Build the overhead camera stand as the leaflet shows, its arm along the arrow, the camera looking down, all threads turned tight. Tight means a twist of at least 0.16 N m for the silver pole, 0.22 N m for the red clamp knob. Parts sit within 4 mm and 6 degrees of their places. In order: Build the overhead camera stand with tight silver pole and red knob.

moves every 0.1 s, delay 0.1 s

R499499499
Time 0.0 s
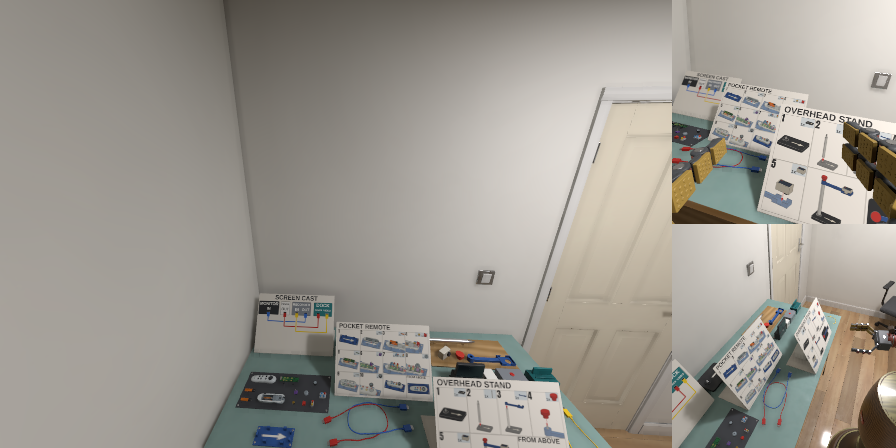C518 R598677325484507598597483517132e601568256

R499496499
R499488499e499490500
R499479499e499482500
R499474499e499476500
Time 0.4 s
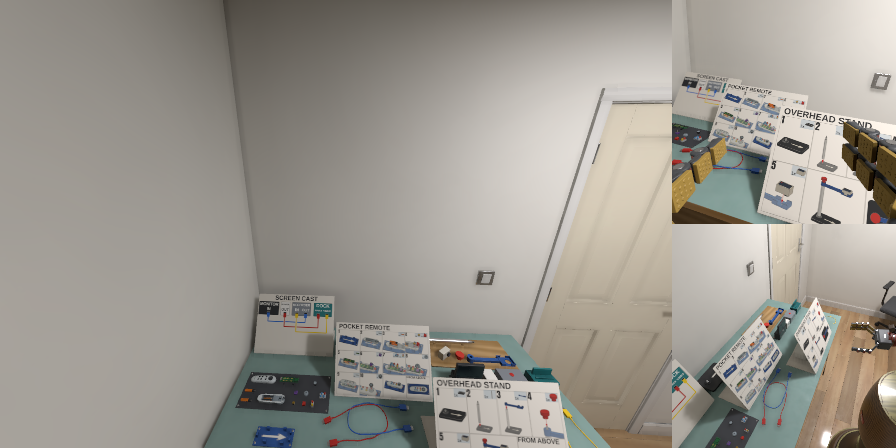C518 R598676325484507598597483517132e600569256

R499475499e499477500
R499478499e502480500
R499486499e506488501
hold
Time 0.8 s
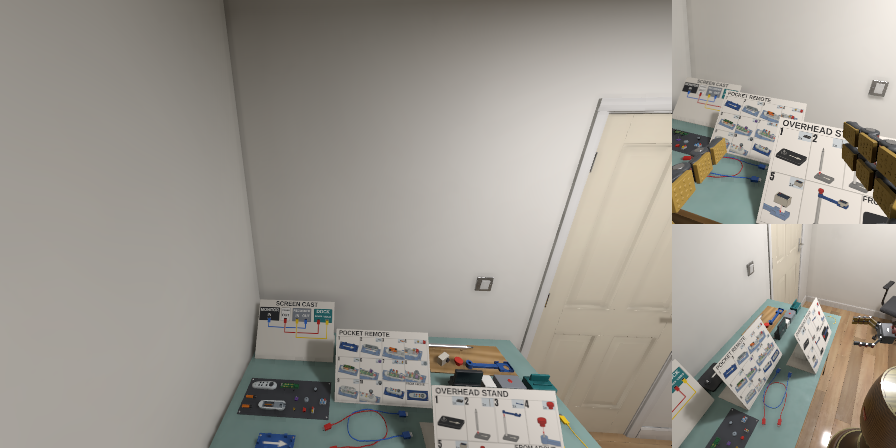C518 R598676325484507598597483517132e600568256

hold
hold
hold
hold
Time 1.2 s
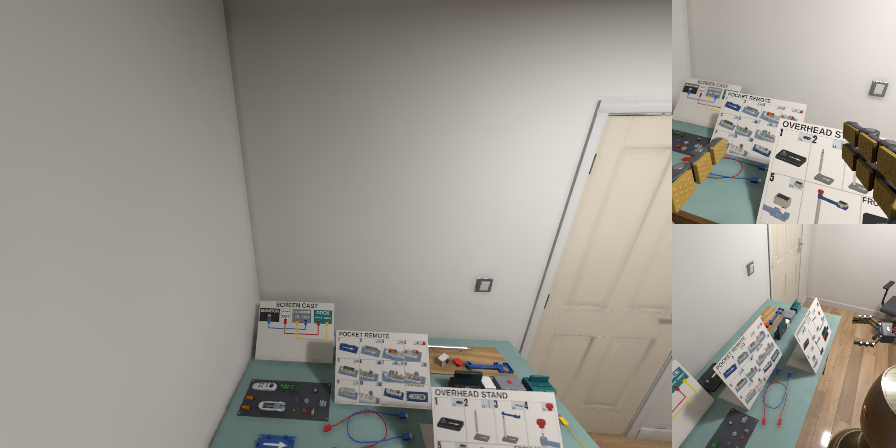C518 R598677325484507598597483517132e601568256

hold
B502495500
B505486500
B509475500
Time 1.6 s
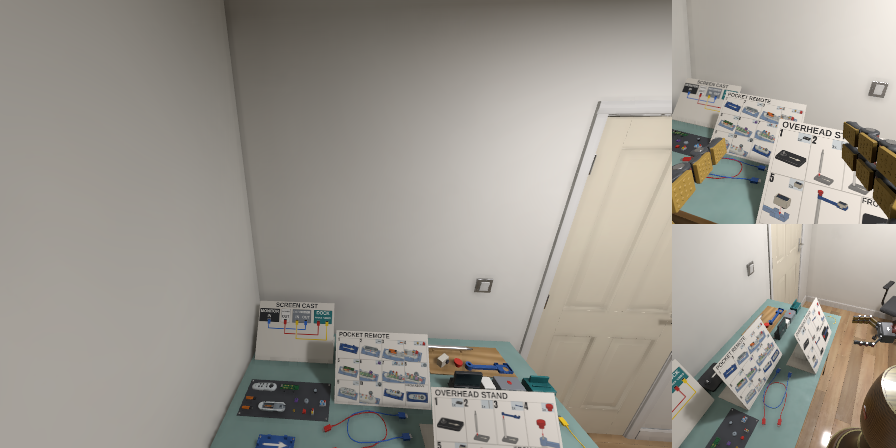C517 R599676325484507598597483517132e602568256

B512465500
B515456500
B518448500
B521441501
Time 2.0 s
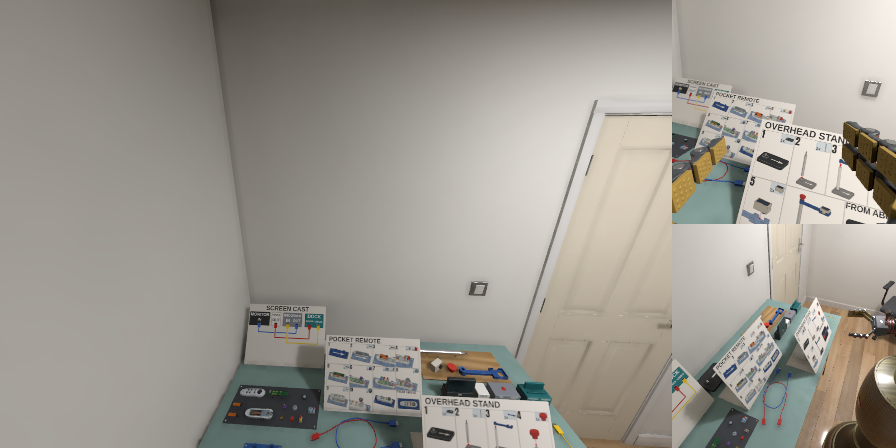C518 R599677325484507599597483517132e600568255

B523436501
B524433500
B524432500
B524433500
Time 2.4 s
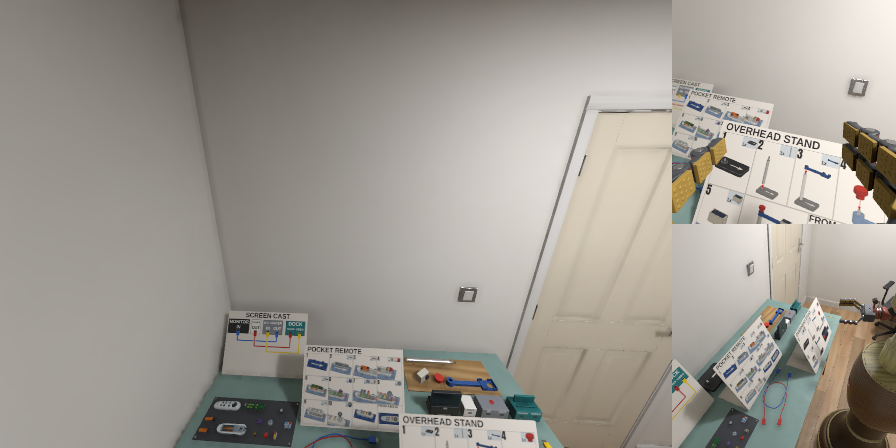C518 R598677325484507598597483517132e598568254

B523435501
B522438501
B520444500
B517451500
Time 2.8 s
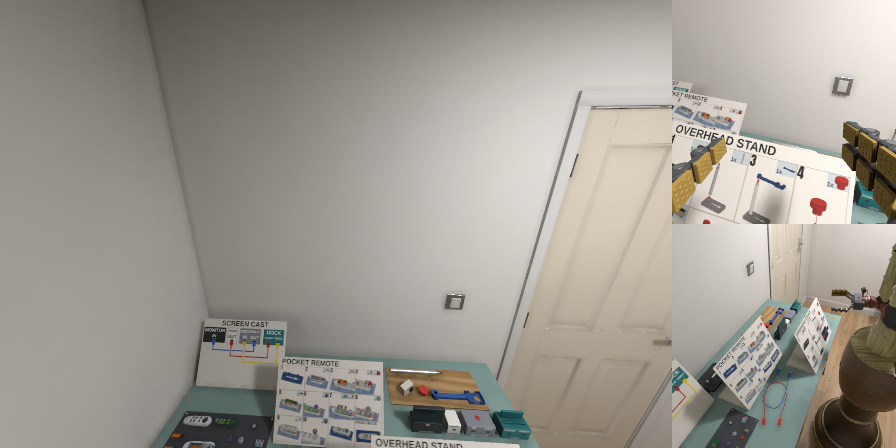C518 R598677325484507598597483517132e598568254

B514460500
B510470500
B507480500
hold
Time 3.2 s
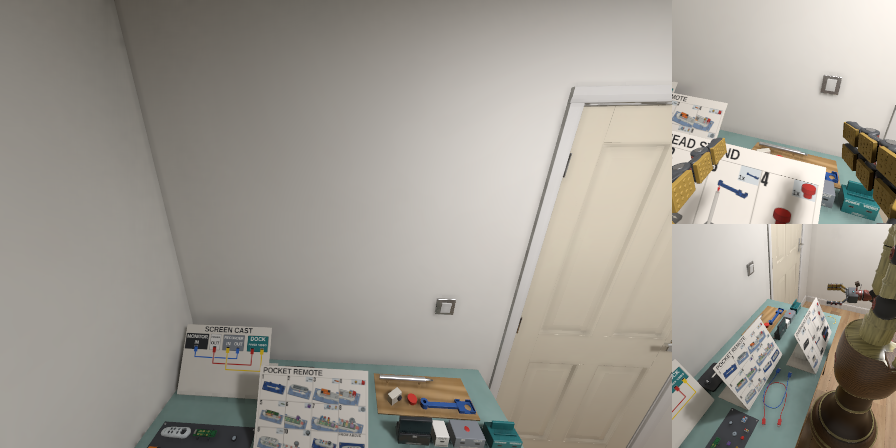C518 R597677324484507598597483517132e598568254

hold
hold
hold
hold
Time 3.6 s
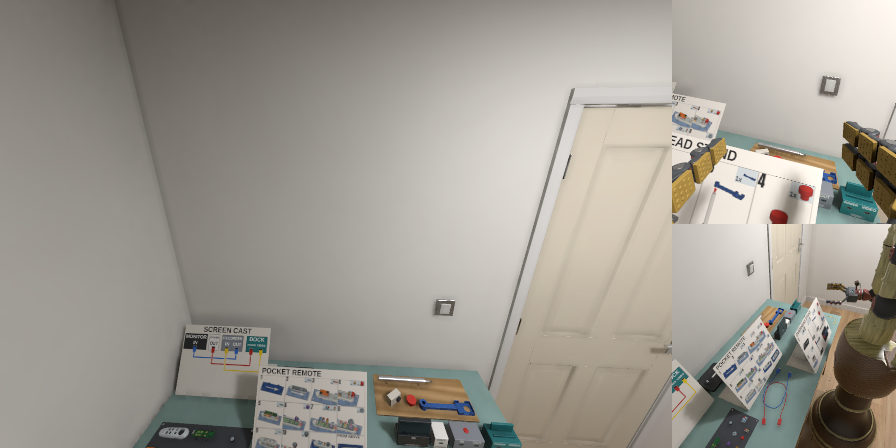C518 R598676325484507598597483517132e601568256

R501499505499499496500
R500498510499498491460
R498497520498496483460
R498497529496494477460
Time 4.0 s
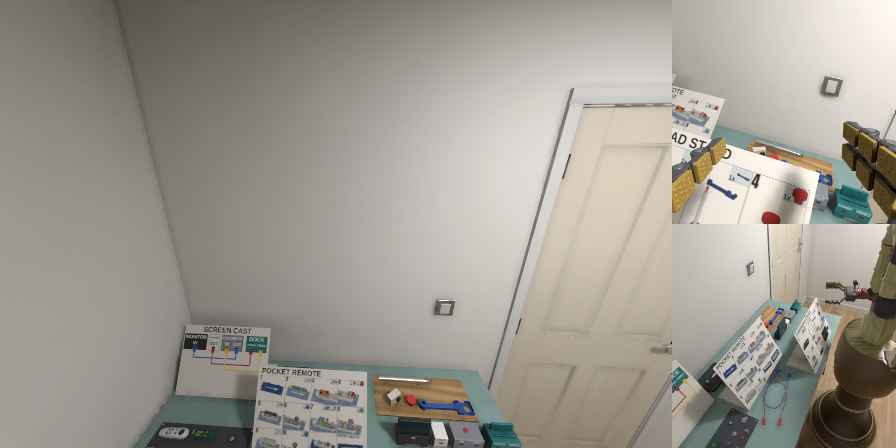C518 R598677328483509598595476519132e599567257

R499497537496492470500
R500498542495491466500
R501499544496489464460
R501498544496487464460
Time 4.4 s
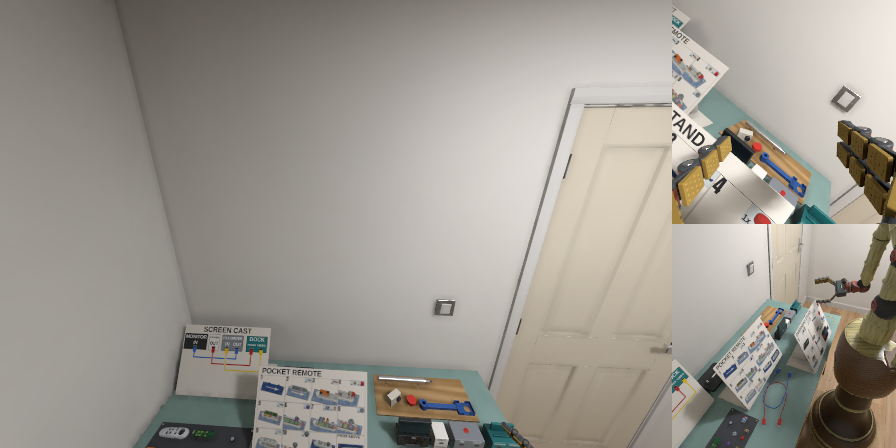C518 R598676344478523595574440532119e588561266

R501499543496486465460
R500500543497485466460
R500501544497483466460
R500502544497481467460
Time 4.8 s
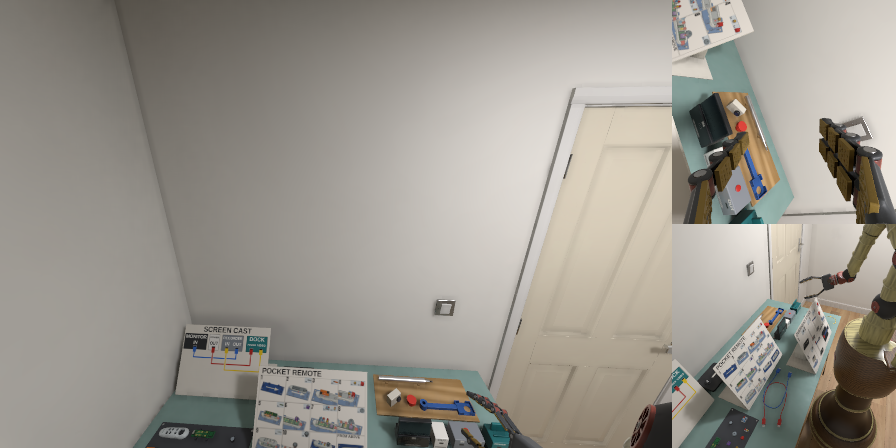C518 R598677362473539588530416546083e578557272

R501502544498480468462
R501504543499479469500
R501505543499478469500
R500506543499476470500
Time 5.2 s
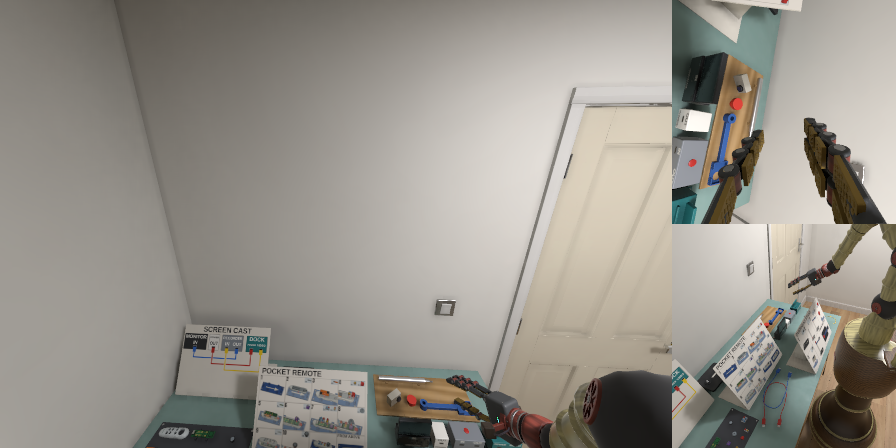C518 R598679381470554579477416549046e575558280

R500507543499475471500
R501509543500474473500
R501511543500473474500
R501512542500472475500
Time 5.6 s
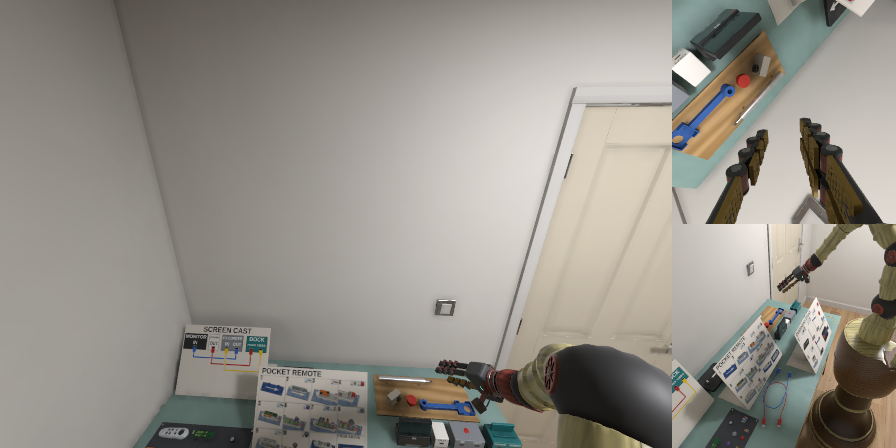C518 R599683399467567566432435533040e576561291

R500513541500470476500
R500515540501470478500
R500519539501469479500
R500521538501468480500
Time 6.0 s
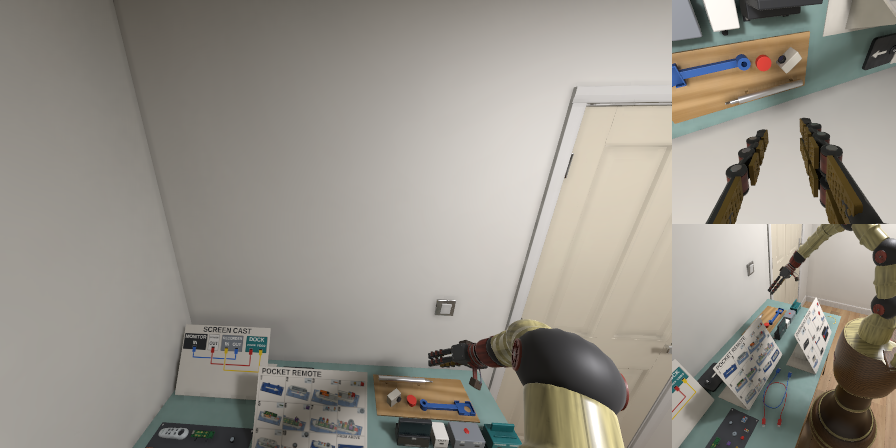C518 R599689416466578552408461498040e579570306

R499523536501467482500
R499526534501467484500
R500530531502466485500
R500532528502466486500
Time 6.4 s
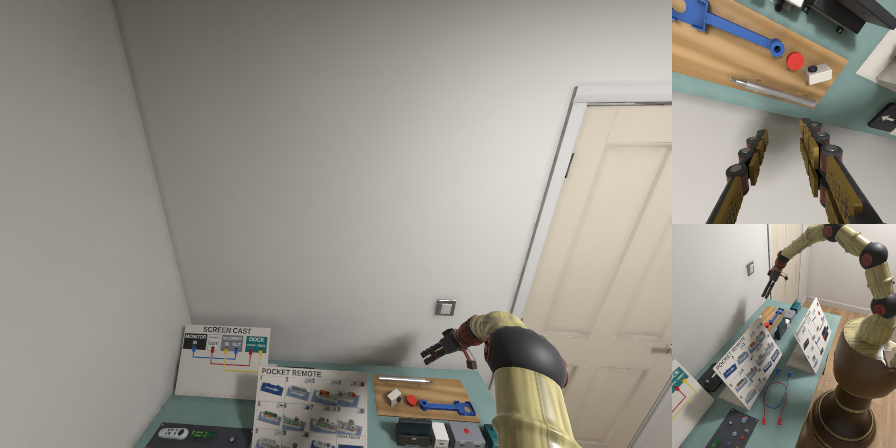C518 R599700430465587535413484454040e582584322

R500535524501465488500
R499537521501465489500
R499540516501464491500
R499541512502464493500
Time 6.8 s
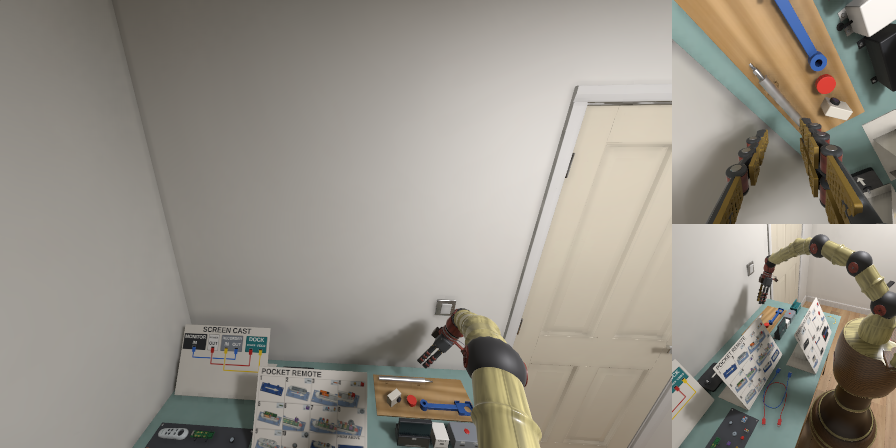C518 R599716440467592518445497417040e584605337

R500538507501467495500
R500533504501472496500
R499523502501480497500
R498515500501487498500
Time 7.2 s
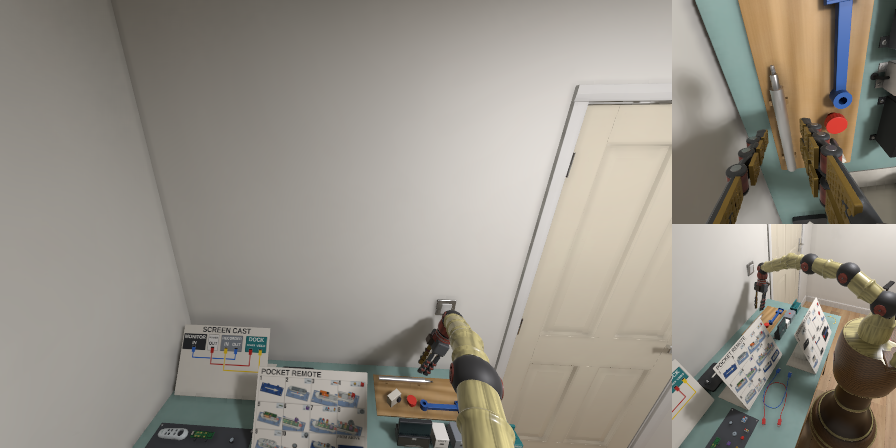C518 R599731443468595504486499401040e584629347

R499505498501494499500
hold
hold
hold
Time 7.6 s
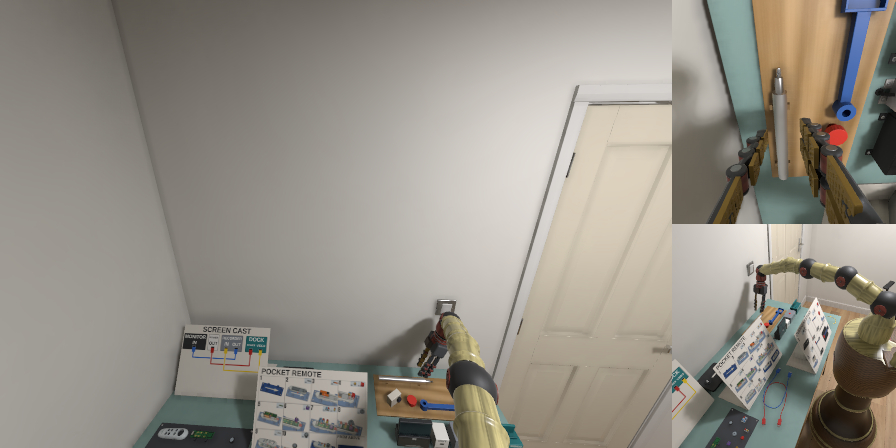C518 R600734444469595502495500400040e584636349

hold
hold
hold
R498497497
R498496496
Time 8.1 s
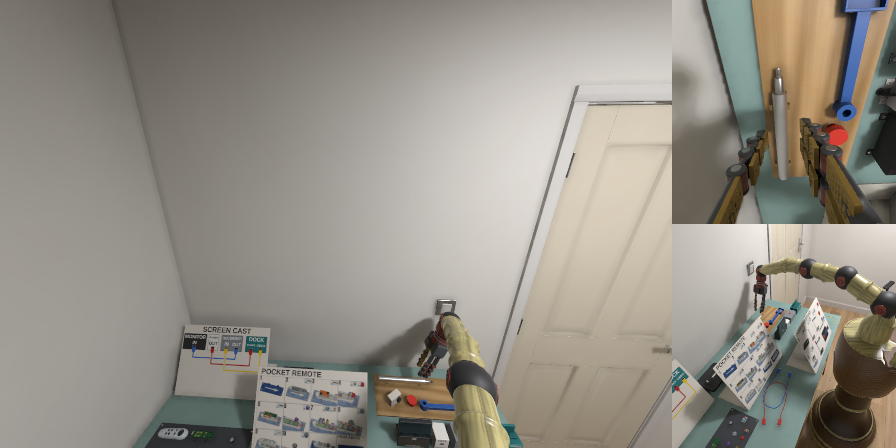C518 R599734444469595502494500400040e584636349

hold
hold
hold
R495503499
R492510500
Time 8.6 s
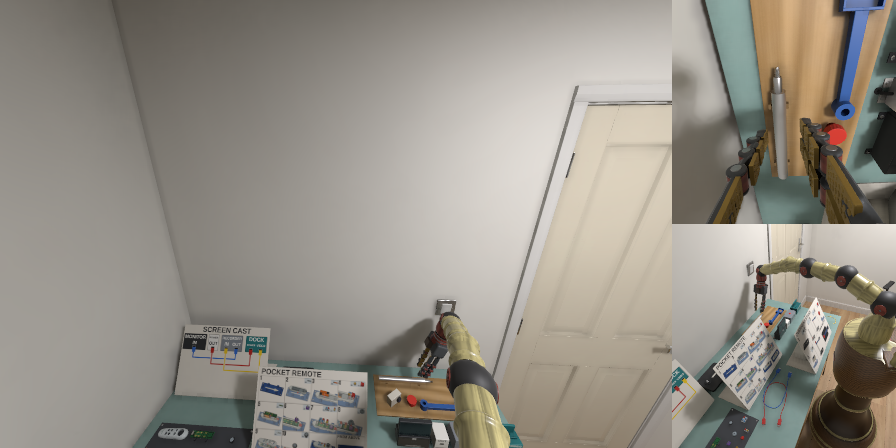C518 R599734443469595502494500400040e584635348

R487518501
R485523503500501499500
R484525502
R486524501
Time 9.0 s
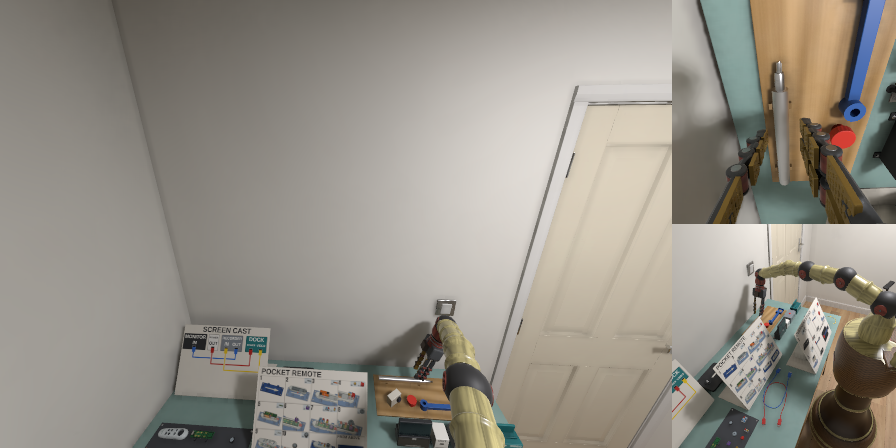C518 R595741445469595502494500400040e582640350

R489520500
R492517499
R495510498
R497505497
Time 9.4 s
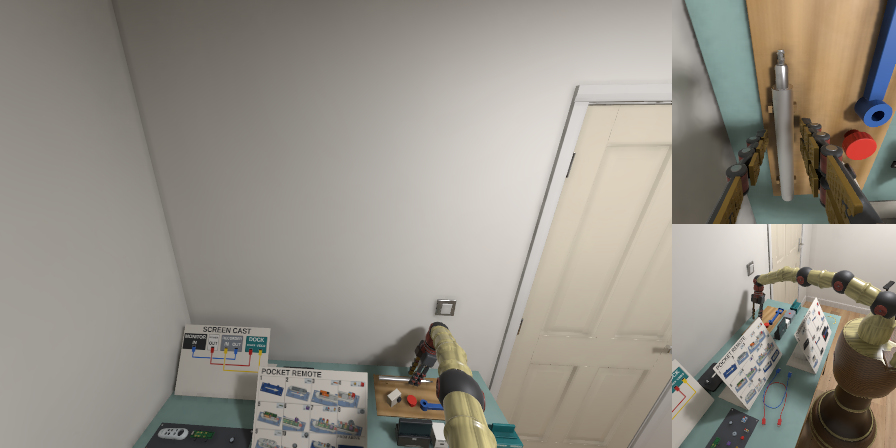C518 R591750446469595501494499400040e580647351

R498500498
hold
hold
hold
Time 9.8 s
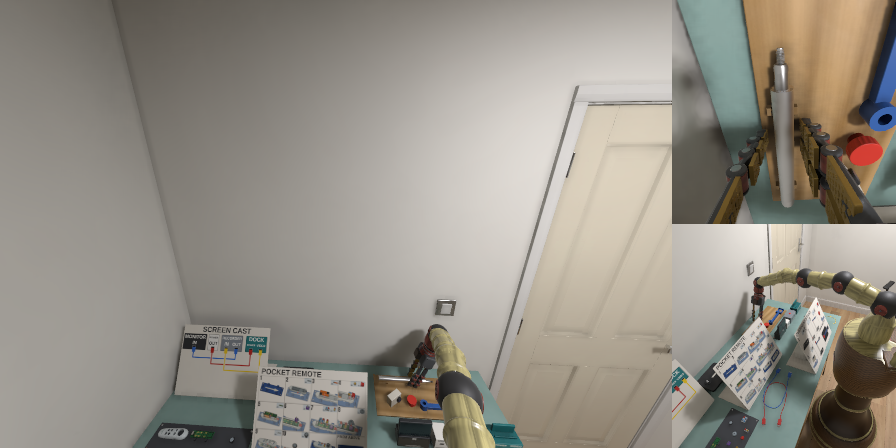C518 R590753446469595502493500400040e580648351

R499497497501500500473
hold
hold
hold
hold
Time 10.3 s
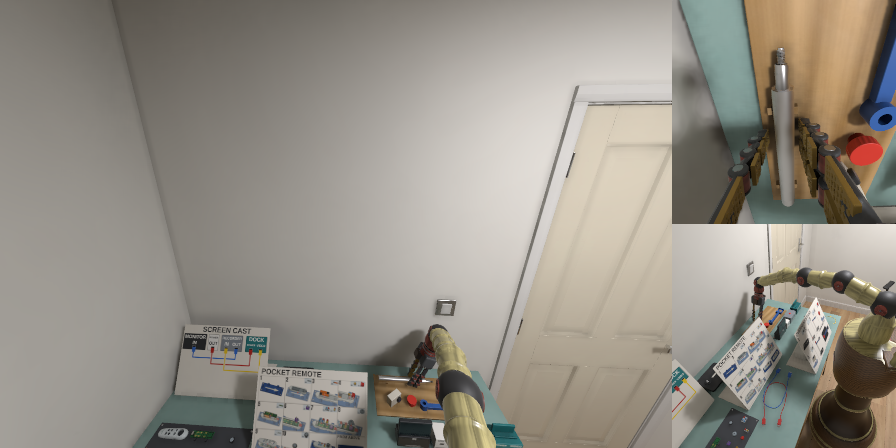C518 R590752446469595503493501400034e580647351

hold
hold
hold
R499496498
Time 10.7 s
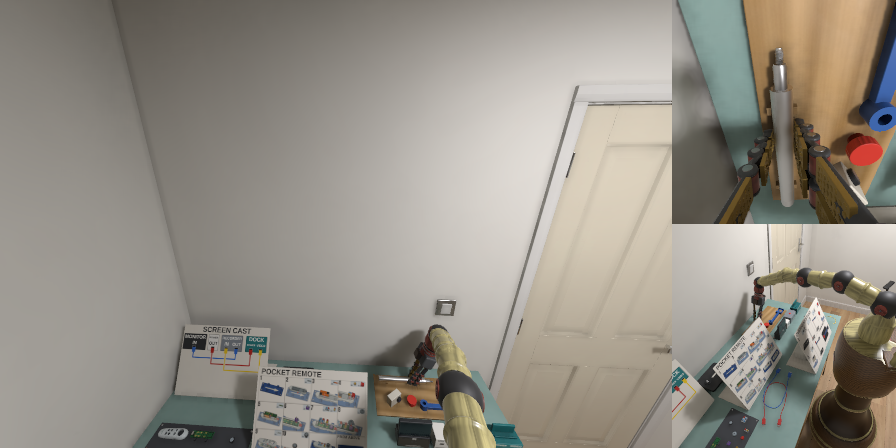C518 R590752446469595502493500400023e580647351

R499492498
R498483498
R498472498
R498459498
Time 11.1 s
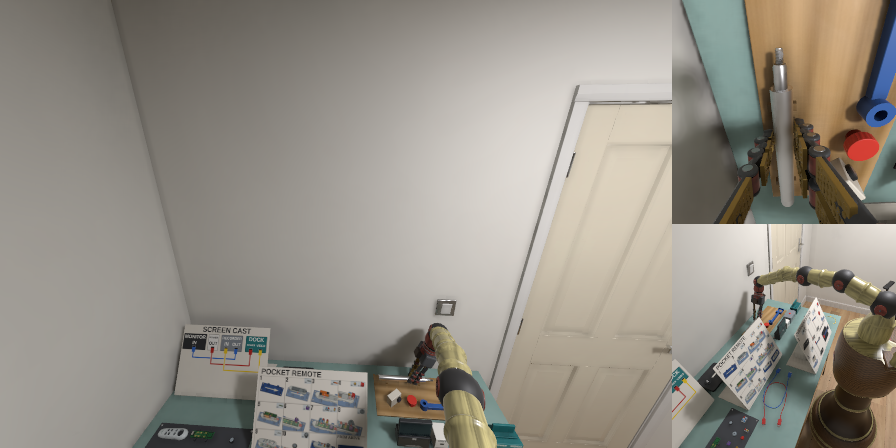C518 R590749445469595502493500400023e579645350

R498450497499500500500
R496445495499502501500
R494443493498504502500
R490445486496509503500
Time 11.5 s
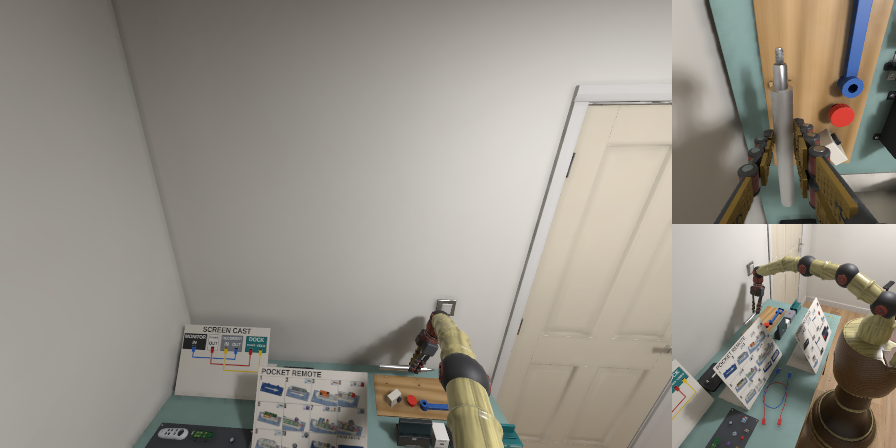C518 R589730445469595503491500400023e579630349

R486448478493516506500
R480454469490522508500
R476458464487527510500
R470462462485529511500
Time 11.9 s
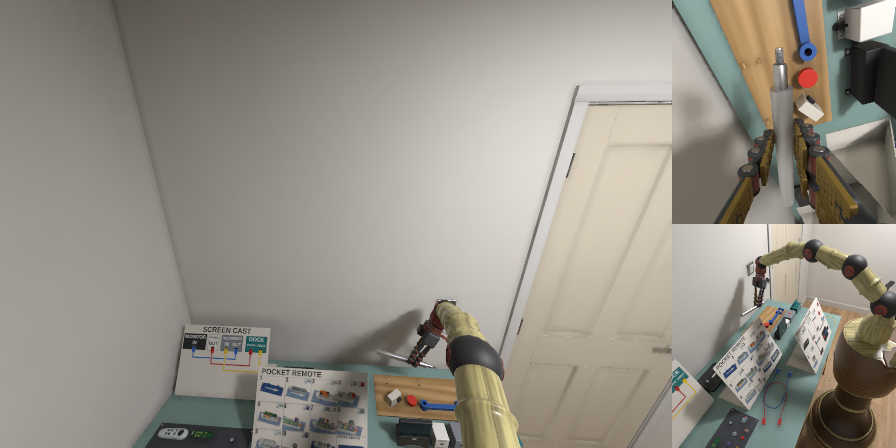C518 R583711436462593502468489406023e577609343

R464464464484529512500
R458465468484528511500
R454466472483526511500
R450469475483525510500
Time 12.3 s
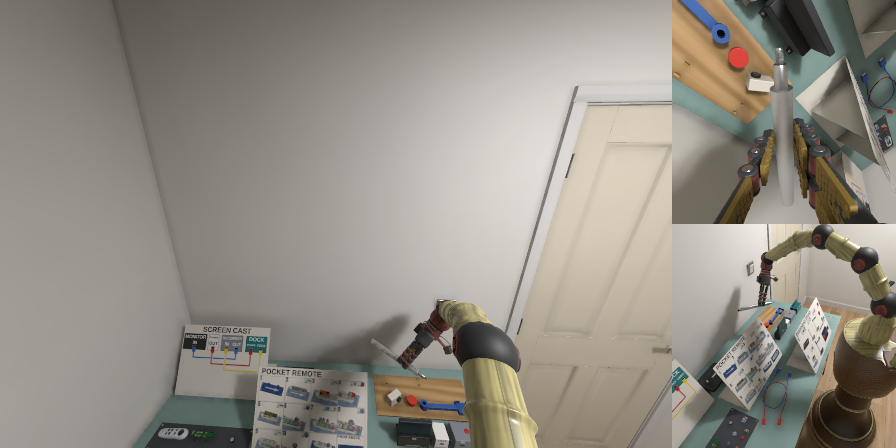C518 R569697423450586502437465430023e574591333

R446472479482524510500
R444476482482523510500
R443480485482522510500
R442485488481522511500
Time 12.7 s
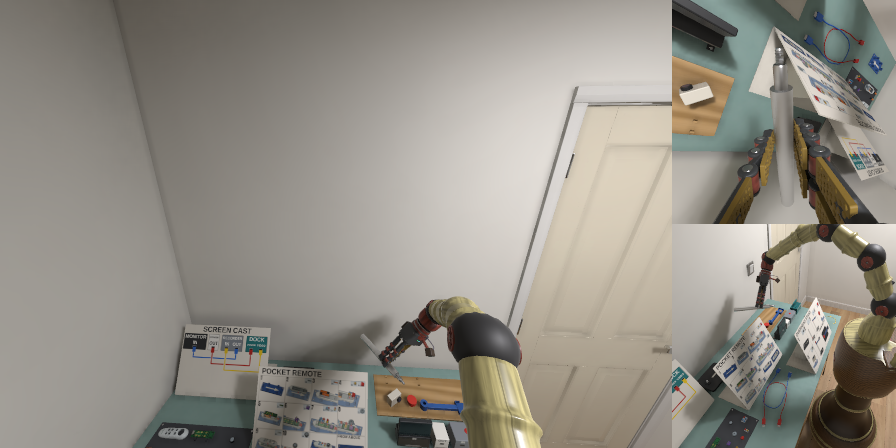C518 R548687415439580501425443465023e567580327

R441487492480522511500
R441490497478522511500
R441492501476523511500
R443495506474523511500
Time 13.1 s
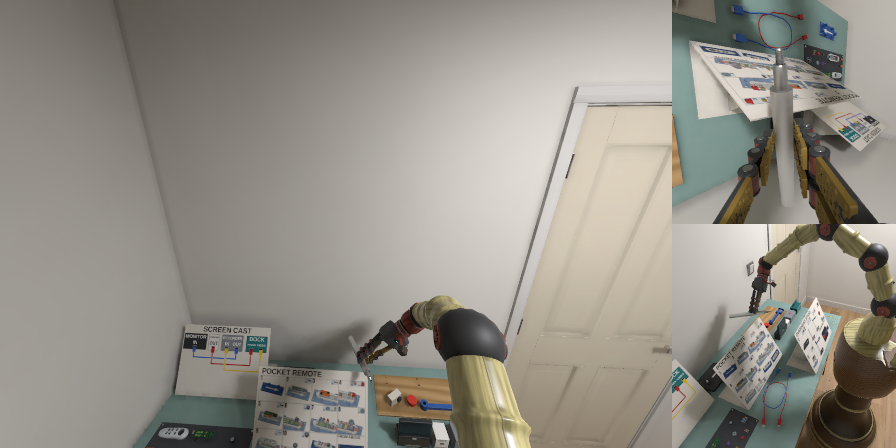C518 R524683413429570499430429507023e559576326

R446497511473523511500
R452499517472523512500
R457502522470522512500
R463506527469521512500
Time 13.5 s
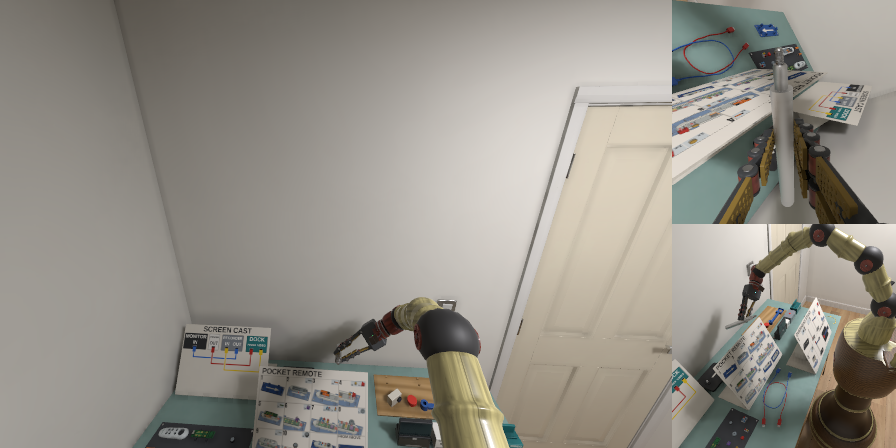C518 R504683418419559498450433554023e553581331

R470511531469520512500
R477516535468519512500
R484521538467518512500
R490524538469516511500
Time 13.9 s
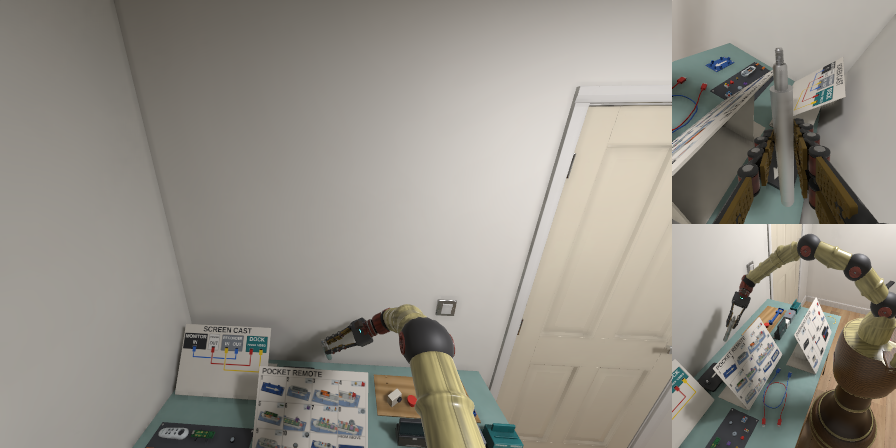C518 R492688431411545497477461589023e550596343

R495525536472514510500
R499522529478511508500
R501516519484508505500
R501508510491505503500
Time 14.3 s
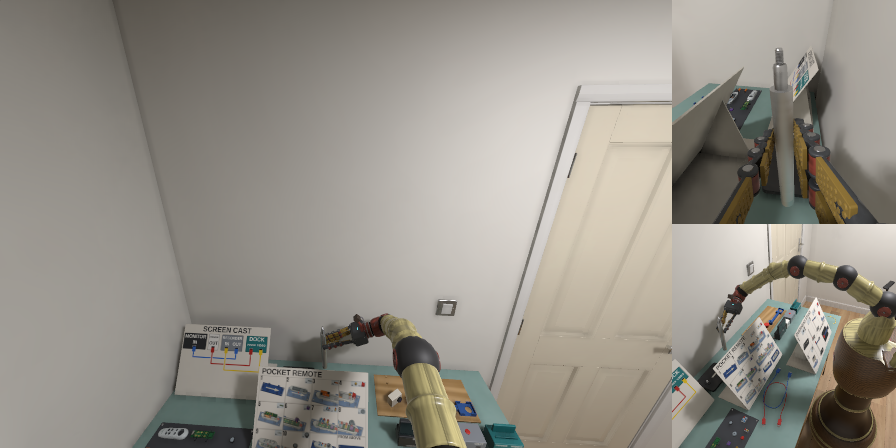C518 R490698444406533497495494600023e551620353

hold
hold
hold
hold
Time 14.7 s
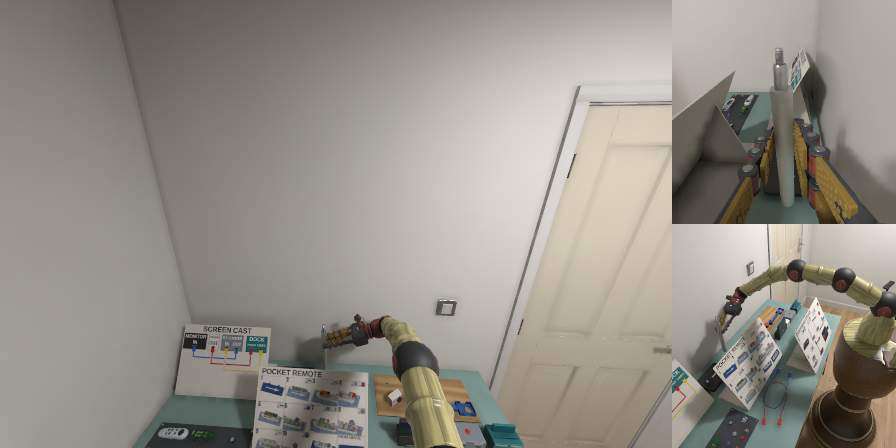C518 R491699446405531498498499600023e551626355

hold
hold
R500498499
R501498499
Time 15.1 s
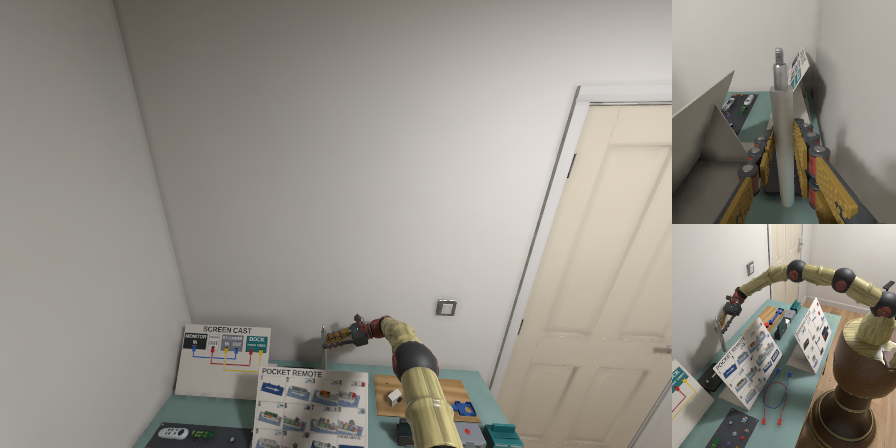C518 R491700446405531498498499600023e551626355

hold
hold
hold
hold
B502507500
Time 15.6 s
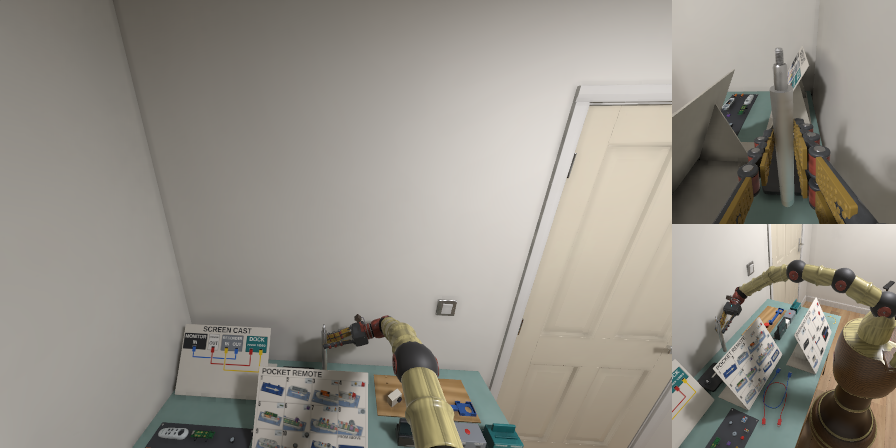C518 R491700446405531498498499600023e551626355

B506520500
B510535500
R493500498500500500500 B513547500
B515556499
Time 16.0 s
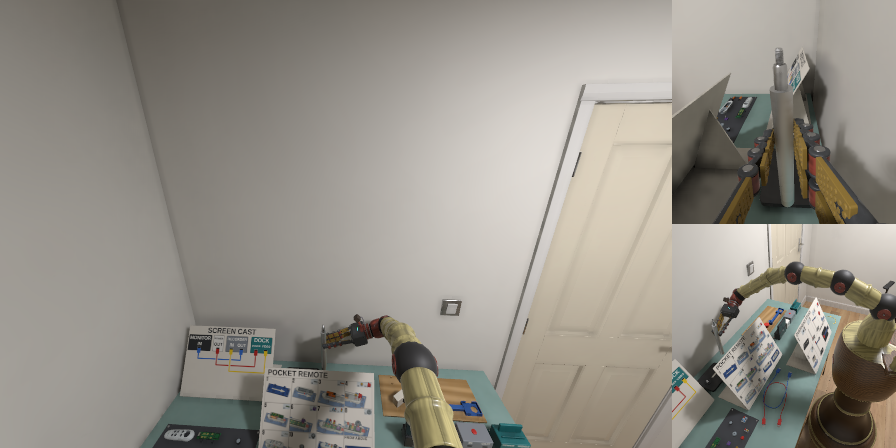C518 R489700446405531498498499600023e551627355

B516560499
B516560500
B515556500
B513547500
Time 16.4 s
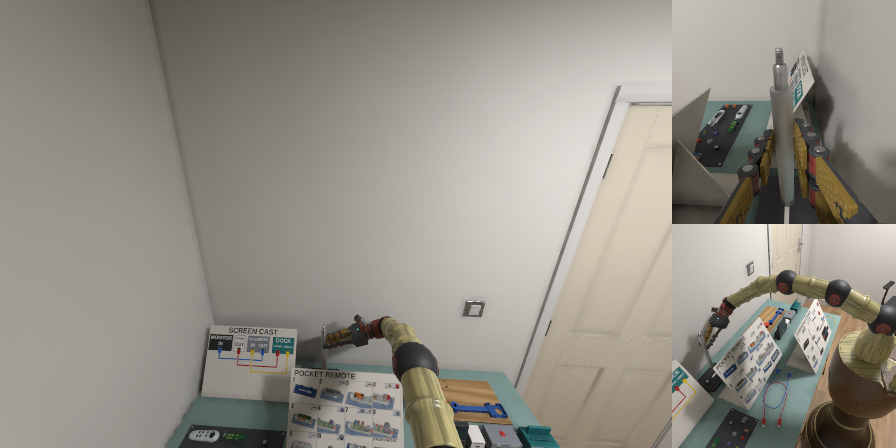C518 R491700446405531498498500600023e555626355

B510535500
B506520500
hold
hold
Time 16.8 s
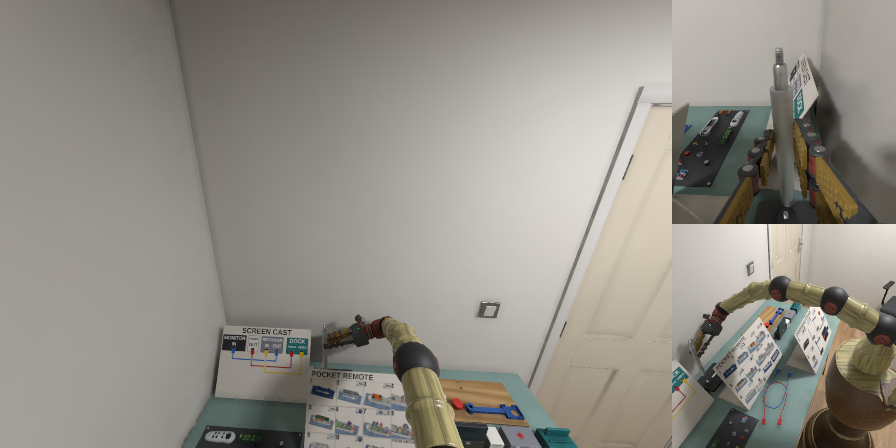C518 R493700446405531498498500600023e554626355

hold
hold
hold
hold
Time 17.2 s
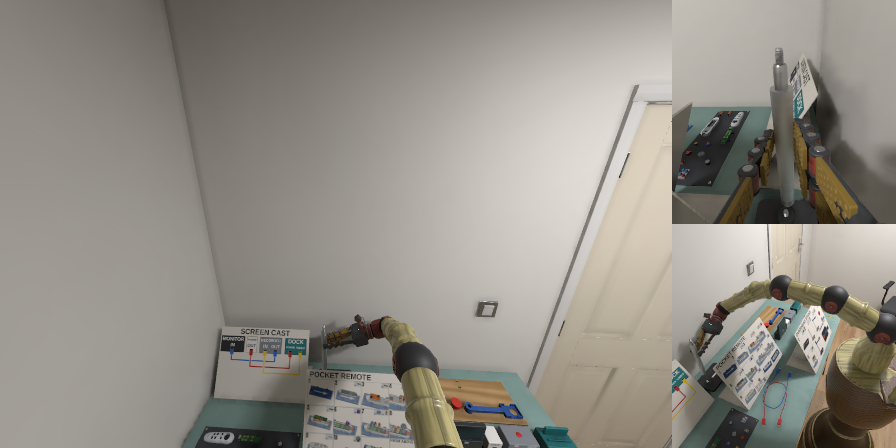C518 R491700446405531498498500600023e551627355

hold
hold
R499502497
R497507497
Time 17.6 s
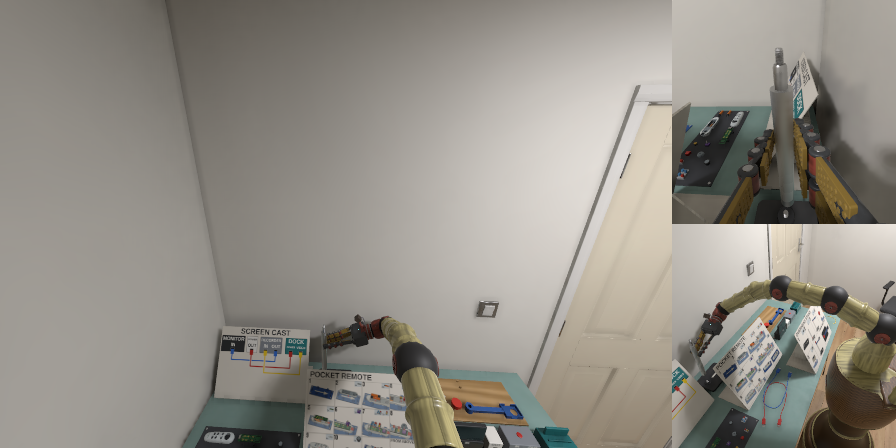C518 R491700446405531498498499600023e551627355

R496511497
R497509498500499500500
R498505498
hold
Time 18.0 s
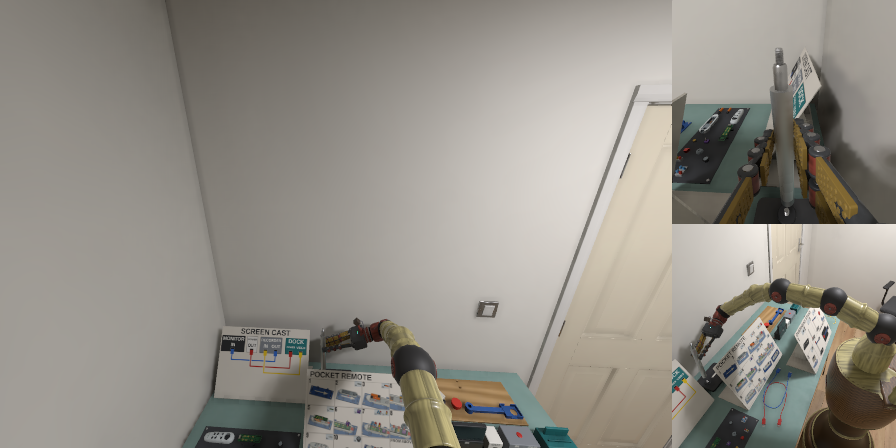C518 R490705446405531497497500600023e551630355

hold
hold
hold
hold
hold
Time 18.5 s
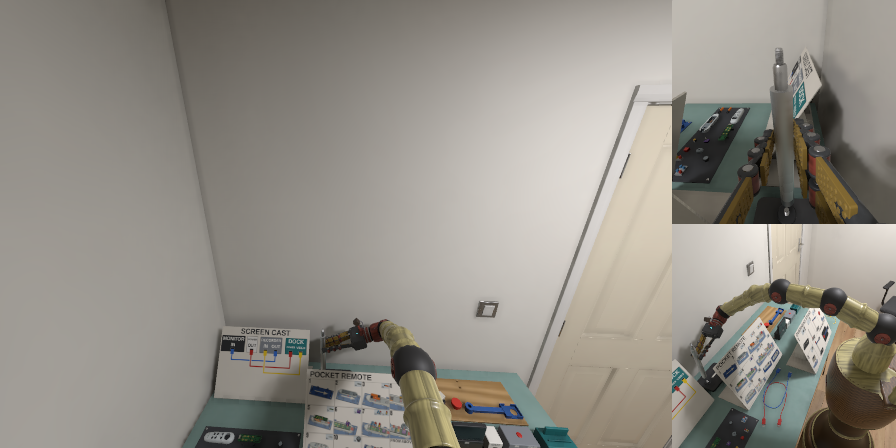C518 R490705446405531497497500600023e551630356

R499498498
hold
hold
R500497498
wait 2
R500502498
R500507497
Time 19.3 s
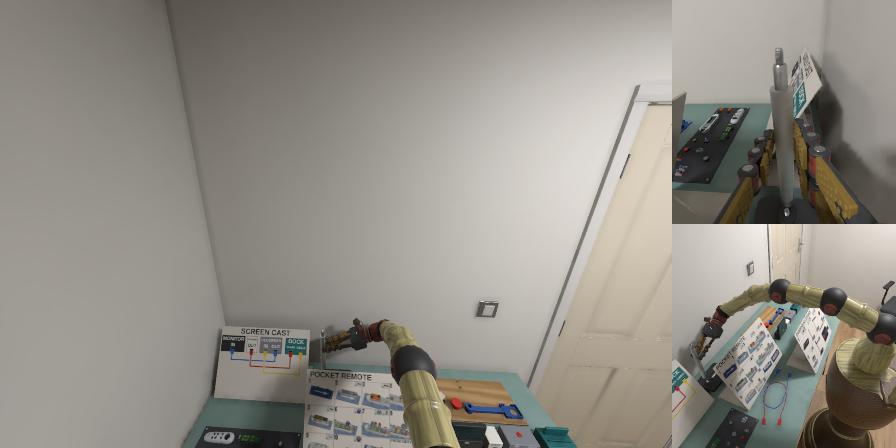C518 R489705446405531497497500600023e550630356

R500513496
R500515496
R500513497
R500510498
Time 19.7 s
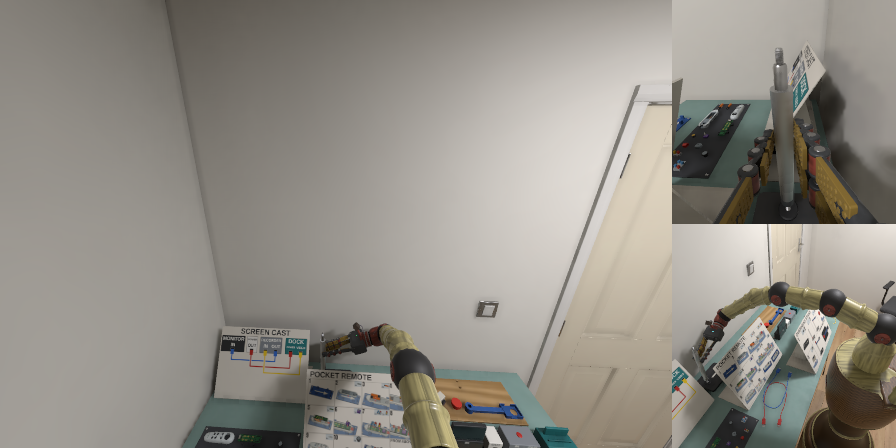C518 R489711445405531497497500600023e551634356

R500507498500501499500
R499506498
R499502498
R500502498
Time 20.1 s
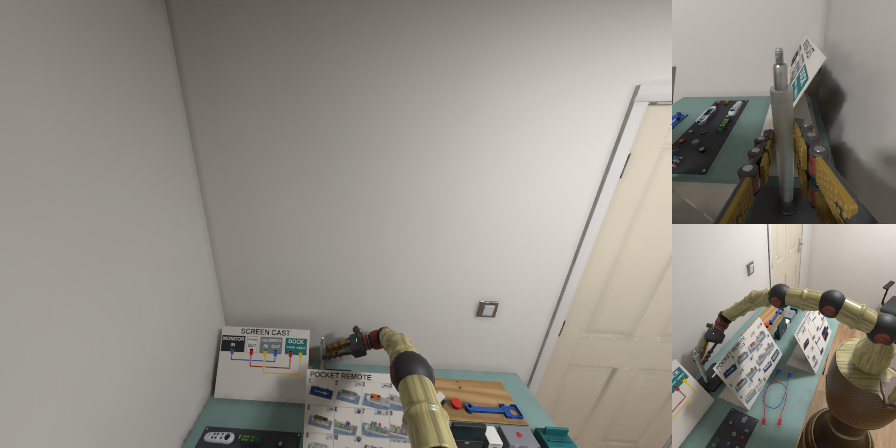C518 R489714445405532498498500600023e551636356

hold
hold
hold
hold
R499498498501499500521
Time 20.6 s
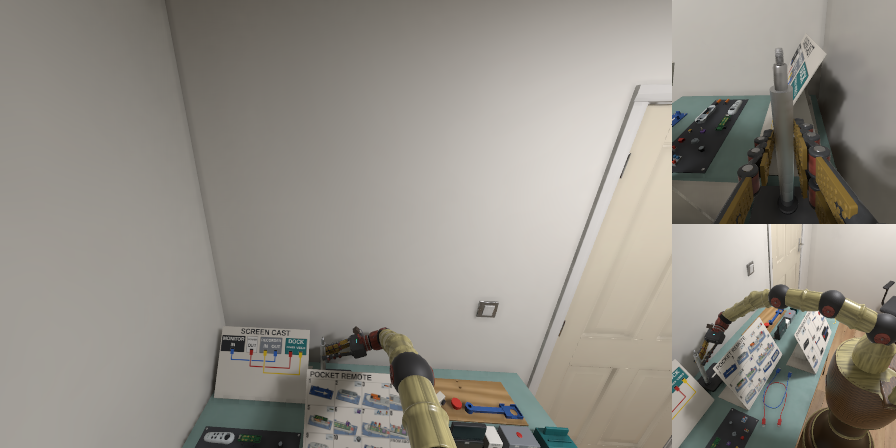C518 R490715445405531498498500600023e551637356

hold
hold
R499498498500500500500
hold
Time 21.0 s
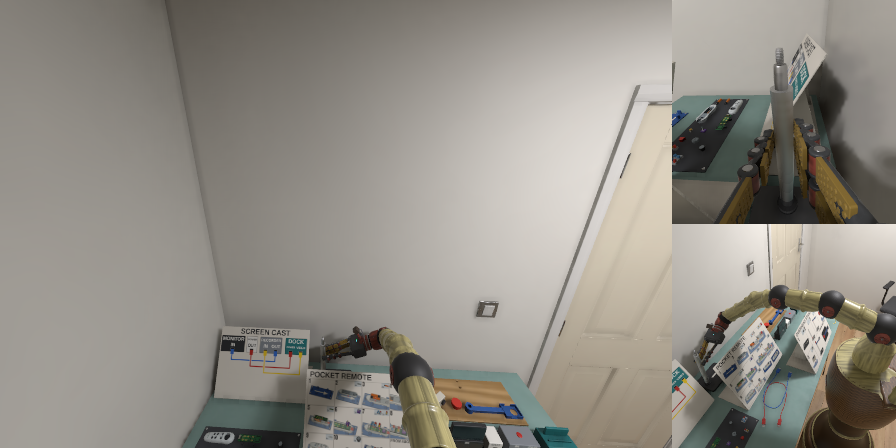C518 R489715445405531497497500600023e550638356

R500498498
hold
hold
R500498498500500498500
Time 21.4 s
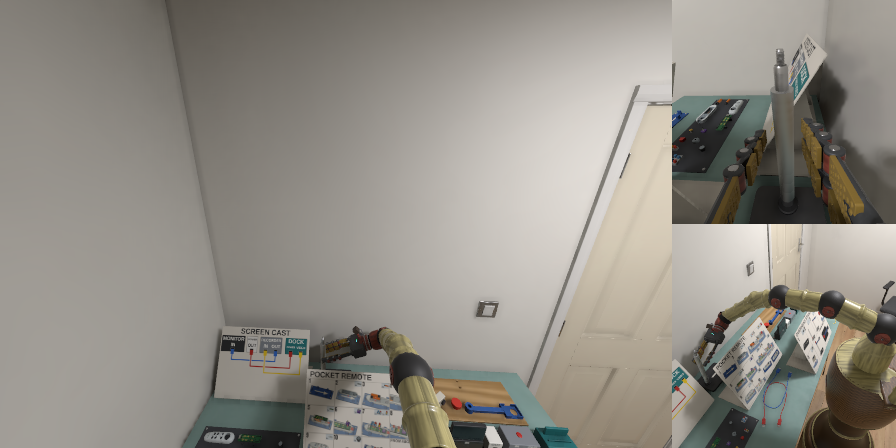C518 R489715445405531497497500600044e550638357

R499496498501500491500
R498492498501500482500
R497489498501500477500
R497491498501500476500
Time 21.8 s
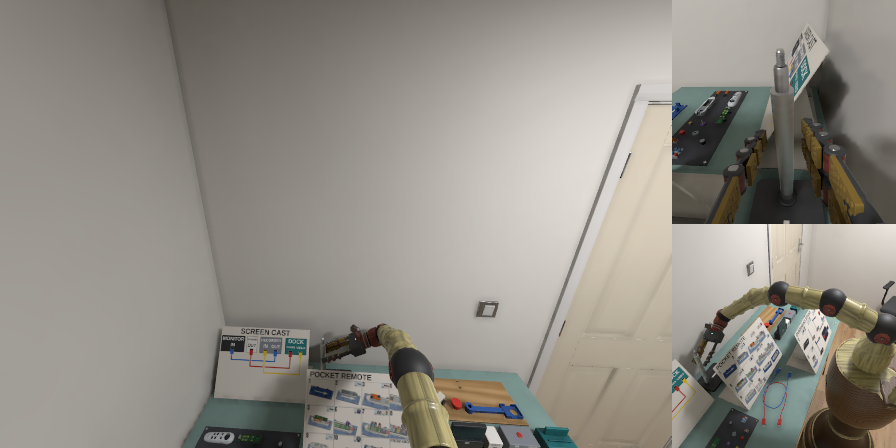C518 R489715445409542498497500600044e548630355

R497493498501500476500
R497493499500500475500
R497492499500500475500
R496492499501499476500
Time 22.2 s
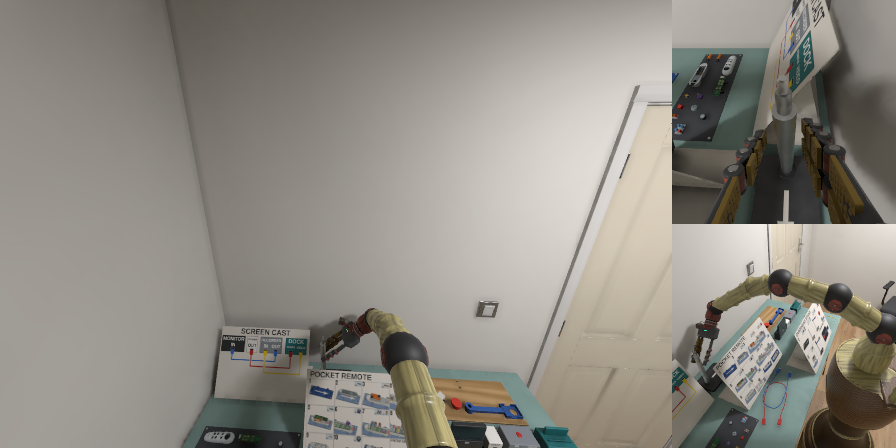C518 R488712445428569498498500600044e541614352

R496492498501499476500
R497493498501500476500
R497493498501500476500
R497494498501496476500
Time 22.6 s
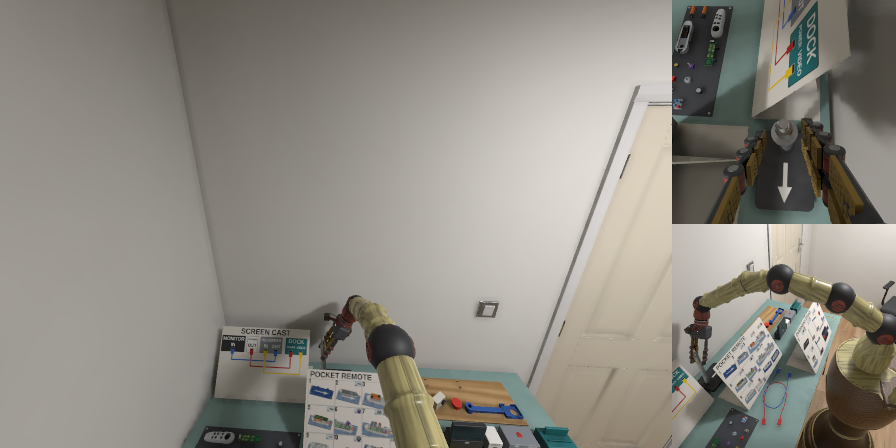C518 R487709445454589499497500600044e532606349

R496495499503479475500
R496496500505461476500
R497497499507449481500
R499497497507445486500
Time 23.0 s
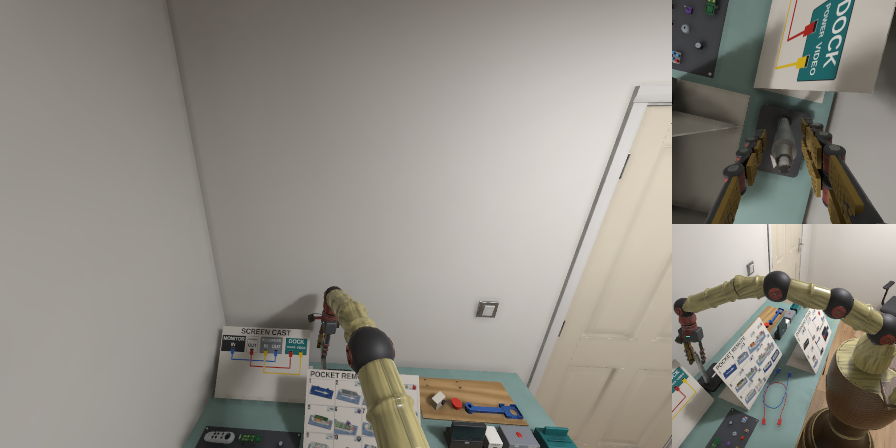C518 R486708446486599497471499596044e520609349

R501496496505444493500
R502496496502444497500
R503498498500445499500
R501500499499445500500
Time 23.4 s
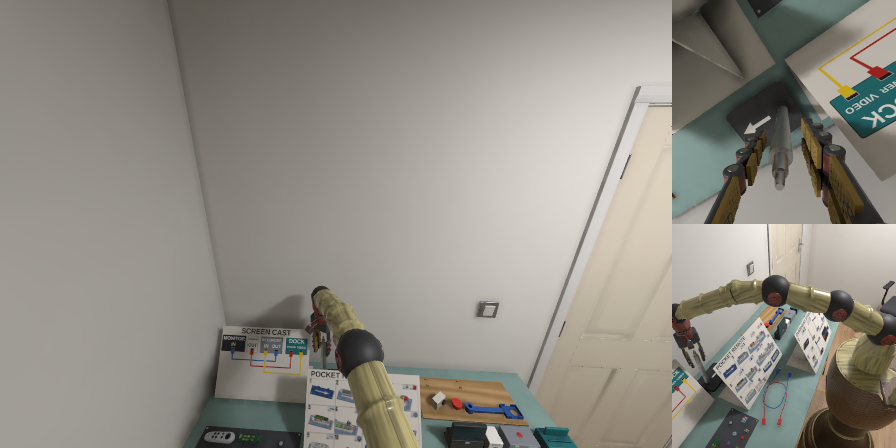C518 R486707445500600501412500548044e515608347

R500500499499445500500
R501499498500445500500
R501497498500444501500
R502497498500444501500
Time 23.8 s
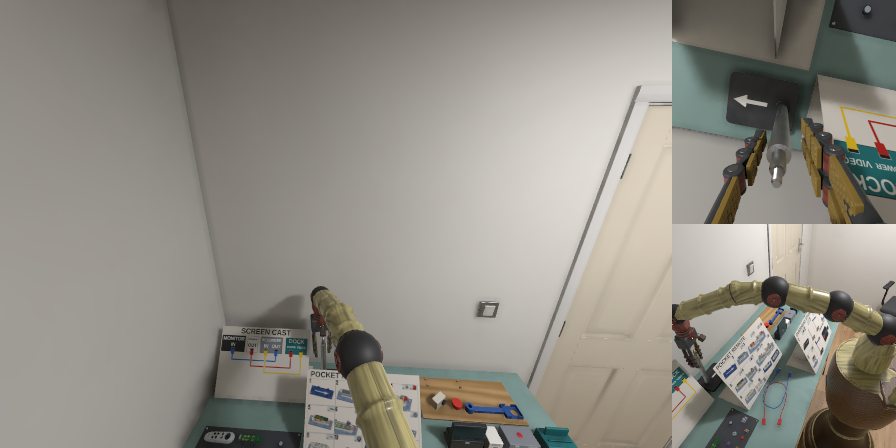C518 R485707445501600500404501472044e515609347

R502499498500445500500
R502499499500445500500
R501499498499445500500
R501498498499445500500
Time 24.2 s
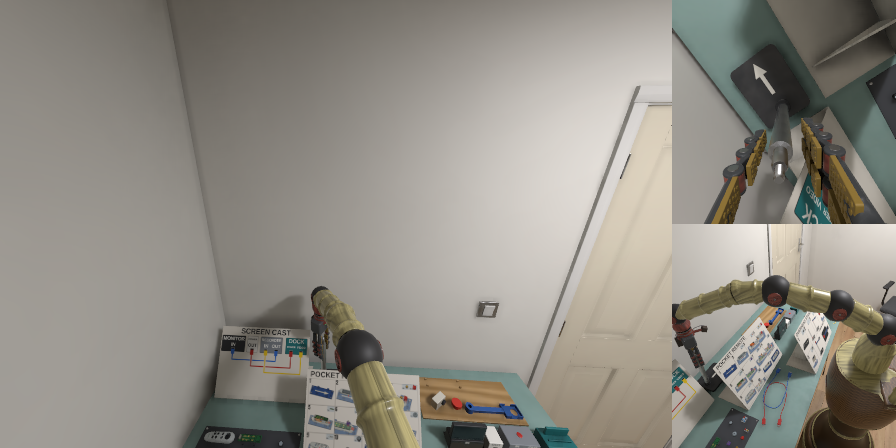C518 R485707445501600500451501413044e515609347

R501498498500445500500
R501497499500444501500
R502498498500444501500
R502498499500445500500
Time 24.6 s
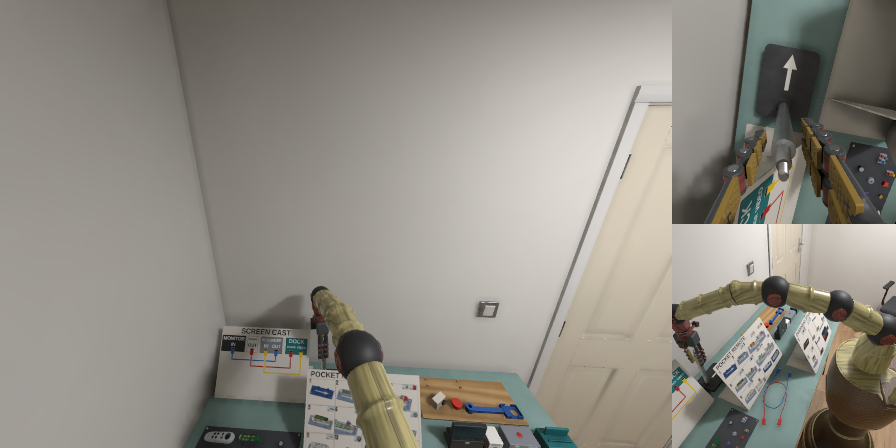C518 R485707445501600500527500404044e515609347

R501498499500445500500
R501498499500445500500
R501499498500445501500
R502498498500448501500
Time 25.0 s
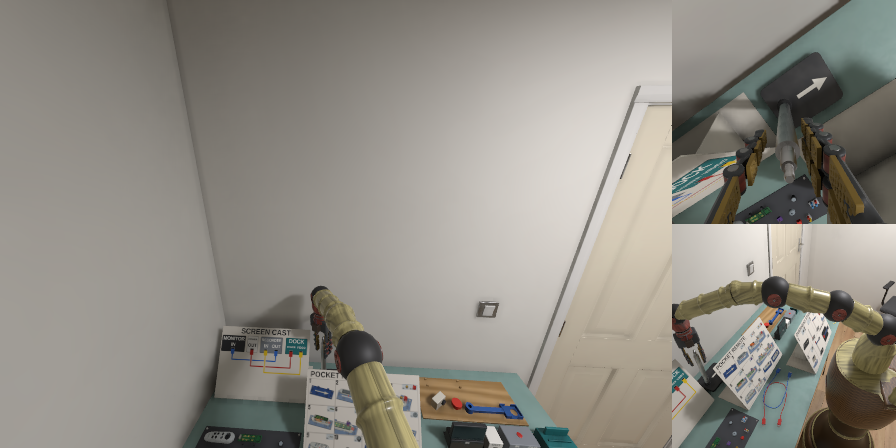C518 R485707445501600500587499450044e515610347

R502497498500466500500
R502497498500486500500
R501498498
hold
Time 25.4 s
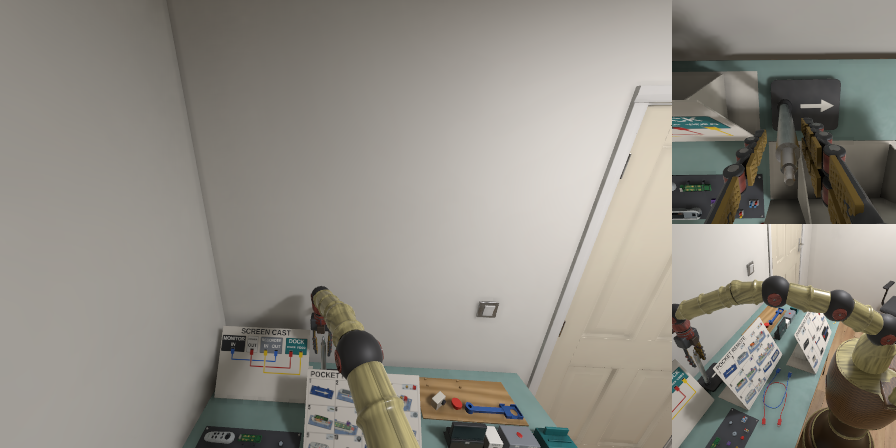C518 R485707445501600500600499498044e515609347

hold
hold
hold
R503498498
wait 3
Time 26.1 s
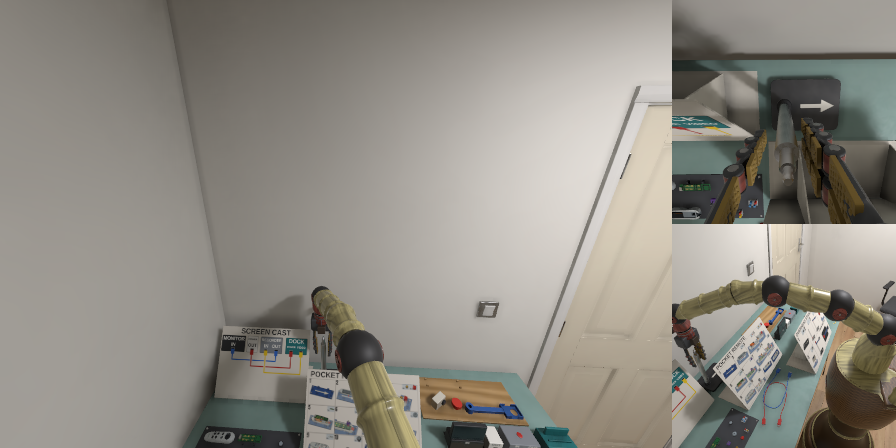C518 R486707445501600500600499498044e515609347

R502499500500496501488
R503500500501492501469
R503500500501493501500
hold
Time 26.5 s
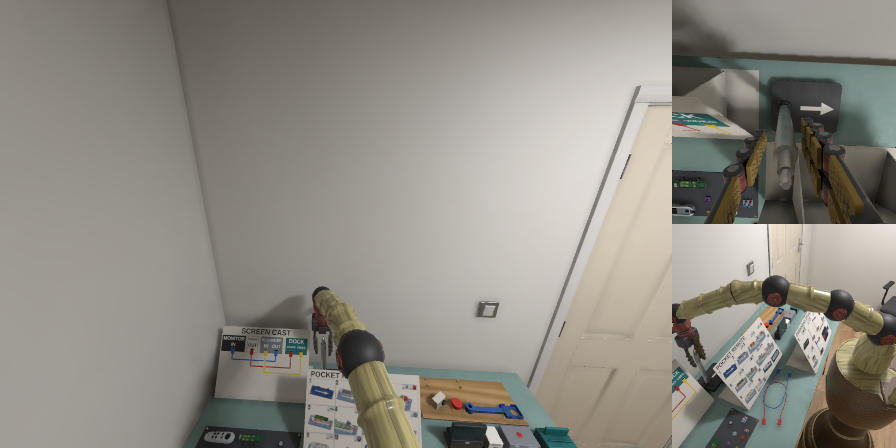C518 R486708445500600501600500505044e515609347

hold
hold
hold
hold
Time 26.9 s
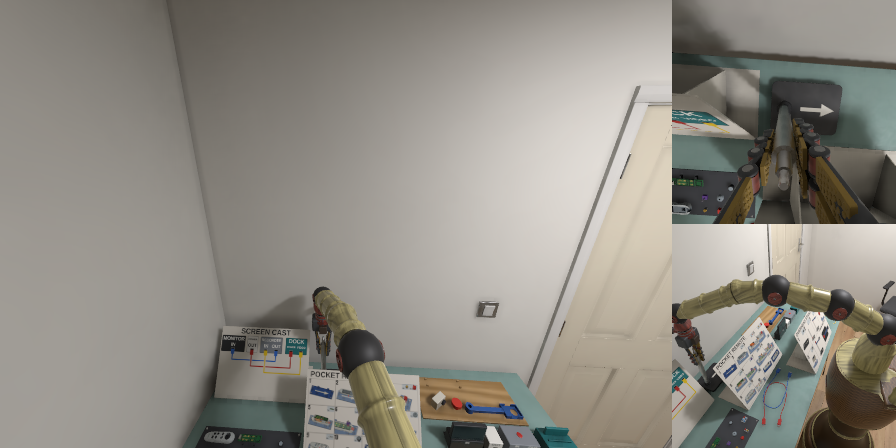C518 R486708445500600501600500506023e516609347

hold
R501498498500504500500
R501498498500525500500
R501498498500548500500
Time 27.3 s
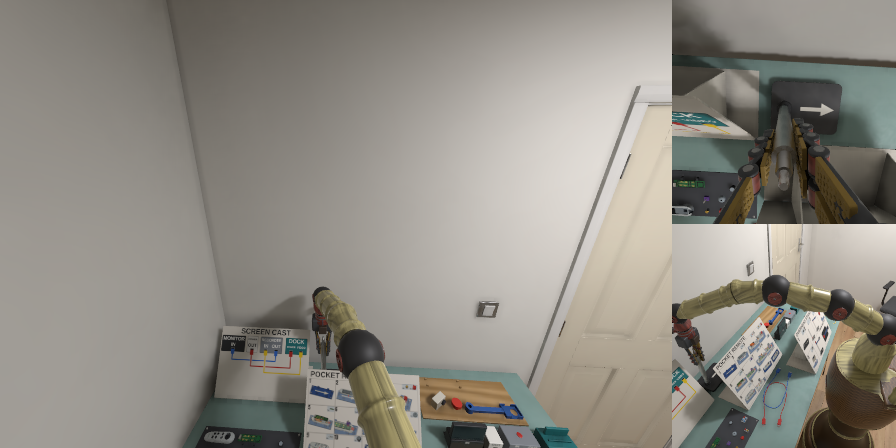C518 R486708445500600501600500501023e515609347

R501498498500561501500
R501498498500563501500
R501498499500564501500
R501498499500564501500
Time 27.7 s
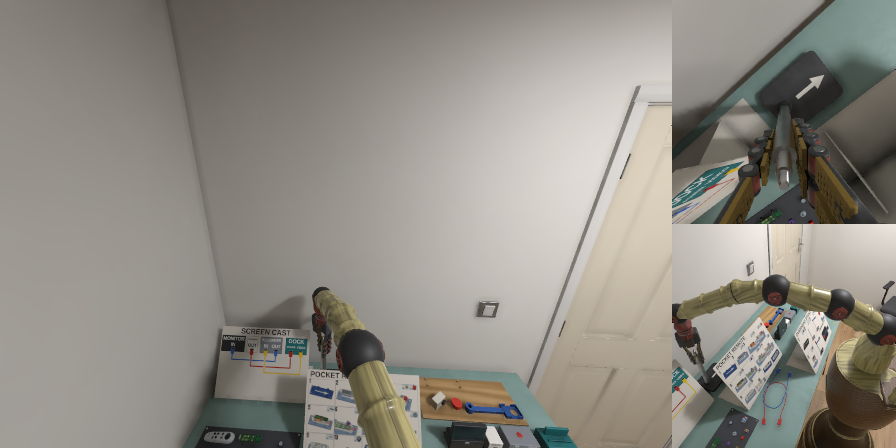C518 R486708445500600501568501427023e515608346

R501498499500564501500
R501498499500563501500
R500498499500563501500
R500498499500564501500
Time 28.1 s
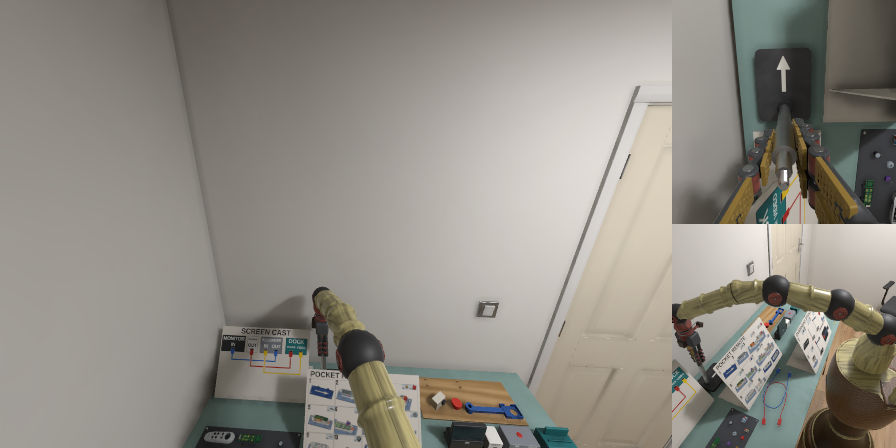C518 R486708445500600501485501401023e515609347

R500498499500564501500
R500498499501564501500
R501498499501564501500
R501498499501564501500
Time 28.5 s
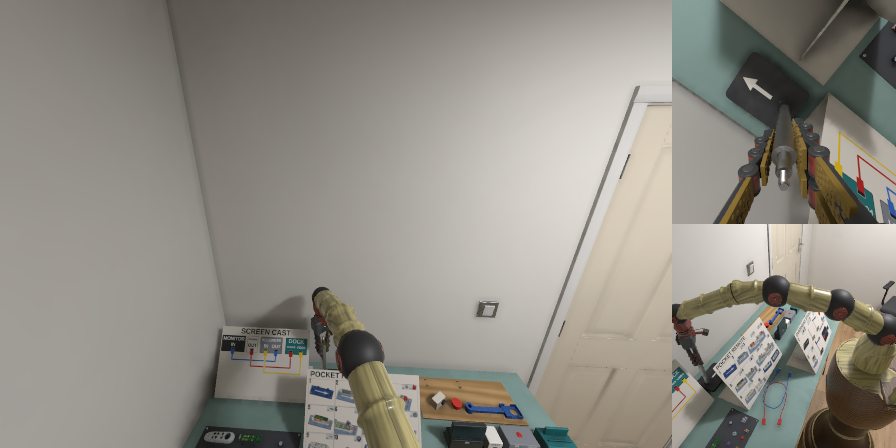C518 R486708445500600501413501450023e515609347

R501498500500563501500
R501498500500563501500
R501498500500564501500
R501498500501564501500
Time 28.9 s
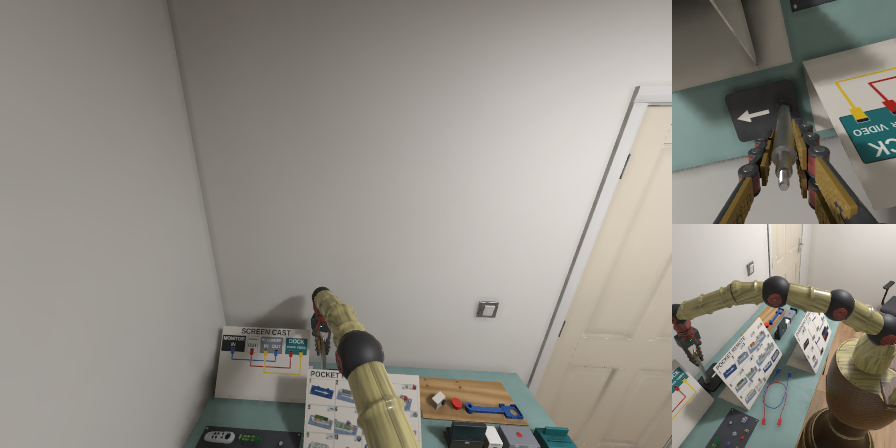C518 R486708445501600500407500536023e515610347

R501498499501564500500
R501498499501564500500
R501498499501564501500
R501498499501563501500
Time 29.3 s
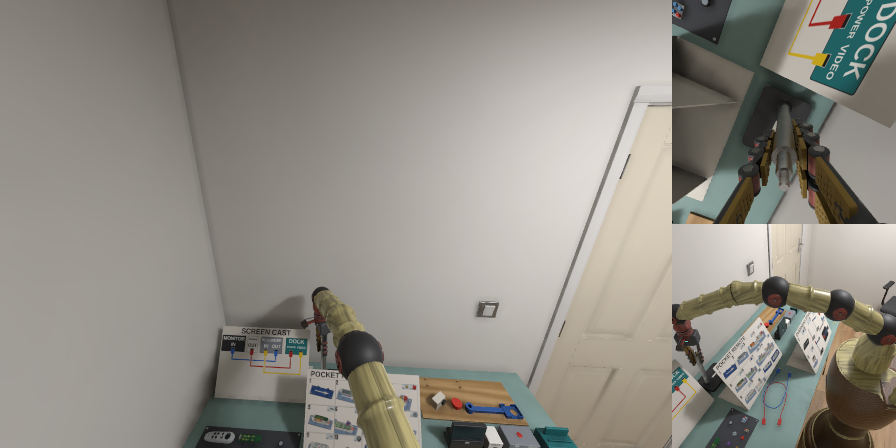C518 R486708445501600500470500595023e515610347

R502498499501563501500
R502498499500564500500
R502498499500564500500
R501498499500560500510
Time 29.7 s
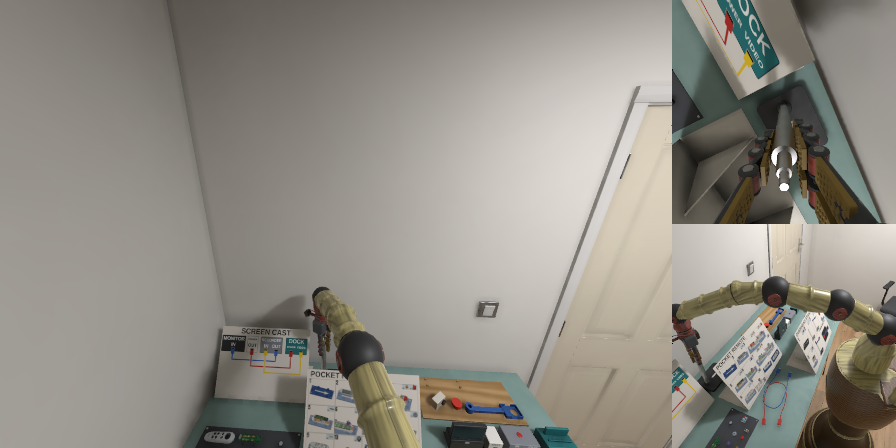C518 R486708445500600500555500583023e515610347

R501498499501540500508
R501498499501518500500
hold
hold
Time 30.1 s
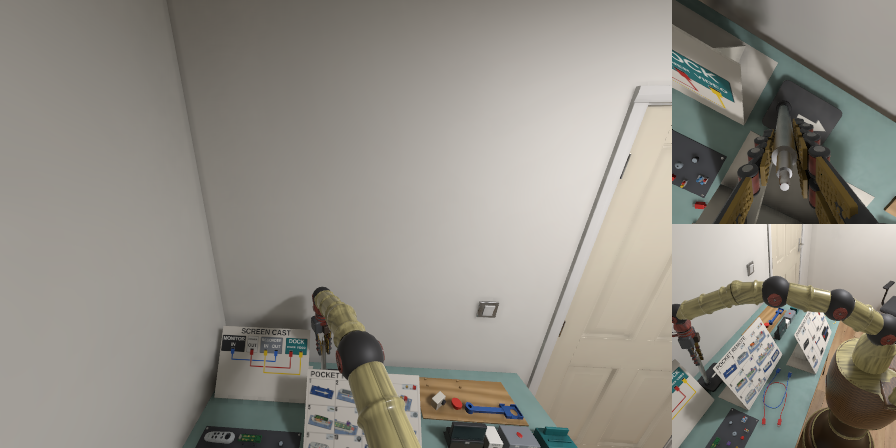C518 R486708446500600501587500548026e515610347

R502498498
hold
hold
hold
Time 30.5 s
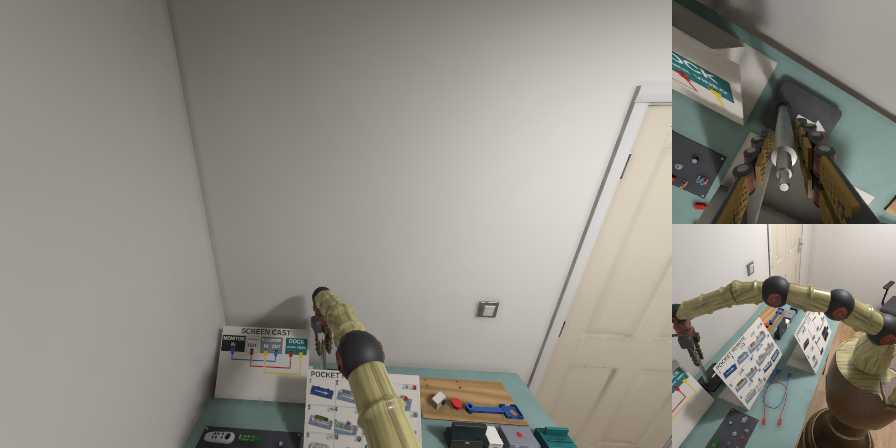C518 R486708446500600501587499549031e515610347

hold
R501498498500475500500
R501498498500450500500
R501498498500437500500
R502498498500437500500
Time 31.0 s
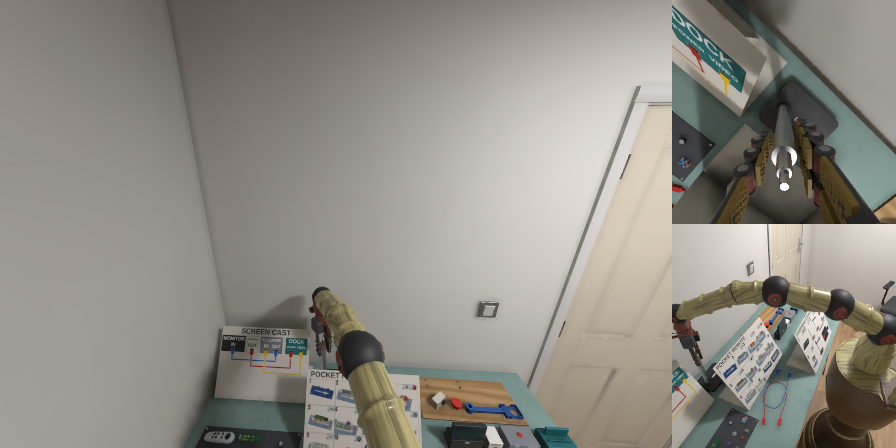C518 R486708445500600501567499574031e515609347

R502498499500436500500
R502498499500436500500
R501498498500436500500
R501498498500436500500
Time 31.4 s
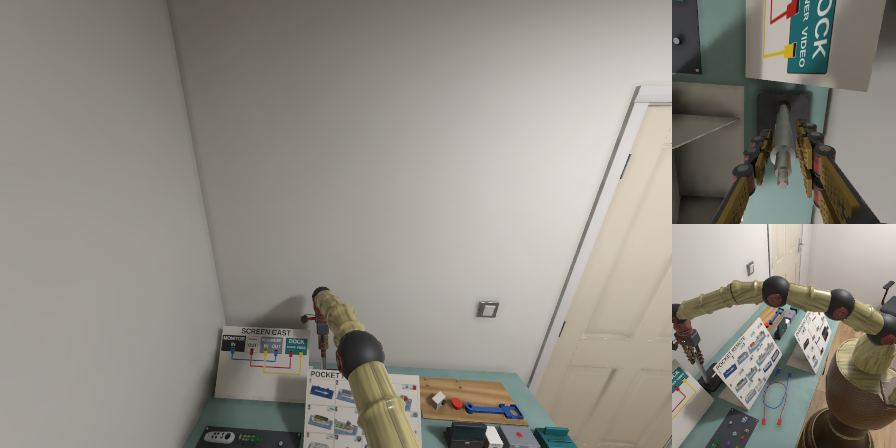C518 R486708446500600501484499599031e515610347

R501498498500436499500
R502499498500437499500
R502498498500437500500
R502498499500436500500
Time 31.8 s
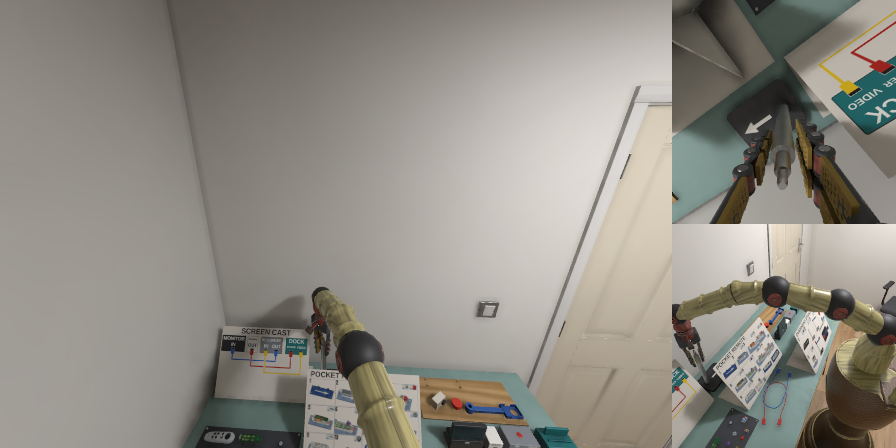C518 R486708445501600501413500549031e515610347

R502498499500436500500
R501499498500436500500
R501498498500436500500
R501498498500436500500
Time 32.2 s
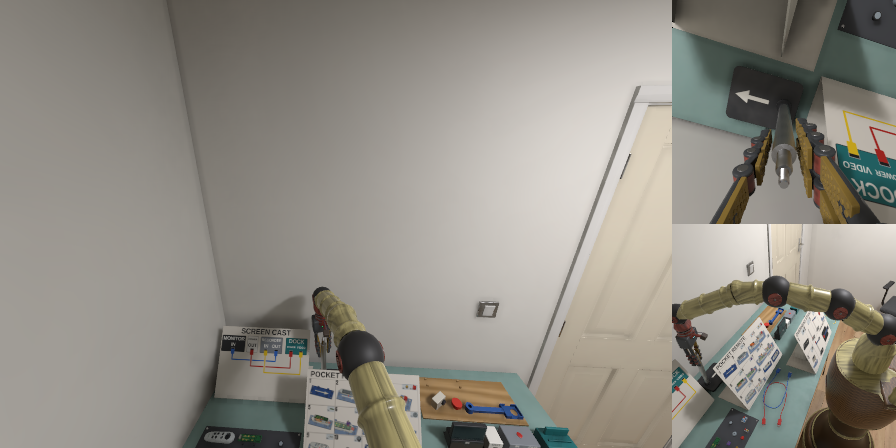C518 R486708445500600501407500463031e515609347

R501498499500437500500
R502499499500437500500
R502498499501436500500
R502498498501436500500
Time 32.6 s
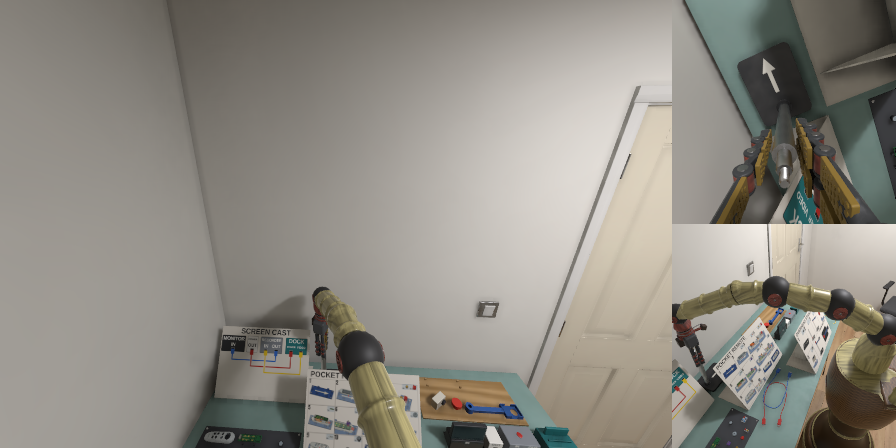C518 R486708446500600501471500404031e516610347

R501497498501436500500
R501498498500436500500
R501498499500436500500
R502499499500437500500
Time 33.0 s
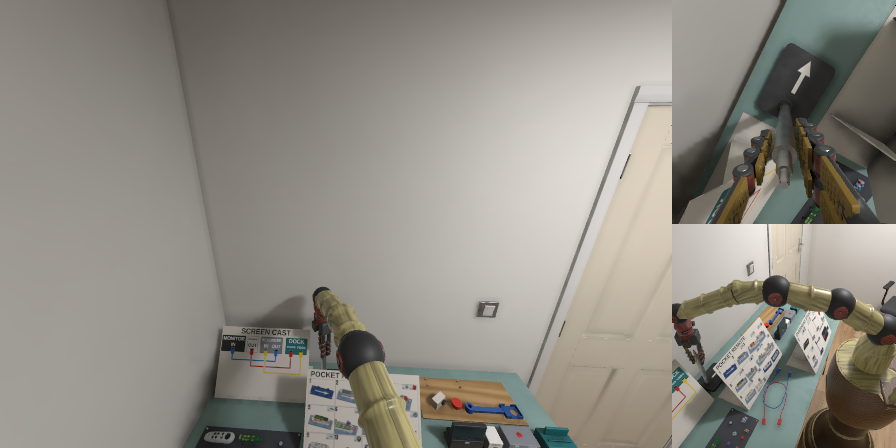C518 R486708446499600501557501418031e516609347

R502498498501437500500
R501497498501440500482
R501497498500461500500
R501499498500484500500
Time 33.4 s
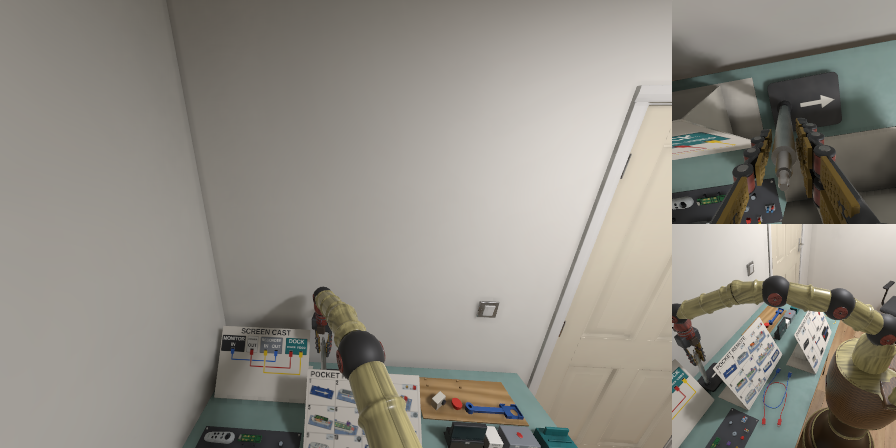C518 R486708445499600501600501491031e516609346

hold
hold
Re497509507
R501497498500500500500
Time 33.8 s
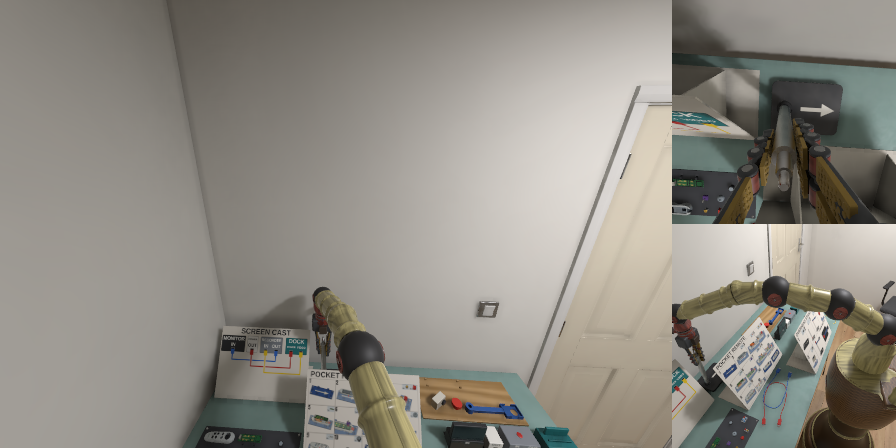C518 R486708445499600501600501505023e516610347

hold
R501497498500504500500
R501497498500525500500
R501497498500548500500
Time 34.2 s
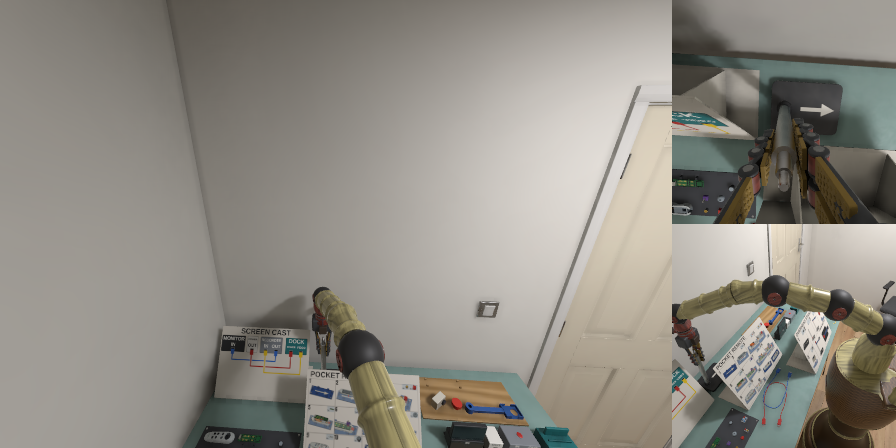C518 R486708445500600501600500504023e516609347

R501497498500561500500
R501497498500563500500
R501497498500563501500
R501497498500564501500
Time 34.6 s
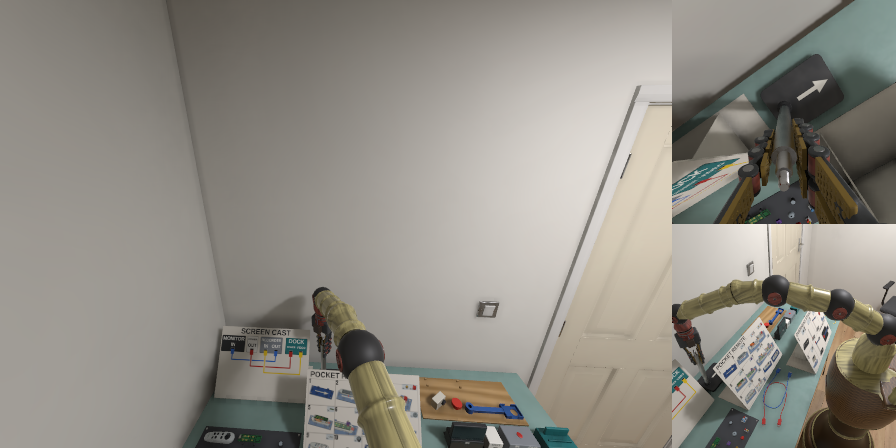C518 R486708445500600501575501434022e515609346

R501497499500564501500
R500497499500564501500
R500497499500564501500
R500497499500564501500
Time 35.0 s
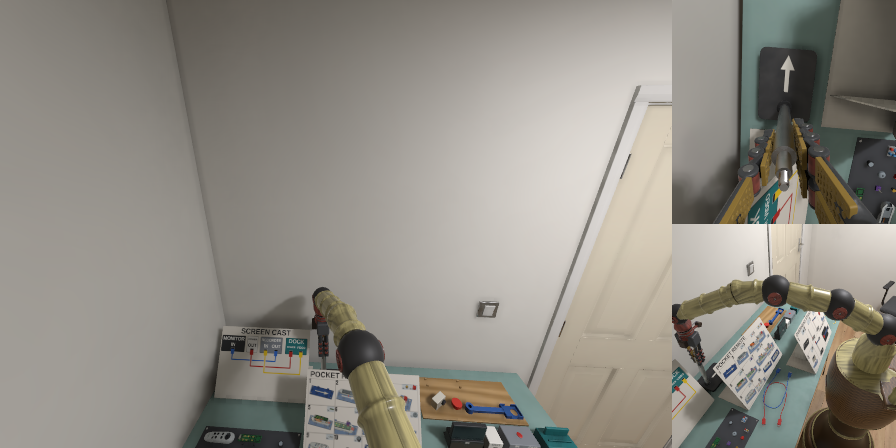C518 R486708445500600501496501400022e515609347

R500497499500563501500
R500497499501563501500
R500497499501564501500
R500497500501564501500
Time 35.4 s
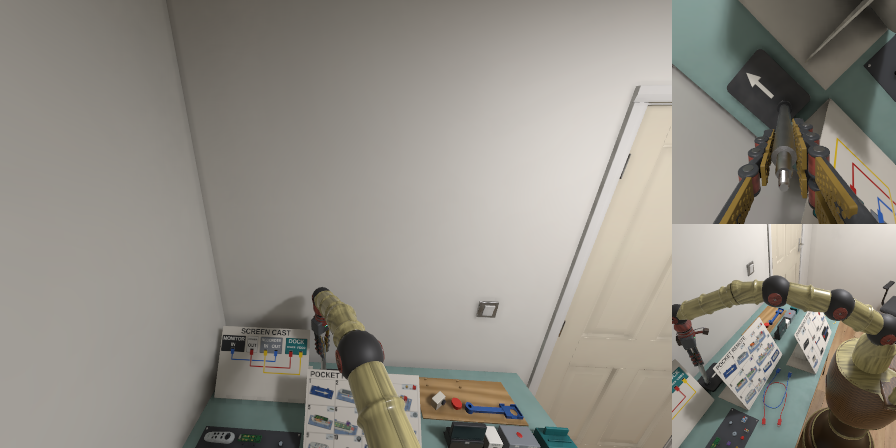C518 R486708445501600501420501440022e515609347

R501497500500564501500
R501497500501563501500
R501497500501563501500
R501497500501564501500
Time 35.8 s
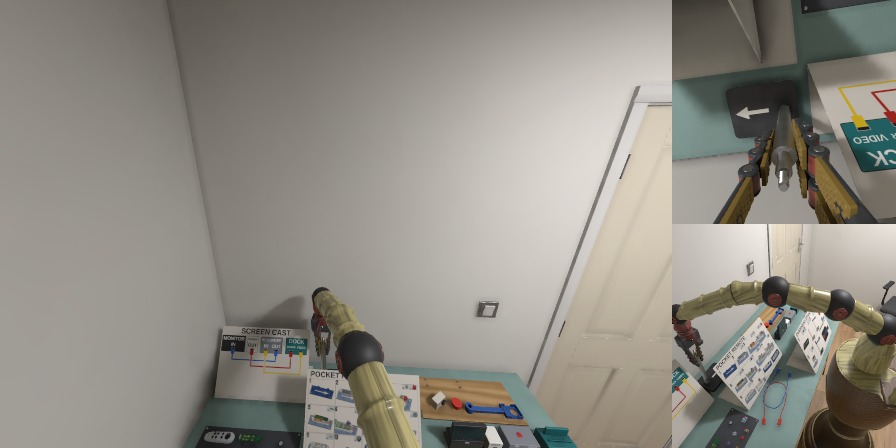C518 R486708445501600500403501526022e515610347

R501497500501564501500
R501497500501564501500
R502497500501564501500
R502497499501564500500
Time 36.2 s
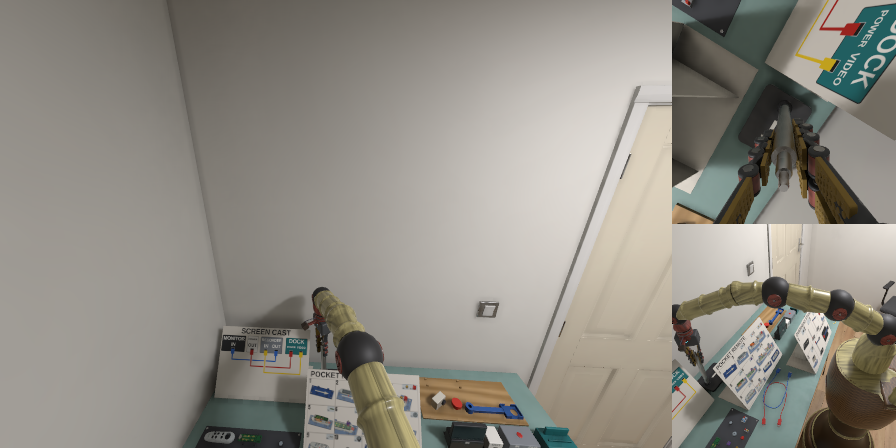C518 R486708445501600500459500591022e515610347

R502497499501563500500
R502497499501563500500
R502497499501564500500
R502497499501560500510
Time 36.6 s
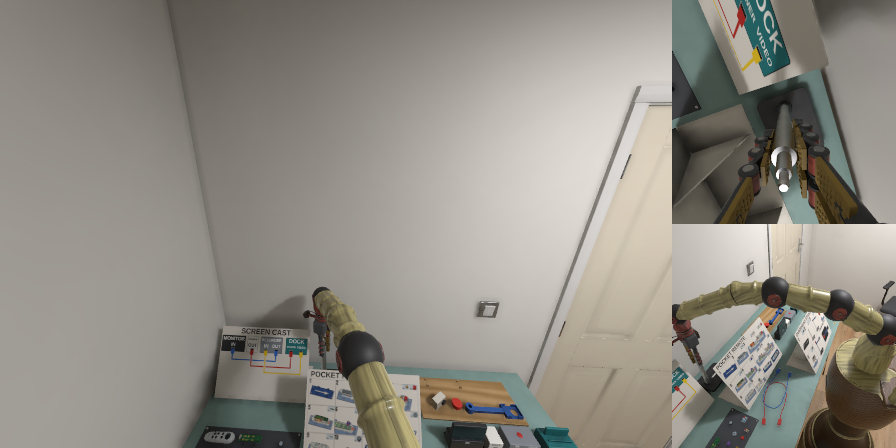C518 R486709445500600500546500589022e516610347

R502497499501540500509
R501497498501518500500
hold
R501499498
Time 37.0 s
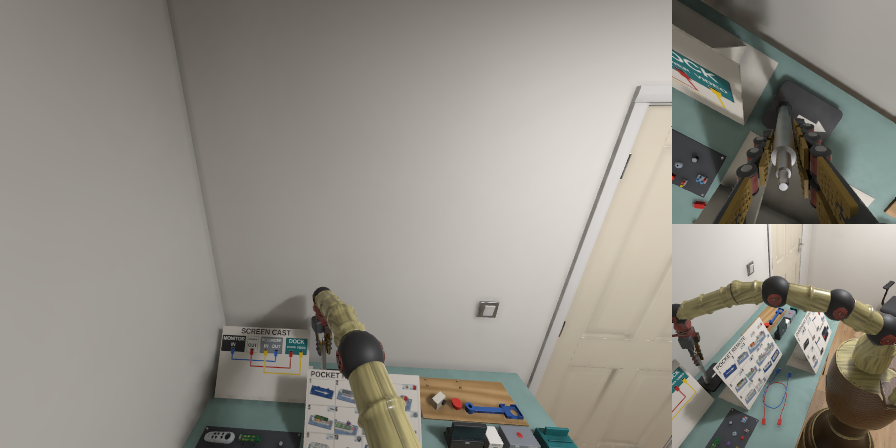C518 R486708445499600501587500549028e516610347

hold
hold
hold
hold
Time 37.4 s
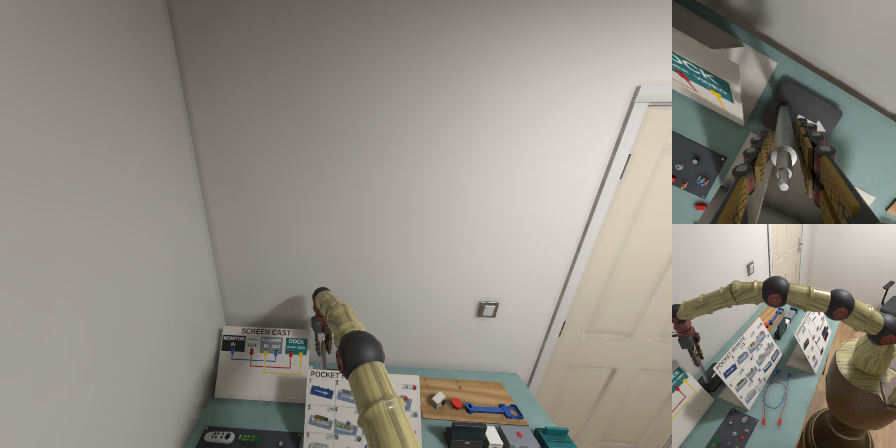C518 R486708445500600501588500548032e516610347

hold
R502498498500475500500
R502498498500450500500
R501498498500437500500
R501498498500437500500
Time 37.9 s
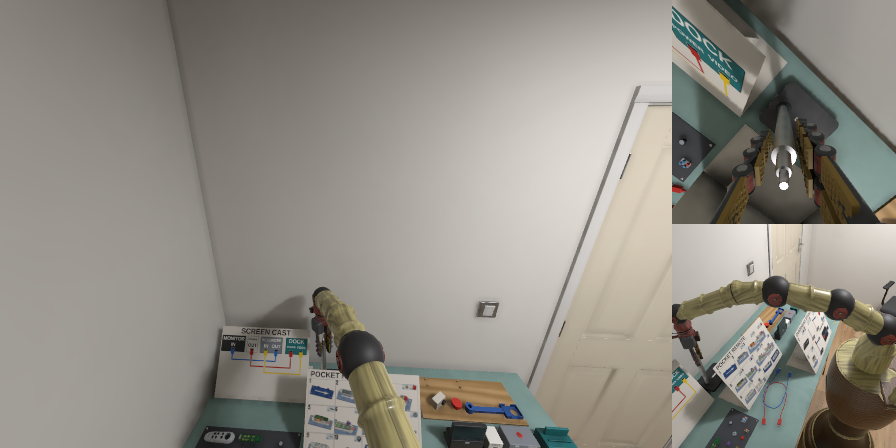C518 R486708445500600501567500574032e516610347

R501498498500436499500
R502498499500436499500
R502498499500436500500
R502498499500436500500
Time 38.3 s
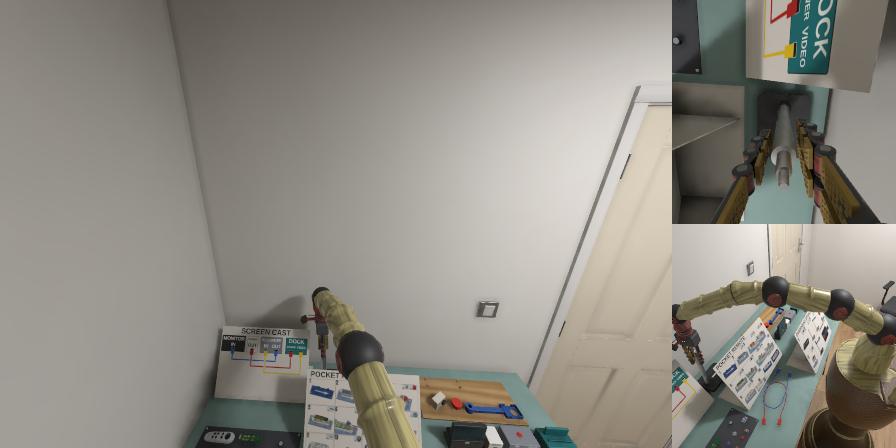C518 R486708445501600501484499599032e515610347

R502498498500436500500
R501498498500437500500
R501498498500437500500
R501498498500436500500
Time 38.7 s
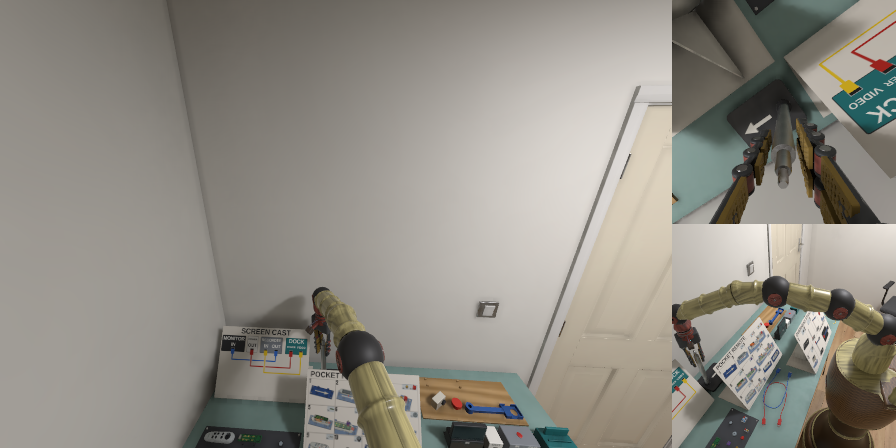C518 R486708445500600501413500549032e515610347

R502499498500436500500
R502499499500436500500
R502498499500436500500
R501498499501436500500
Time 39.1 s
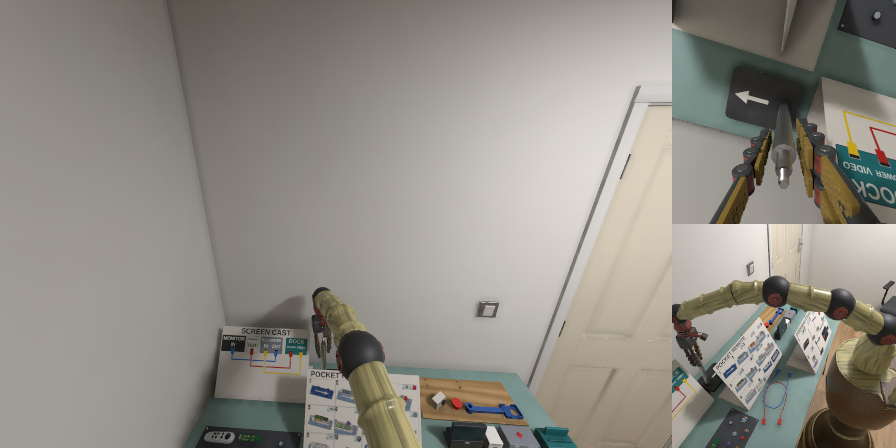C518 R486708445500600501407500463032e516610347

R501498498501437500500
R501498498500437500500
R501498498500436499500
R501499499500436500500
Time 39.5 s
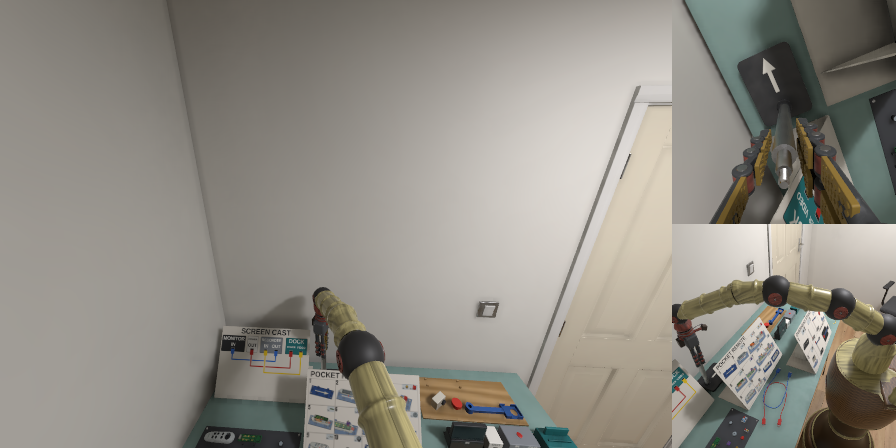C518 R486708445499600501471501404032e516610347

R501498498501436500500
R502498498501436500500
R502497498501436500500
R502498498500437500500
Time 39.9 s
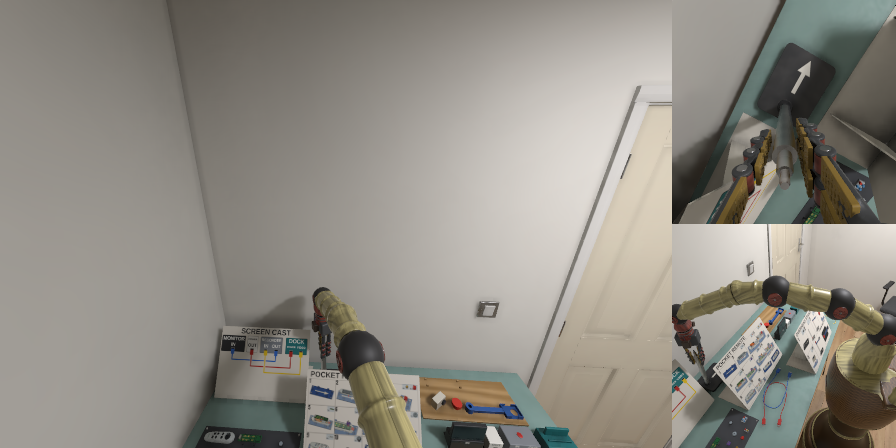C518 R486708445499600501557501418032e516609346

R501498499500437500500
R501498499500440500481
R501498499500461500500
R502498498500484500500
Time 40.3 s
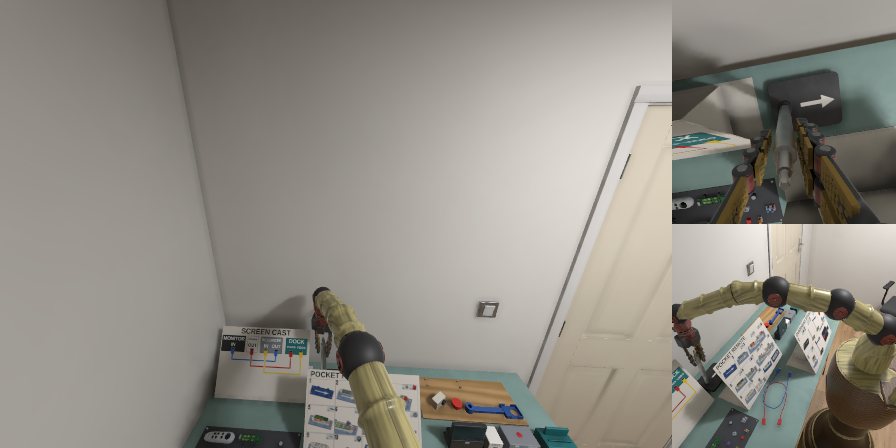C518 R486708445499600500600501491032e516610347

hold
hold
hold
hold
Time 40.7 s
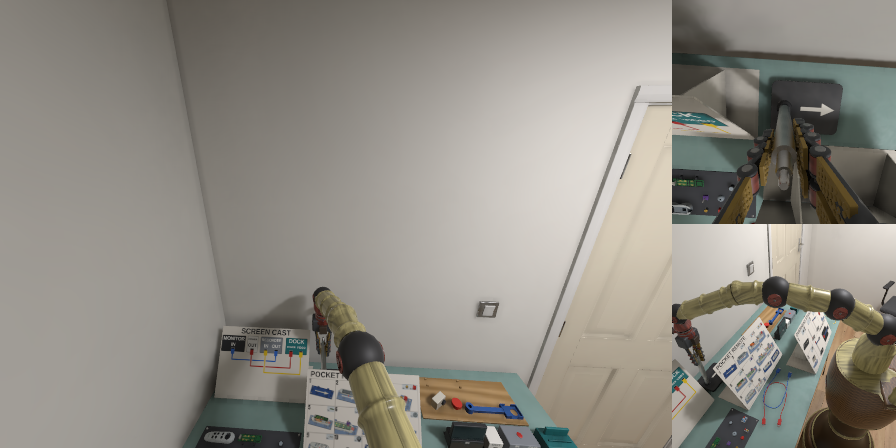C518 R486708445499600500600501505023e516610347

hold
R501498499500504500500
R501498499500525500500
R501498498501548500500
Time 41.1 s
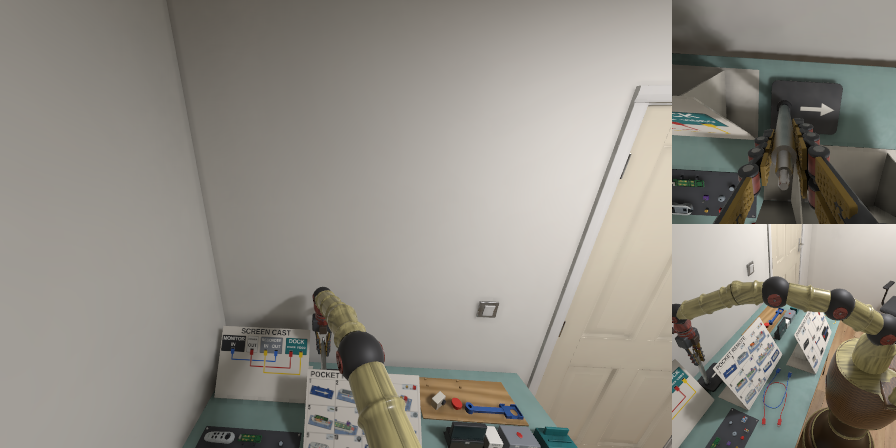C518 R486708445500600500600500503023e516610347

R501498498501561500500
R501498499500563500500
R501498499500563501500
R501498499500564501500
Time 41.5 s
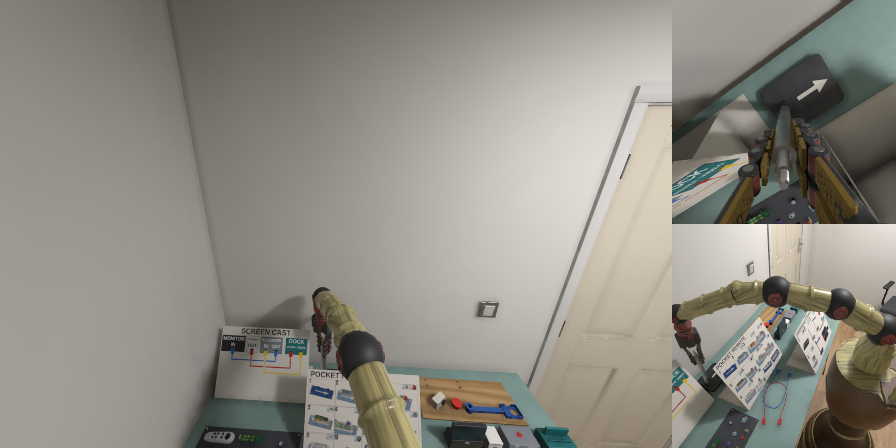C518 R486708445500600501575501434022e515610347

R501498499500564501500
R501498499500564501500
R501498499500564501500
R501498499500564500500
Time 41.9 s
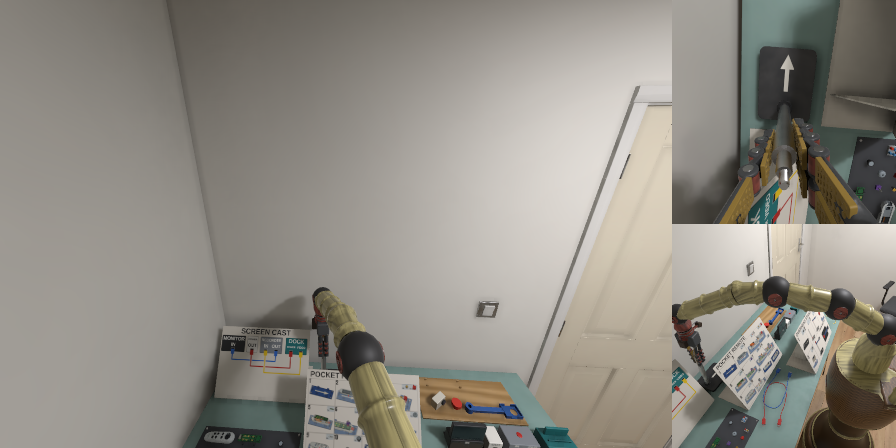C518 R486708446500600501495501400022e515610347

R501498499500563500500
R501498499501563501500
R501498499501564501500
R501498499501564501500
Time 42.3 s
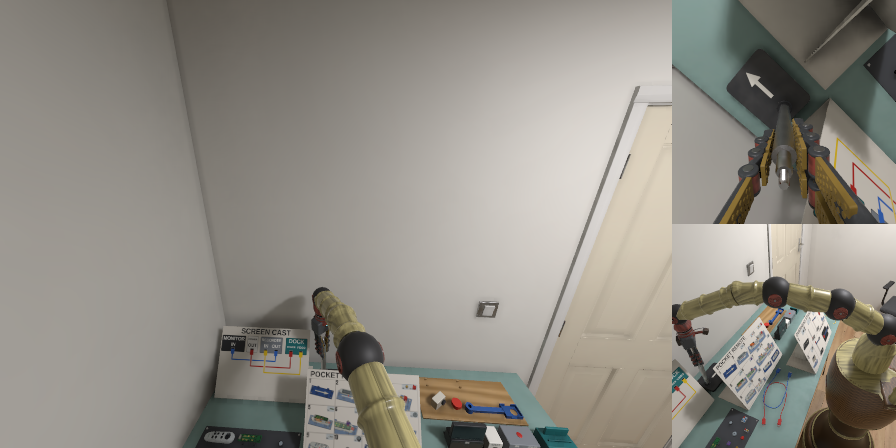C518 R486709445500600501419501441022e515610347

R501498499500564500500
R501498499500564501500
R501498499500564501500
R501498499501563501500
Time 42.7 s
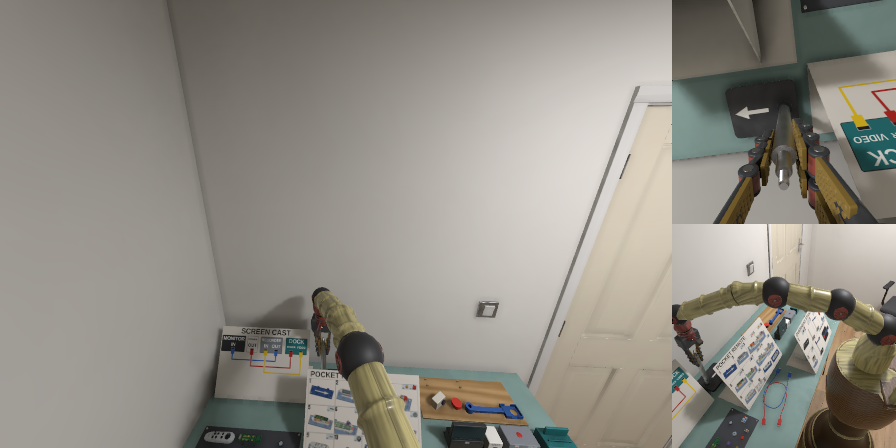C518 R486709445501600501404500526022e515610347

R501498499501563500500
R501498499501564500500
R501498499500564501500
R501498499501564501500
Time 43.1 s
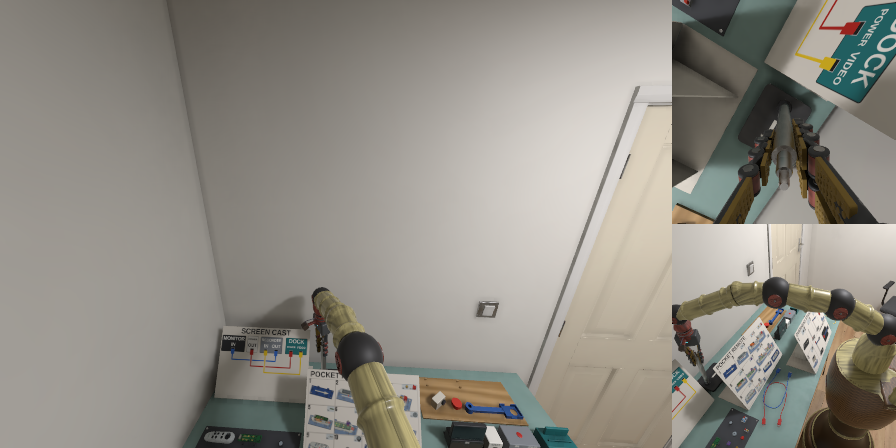C518 R486709445501600500460500592022e515611347

R501498499501563501500
R501498499501563500500
R501498499500564500500
R501498499500560500510
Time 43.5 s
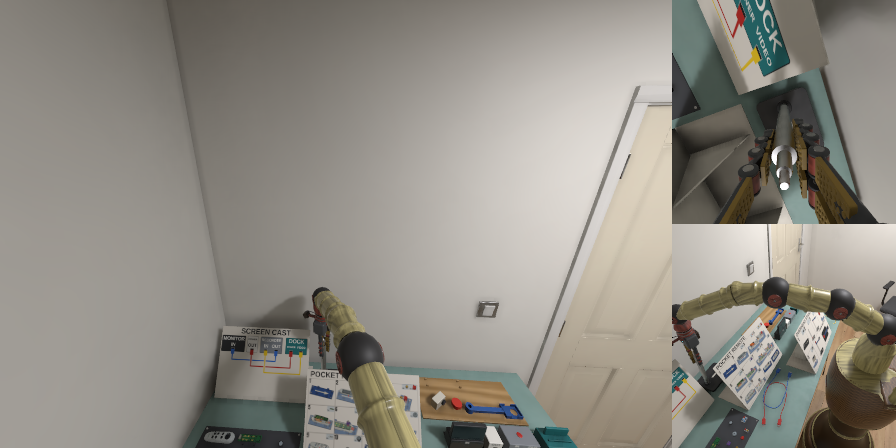C518 R486709445500600500546500589022e515611347

R502498499500540500509
R502498499501518500500
hold
hold
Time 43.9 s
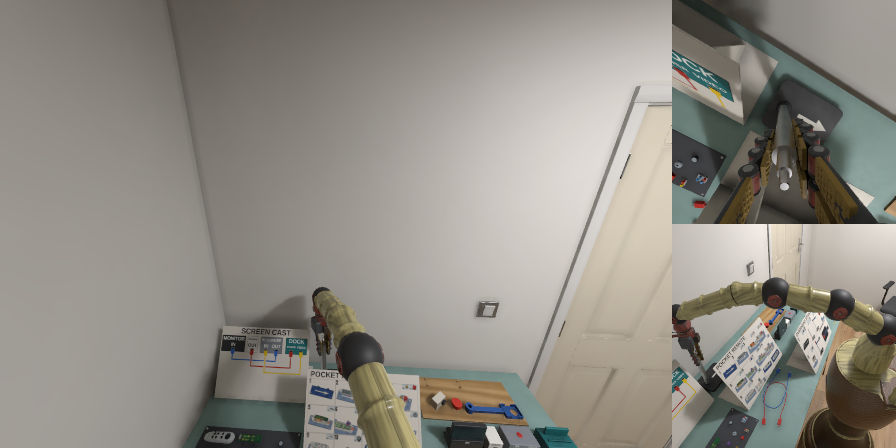C518 R486709445500600500588500548022e515611347

hold
hold
hold
hold
R501498498
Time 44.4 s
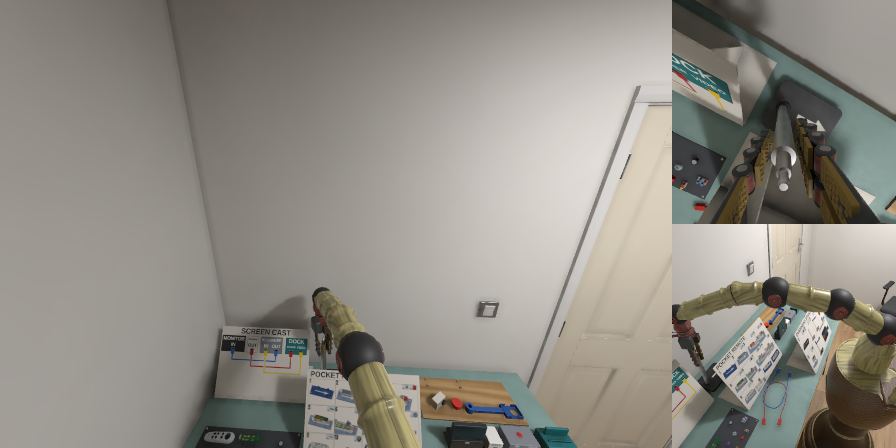C518 R486709446500600501588499548032e515610347

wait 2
R501498498500475500500
R501498498500450500500
R502498498500437500500
R502498498500437500500
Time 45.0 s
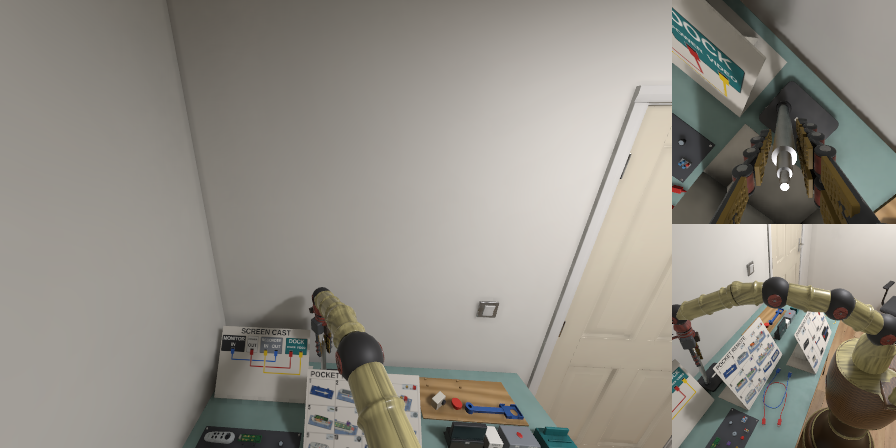C518 R486709445500600501567499574032e515610347

R502498499500436500500
R501498499500436500500
R501498499500436500500
R501498498500436500500
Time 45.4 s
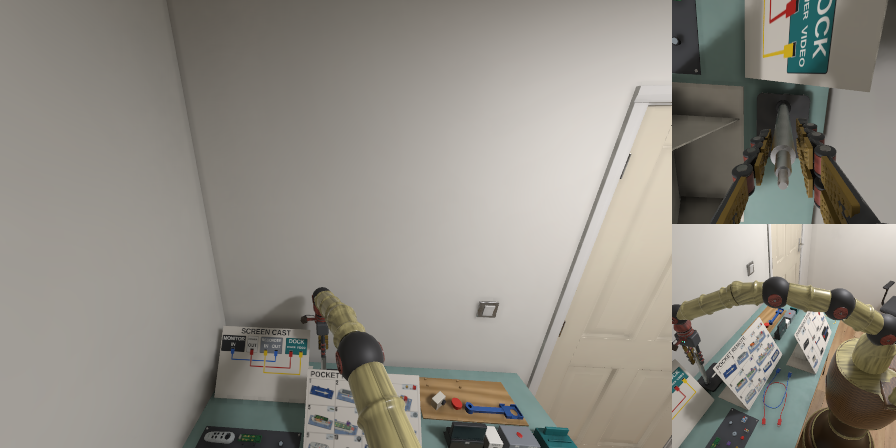C518 R486709446500600501485499599032e515610347

R502498498500436500500
R502498498500436500500
R502498498500436499500
R501498499500436499500
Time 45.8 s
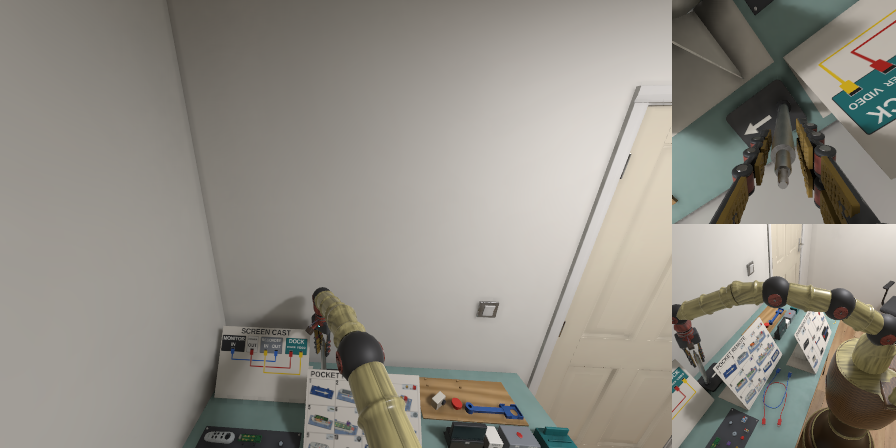C518 R486709445500600501413499549032e516610347

R501498499500436500500
R501499499500437500500
R502499498500437500500
R502498498500436500500
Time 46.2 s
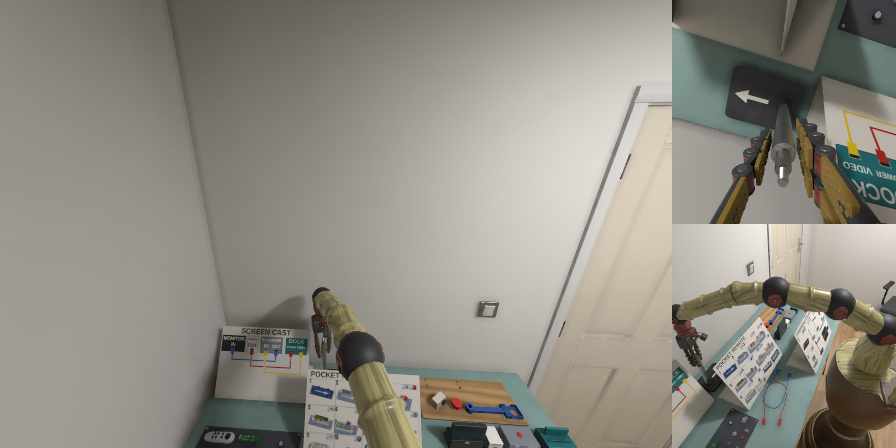C518 R486709446500600501407500463032e516610347

R502497498500436500500
R501498498500436500500
R501498498501436500500
R501499498501436500500
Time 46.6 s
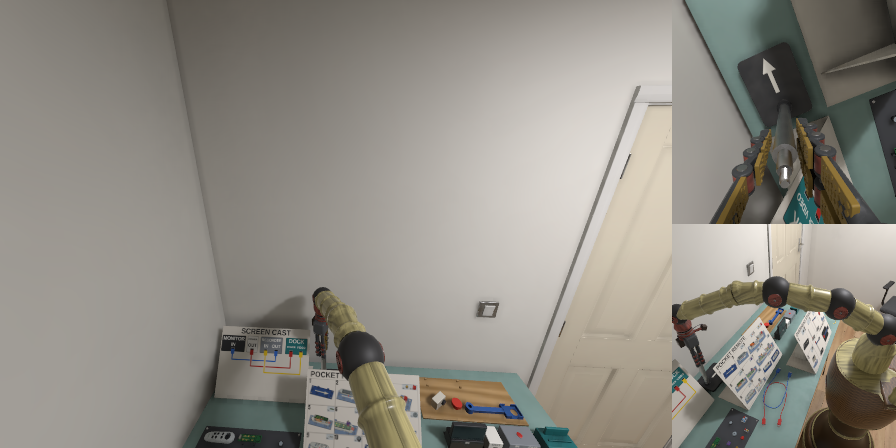C518 R486709445500600501471501404032e516610347

R502498499500436500500
R502498499500436500500
R501498499500436500500
R501498498501437500500
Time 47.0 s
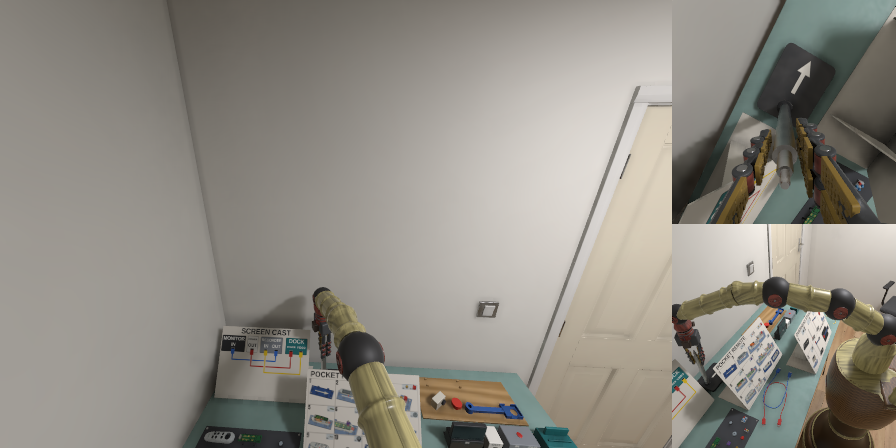C518 R486709446499600501557501418032e516611347

R501498498501437500500
R502497498500440500481
R502498498500461500500
R502499498500484500500
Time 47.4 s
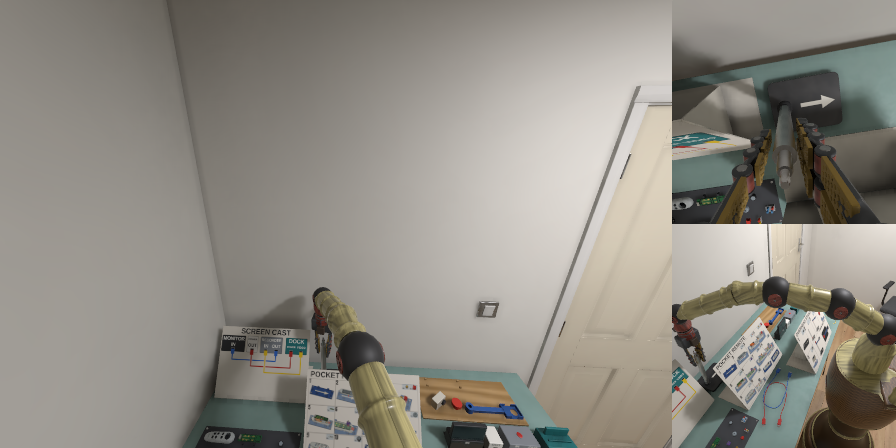C518 R486708446499600501600501491032e516610347

hold
R501498498
hold
hold
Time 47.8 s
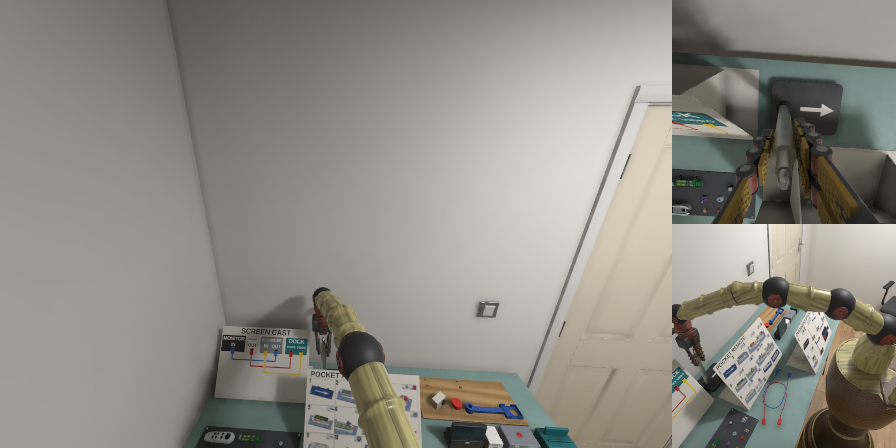C518 R486709445500600500600500505023e516610347

hold
R501498499500504500500
R501498499500525500500
R501498499500548500500
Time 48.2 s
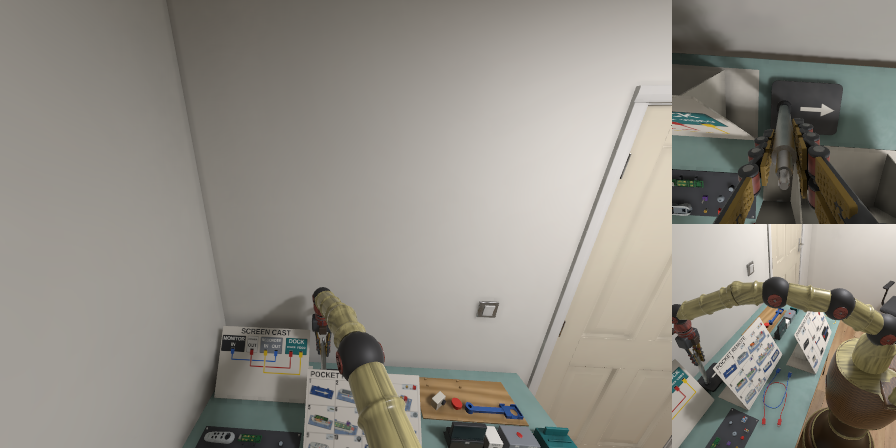C518 R486709445500600500600500504023e515611347

R501498499500561500500
R501498499500563500500
R501498498500563500500
R501498498500563500500
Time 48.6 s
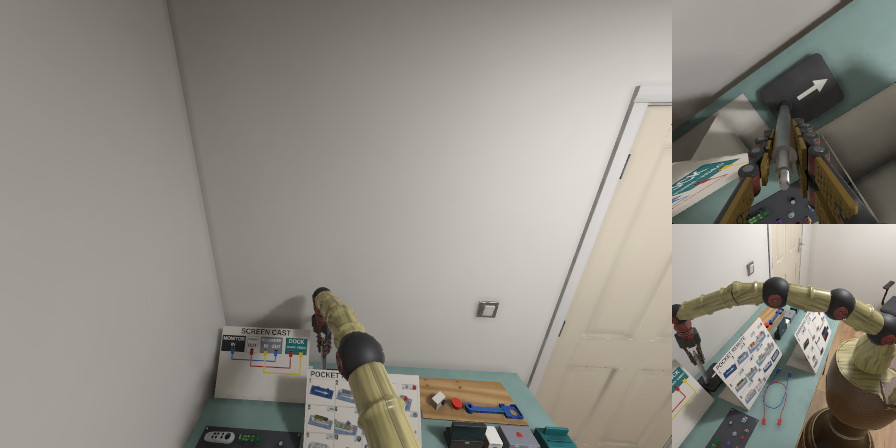C518 R486709446500600501575501434022e515611347

R501498499500564501500
R501498499500564501500
R501498499500564501500
R501498499500564500500
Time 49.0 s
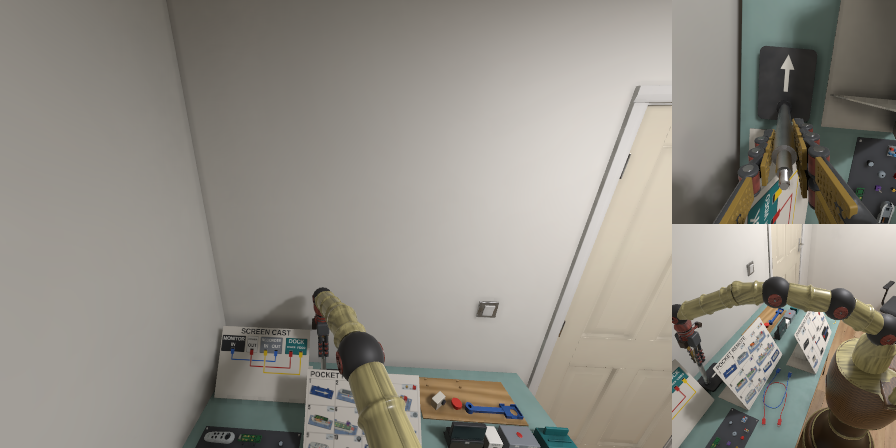C518 R486709445500600501496501400022e515610347

R501498499500564500500
R501498499501563500500
R501498499501563501500
R501498499501564501500
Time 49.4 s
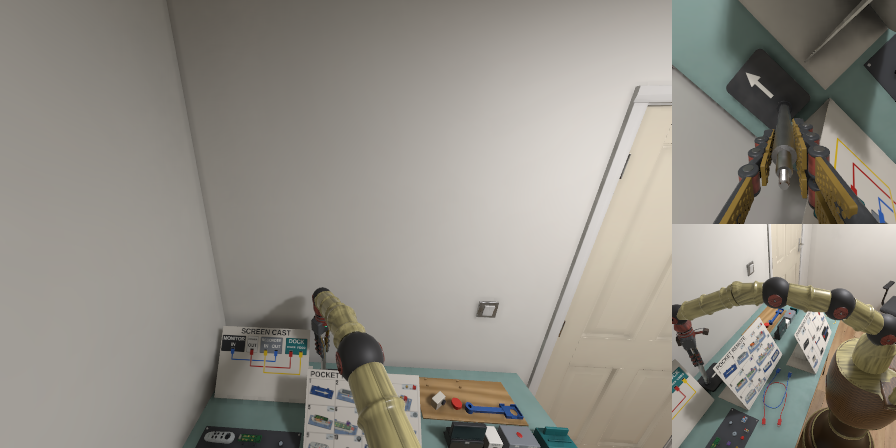C518 R486709445500600501420501441022e515611347

R501498499500564501500
R501498499500564501500
R501498499501564501500
R501498499501564500500
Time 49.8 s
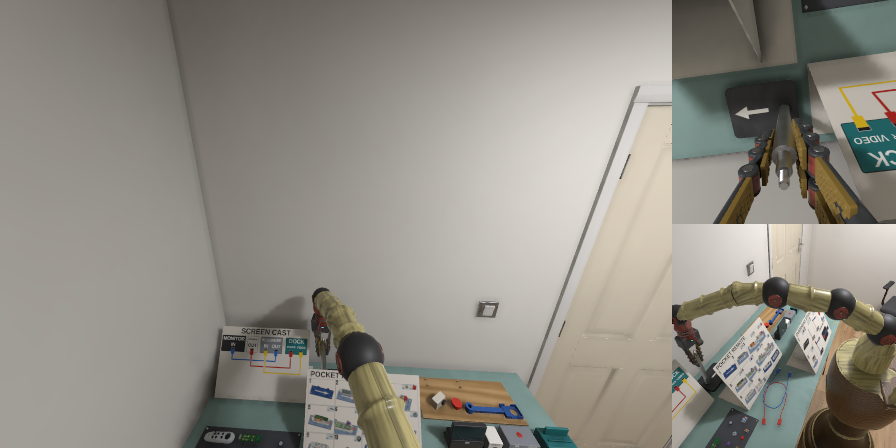C518 R486709445500600501403500526022e515611347

R501498499501563500500
R501498499500563501500
R501498500500564501500
R501498499501564501500
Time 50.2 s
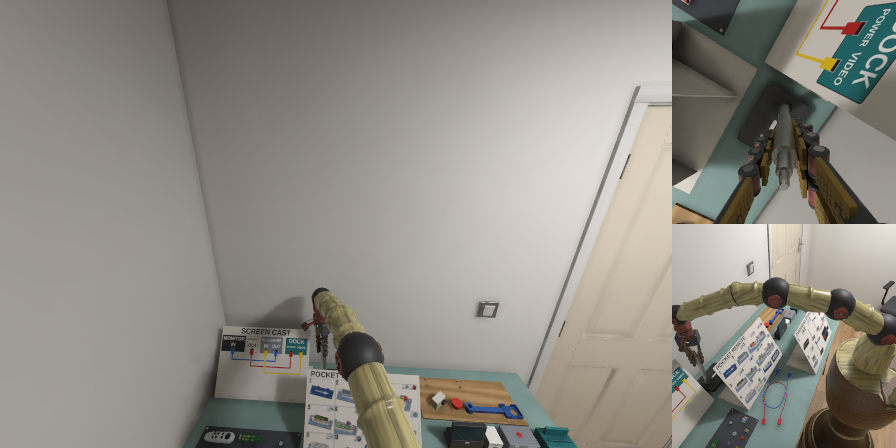C518 R486709445501600500459500591022e515611347

R501498499501564500500
R501498499501564500500
R501498499500564500500
R502498499501559500510
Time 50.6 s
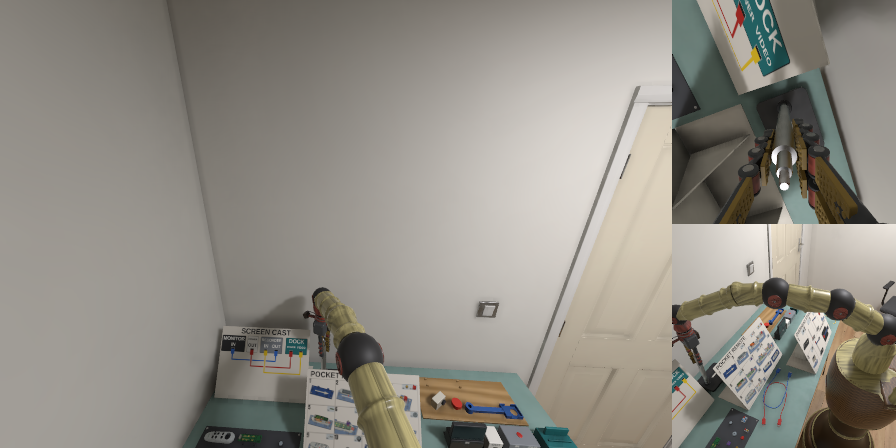C518 R486709445500600500546500589022e515611347

R502498499501539500509
R501498499501518500500
hold
hold
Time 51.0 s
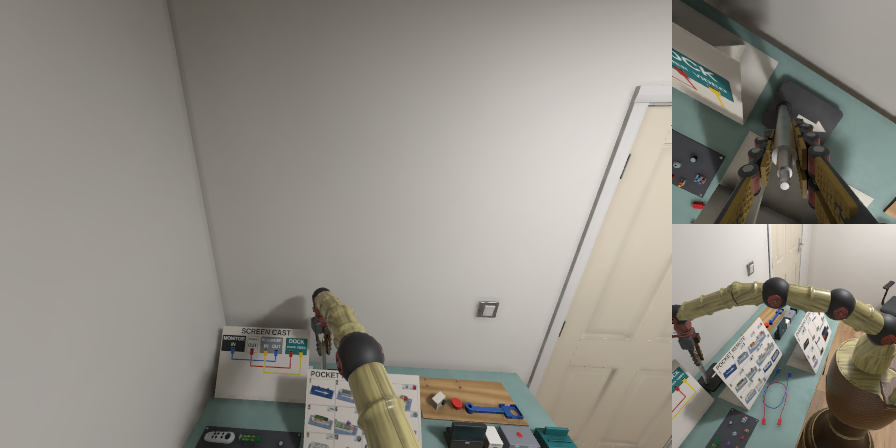C518 R486709446500600501587500549023e515611347

R502498498
hold
hold
hold
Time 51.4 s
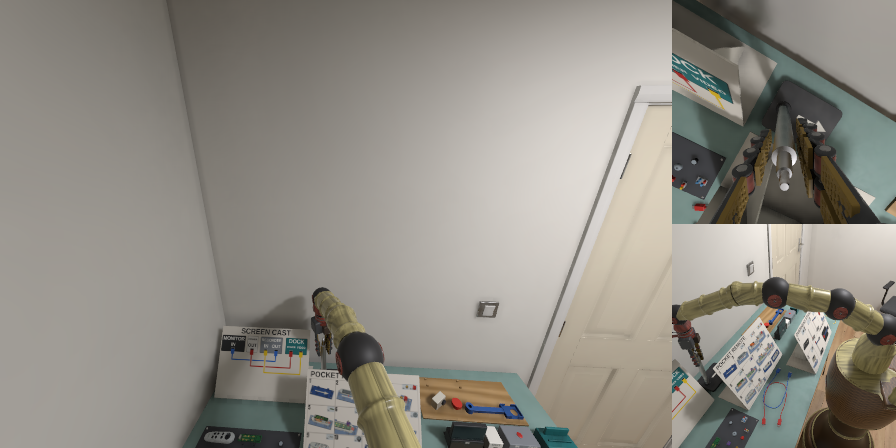C518 R486709446500600501587499548032e515611347

hold
R501499498500477500500
R501498498500455500500
R502498498500443500500
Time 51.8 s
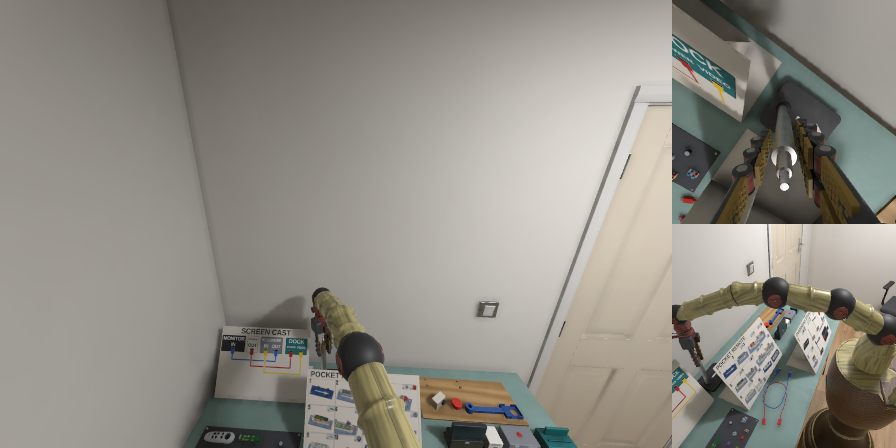C518 R486709445500600501576499565032e515611347

R502498498500442500500
R502498498500442500500
R501498498500442500500
R501498499500442500500
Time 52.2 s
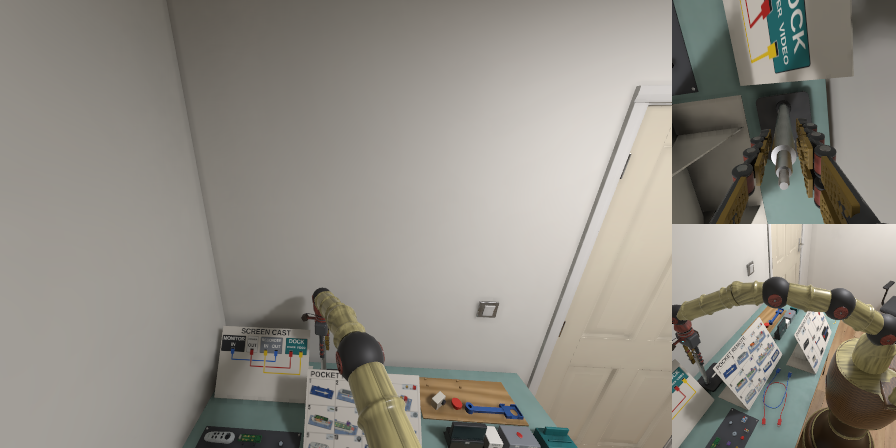C518 R486709445500600501505499600032e515610347

R501499499500442500500
R502498499500442500500
R502498498500442499500
R502498498500442499500
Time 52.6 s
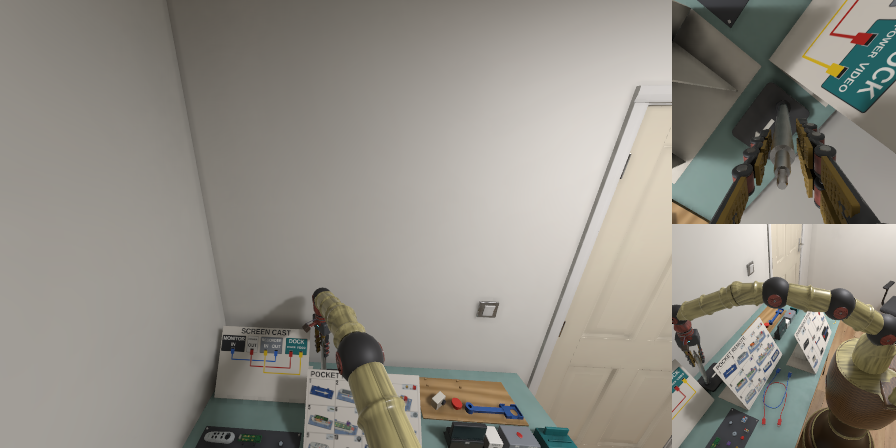C518 R486709446500600501431499572032e516611347

R501498498500442500500
R501498498500442500500
R502498499500442500500
R502498498500442500500
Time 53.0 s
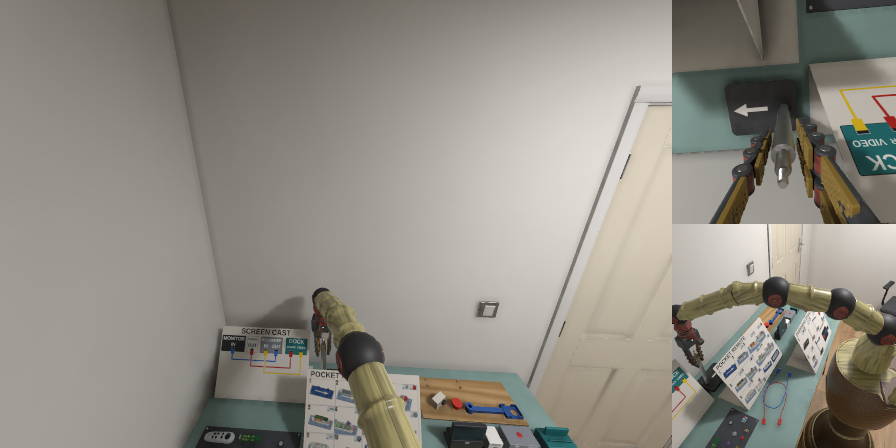C518 R486709445500600501400500499032e515610347

R502498499500446500481
R501498498500465500500
R501498499500485500500
hold
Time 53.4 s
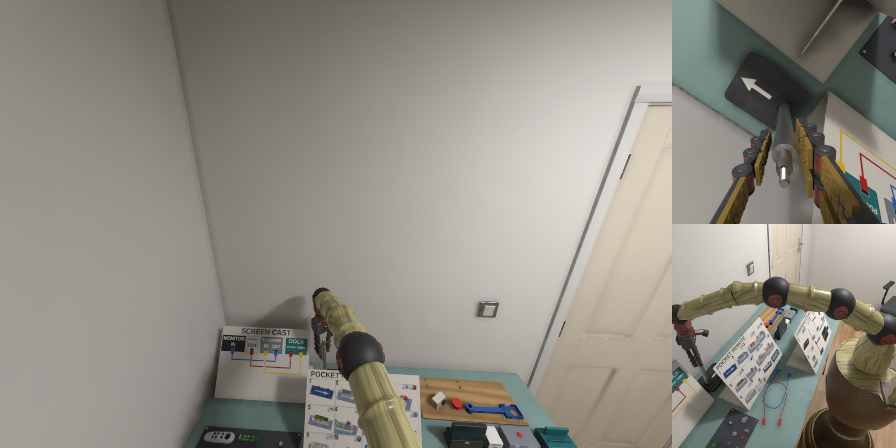C518 R486709445500600501419500442032e516610347

Re497505505
hold
hold
hold
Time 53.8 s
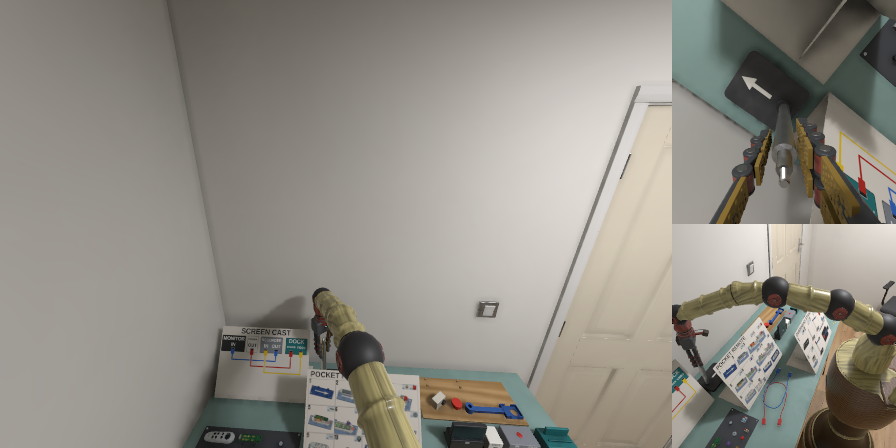C518 R486709446500600501419500441032e515610347

hold
hold
hold
hold
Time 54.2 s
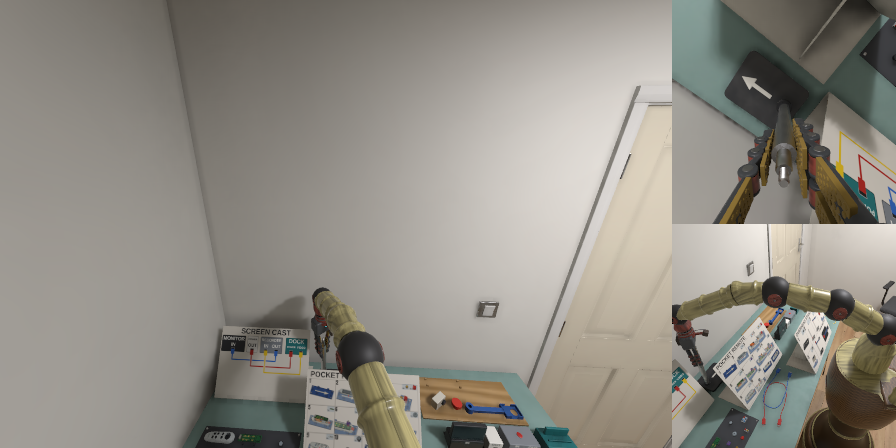C518 R486709446500600501419500441023e515610347

R502498498500504500500
R502498498500524500500
R501498498500546500500
R501498498500558500500
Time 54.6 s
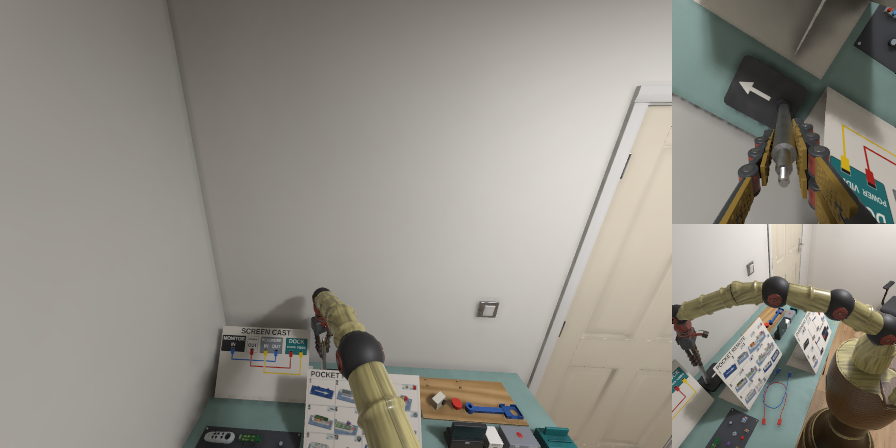C518 R486709446500600501409500459023e516610347

R501498498500560500500
R501498498501561500500
R501498498501561500500
R501498498500561501500
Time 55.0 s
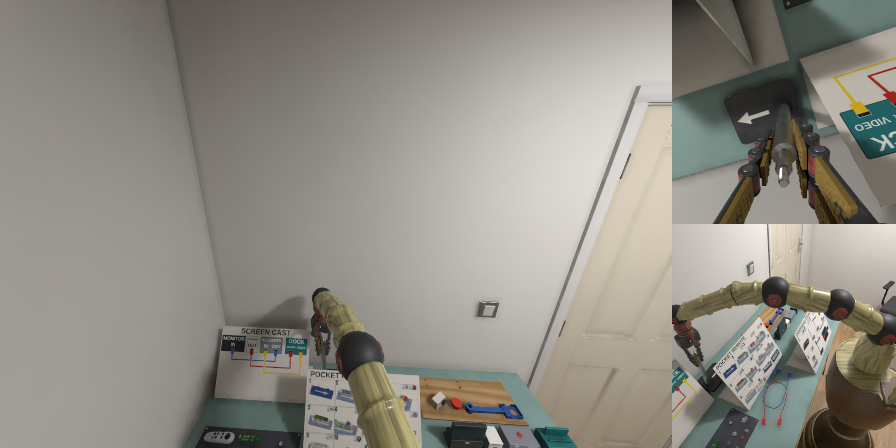C518 R486709445501600501409500542023e515610347

R501498498500559501500
R500498498500549501500
R500498498501539500500
R500498499501533500500
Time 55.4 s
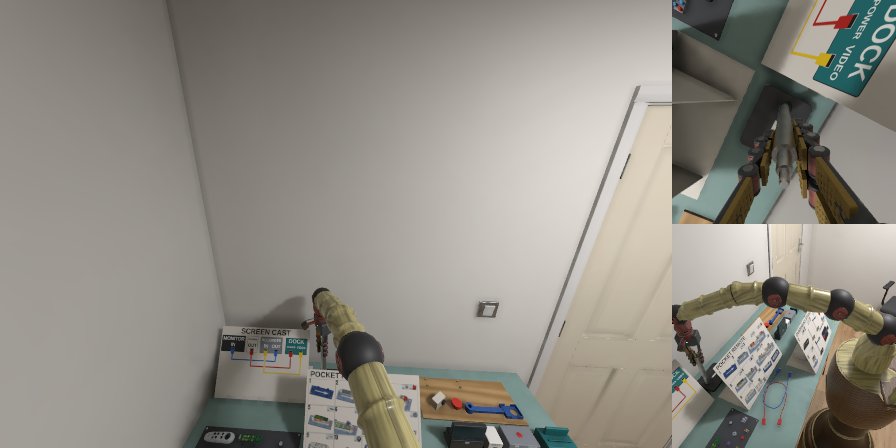C518 R486709445501600500461500592023e515610347

R501498499500532501500
R501498499500532501500
R501498499500531501500
R501498499501520500500
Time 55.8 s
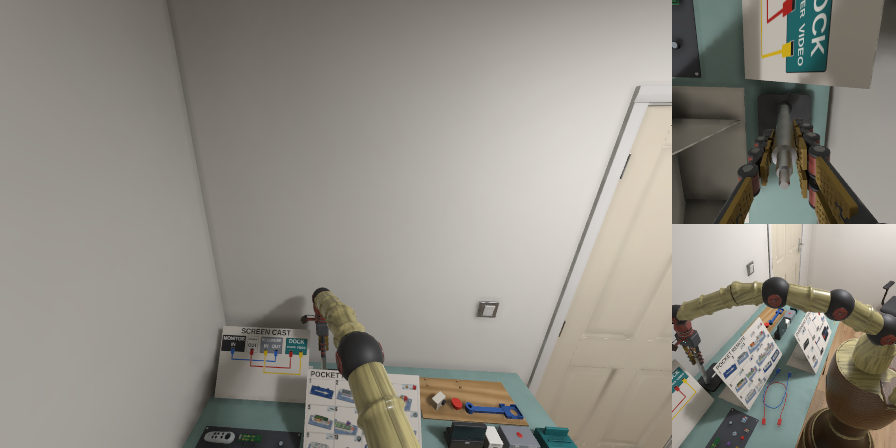C518 R486709445500600500505500600023e515611347

Re498509506
hold
hold
hold
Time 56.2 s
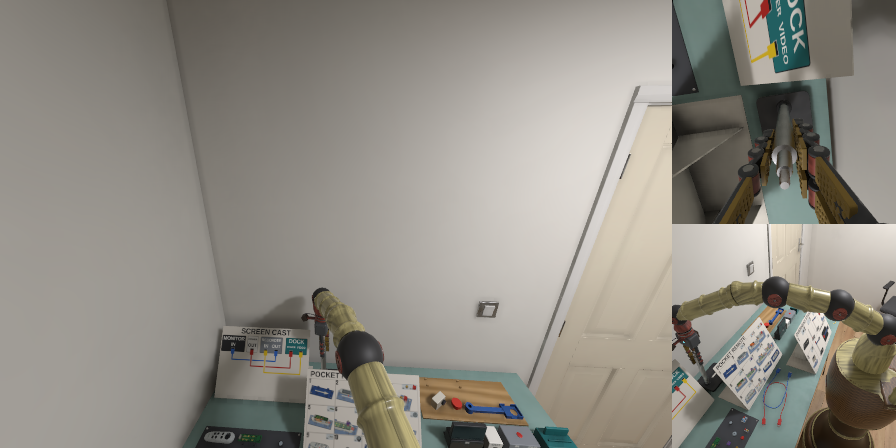C518 R486709445500600501516499599022e515610347

R501498499500501500519
hold
hold
hold
hold
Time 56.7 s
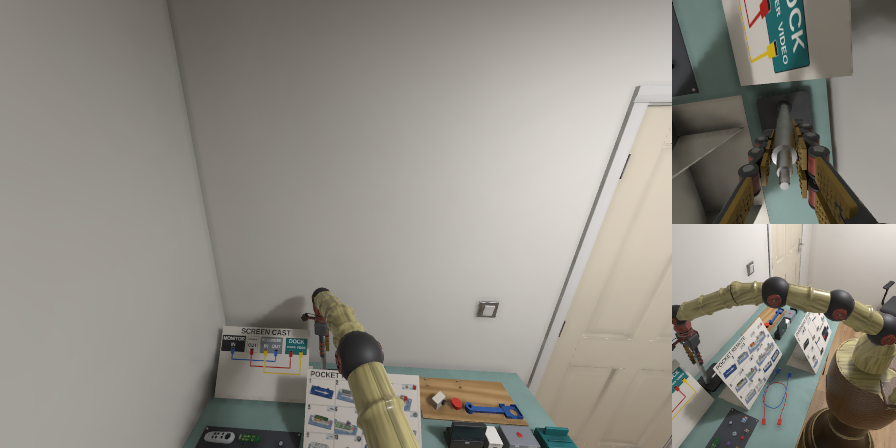C518 R486709445501600500517499599024e515610347

hold
hold
hold
R504498498
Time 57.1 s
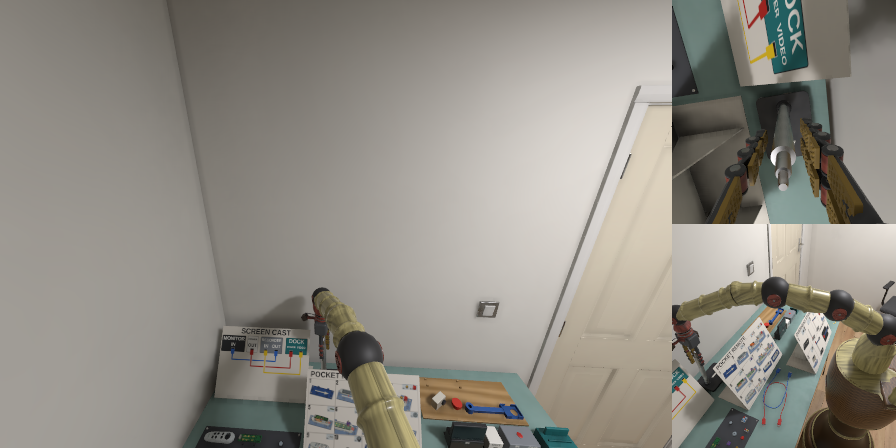C518 R486709445501600500517499598042e515610347

R507497497
R515496496
R523493495
R532492494
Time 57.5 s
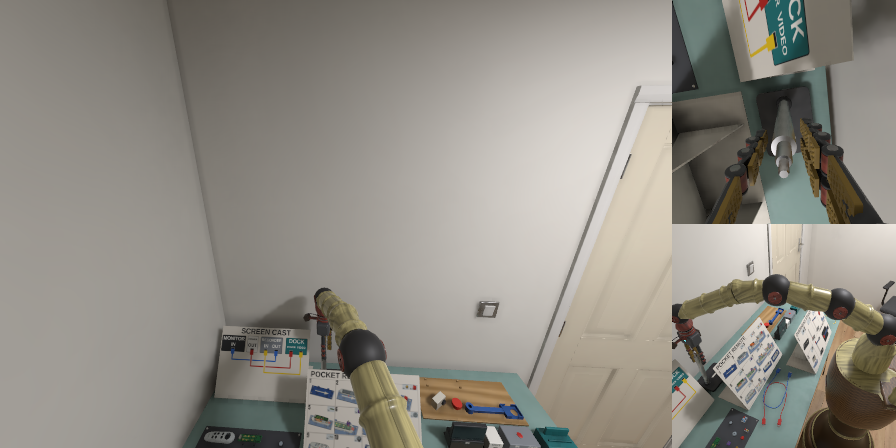C518 R490709445501600500517499598042e517608347

R540494491
R547497490500499500500
R552499490
R555502489500499500500
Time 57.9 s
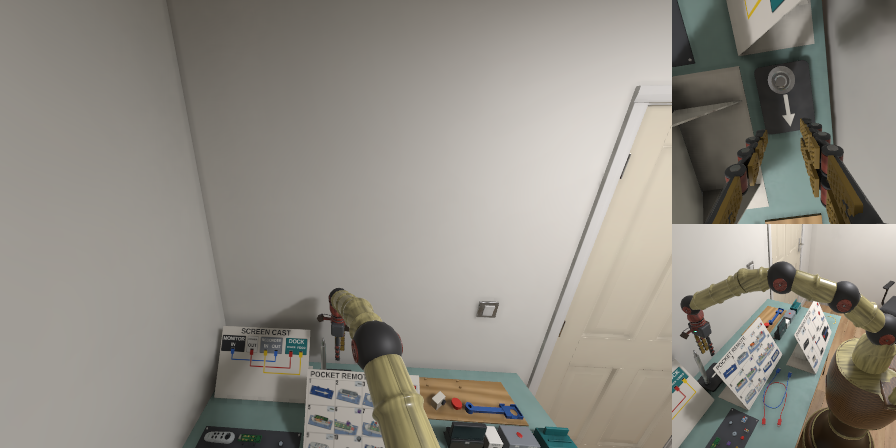C518 R506707442500600501516499599042e524600345

R557504489500499500500
R558505488
R558505489499499500500
R557506488
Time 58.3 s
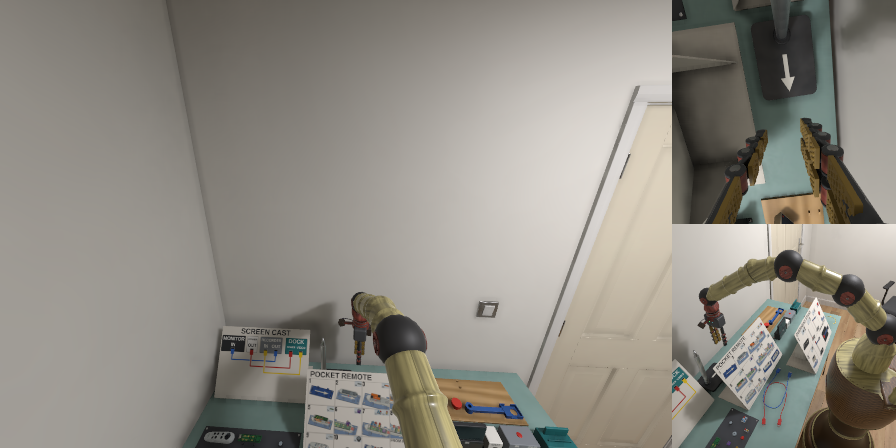C518 R529710438500600501515499599042e535594342

R556506489500498499500
R556507488
R556507488
R556507489500499500500
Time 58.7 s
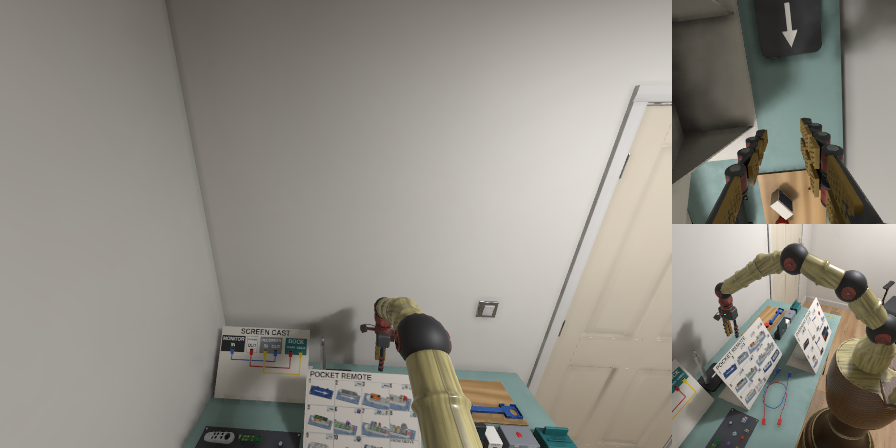C518 R551713434500600501513499599042e546592341

R556508489
R556509488499499500500
R556509488500499499500
R555509489500499499500
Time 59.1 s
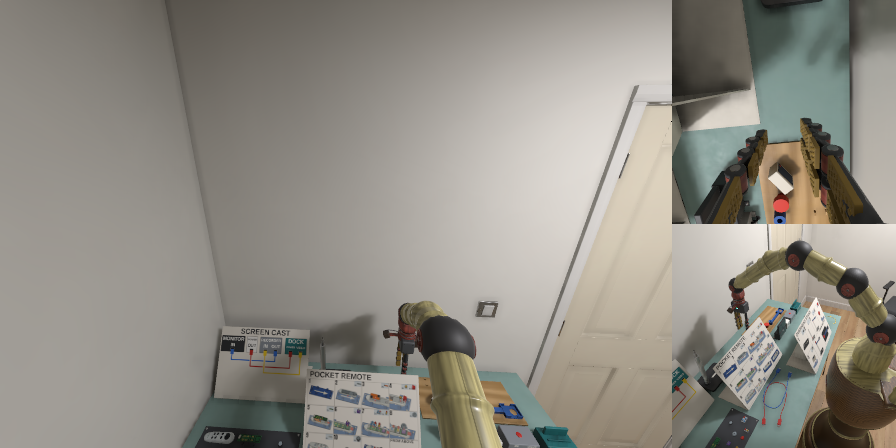C518 R574717430499600500512500599042e558593340

R555508489500499499500
R555509489500499499500
R555509489500498499500
R554510488
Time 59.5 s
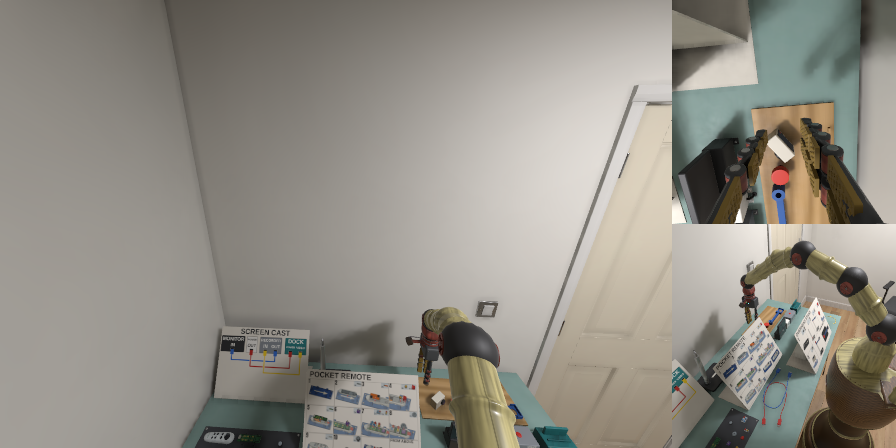C518 R597722426500600500510500599042e570596340

R554510489
R554512488500499499500
R554512489
R554513489500499499500
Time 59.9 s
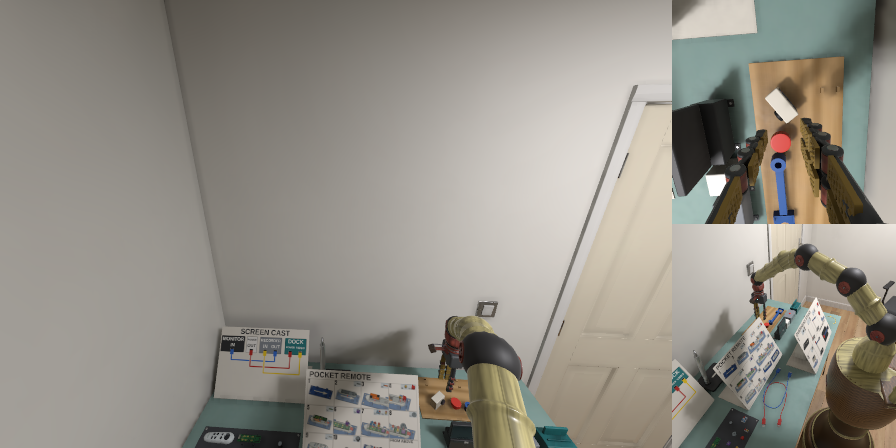C518 R619727422500600499508501600042e582603339

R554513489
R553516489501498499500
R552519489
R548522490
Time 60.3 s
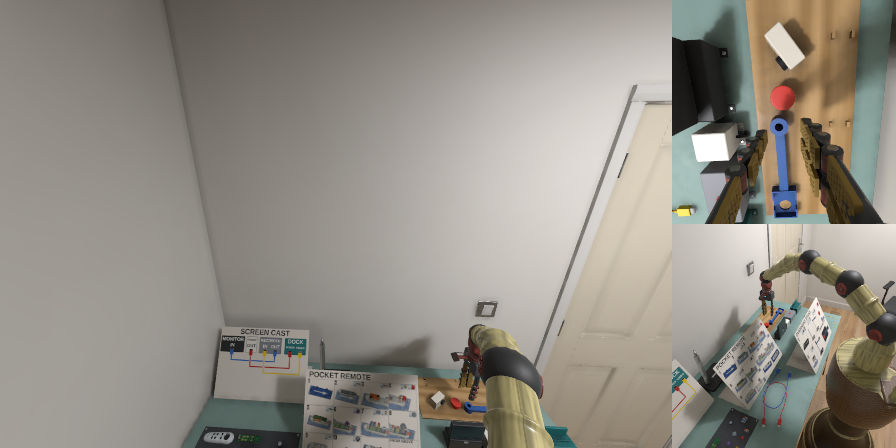C518 R641734418500600499507501600042e593612338

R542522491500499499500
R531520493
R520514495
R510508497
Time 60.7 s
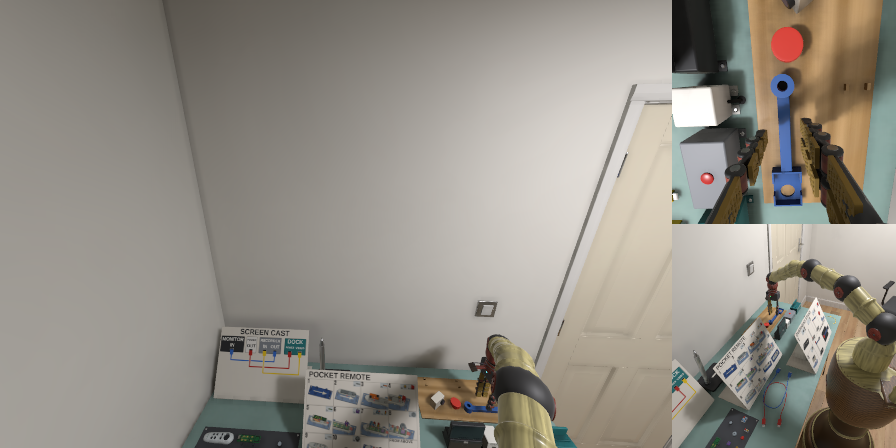C518 R657743415500600499506501600042e603626337

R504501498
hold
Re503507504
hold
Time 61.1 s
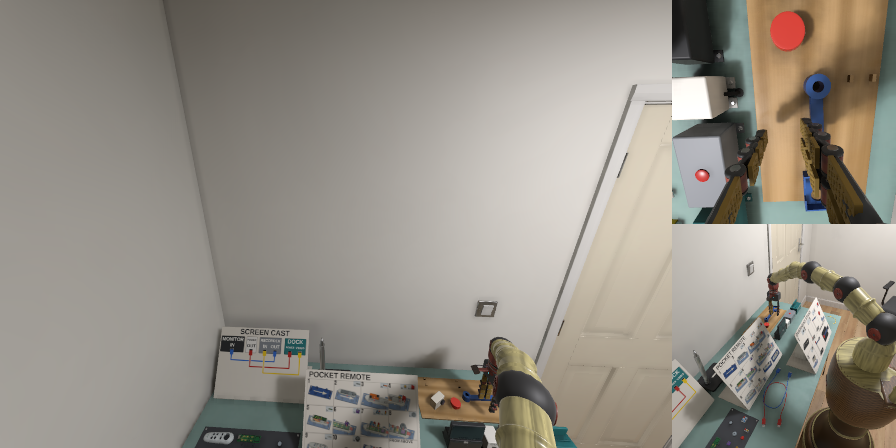C518 R659745415501600499506501600042e604629337

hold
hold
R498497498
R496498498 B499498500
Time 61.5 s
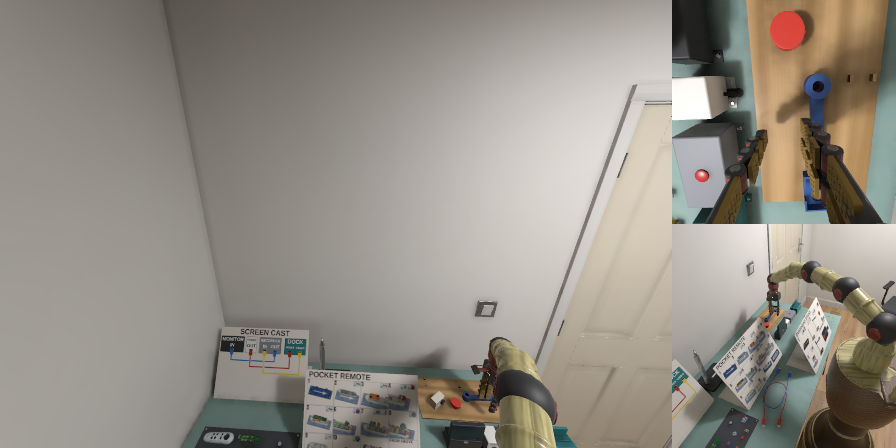C518 R659745415501600499506501600042e605629337

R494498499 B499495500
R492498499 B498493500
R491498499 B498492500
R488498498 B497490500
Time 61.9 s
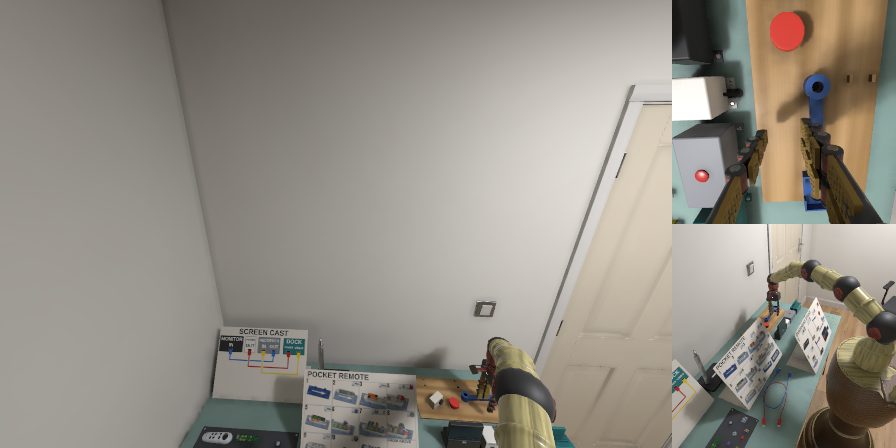C518 R657745415501600499506501600042e603628337

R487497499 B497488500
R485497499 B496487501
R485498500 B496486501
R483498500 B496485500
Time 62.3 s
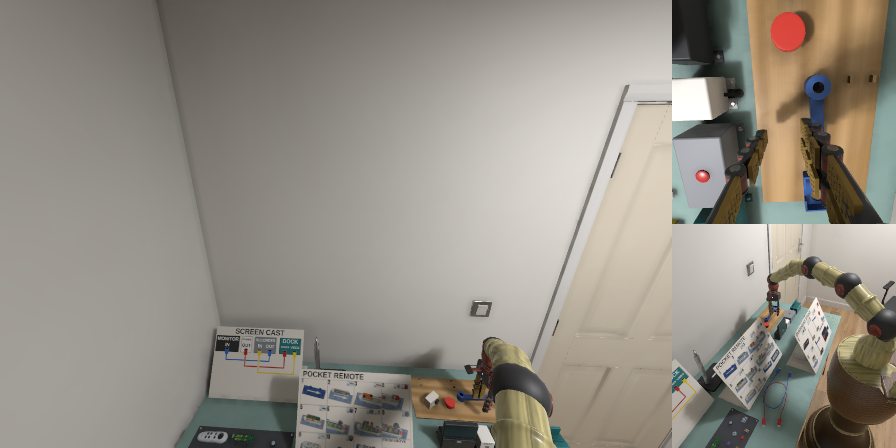C518 R652745415501600499506501600042e601624337

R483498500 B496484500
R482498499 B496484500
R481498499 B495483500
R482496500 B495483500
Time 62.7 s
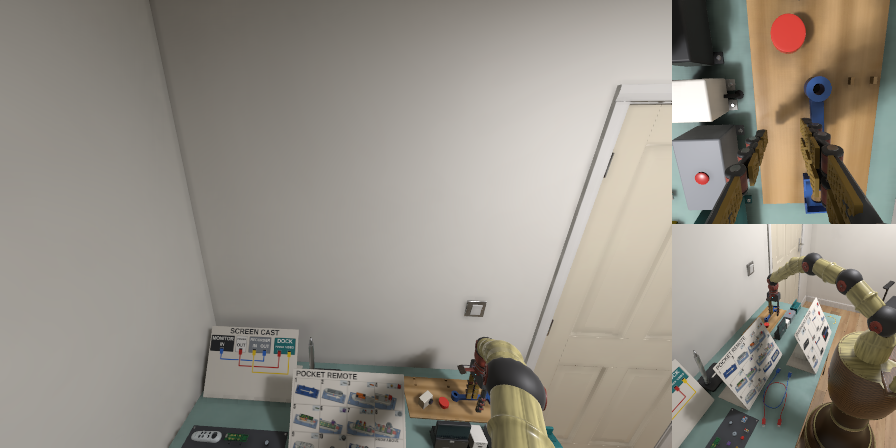C518 R645745416501600499506501600042e597621338

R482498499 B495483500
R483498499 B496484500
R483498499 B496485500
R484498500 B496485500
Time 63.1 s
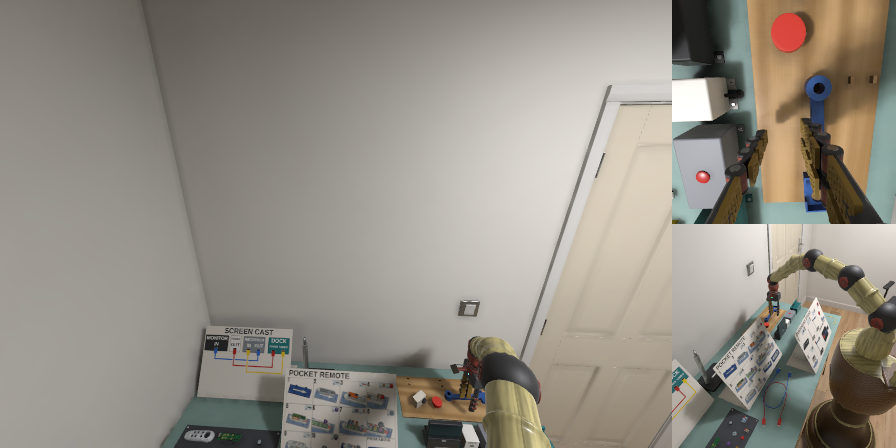C518 R638745416501600499506501600042e594618339

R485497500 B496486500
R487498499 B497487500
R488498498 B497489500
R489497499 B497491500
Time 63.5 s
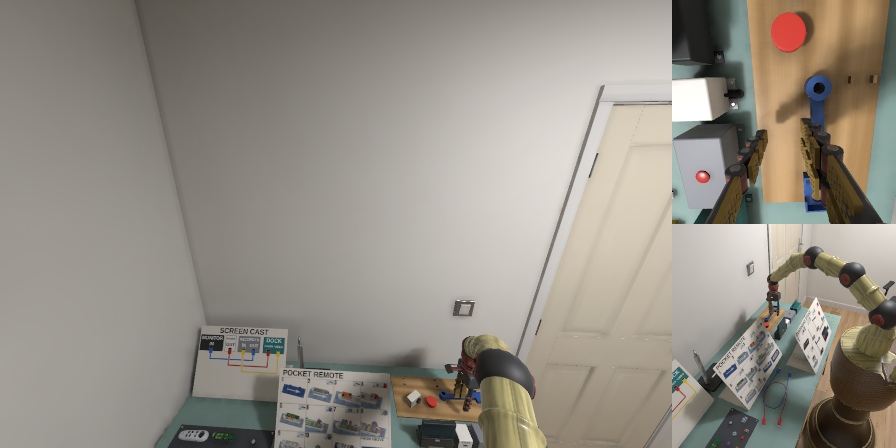C518 R633745416501600499506501600042e591616340

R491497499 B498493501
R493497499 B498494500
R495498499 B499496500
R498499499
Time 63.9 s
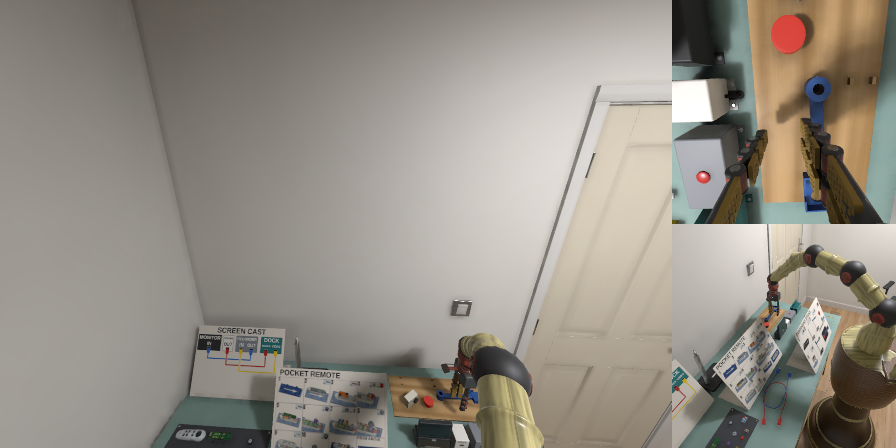C518 R630745416501600499506501600042e590614340

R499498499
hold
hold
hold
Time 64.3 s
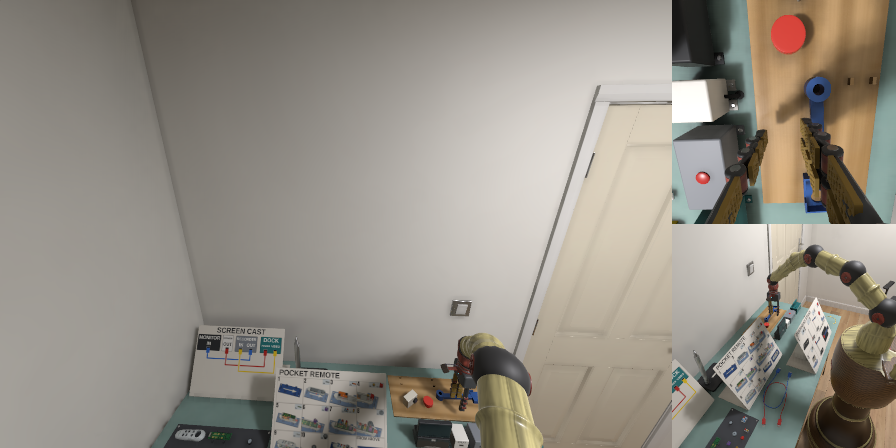C518 R629745416501600499506501600042e590614340

R503498505
R506498514500499500500
R510499523501498500500
R512501527501497501500
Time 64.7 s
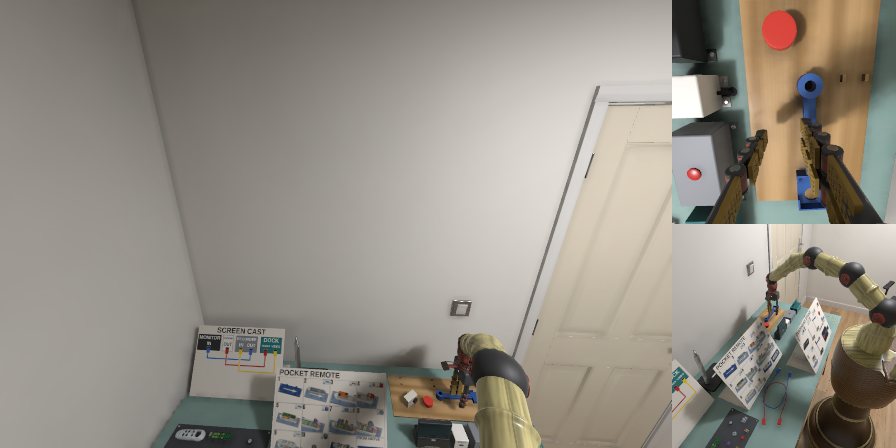C518 R631745421501600499505501600042e591617341

R510507521
R506514512501499500500
R501517504
R500514500
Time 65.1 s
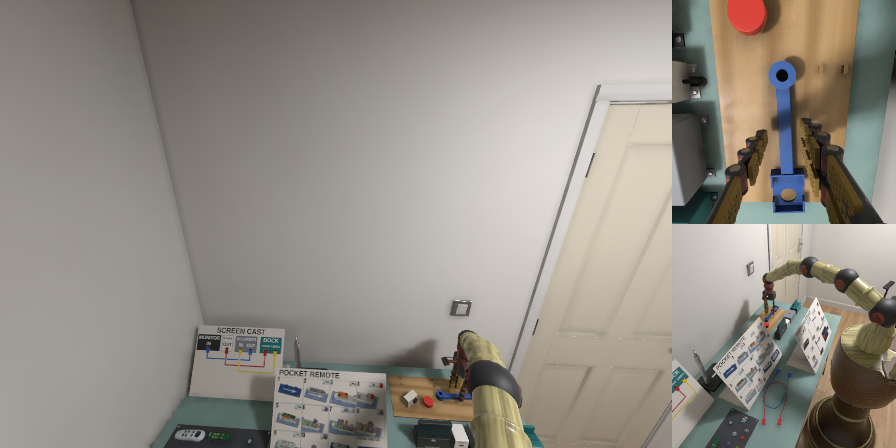C518 R635750428500600500502500600042e592630344

R499510499
R499505498
R499501499
R499499498
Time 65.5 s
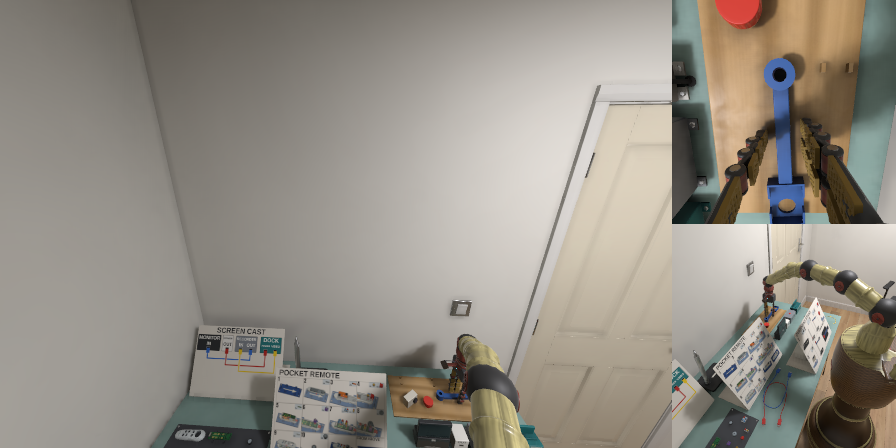C518 R635754428500600500502500600042e593634345

hold
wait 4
R497498498
hold
hold
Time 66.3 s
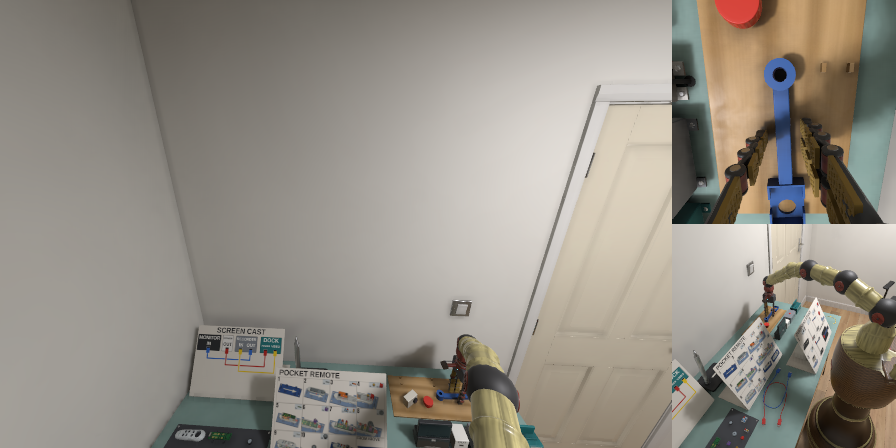C518 R635754428500600500502500600042e593634345

hold
R500497499
R500497499500500500460
R499497499500500500460
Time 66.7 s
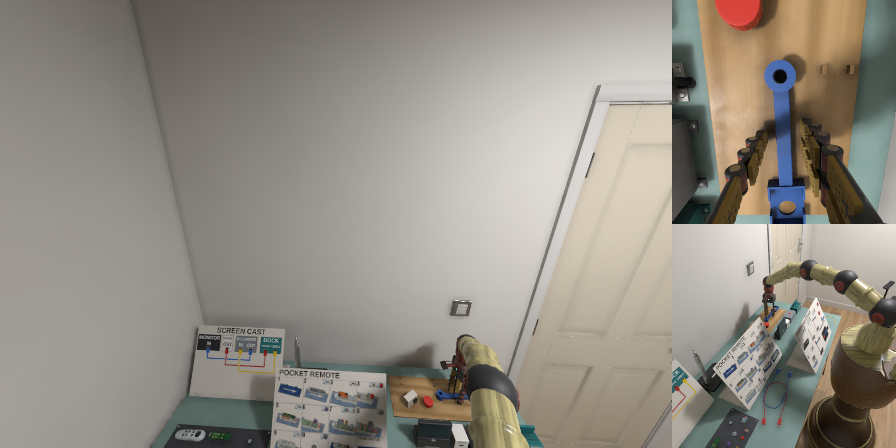C518 R635754428500600500502500600042e593634345

R499498498500500500460
R499498498
hold
R499497499500500500465
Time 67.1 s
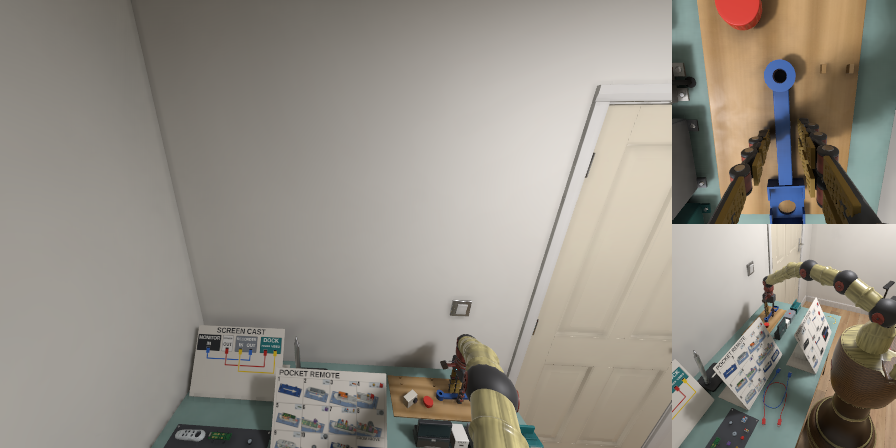C518 R635754428500600500502500600031e593634345

hold
hold
R499498498
hold
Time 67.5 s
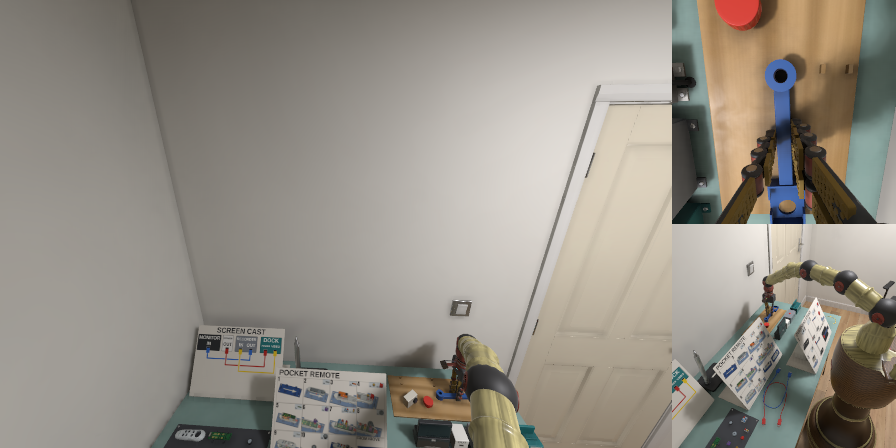C518 R635754429500600500502500600017e593635345

R499497498
R499494498
R498488498
R495477499
R491466500
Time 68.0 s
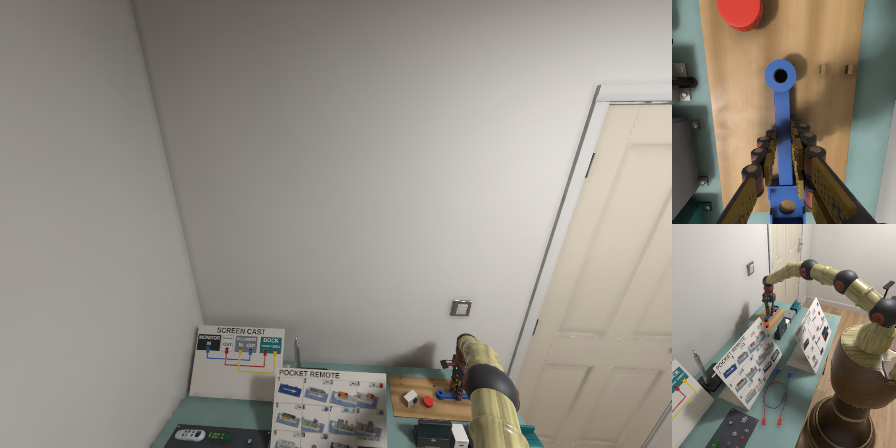C518 R634752428500600500502500600017e592633344

R483456501
R474452502
R465451504
R458455504
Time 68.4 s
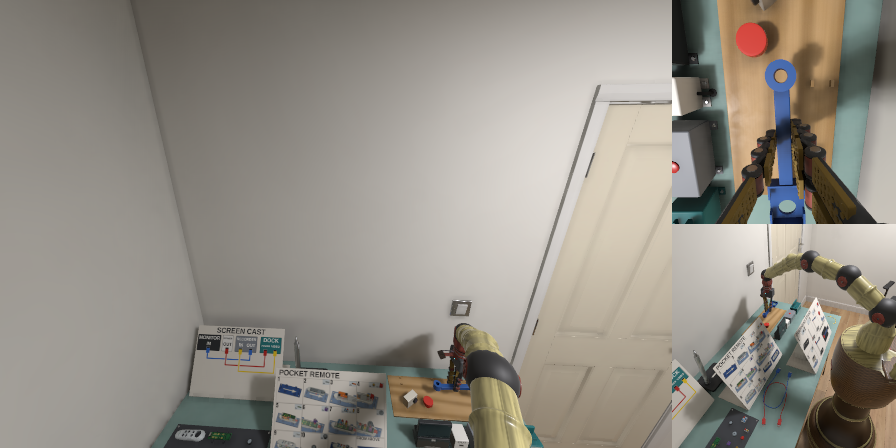C518 R628737429500600501502499600017e588619343

R453459505
R450462506
R448465507
R446467506
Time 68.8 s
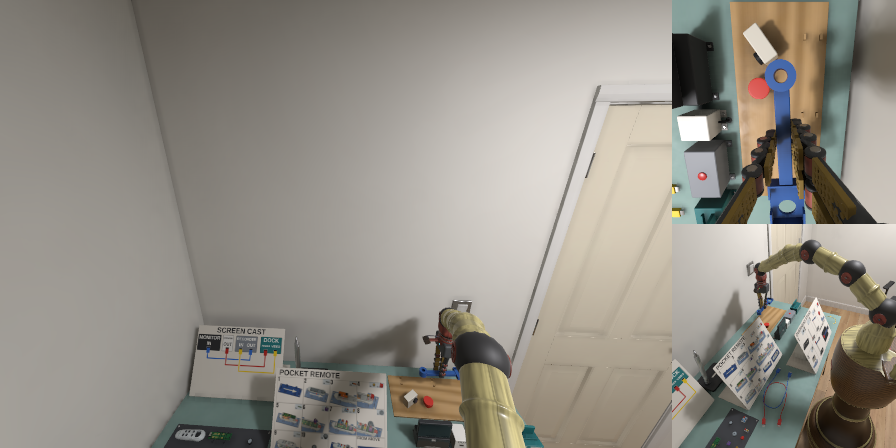C518 R611721432501600501502499600017e578604342

R445468506
R445469506
R445471506
R444472506
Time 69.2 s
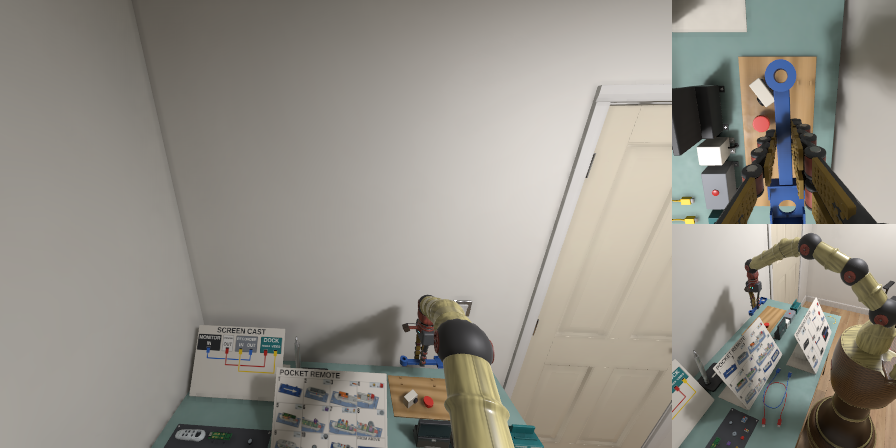C518 R589708435501600500502500600017e566595341

R444473507
R444473507
R443474506
R443474507501500500500
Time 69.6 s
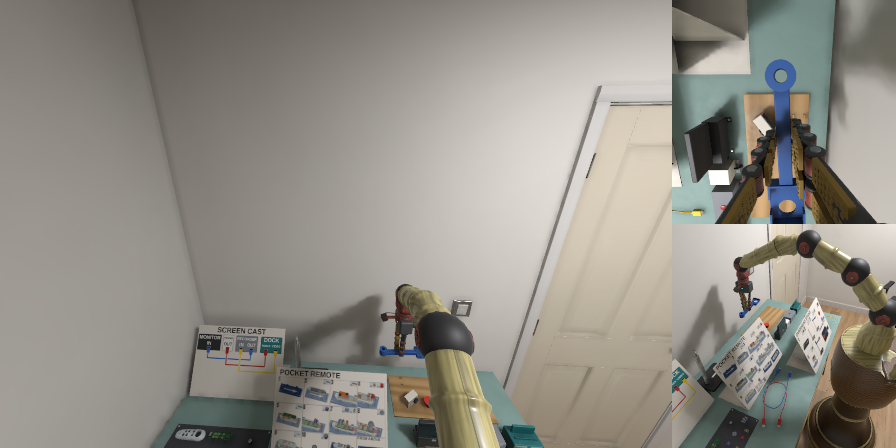C518 R567698438500600500502500600017e555590340

R443475506
R443477506
R442477506
R443478507
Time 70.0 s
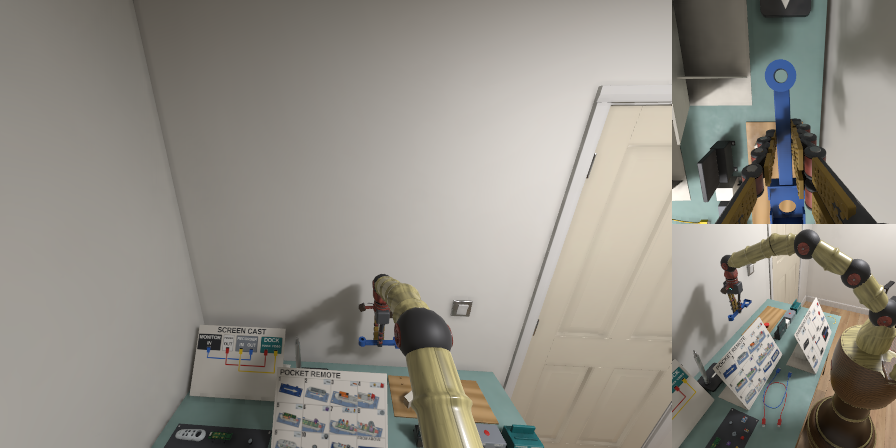C518 R544689441501600501502499600017e544587339

R447480506
R454483505
R467487503
R480491502
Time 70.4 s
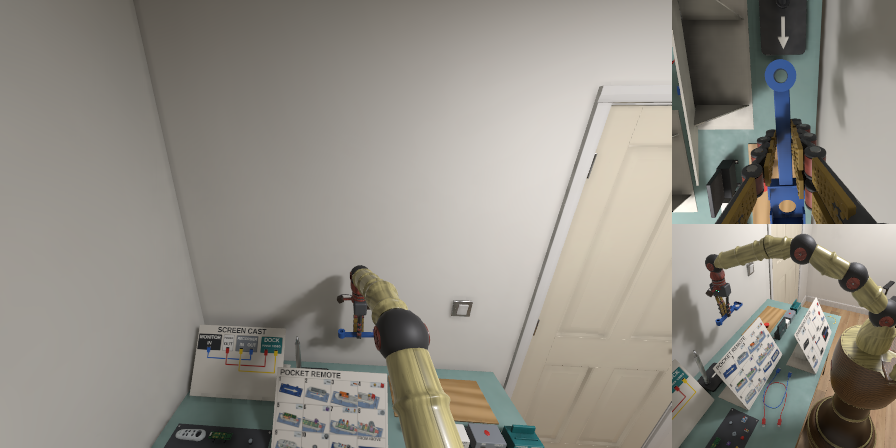C518 R523681444501600501502499600017e534588340

R492495500
hold
hold
hold
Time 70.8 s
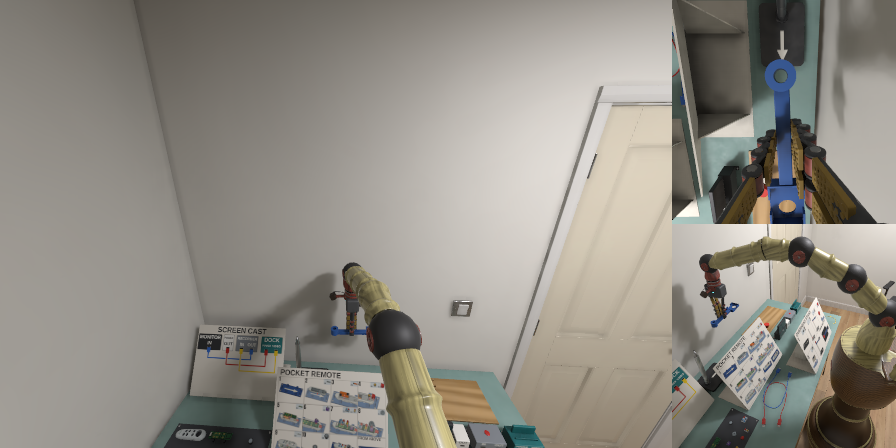C518 R517679444501600501502499600017e532590341

hold
R502498499500501500500
hold
hold
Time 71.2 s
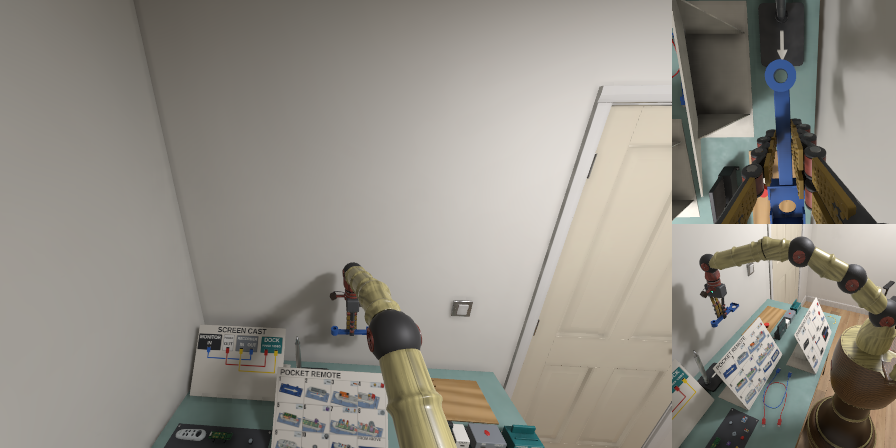C518 R517679445500600501503499600017e532590341

hold
B501503500
R501499498 B504514500
B507529500
B511543500
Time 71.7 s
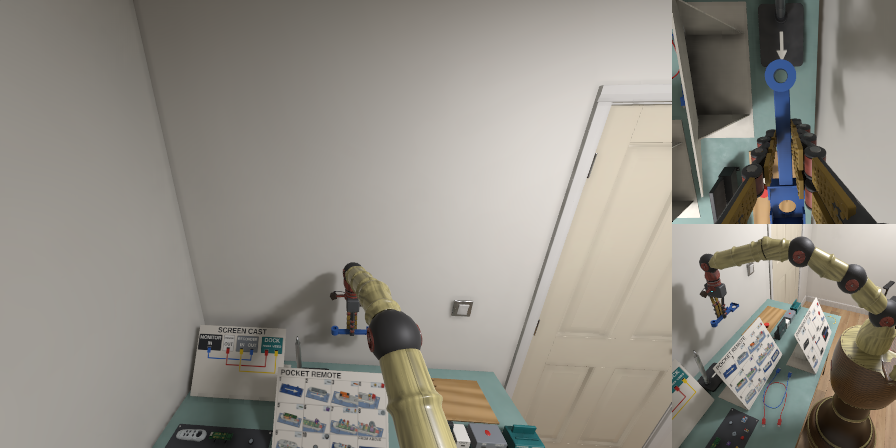C518 R517679445500600501503499600017e530590341

B514552501
B515558501
B515558501
B514553501
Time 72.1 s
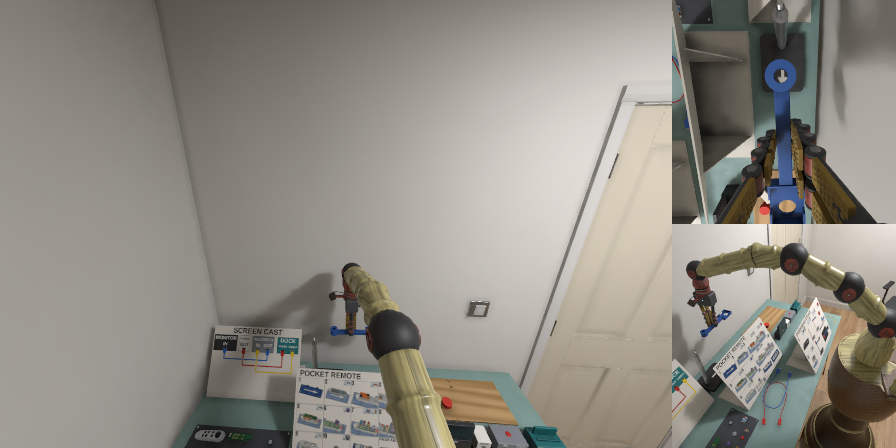C518 R517680445501600501503499600017e531590341

B511543501
B508530501
B504515500
hold
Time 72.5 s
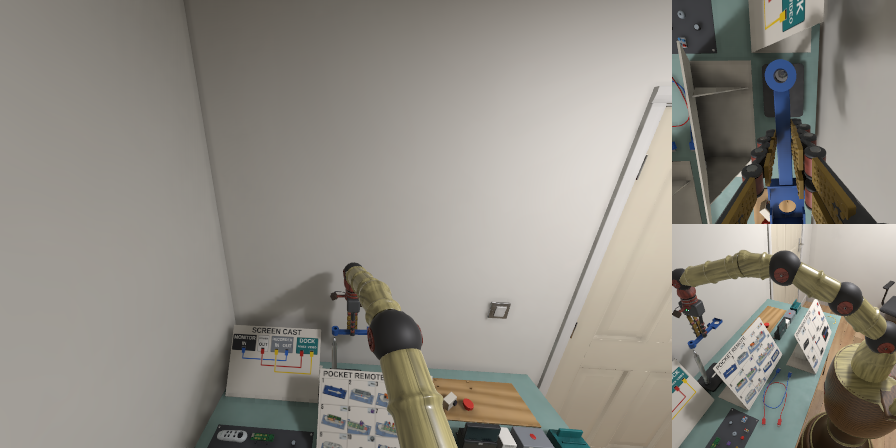C518 R519679444501600501503499600017e535589340

hold
hold
hold
hold
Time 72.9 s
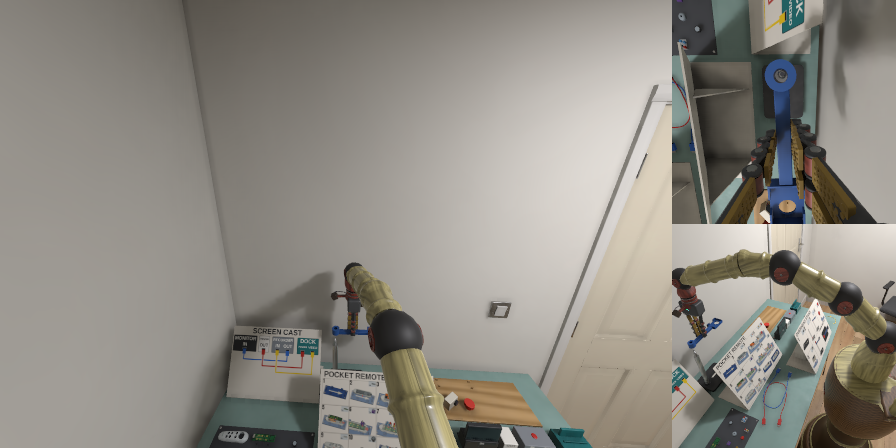C518 R518679445500600501503499600017e531590341

R499498499
hold
hold
hold
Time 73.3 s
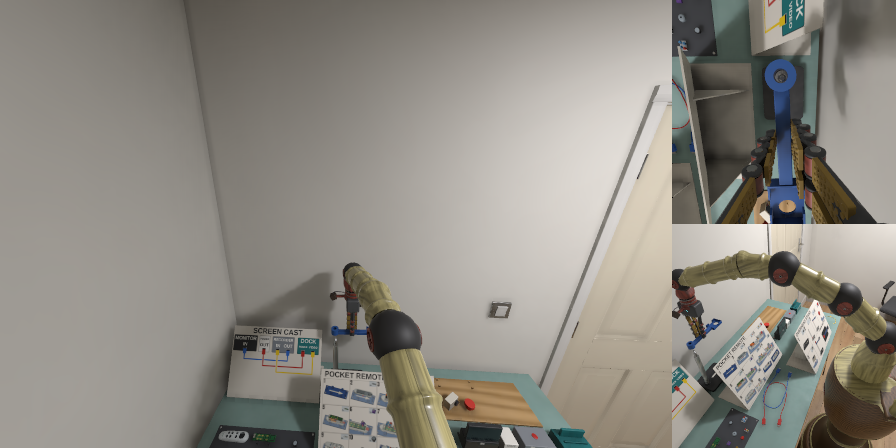C518 R518679445501600501503499600017e532590341

hold
R500503499
R500508499
R500511499
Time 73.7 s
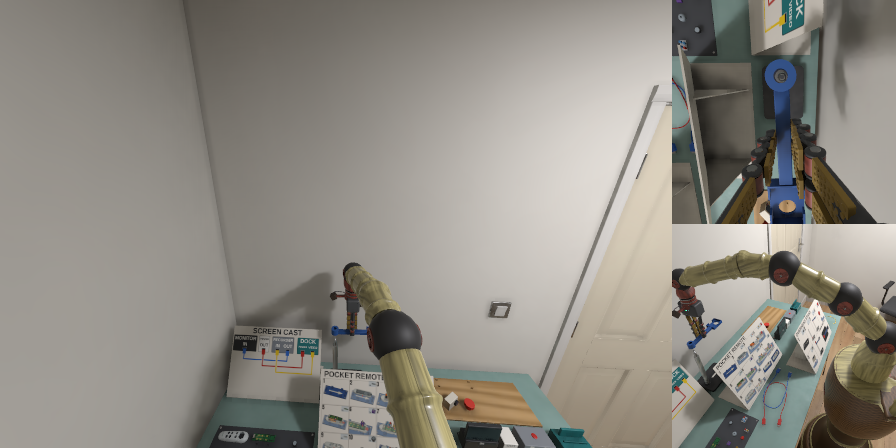C518 R518680445500600501503499600017e532590341

R500509499
R500505499
hold
hold
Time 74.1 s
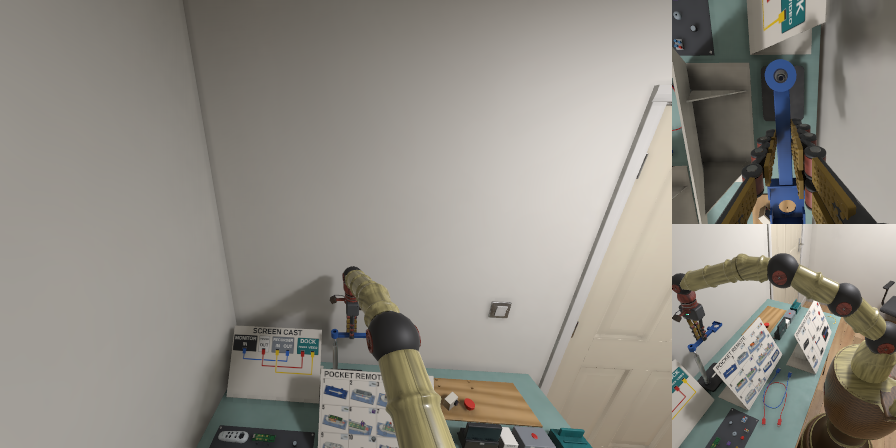C518 R517684445500600501503499600017e531592342

hold
R502500498
R503503498
R503508498
R502511498
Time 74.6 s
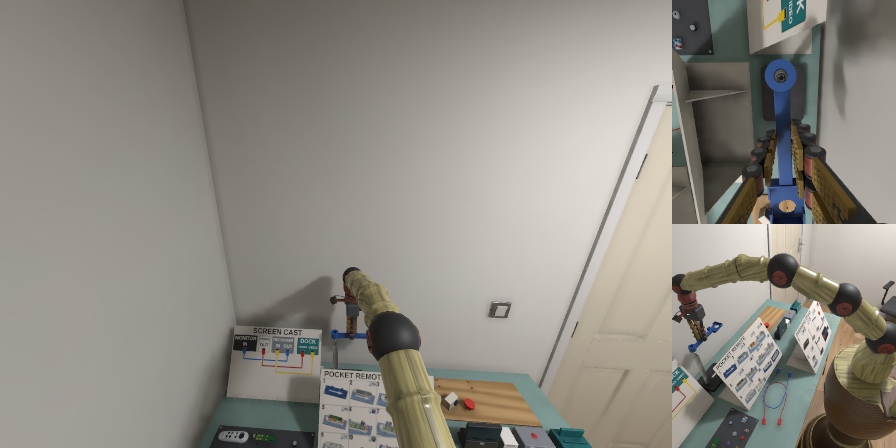C518 R518685445500600501503499600017e532592342

R501512498
R501510499
R501507499
R501504499501500500500
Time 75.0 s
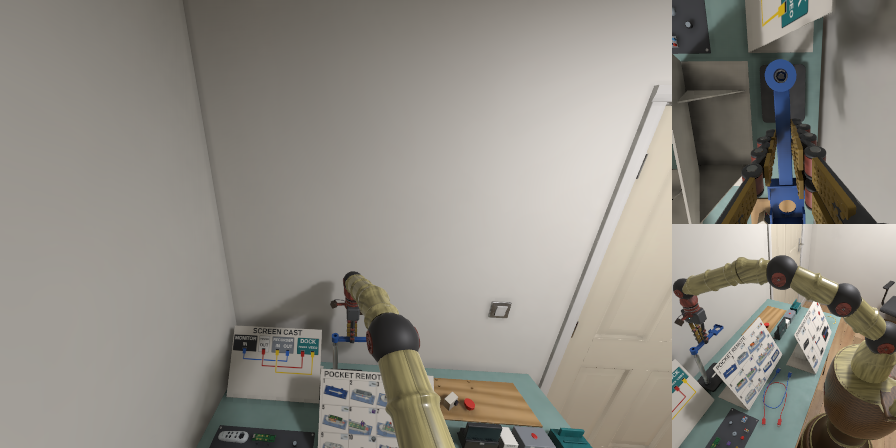C518 R518690445500600501503499600017e532594343

hold
R501498498
hold
hold
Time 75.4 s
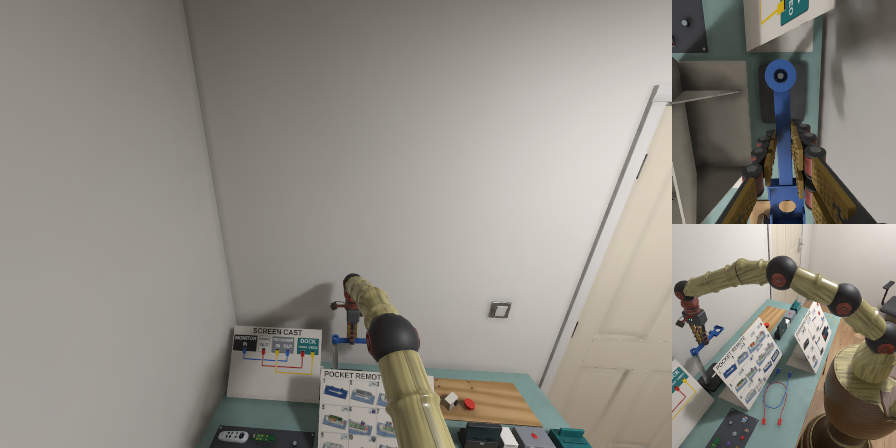C518 R518692445500600501503499600017e532594343

hold
R501501499
R501505499
R501508498
R501508498
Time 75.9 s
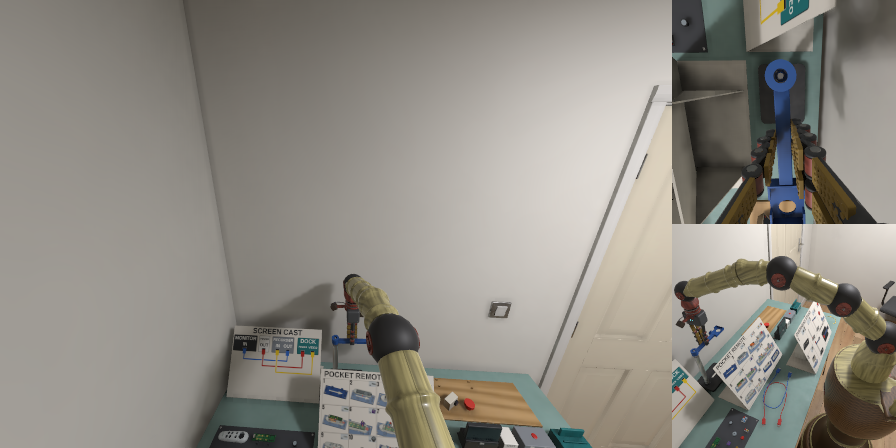C518 R518693445500600501503499600017e532594343

R501505499
R501503499500500500519
hold
hold
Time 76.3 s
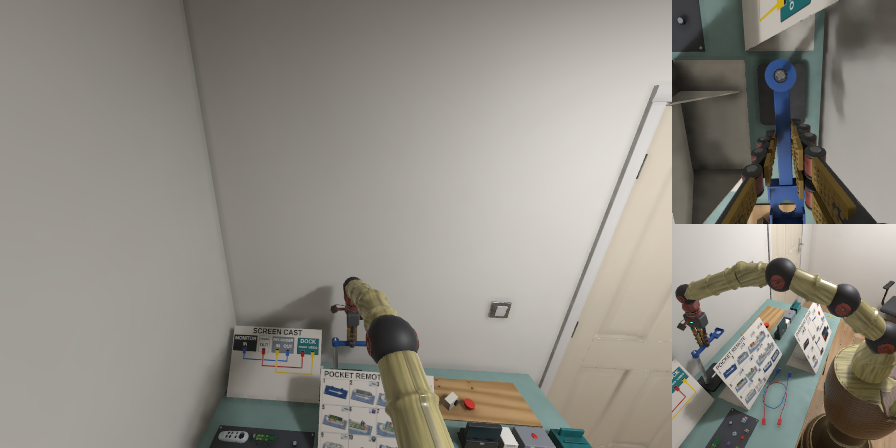C518 R518696445500600501503499600017e532595343

hold
hold
hold
hold
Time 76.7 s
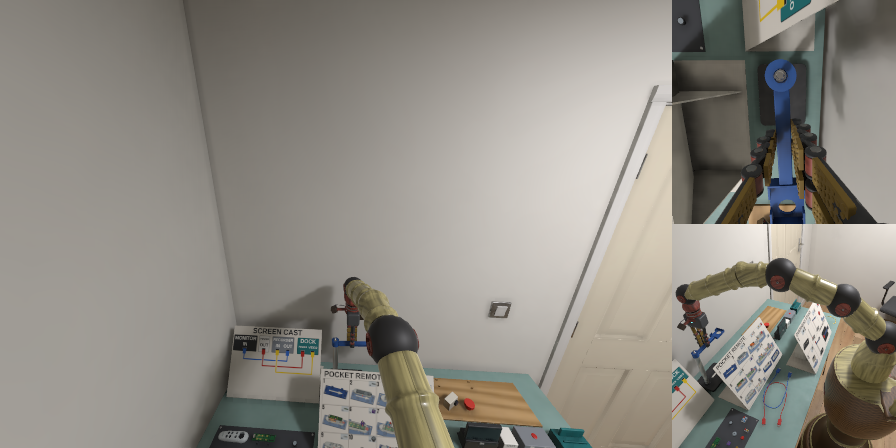C518 R518696445500600501503499600020e532596344

hold
hold
R500498498
R500498498
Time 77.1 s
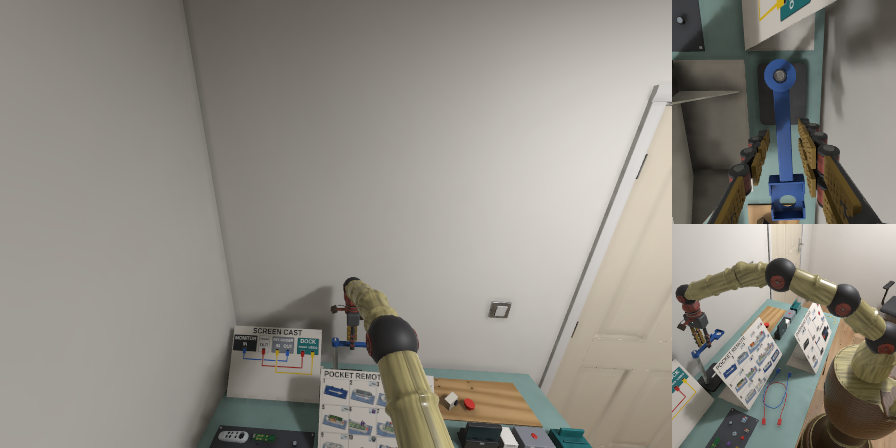C518 R518696445500600501503499600036e532596344

R500494498
R501489498
R504482498
R508478497
R518478495
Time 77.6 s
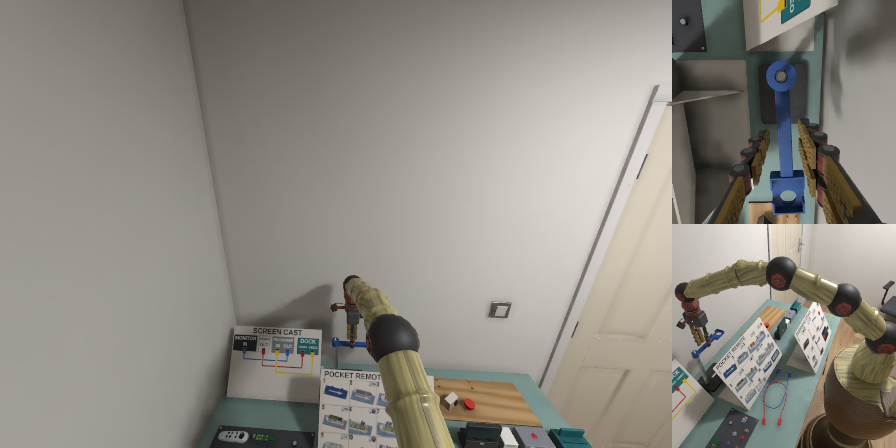C518 R518693445501600501503499600036e532594343

R529482492
R543492489500499500500
R552501487500498500522
R558509486499493500500
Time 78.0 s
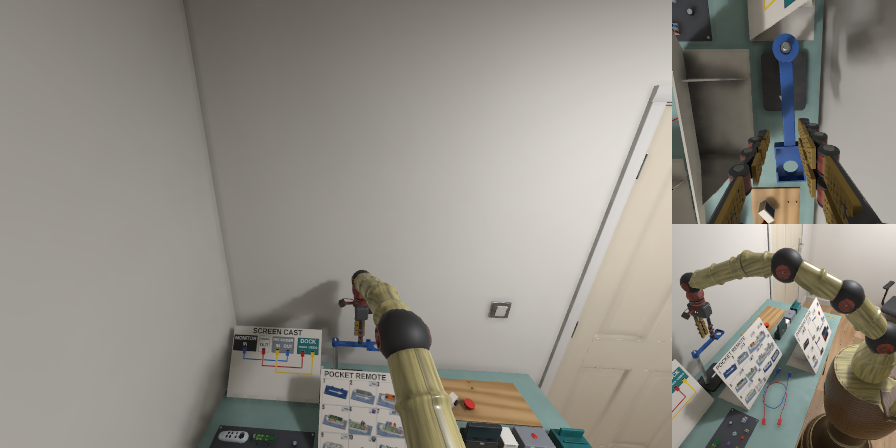C518 R529686443501600502503498600036e537588340

R558512486499487500500
R557515487500479499500
R556517486500472499500
R555518486500466499500
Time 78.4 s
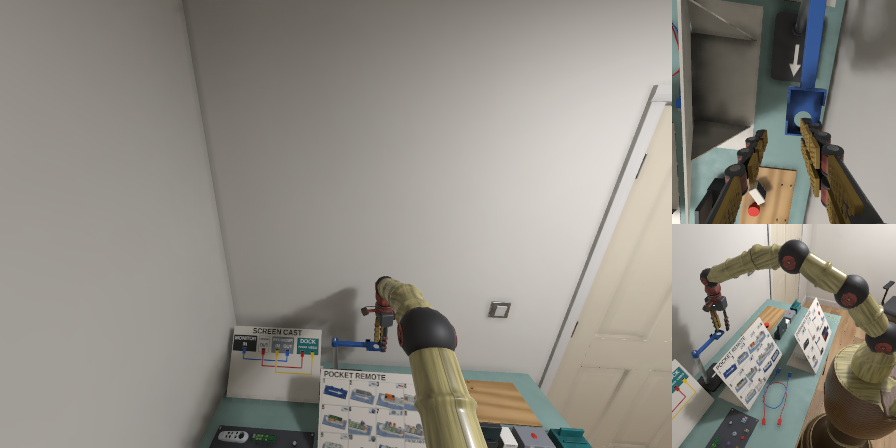C518 R552692438500600501485499599046e548585337

R555519486500464499500
R555520486500463499500
R555520486500463499500
R554521486499462499500
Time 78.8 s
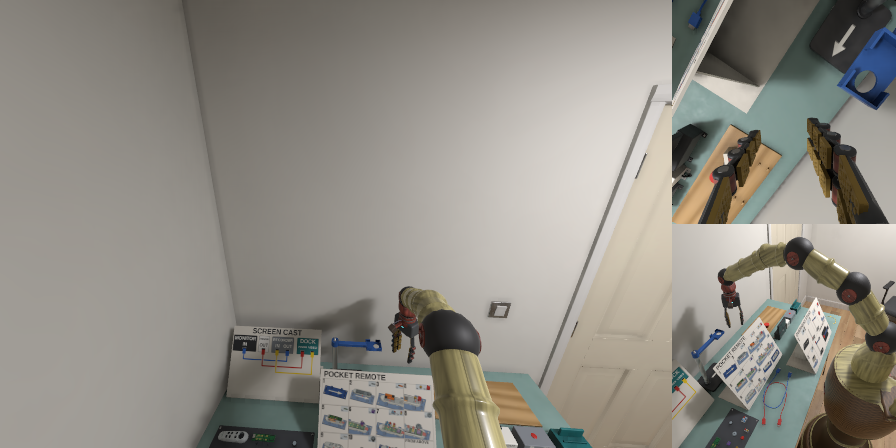C518 R574700433500600501440499580058e559587337

R553522487500462499500
R552524487500463499500
R552524487500463499500
R552524487500463499500
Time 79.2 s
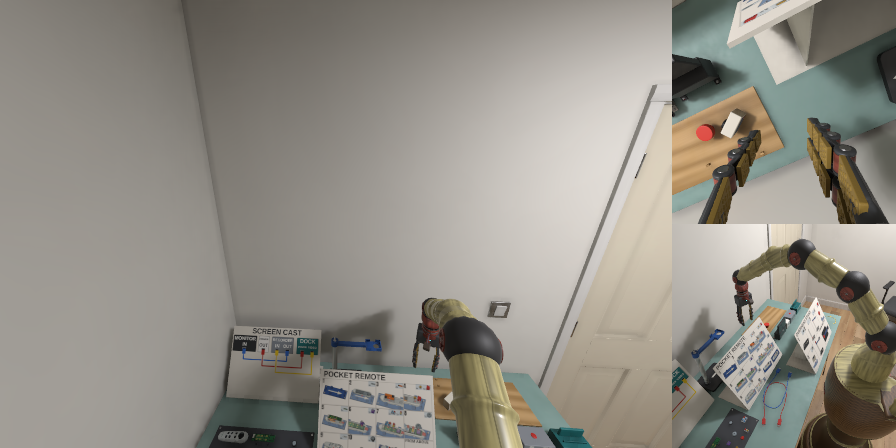C518 R596710428500600501408500539058e570592337

R551526487500463499500
R550527487500463499500
R549529487500462499500
R548531488500462500500
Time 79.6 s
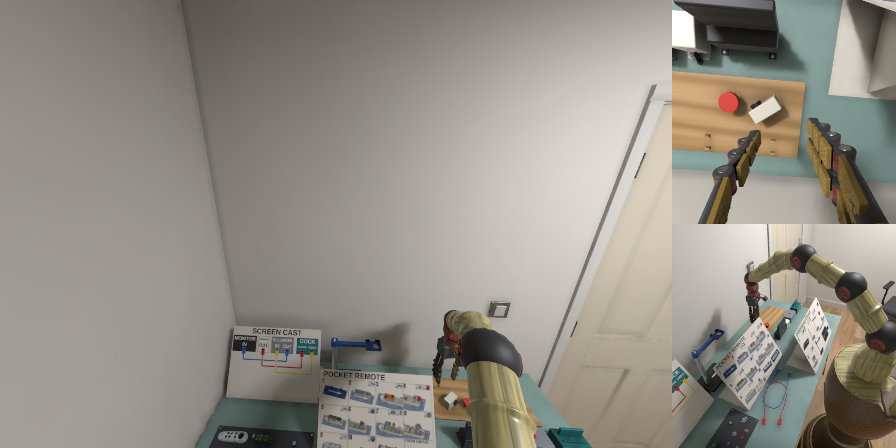C518 R617721423500600500401500488058e581600338

R545533489500463500500
R538533490501467499500
R530530492501471499500
R519522494501479499500
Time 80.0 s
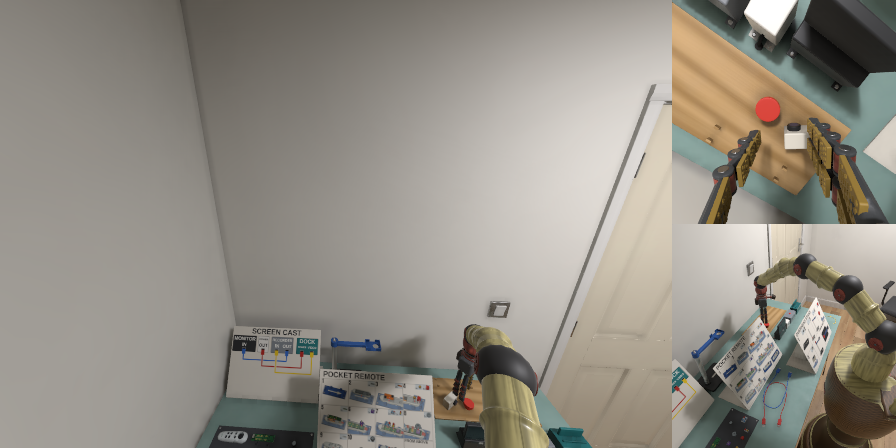C518 R635735419500600500420500441058e592613338

R512514496500486499500
R504505497
R500501498
R499498499501500499500
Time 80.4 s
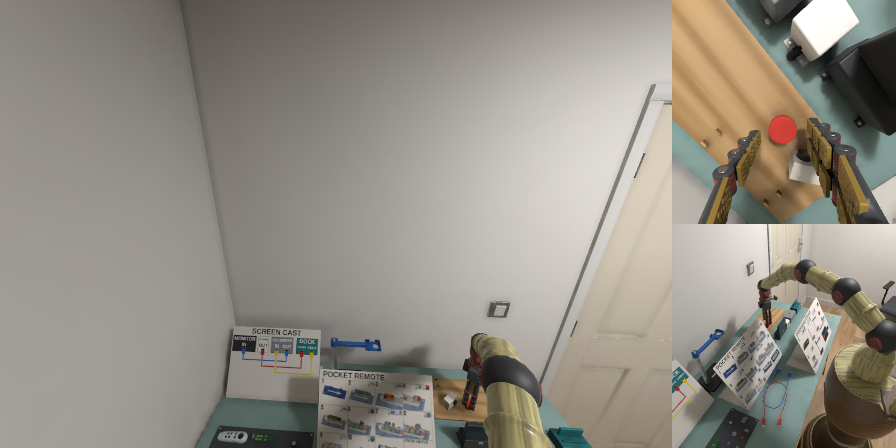C518 R642743418500600500435500424058e596620339

hold
hold
hold
hold
hold
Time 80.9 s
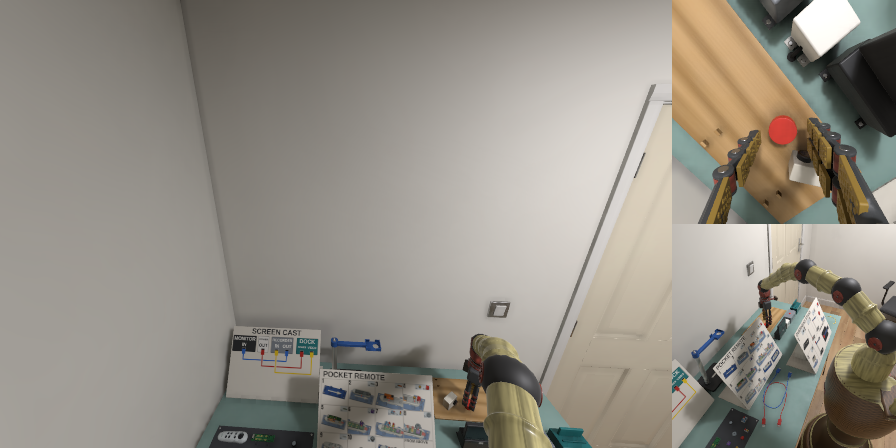C518 R642743418501600500435501424058e596620339

R497497499
hold
hold
hold
R500503499
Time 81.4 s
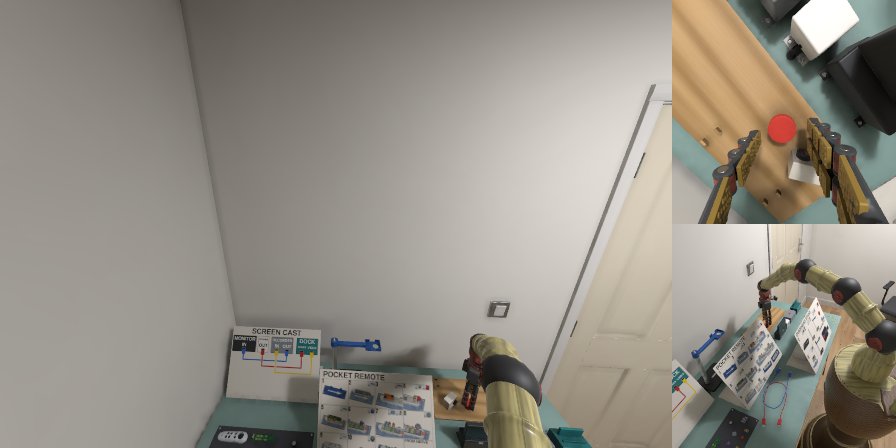C518 R641743418501600500435501424058e596619339

R501509499500500501500
R501515499
R500515499
R499512499
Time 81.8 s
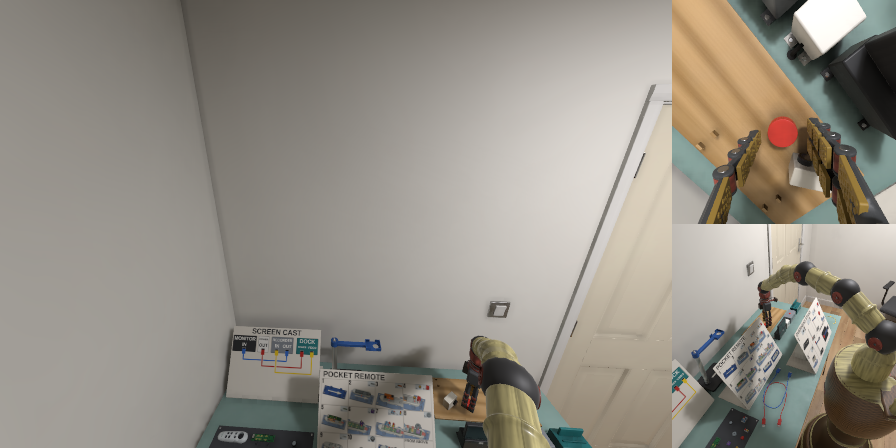C518 R642747418500600500435500424058e597623339

R499506499
hold
hold
hold
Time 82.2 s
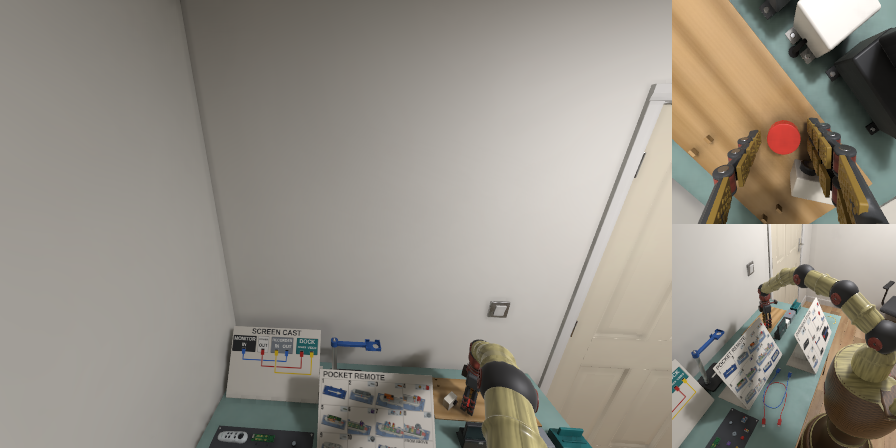C518 R642751418500600500435500424058e597626340

R499498498500499500470
hold
R499498498500500500500
hold
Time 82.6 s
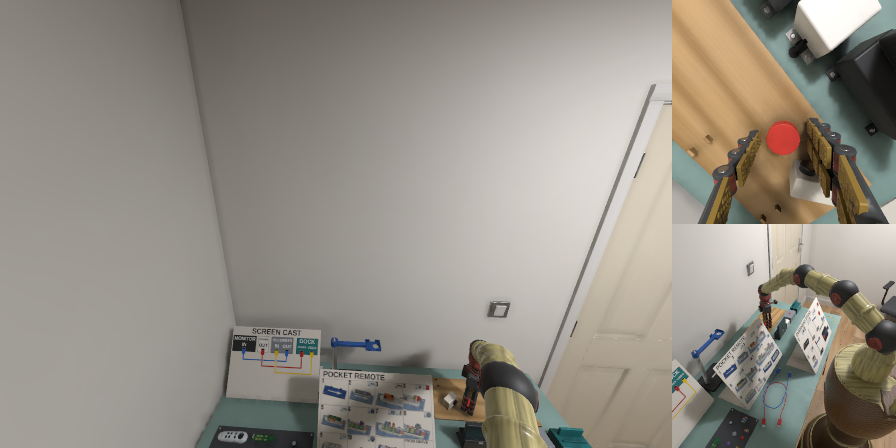C518 R642751418500600500436500424057e597626340

hold
hold
hold
hold
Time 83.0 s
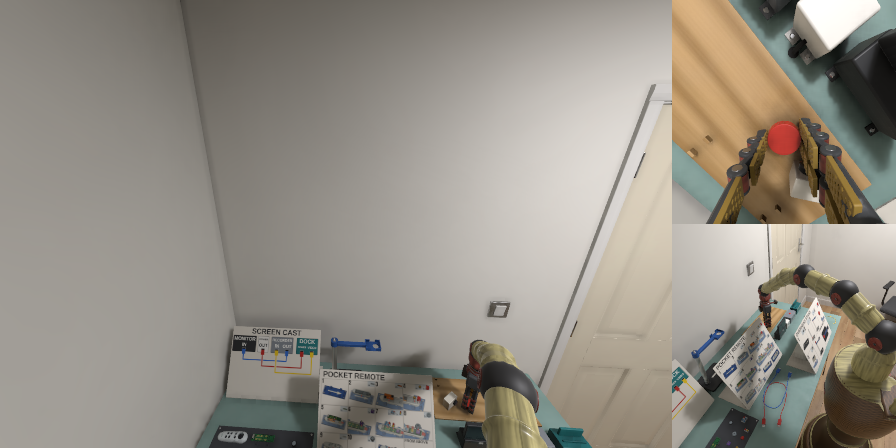C518 R642751418500600500435500424039e597626340

R499495499
R499491499500499500500
R496482500500497500500
R492471500500493500500
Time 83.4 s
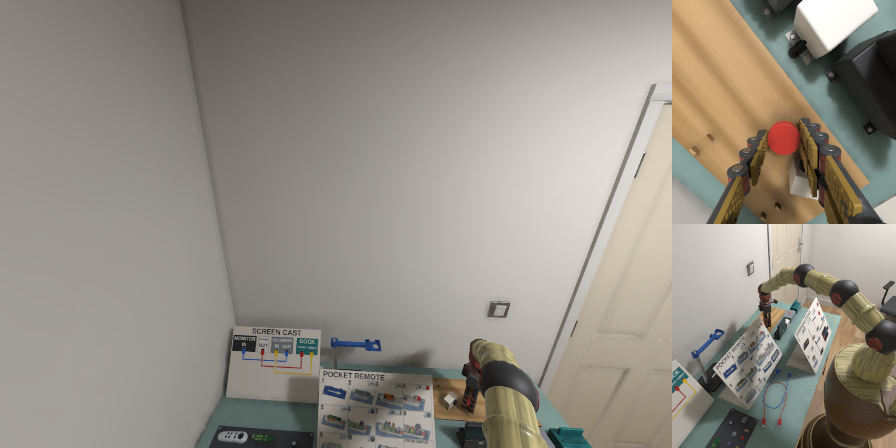C518 R642749418500600500436500423038e597625340

R485460502500489500500
R476454502500484500500
R468453504500481500500
R463455506500479500500
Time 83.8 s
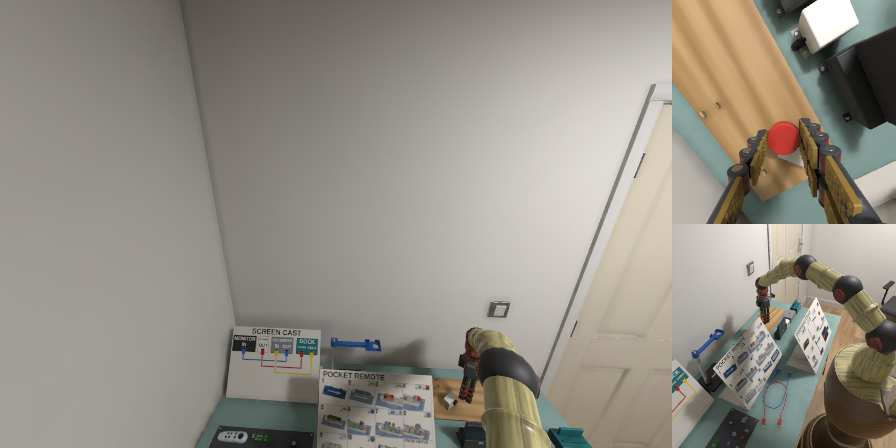C518 R634734419500600501450501413038e592613338

R459459507499479501500
R456463507499479501500
R454466508500478501500
R452467508500478500500
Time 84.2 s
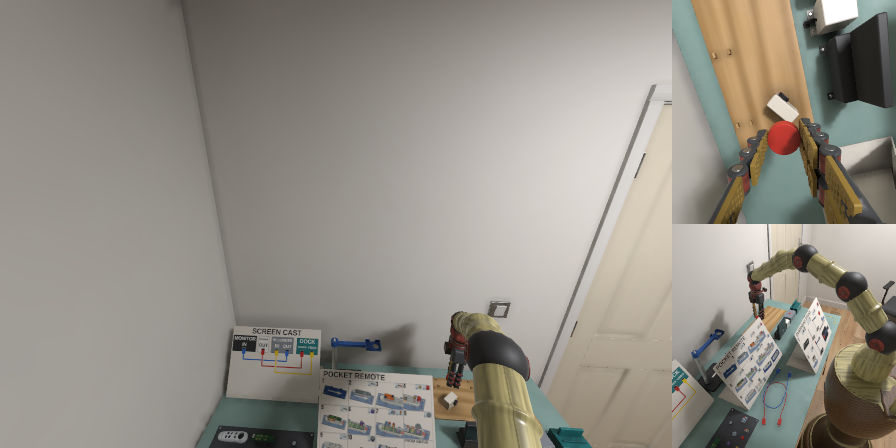C518 R618718423500600500478500402038e583600337

R451468508500479500500
R450469508500479500500
R450471508500479501500
R450472508500479501500
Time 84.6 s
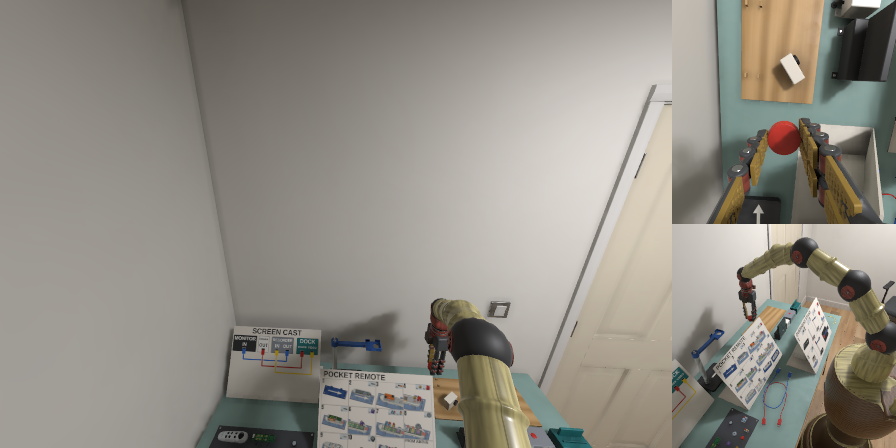C518 R599706426501600501509501400038e572590335

R449473508500479501500
R449473509500479500500
R448475509500478500500
R448475509500479500500
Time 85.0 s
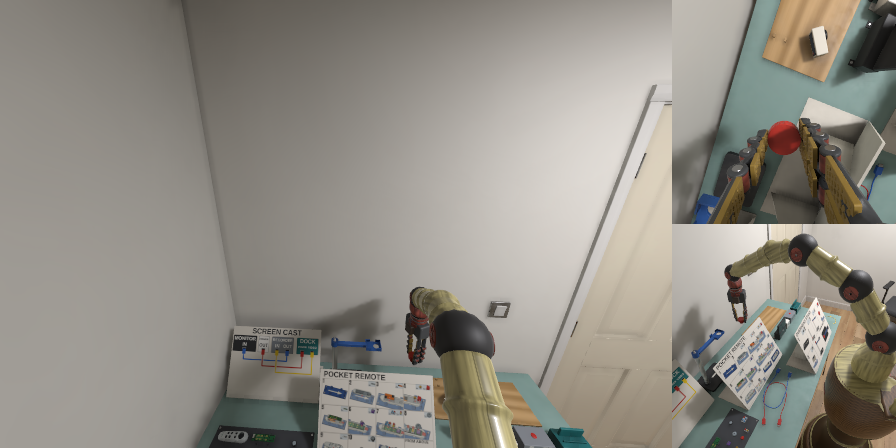C518 R579696430501600501537500407038e562585334

R448475509500479501500
R448477508500479501500
R447478508500479500500
R446479508500479500500
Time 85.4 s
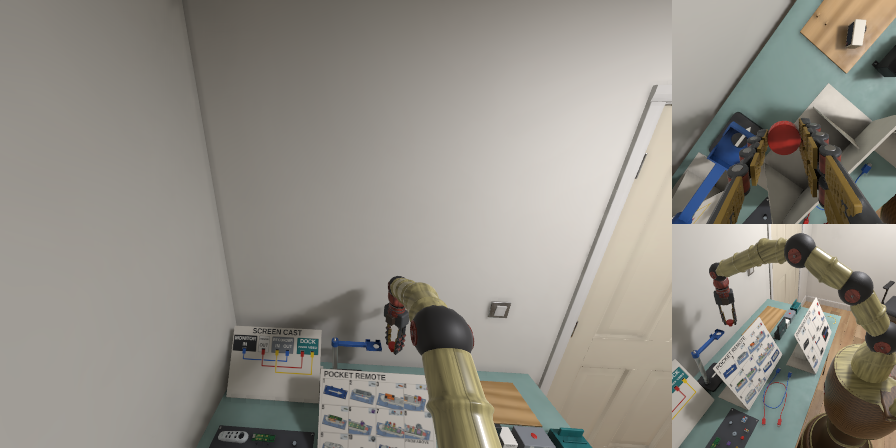C518 R558687434500600501563500423038e552582334

R446479509500479500500
R446481509500479501500
R446482509500479501500
R446483509500478501500
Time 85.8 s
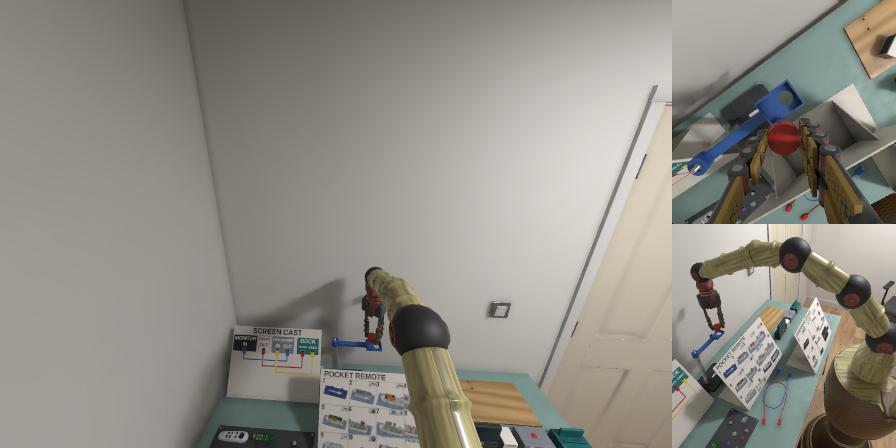C518 R536679438501600501583500445038e542582335

R446485509500478500500
R445487510500478500500
R447491509500480500500
R451494508501482501500
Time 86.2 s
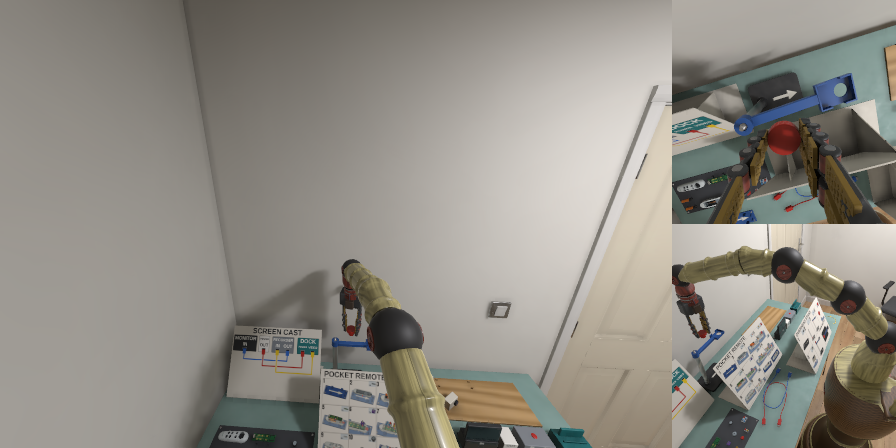C518 R514674443501600500596499473038e531587339

R462496506501485501500
R474497503501489501500
R487498501500494501500
R496498500
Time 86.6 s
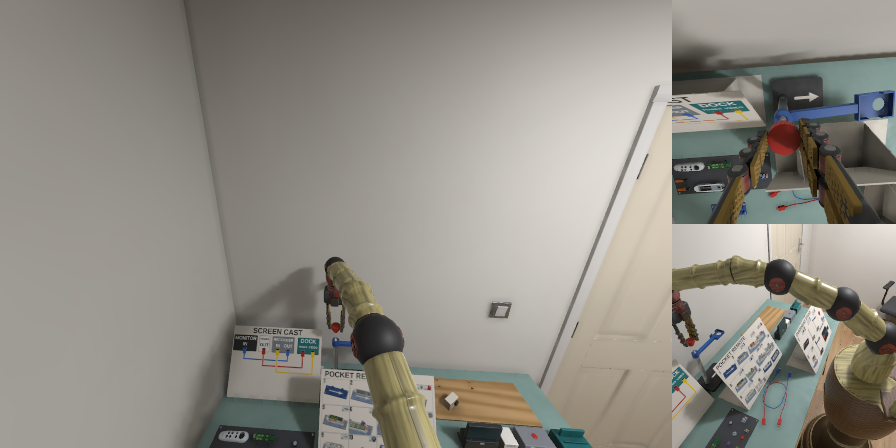C518 R499673445501600501600499492038e524593341

hold
hold
hold
R502504498
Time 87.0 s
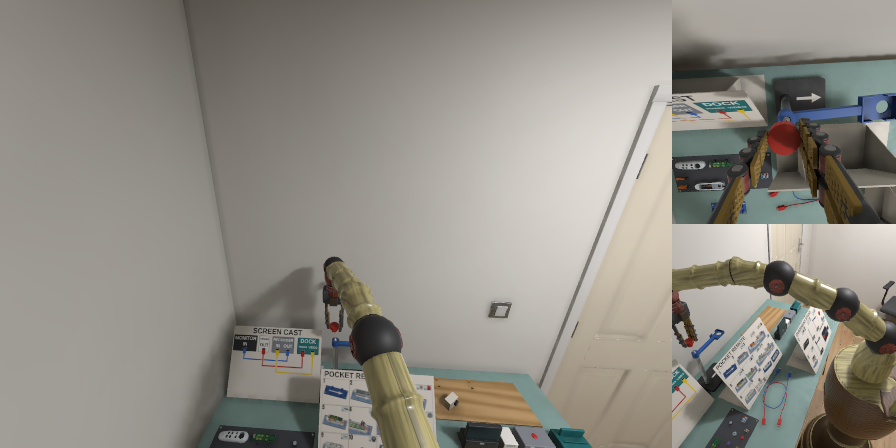C518 R498673445500600501600500493038e523594342

R503510498
R504517498
R504518498
R504517498
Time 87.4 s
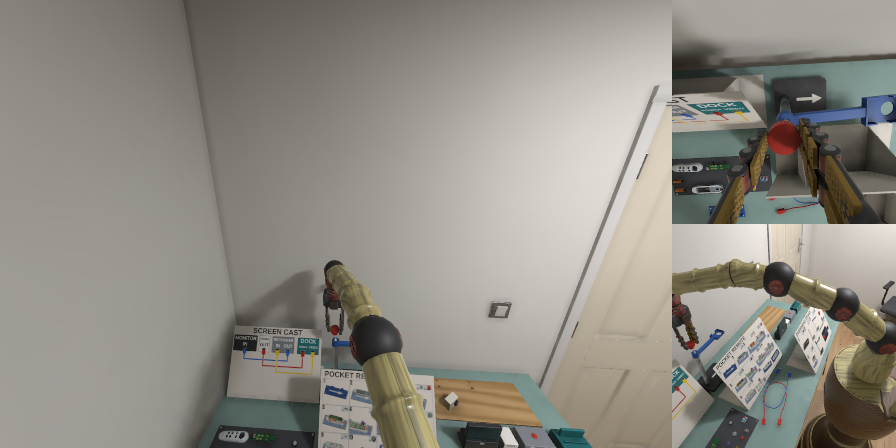C518 R499679445500600501600500493038e523595342

R503512498
R502508498
R501505498
R501504498
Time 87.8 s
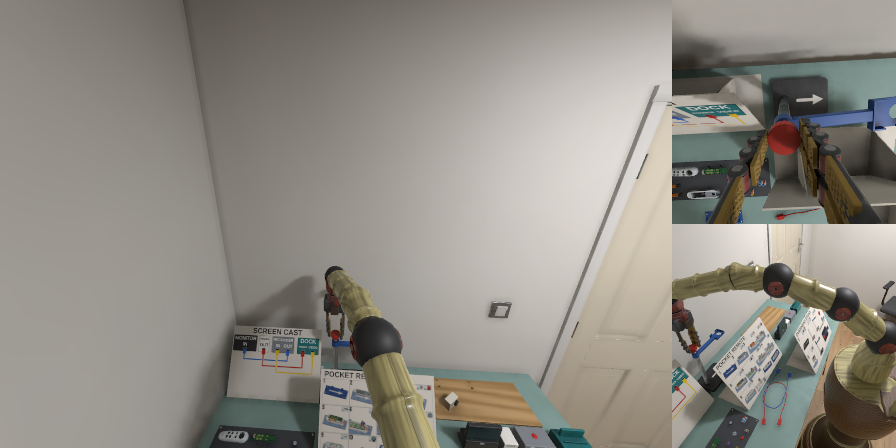C518 R500684445500600501600500493038e523596343

R502503498
R502502499
hold
R501499498
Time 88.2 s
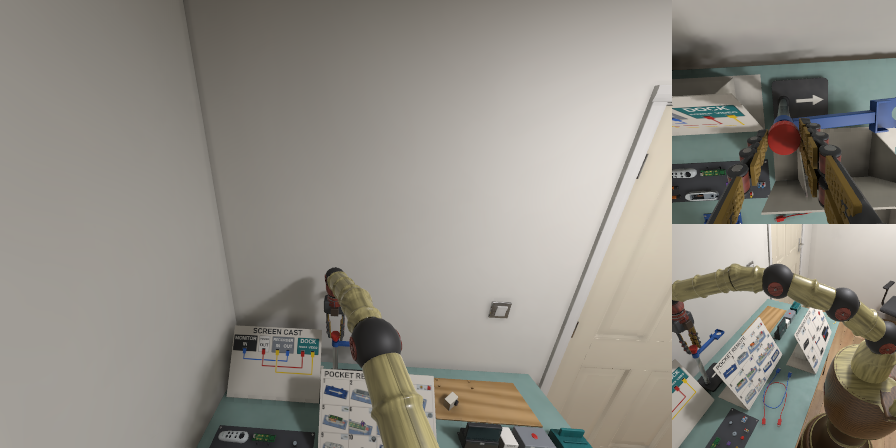C518 R500685445501600501600499493038e523597343

hold
hold
R501499498500524501500
R501499498501549501500
R501499499501562501500
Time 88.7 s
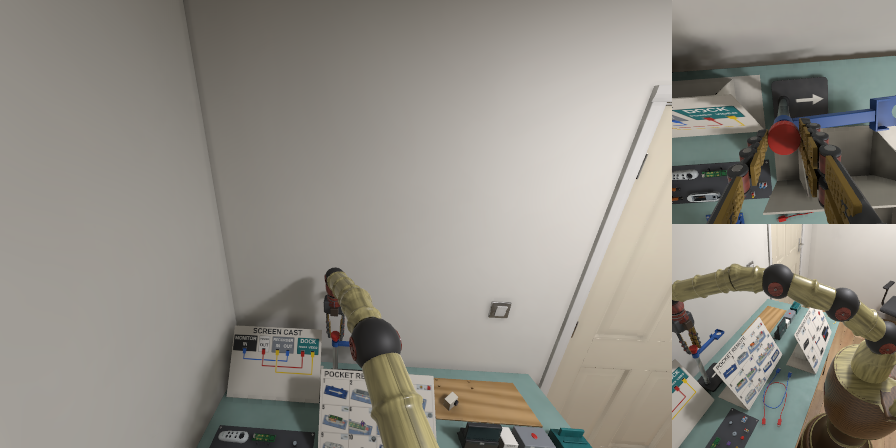C518 R500685445501600501598500482038e523597343

R500499499501562501500
R500499499501563501500
R500499499501563501500
R500499499501563501500
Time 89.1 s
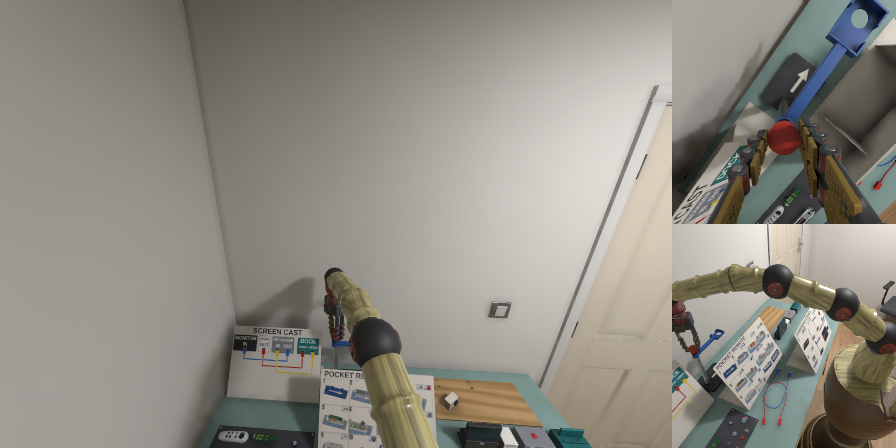C518 R499686445501600500549500413038e522597343

R500499500502563501500
R501499500502563500500
R501499500502563500500
R501499500502563500500
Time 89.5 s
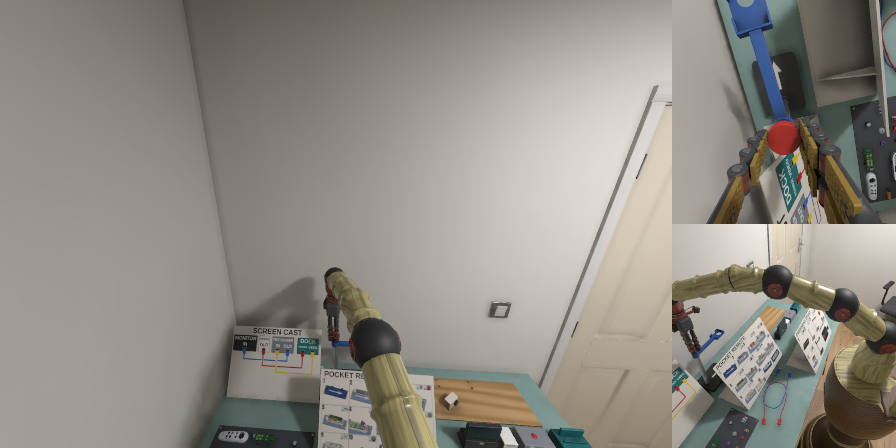C518 R499686446501600500464500407038e522598344

R501499500502563500500
R501499500502563499500
R501499500502563499500
R502499500501563499500
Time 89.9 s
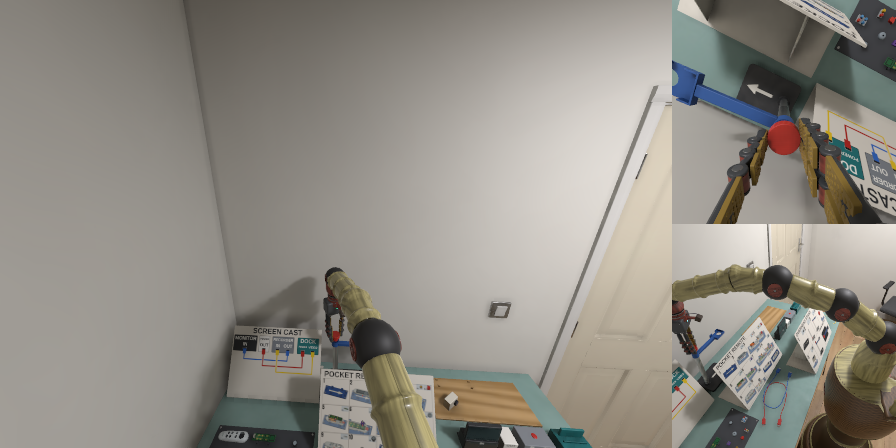C518 R499686446500600500405500469038e523598344

R502499500501563499500
R502499500501563499500
R502499499501562499500
R502499499500562499500
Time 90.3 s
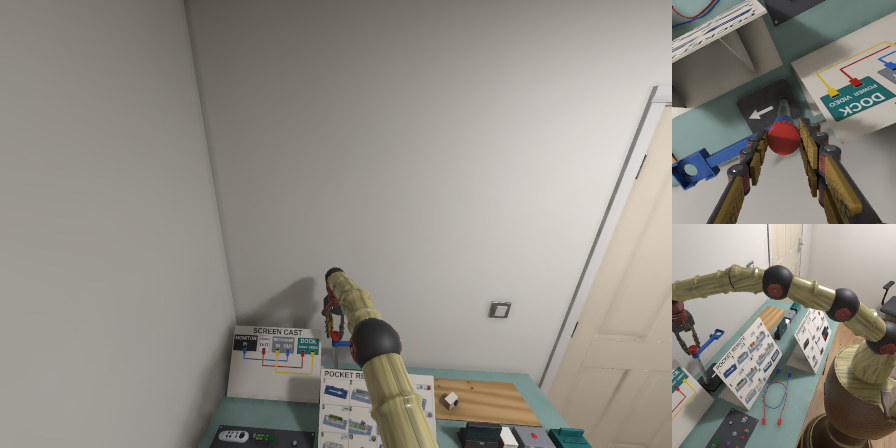C518 R500686446500600500416500554038e523598344

R502499499500563499500
R502499499500563500500
R502499498500563500500
R502499498500563500500
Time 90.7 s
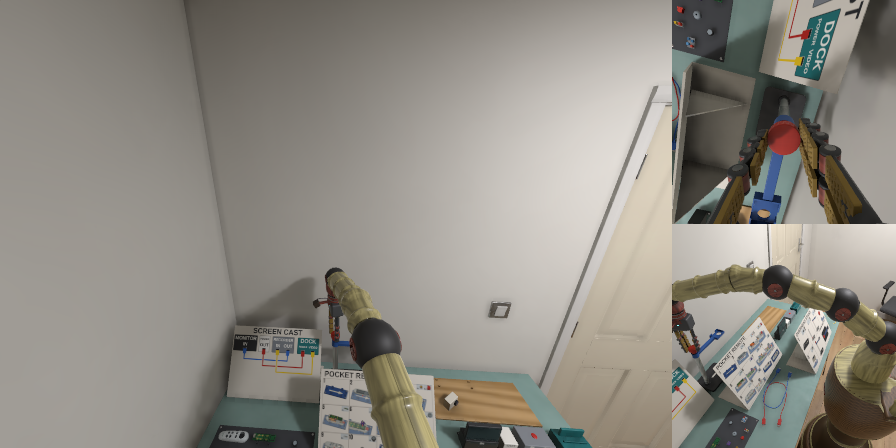C518 R500686446500600500488500599038e523598344

R502499498500563500500
R502499498500563500500
R501499498500559500510
R501499498500540500509
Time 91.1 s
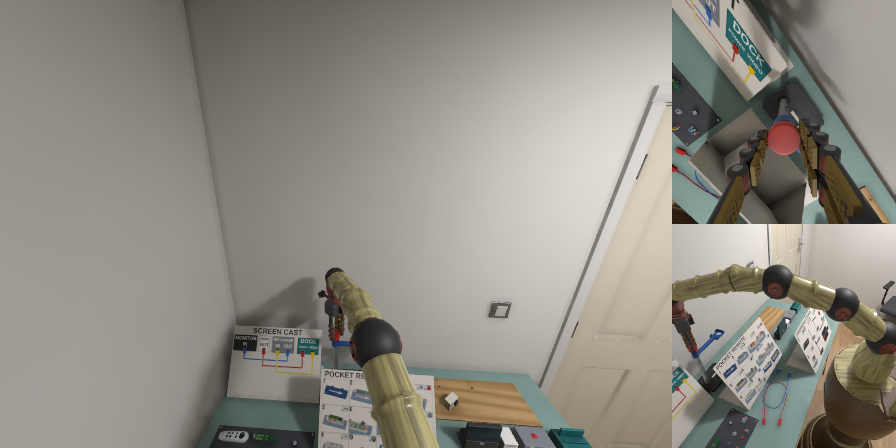C518 R500686446500600500569500572038e523598343

R501499498500518500500
hold
hold
hold
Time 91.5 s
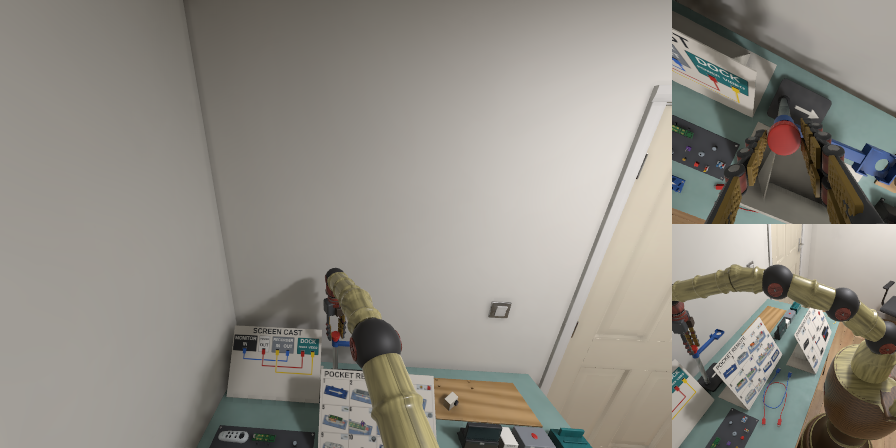C518 R500686445500600500590500543046e523598343

hold
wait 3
R502499499
R504499498
hold
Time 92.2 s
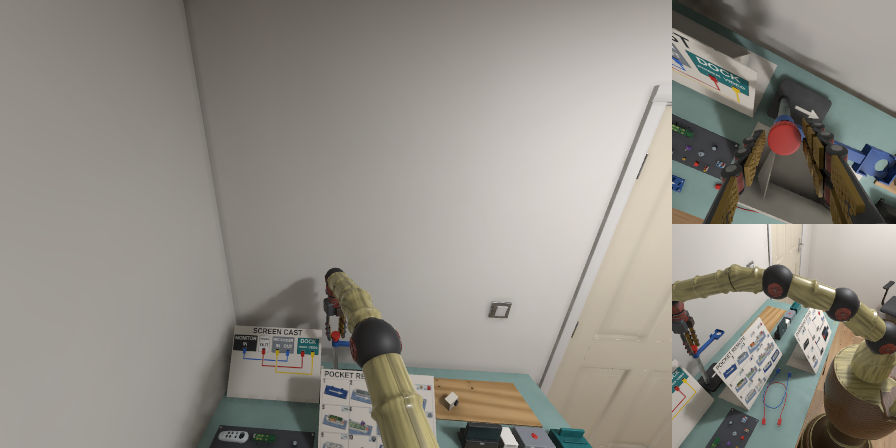C518 R500686445500600500590500543047e523598343

hold
hold
hold
R501498499500475500500
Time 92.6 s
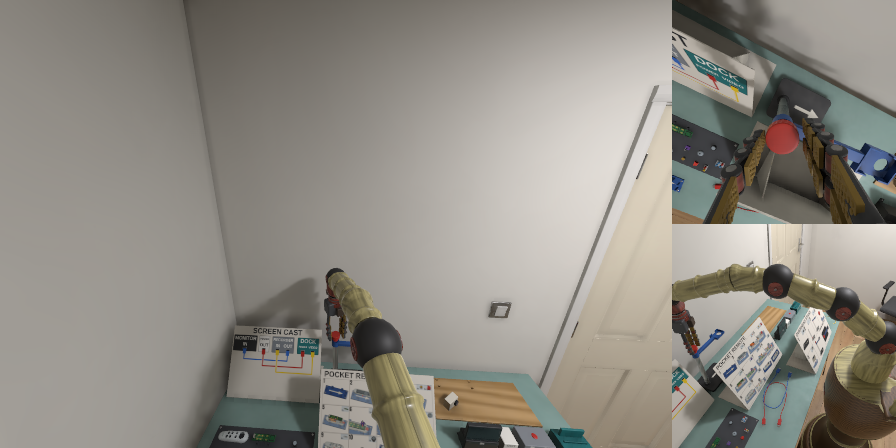C518 R500686445500600500590500543047e523597343

R502498499500450500500
R502498499500437500500
R502498498500437500500
R501498498500437500500
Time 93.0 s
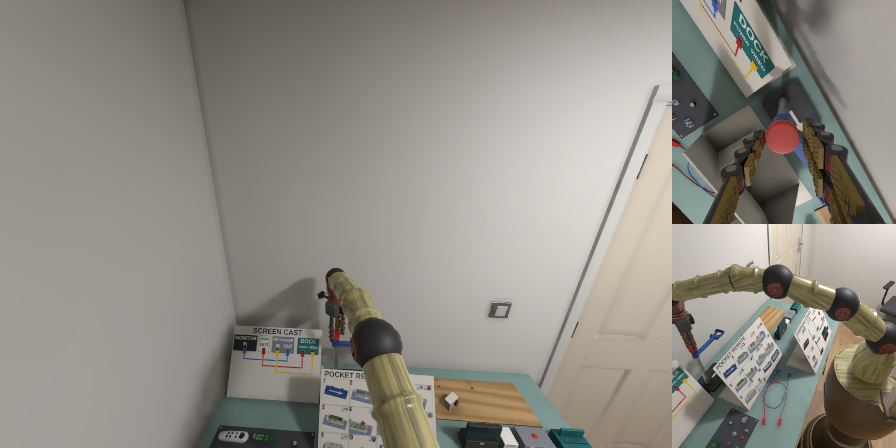C518 R500686445500600500544500590047e523597343

R501498499500436500500
R501499499500436500500
R501499499499436500500
R502498498499437500500
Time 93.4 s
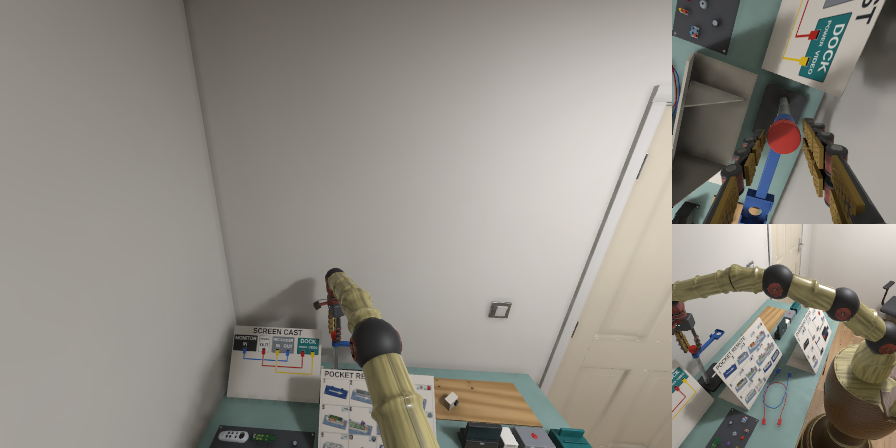C518 R500686445501600501458500591047e523597343

R502498498500437500500
R502498498500437500500
R501498498500436500500
R501498499500436500500
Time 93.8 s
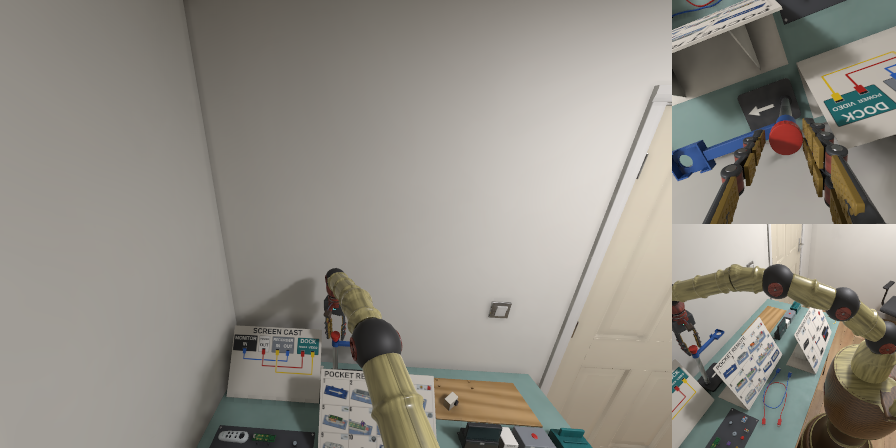C518 R500686445501600501403501524047e523597343

R502498499500436500500
R502498499500437500500
R502498498500437500500
R501499498500436500500
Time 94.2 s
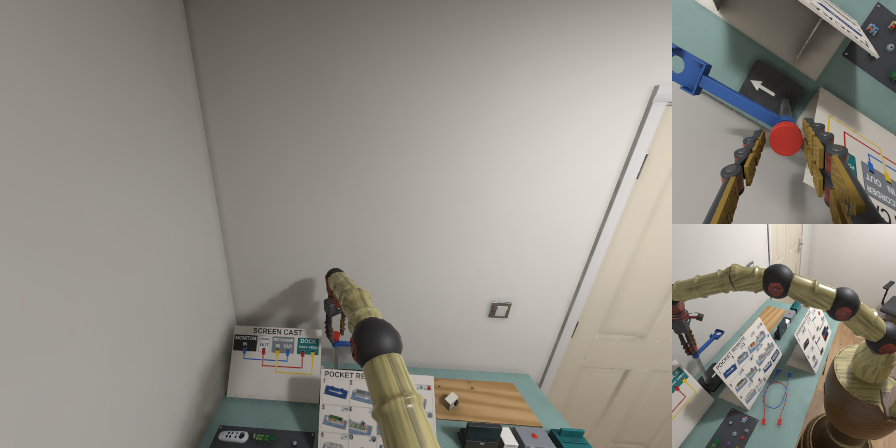C518 R500686446501600501420501439047e523597343

R501498499500436500500
R501498499500436500500
R501498499500437500500
R502499498500437500500
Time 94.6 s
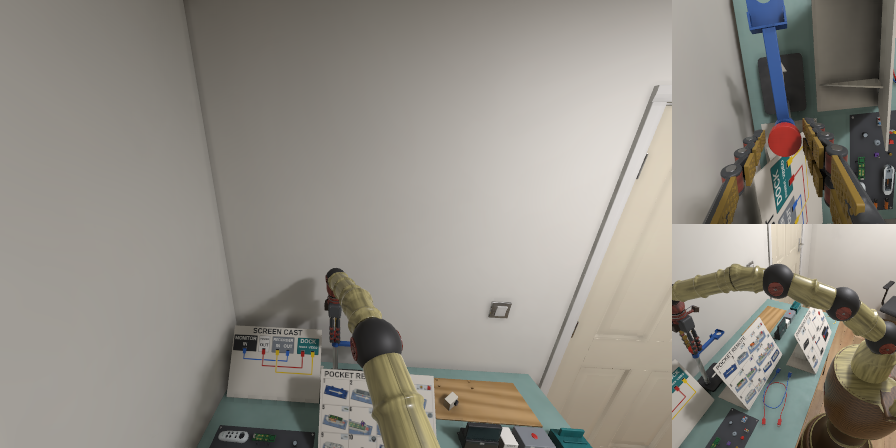C518 R500686446500600501498501400047e523597343

R502498498500437500500
R501498498500436500500
R501498499500436500500
R501499498500436500500
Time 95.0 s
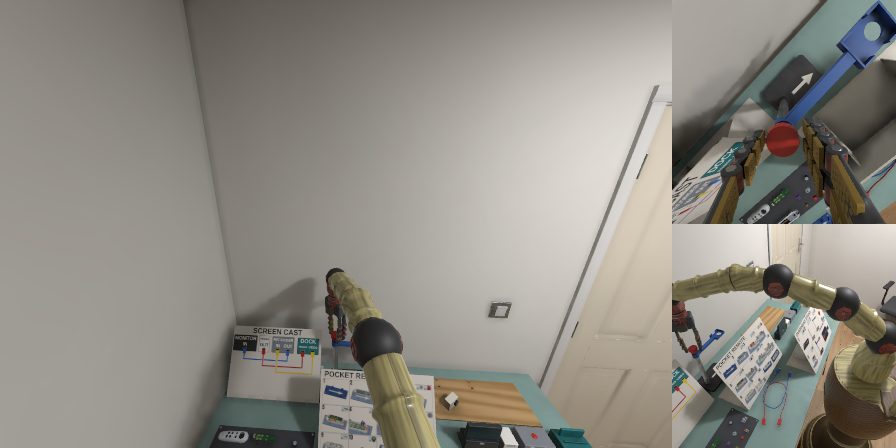C518 R500686446500600501577501436047e523597343

R502498498500441500481
R501498498500461500500
hold
hold
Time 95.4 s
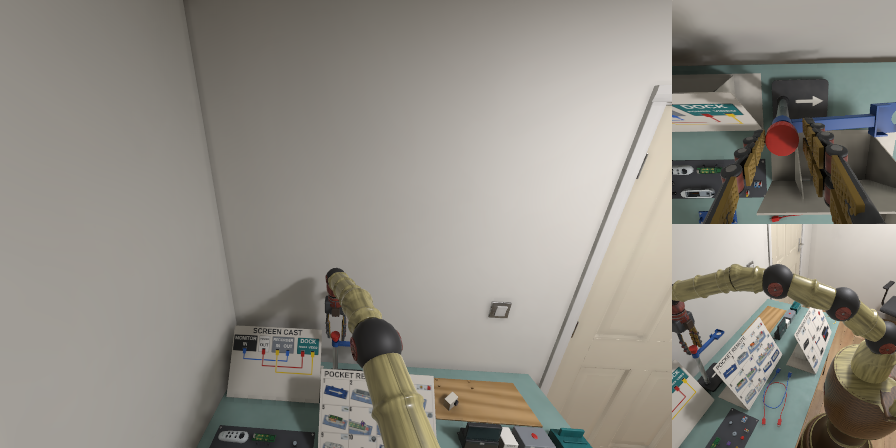C518 R500686445500600500600500498047e523597343

hold
hold
hold
hold
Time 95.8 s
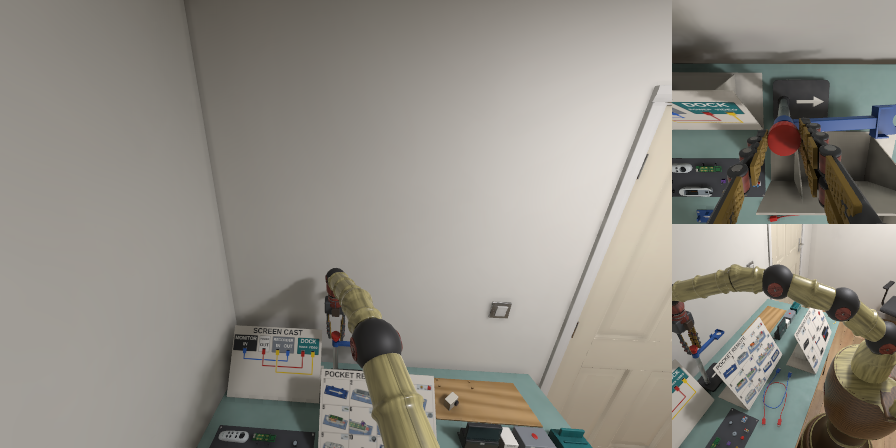C518 R500686445500600500600500498038e523597343

R503498498500504500500
R503498498501525500500
R503498499501548500500
R503498499500561500500
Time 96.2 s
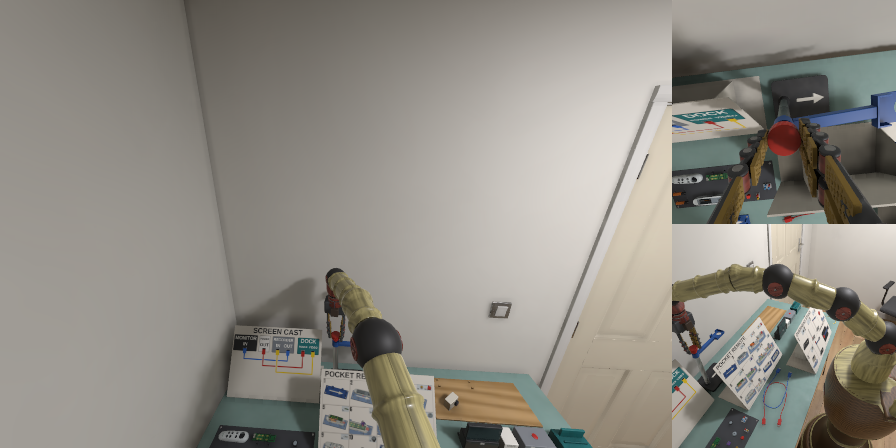C518 R500686445500600501597500477038e524597343

R503498499500564500500
R503498499501564500500
R503498498501564500500
R503498499501565500500
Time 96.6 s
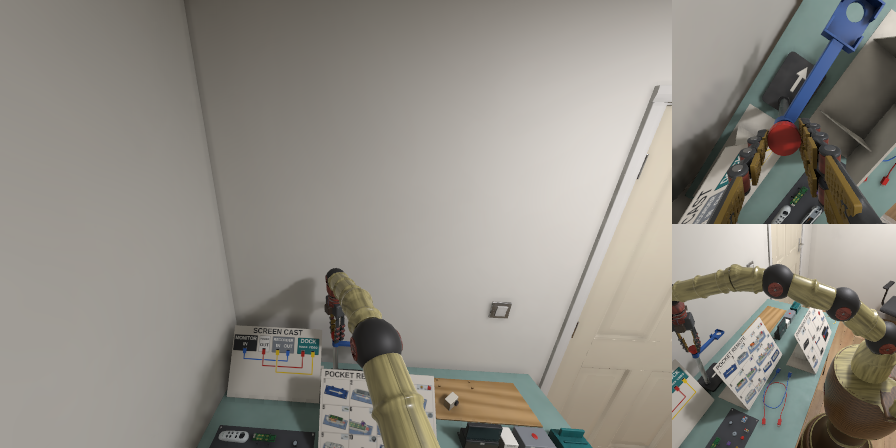C518 R500686445500600501544501410038e524597343

R503498499501565500500
R503498499501565500500
R503498499501564500500
R503498499501564500500
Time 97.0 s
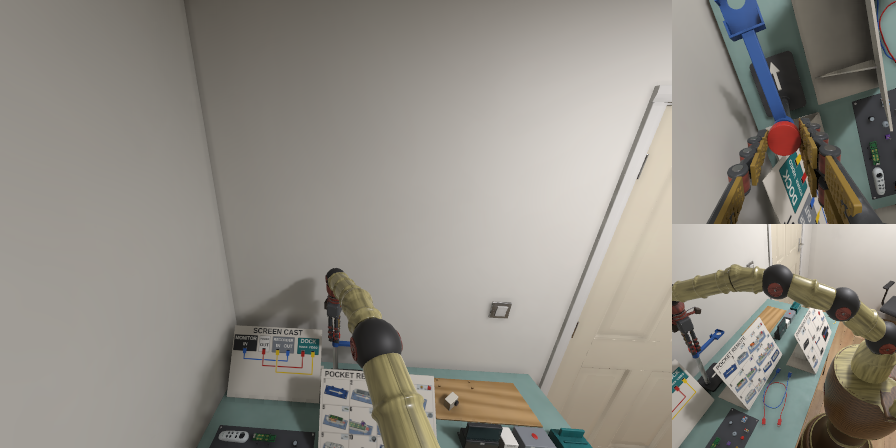C518 R500686445500600500457501410038e524597343

R503498499501564499500
R503498499501565499500
R503498499501565499500
R503498499501565499500
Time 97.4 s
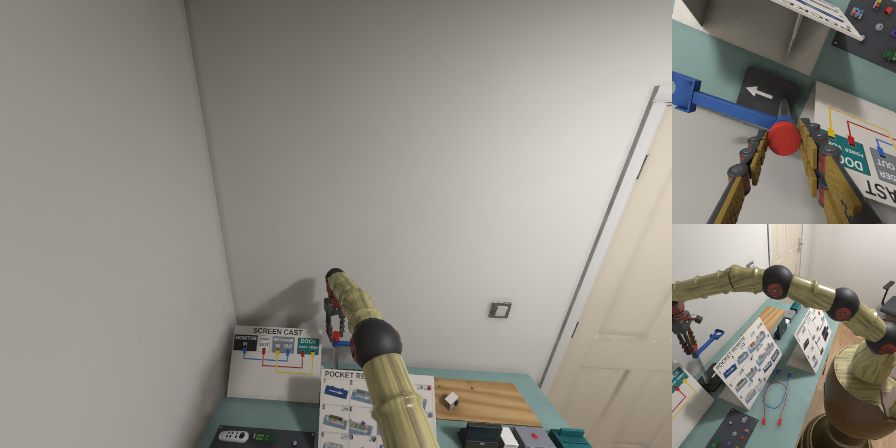C518 R500686445500600500403500476038e524598343

R503498499501564499500
R503498499501564499500
R503498499500564499500
R503498499500565499500
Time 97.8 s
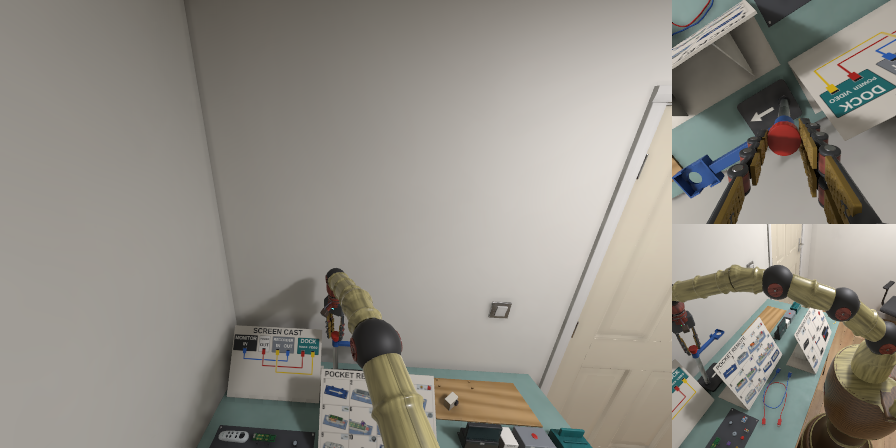C518 R500686446500600500421500561038e524598343

R503498499500565499500
R503498499500565499500
R503498499500564499500
R503498498500564499500
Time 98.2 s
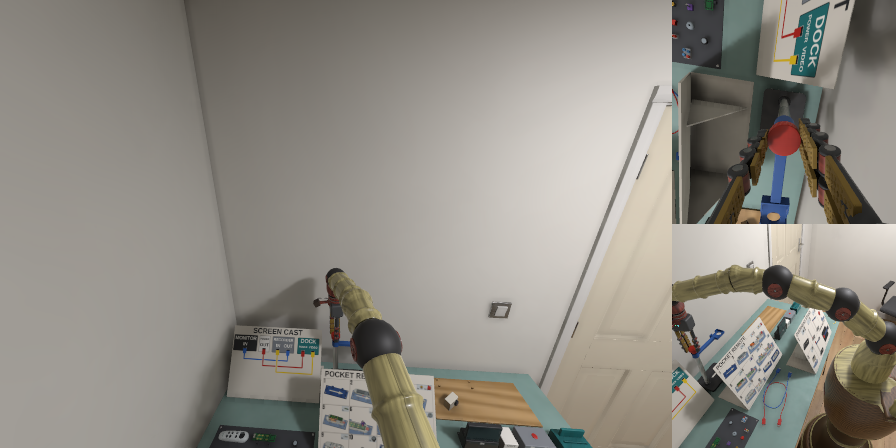C518 R500686446500600500498500600038e524598344

R503498498500564500500
R503498499500565500500
R503498499500561500510
R503498499500541500509
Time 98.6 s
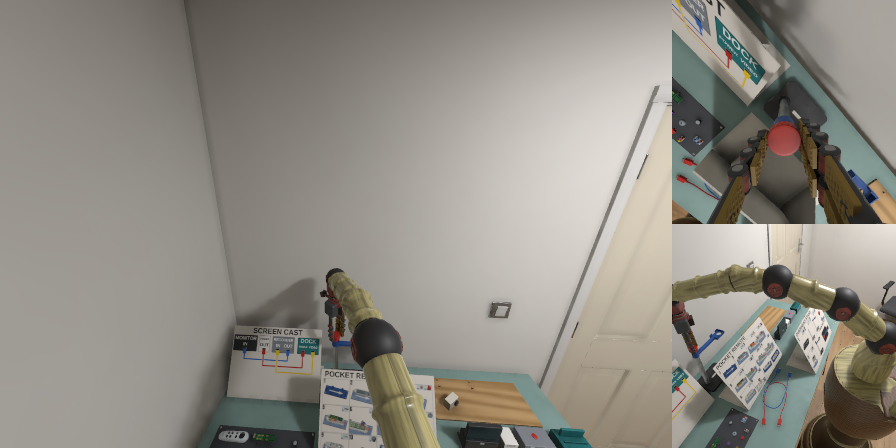C518 R500686445500600500576500564038e524597343

R503498498500518500500
R503498499500505500500
hold
hold
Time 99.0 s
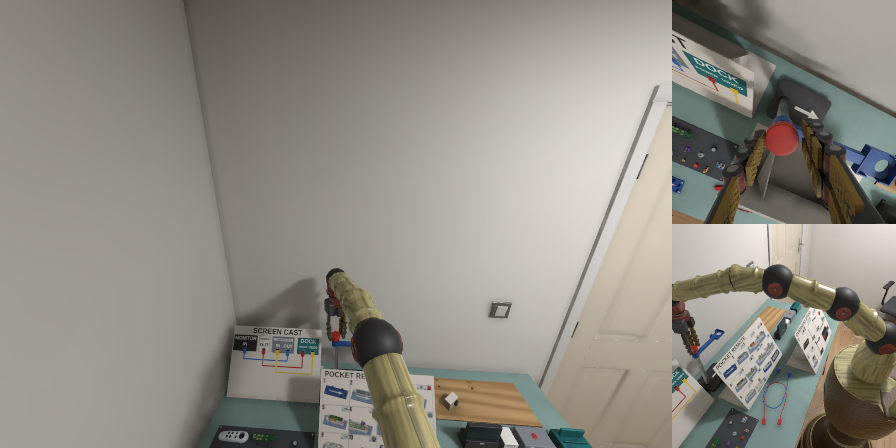C518 R500686446500600501591500542047e524597343

hold
hold
hold
hold
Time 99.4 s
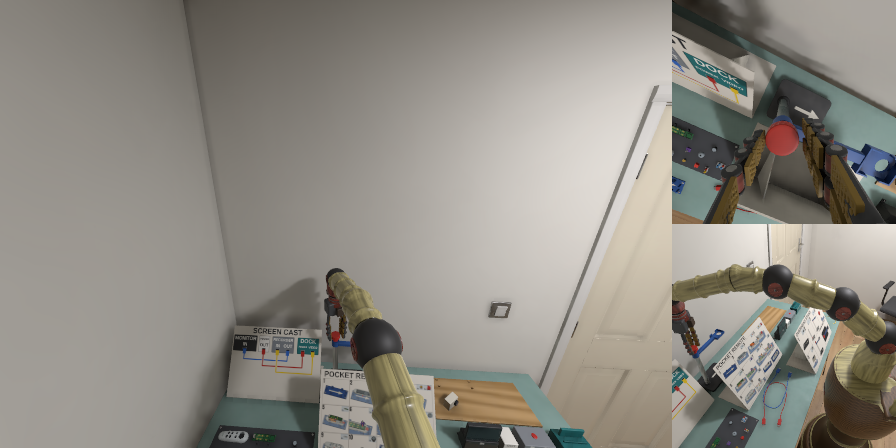C518 R500686446500600500591500542047e523598343

R502498498500475500500
R502498498500450500500
R502498498500437500500
R501499498500437500500
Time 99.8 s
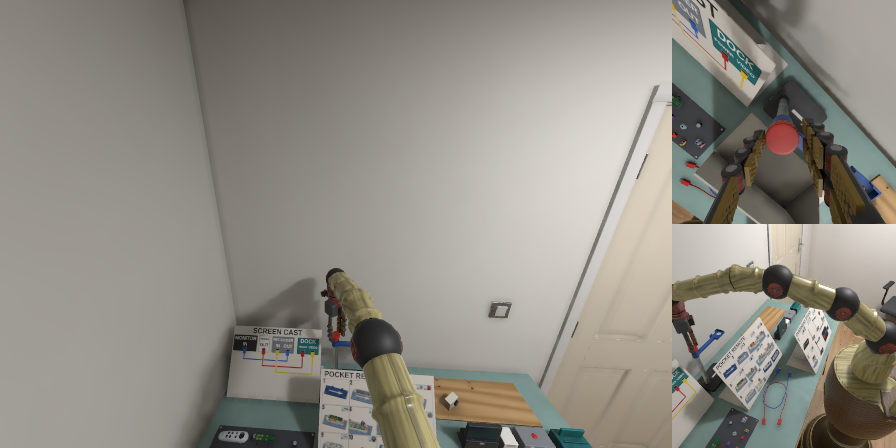C518 R500686446500600500564500577047e523598343

R501499498500436500500
R501498498500436500500
R502498499500436500500
R502498499500437500500
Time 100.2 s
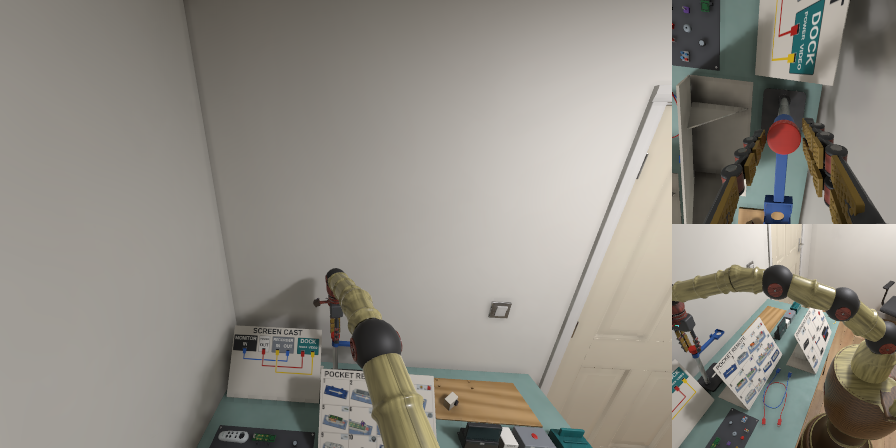C518 R500686445500600500480500598047e523598343

R502498498500437500500
R501498498500436500500
R501498498500436499500
R501499498500436499500
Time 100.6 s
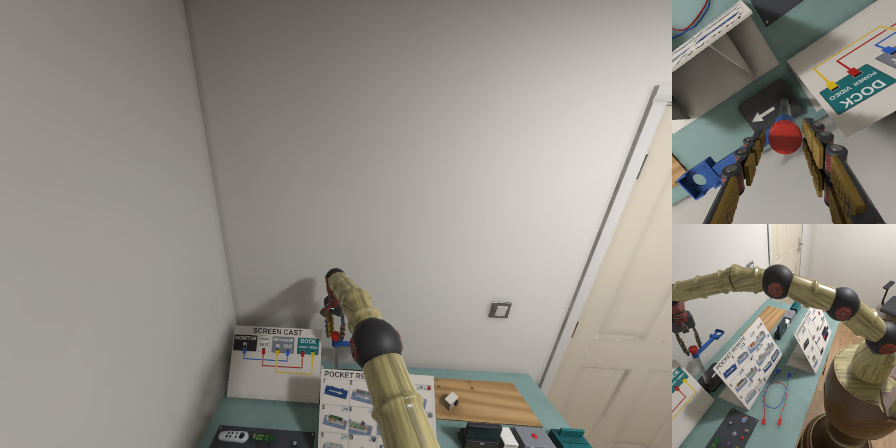C518 R500686445501600501411500545047e523597343

R502498499500436500500
R502498499500436500500
R502498499500437500500
R501498498500437500500
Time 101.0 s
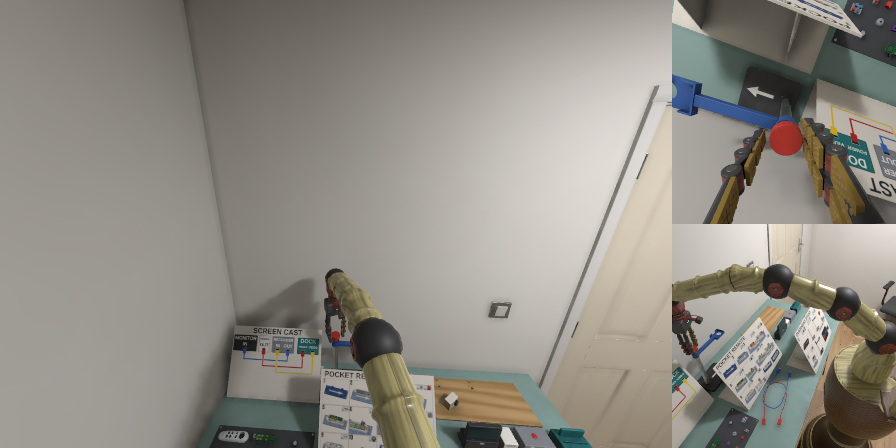C518 R500686445501600501409501458047e523597343

R501498499500436500500
R502498499500436500500
R502499499500437499500
R501498498500437499500
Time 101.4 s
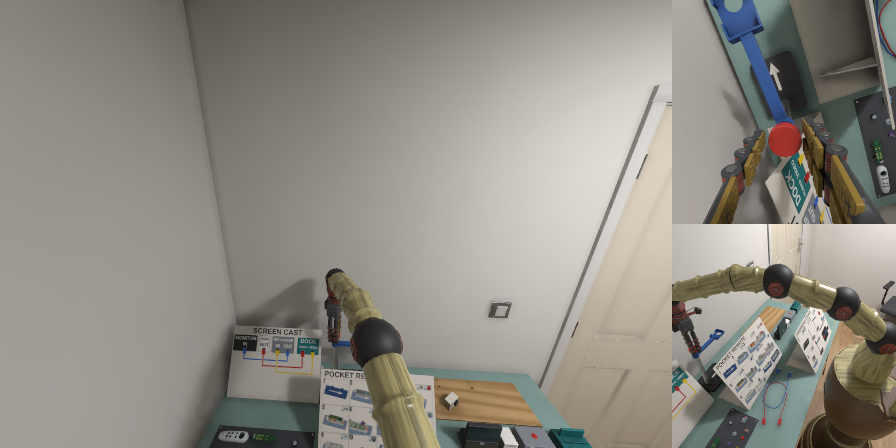C518 R500686446500600501475501403047e523597343

R501498498500436500500
R501498498500436500500
R502498499500436500500
R501498499500436500500
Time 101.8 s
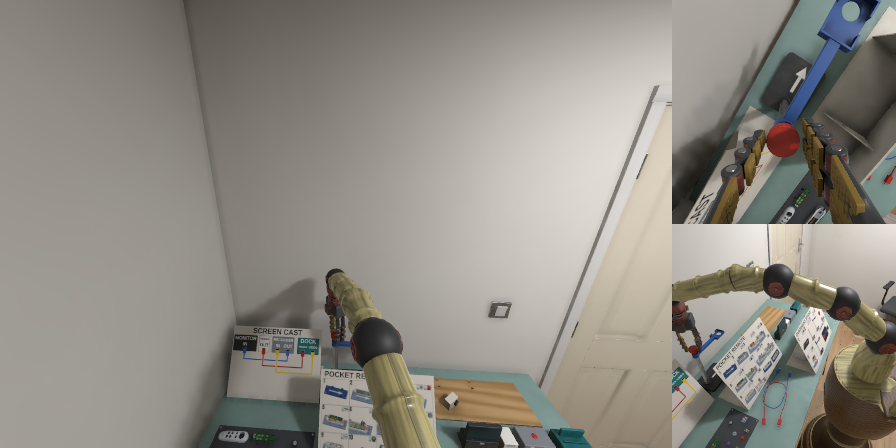C518 R500687445500600501560501420047e523597343

R501498499500437500500
R501499498500441500481
R502498498500461500500
R502498498500484500500
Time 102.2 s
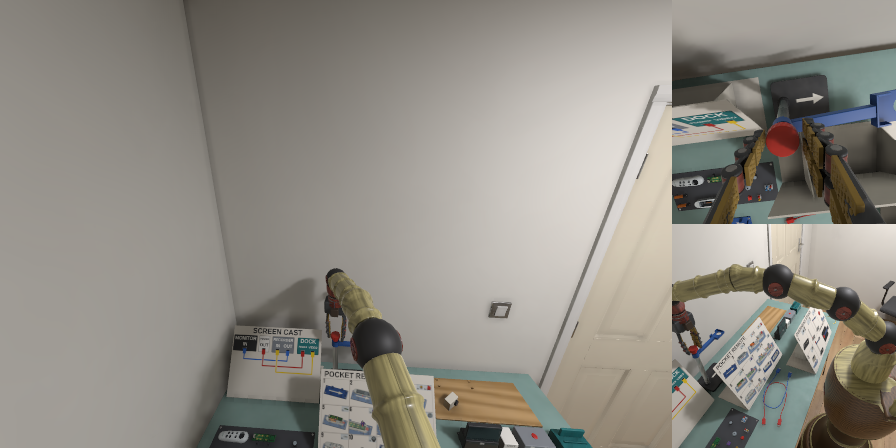C518 R500687446500600501600500492047e523597343

hold
hold
hold
hold
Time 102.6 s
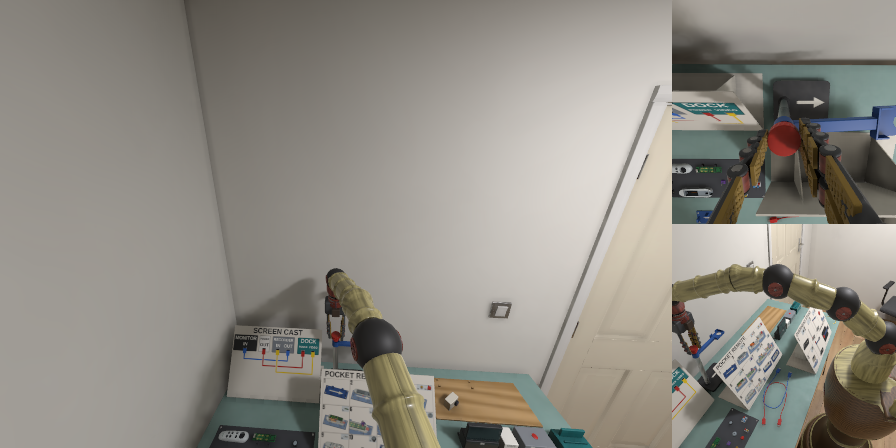C518 R500686446500600501600500498038e524597343

hold
R503498498500504500500
R503498498500525500500
R503499498500548500500
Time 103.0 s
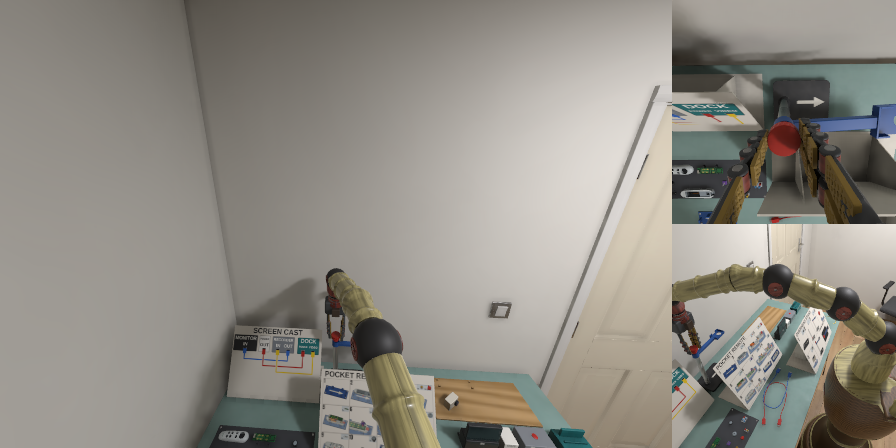C518 R500686445500600501600500494038e524597343

R503499498500562500500
R503499498500564500500
R503499498500565500500
R503499498500565500500
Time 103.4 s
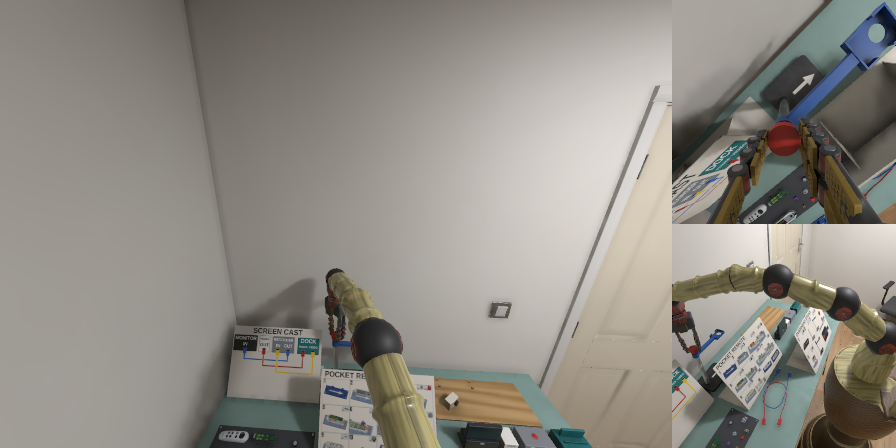C518 R500686445500600501563501422038e524597343

R503499498501565500500
R503499499501564500500
R503499499501564500500
R503499499501565500500
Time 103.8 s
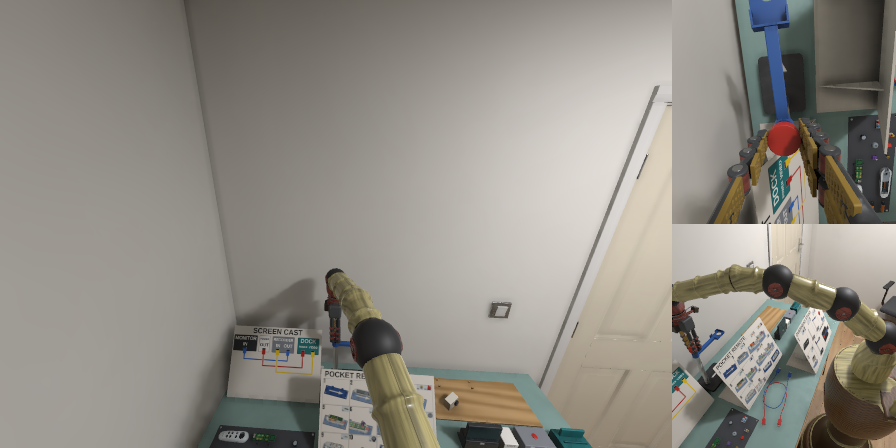C518 R500686445500600501479501402038e524597343

R503499499501565500500
R503499499501565500500
R503499499501565499500
R503499499501565499500
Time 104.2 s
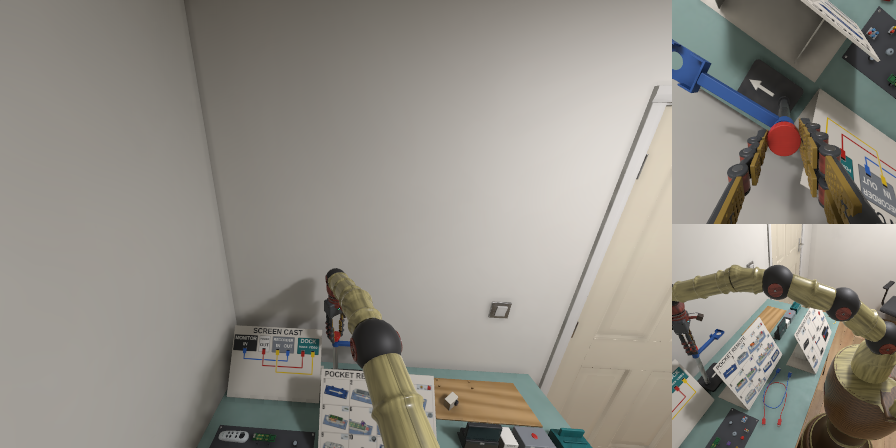C518 R500687445500600500410500455038e524598343

R503499499501564499500
R503499499501564499500
R503499499501565499500
R503499499501565499500
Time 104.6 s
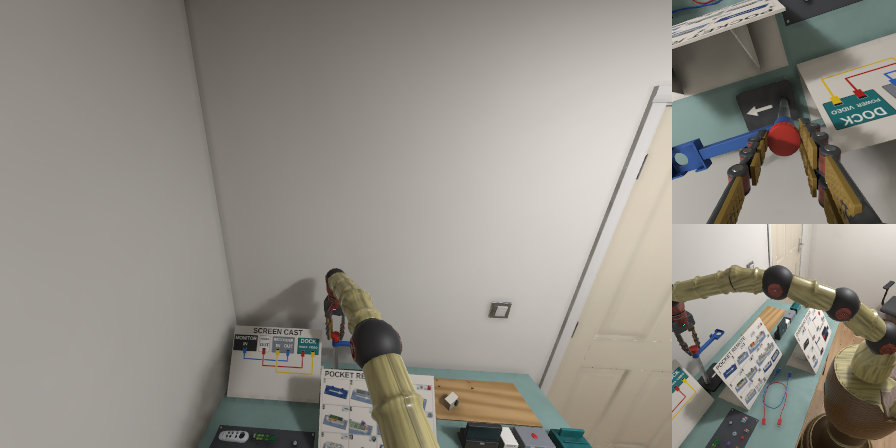C518 R500687446500600500409500541038e524598344

R504499499500565499500
R504499499500565499500
R504499499500565499500
R504499499500564499500
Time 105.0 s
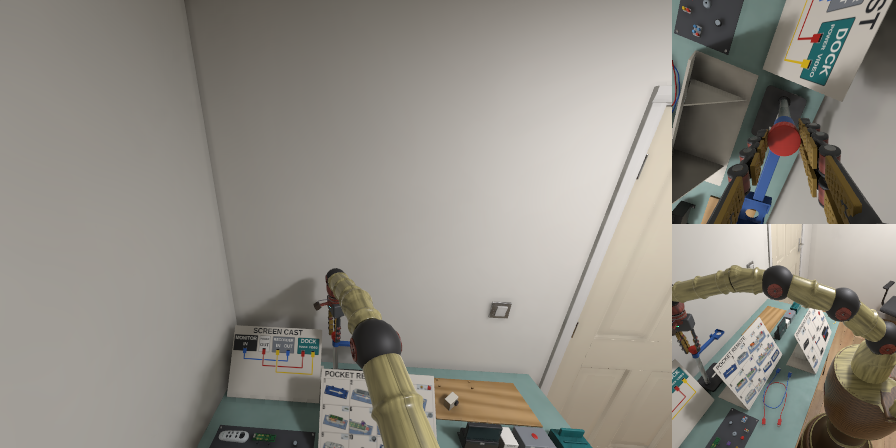C518 R500687446500600500476500597038e524598344

R504499499500564500500
R504499498500565500500
R504499498500565500500
R504499498500561500510
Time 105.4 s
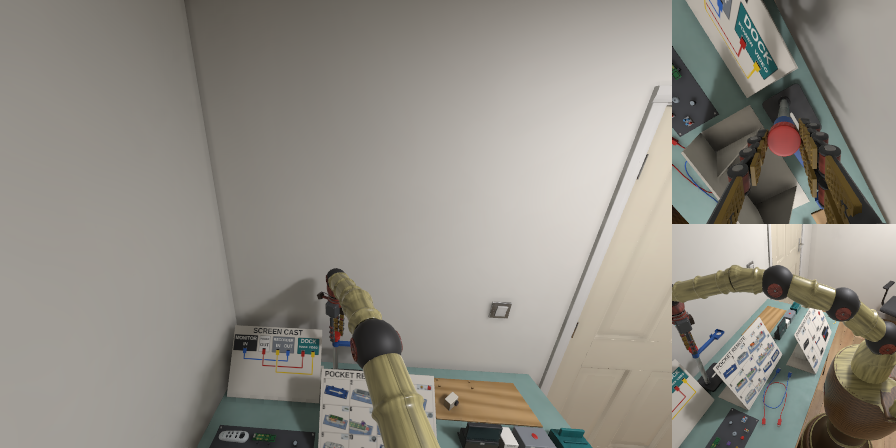C518 R500687446500600500560500580038e524598343

R504499498500541500509
R504499498500519500500
hold
hold
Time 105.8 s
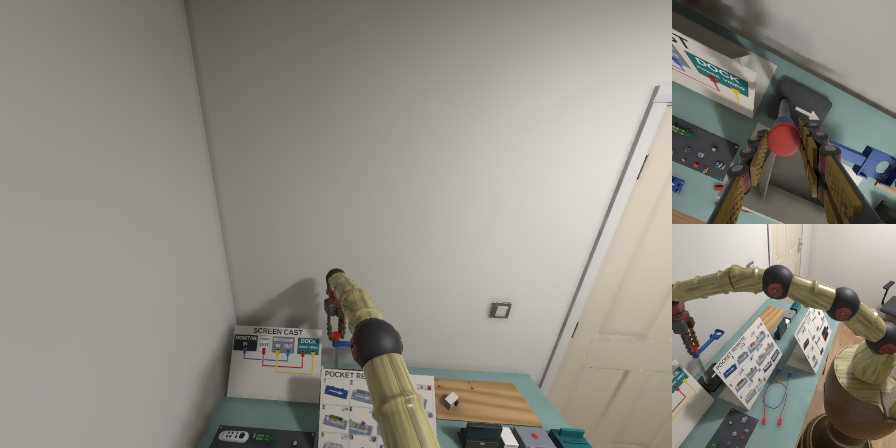C518 R500687446499600501590500543040e524598343

R502498498
hold
hold
hold
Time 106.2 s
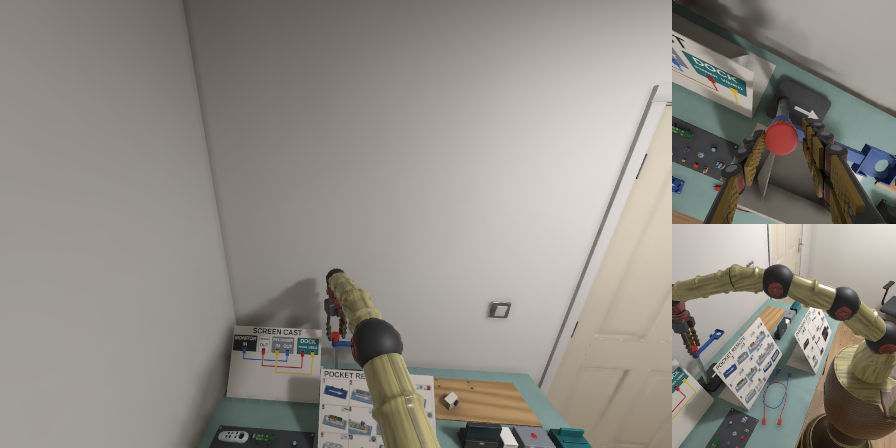C518 R500687445500600501590500543047e523598343

hold
hold
R502498498500475500500
R502498498500450500500
R501498499500437500500
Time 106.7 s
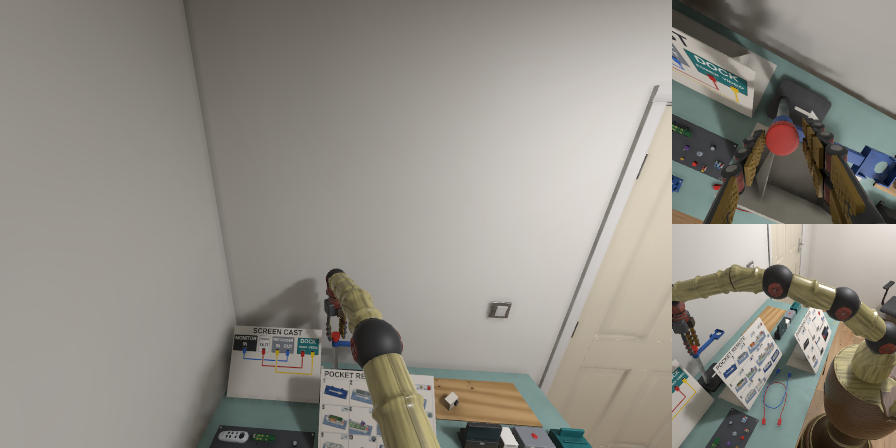C518 R500687445500600500585500552047e523598343

R501499499500437500500
R501499498500437500500
R502498498500436500500
R502497498500436500500
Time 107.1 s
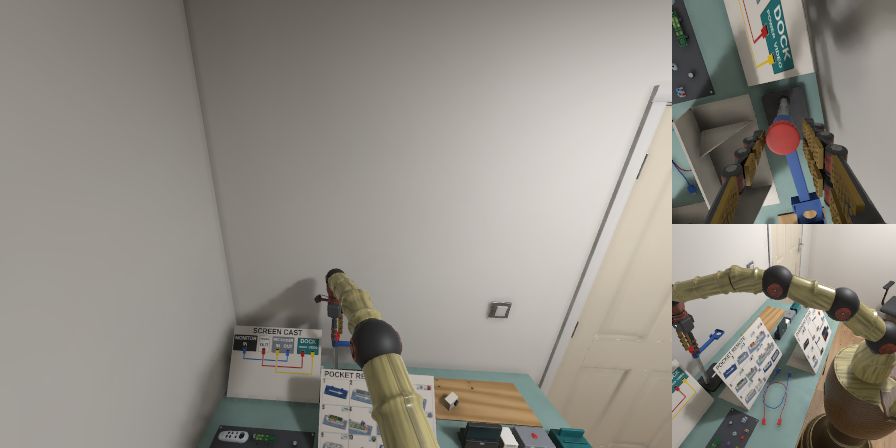C518 R500687445500600500514500599047e523598343

R502498498500436500500
R501499498500437500500
R501499499500437499500
R501498499500436499500
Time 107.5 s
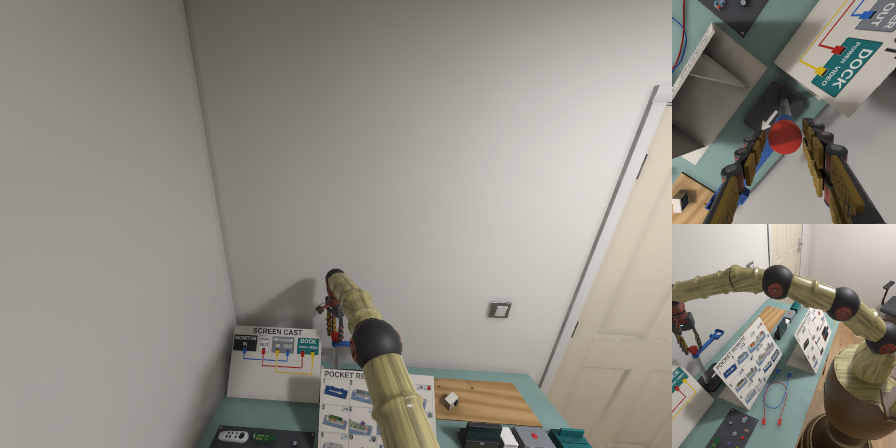C518 R500687445500600500431500572047e523598343

R502498498500436500500
R502498498500436500500
R502498498500437500500
R501498499500437500500
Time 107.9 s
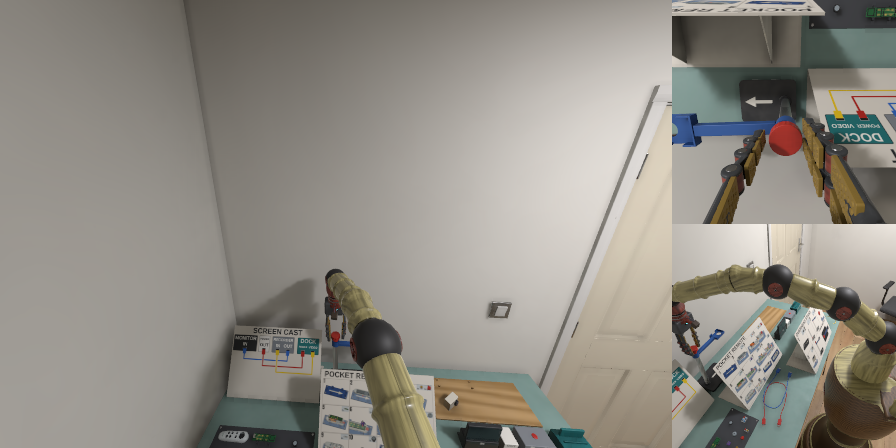C518 R500687445501600501400501491047e523597343

R501498499500436500500
R502498499500436499500
R502498499500436499500
R501498499500436500500
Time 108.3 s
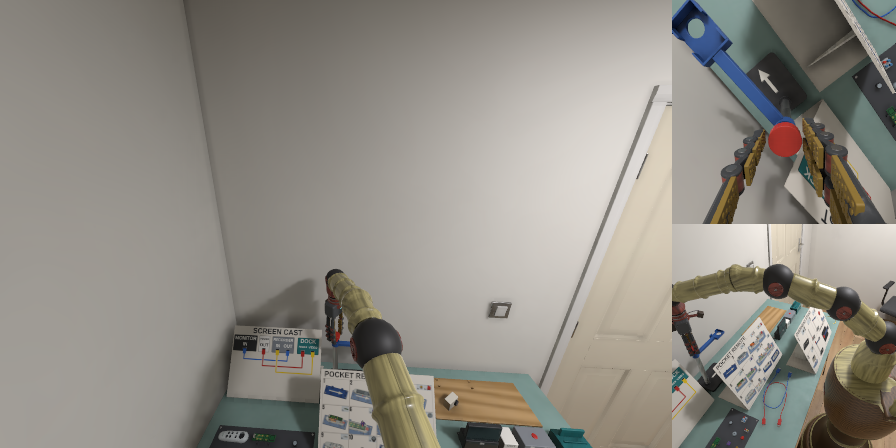C518 R500687445501600501445502417047e523597343

R501498499500437500500
R502498498500437500500
R501498498500436500500
R501498498500436500500
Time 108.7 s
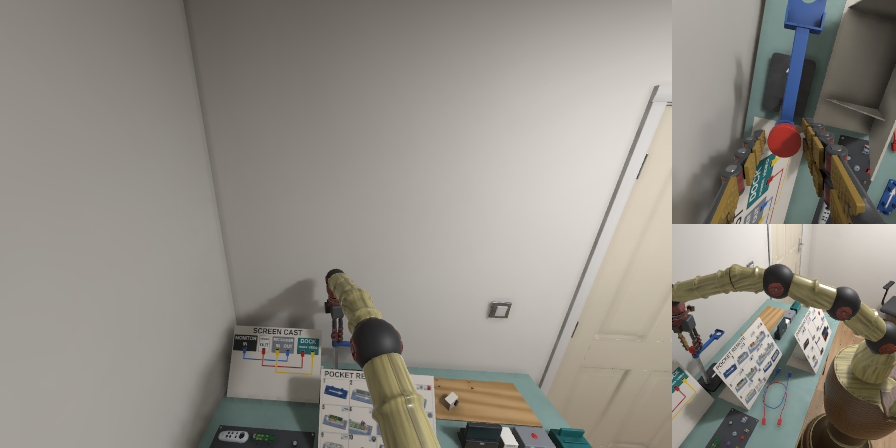C518 R500687445500600501530501405047e523597343

R501498499500436500500
R502498499500437500500
R502498498500441500481
R501499498500461500500
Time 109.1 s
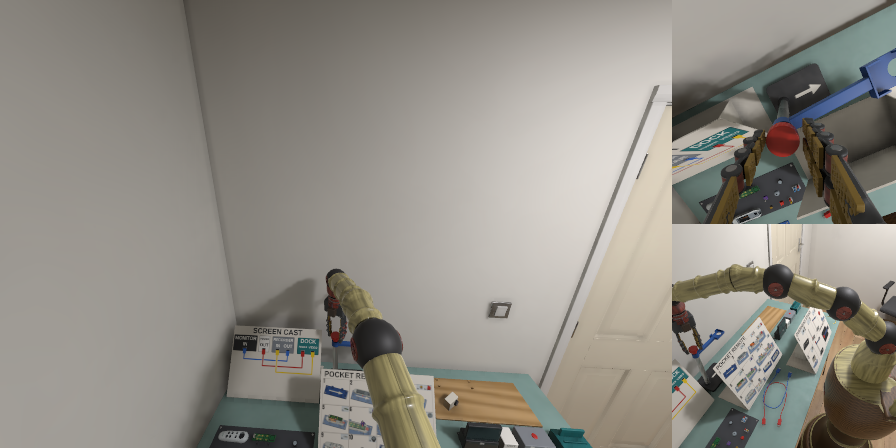C518 R500687446500600501593501464047e523597343

R501499498500484500500
hold
hold
hold
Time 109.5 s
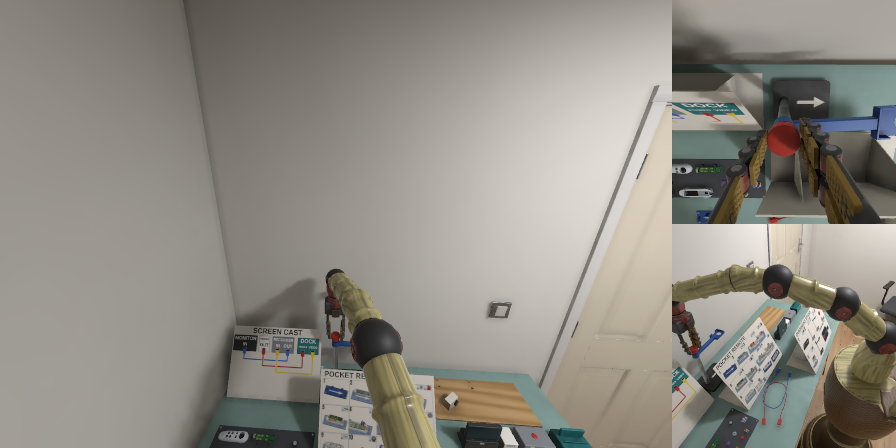C518 R500687446500600501600500498039e524597343

hold
hold
R503498498500504500500
R503498498500525500500
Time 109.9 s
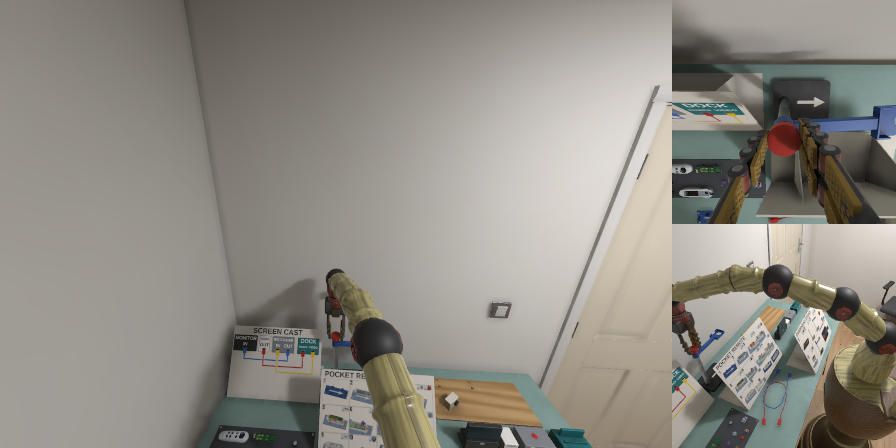C518 R500687445500600501600501498038e524597343

R503498498500548500500
R503498498500561500500
R503498498500564500500
R503498498500565500500
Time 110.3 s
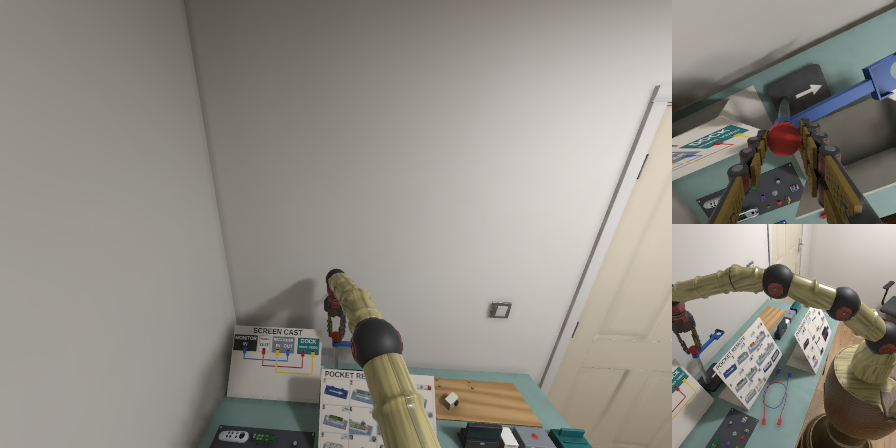C518 R500687445500600501585501447038e524597343

R503498499500565500500
R503498499500565500500
R503498499501564500500
R503498499501564500500
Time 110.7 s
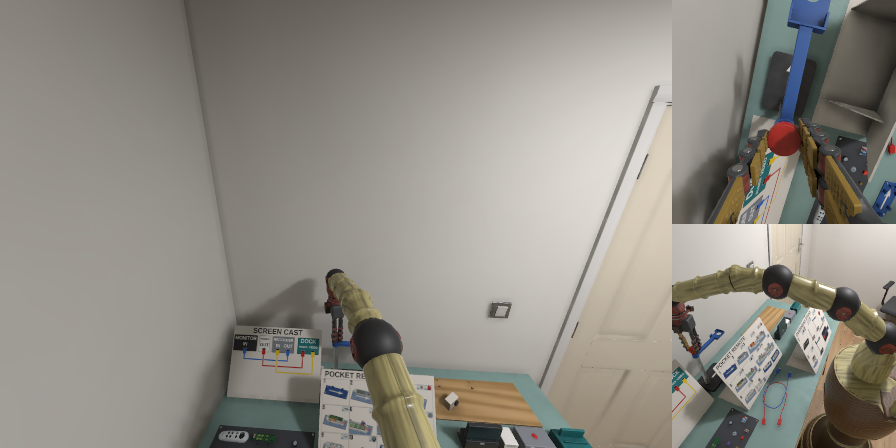C518 R500687445500600501512501401038e524597343

R503498499501565500500
R503498499501565500500
R503498499501565500500
R503498499501565500500
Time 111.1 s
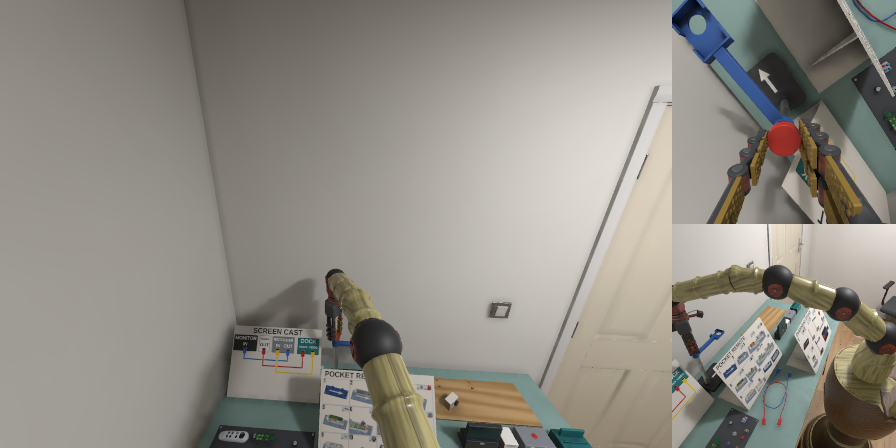C518 R500687445500600501430501429038e524598343

R503498499501565499500
R503498499501564499500
R503498499501564499500
R503498499501565499500
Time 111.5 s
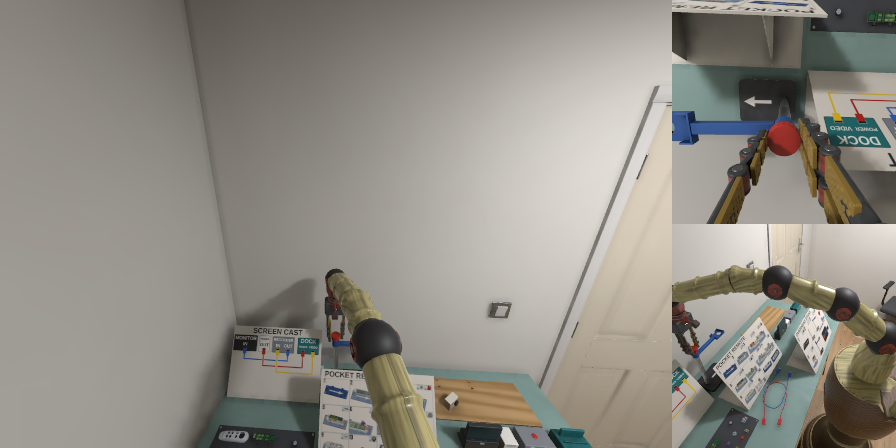C518 R500687445500600500400500510038e523598343

R503498499501565499500
R503498499501565499500
R504498499500564499500
R504498499500564500500
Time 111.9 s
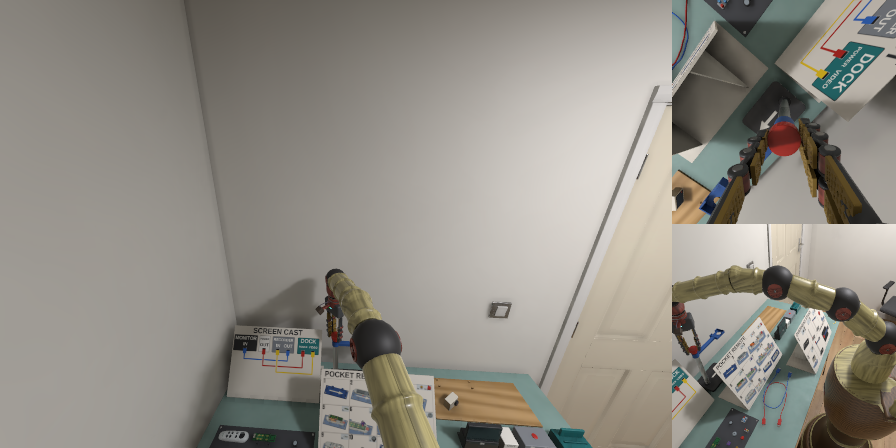C518 R500687445500600500445500584038e524598344

R504498499500565500500
R504498499500565500500
R504498499500565499500
R503498498500565499500
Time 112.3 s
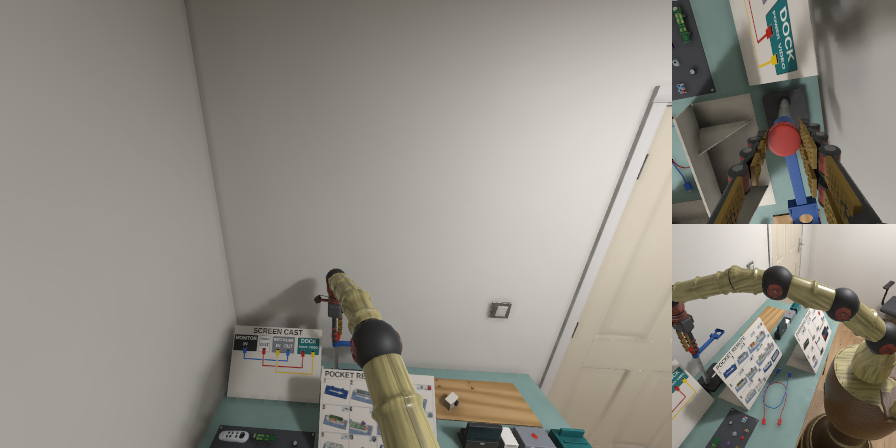C518 R500687446500600500531500595038e524598344

R503498498500561500510
R504498498500541500509
R504498498500518499500
R503498498500505499500
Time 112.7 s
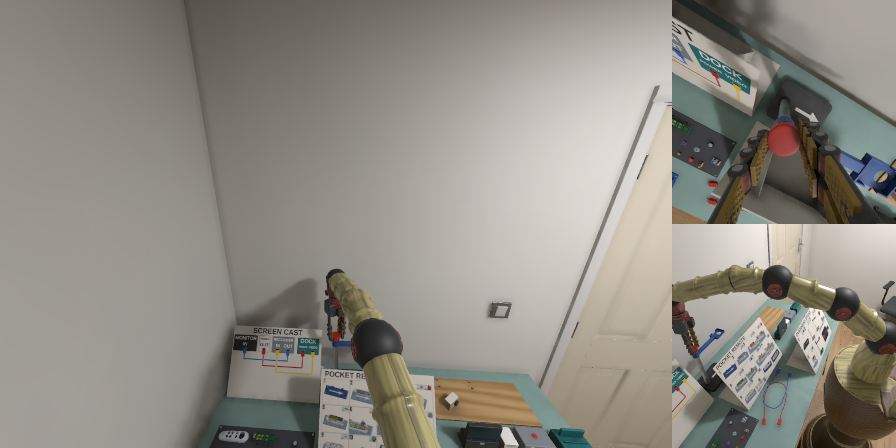C518 R500687445499600500589501546038e524598343

hold
R501498498
hold
hold
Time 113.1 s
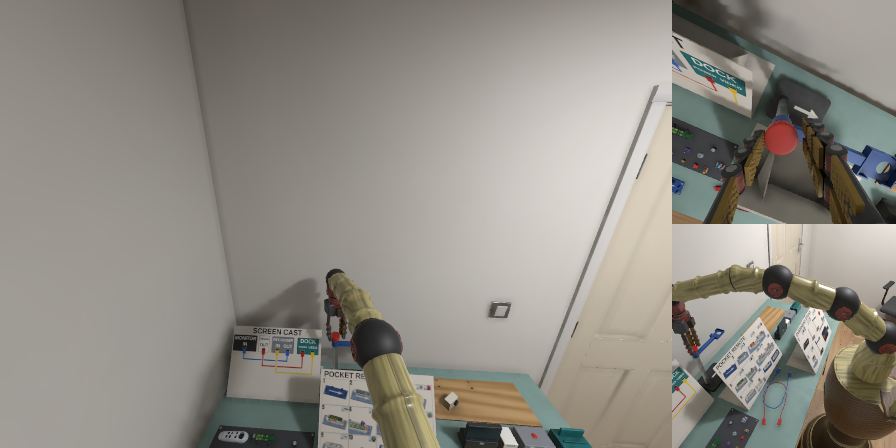C518 R500687445500600500591500542047e523598343

hold
hold
hold
R502498498500475500500
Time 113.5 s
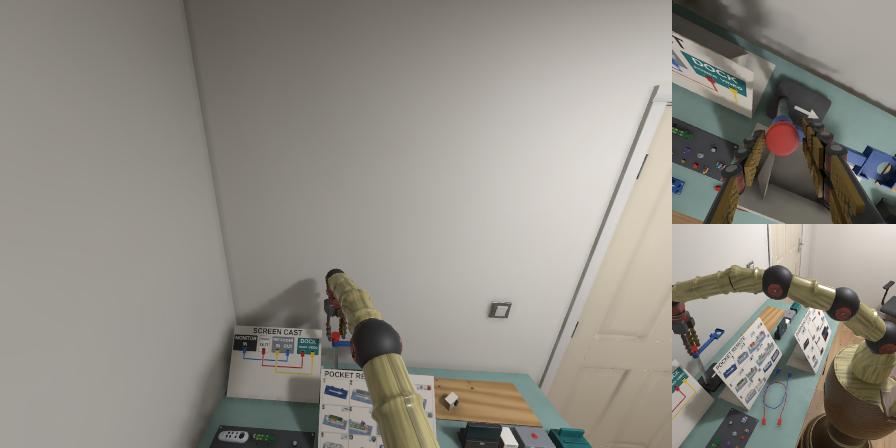C518 R500687445500600500591500542047e523598343

R502498498500451500500
R501498499500438500500
R501499499500438500500
R501499498500437500500
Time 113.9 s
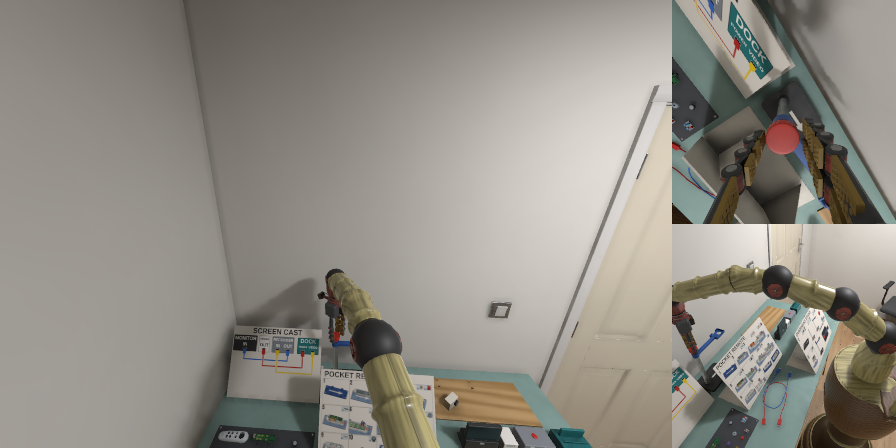C518 R500687446500600500547499589047e523598343

R502498498499437500500
R502497498499437500500
R502498499500438500500
R501499499500438500500
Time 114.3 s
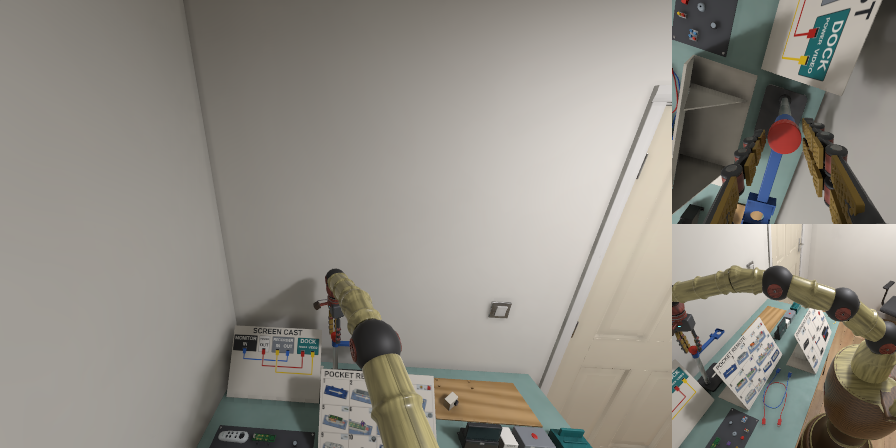C518 R500687445501600500461500592047e523598343

R501498498500438500500
R502499498500437500500
R502498499500437500500
R502498498500437500500
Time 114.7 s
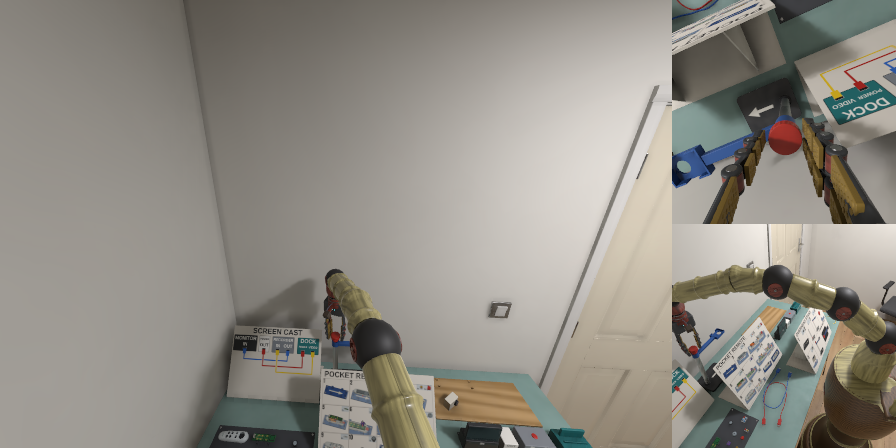C518 R500687445501600501404501529047e523598343

R501498499500438500500
R501498499500438500500
R501498499500438499500
R502498498500437499500
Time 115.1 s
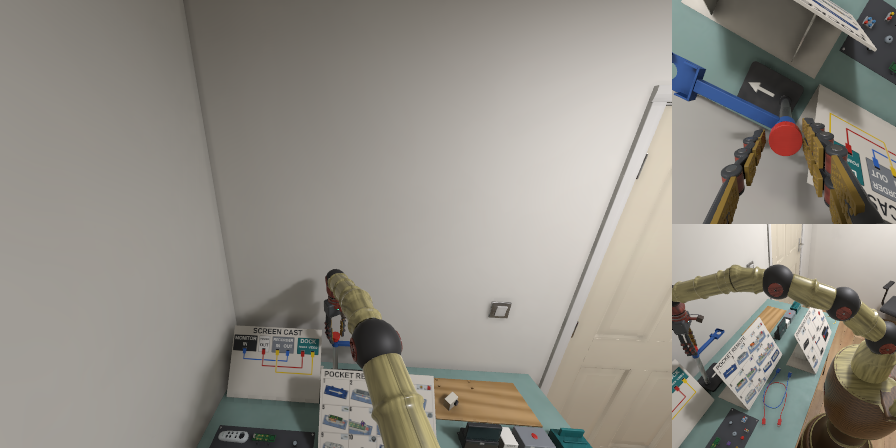C518 R500687446501600501417501445047e523597343

R501498498500437500500
R502498499500437500500
R502498499500438500500
R501498498500438500500
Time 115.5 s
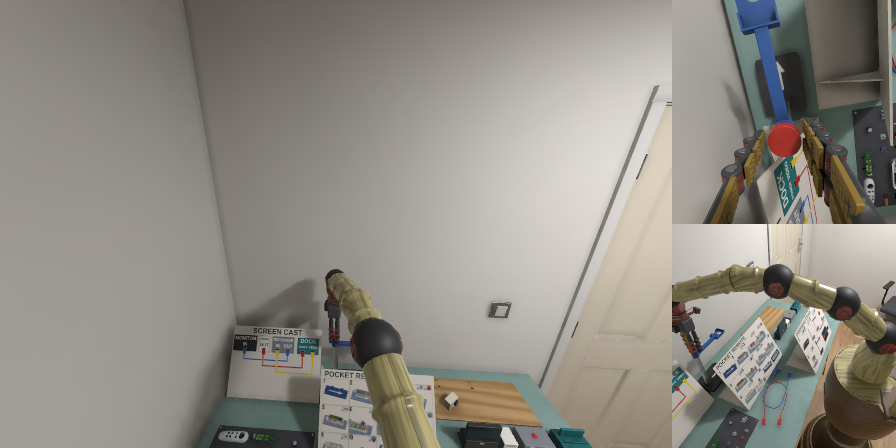C518 R500687446500600502490502400047e523597343

R501498498500441500481
R501498498500462500500
R501498499500485500500
R501498499
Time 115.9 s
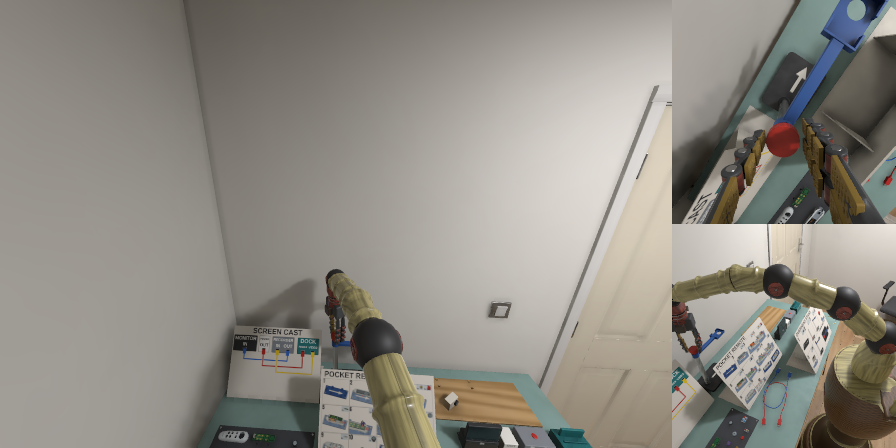C518 R500687445500600501553501415047e523597343

hold
R502499498500500500500
hold
hold
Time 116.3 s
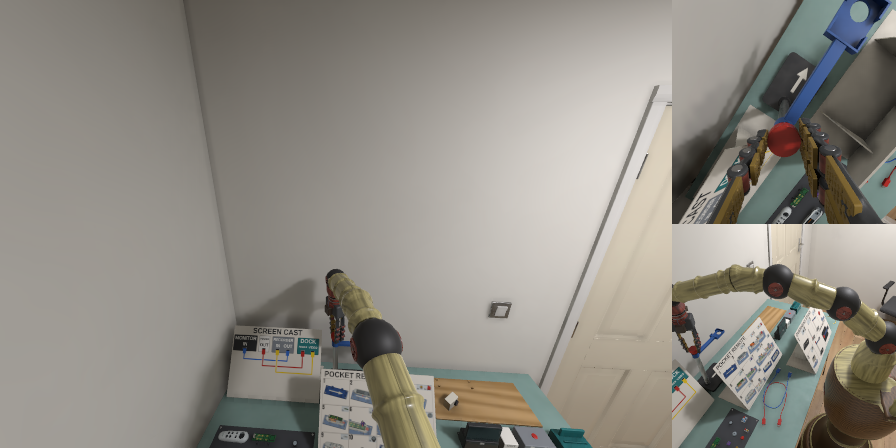C518 R500687446500600501554501416038e523597343

R502499498500503500500
R502499498500521500500
R502499498500540500500
R502499498500551500500
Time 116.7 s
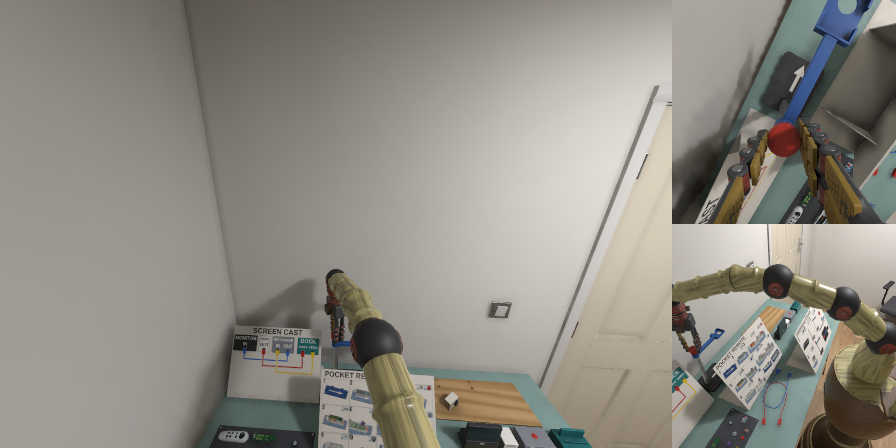C518 R500687446500600501537501407038e523597343

R502499498500553500500
R501499499501553500500
R501499499501553500500
R502499499501554500500
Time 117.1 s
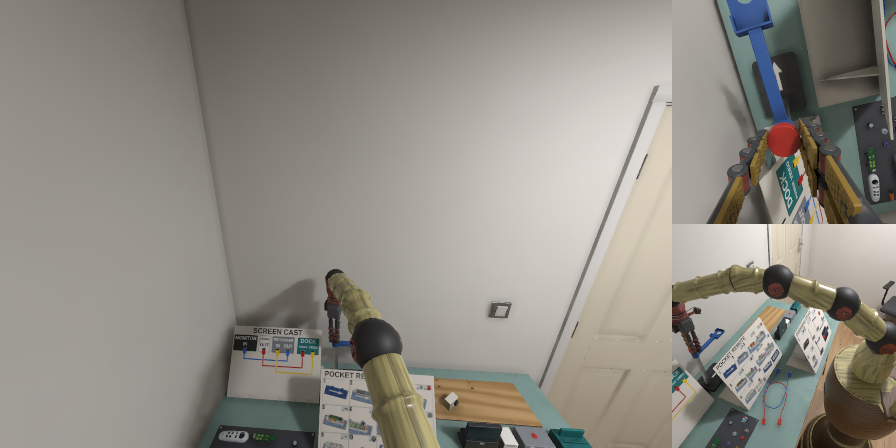C518 R500687445501600501465501406038e523597343

R502499499501554500500
R502499500501554500500
R502499500501552500500
R503499500501545500500
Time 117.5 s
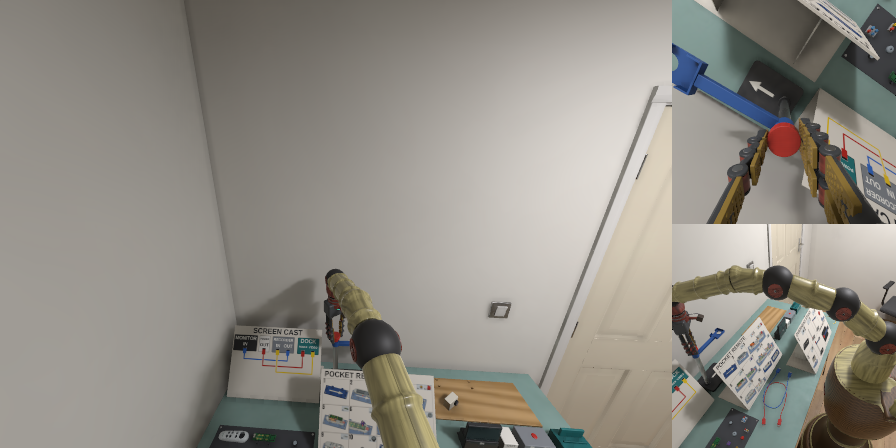C518 R500687446501600500410501456038e523598344

R503499500501537500500
R503499500501532499500
R503499500501532499500
R503499500501532499500
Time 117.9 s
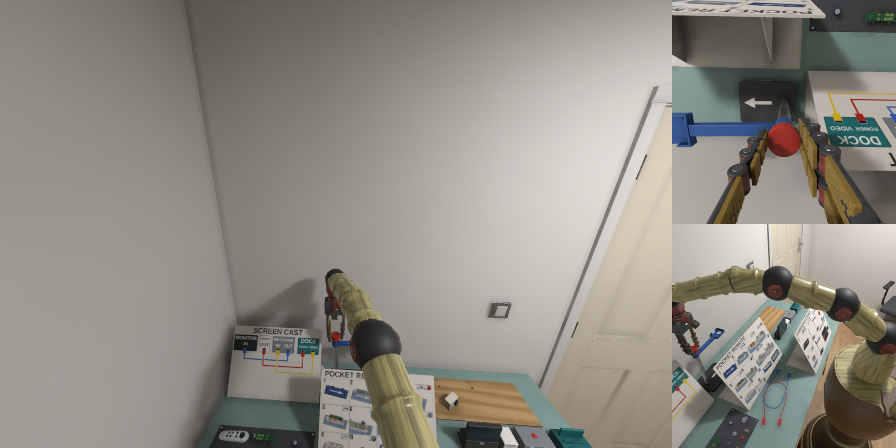C518 R500687446500600500400500506038e523599344

R503499500501530499500
R504499500501521499500
hold
hold
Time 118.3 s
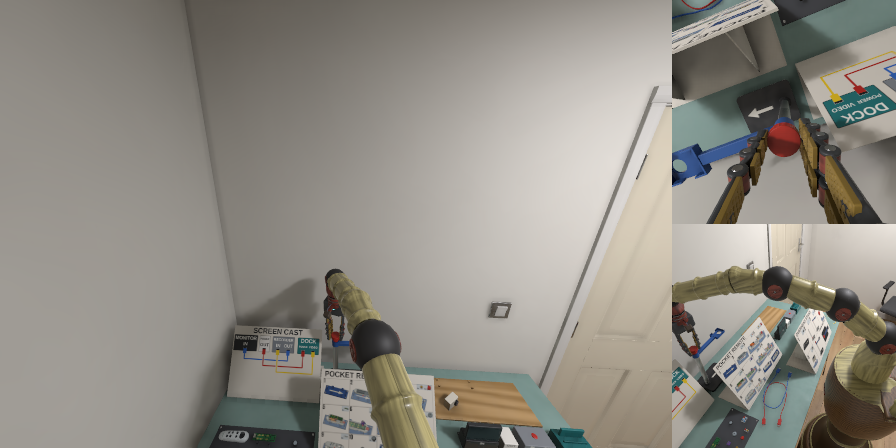C518 R500687446501600500407501537038e523599344

hold
R504499499501502500512
hold
hold
hold
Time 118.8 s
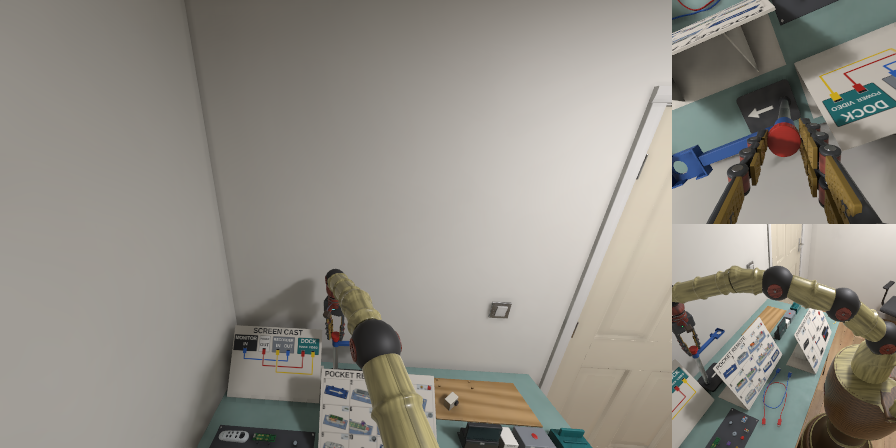C518 R500687446501600500408500538040e524598344

hold
hold
R500495498
R501492498
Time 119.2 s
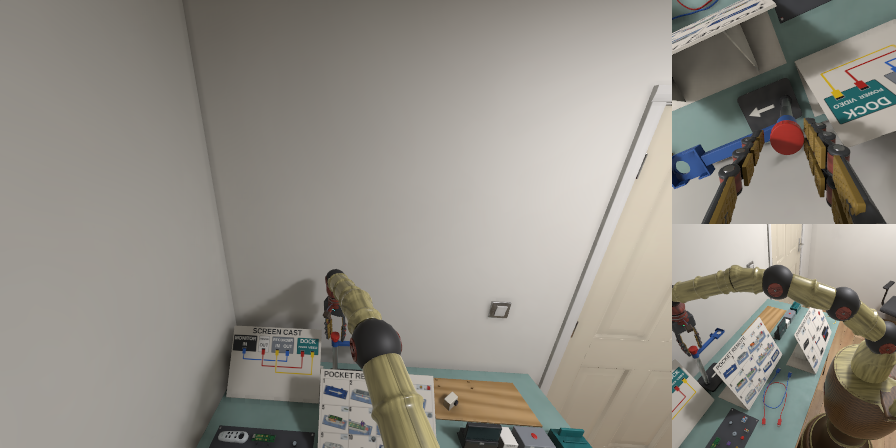C518 R500687445501600501408500539050e523598343

R505486498
R511478497
R522471495
R534467493
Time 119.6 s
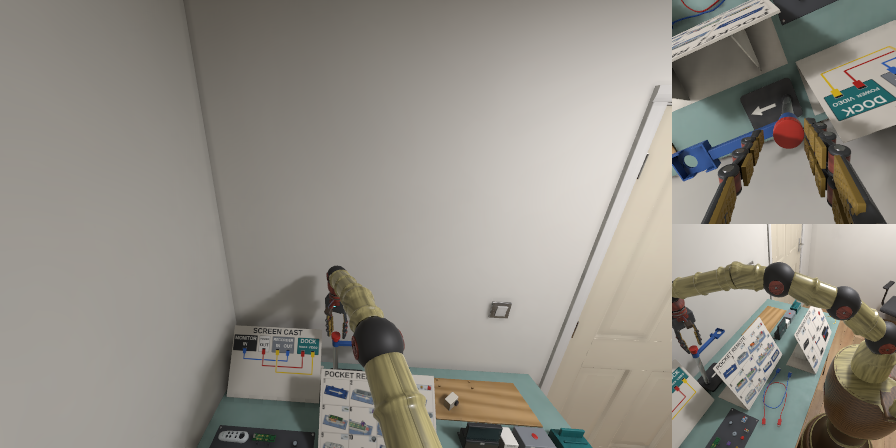C518 R503682445501600501408501539050e524596342

R545472490500500500528
R553483488
R556495488499503499500
R557505488498509499500
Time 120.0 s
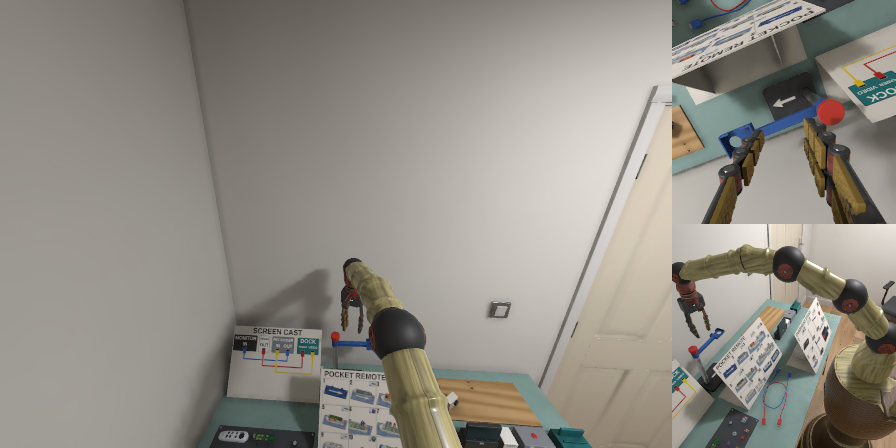C518 R521673442501600501408500540050e532586338

R557514487497517497500
R557521486496526496500
R554525486496533494500
R552529486495538493500
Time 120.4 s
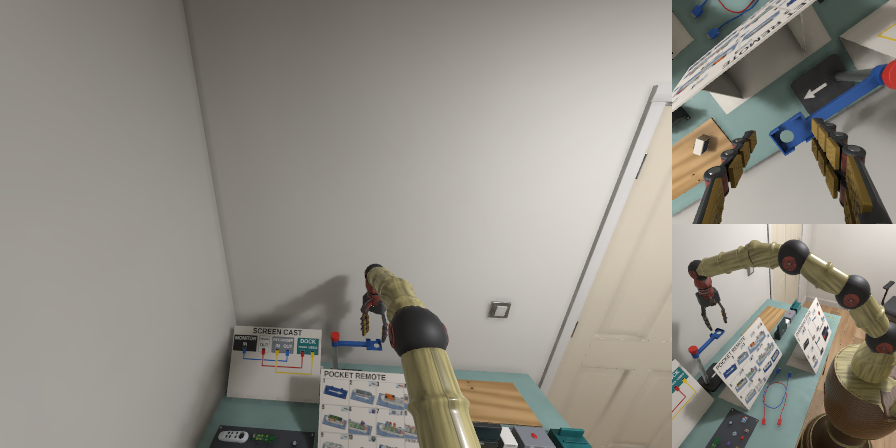C518 R543679437504600496423505563074e542584337

R549533486495541491500
R547535487496542490500
R545538487497542488500
R543539487498542487500
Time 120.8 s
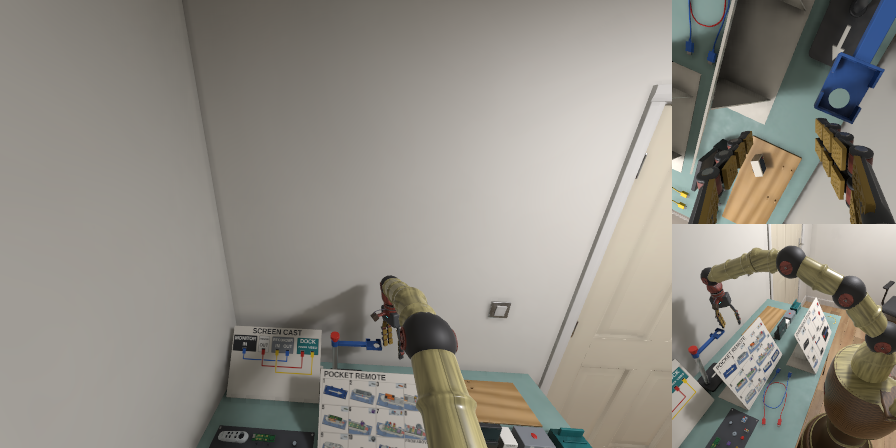C518 R563694432510598485471517594078e549591341

R541542487499541486500
R539543487500541485500
R536546487500540484500
R533548488501540483500
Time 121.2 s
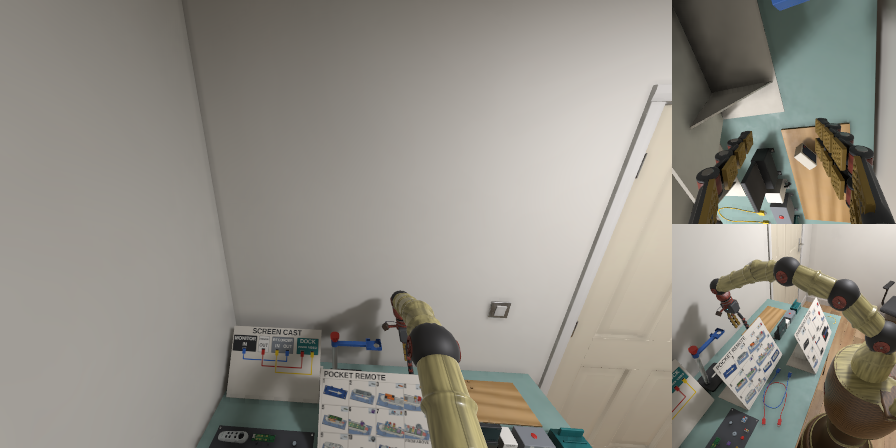C518 R580712428517595475532518593078e556604346

R528548489501538483500
R522544490502533484500
R515535492502526487500
R509524494502517491500
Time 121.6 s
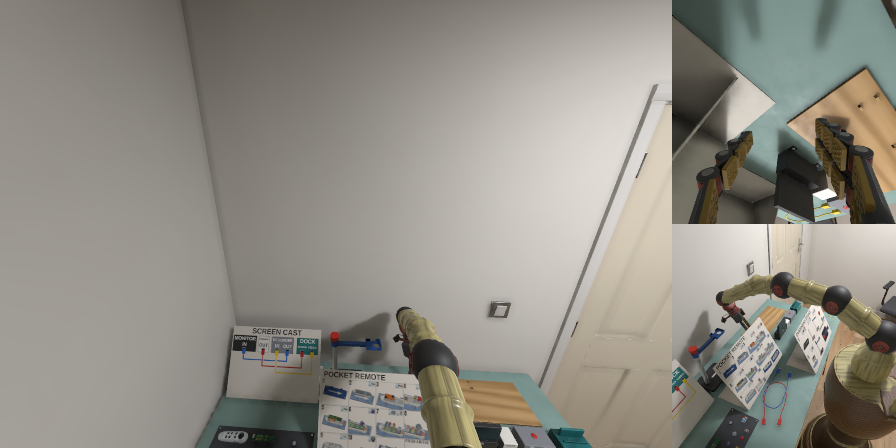C518 R591731423523591466576506565078e560621352

R504512496501510494500
hold
R499499499
Re499505504
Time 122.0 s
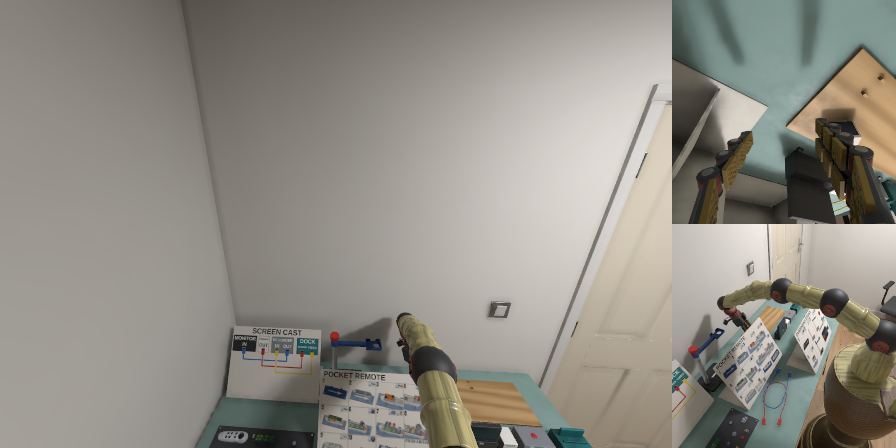C518 R593736423524590463584499554078e561628353

hold
hold
B500499500
B498492500
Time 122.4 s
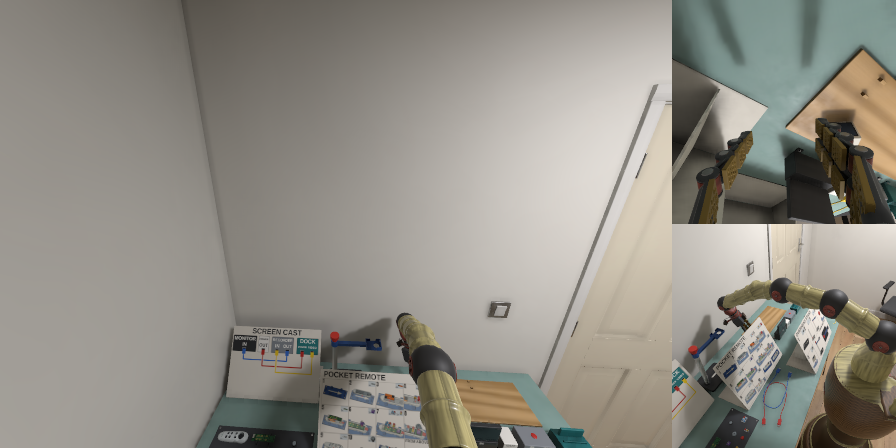C518 R593736423524590464584499554078e561628354

B495480500
B492467500
B490458500
B489455500
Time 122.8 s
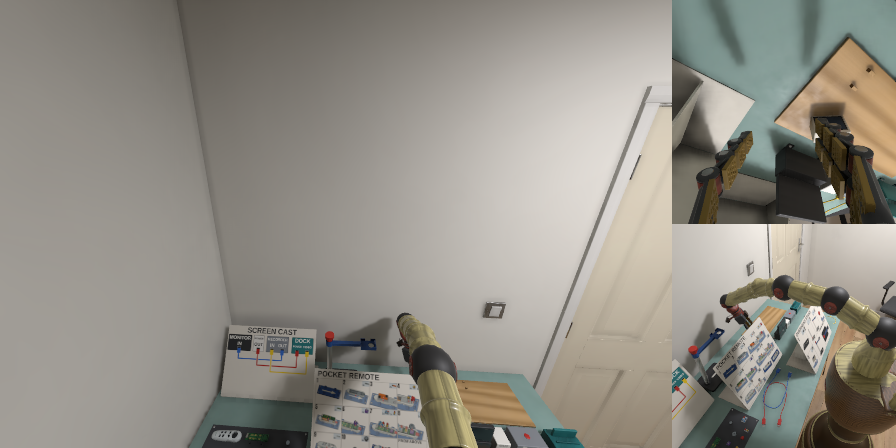C518 R595736423525590464584499555078e561627354

B489459501
B492469500
R495497498 B496483500
hold
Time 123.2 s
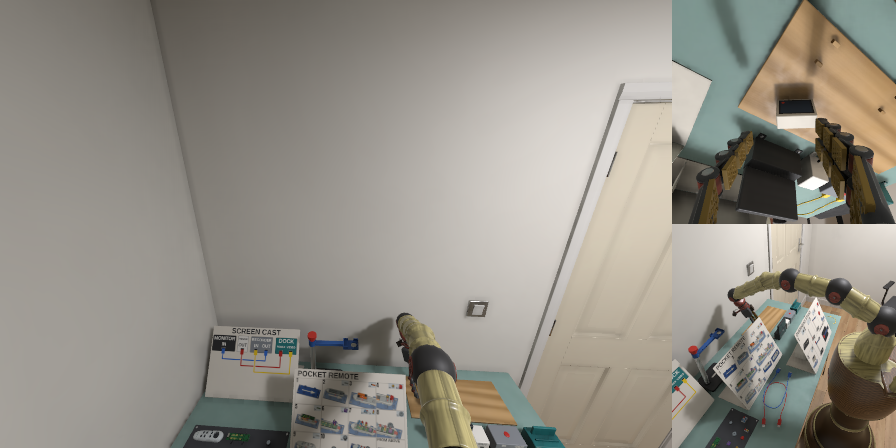C518 R591737423524590464584500554078e557628354

hold
hold
hold
R503501501
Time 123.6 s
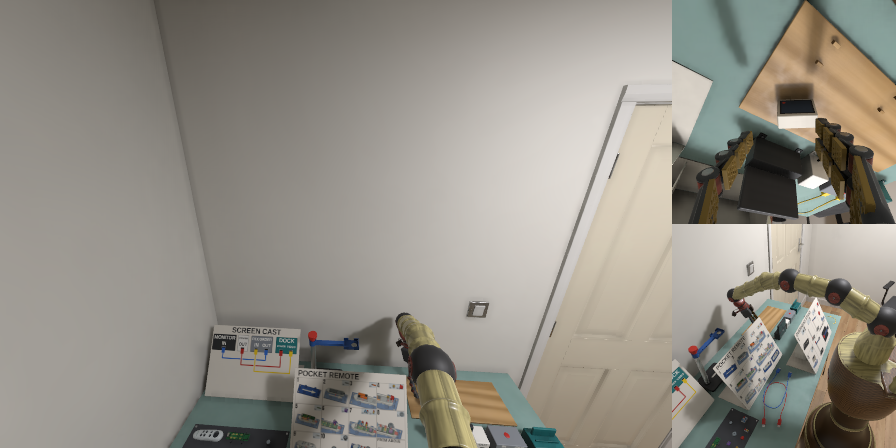C518 R593736423525590464584499555078e562628354

R502503506
R502507513
R504509517
R504509515
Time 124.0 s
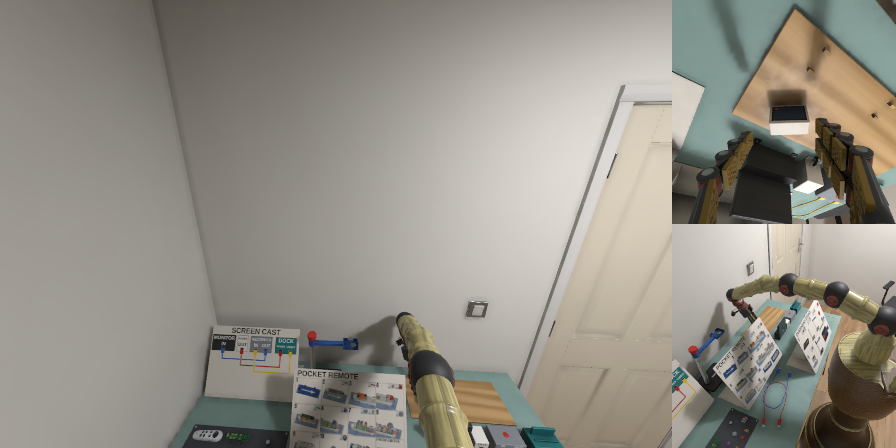C518 R594738427524590463584500554078e561634355

R504506509
hold
R500498498
hold
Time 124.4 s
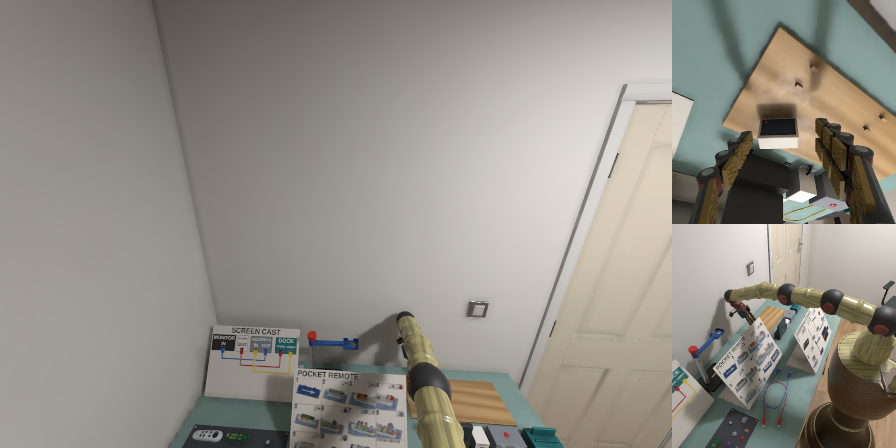C518 R595741431524590463584500554078e562647356

hold
hold
R498502495500501500500
R496506492500502500500
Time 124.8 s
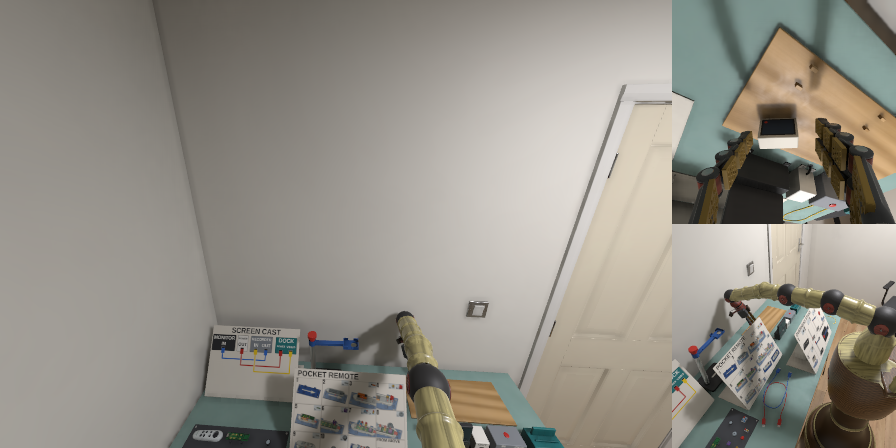C518 R595741431524590463584500554078e562648357

R497512490500502500500
R499514489
R501514489
R502511491
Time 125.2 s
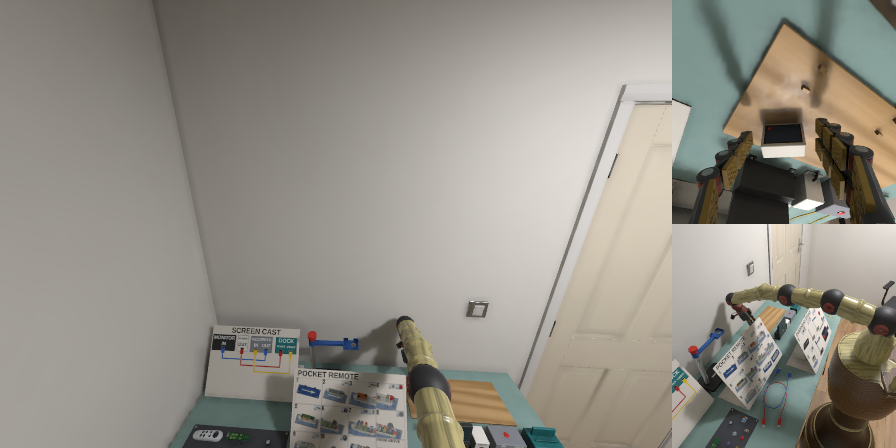C518 R595747429523590463585500553078e562648356

R501506494
R500504495
hold
hold
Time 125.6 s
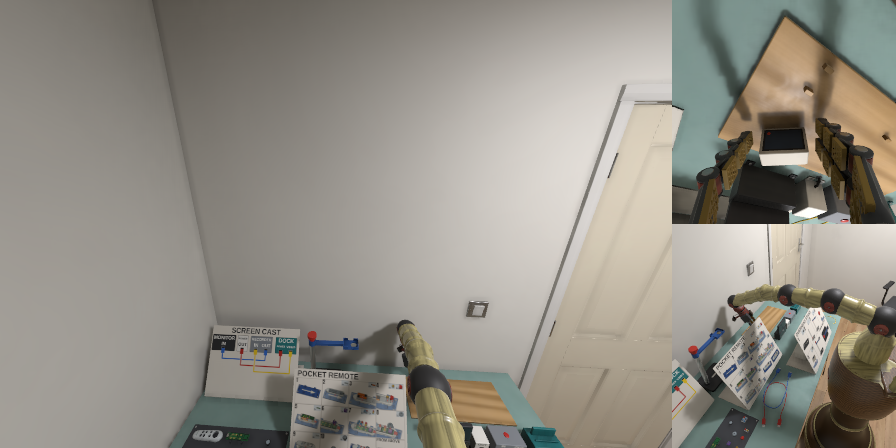C518 R596751427523590463585500553078e563649356

hold
R499497497
R499497497500501500470
hold
R499497497
R499497497
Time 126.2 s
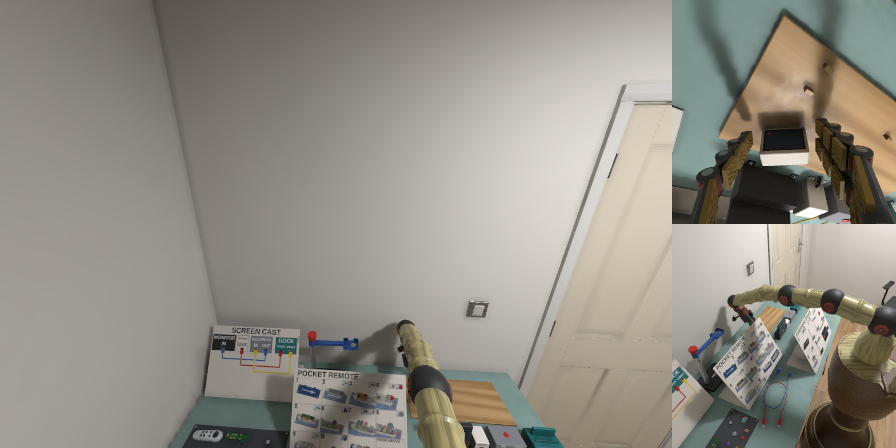C518 R596751427523590462586500552078e563649356

hold
hold
hold
hold
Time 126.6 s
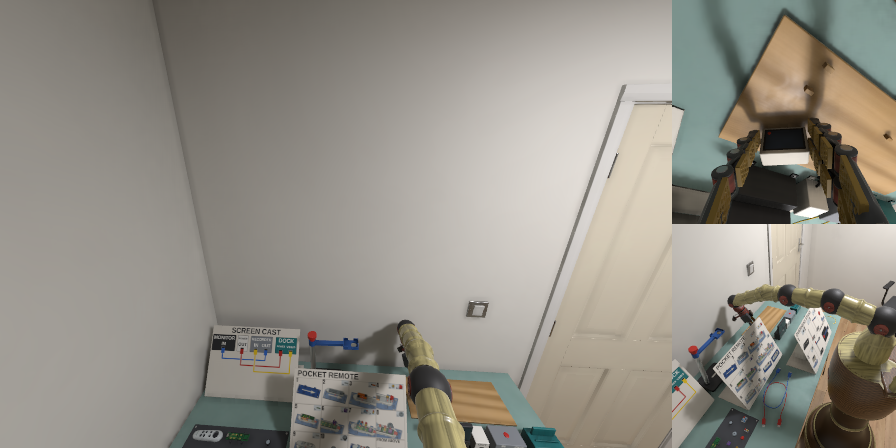C518 R596750427523590462586500552060e563649356

R499497497
R499494497501500500500
R500488496502500501500
R500477495505501502500
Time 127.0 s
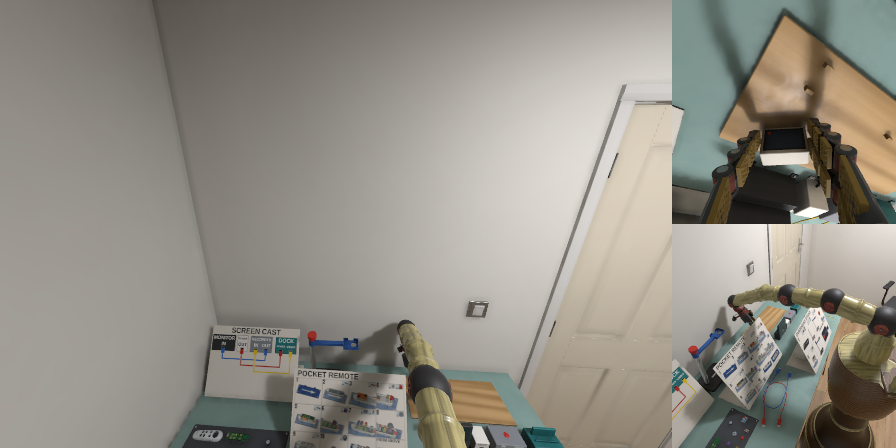C518 R596750427523590463586500552059e563648356

R500466495508502502500
R499459494512504503500
R499458494514505504500
R498457494515505505500
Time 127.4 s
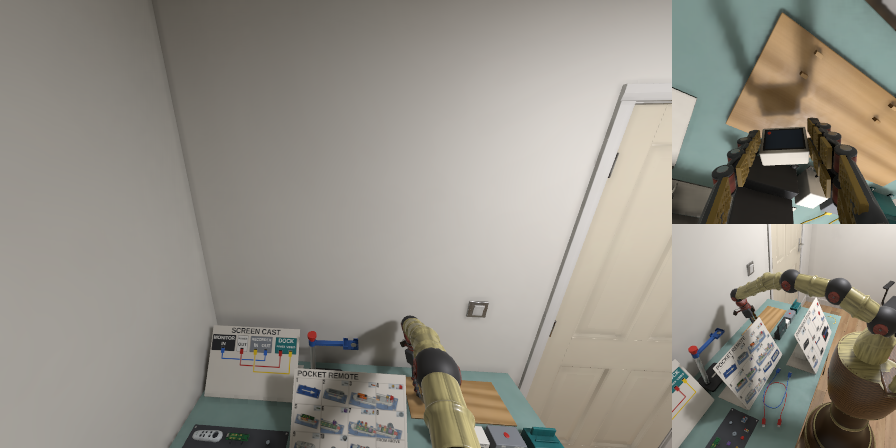C518 R596740426520594472587497550059e564626352

R495455495517506505500
R492451496519507505500
R488448497520508504500
R483447498521508504500
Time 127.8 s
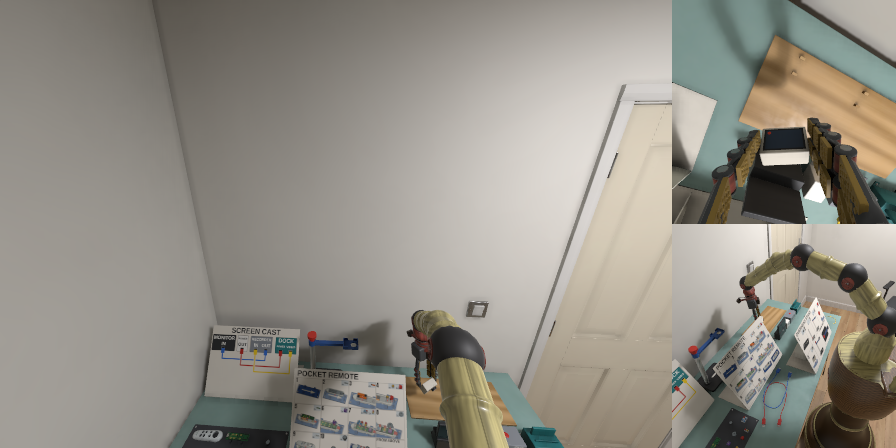C518 R594722424512599495591491541059e565598340

R478448499521507504500
R474450501521507503500
R469454503521507502500
R464459504521506502500
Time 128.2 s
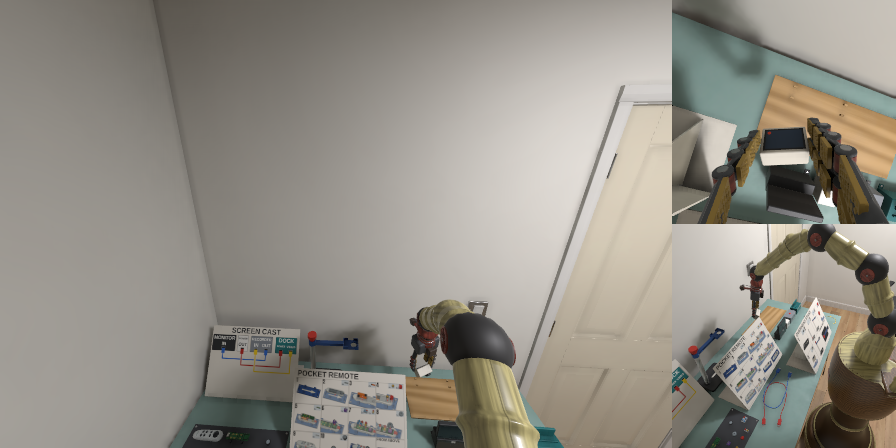C518 R586702425508597524595485528059e561576323

R460463505520505502500
R457467507520504503500
R454472509520503504500
R455477509520503505500
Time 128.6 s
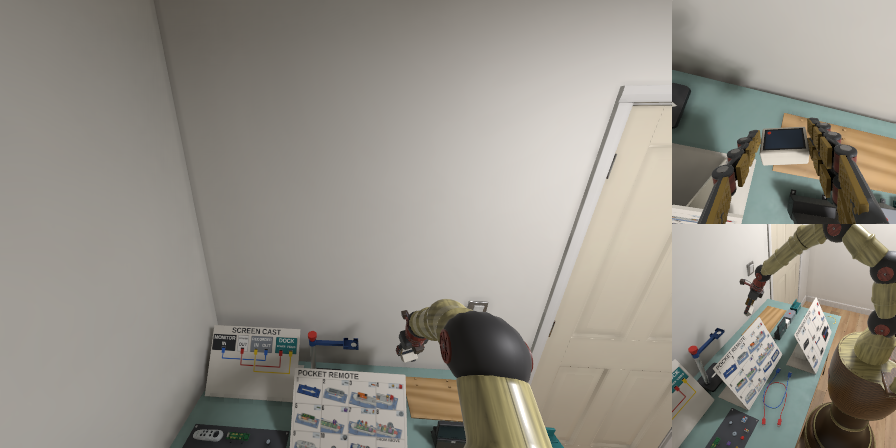C518 R571687428508586550597482515059e553565309

R463485507516502505500
R471491504511500504500
R475494504509500504500
R475494504510500504500
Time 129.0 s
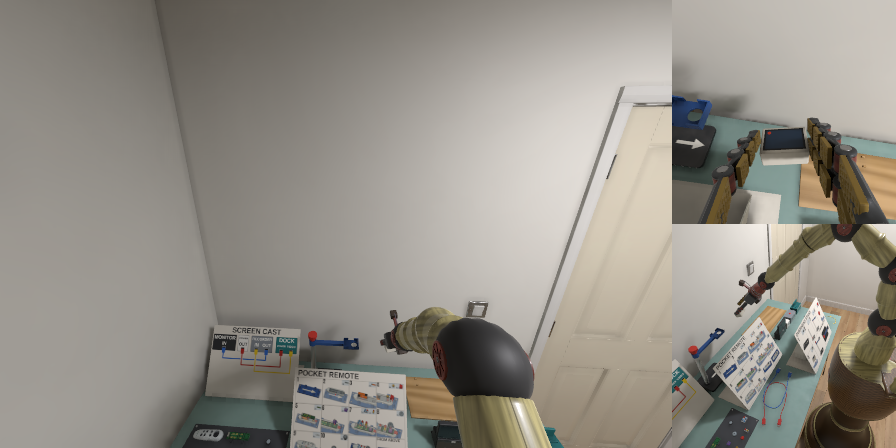C518 R556680432505573568599485509059e548563304

R474494505511501504500
R473495504510500504500
R473496505510500504500
R473497505511500505500
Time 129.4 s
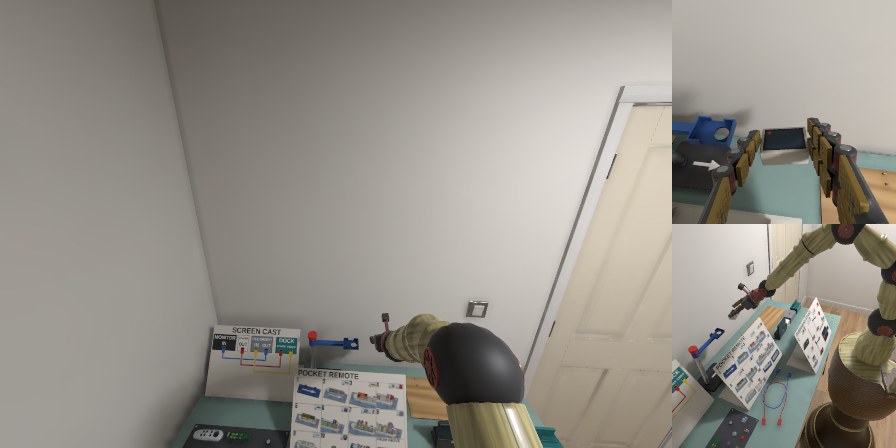C518 R546679434502563578599490506059e544564303

R465500507514501505500
R455502509517501504500
R452505509518503501500
R455508508516505498500
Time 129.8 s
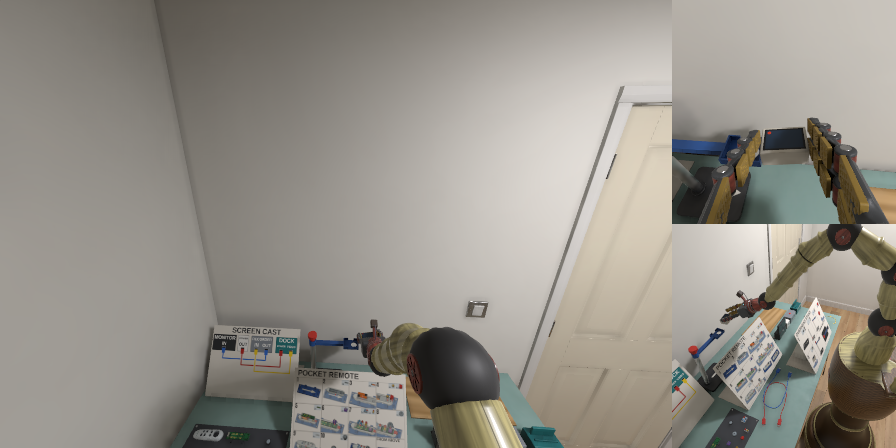C518 R531679437499547588600495504059e538569306

R467508505512506497500
R479505503508505497500
R491501500504502498500
hold
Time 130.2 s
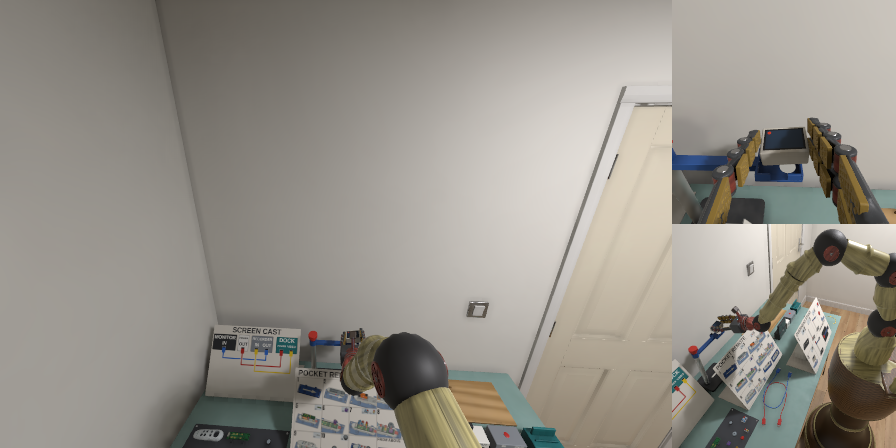C518 R518683440507531595600492495059e529577312

hold
hold
hold
hold
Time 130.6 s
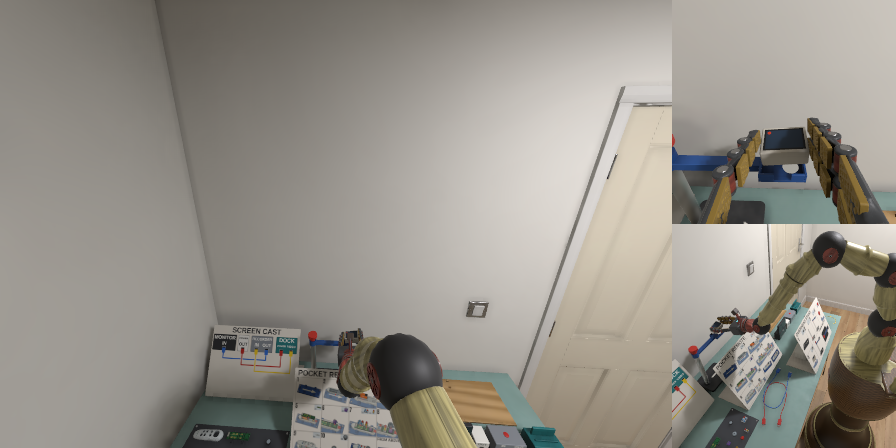C518 R516683440507530595599491495059e527578312

R501502501
R501506502500500501500
R502509502
R502508502500499501500
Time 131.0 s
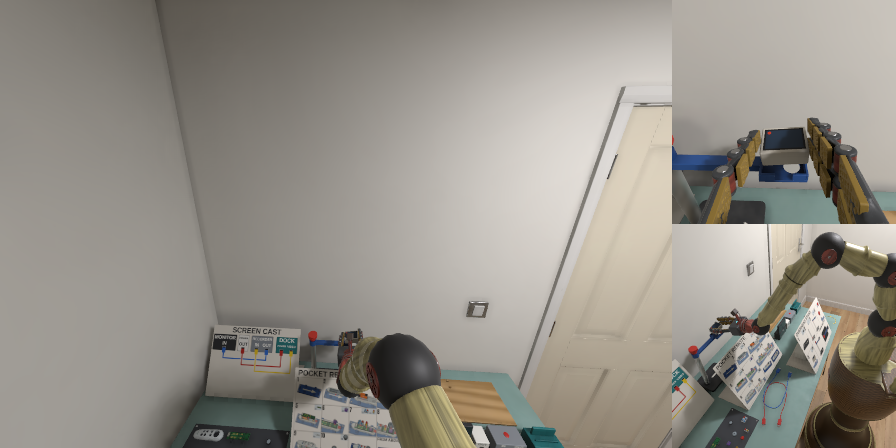C518 R516684441507530595599491495059e527579314

R502505501
R501502499500500501500
R500500497
R499499496
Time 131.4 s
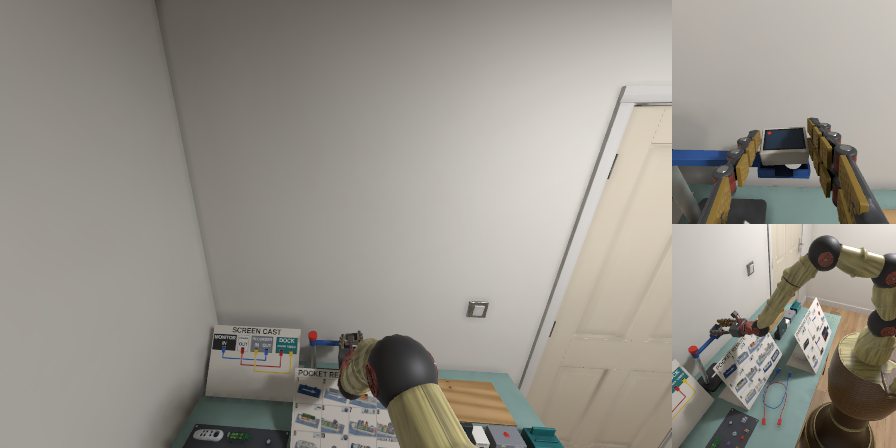C518 R516688441506531595600492496059e527581315

R499498496
R500499496499500501500
R500499498497500503500
R501500499495500504500
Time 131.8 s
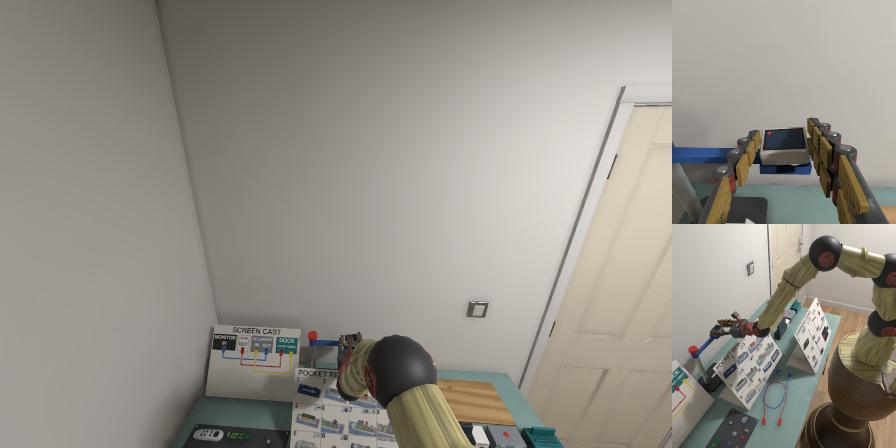C518 R516688440507531595600493495059e527581315

R501500500493500504500
R501500500493500505500
R502501500494500504500
R502501500496500503500
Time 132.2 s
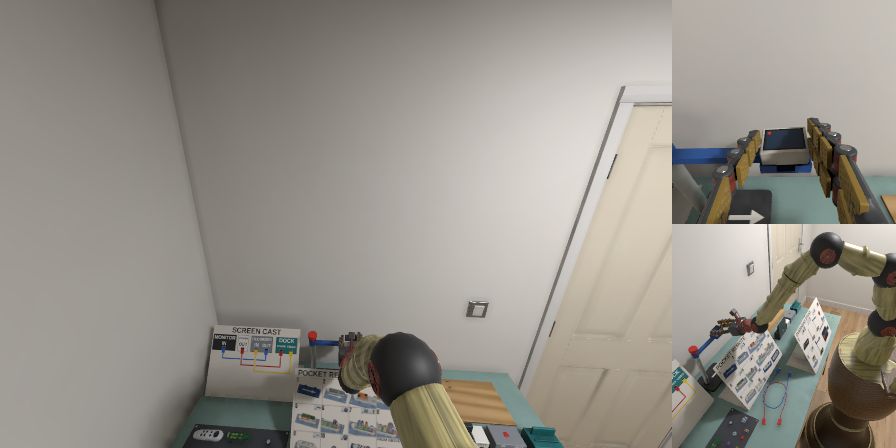C518 R516688441505539592600498496059e528579314

R501501500497500502500
R501500499498500502500
R501500499
hold
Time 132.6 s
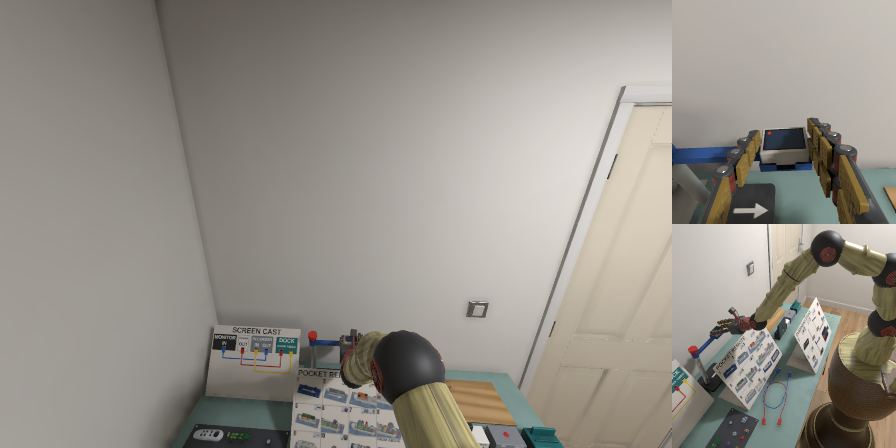C518 R517689442504543590600501496059e529578314

hold
hold
R501499499
R501500498
R500500497500502500500
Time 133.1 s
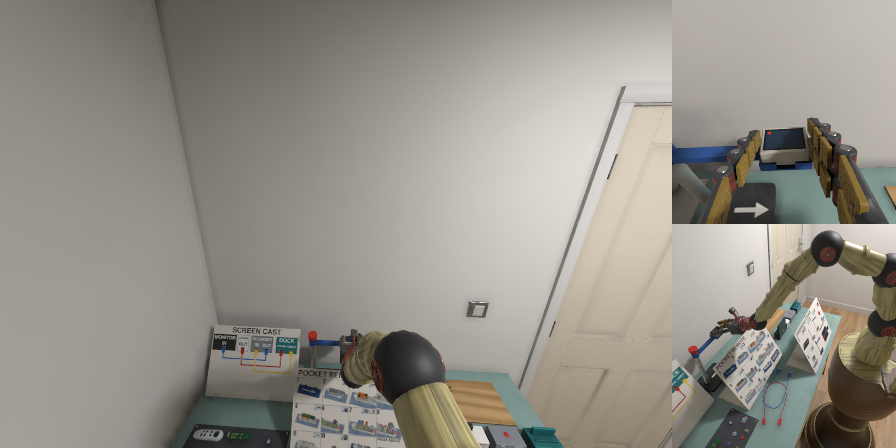C518 R517690442503543590600501496059e529578314

R500499496
R500499494499503501500
R500499493
R500499494499502500500
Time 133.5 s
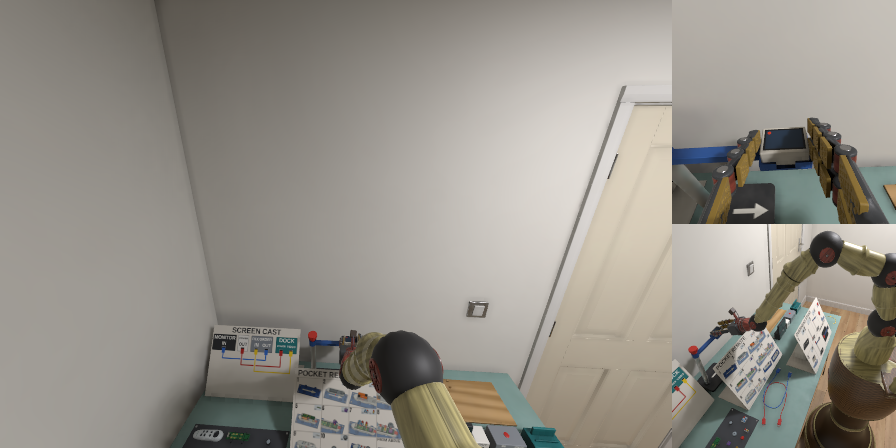C518 R517690441505543590600501494059e529578314

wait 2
R499500497
hold
R499501497
R499502496
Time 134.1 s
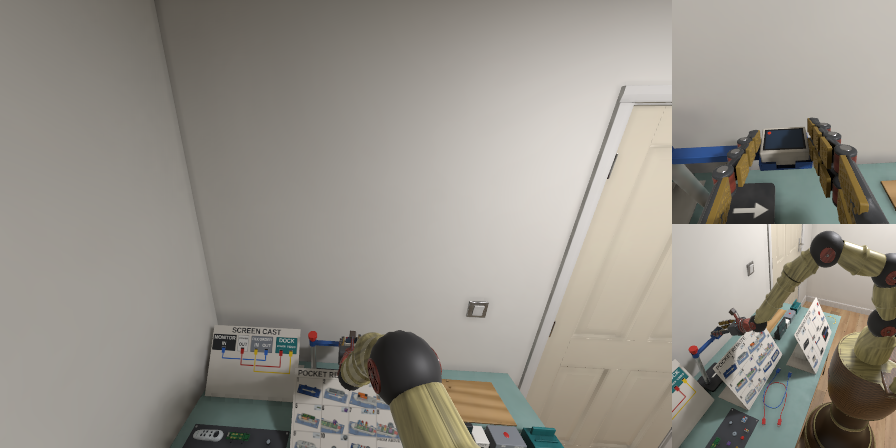C518 R516690440507543590600501492059e528578314

R499501495500501501500
R499501495500502501500
R499500495
R499500495
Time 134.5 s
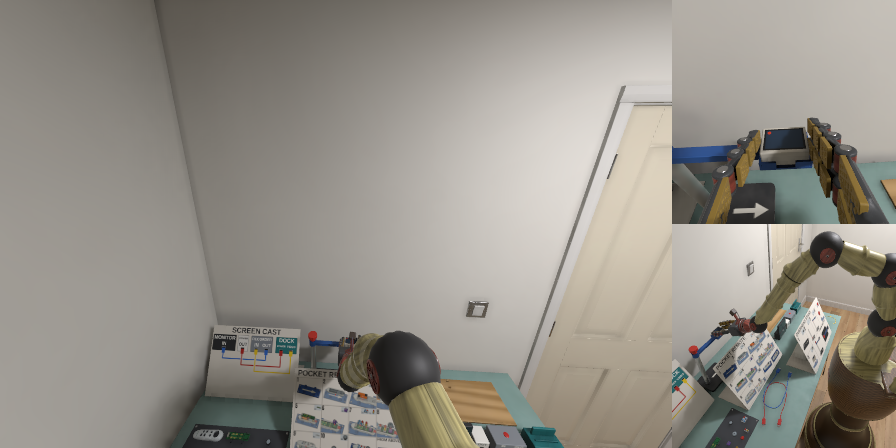C518 R516691440508543590600501491059e527579314

R499500496499501500500
hold
hold
hold
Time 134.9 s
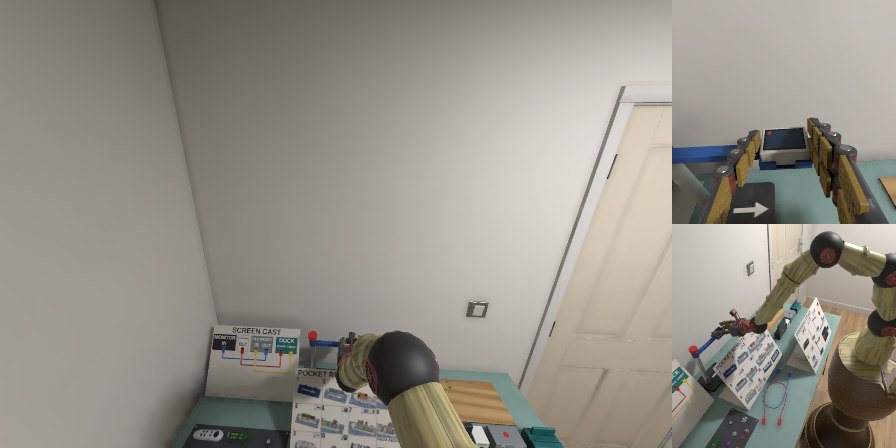C518 R516691440509543590599501490059e527578314

R500499498
R500499498499500501517
hold
hold
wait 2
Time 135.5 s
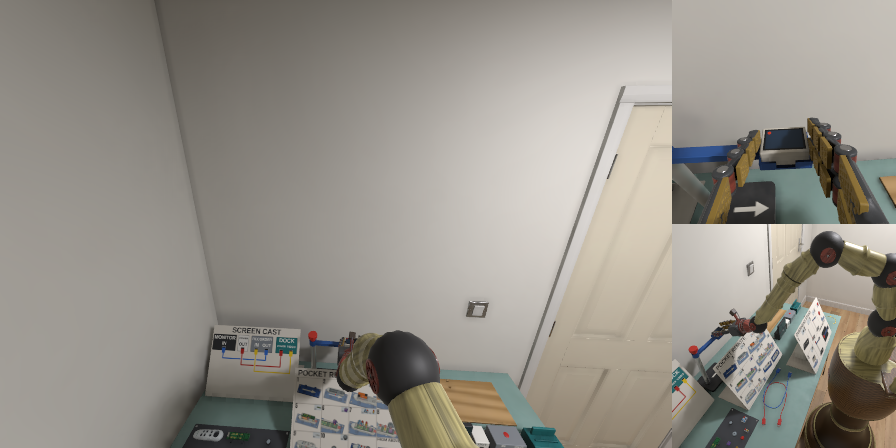C518 R516691440508543590599501490059e527578314

hold
hold
hold
R502497499
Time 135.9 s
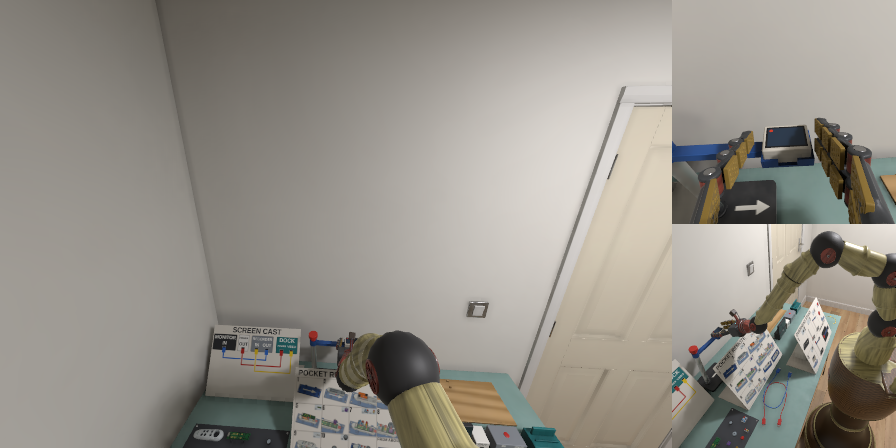C518 R516691439508544590599501490076e527578314

R501495496
R501491491500500500524
R500485481499500500500
R499479473497500500500
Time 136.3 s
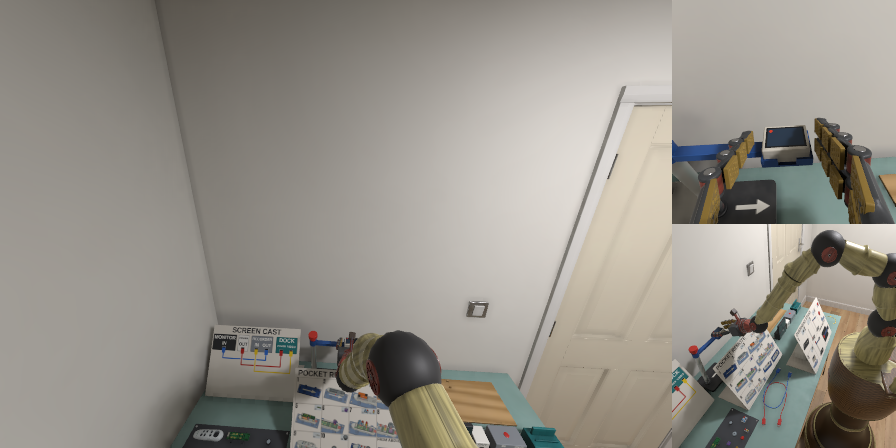C518 R516690438508544590599501490076e527577312

R497474464493500501500
R496472459489501501500
R496471457487501501500
R497472459487500501500
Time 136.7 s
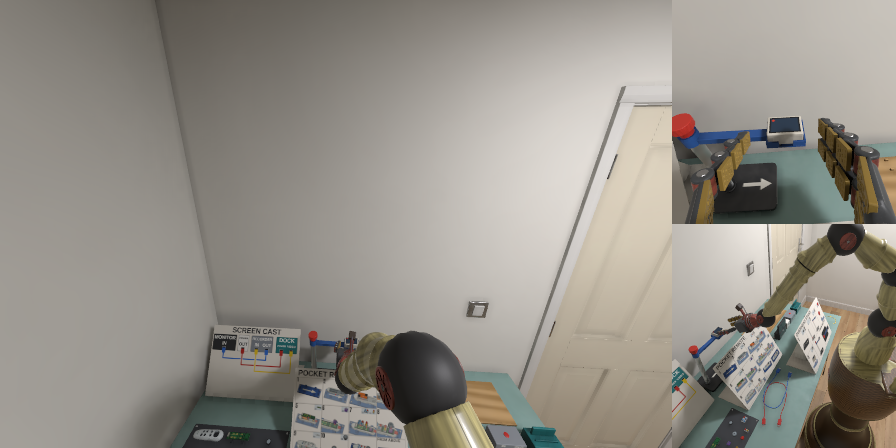C518 R515681425508551586599501489089e529565300

R497478468489500501500
R499485478492500501500
R500494490
R501497497
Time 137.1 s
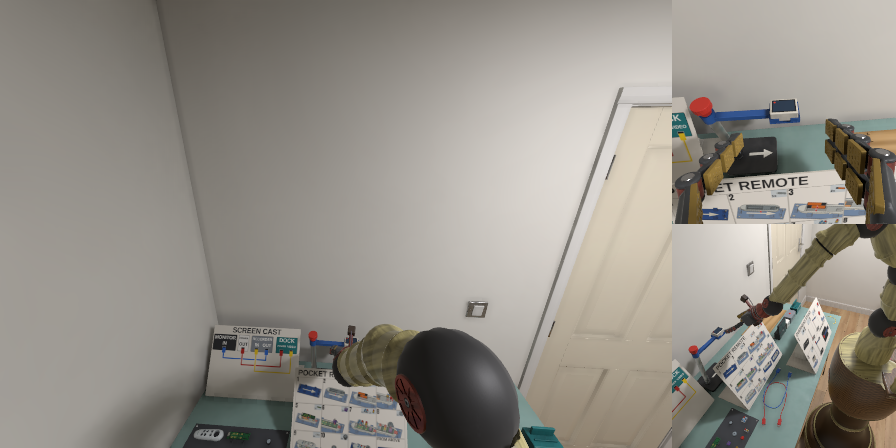C518 R513672412508563577599501489100e531553289

R501499499
hold
hold
hold
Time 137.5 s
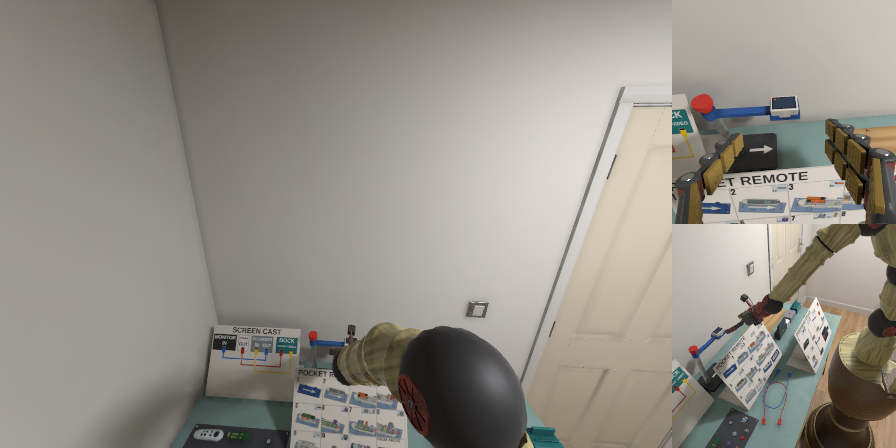C518 R513672411508564576599501489100e531552288

hold
hold
hold
hold
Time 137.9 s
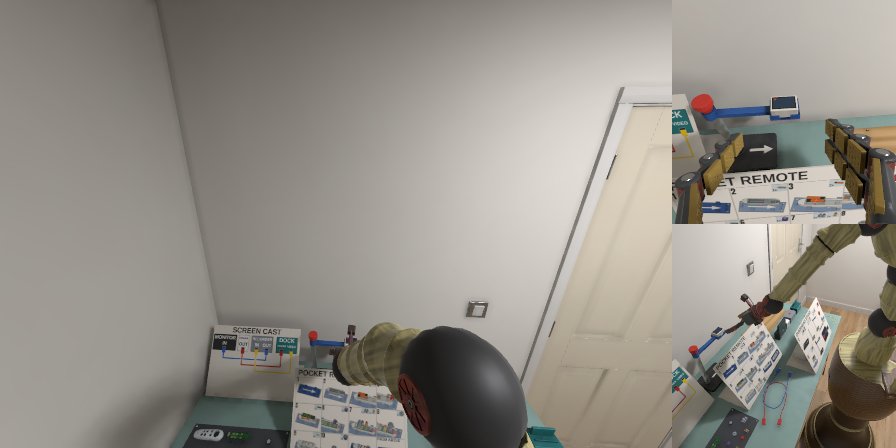C518 R513672411508564576599501489100e531552288

hold
hold
hold
hold
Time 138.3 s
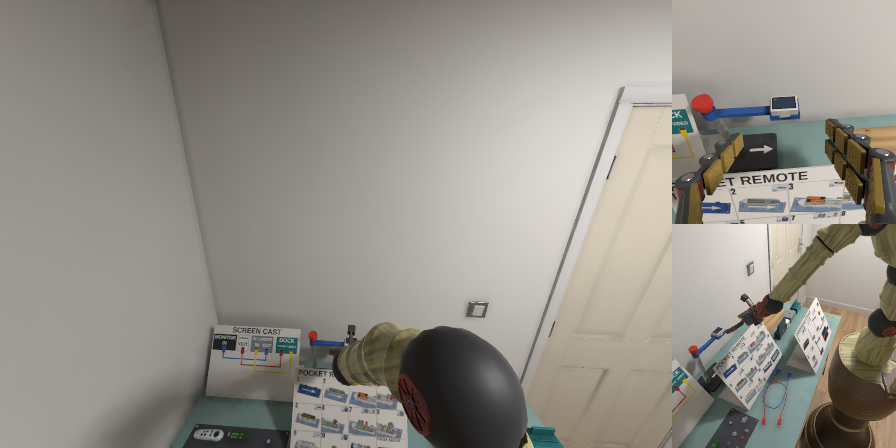C518 R513672411508564577599501489100e531552288

done
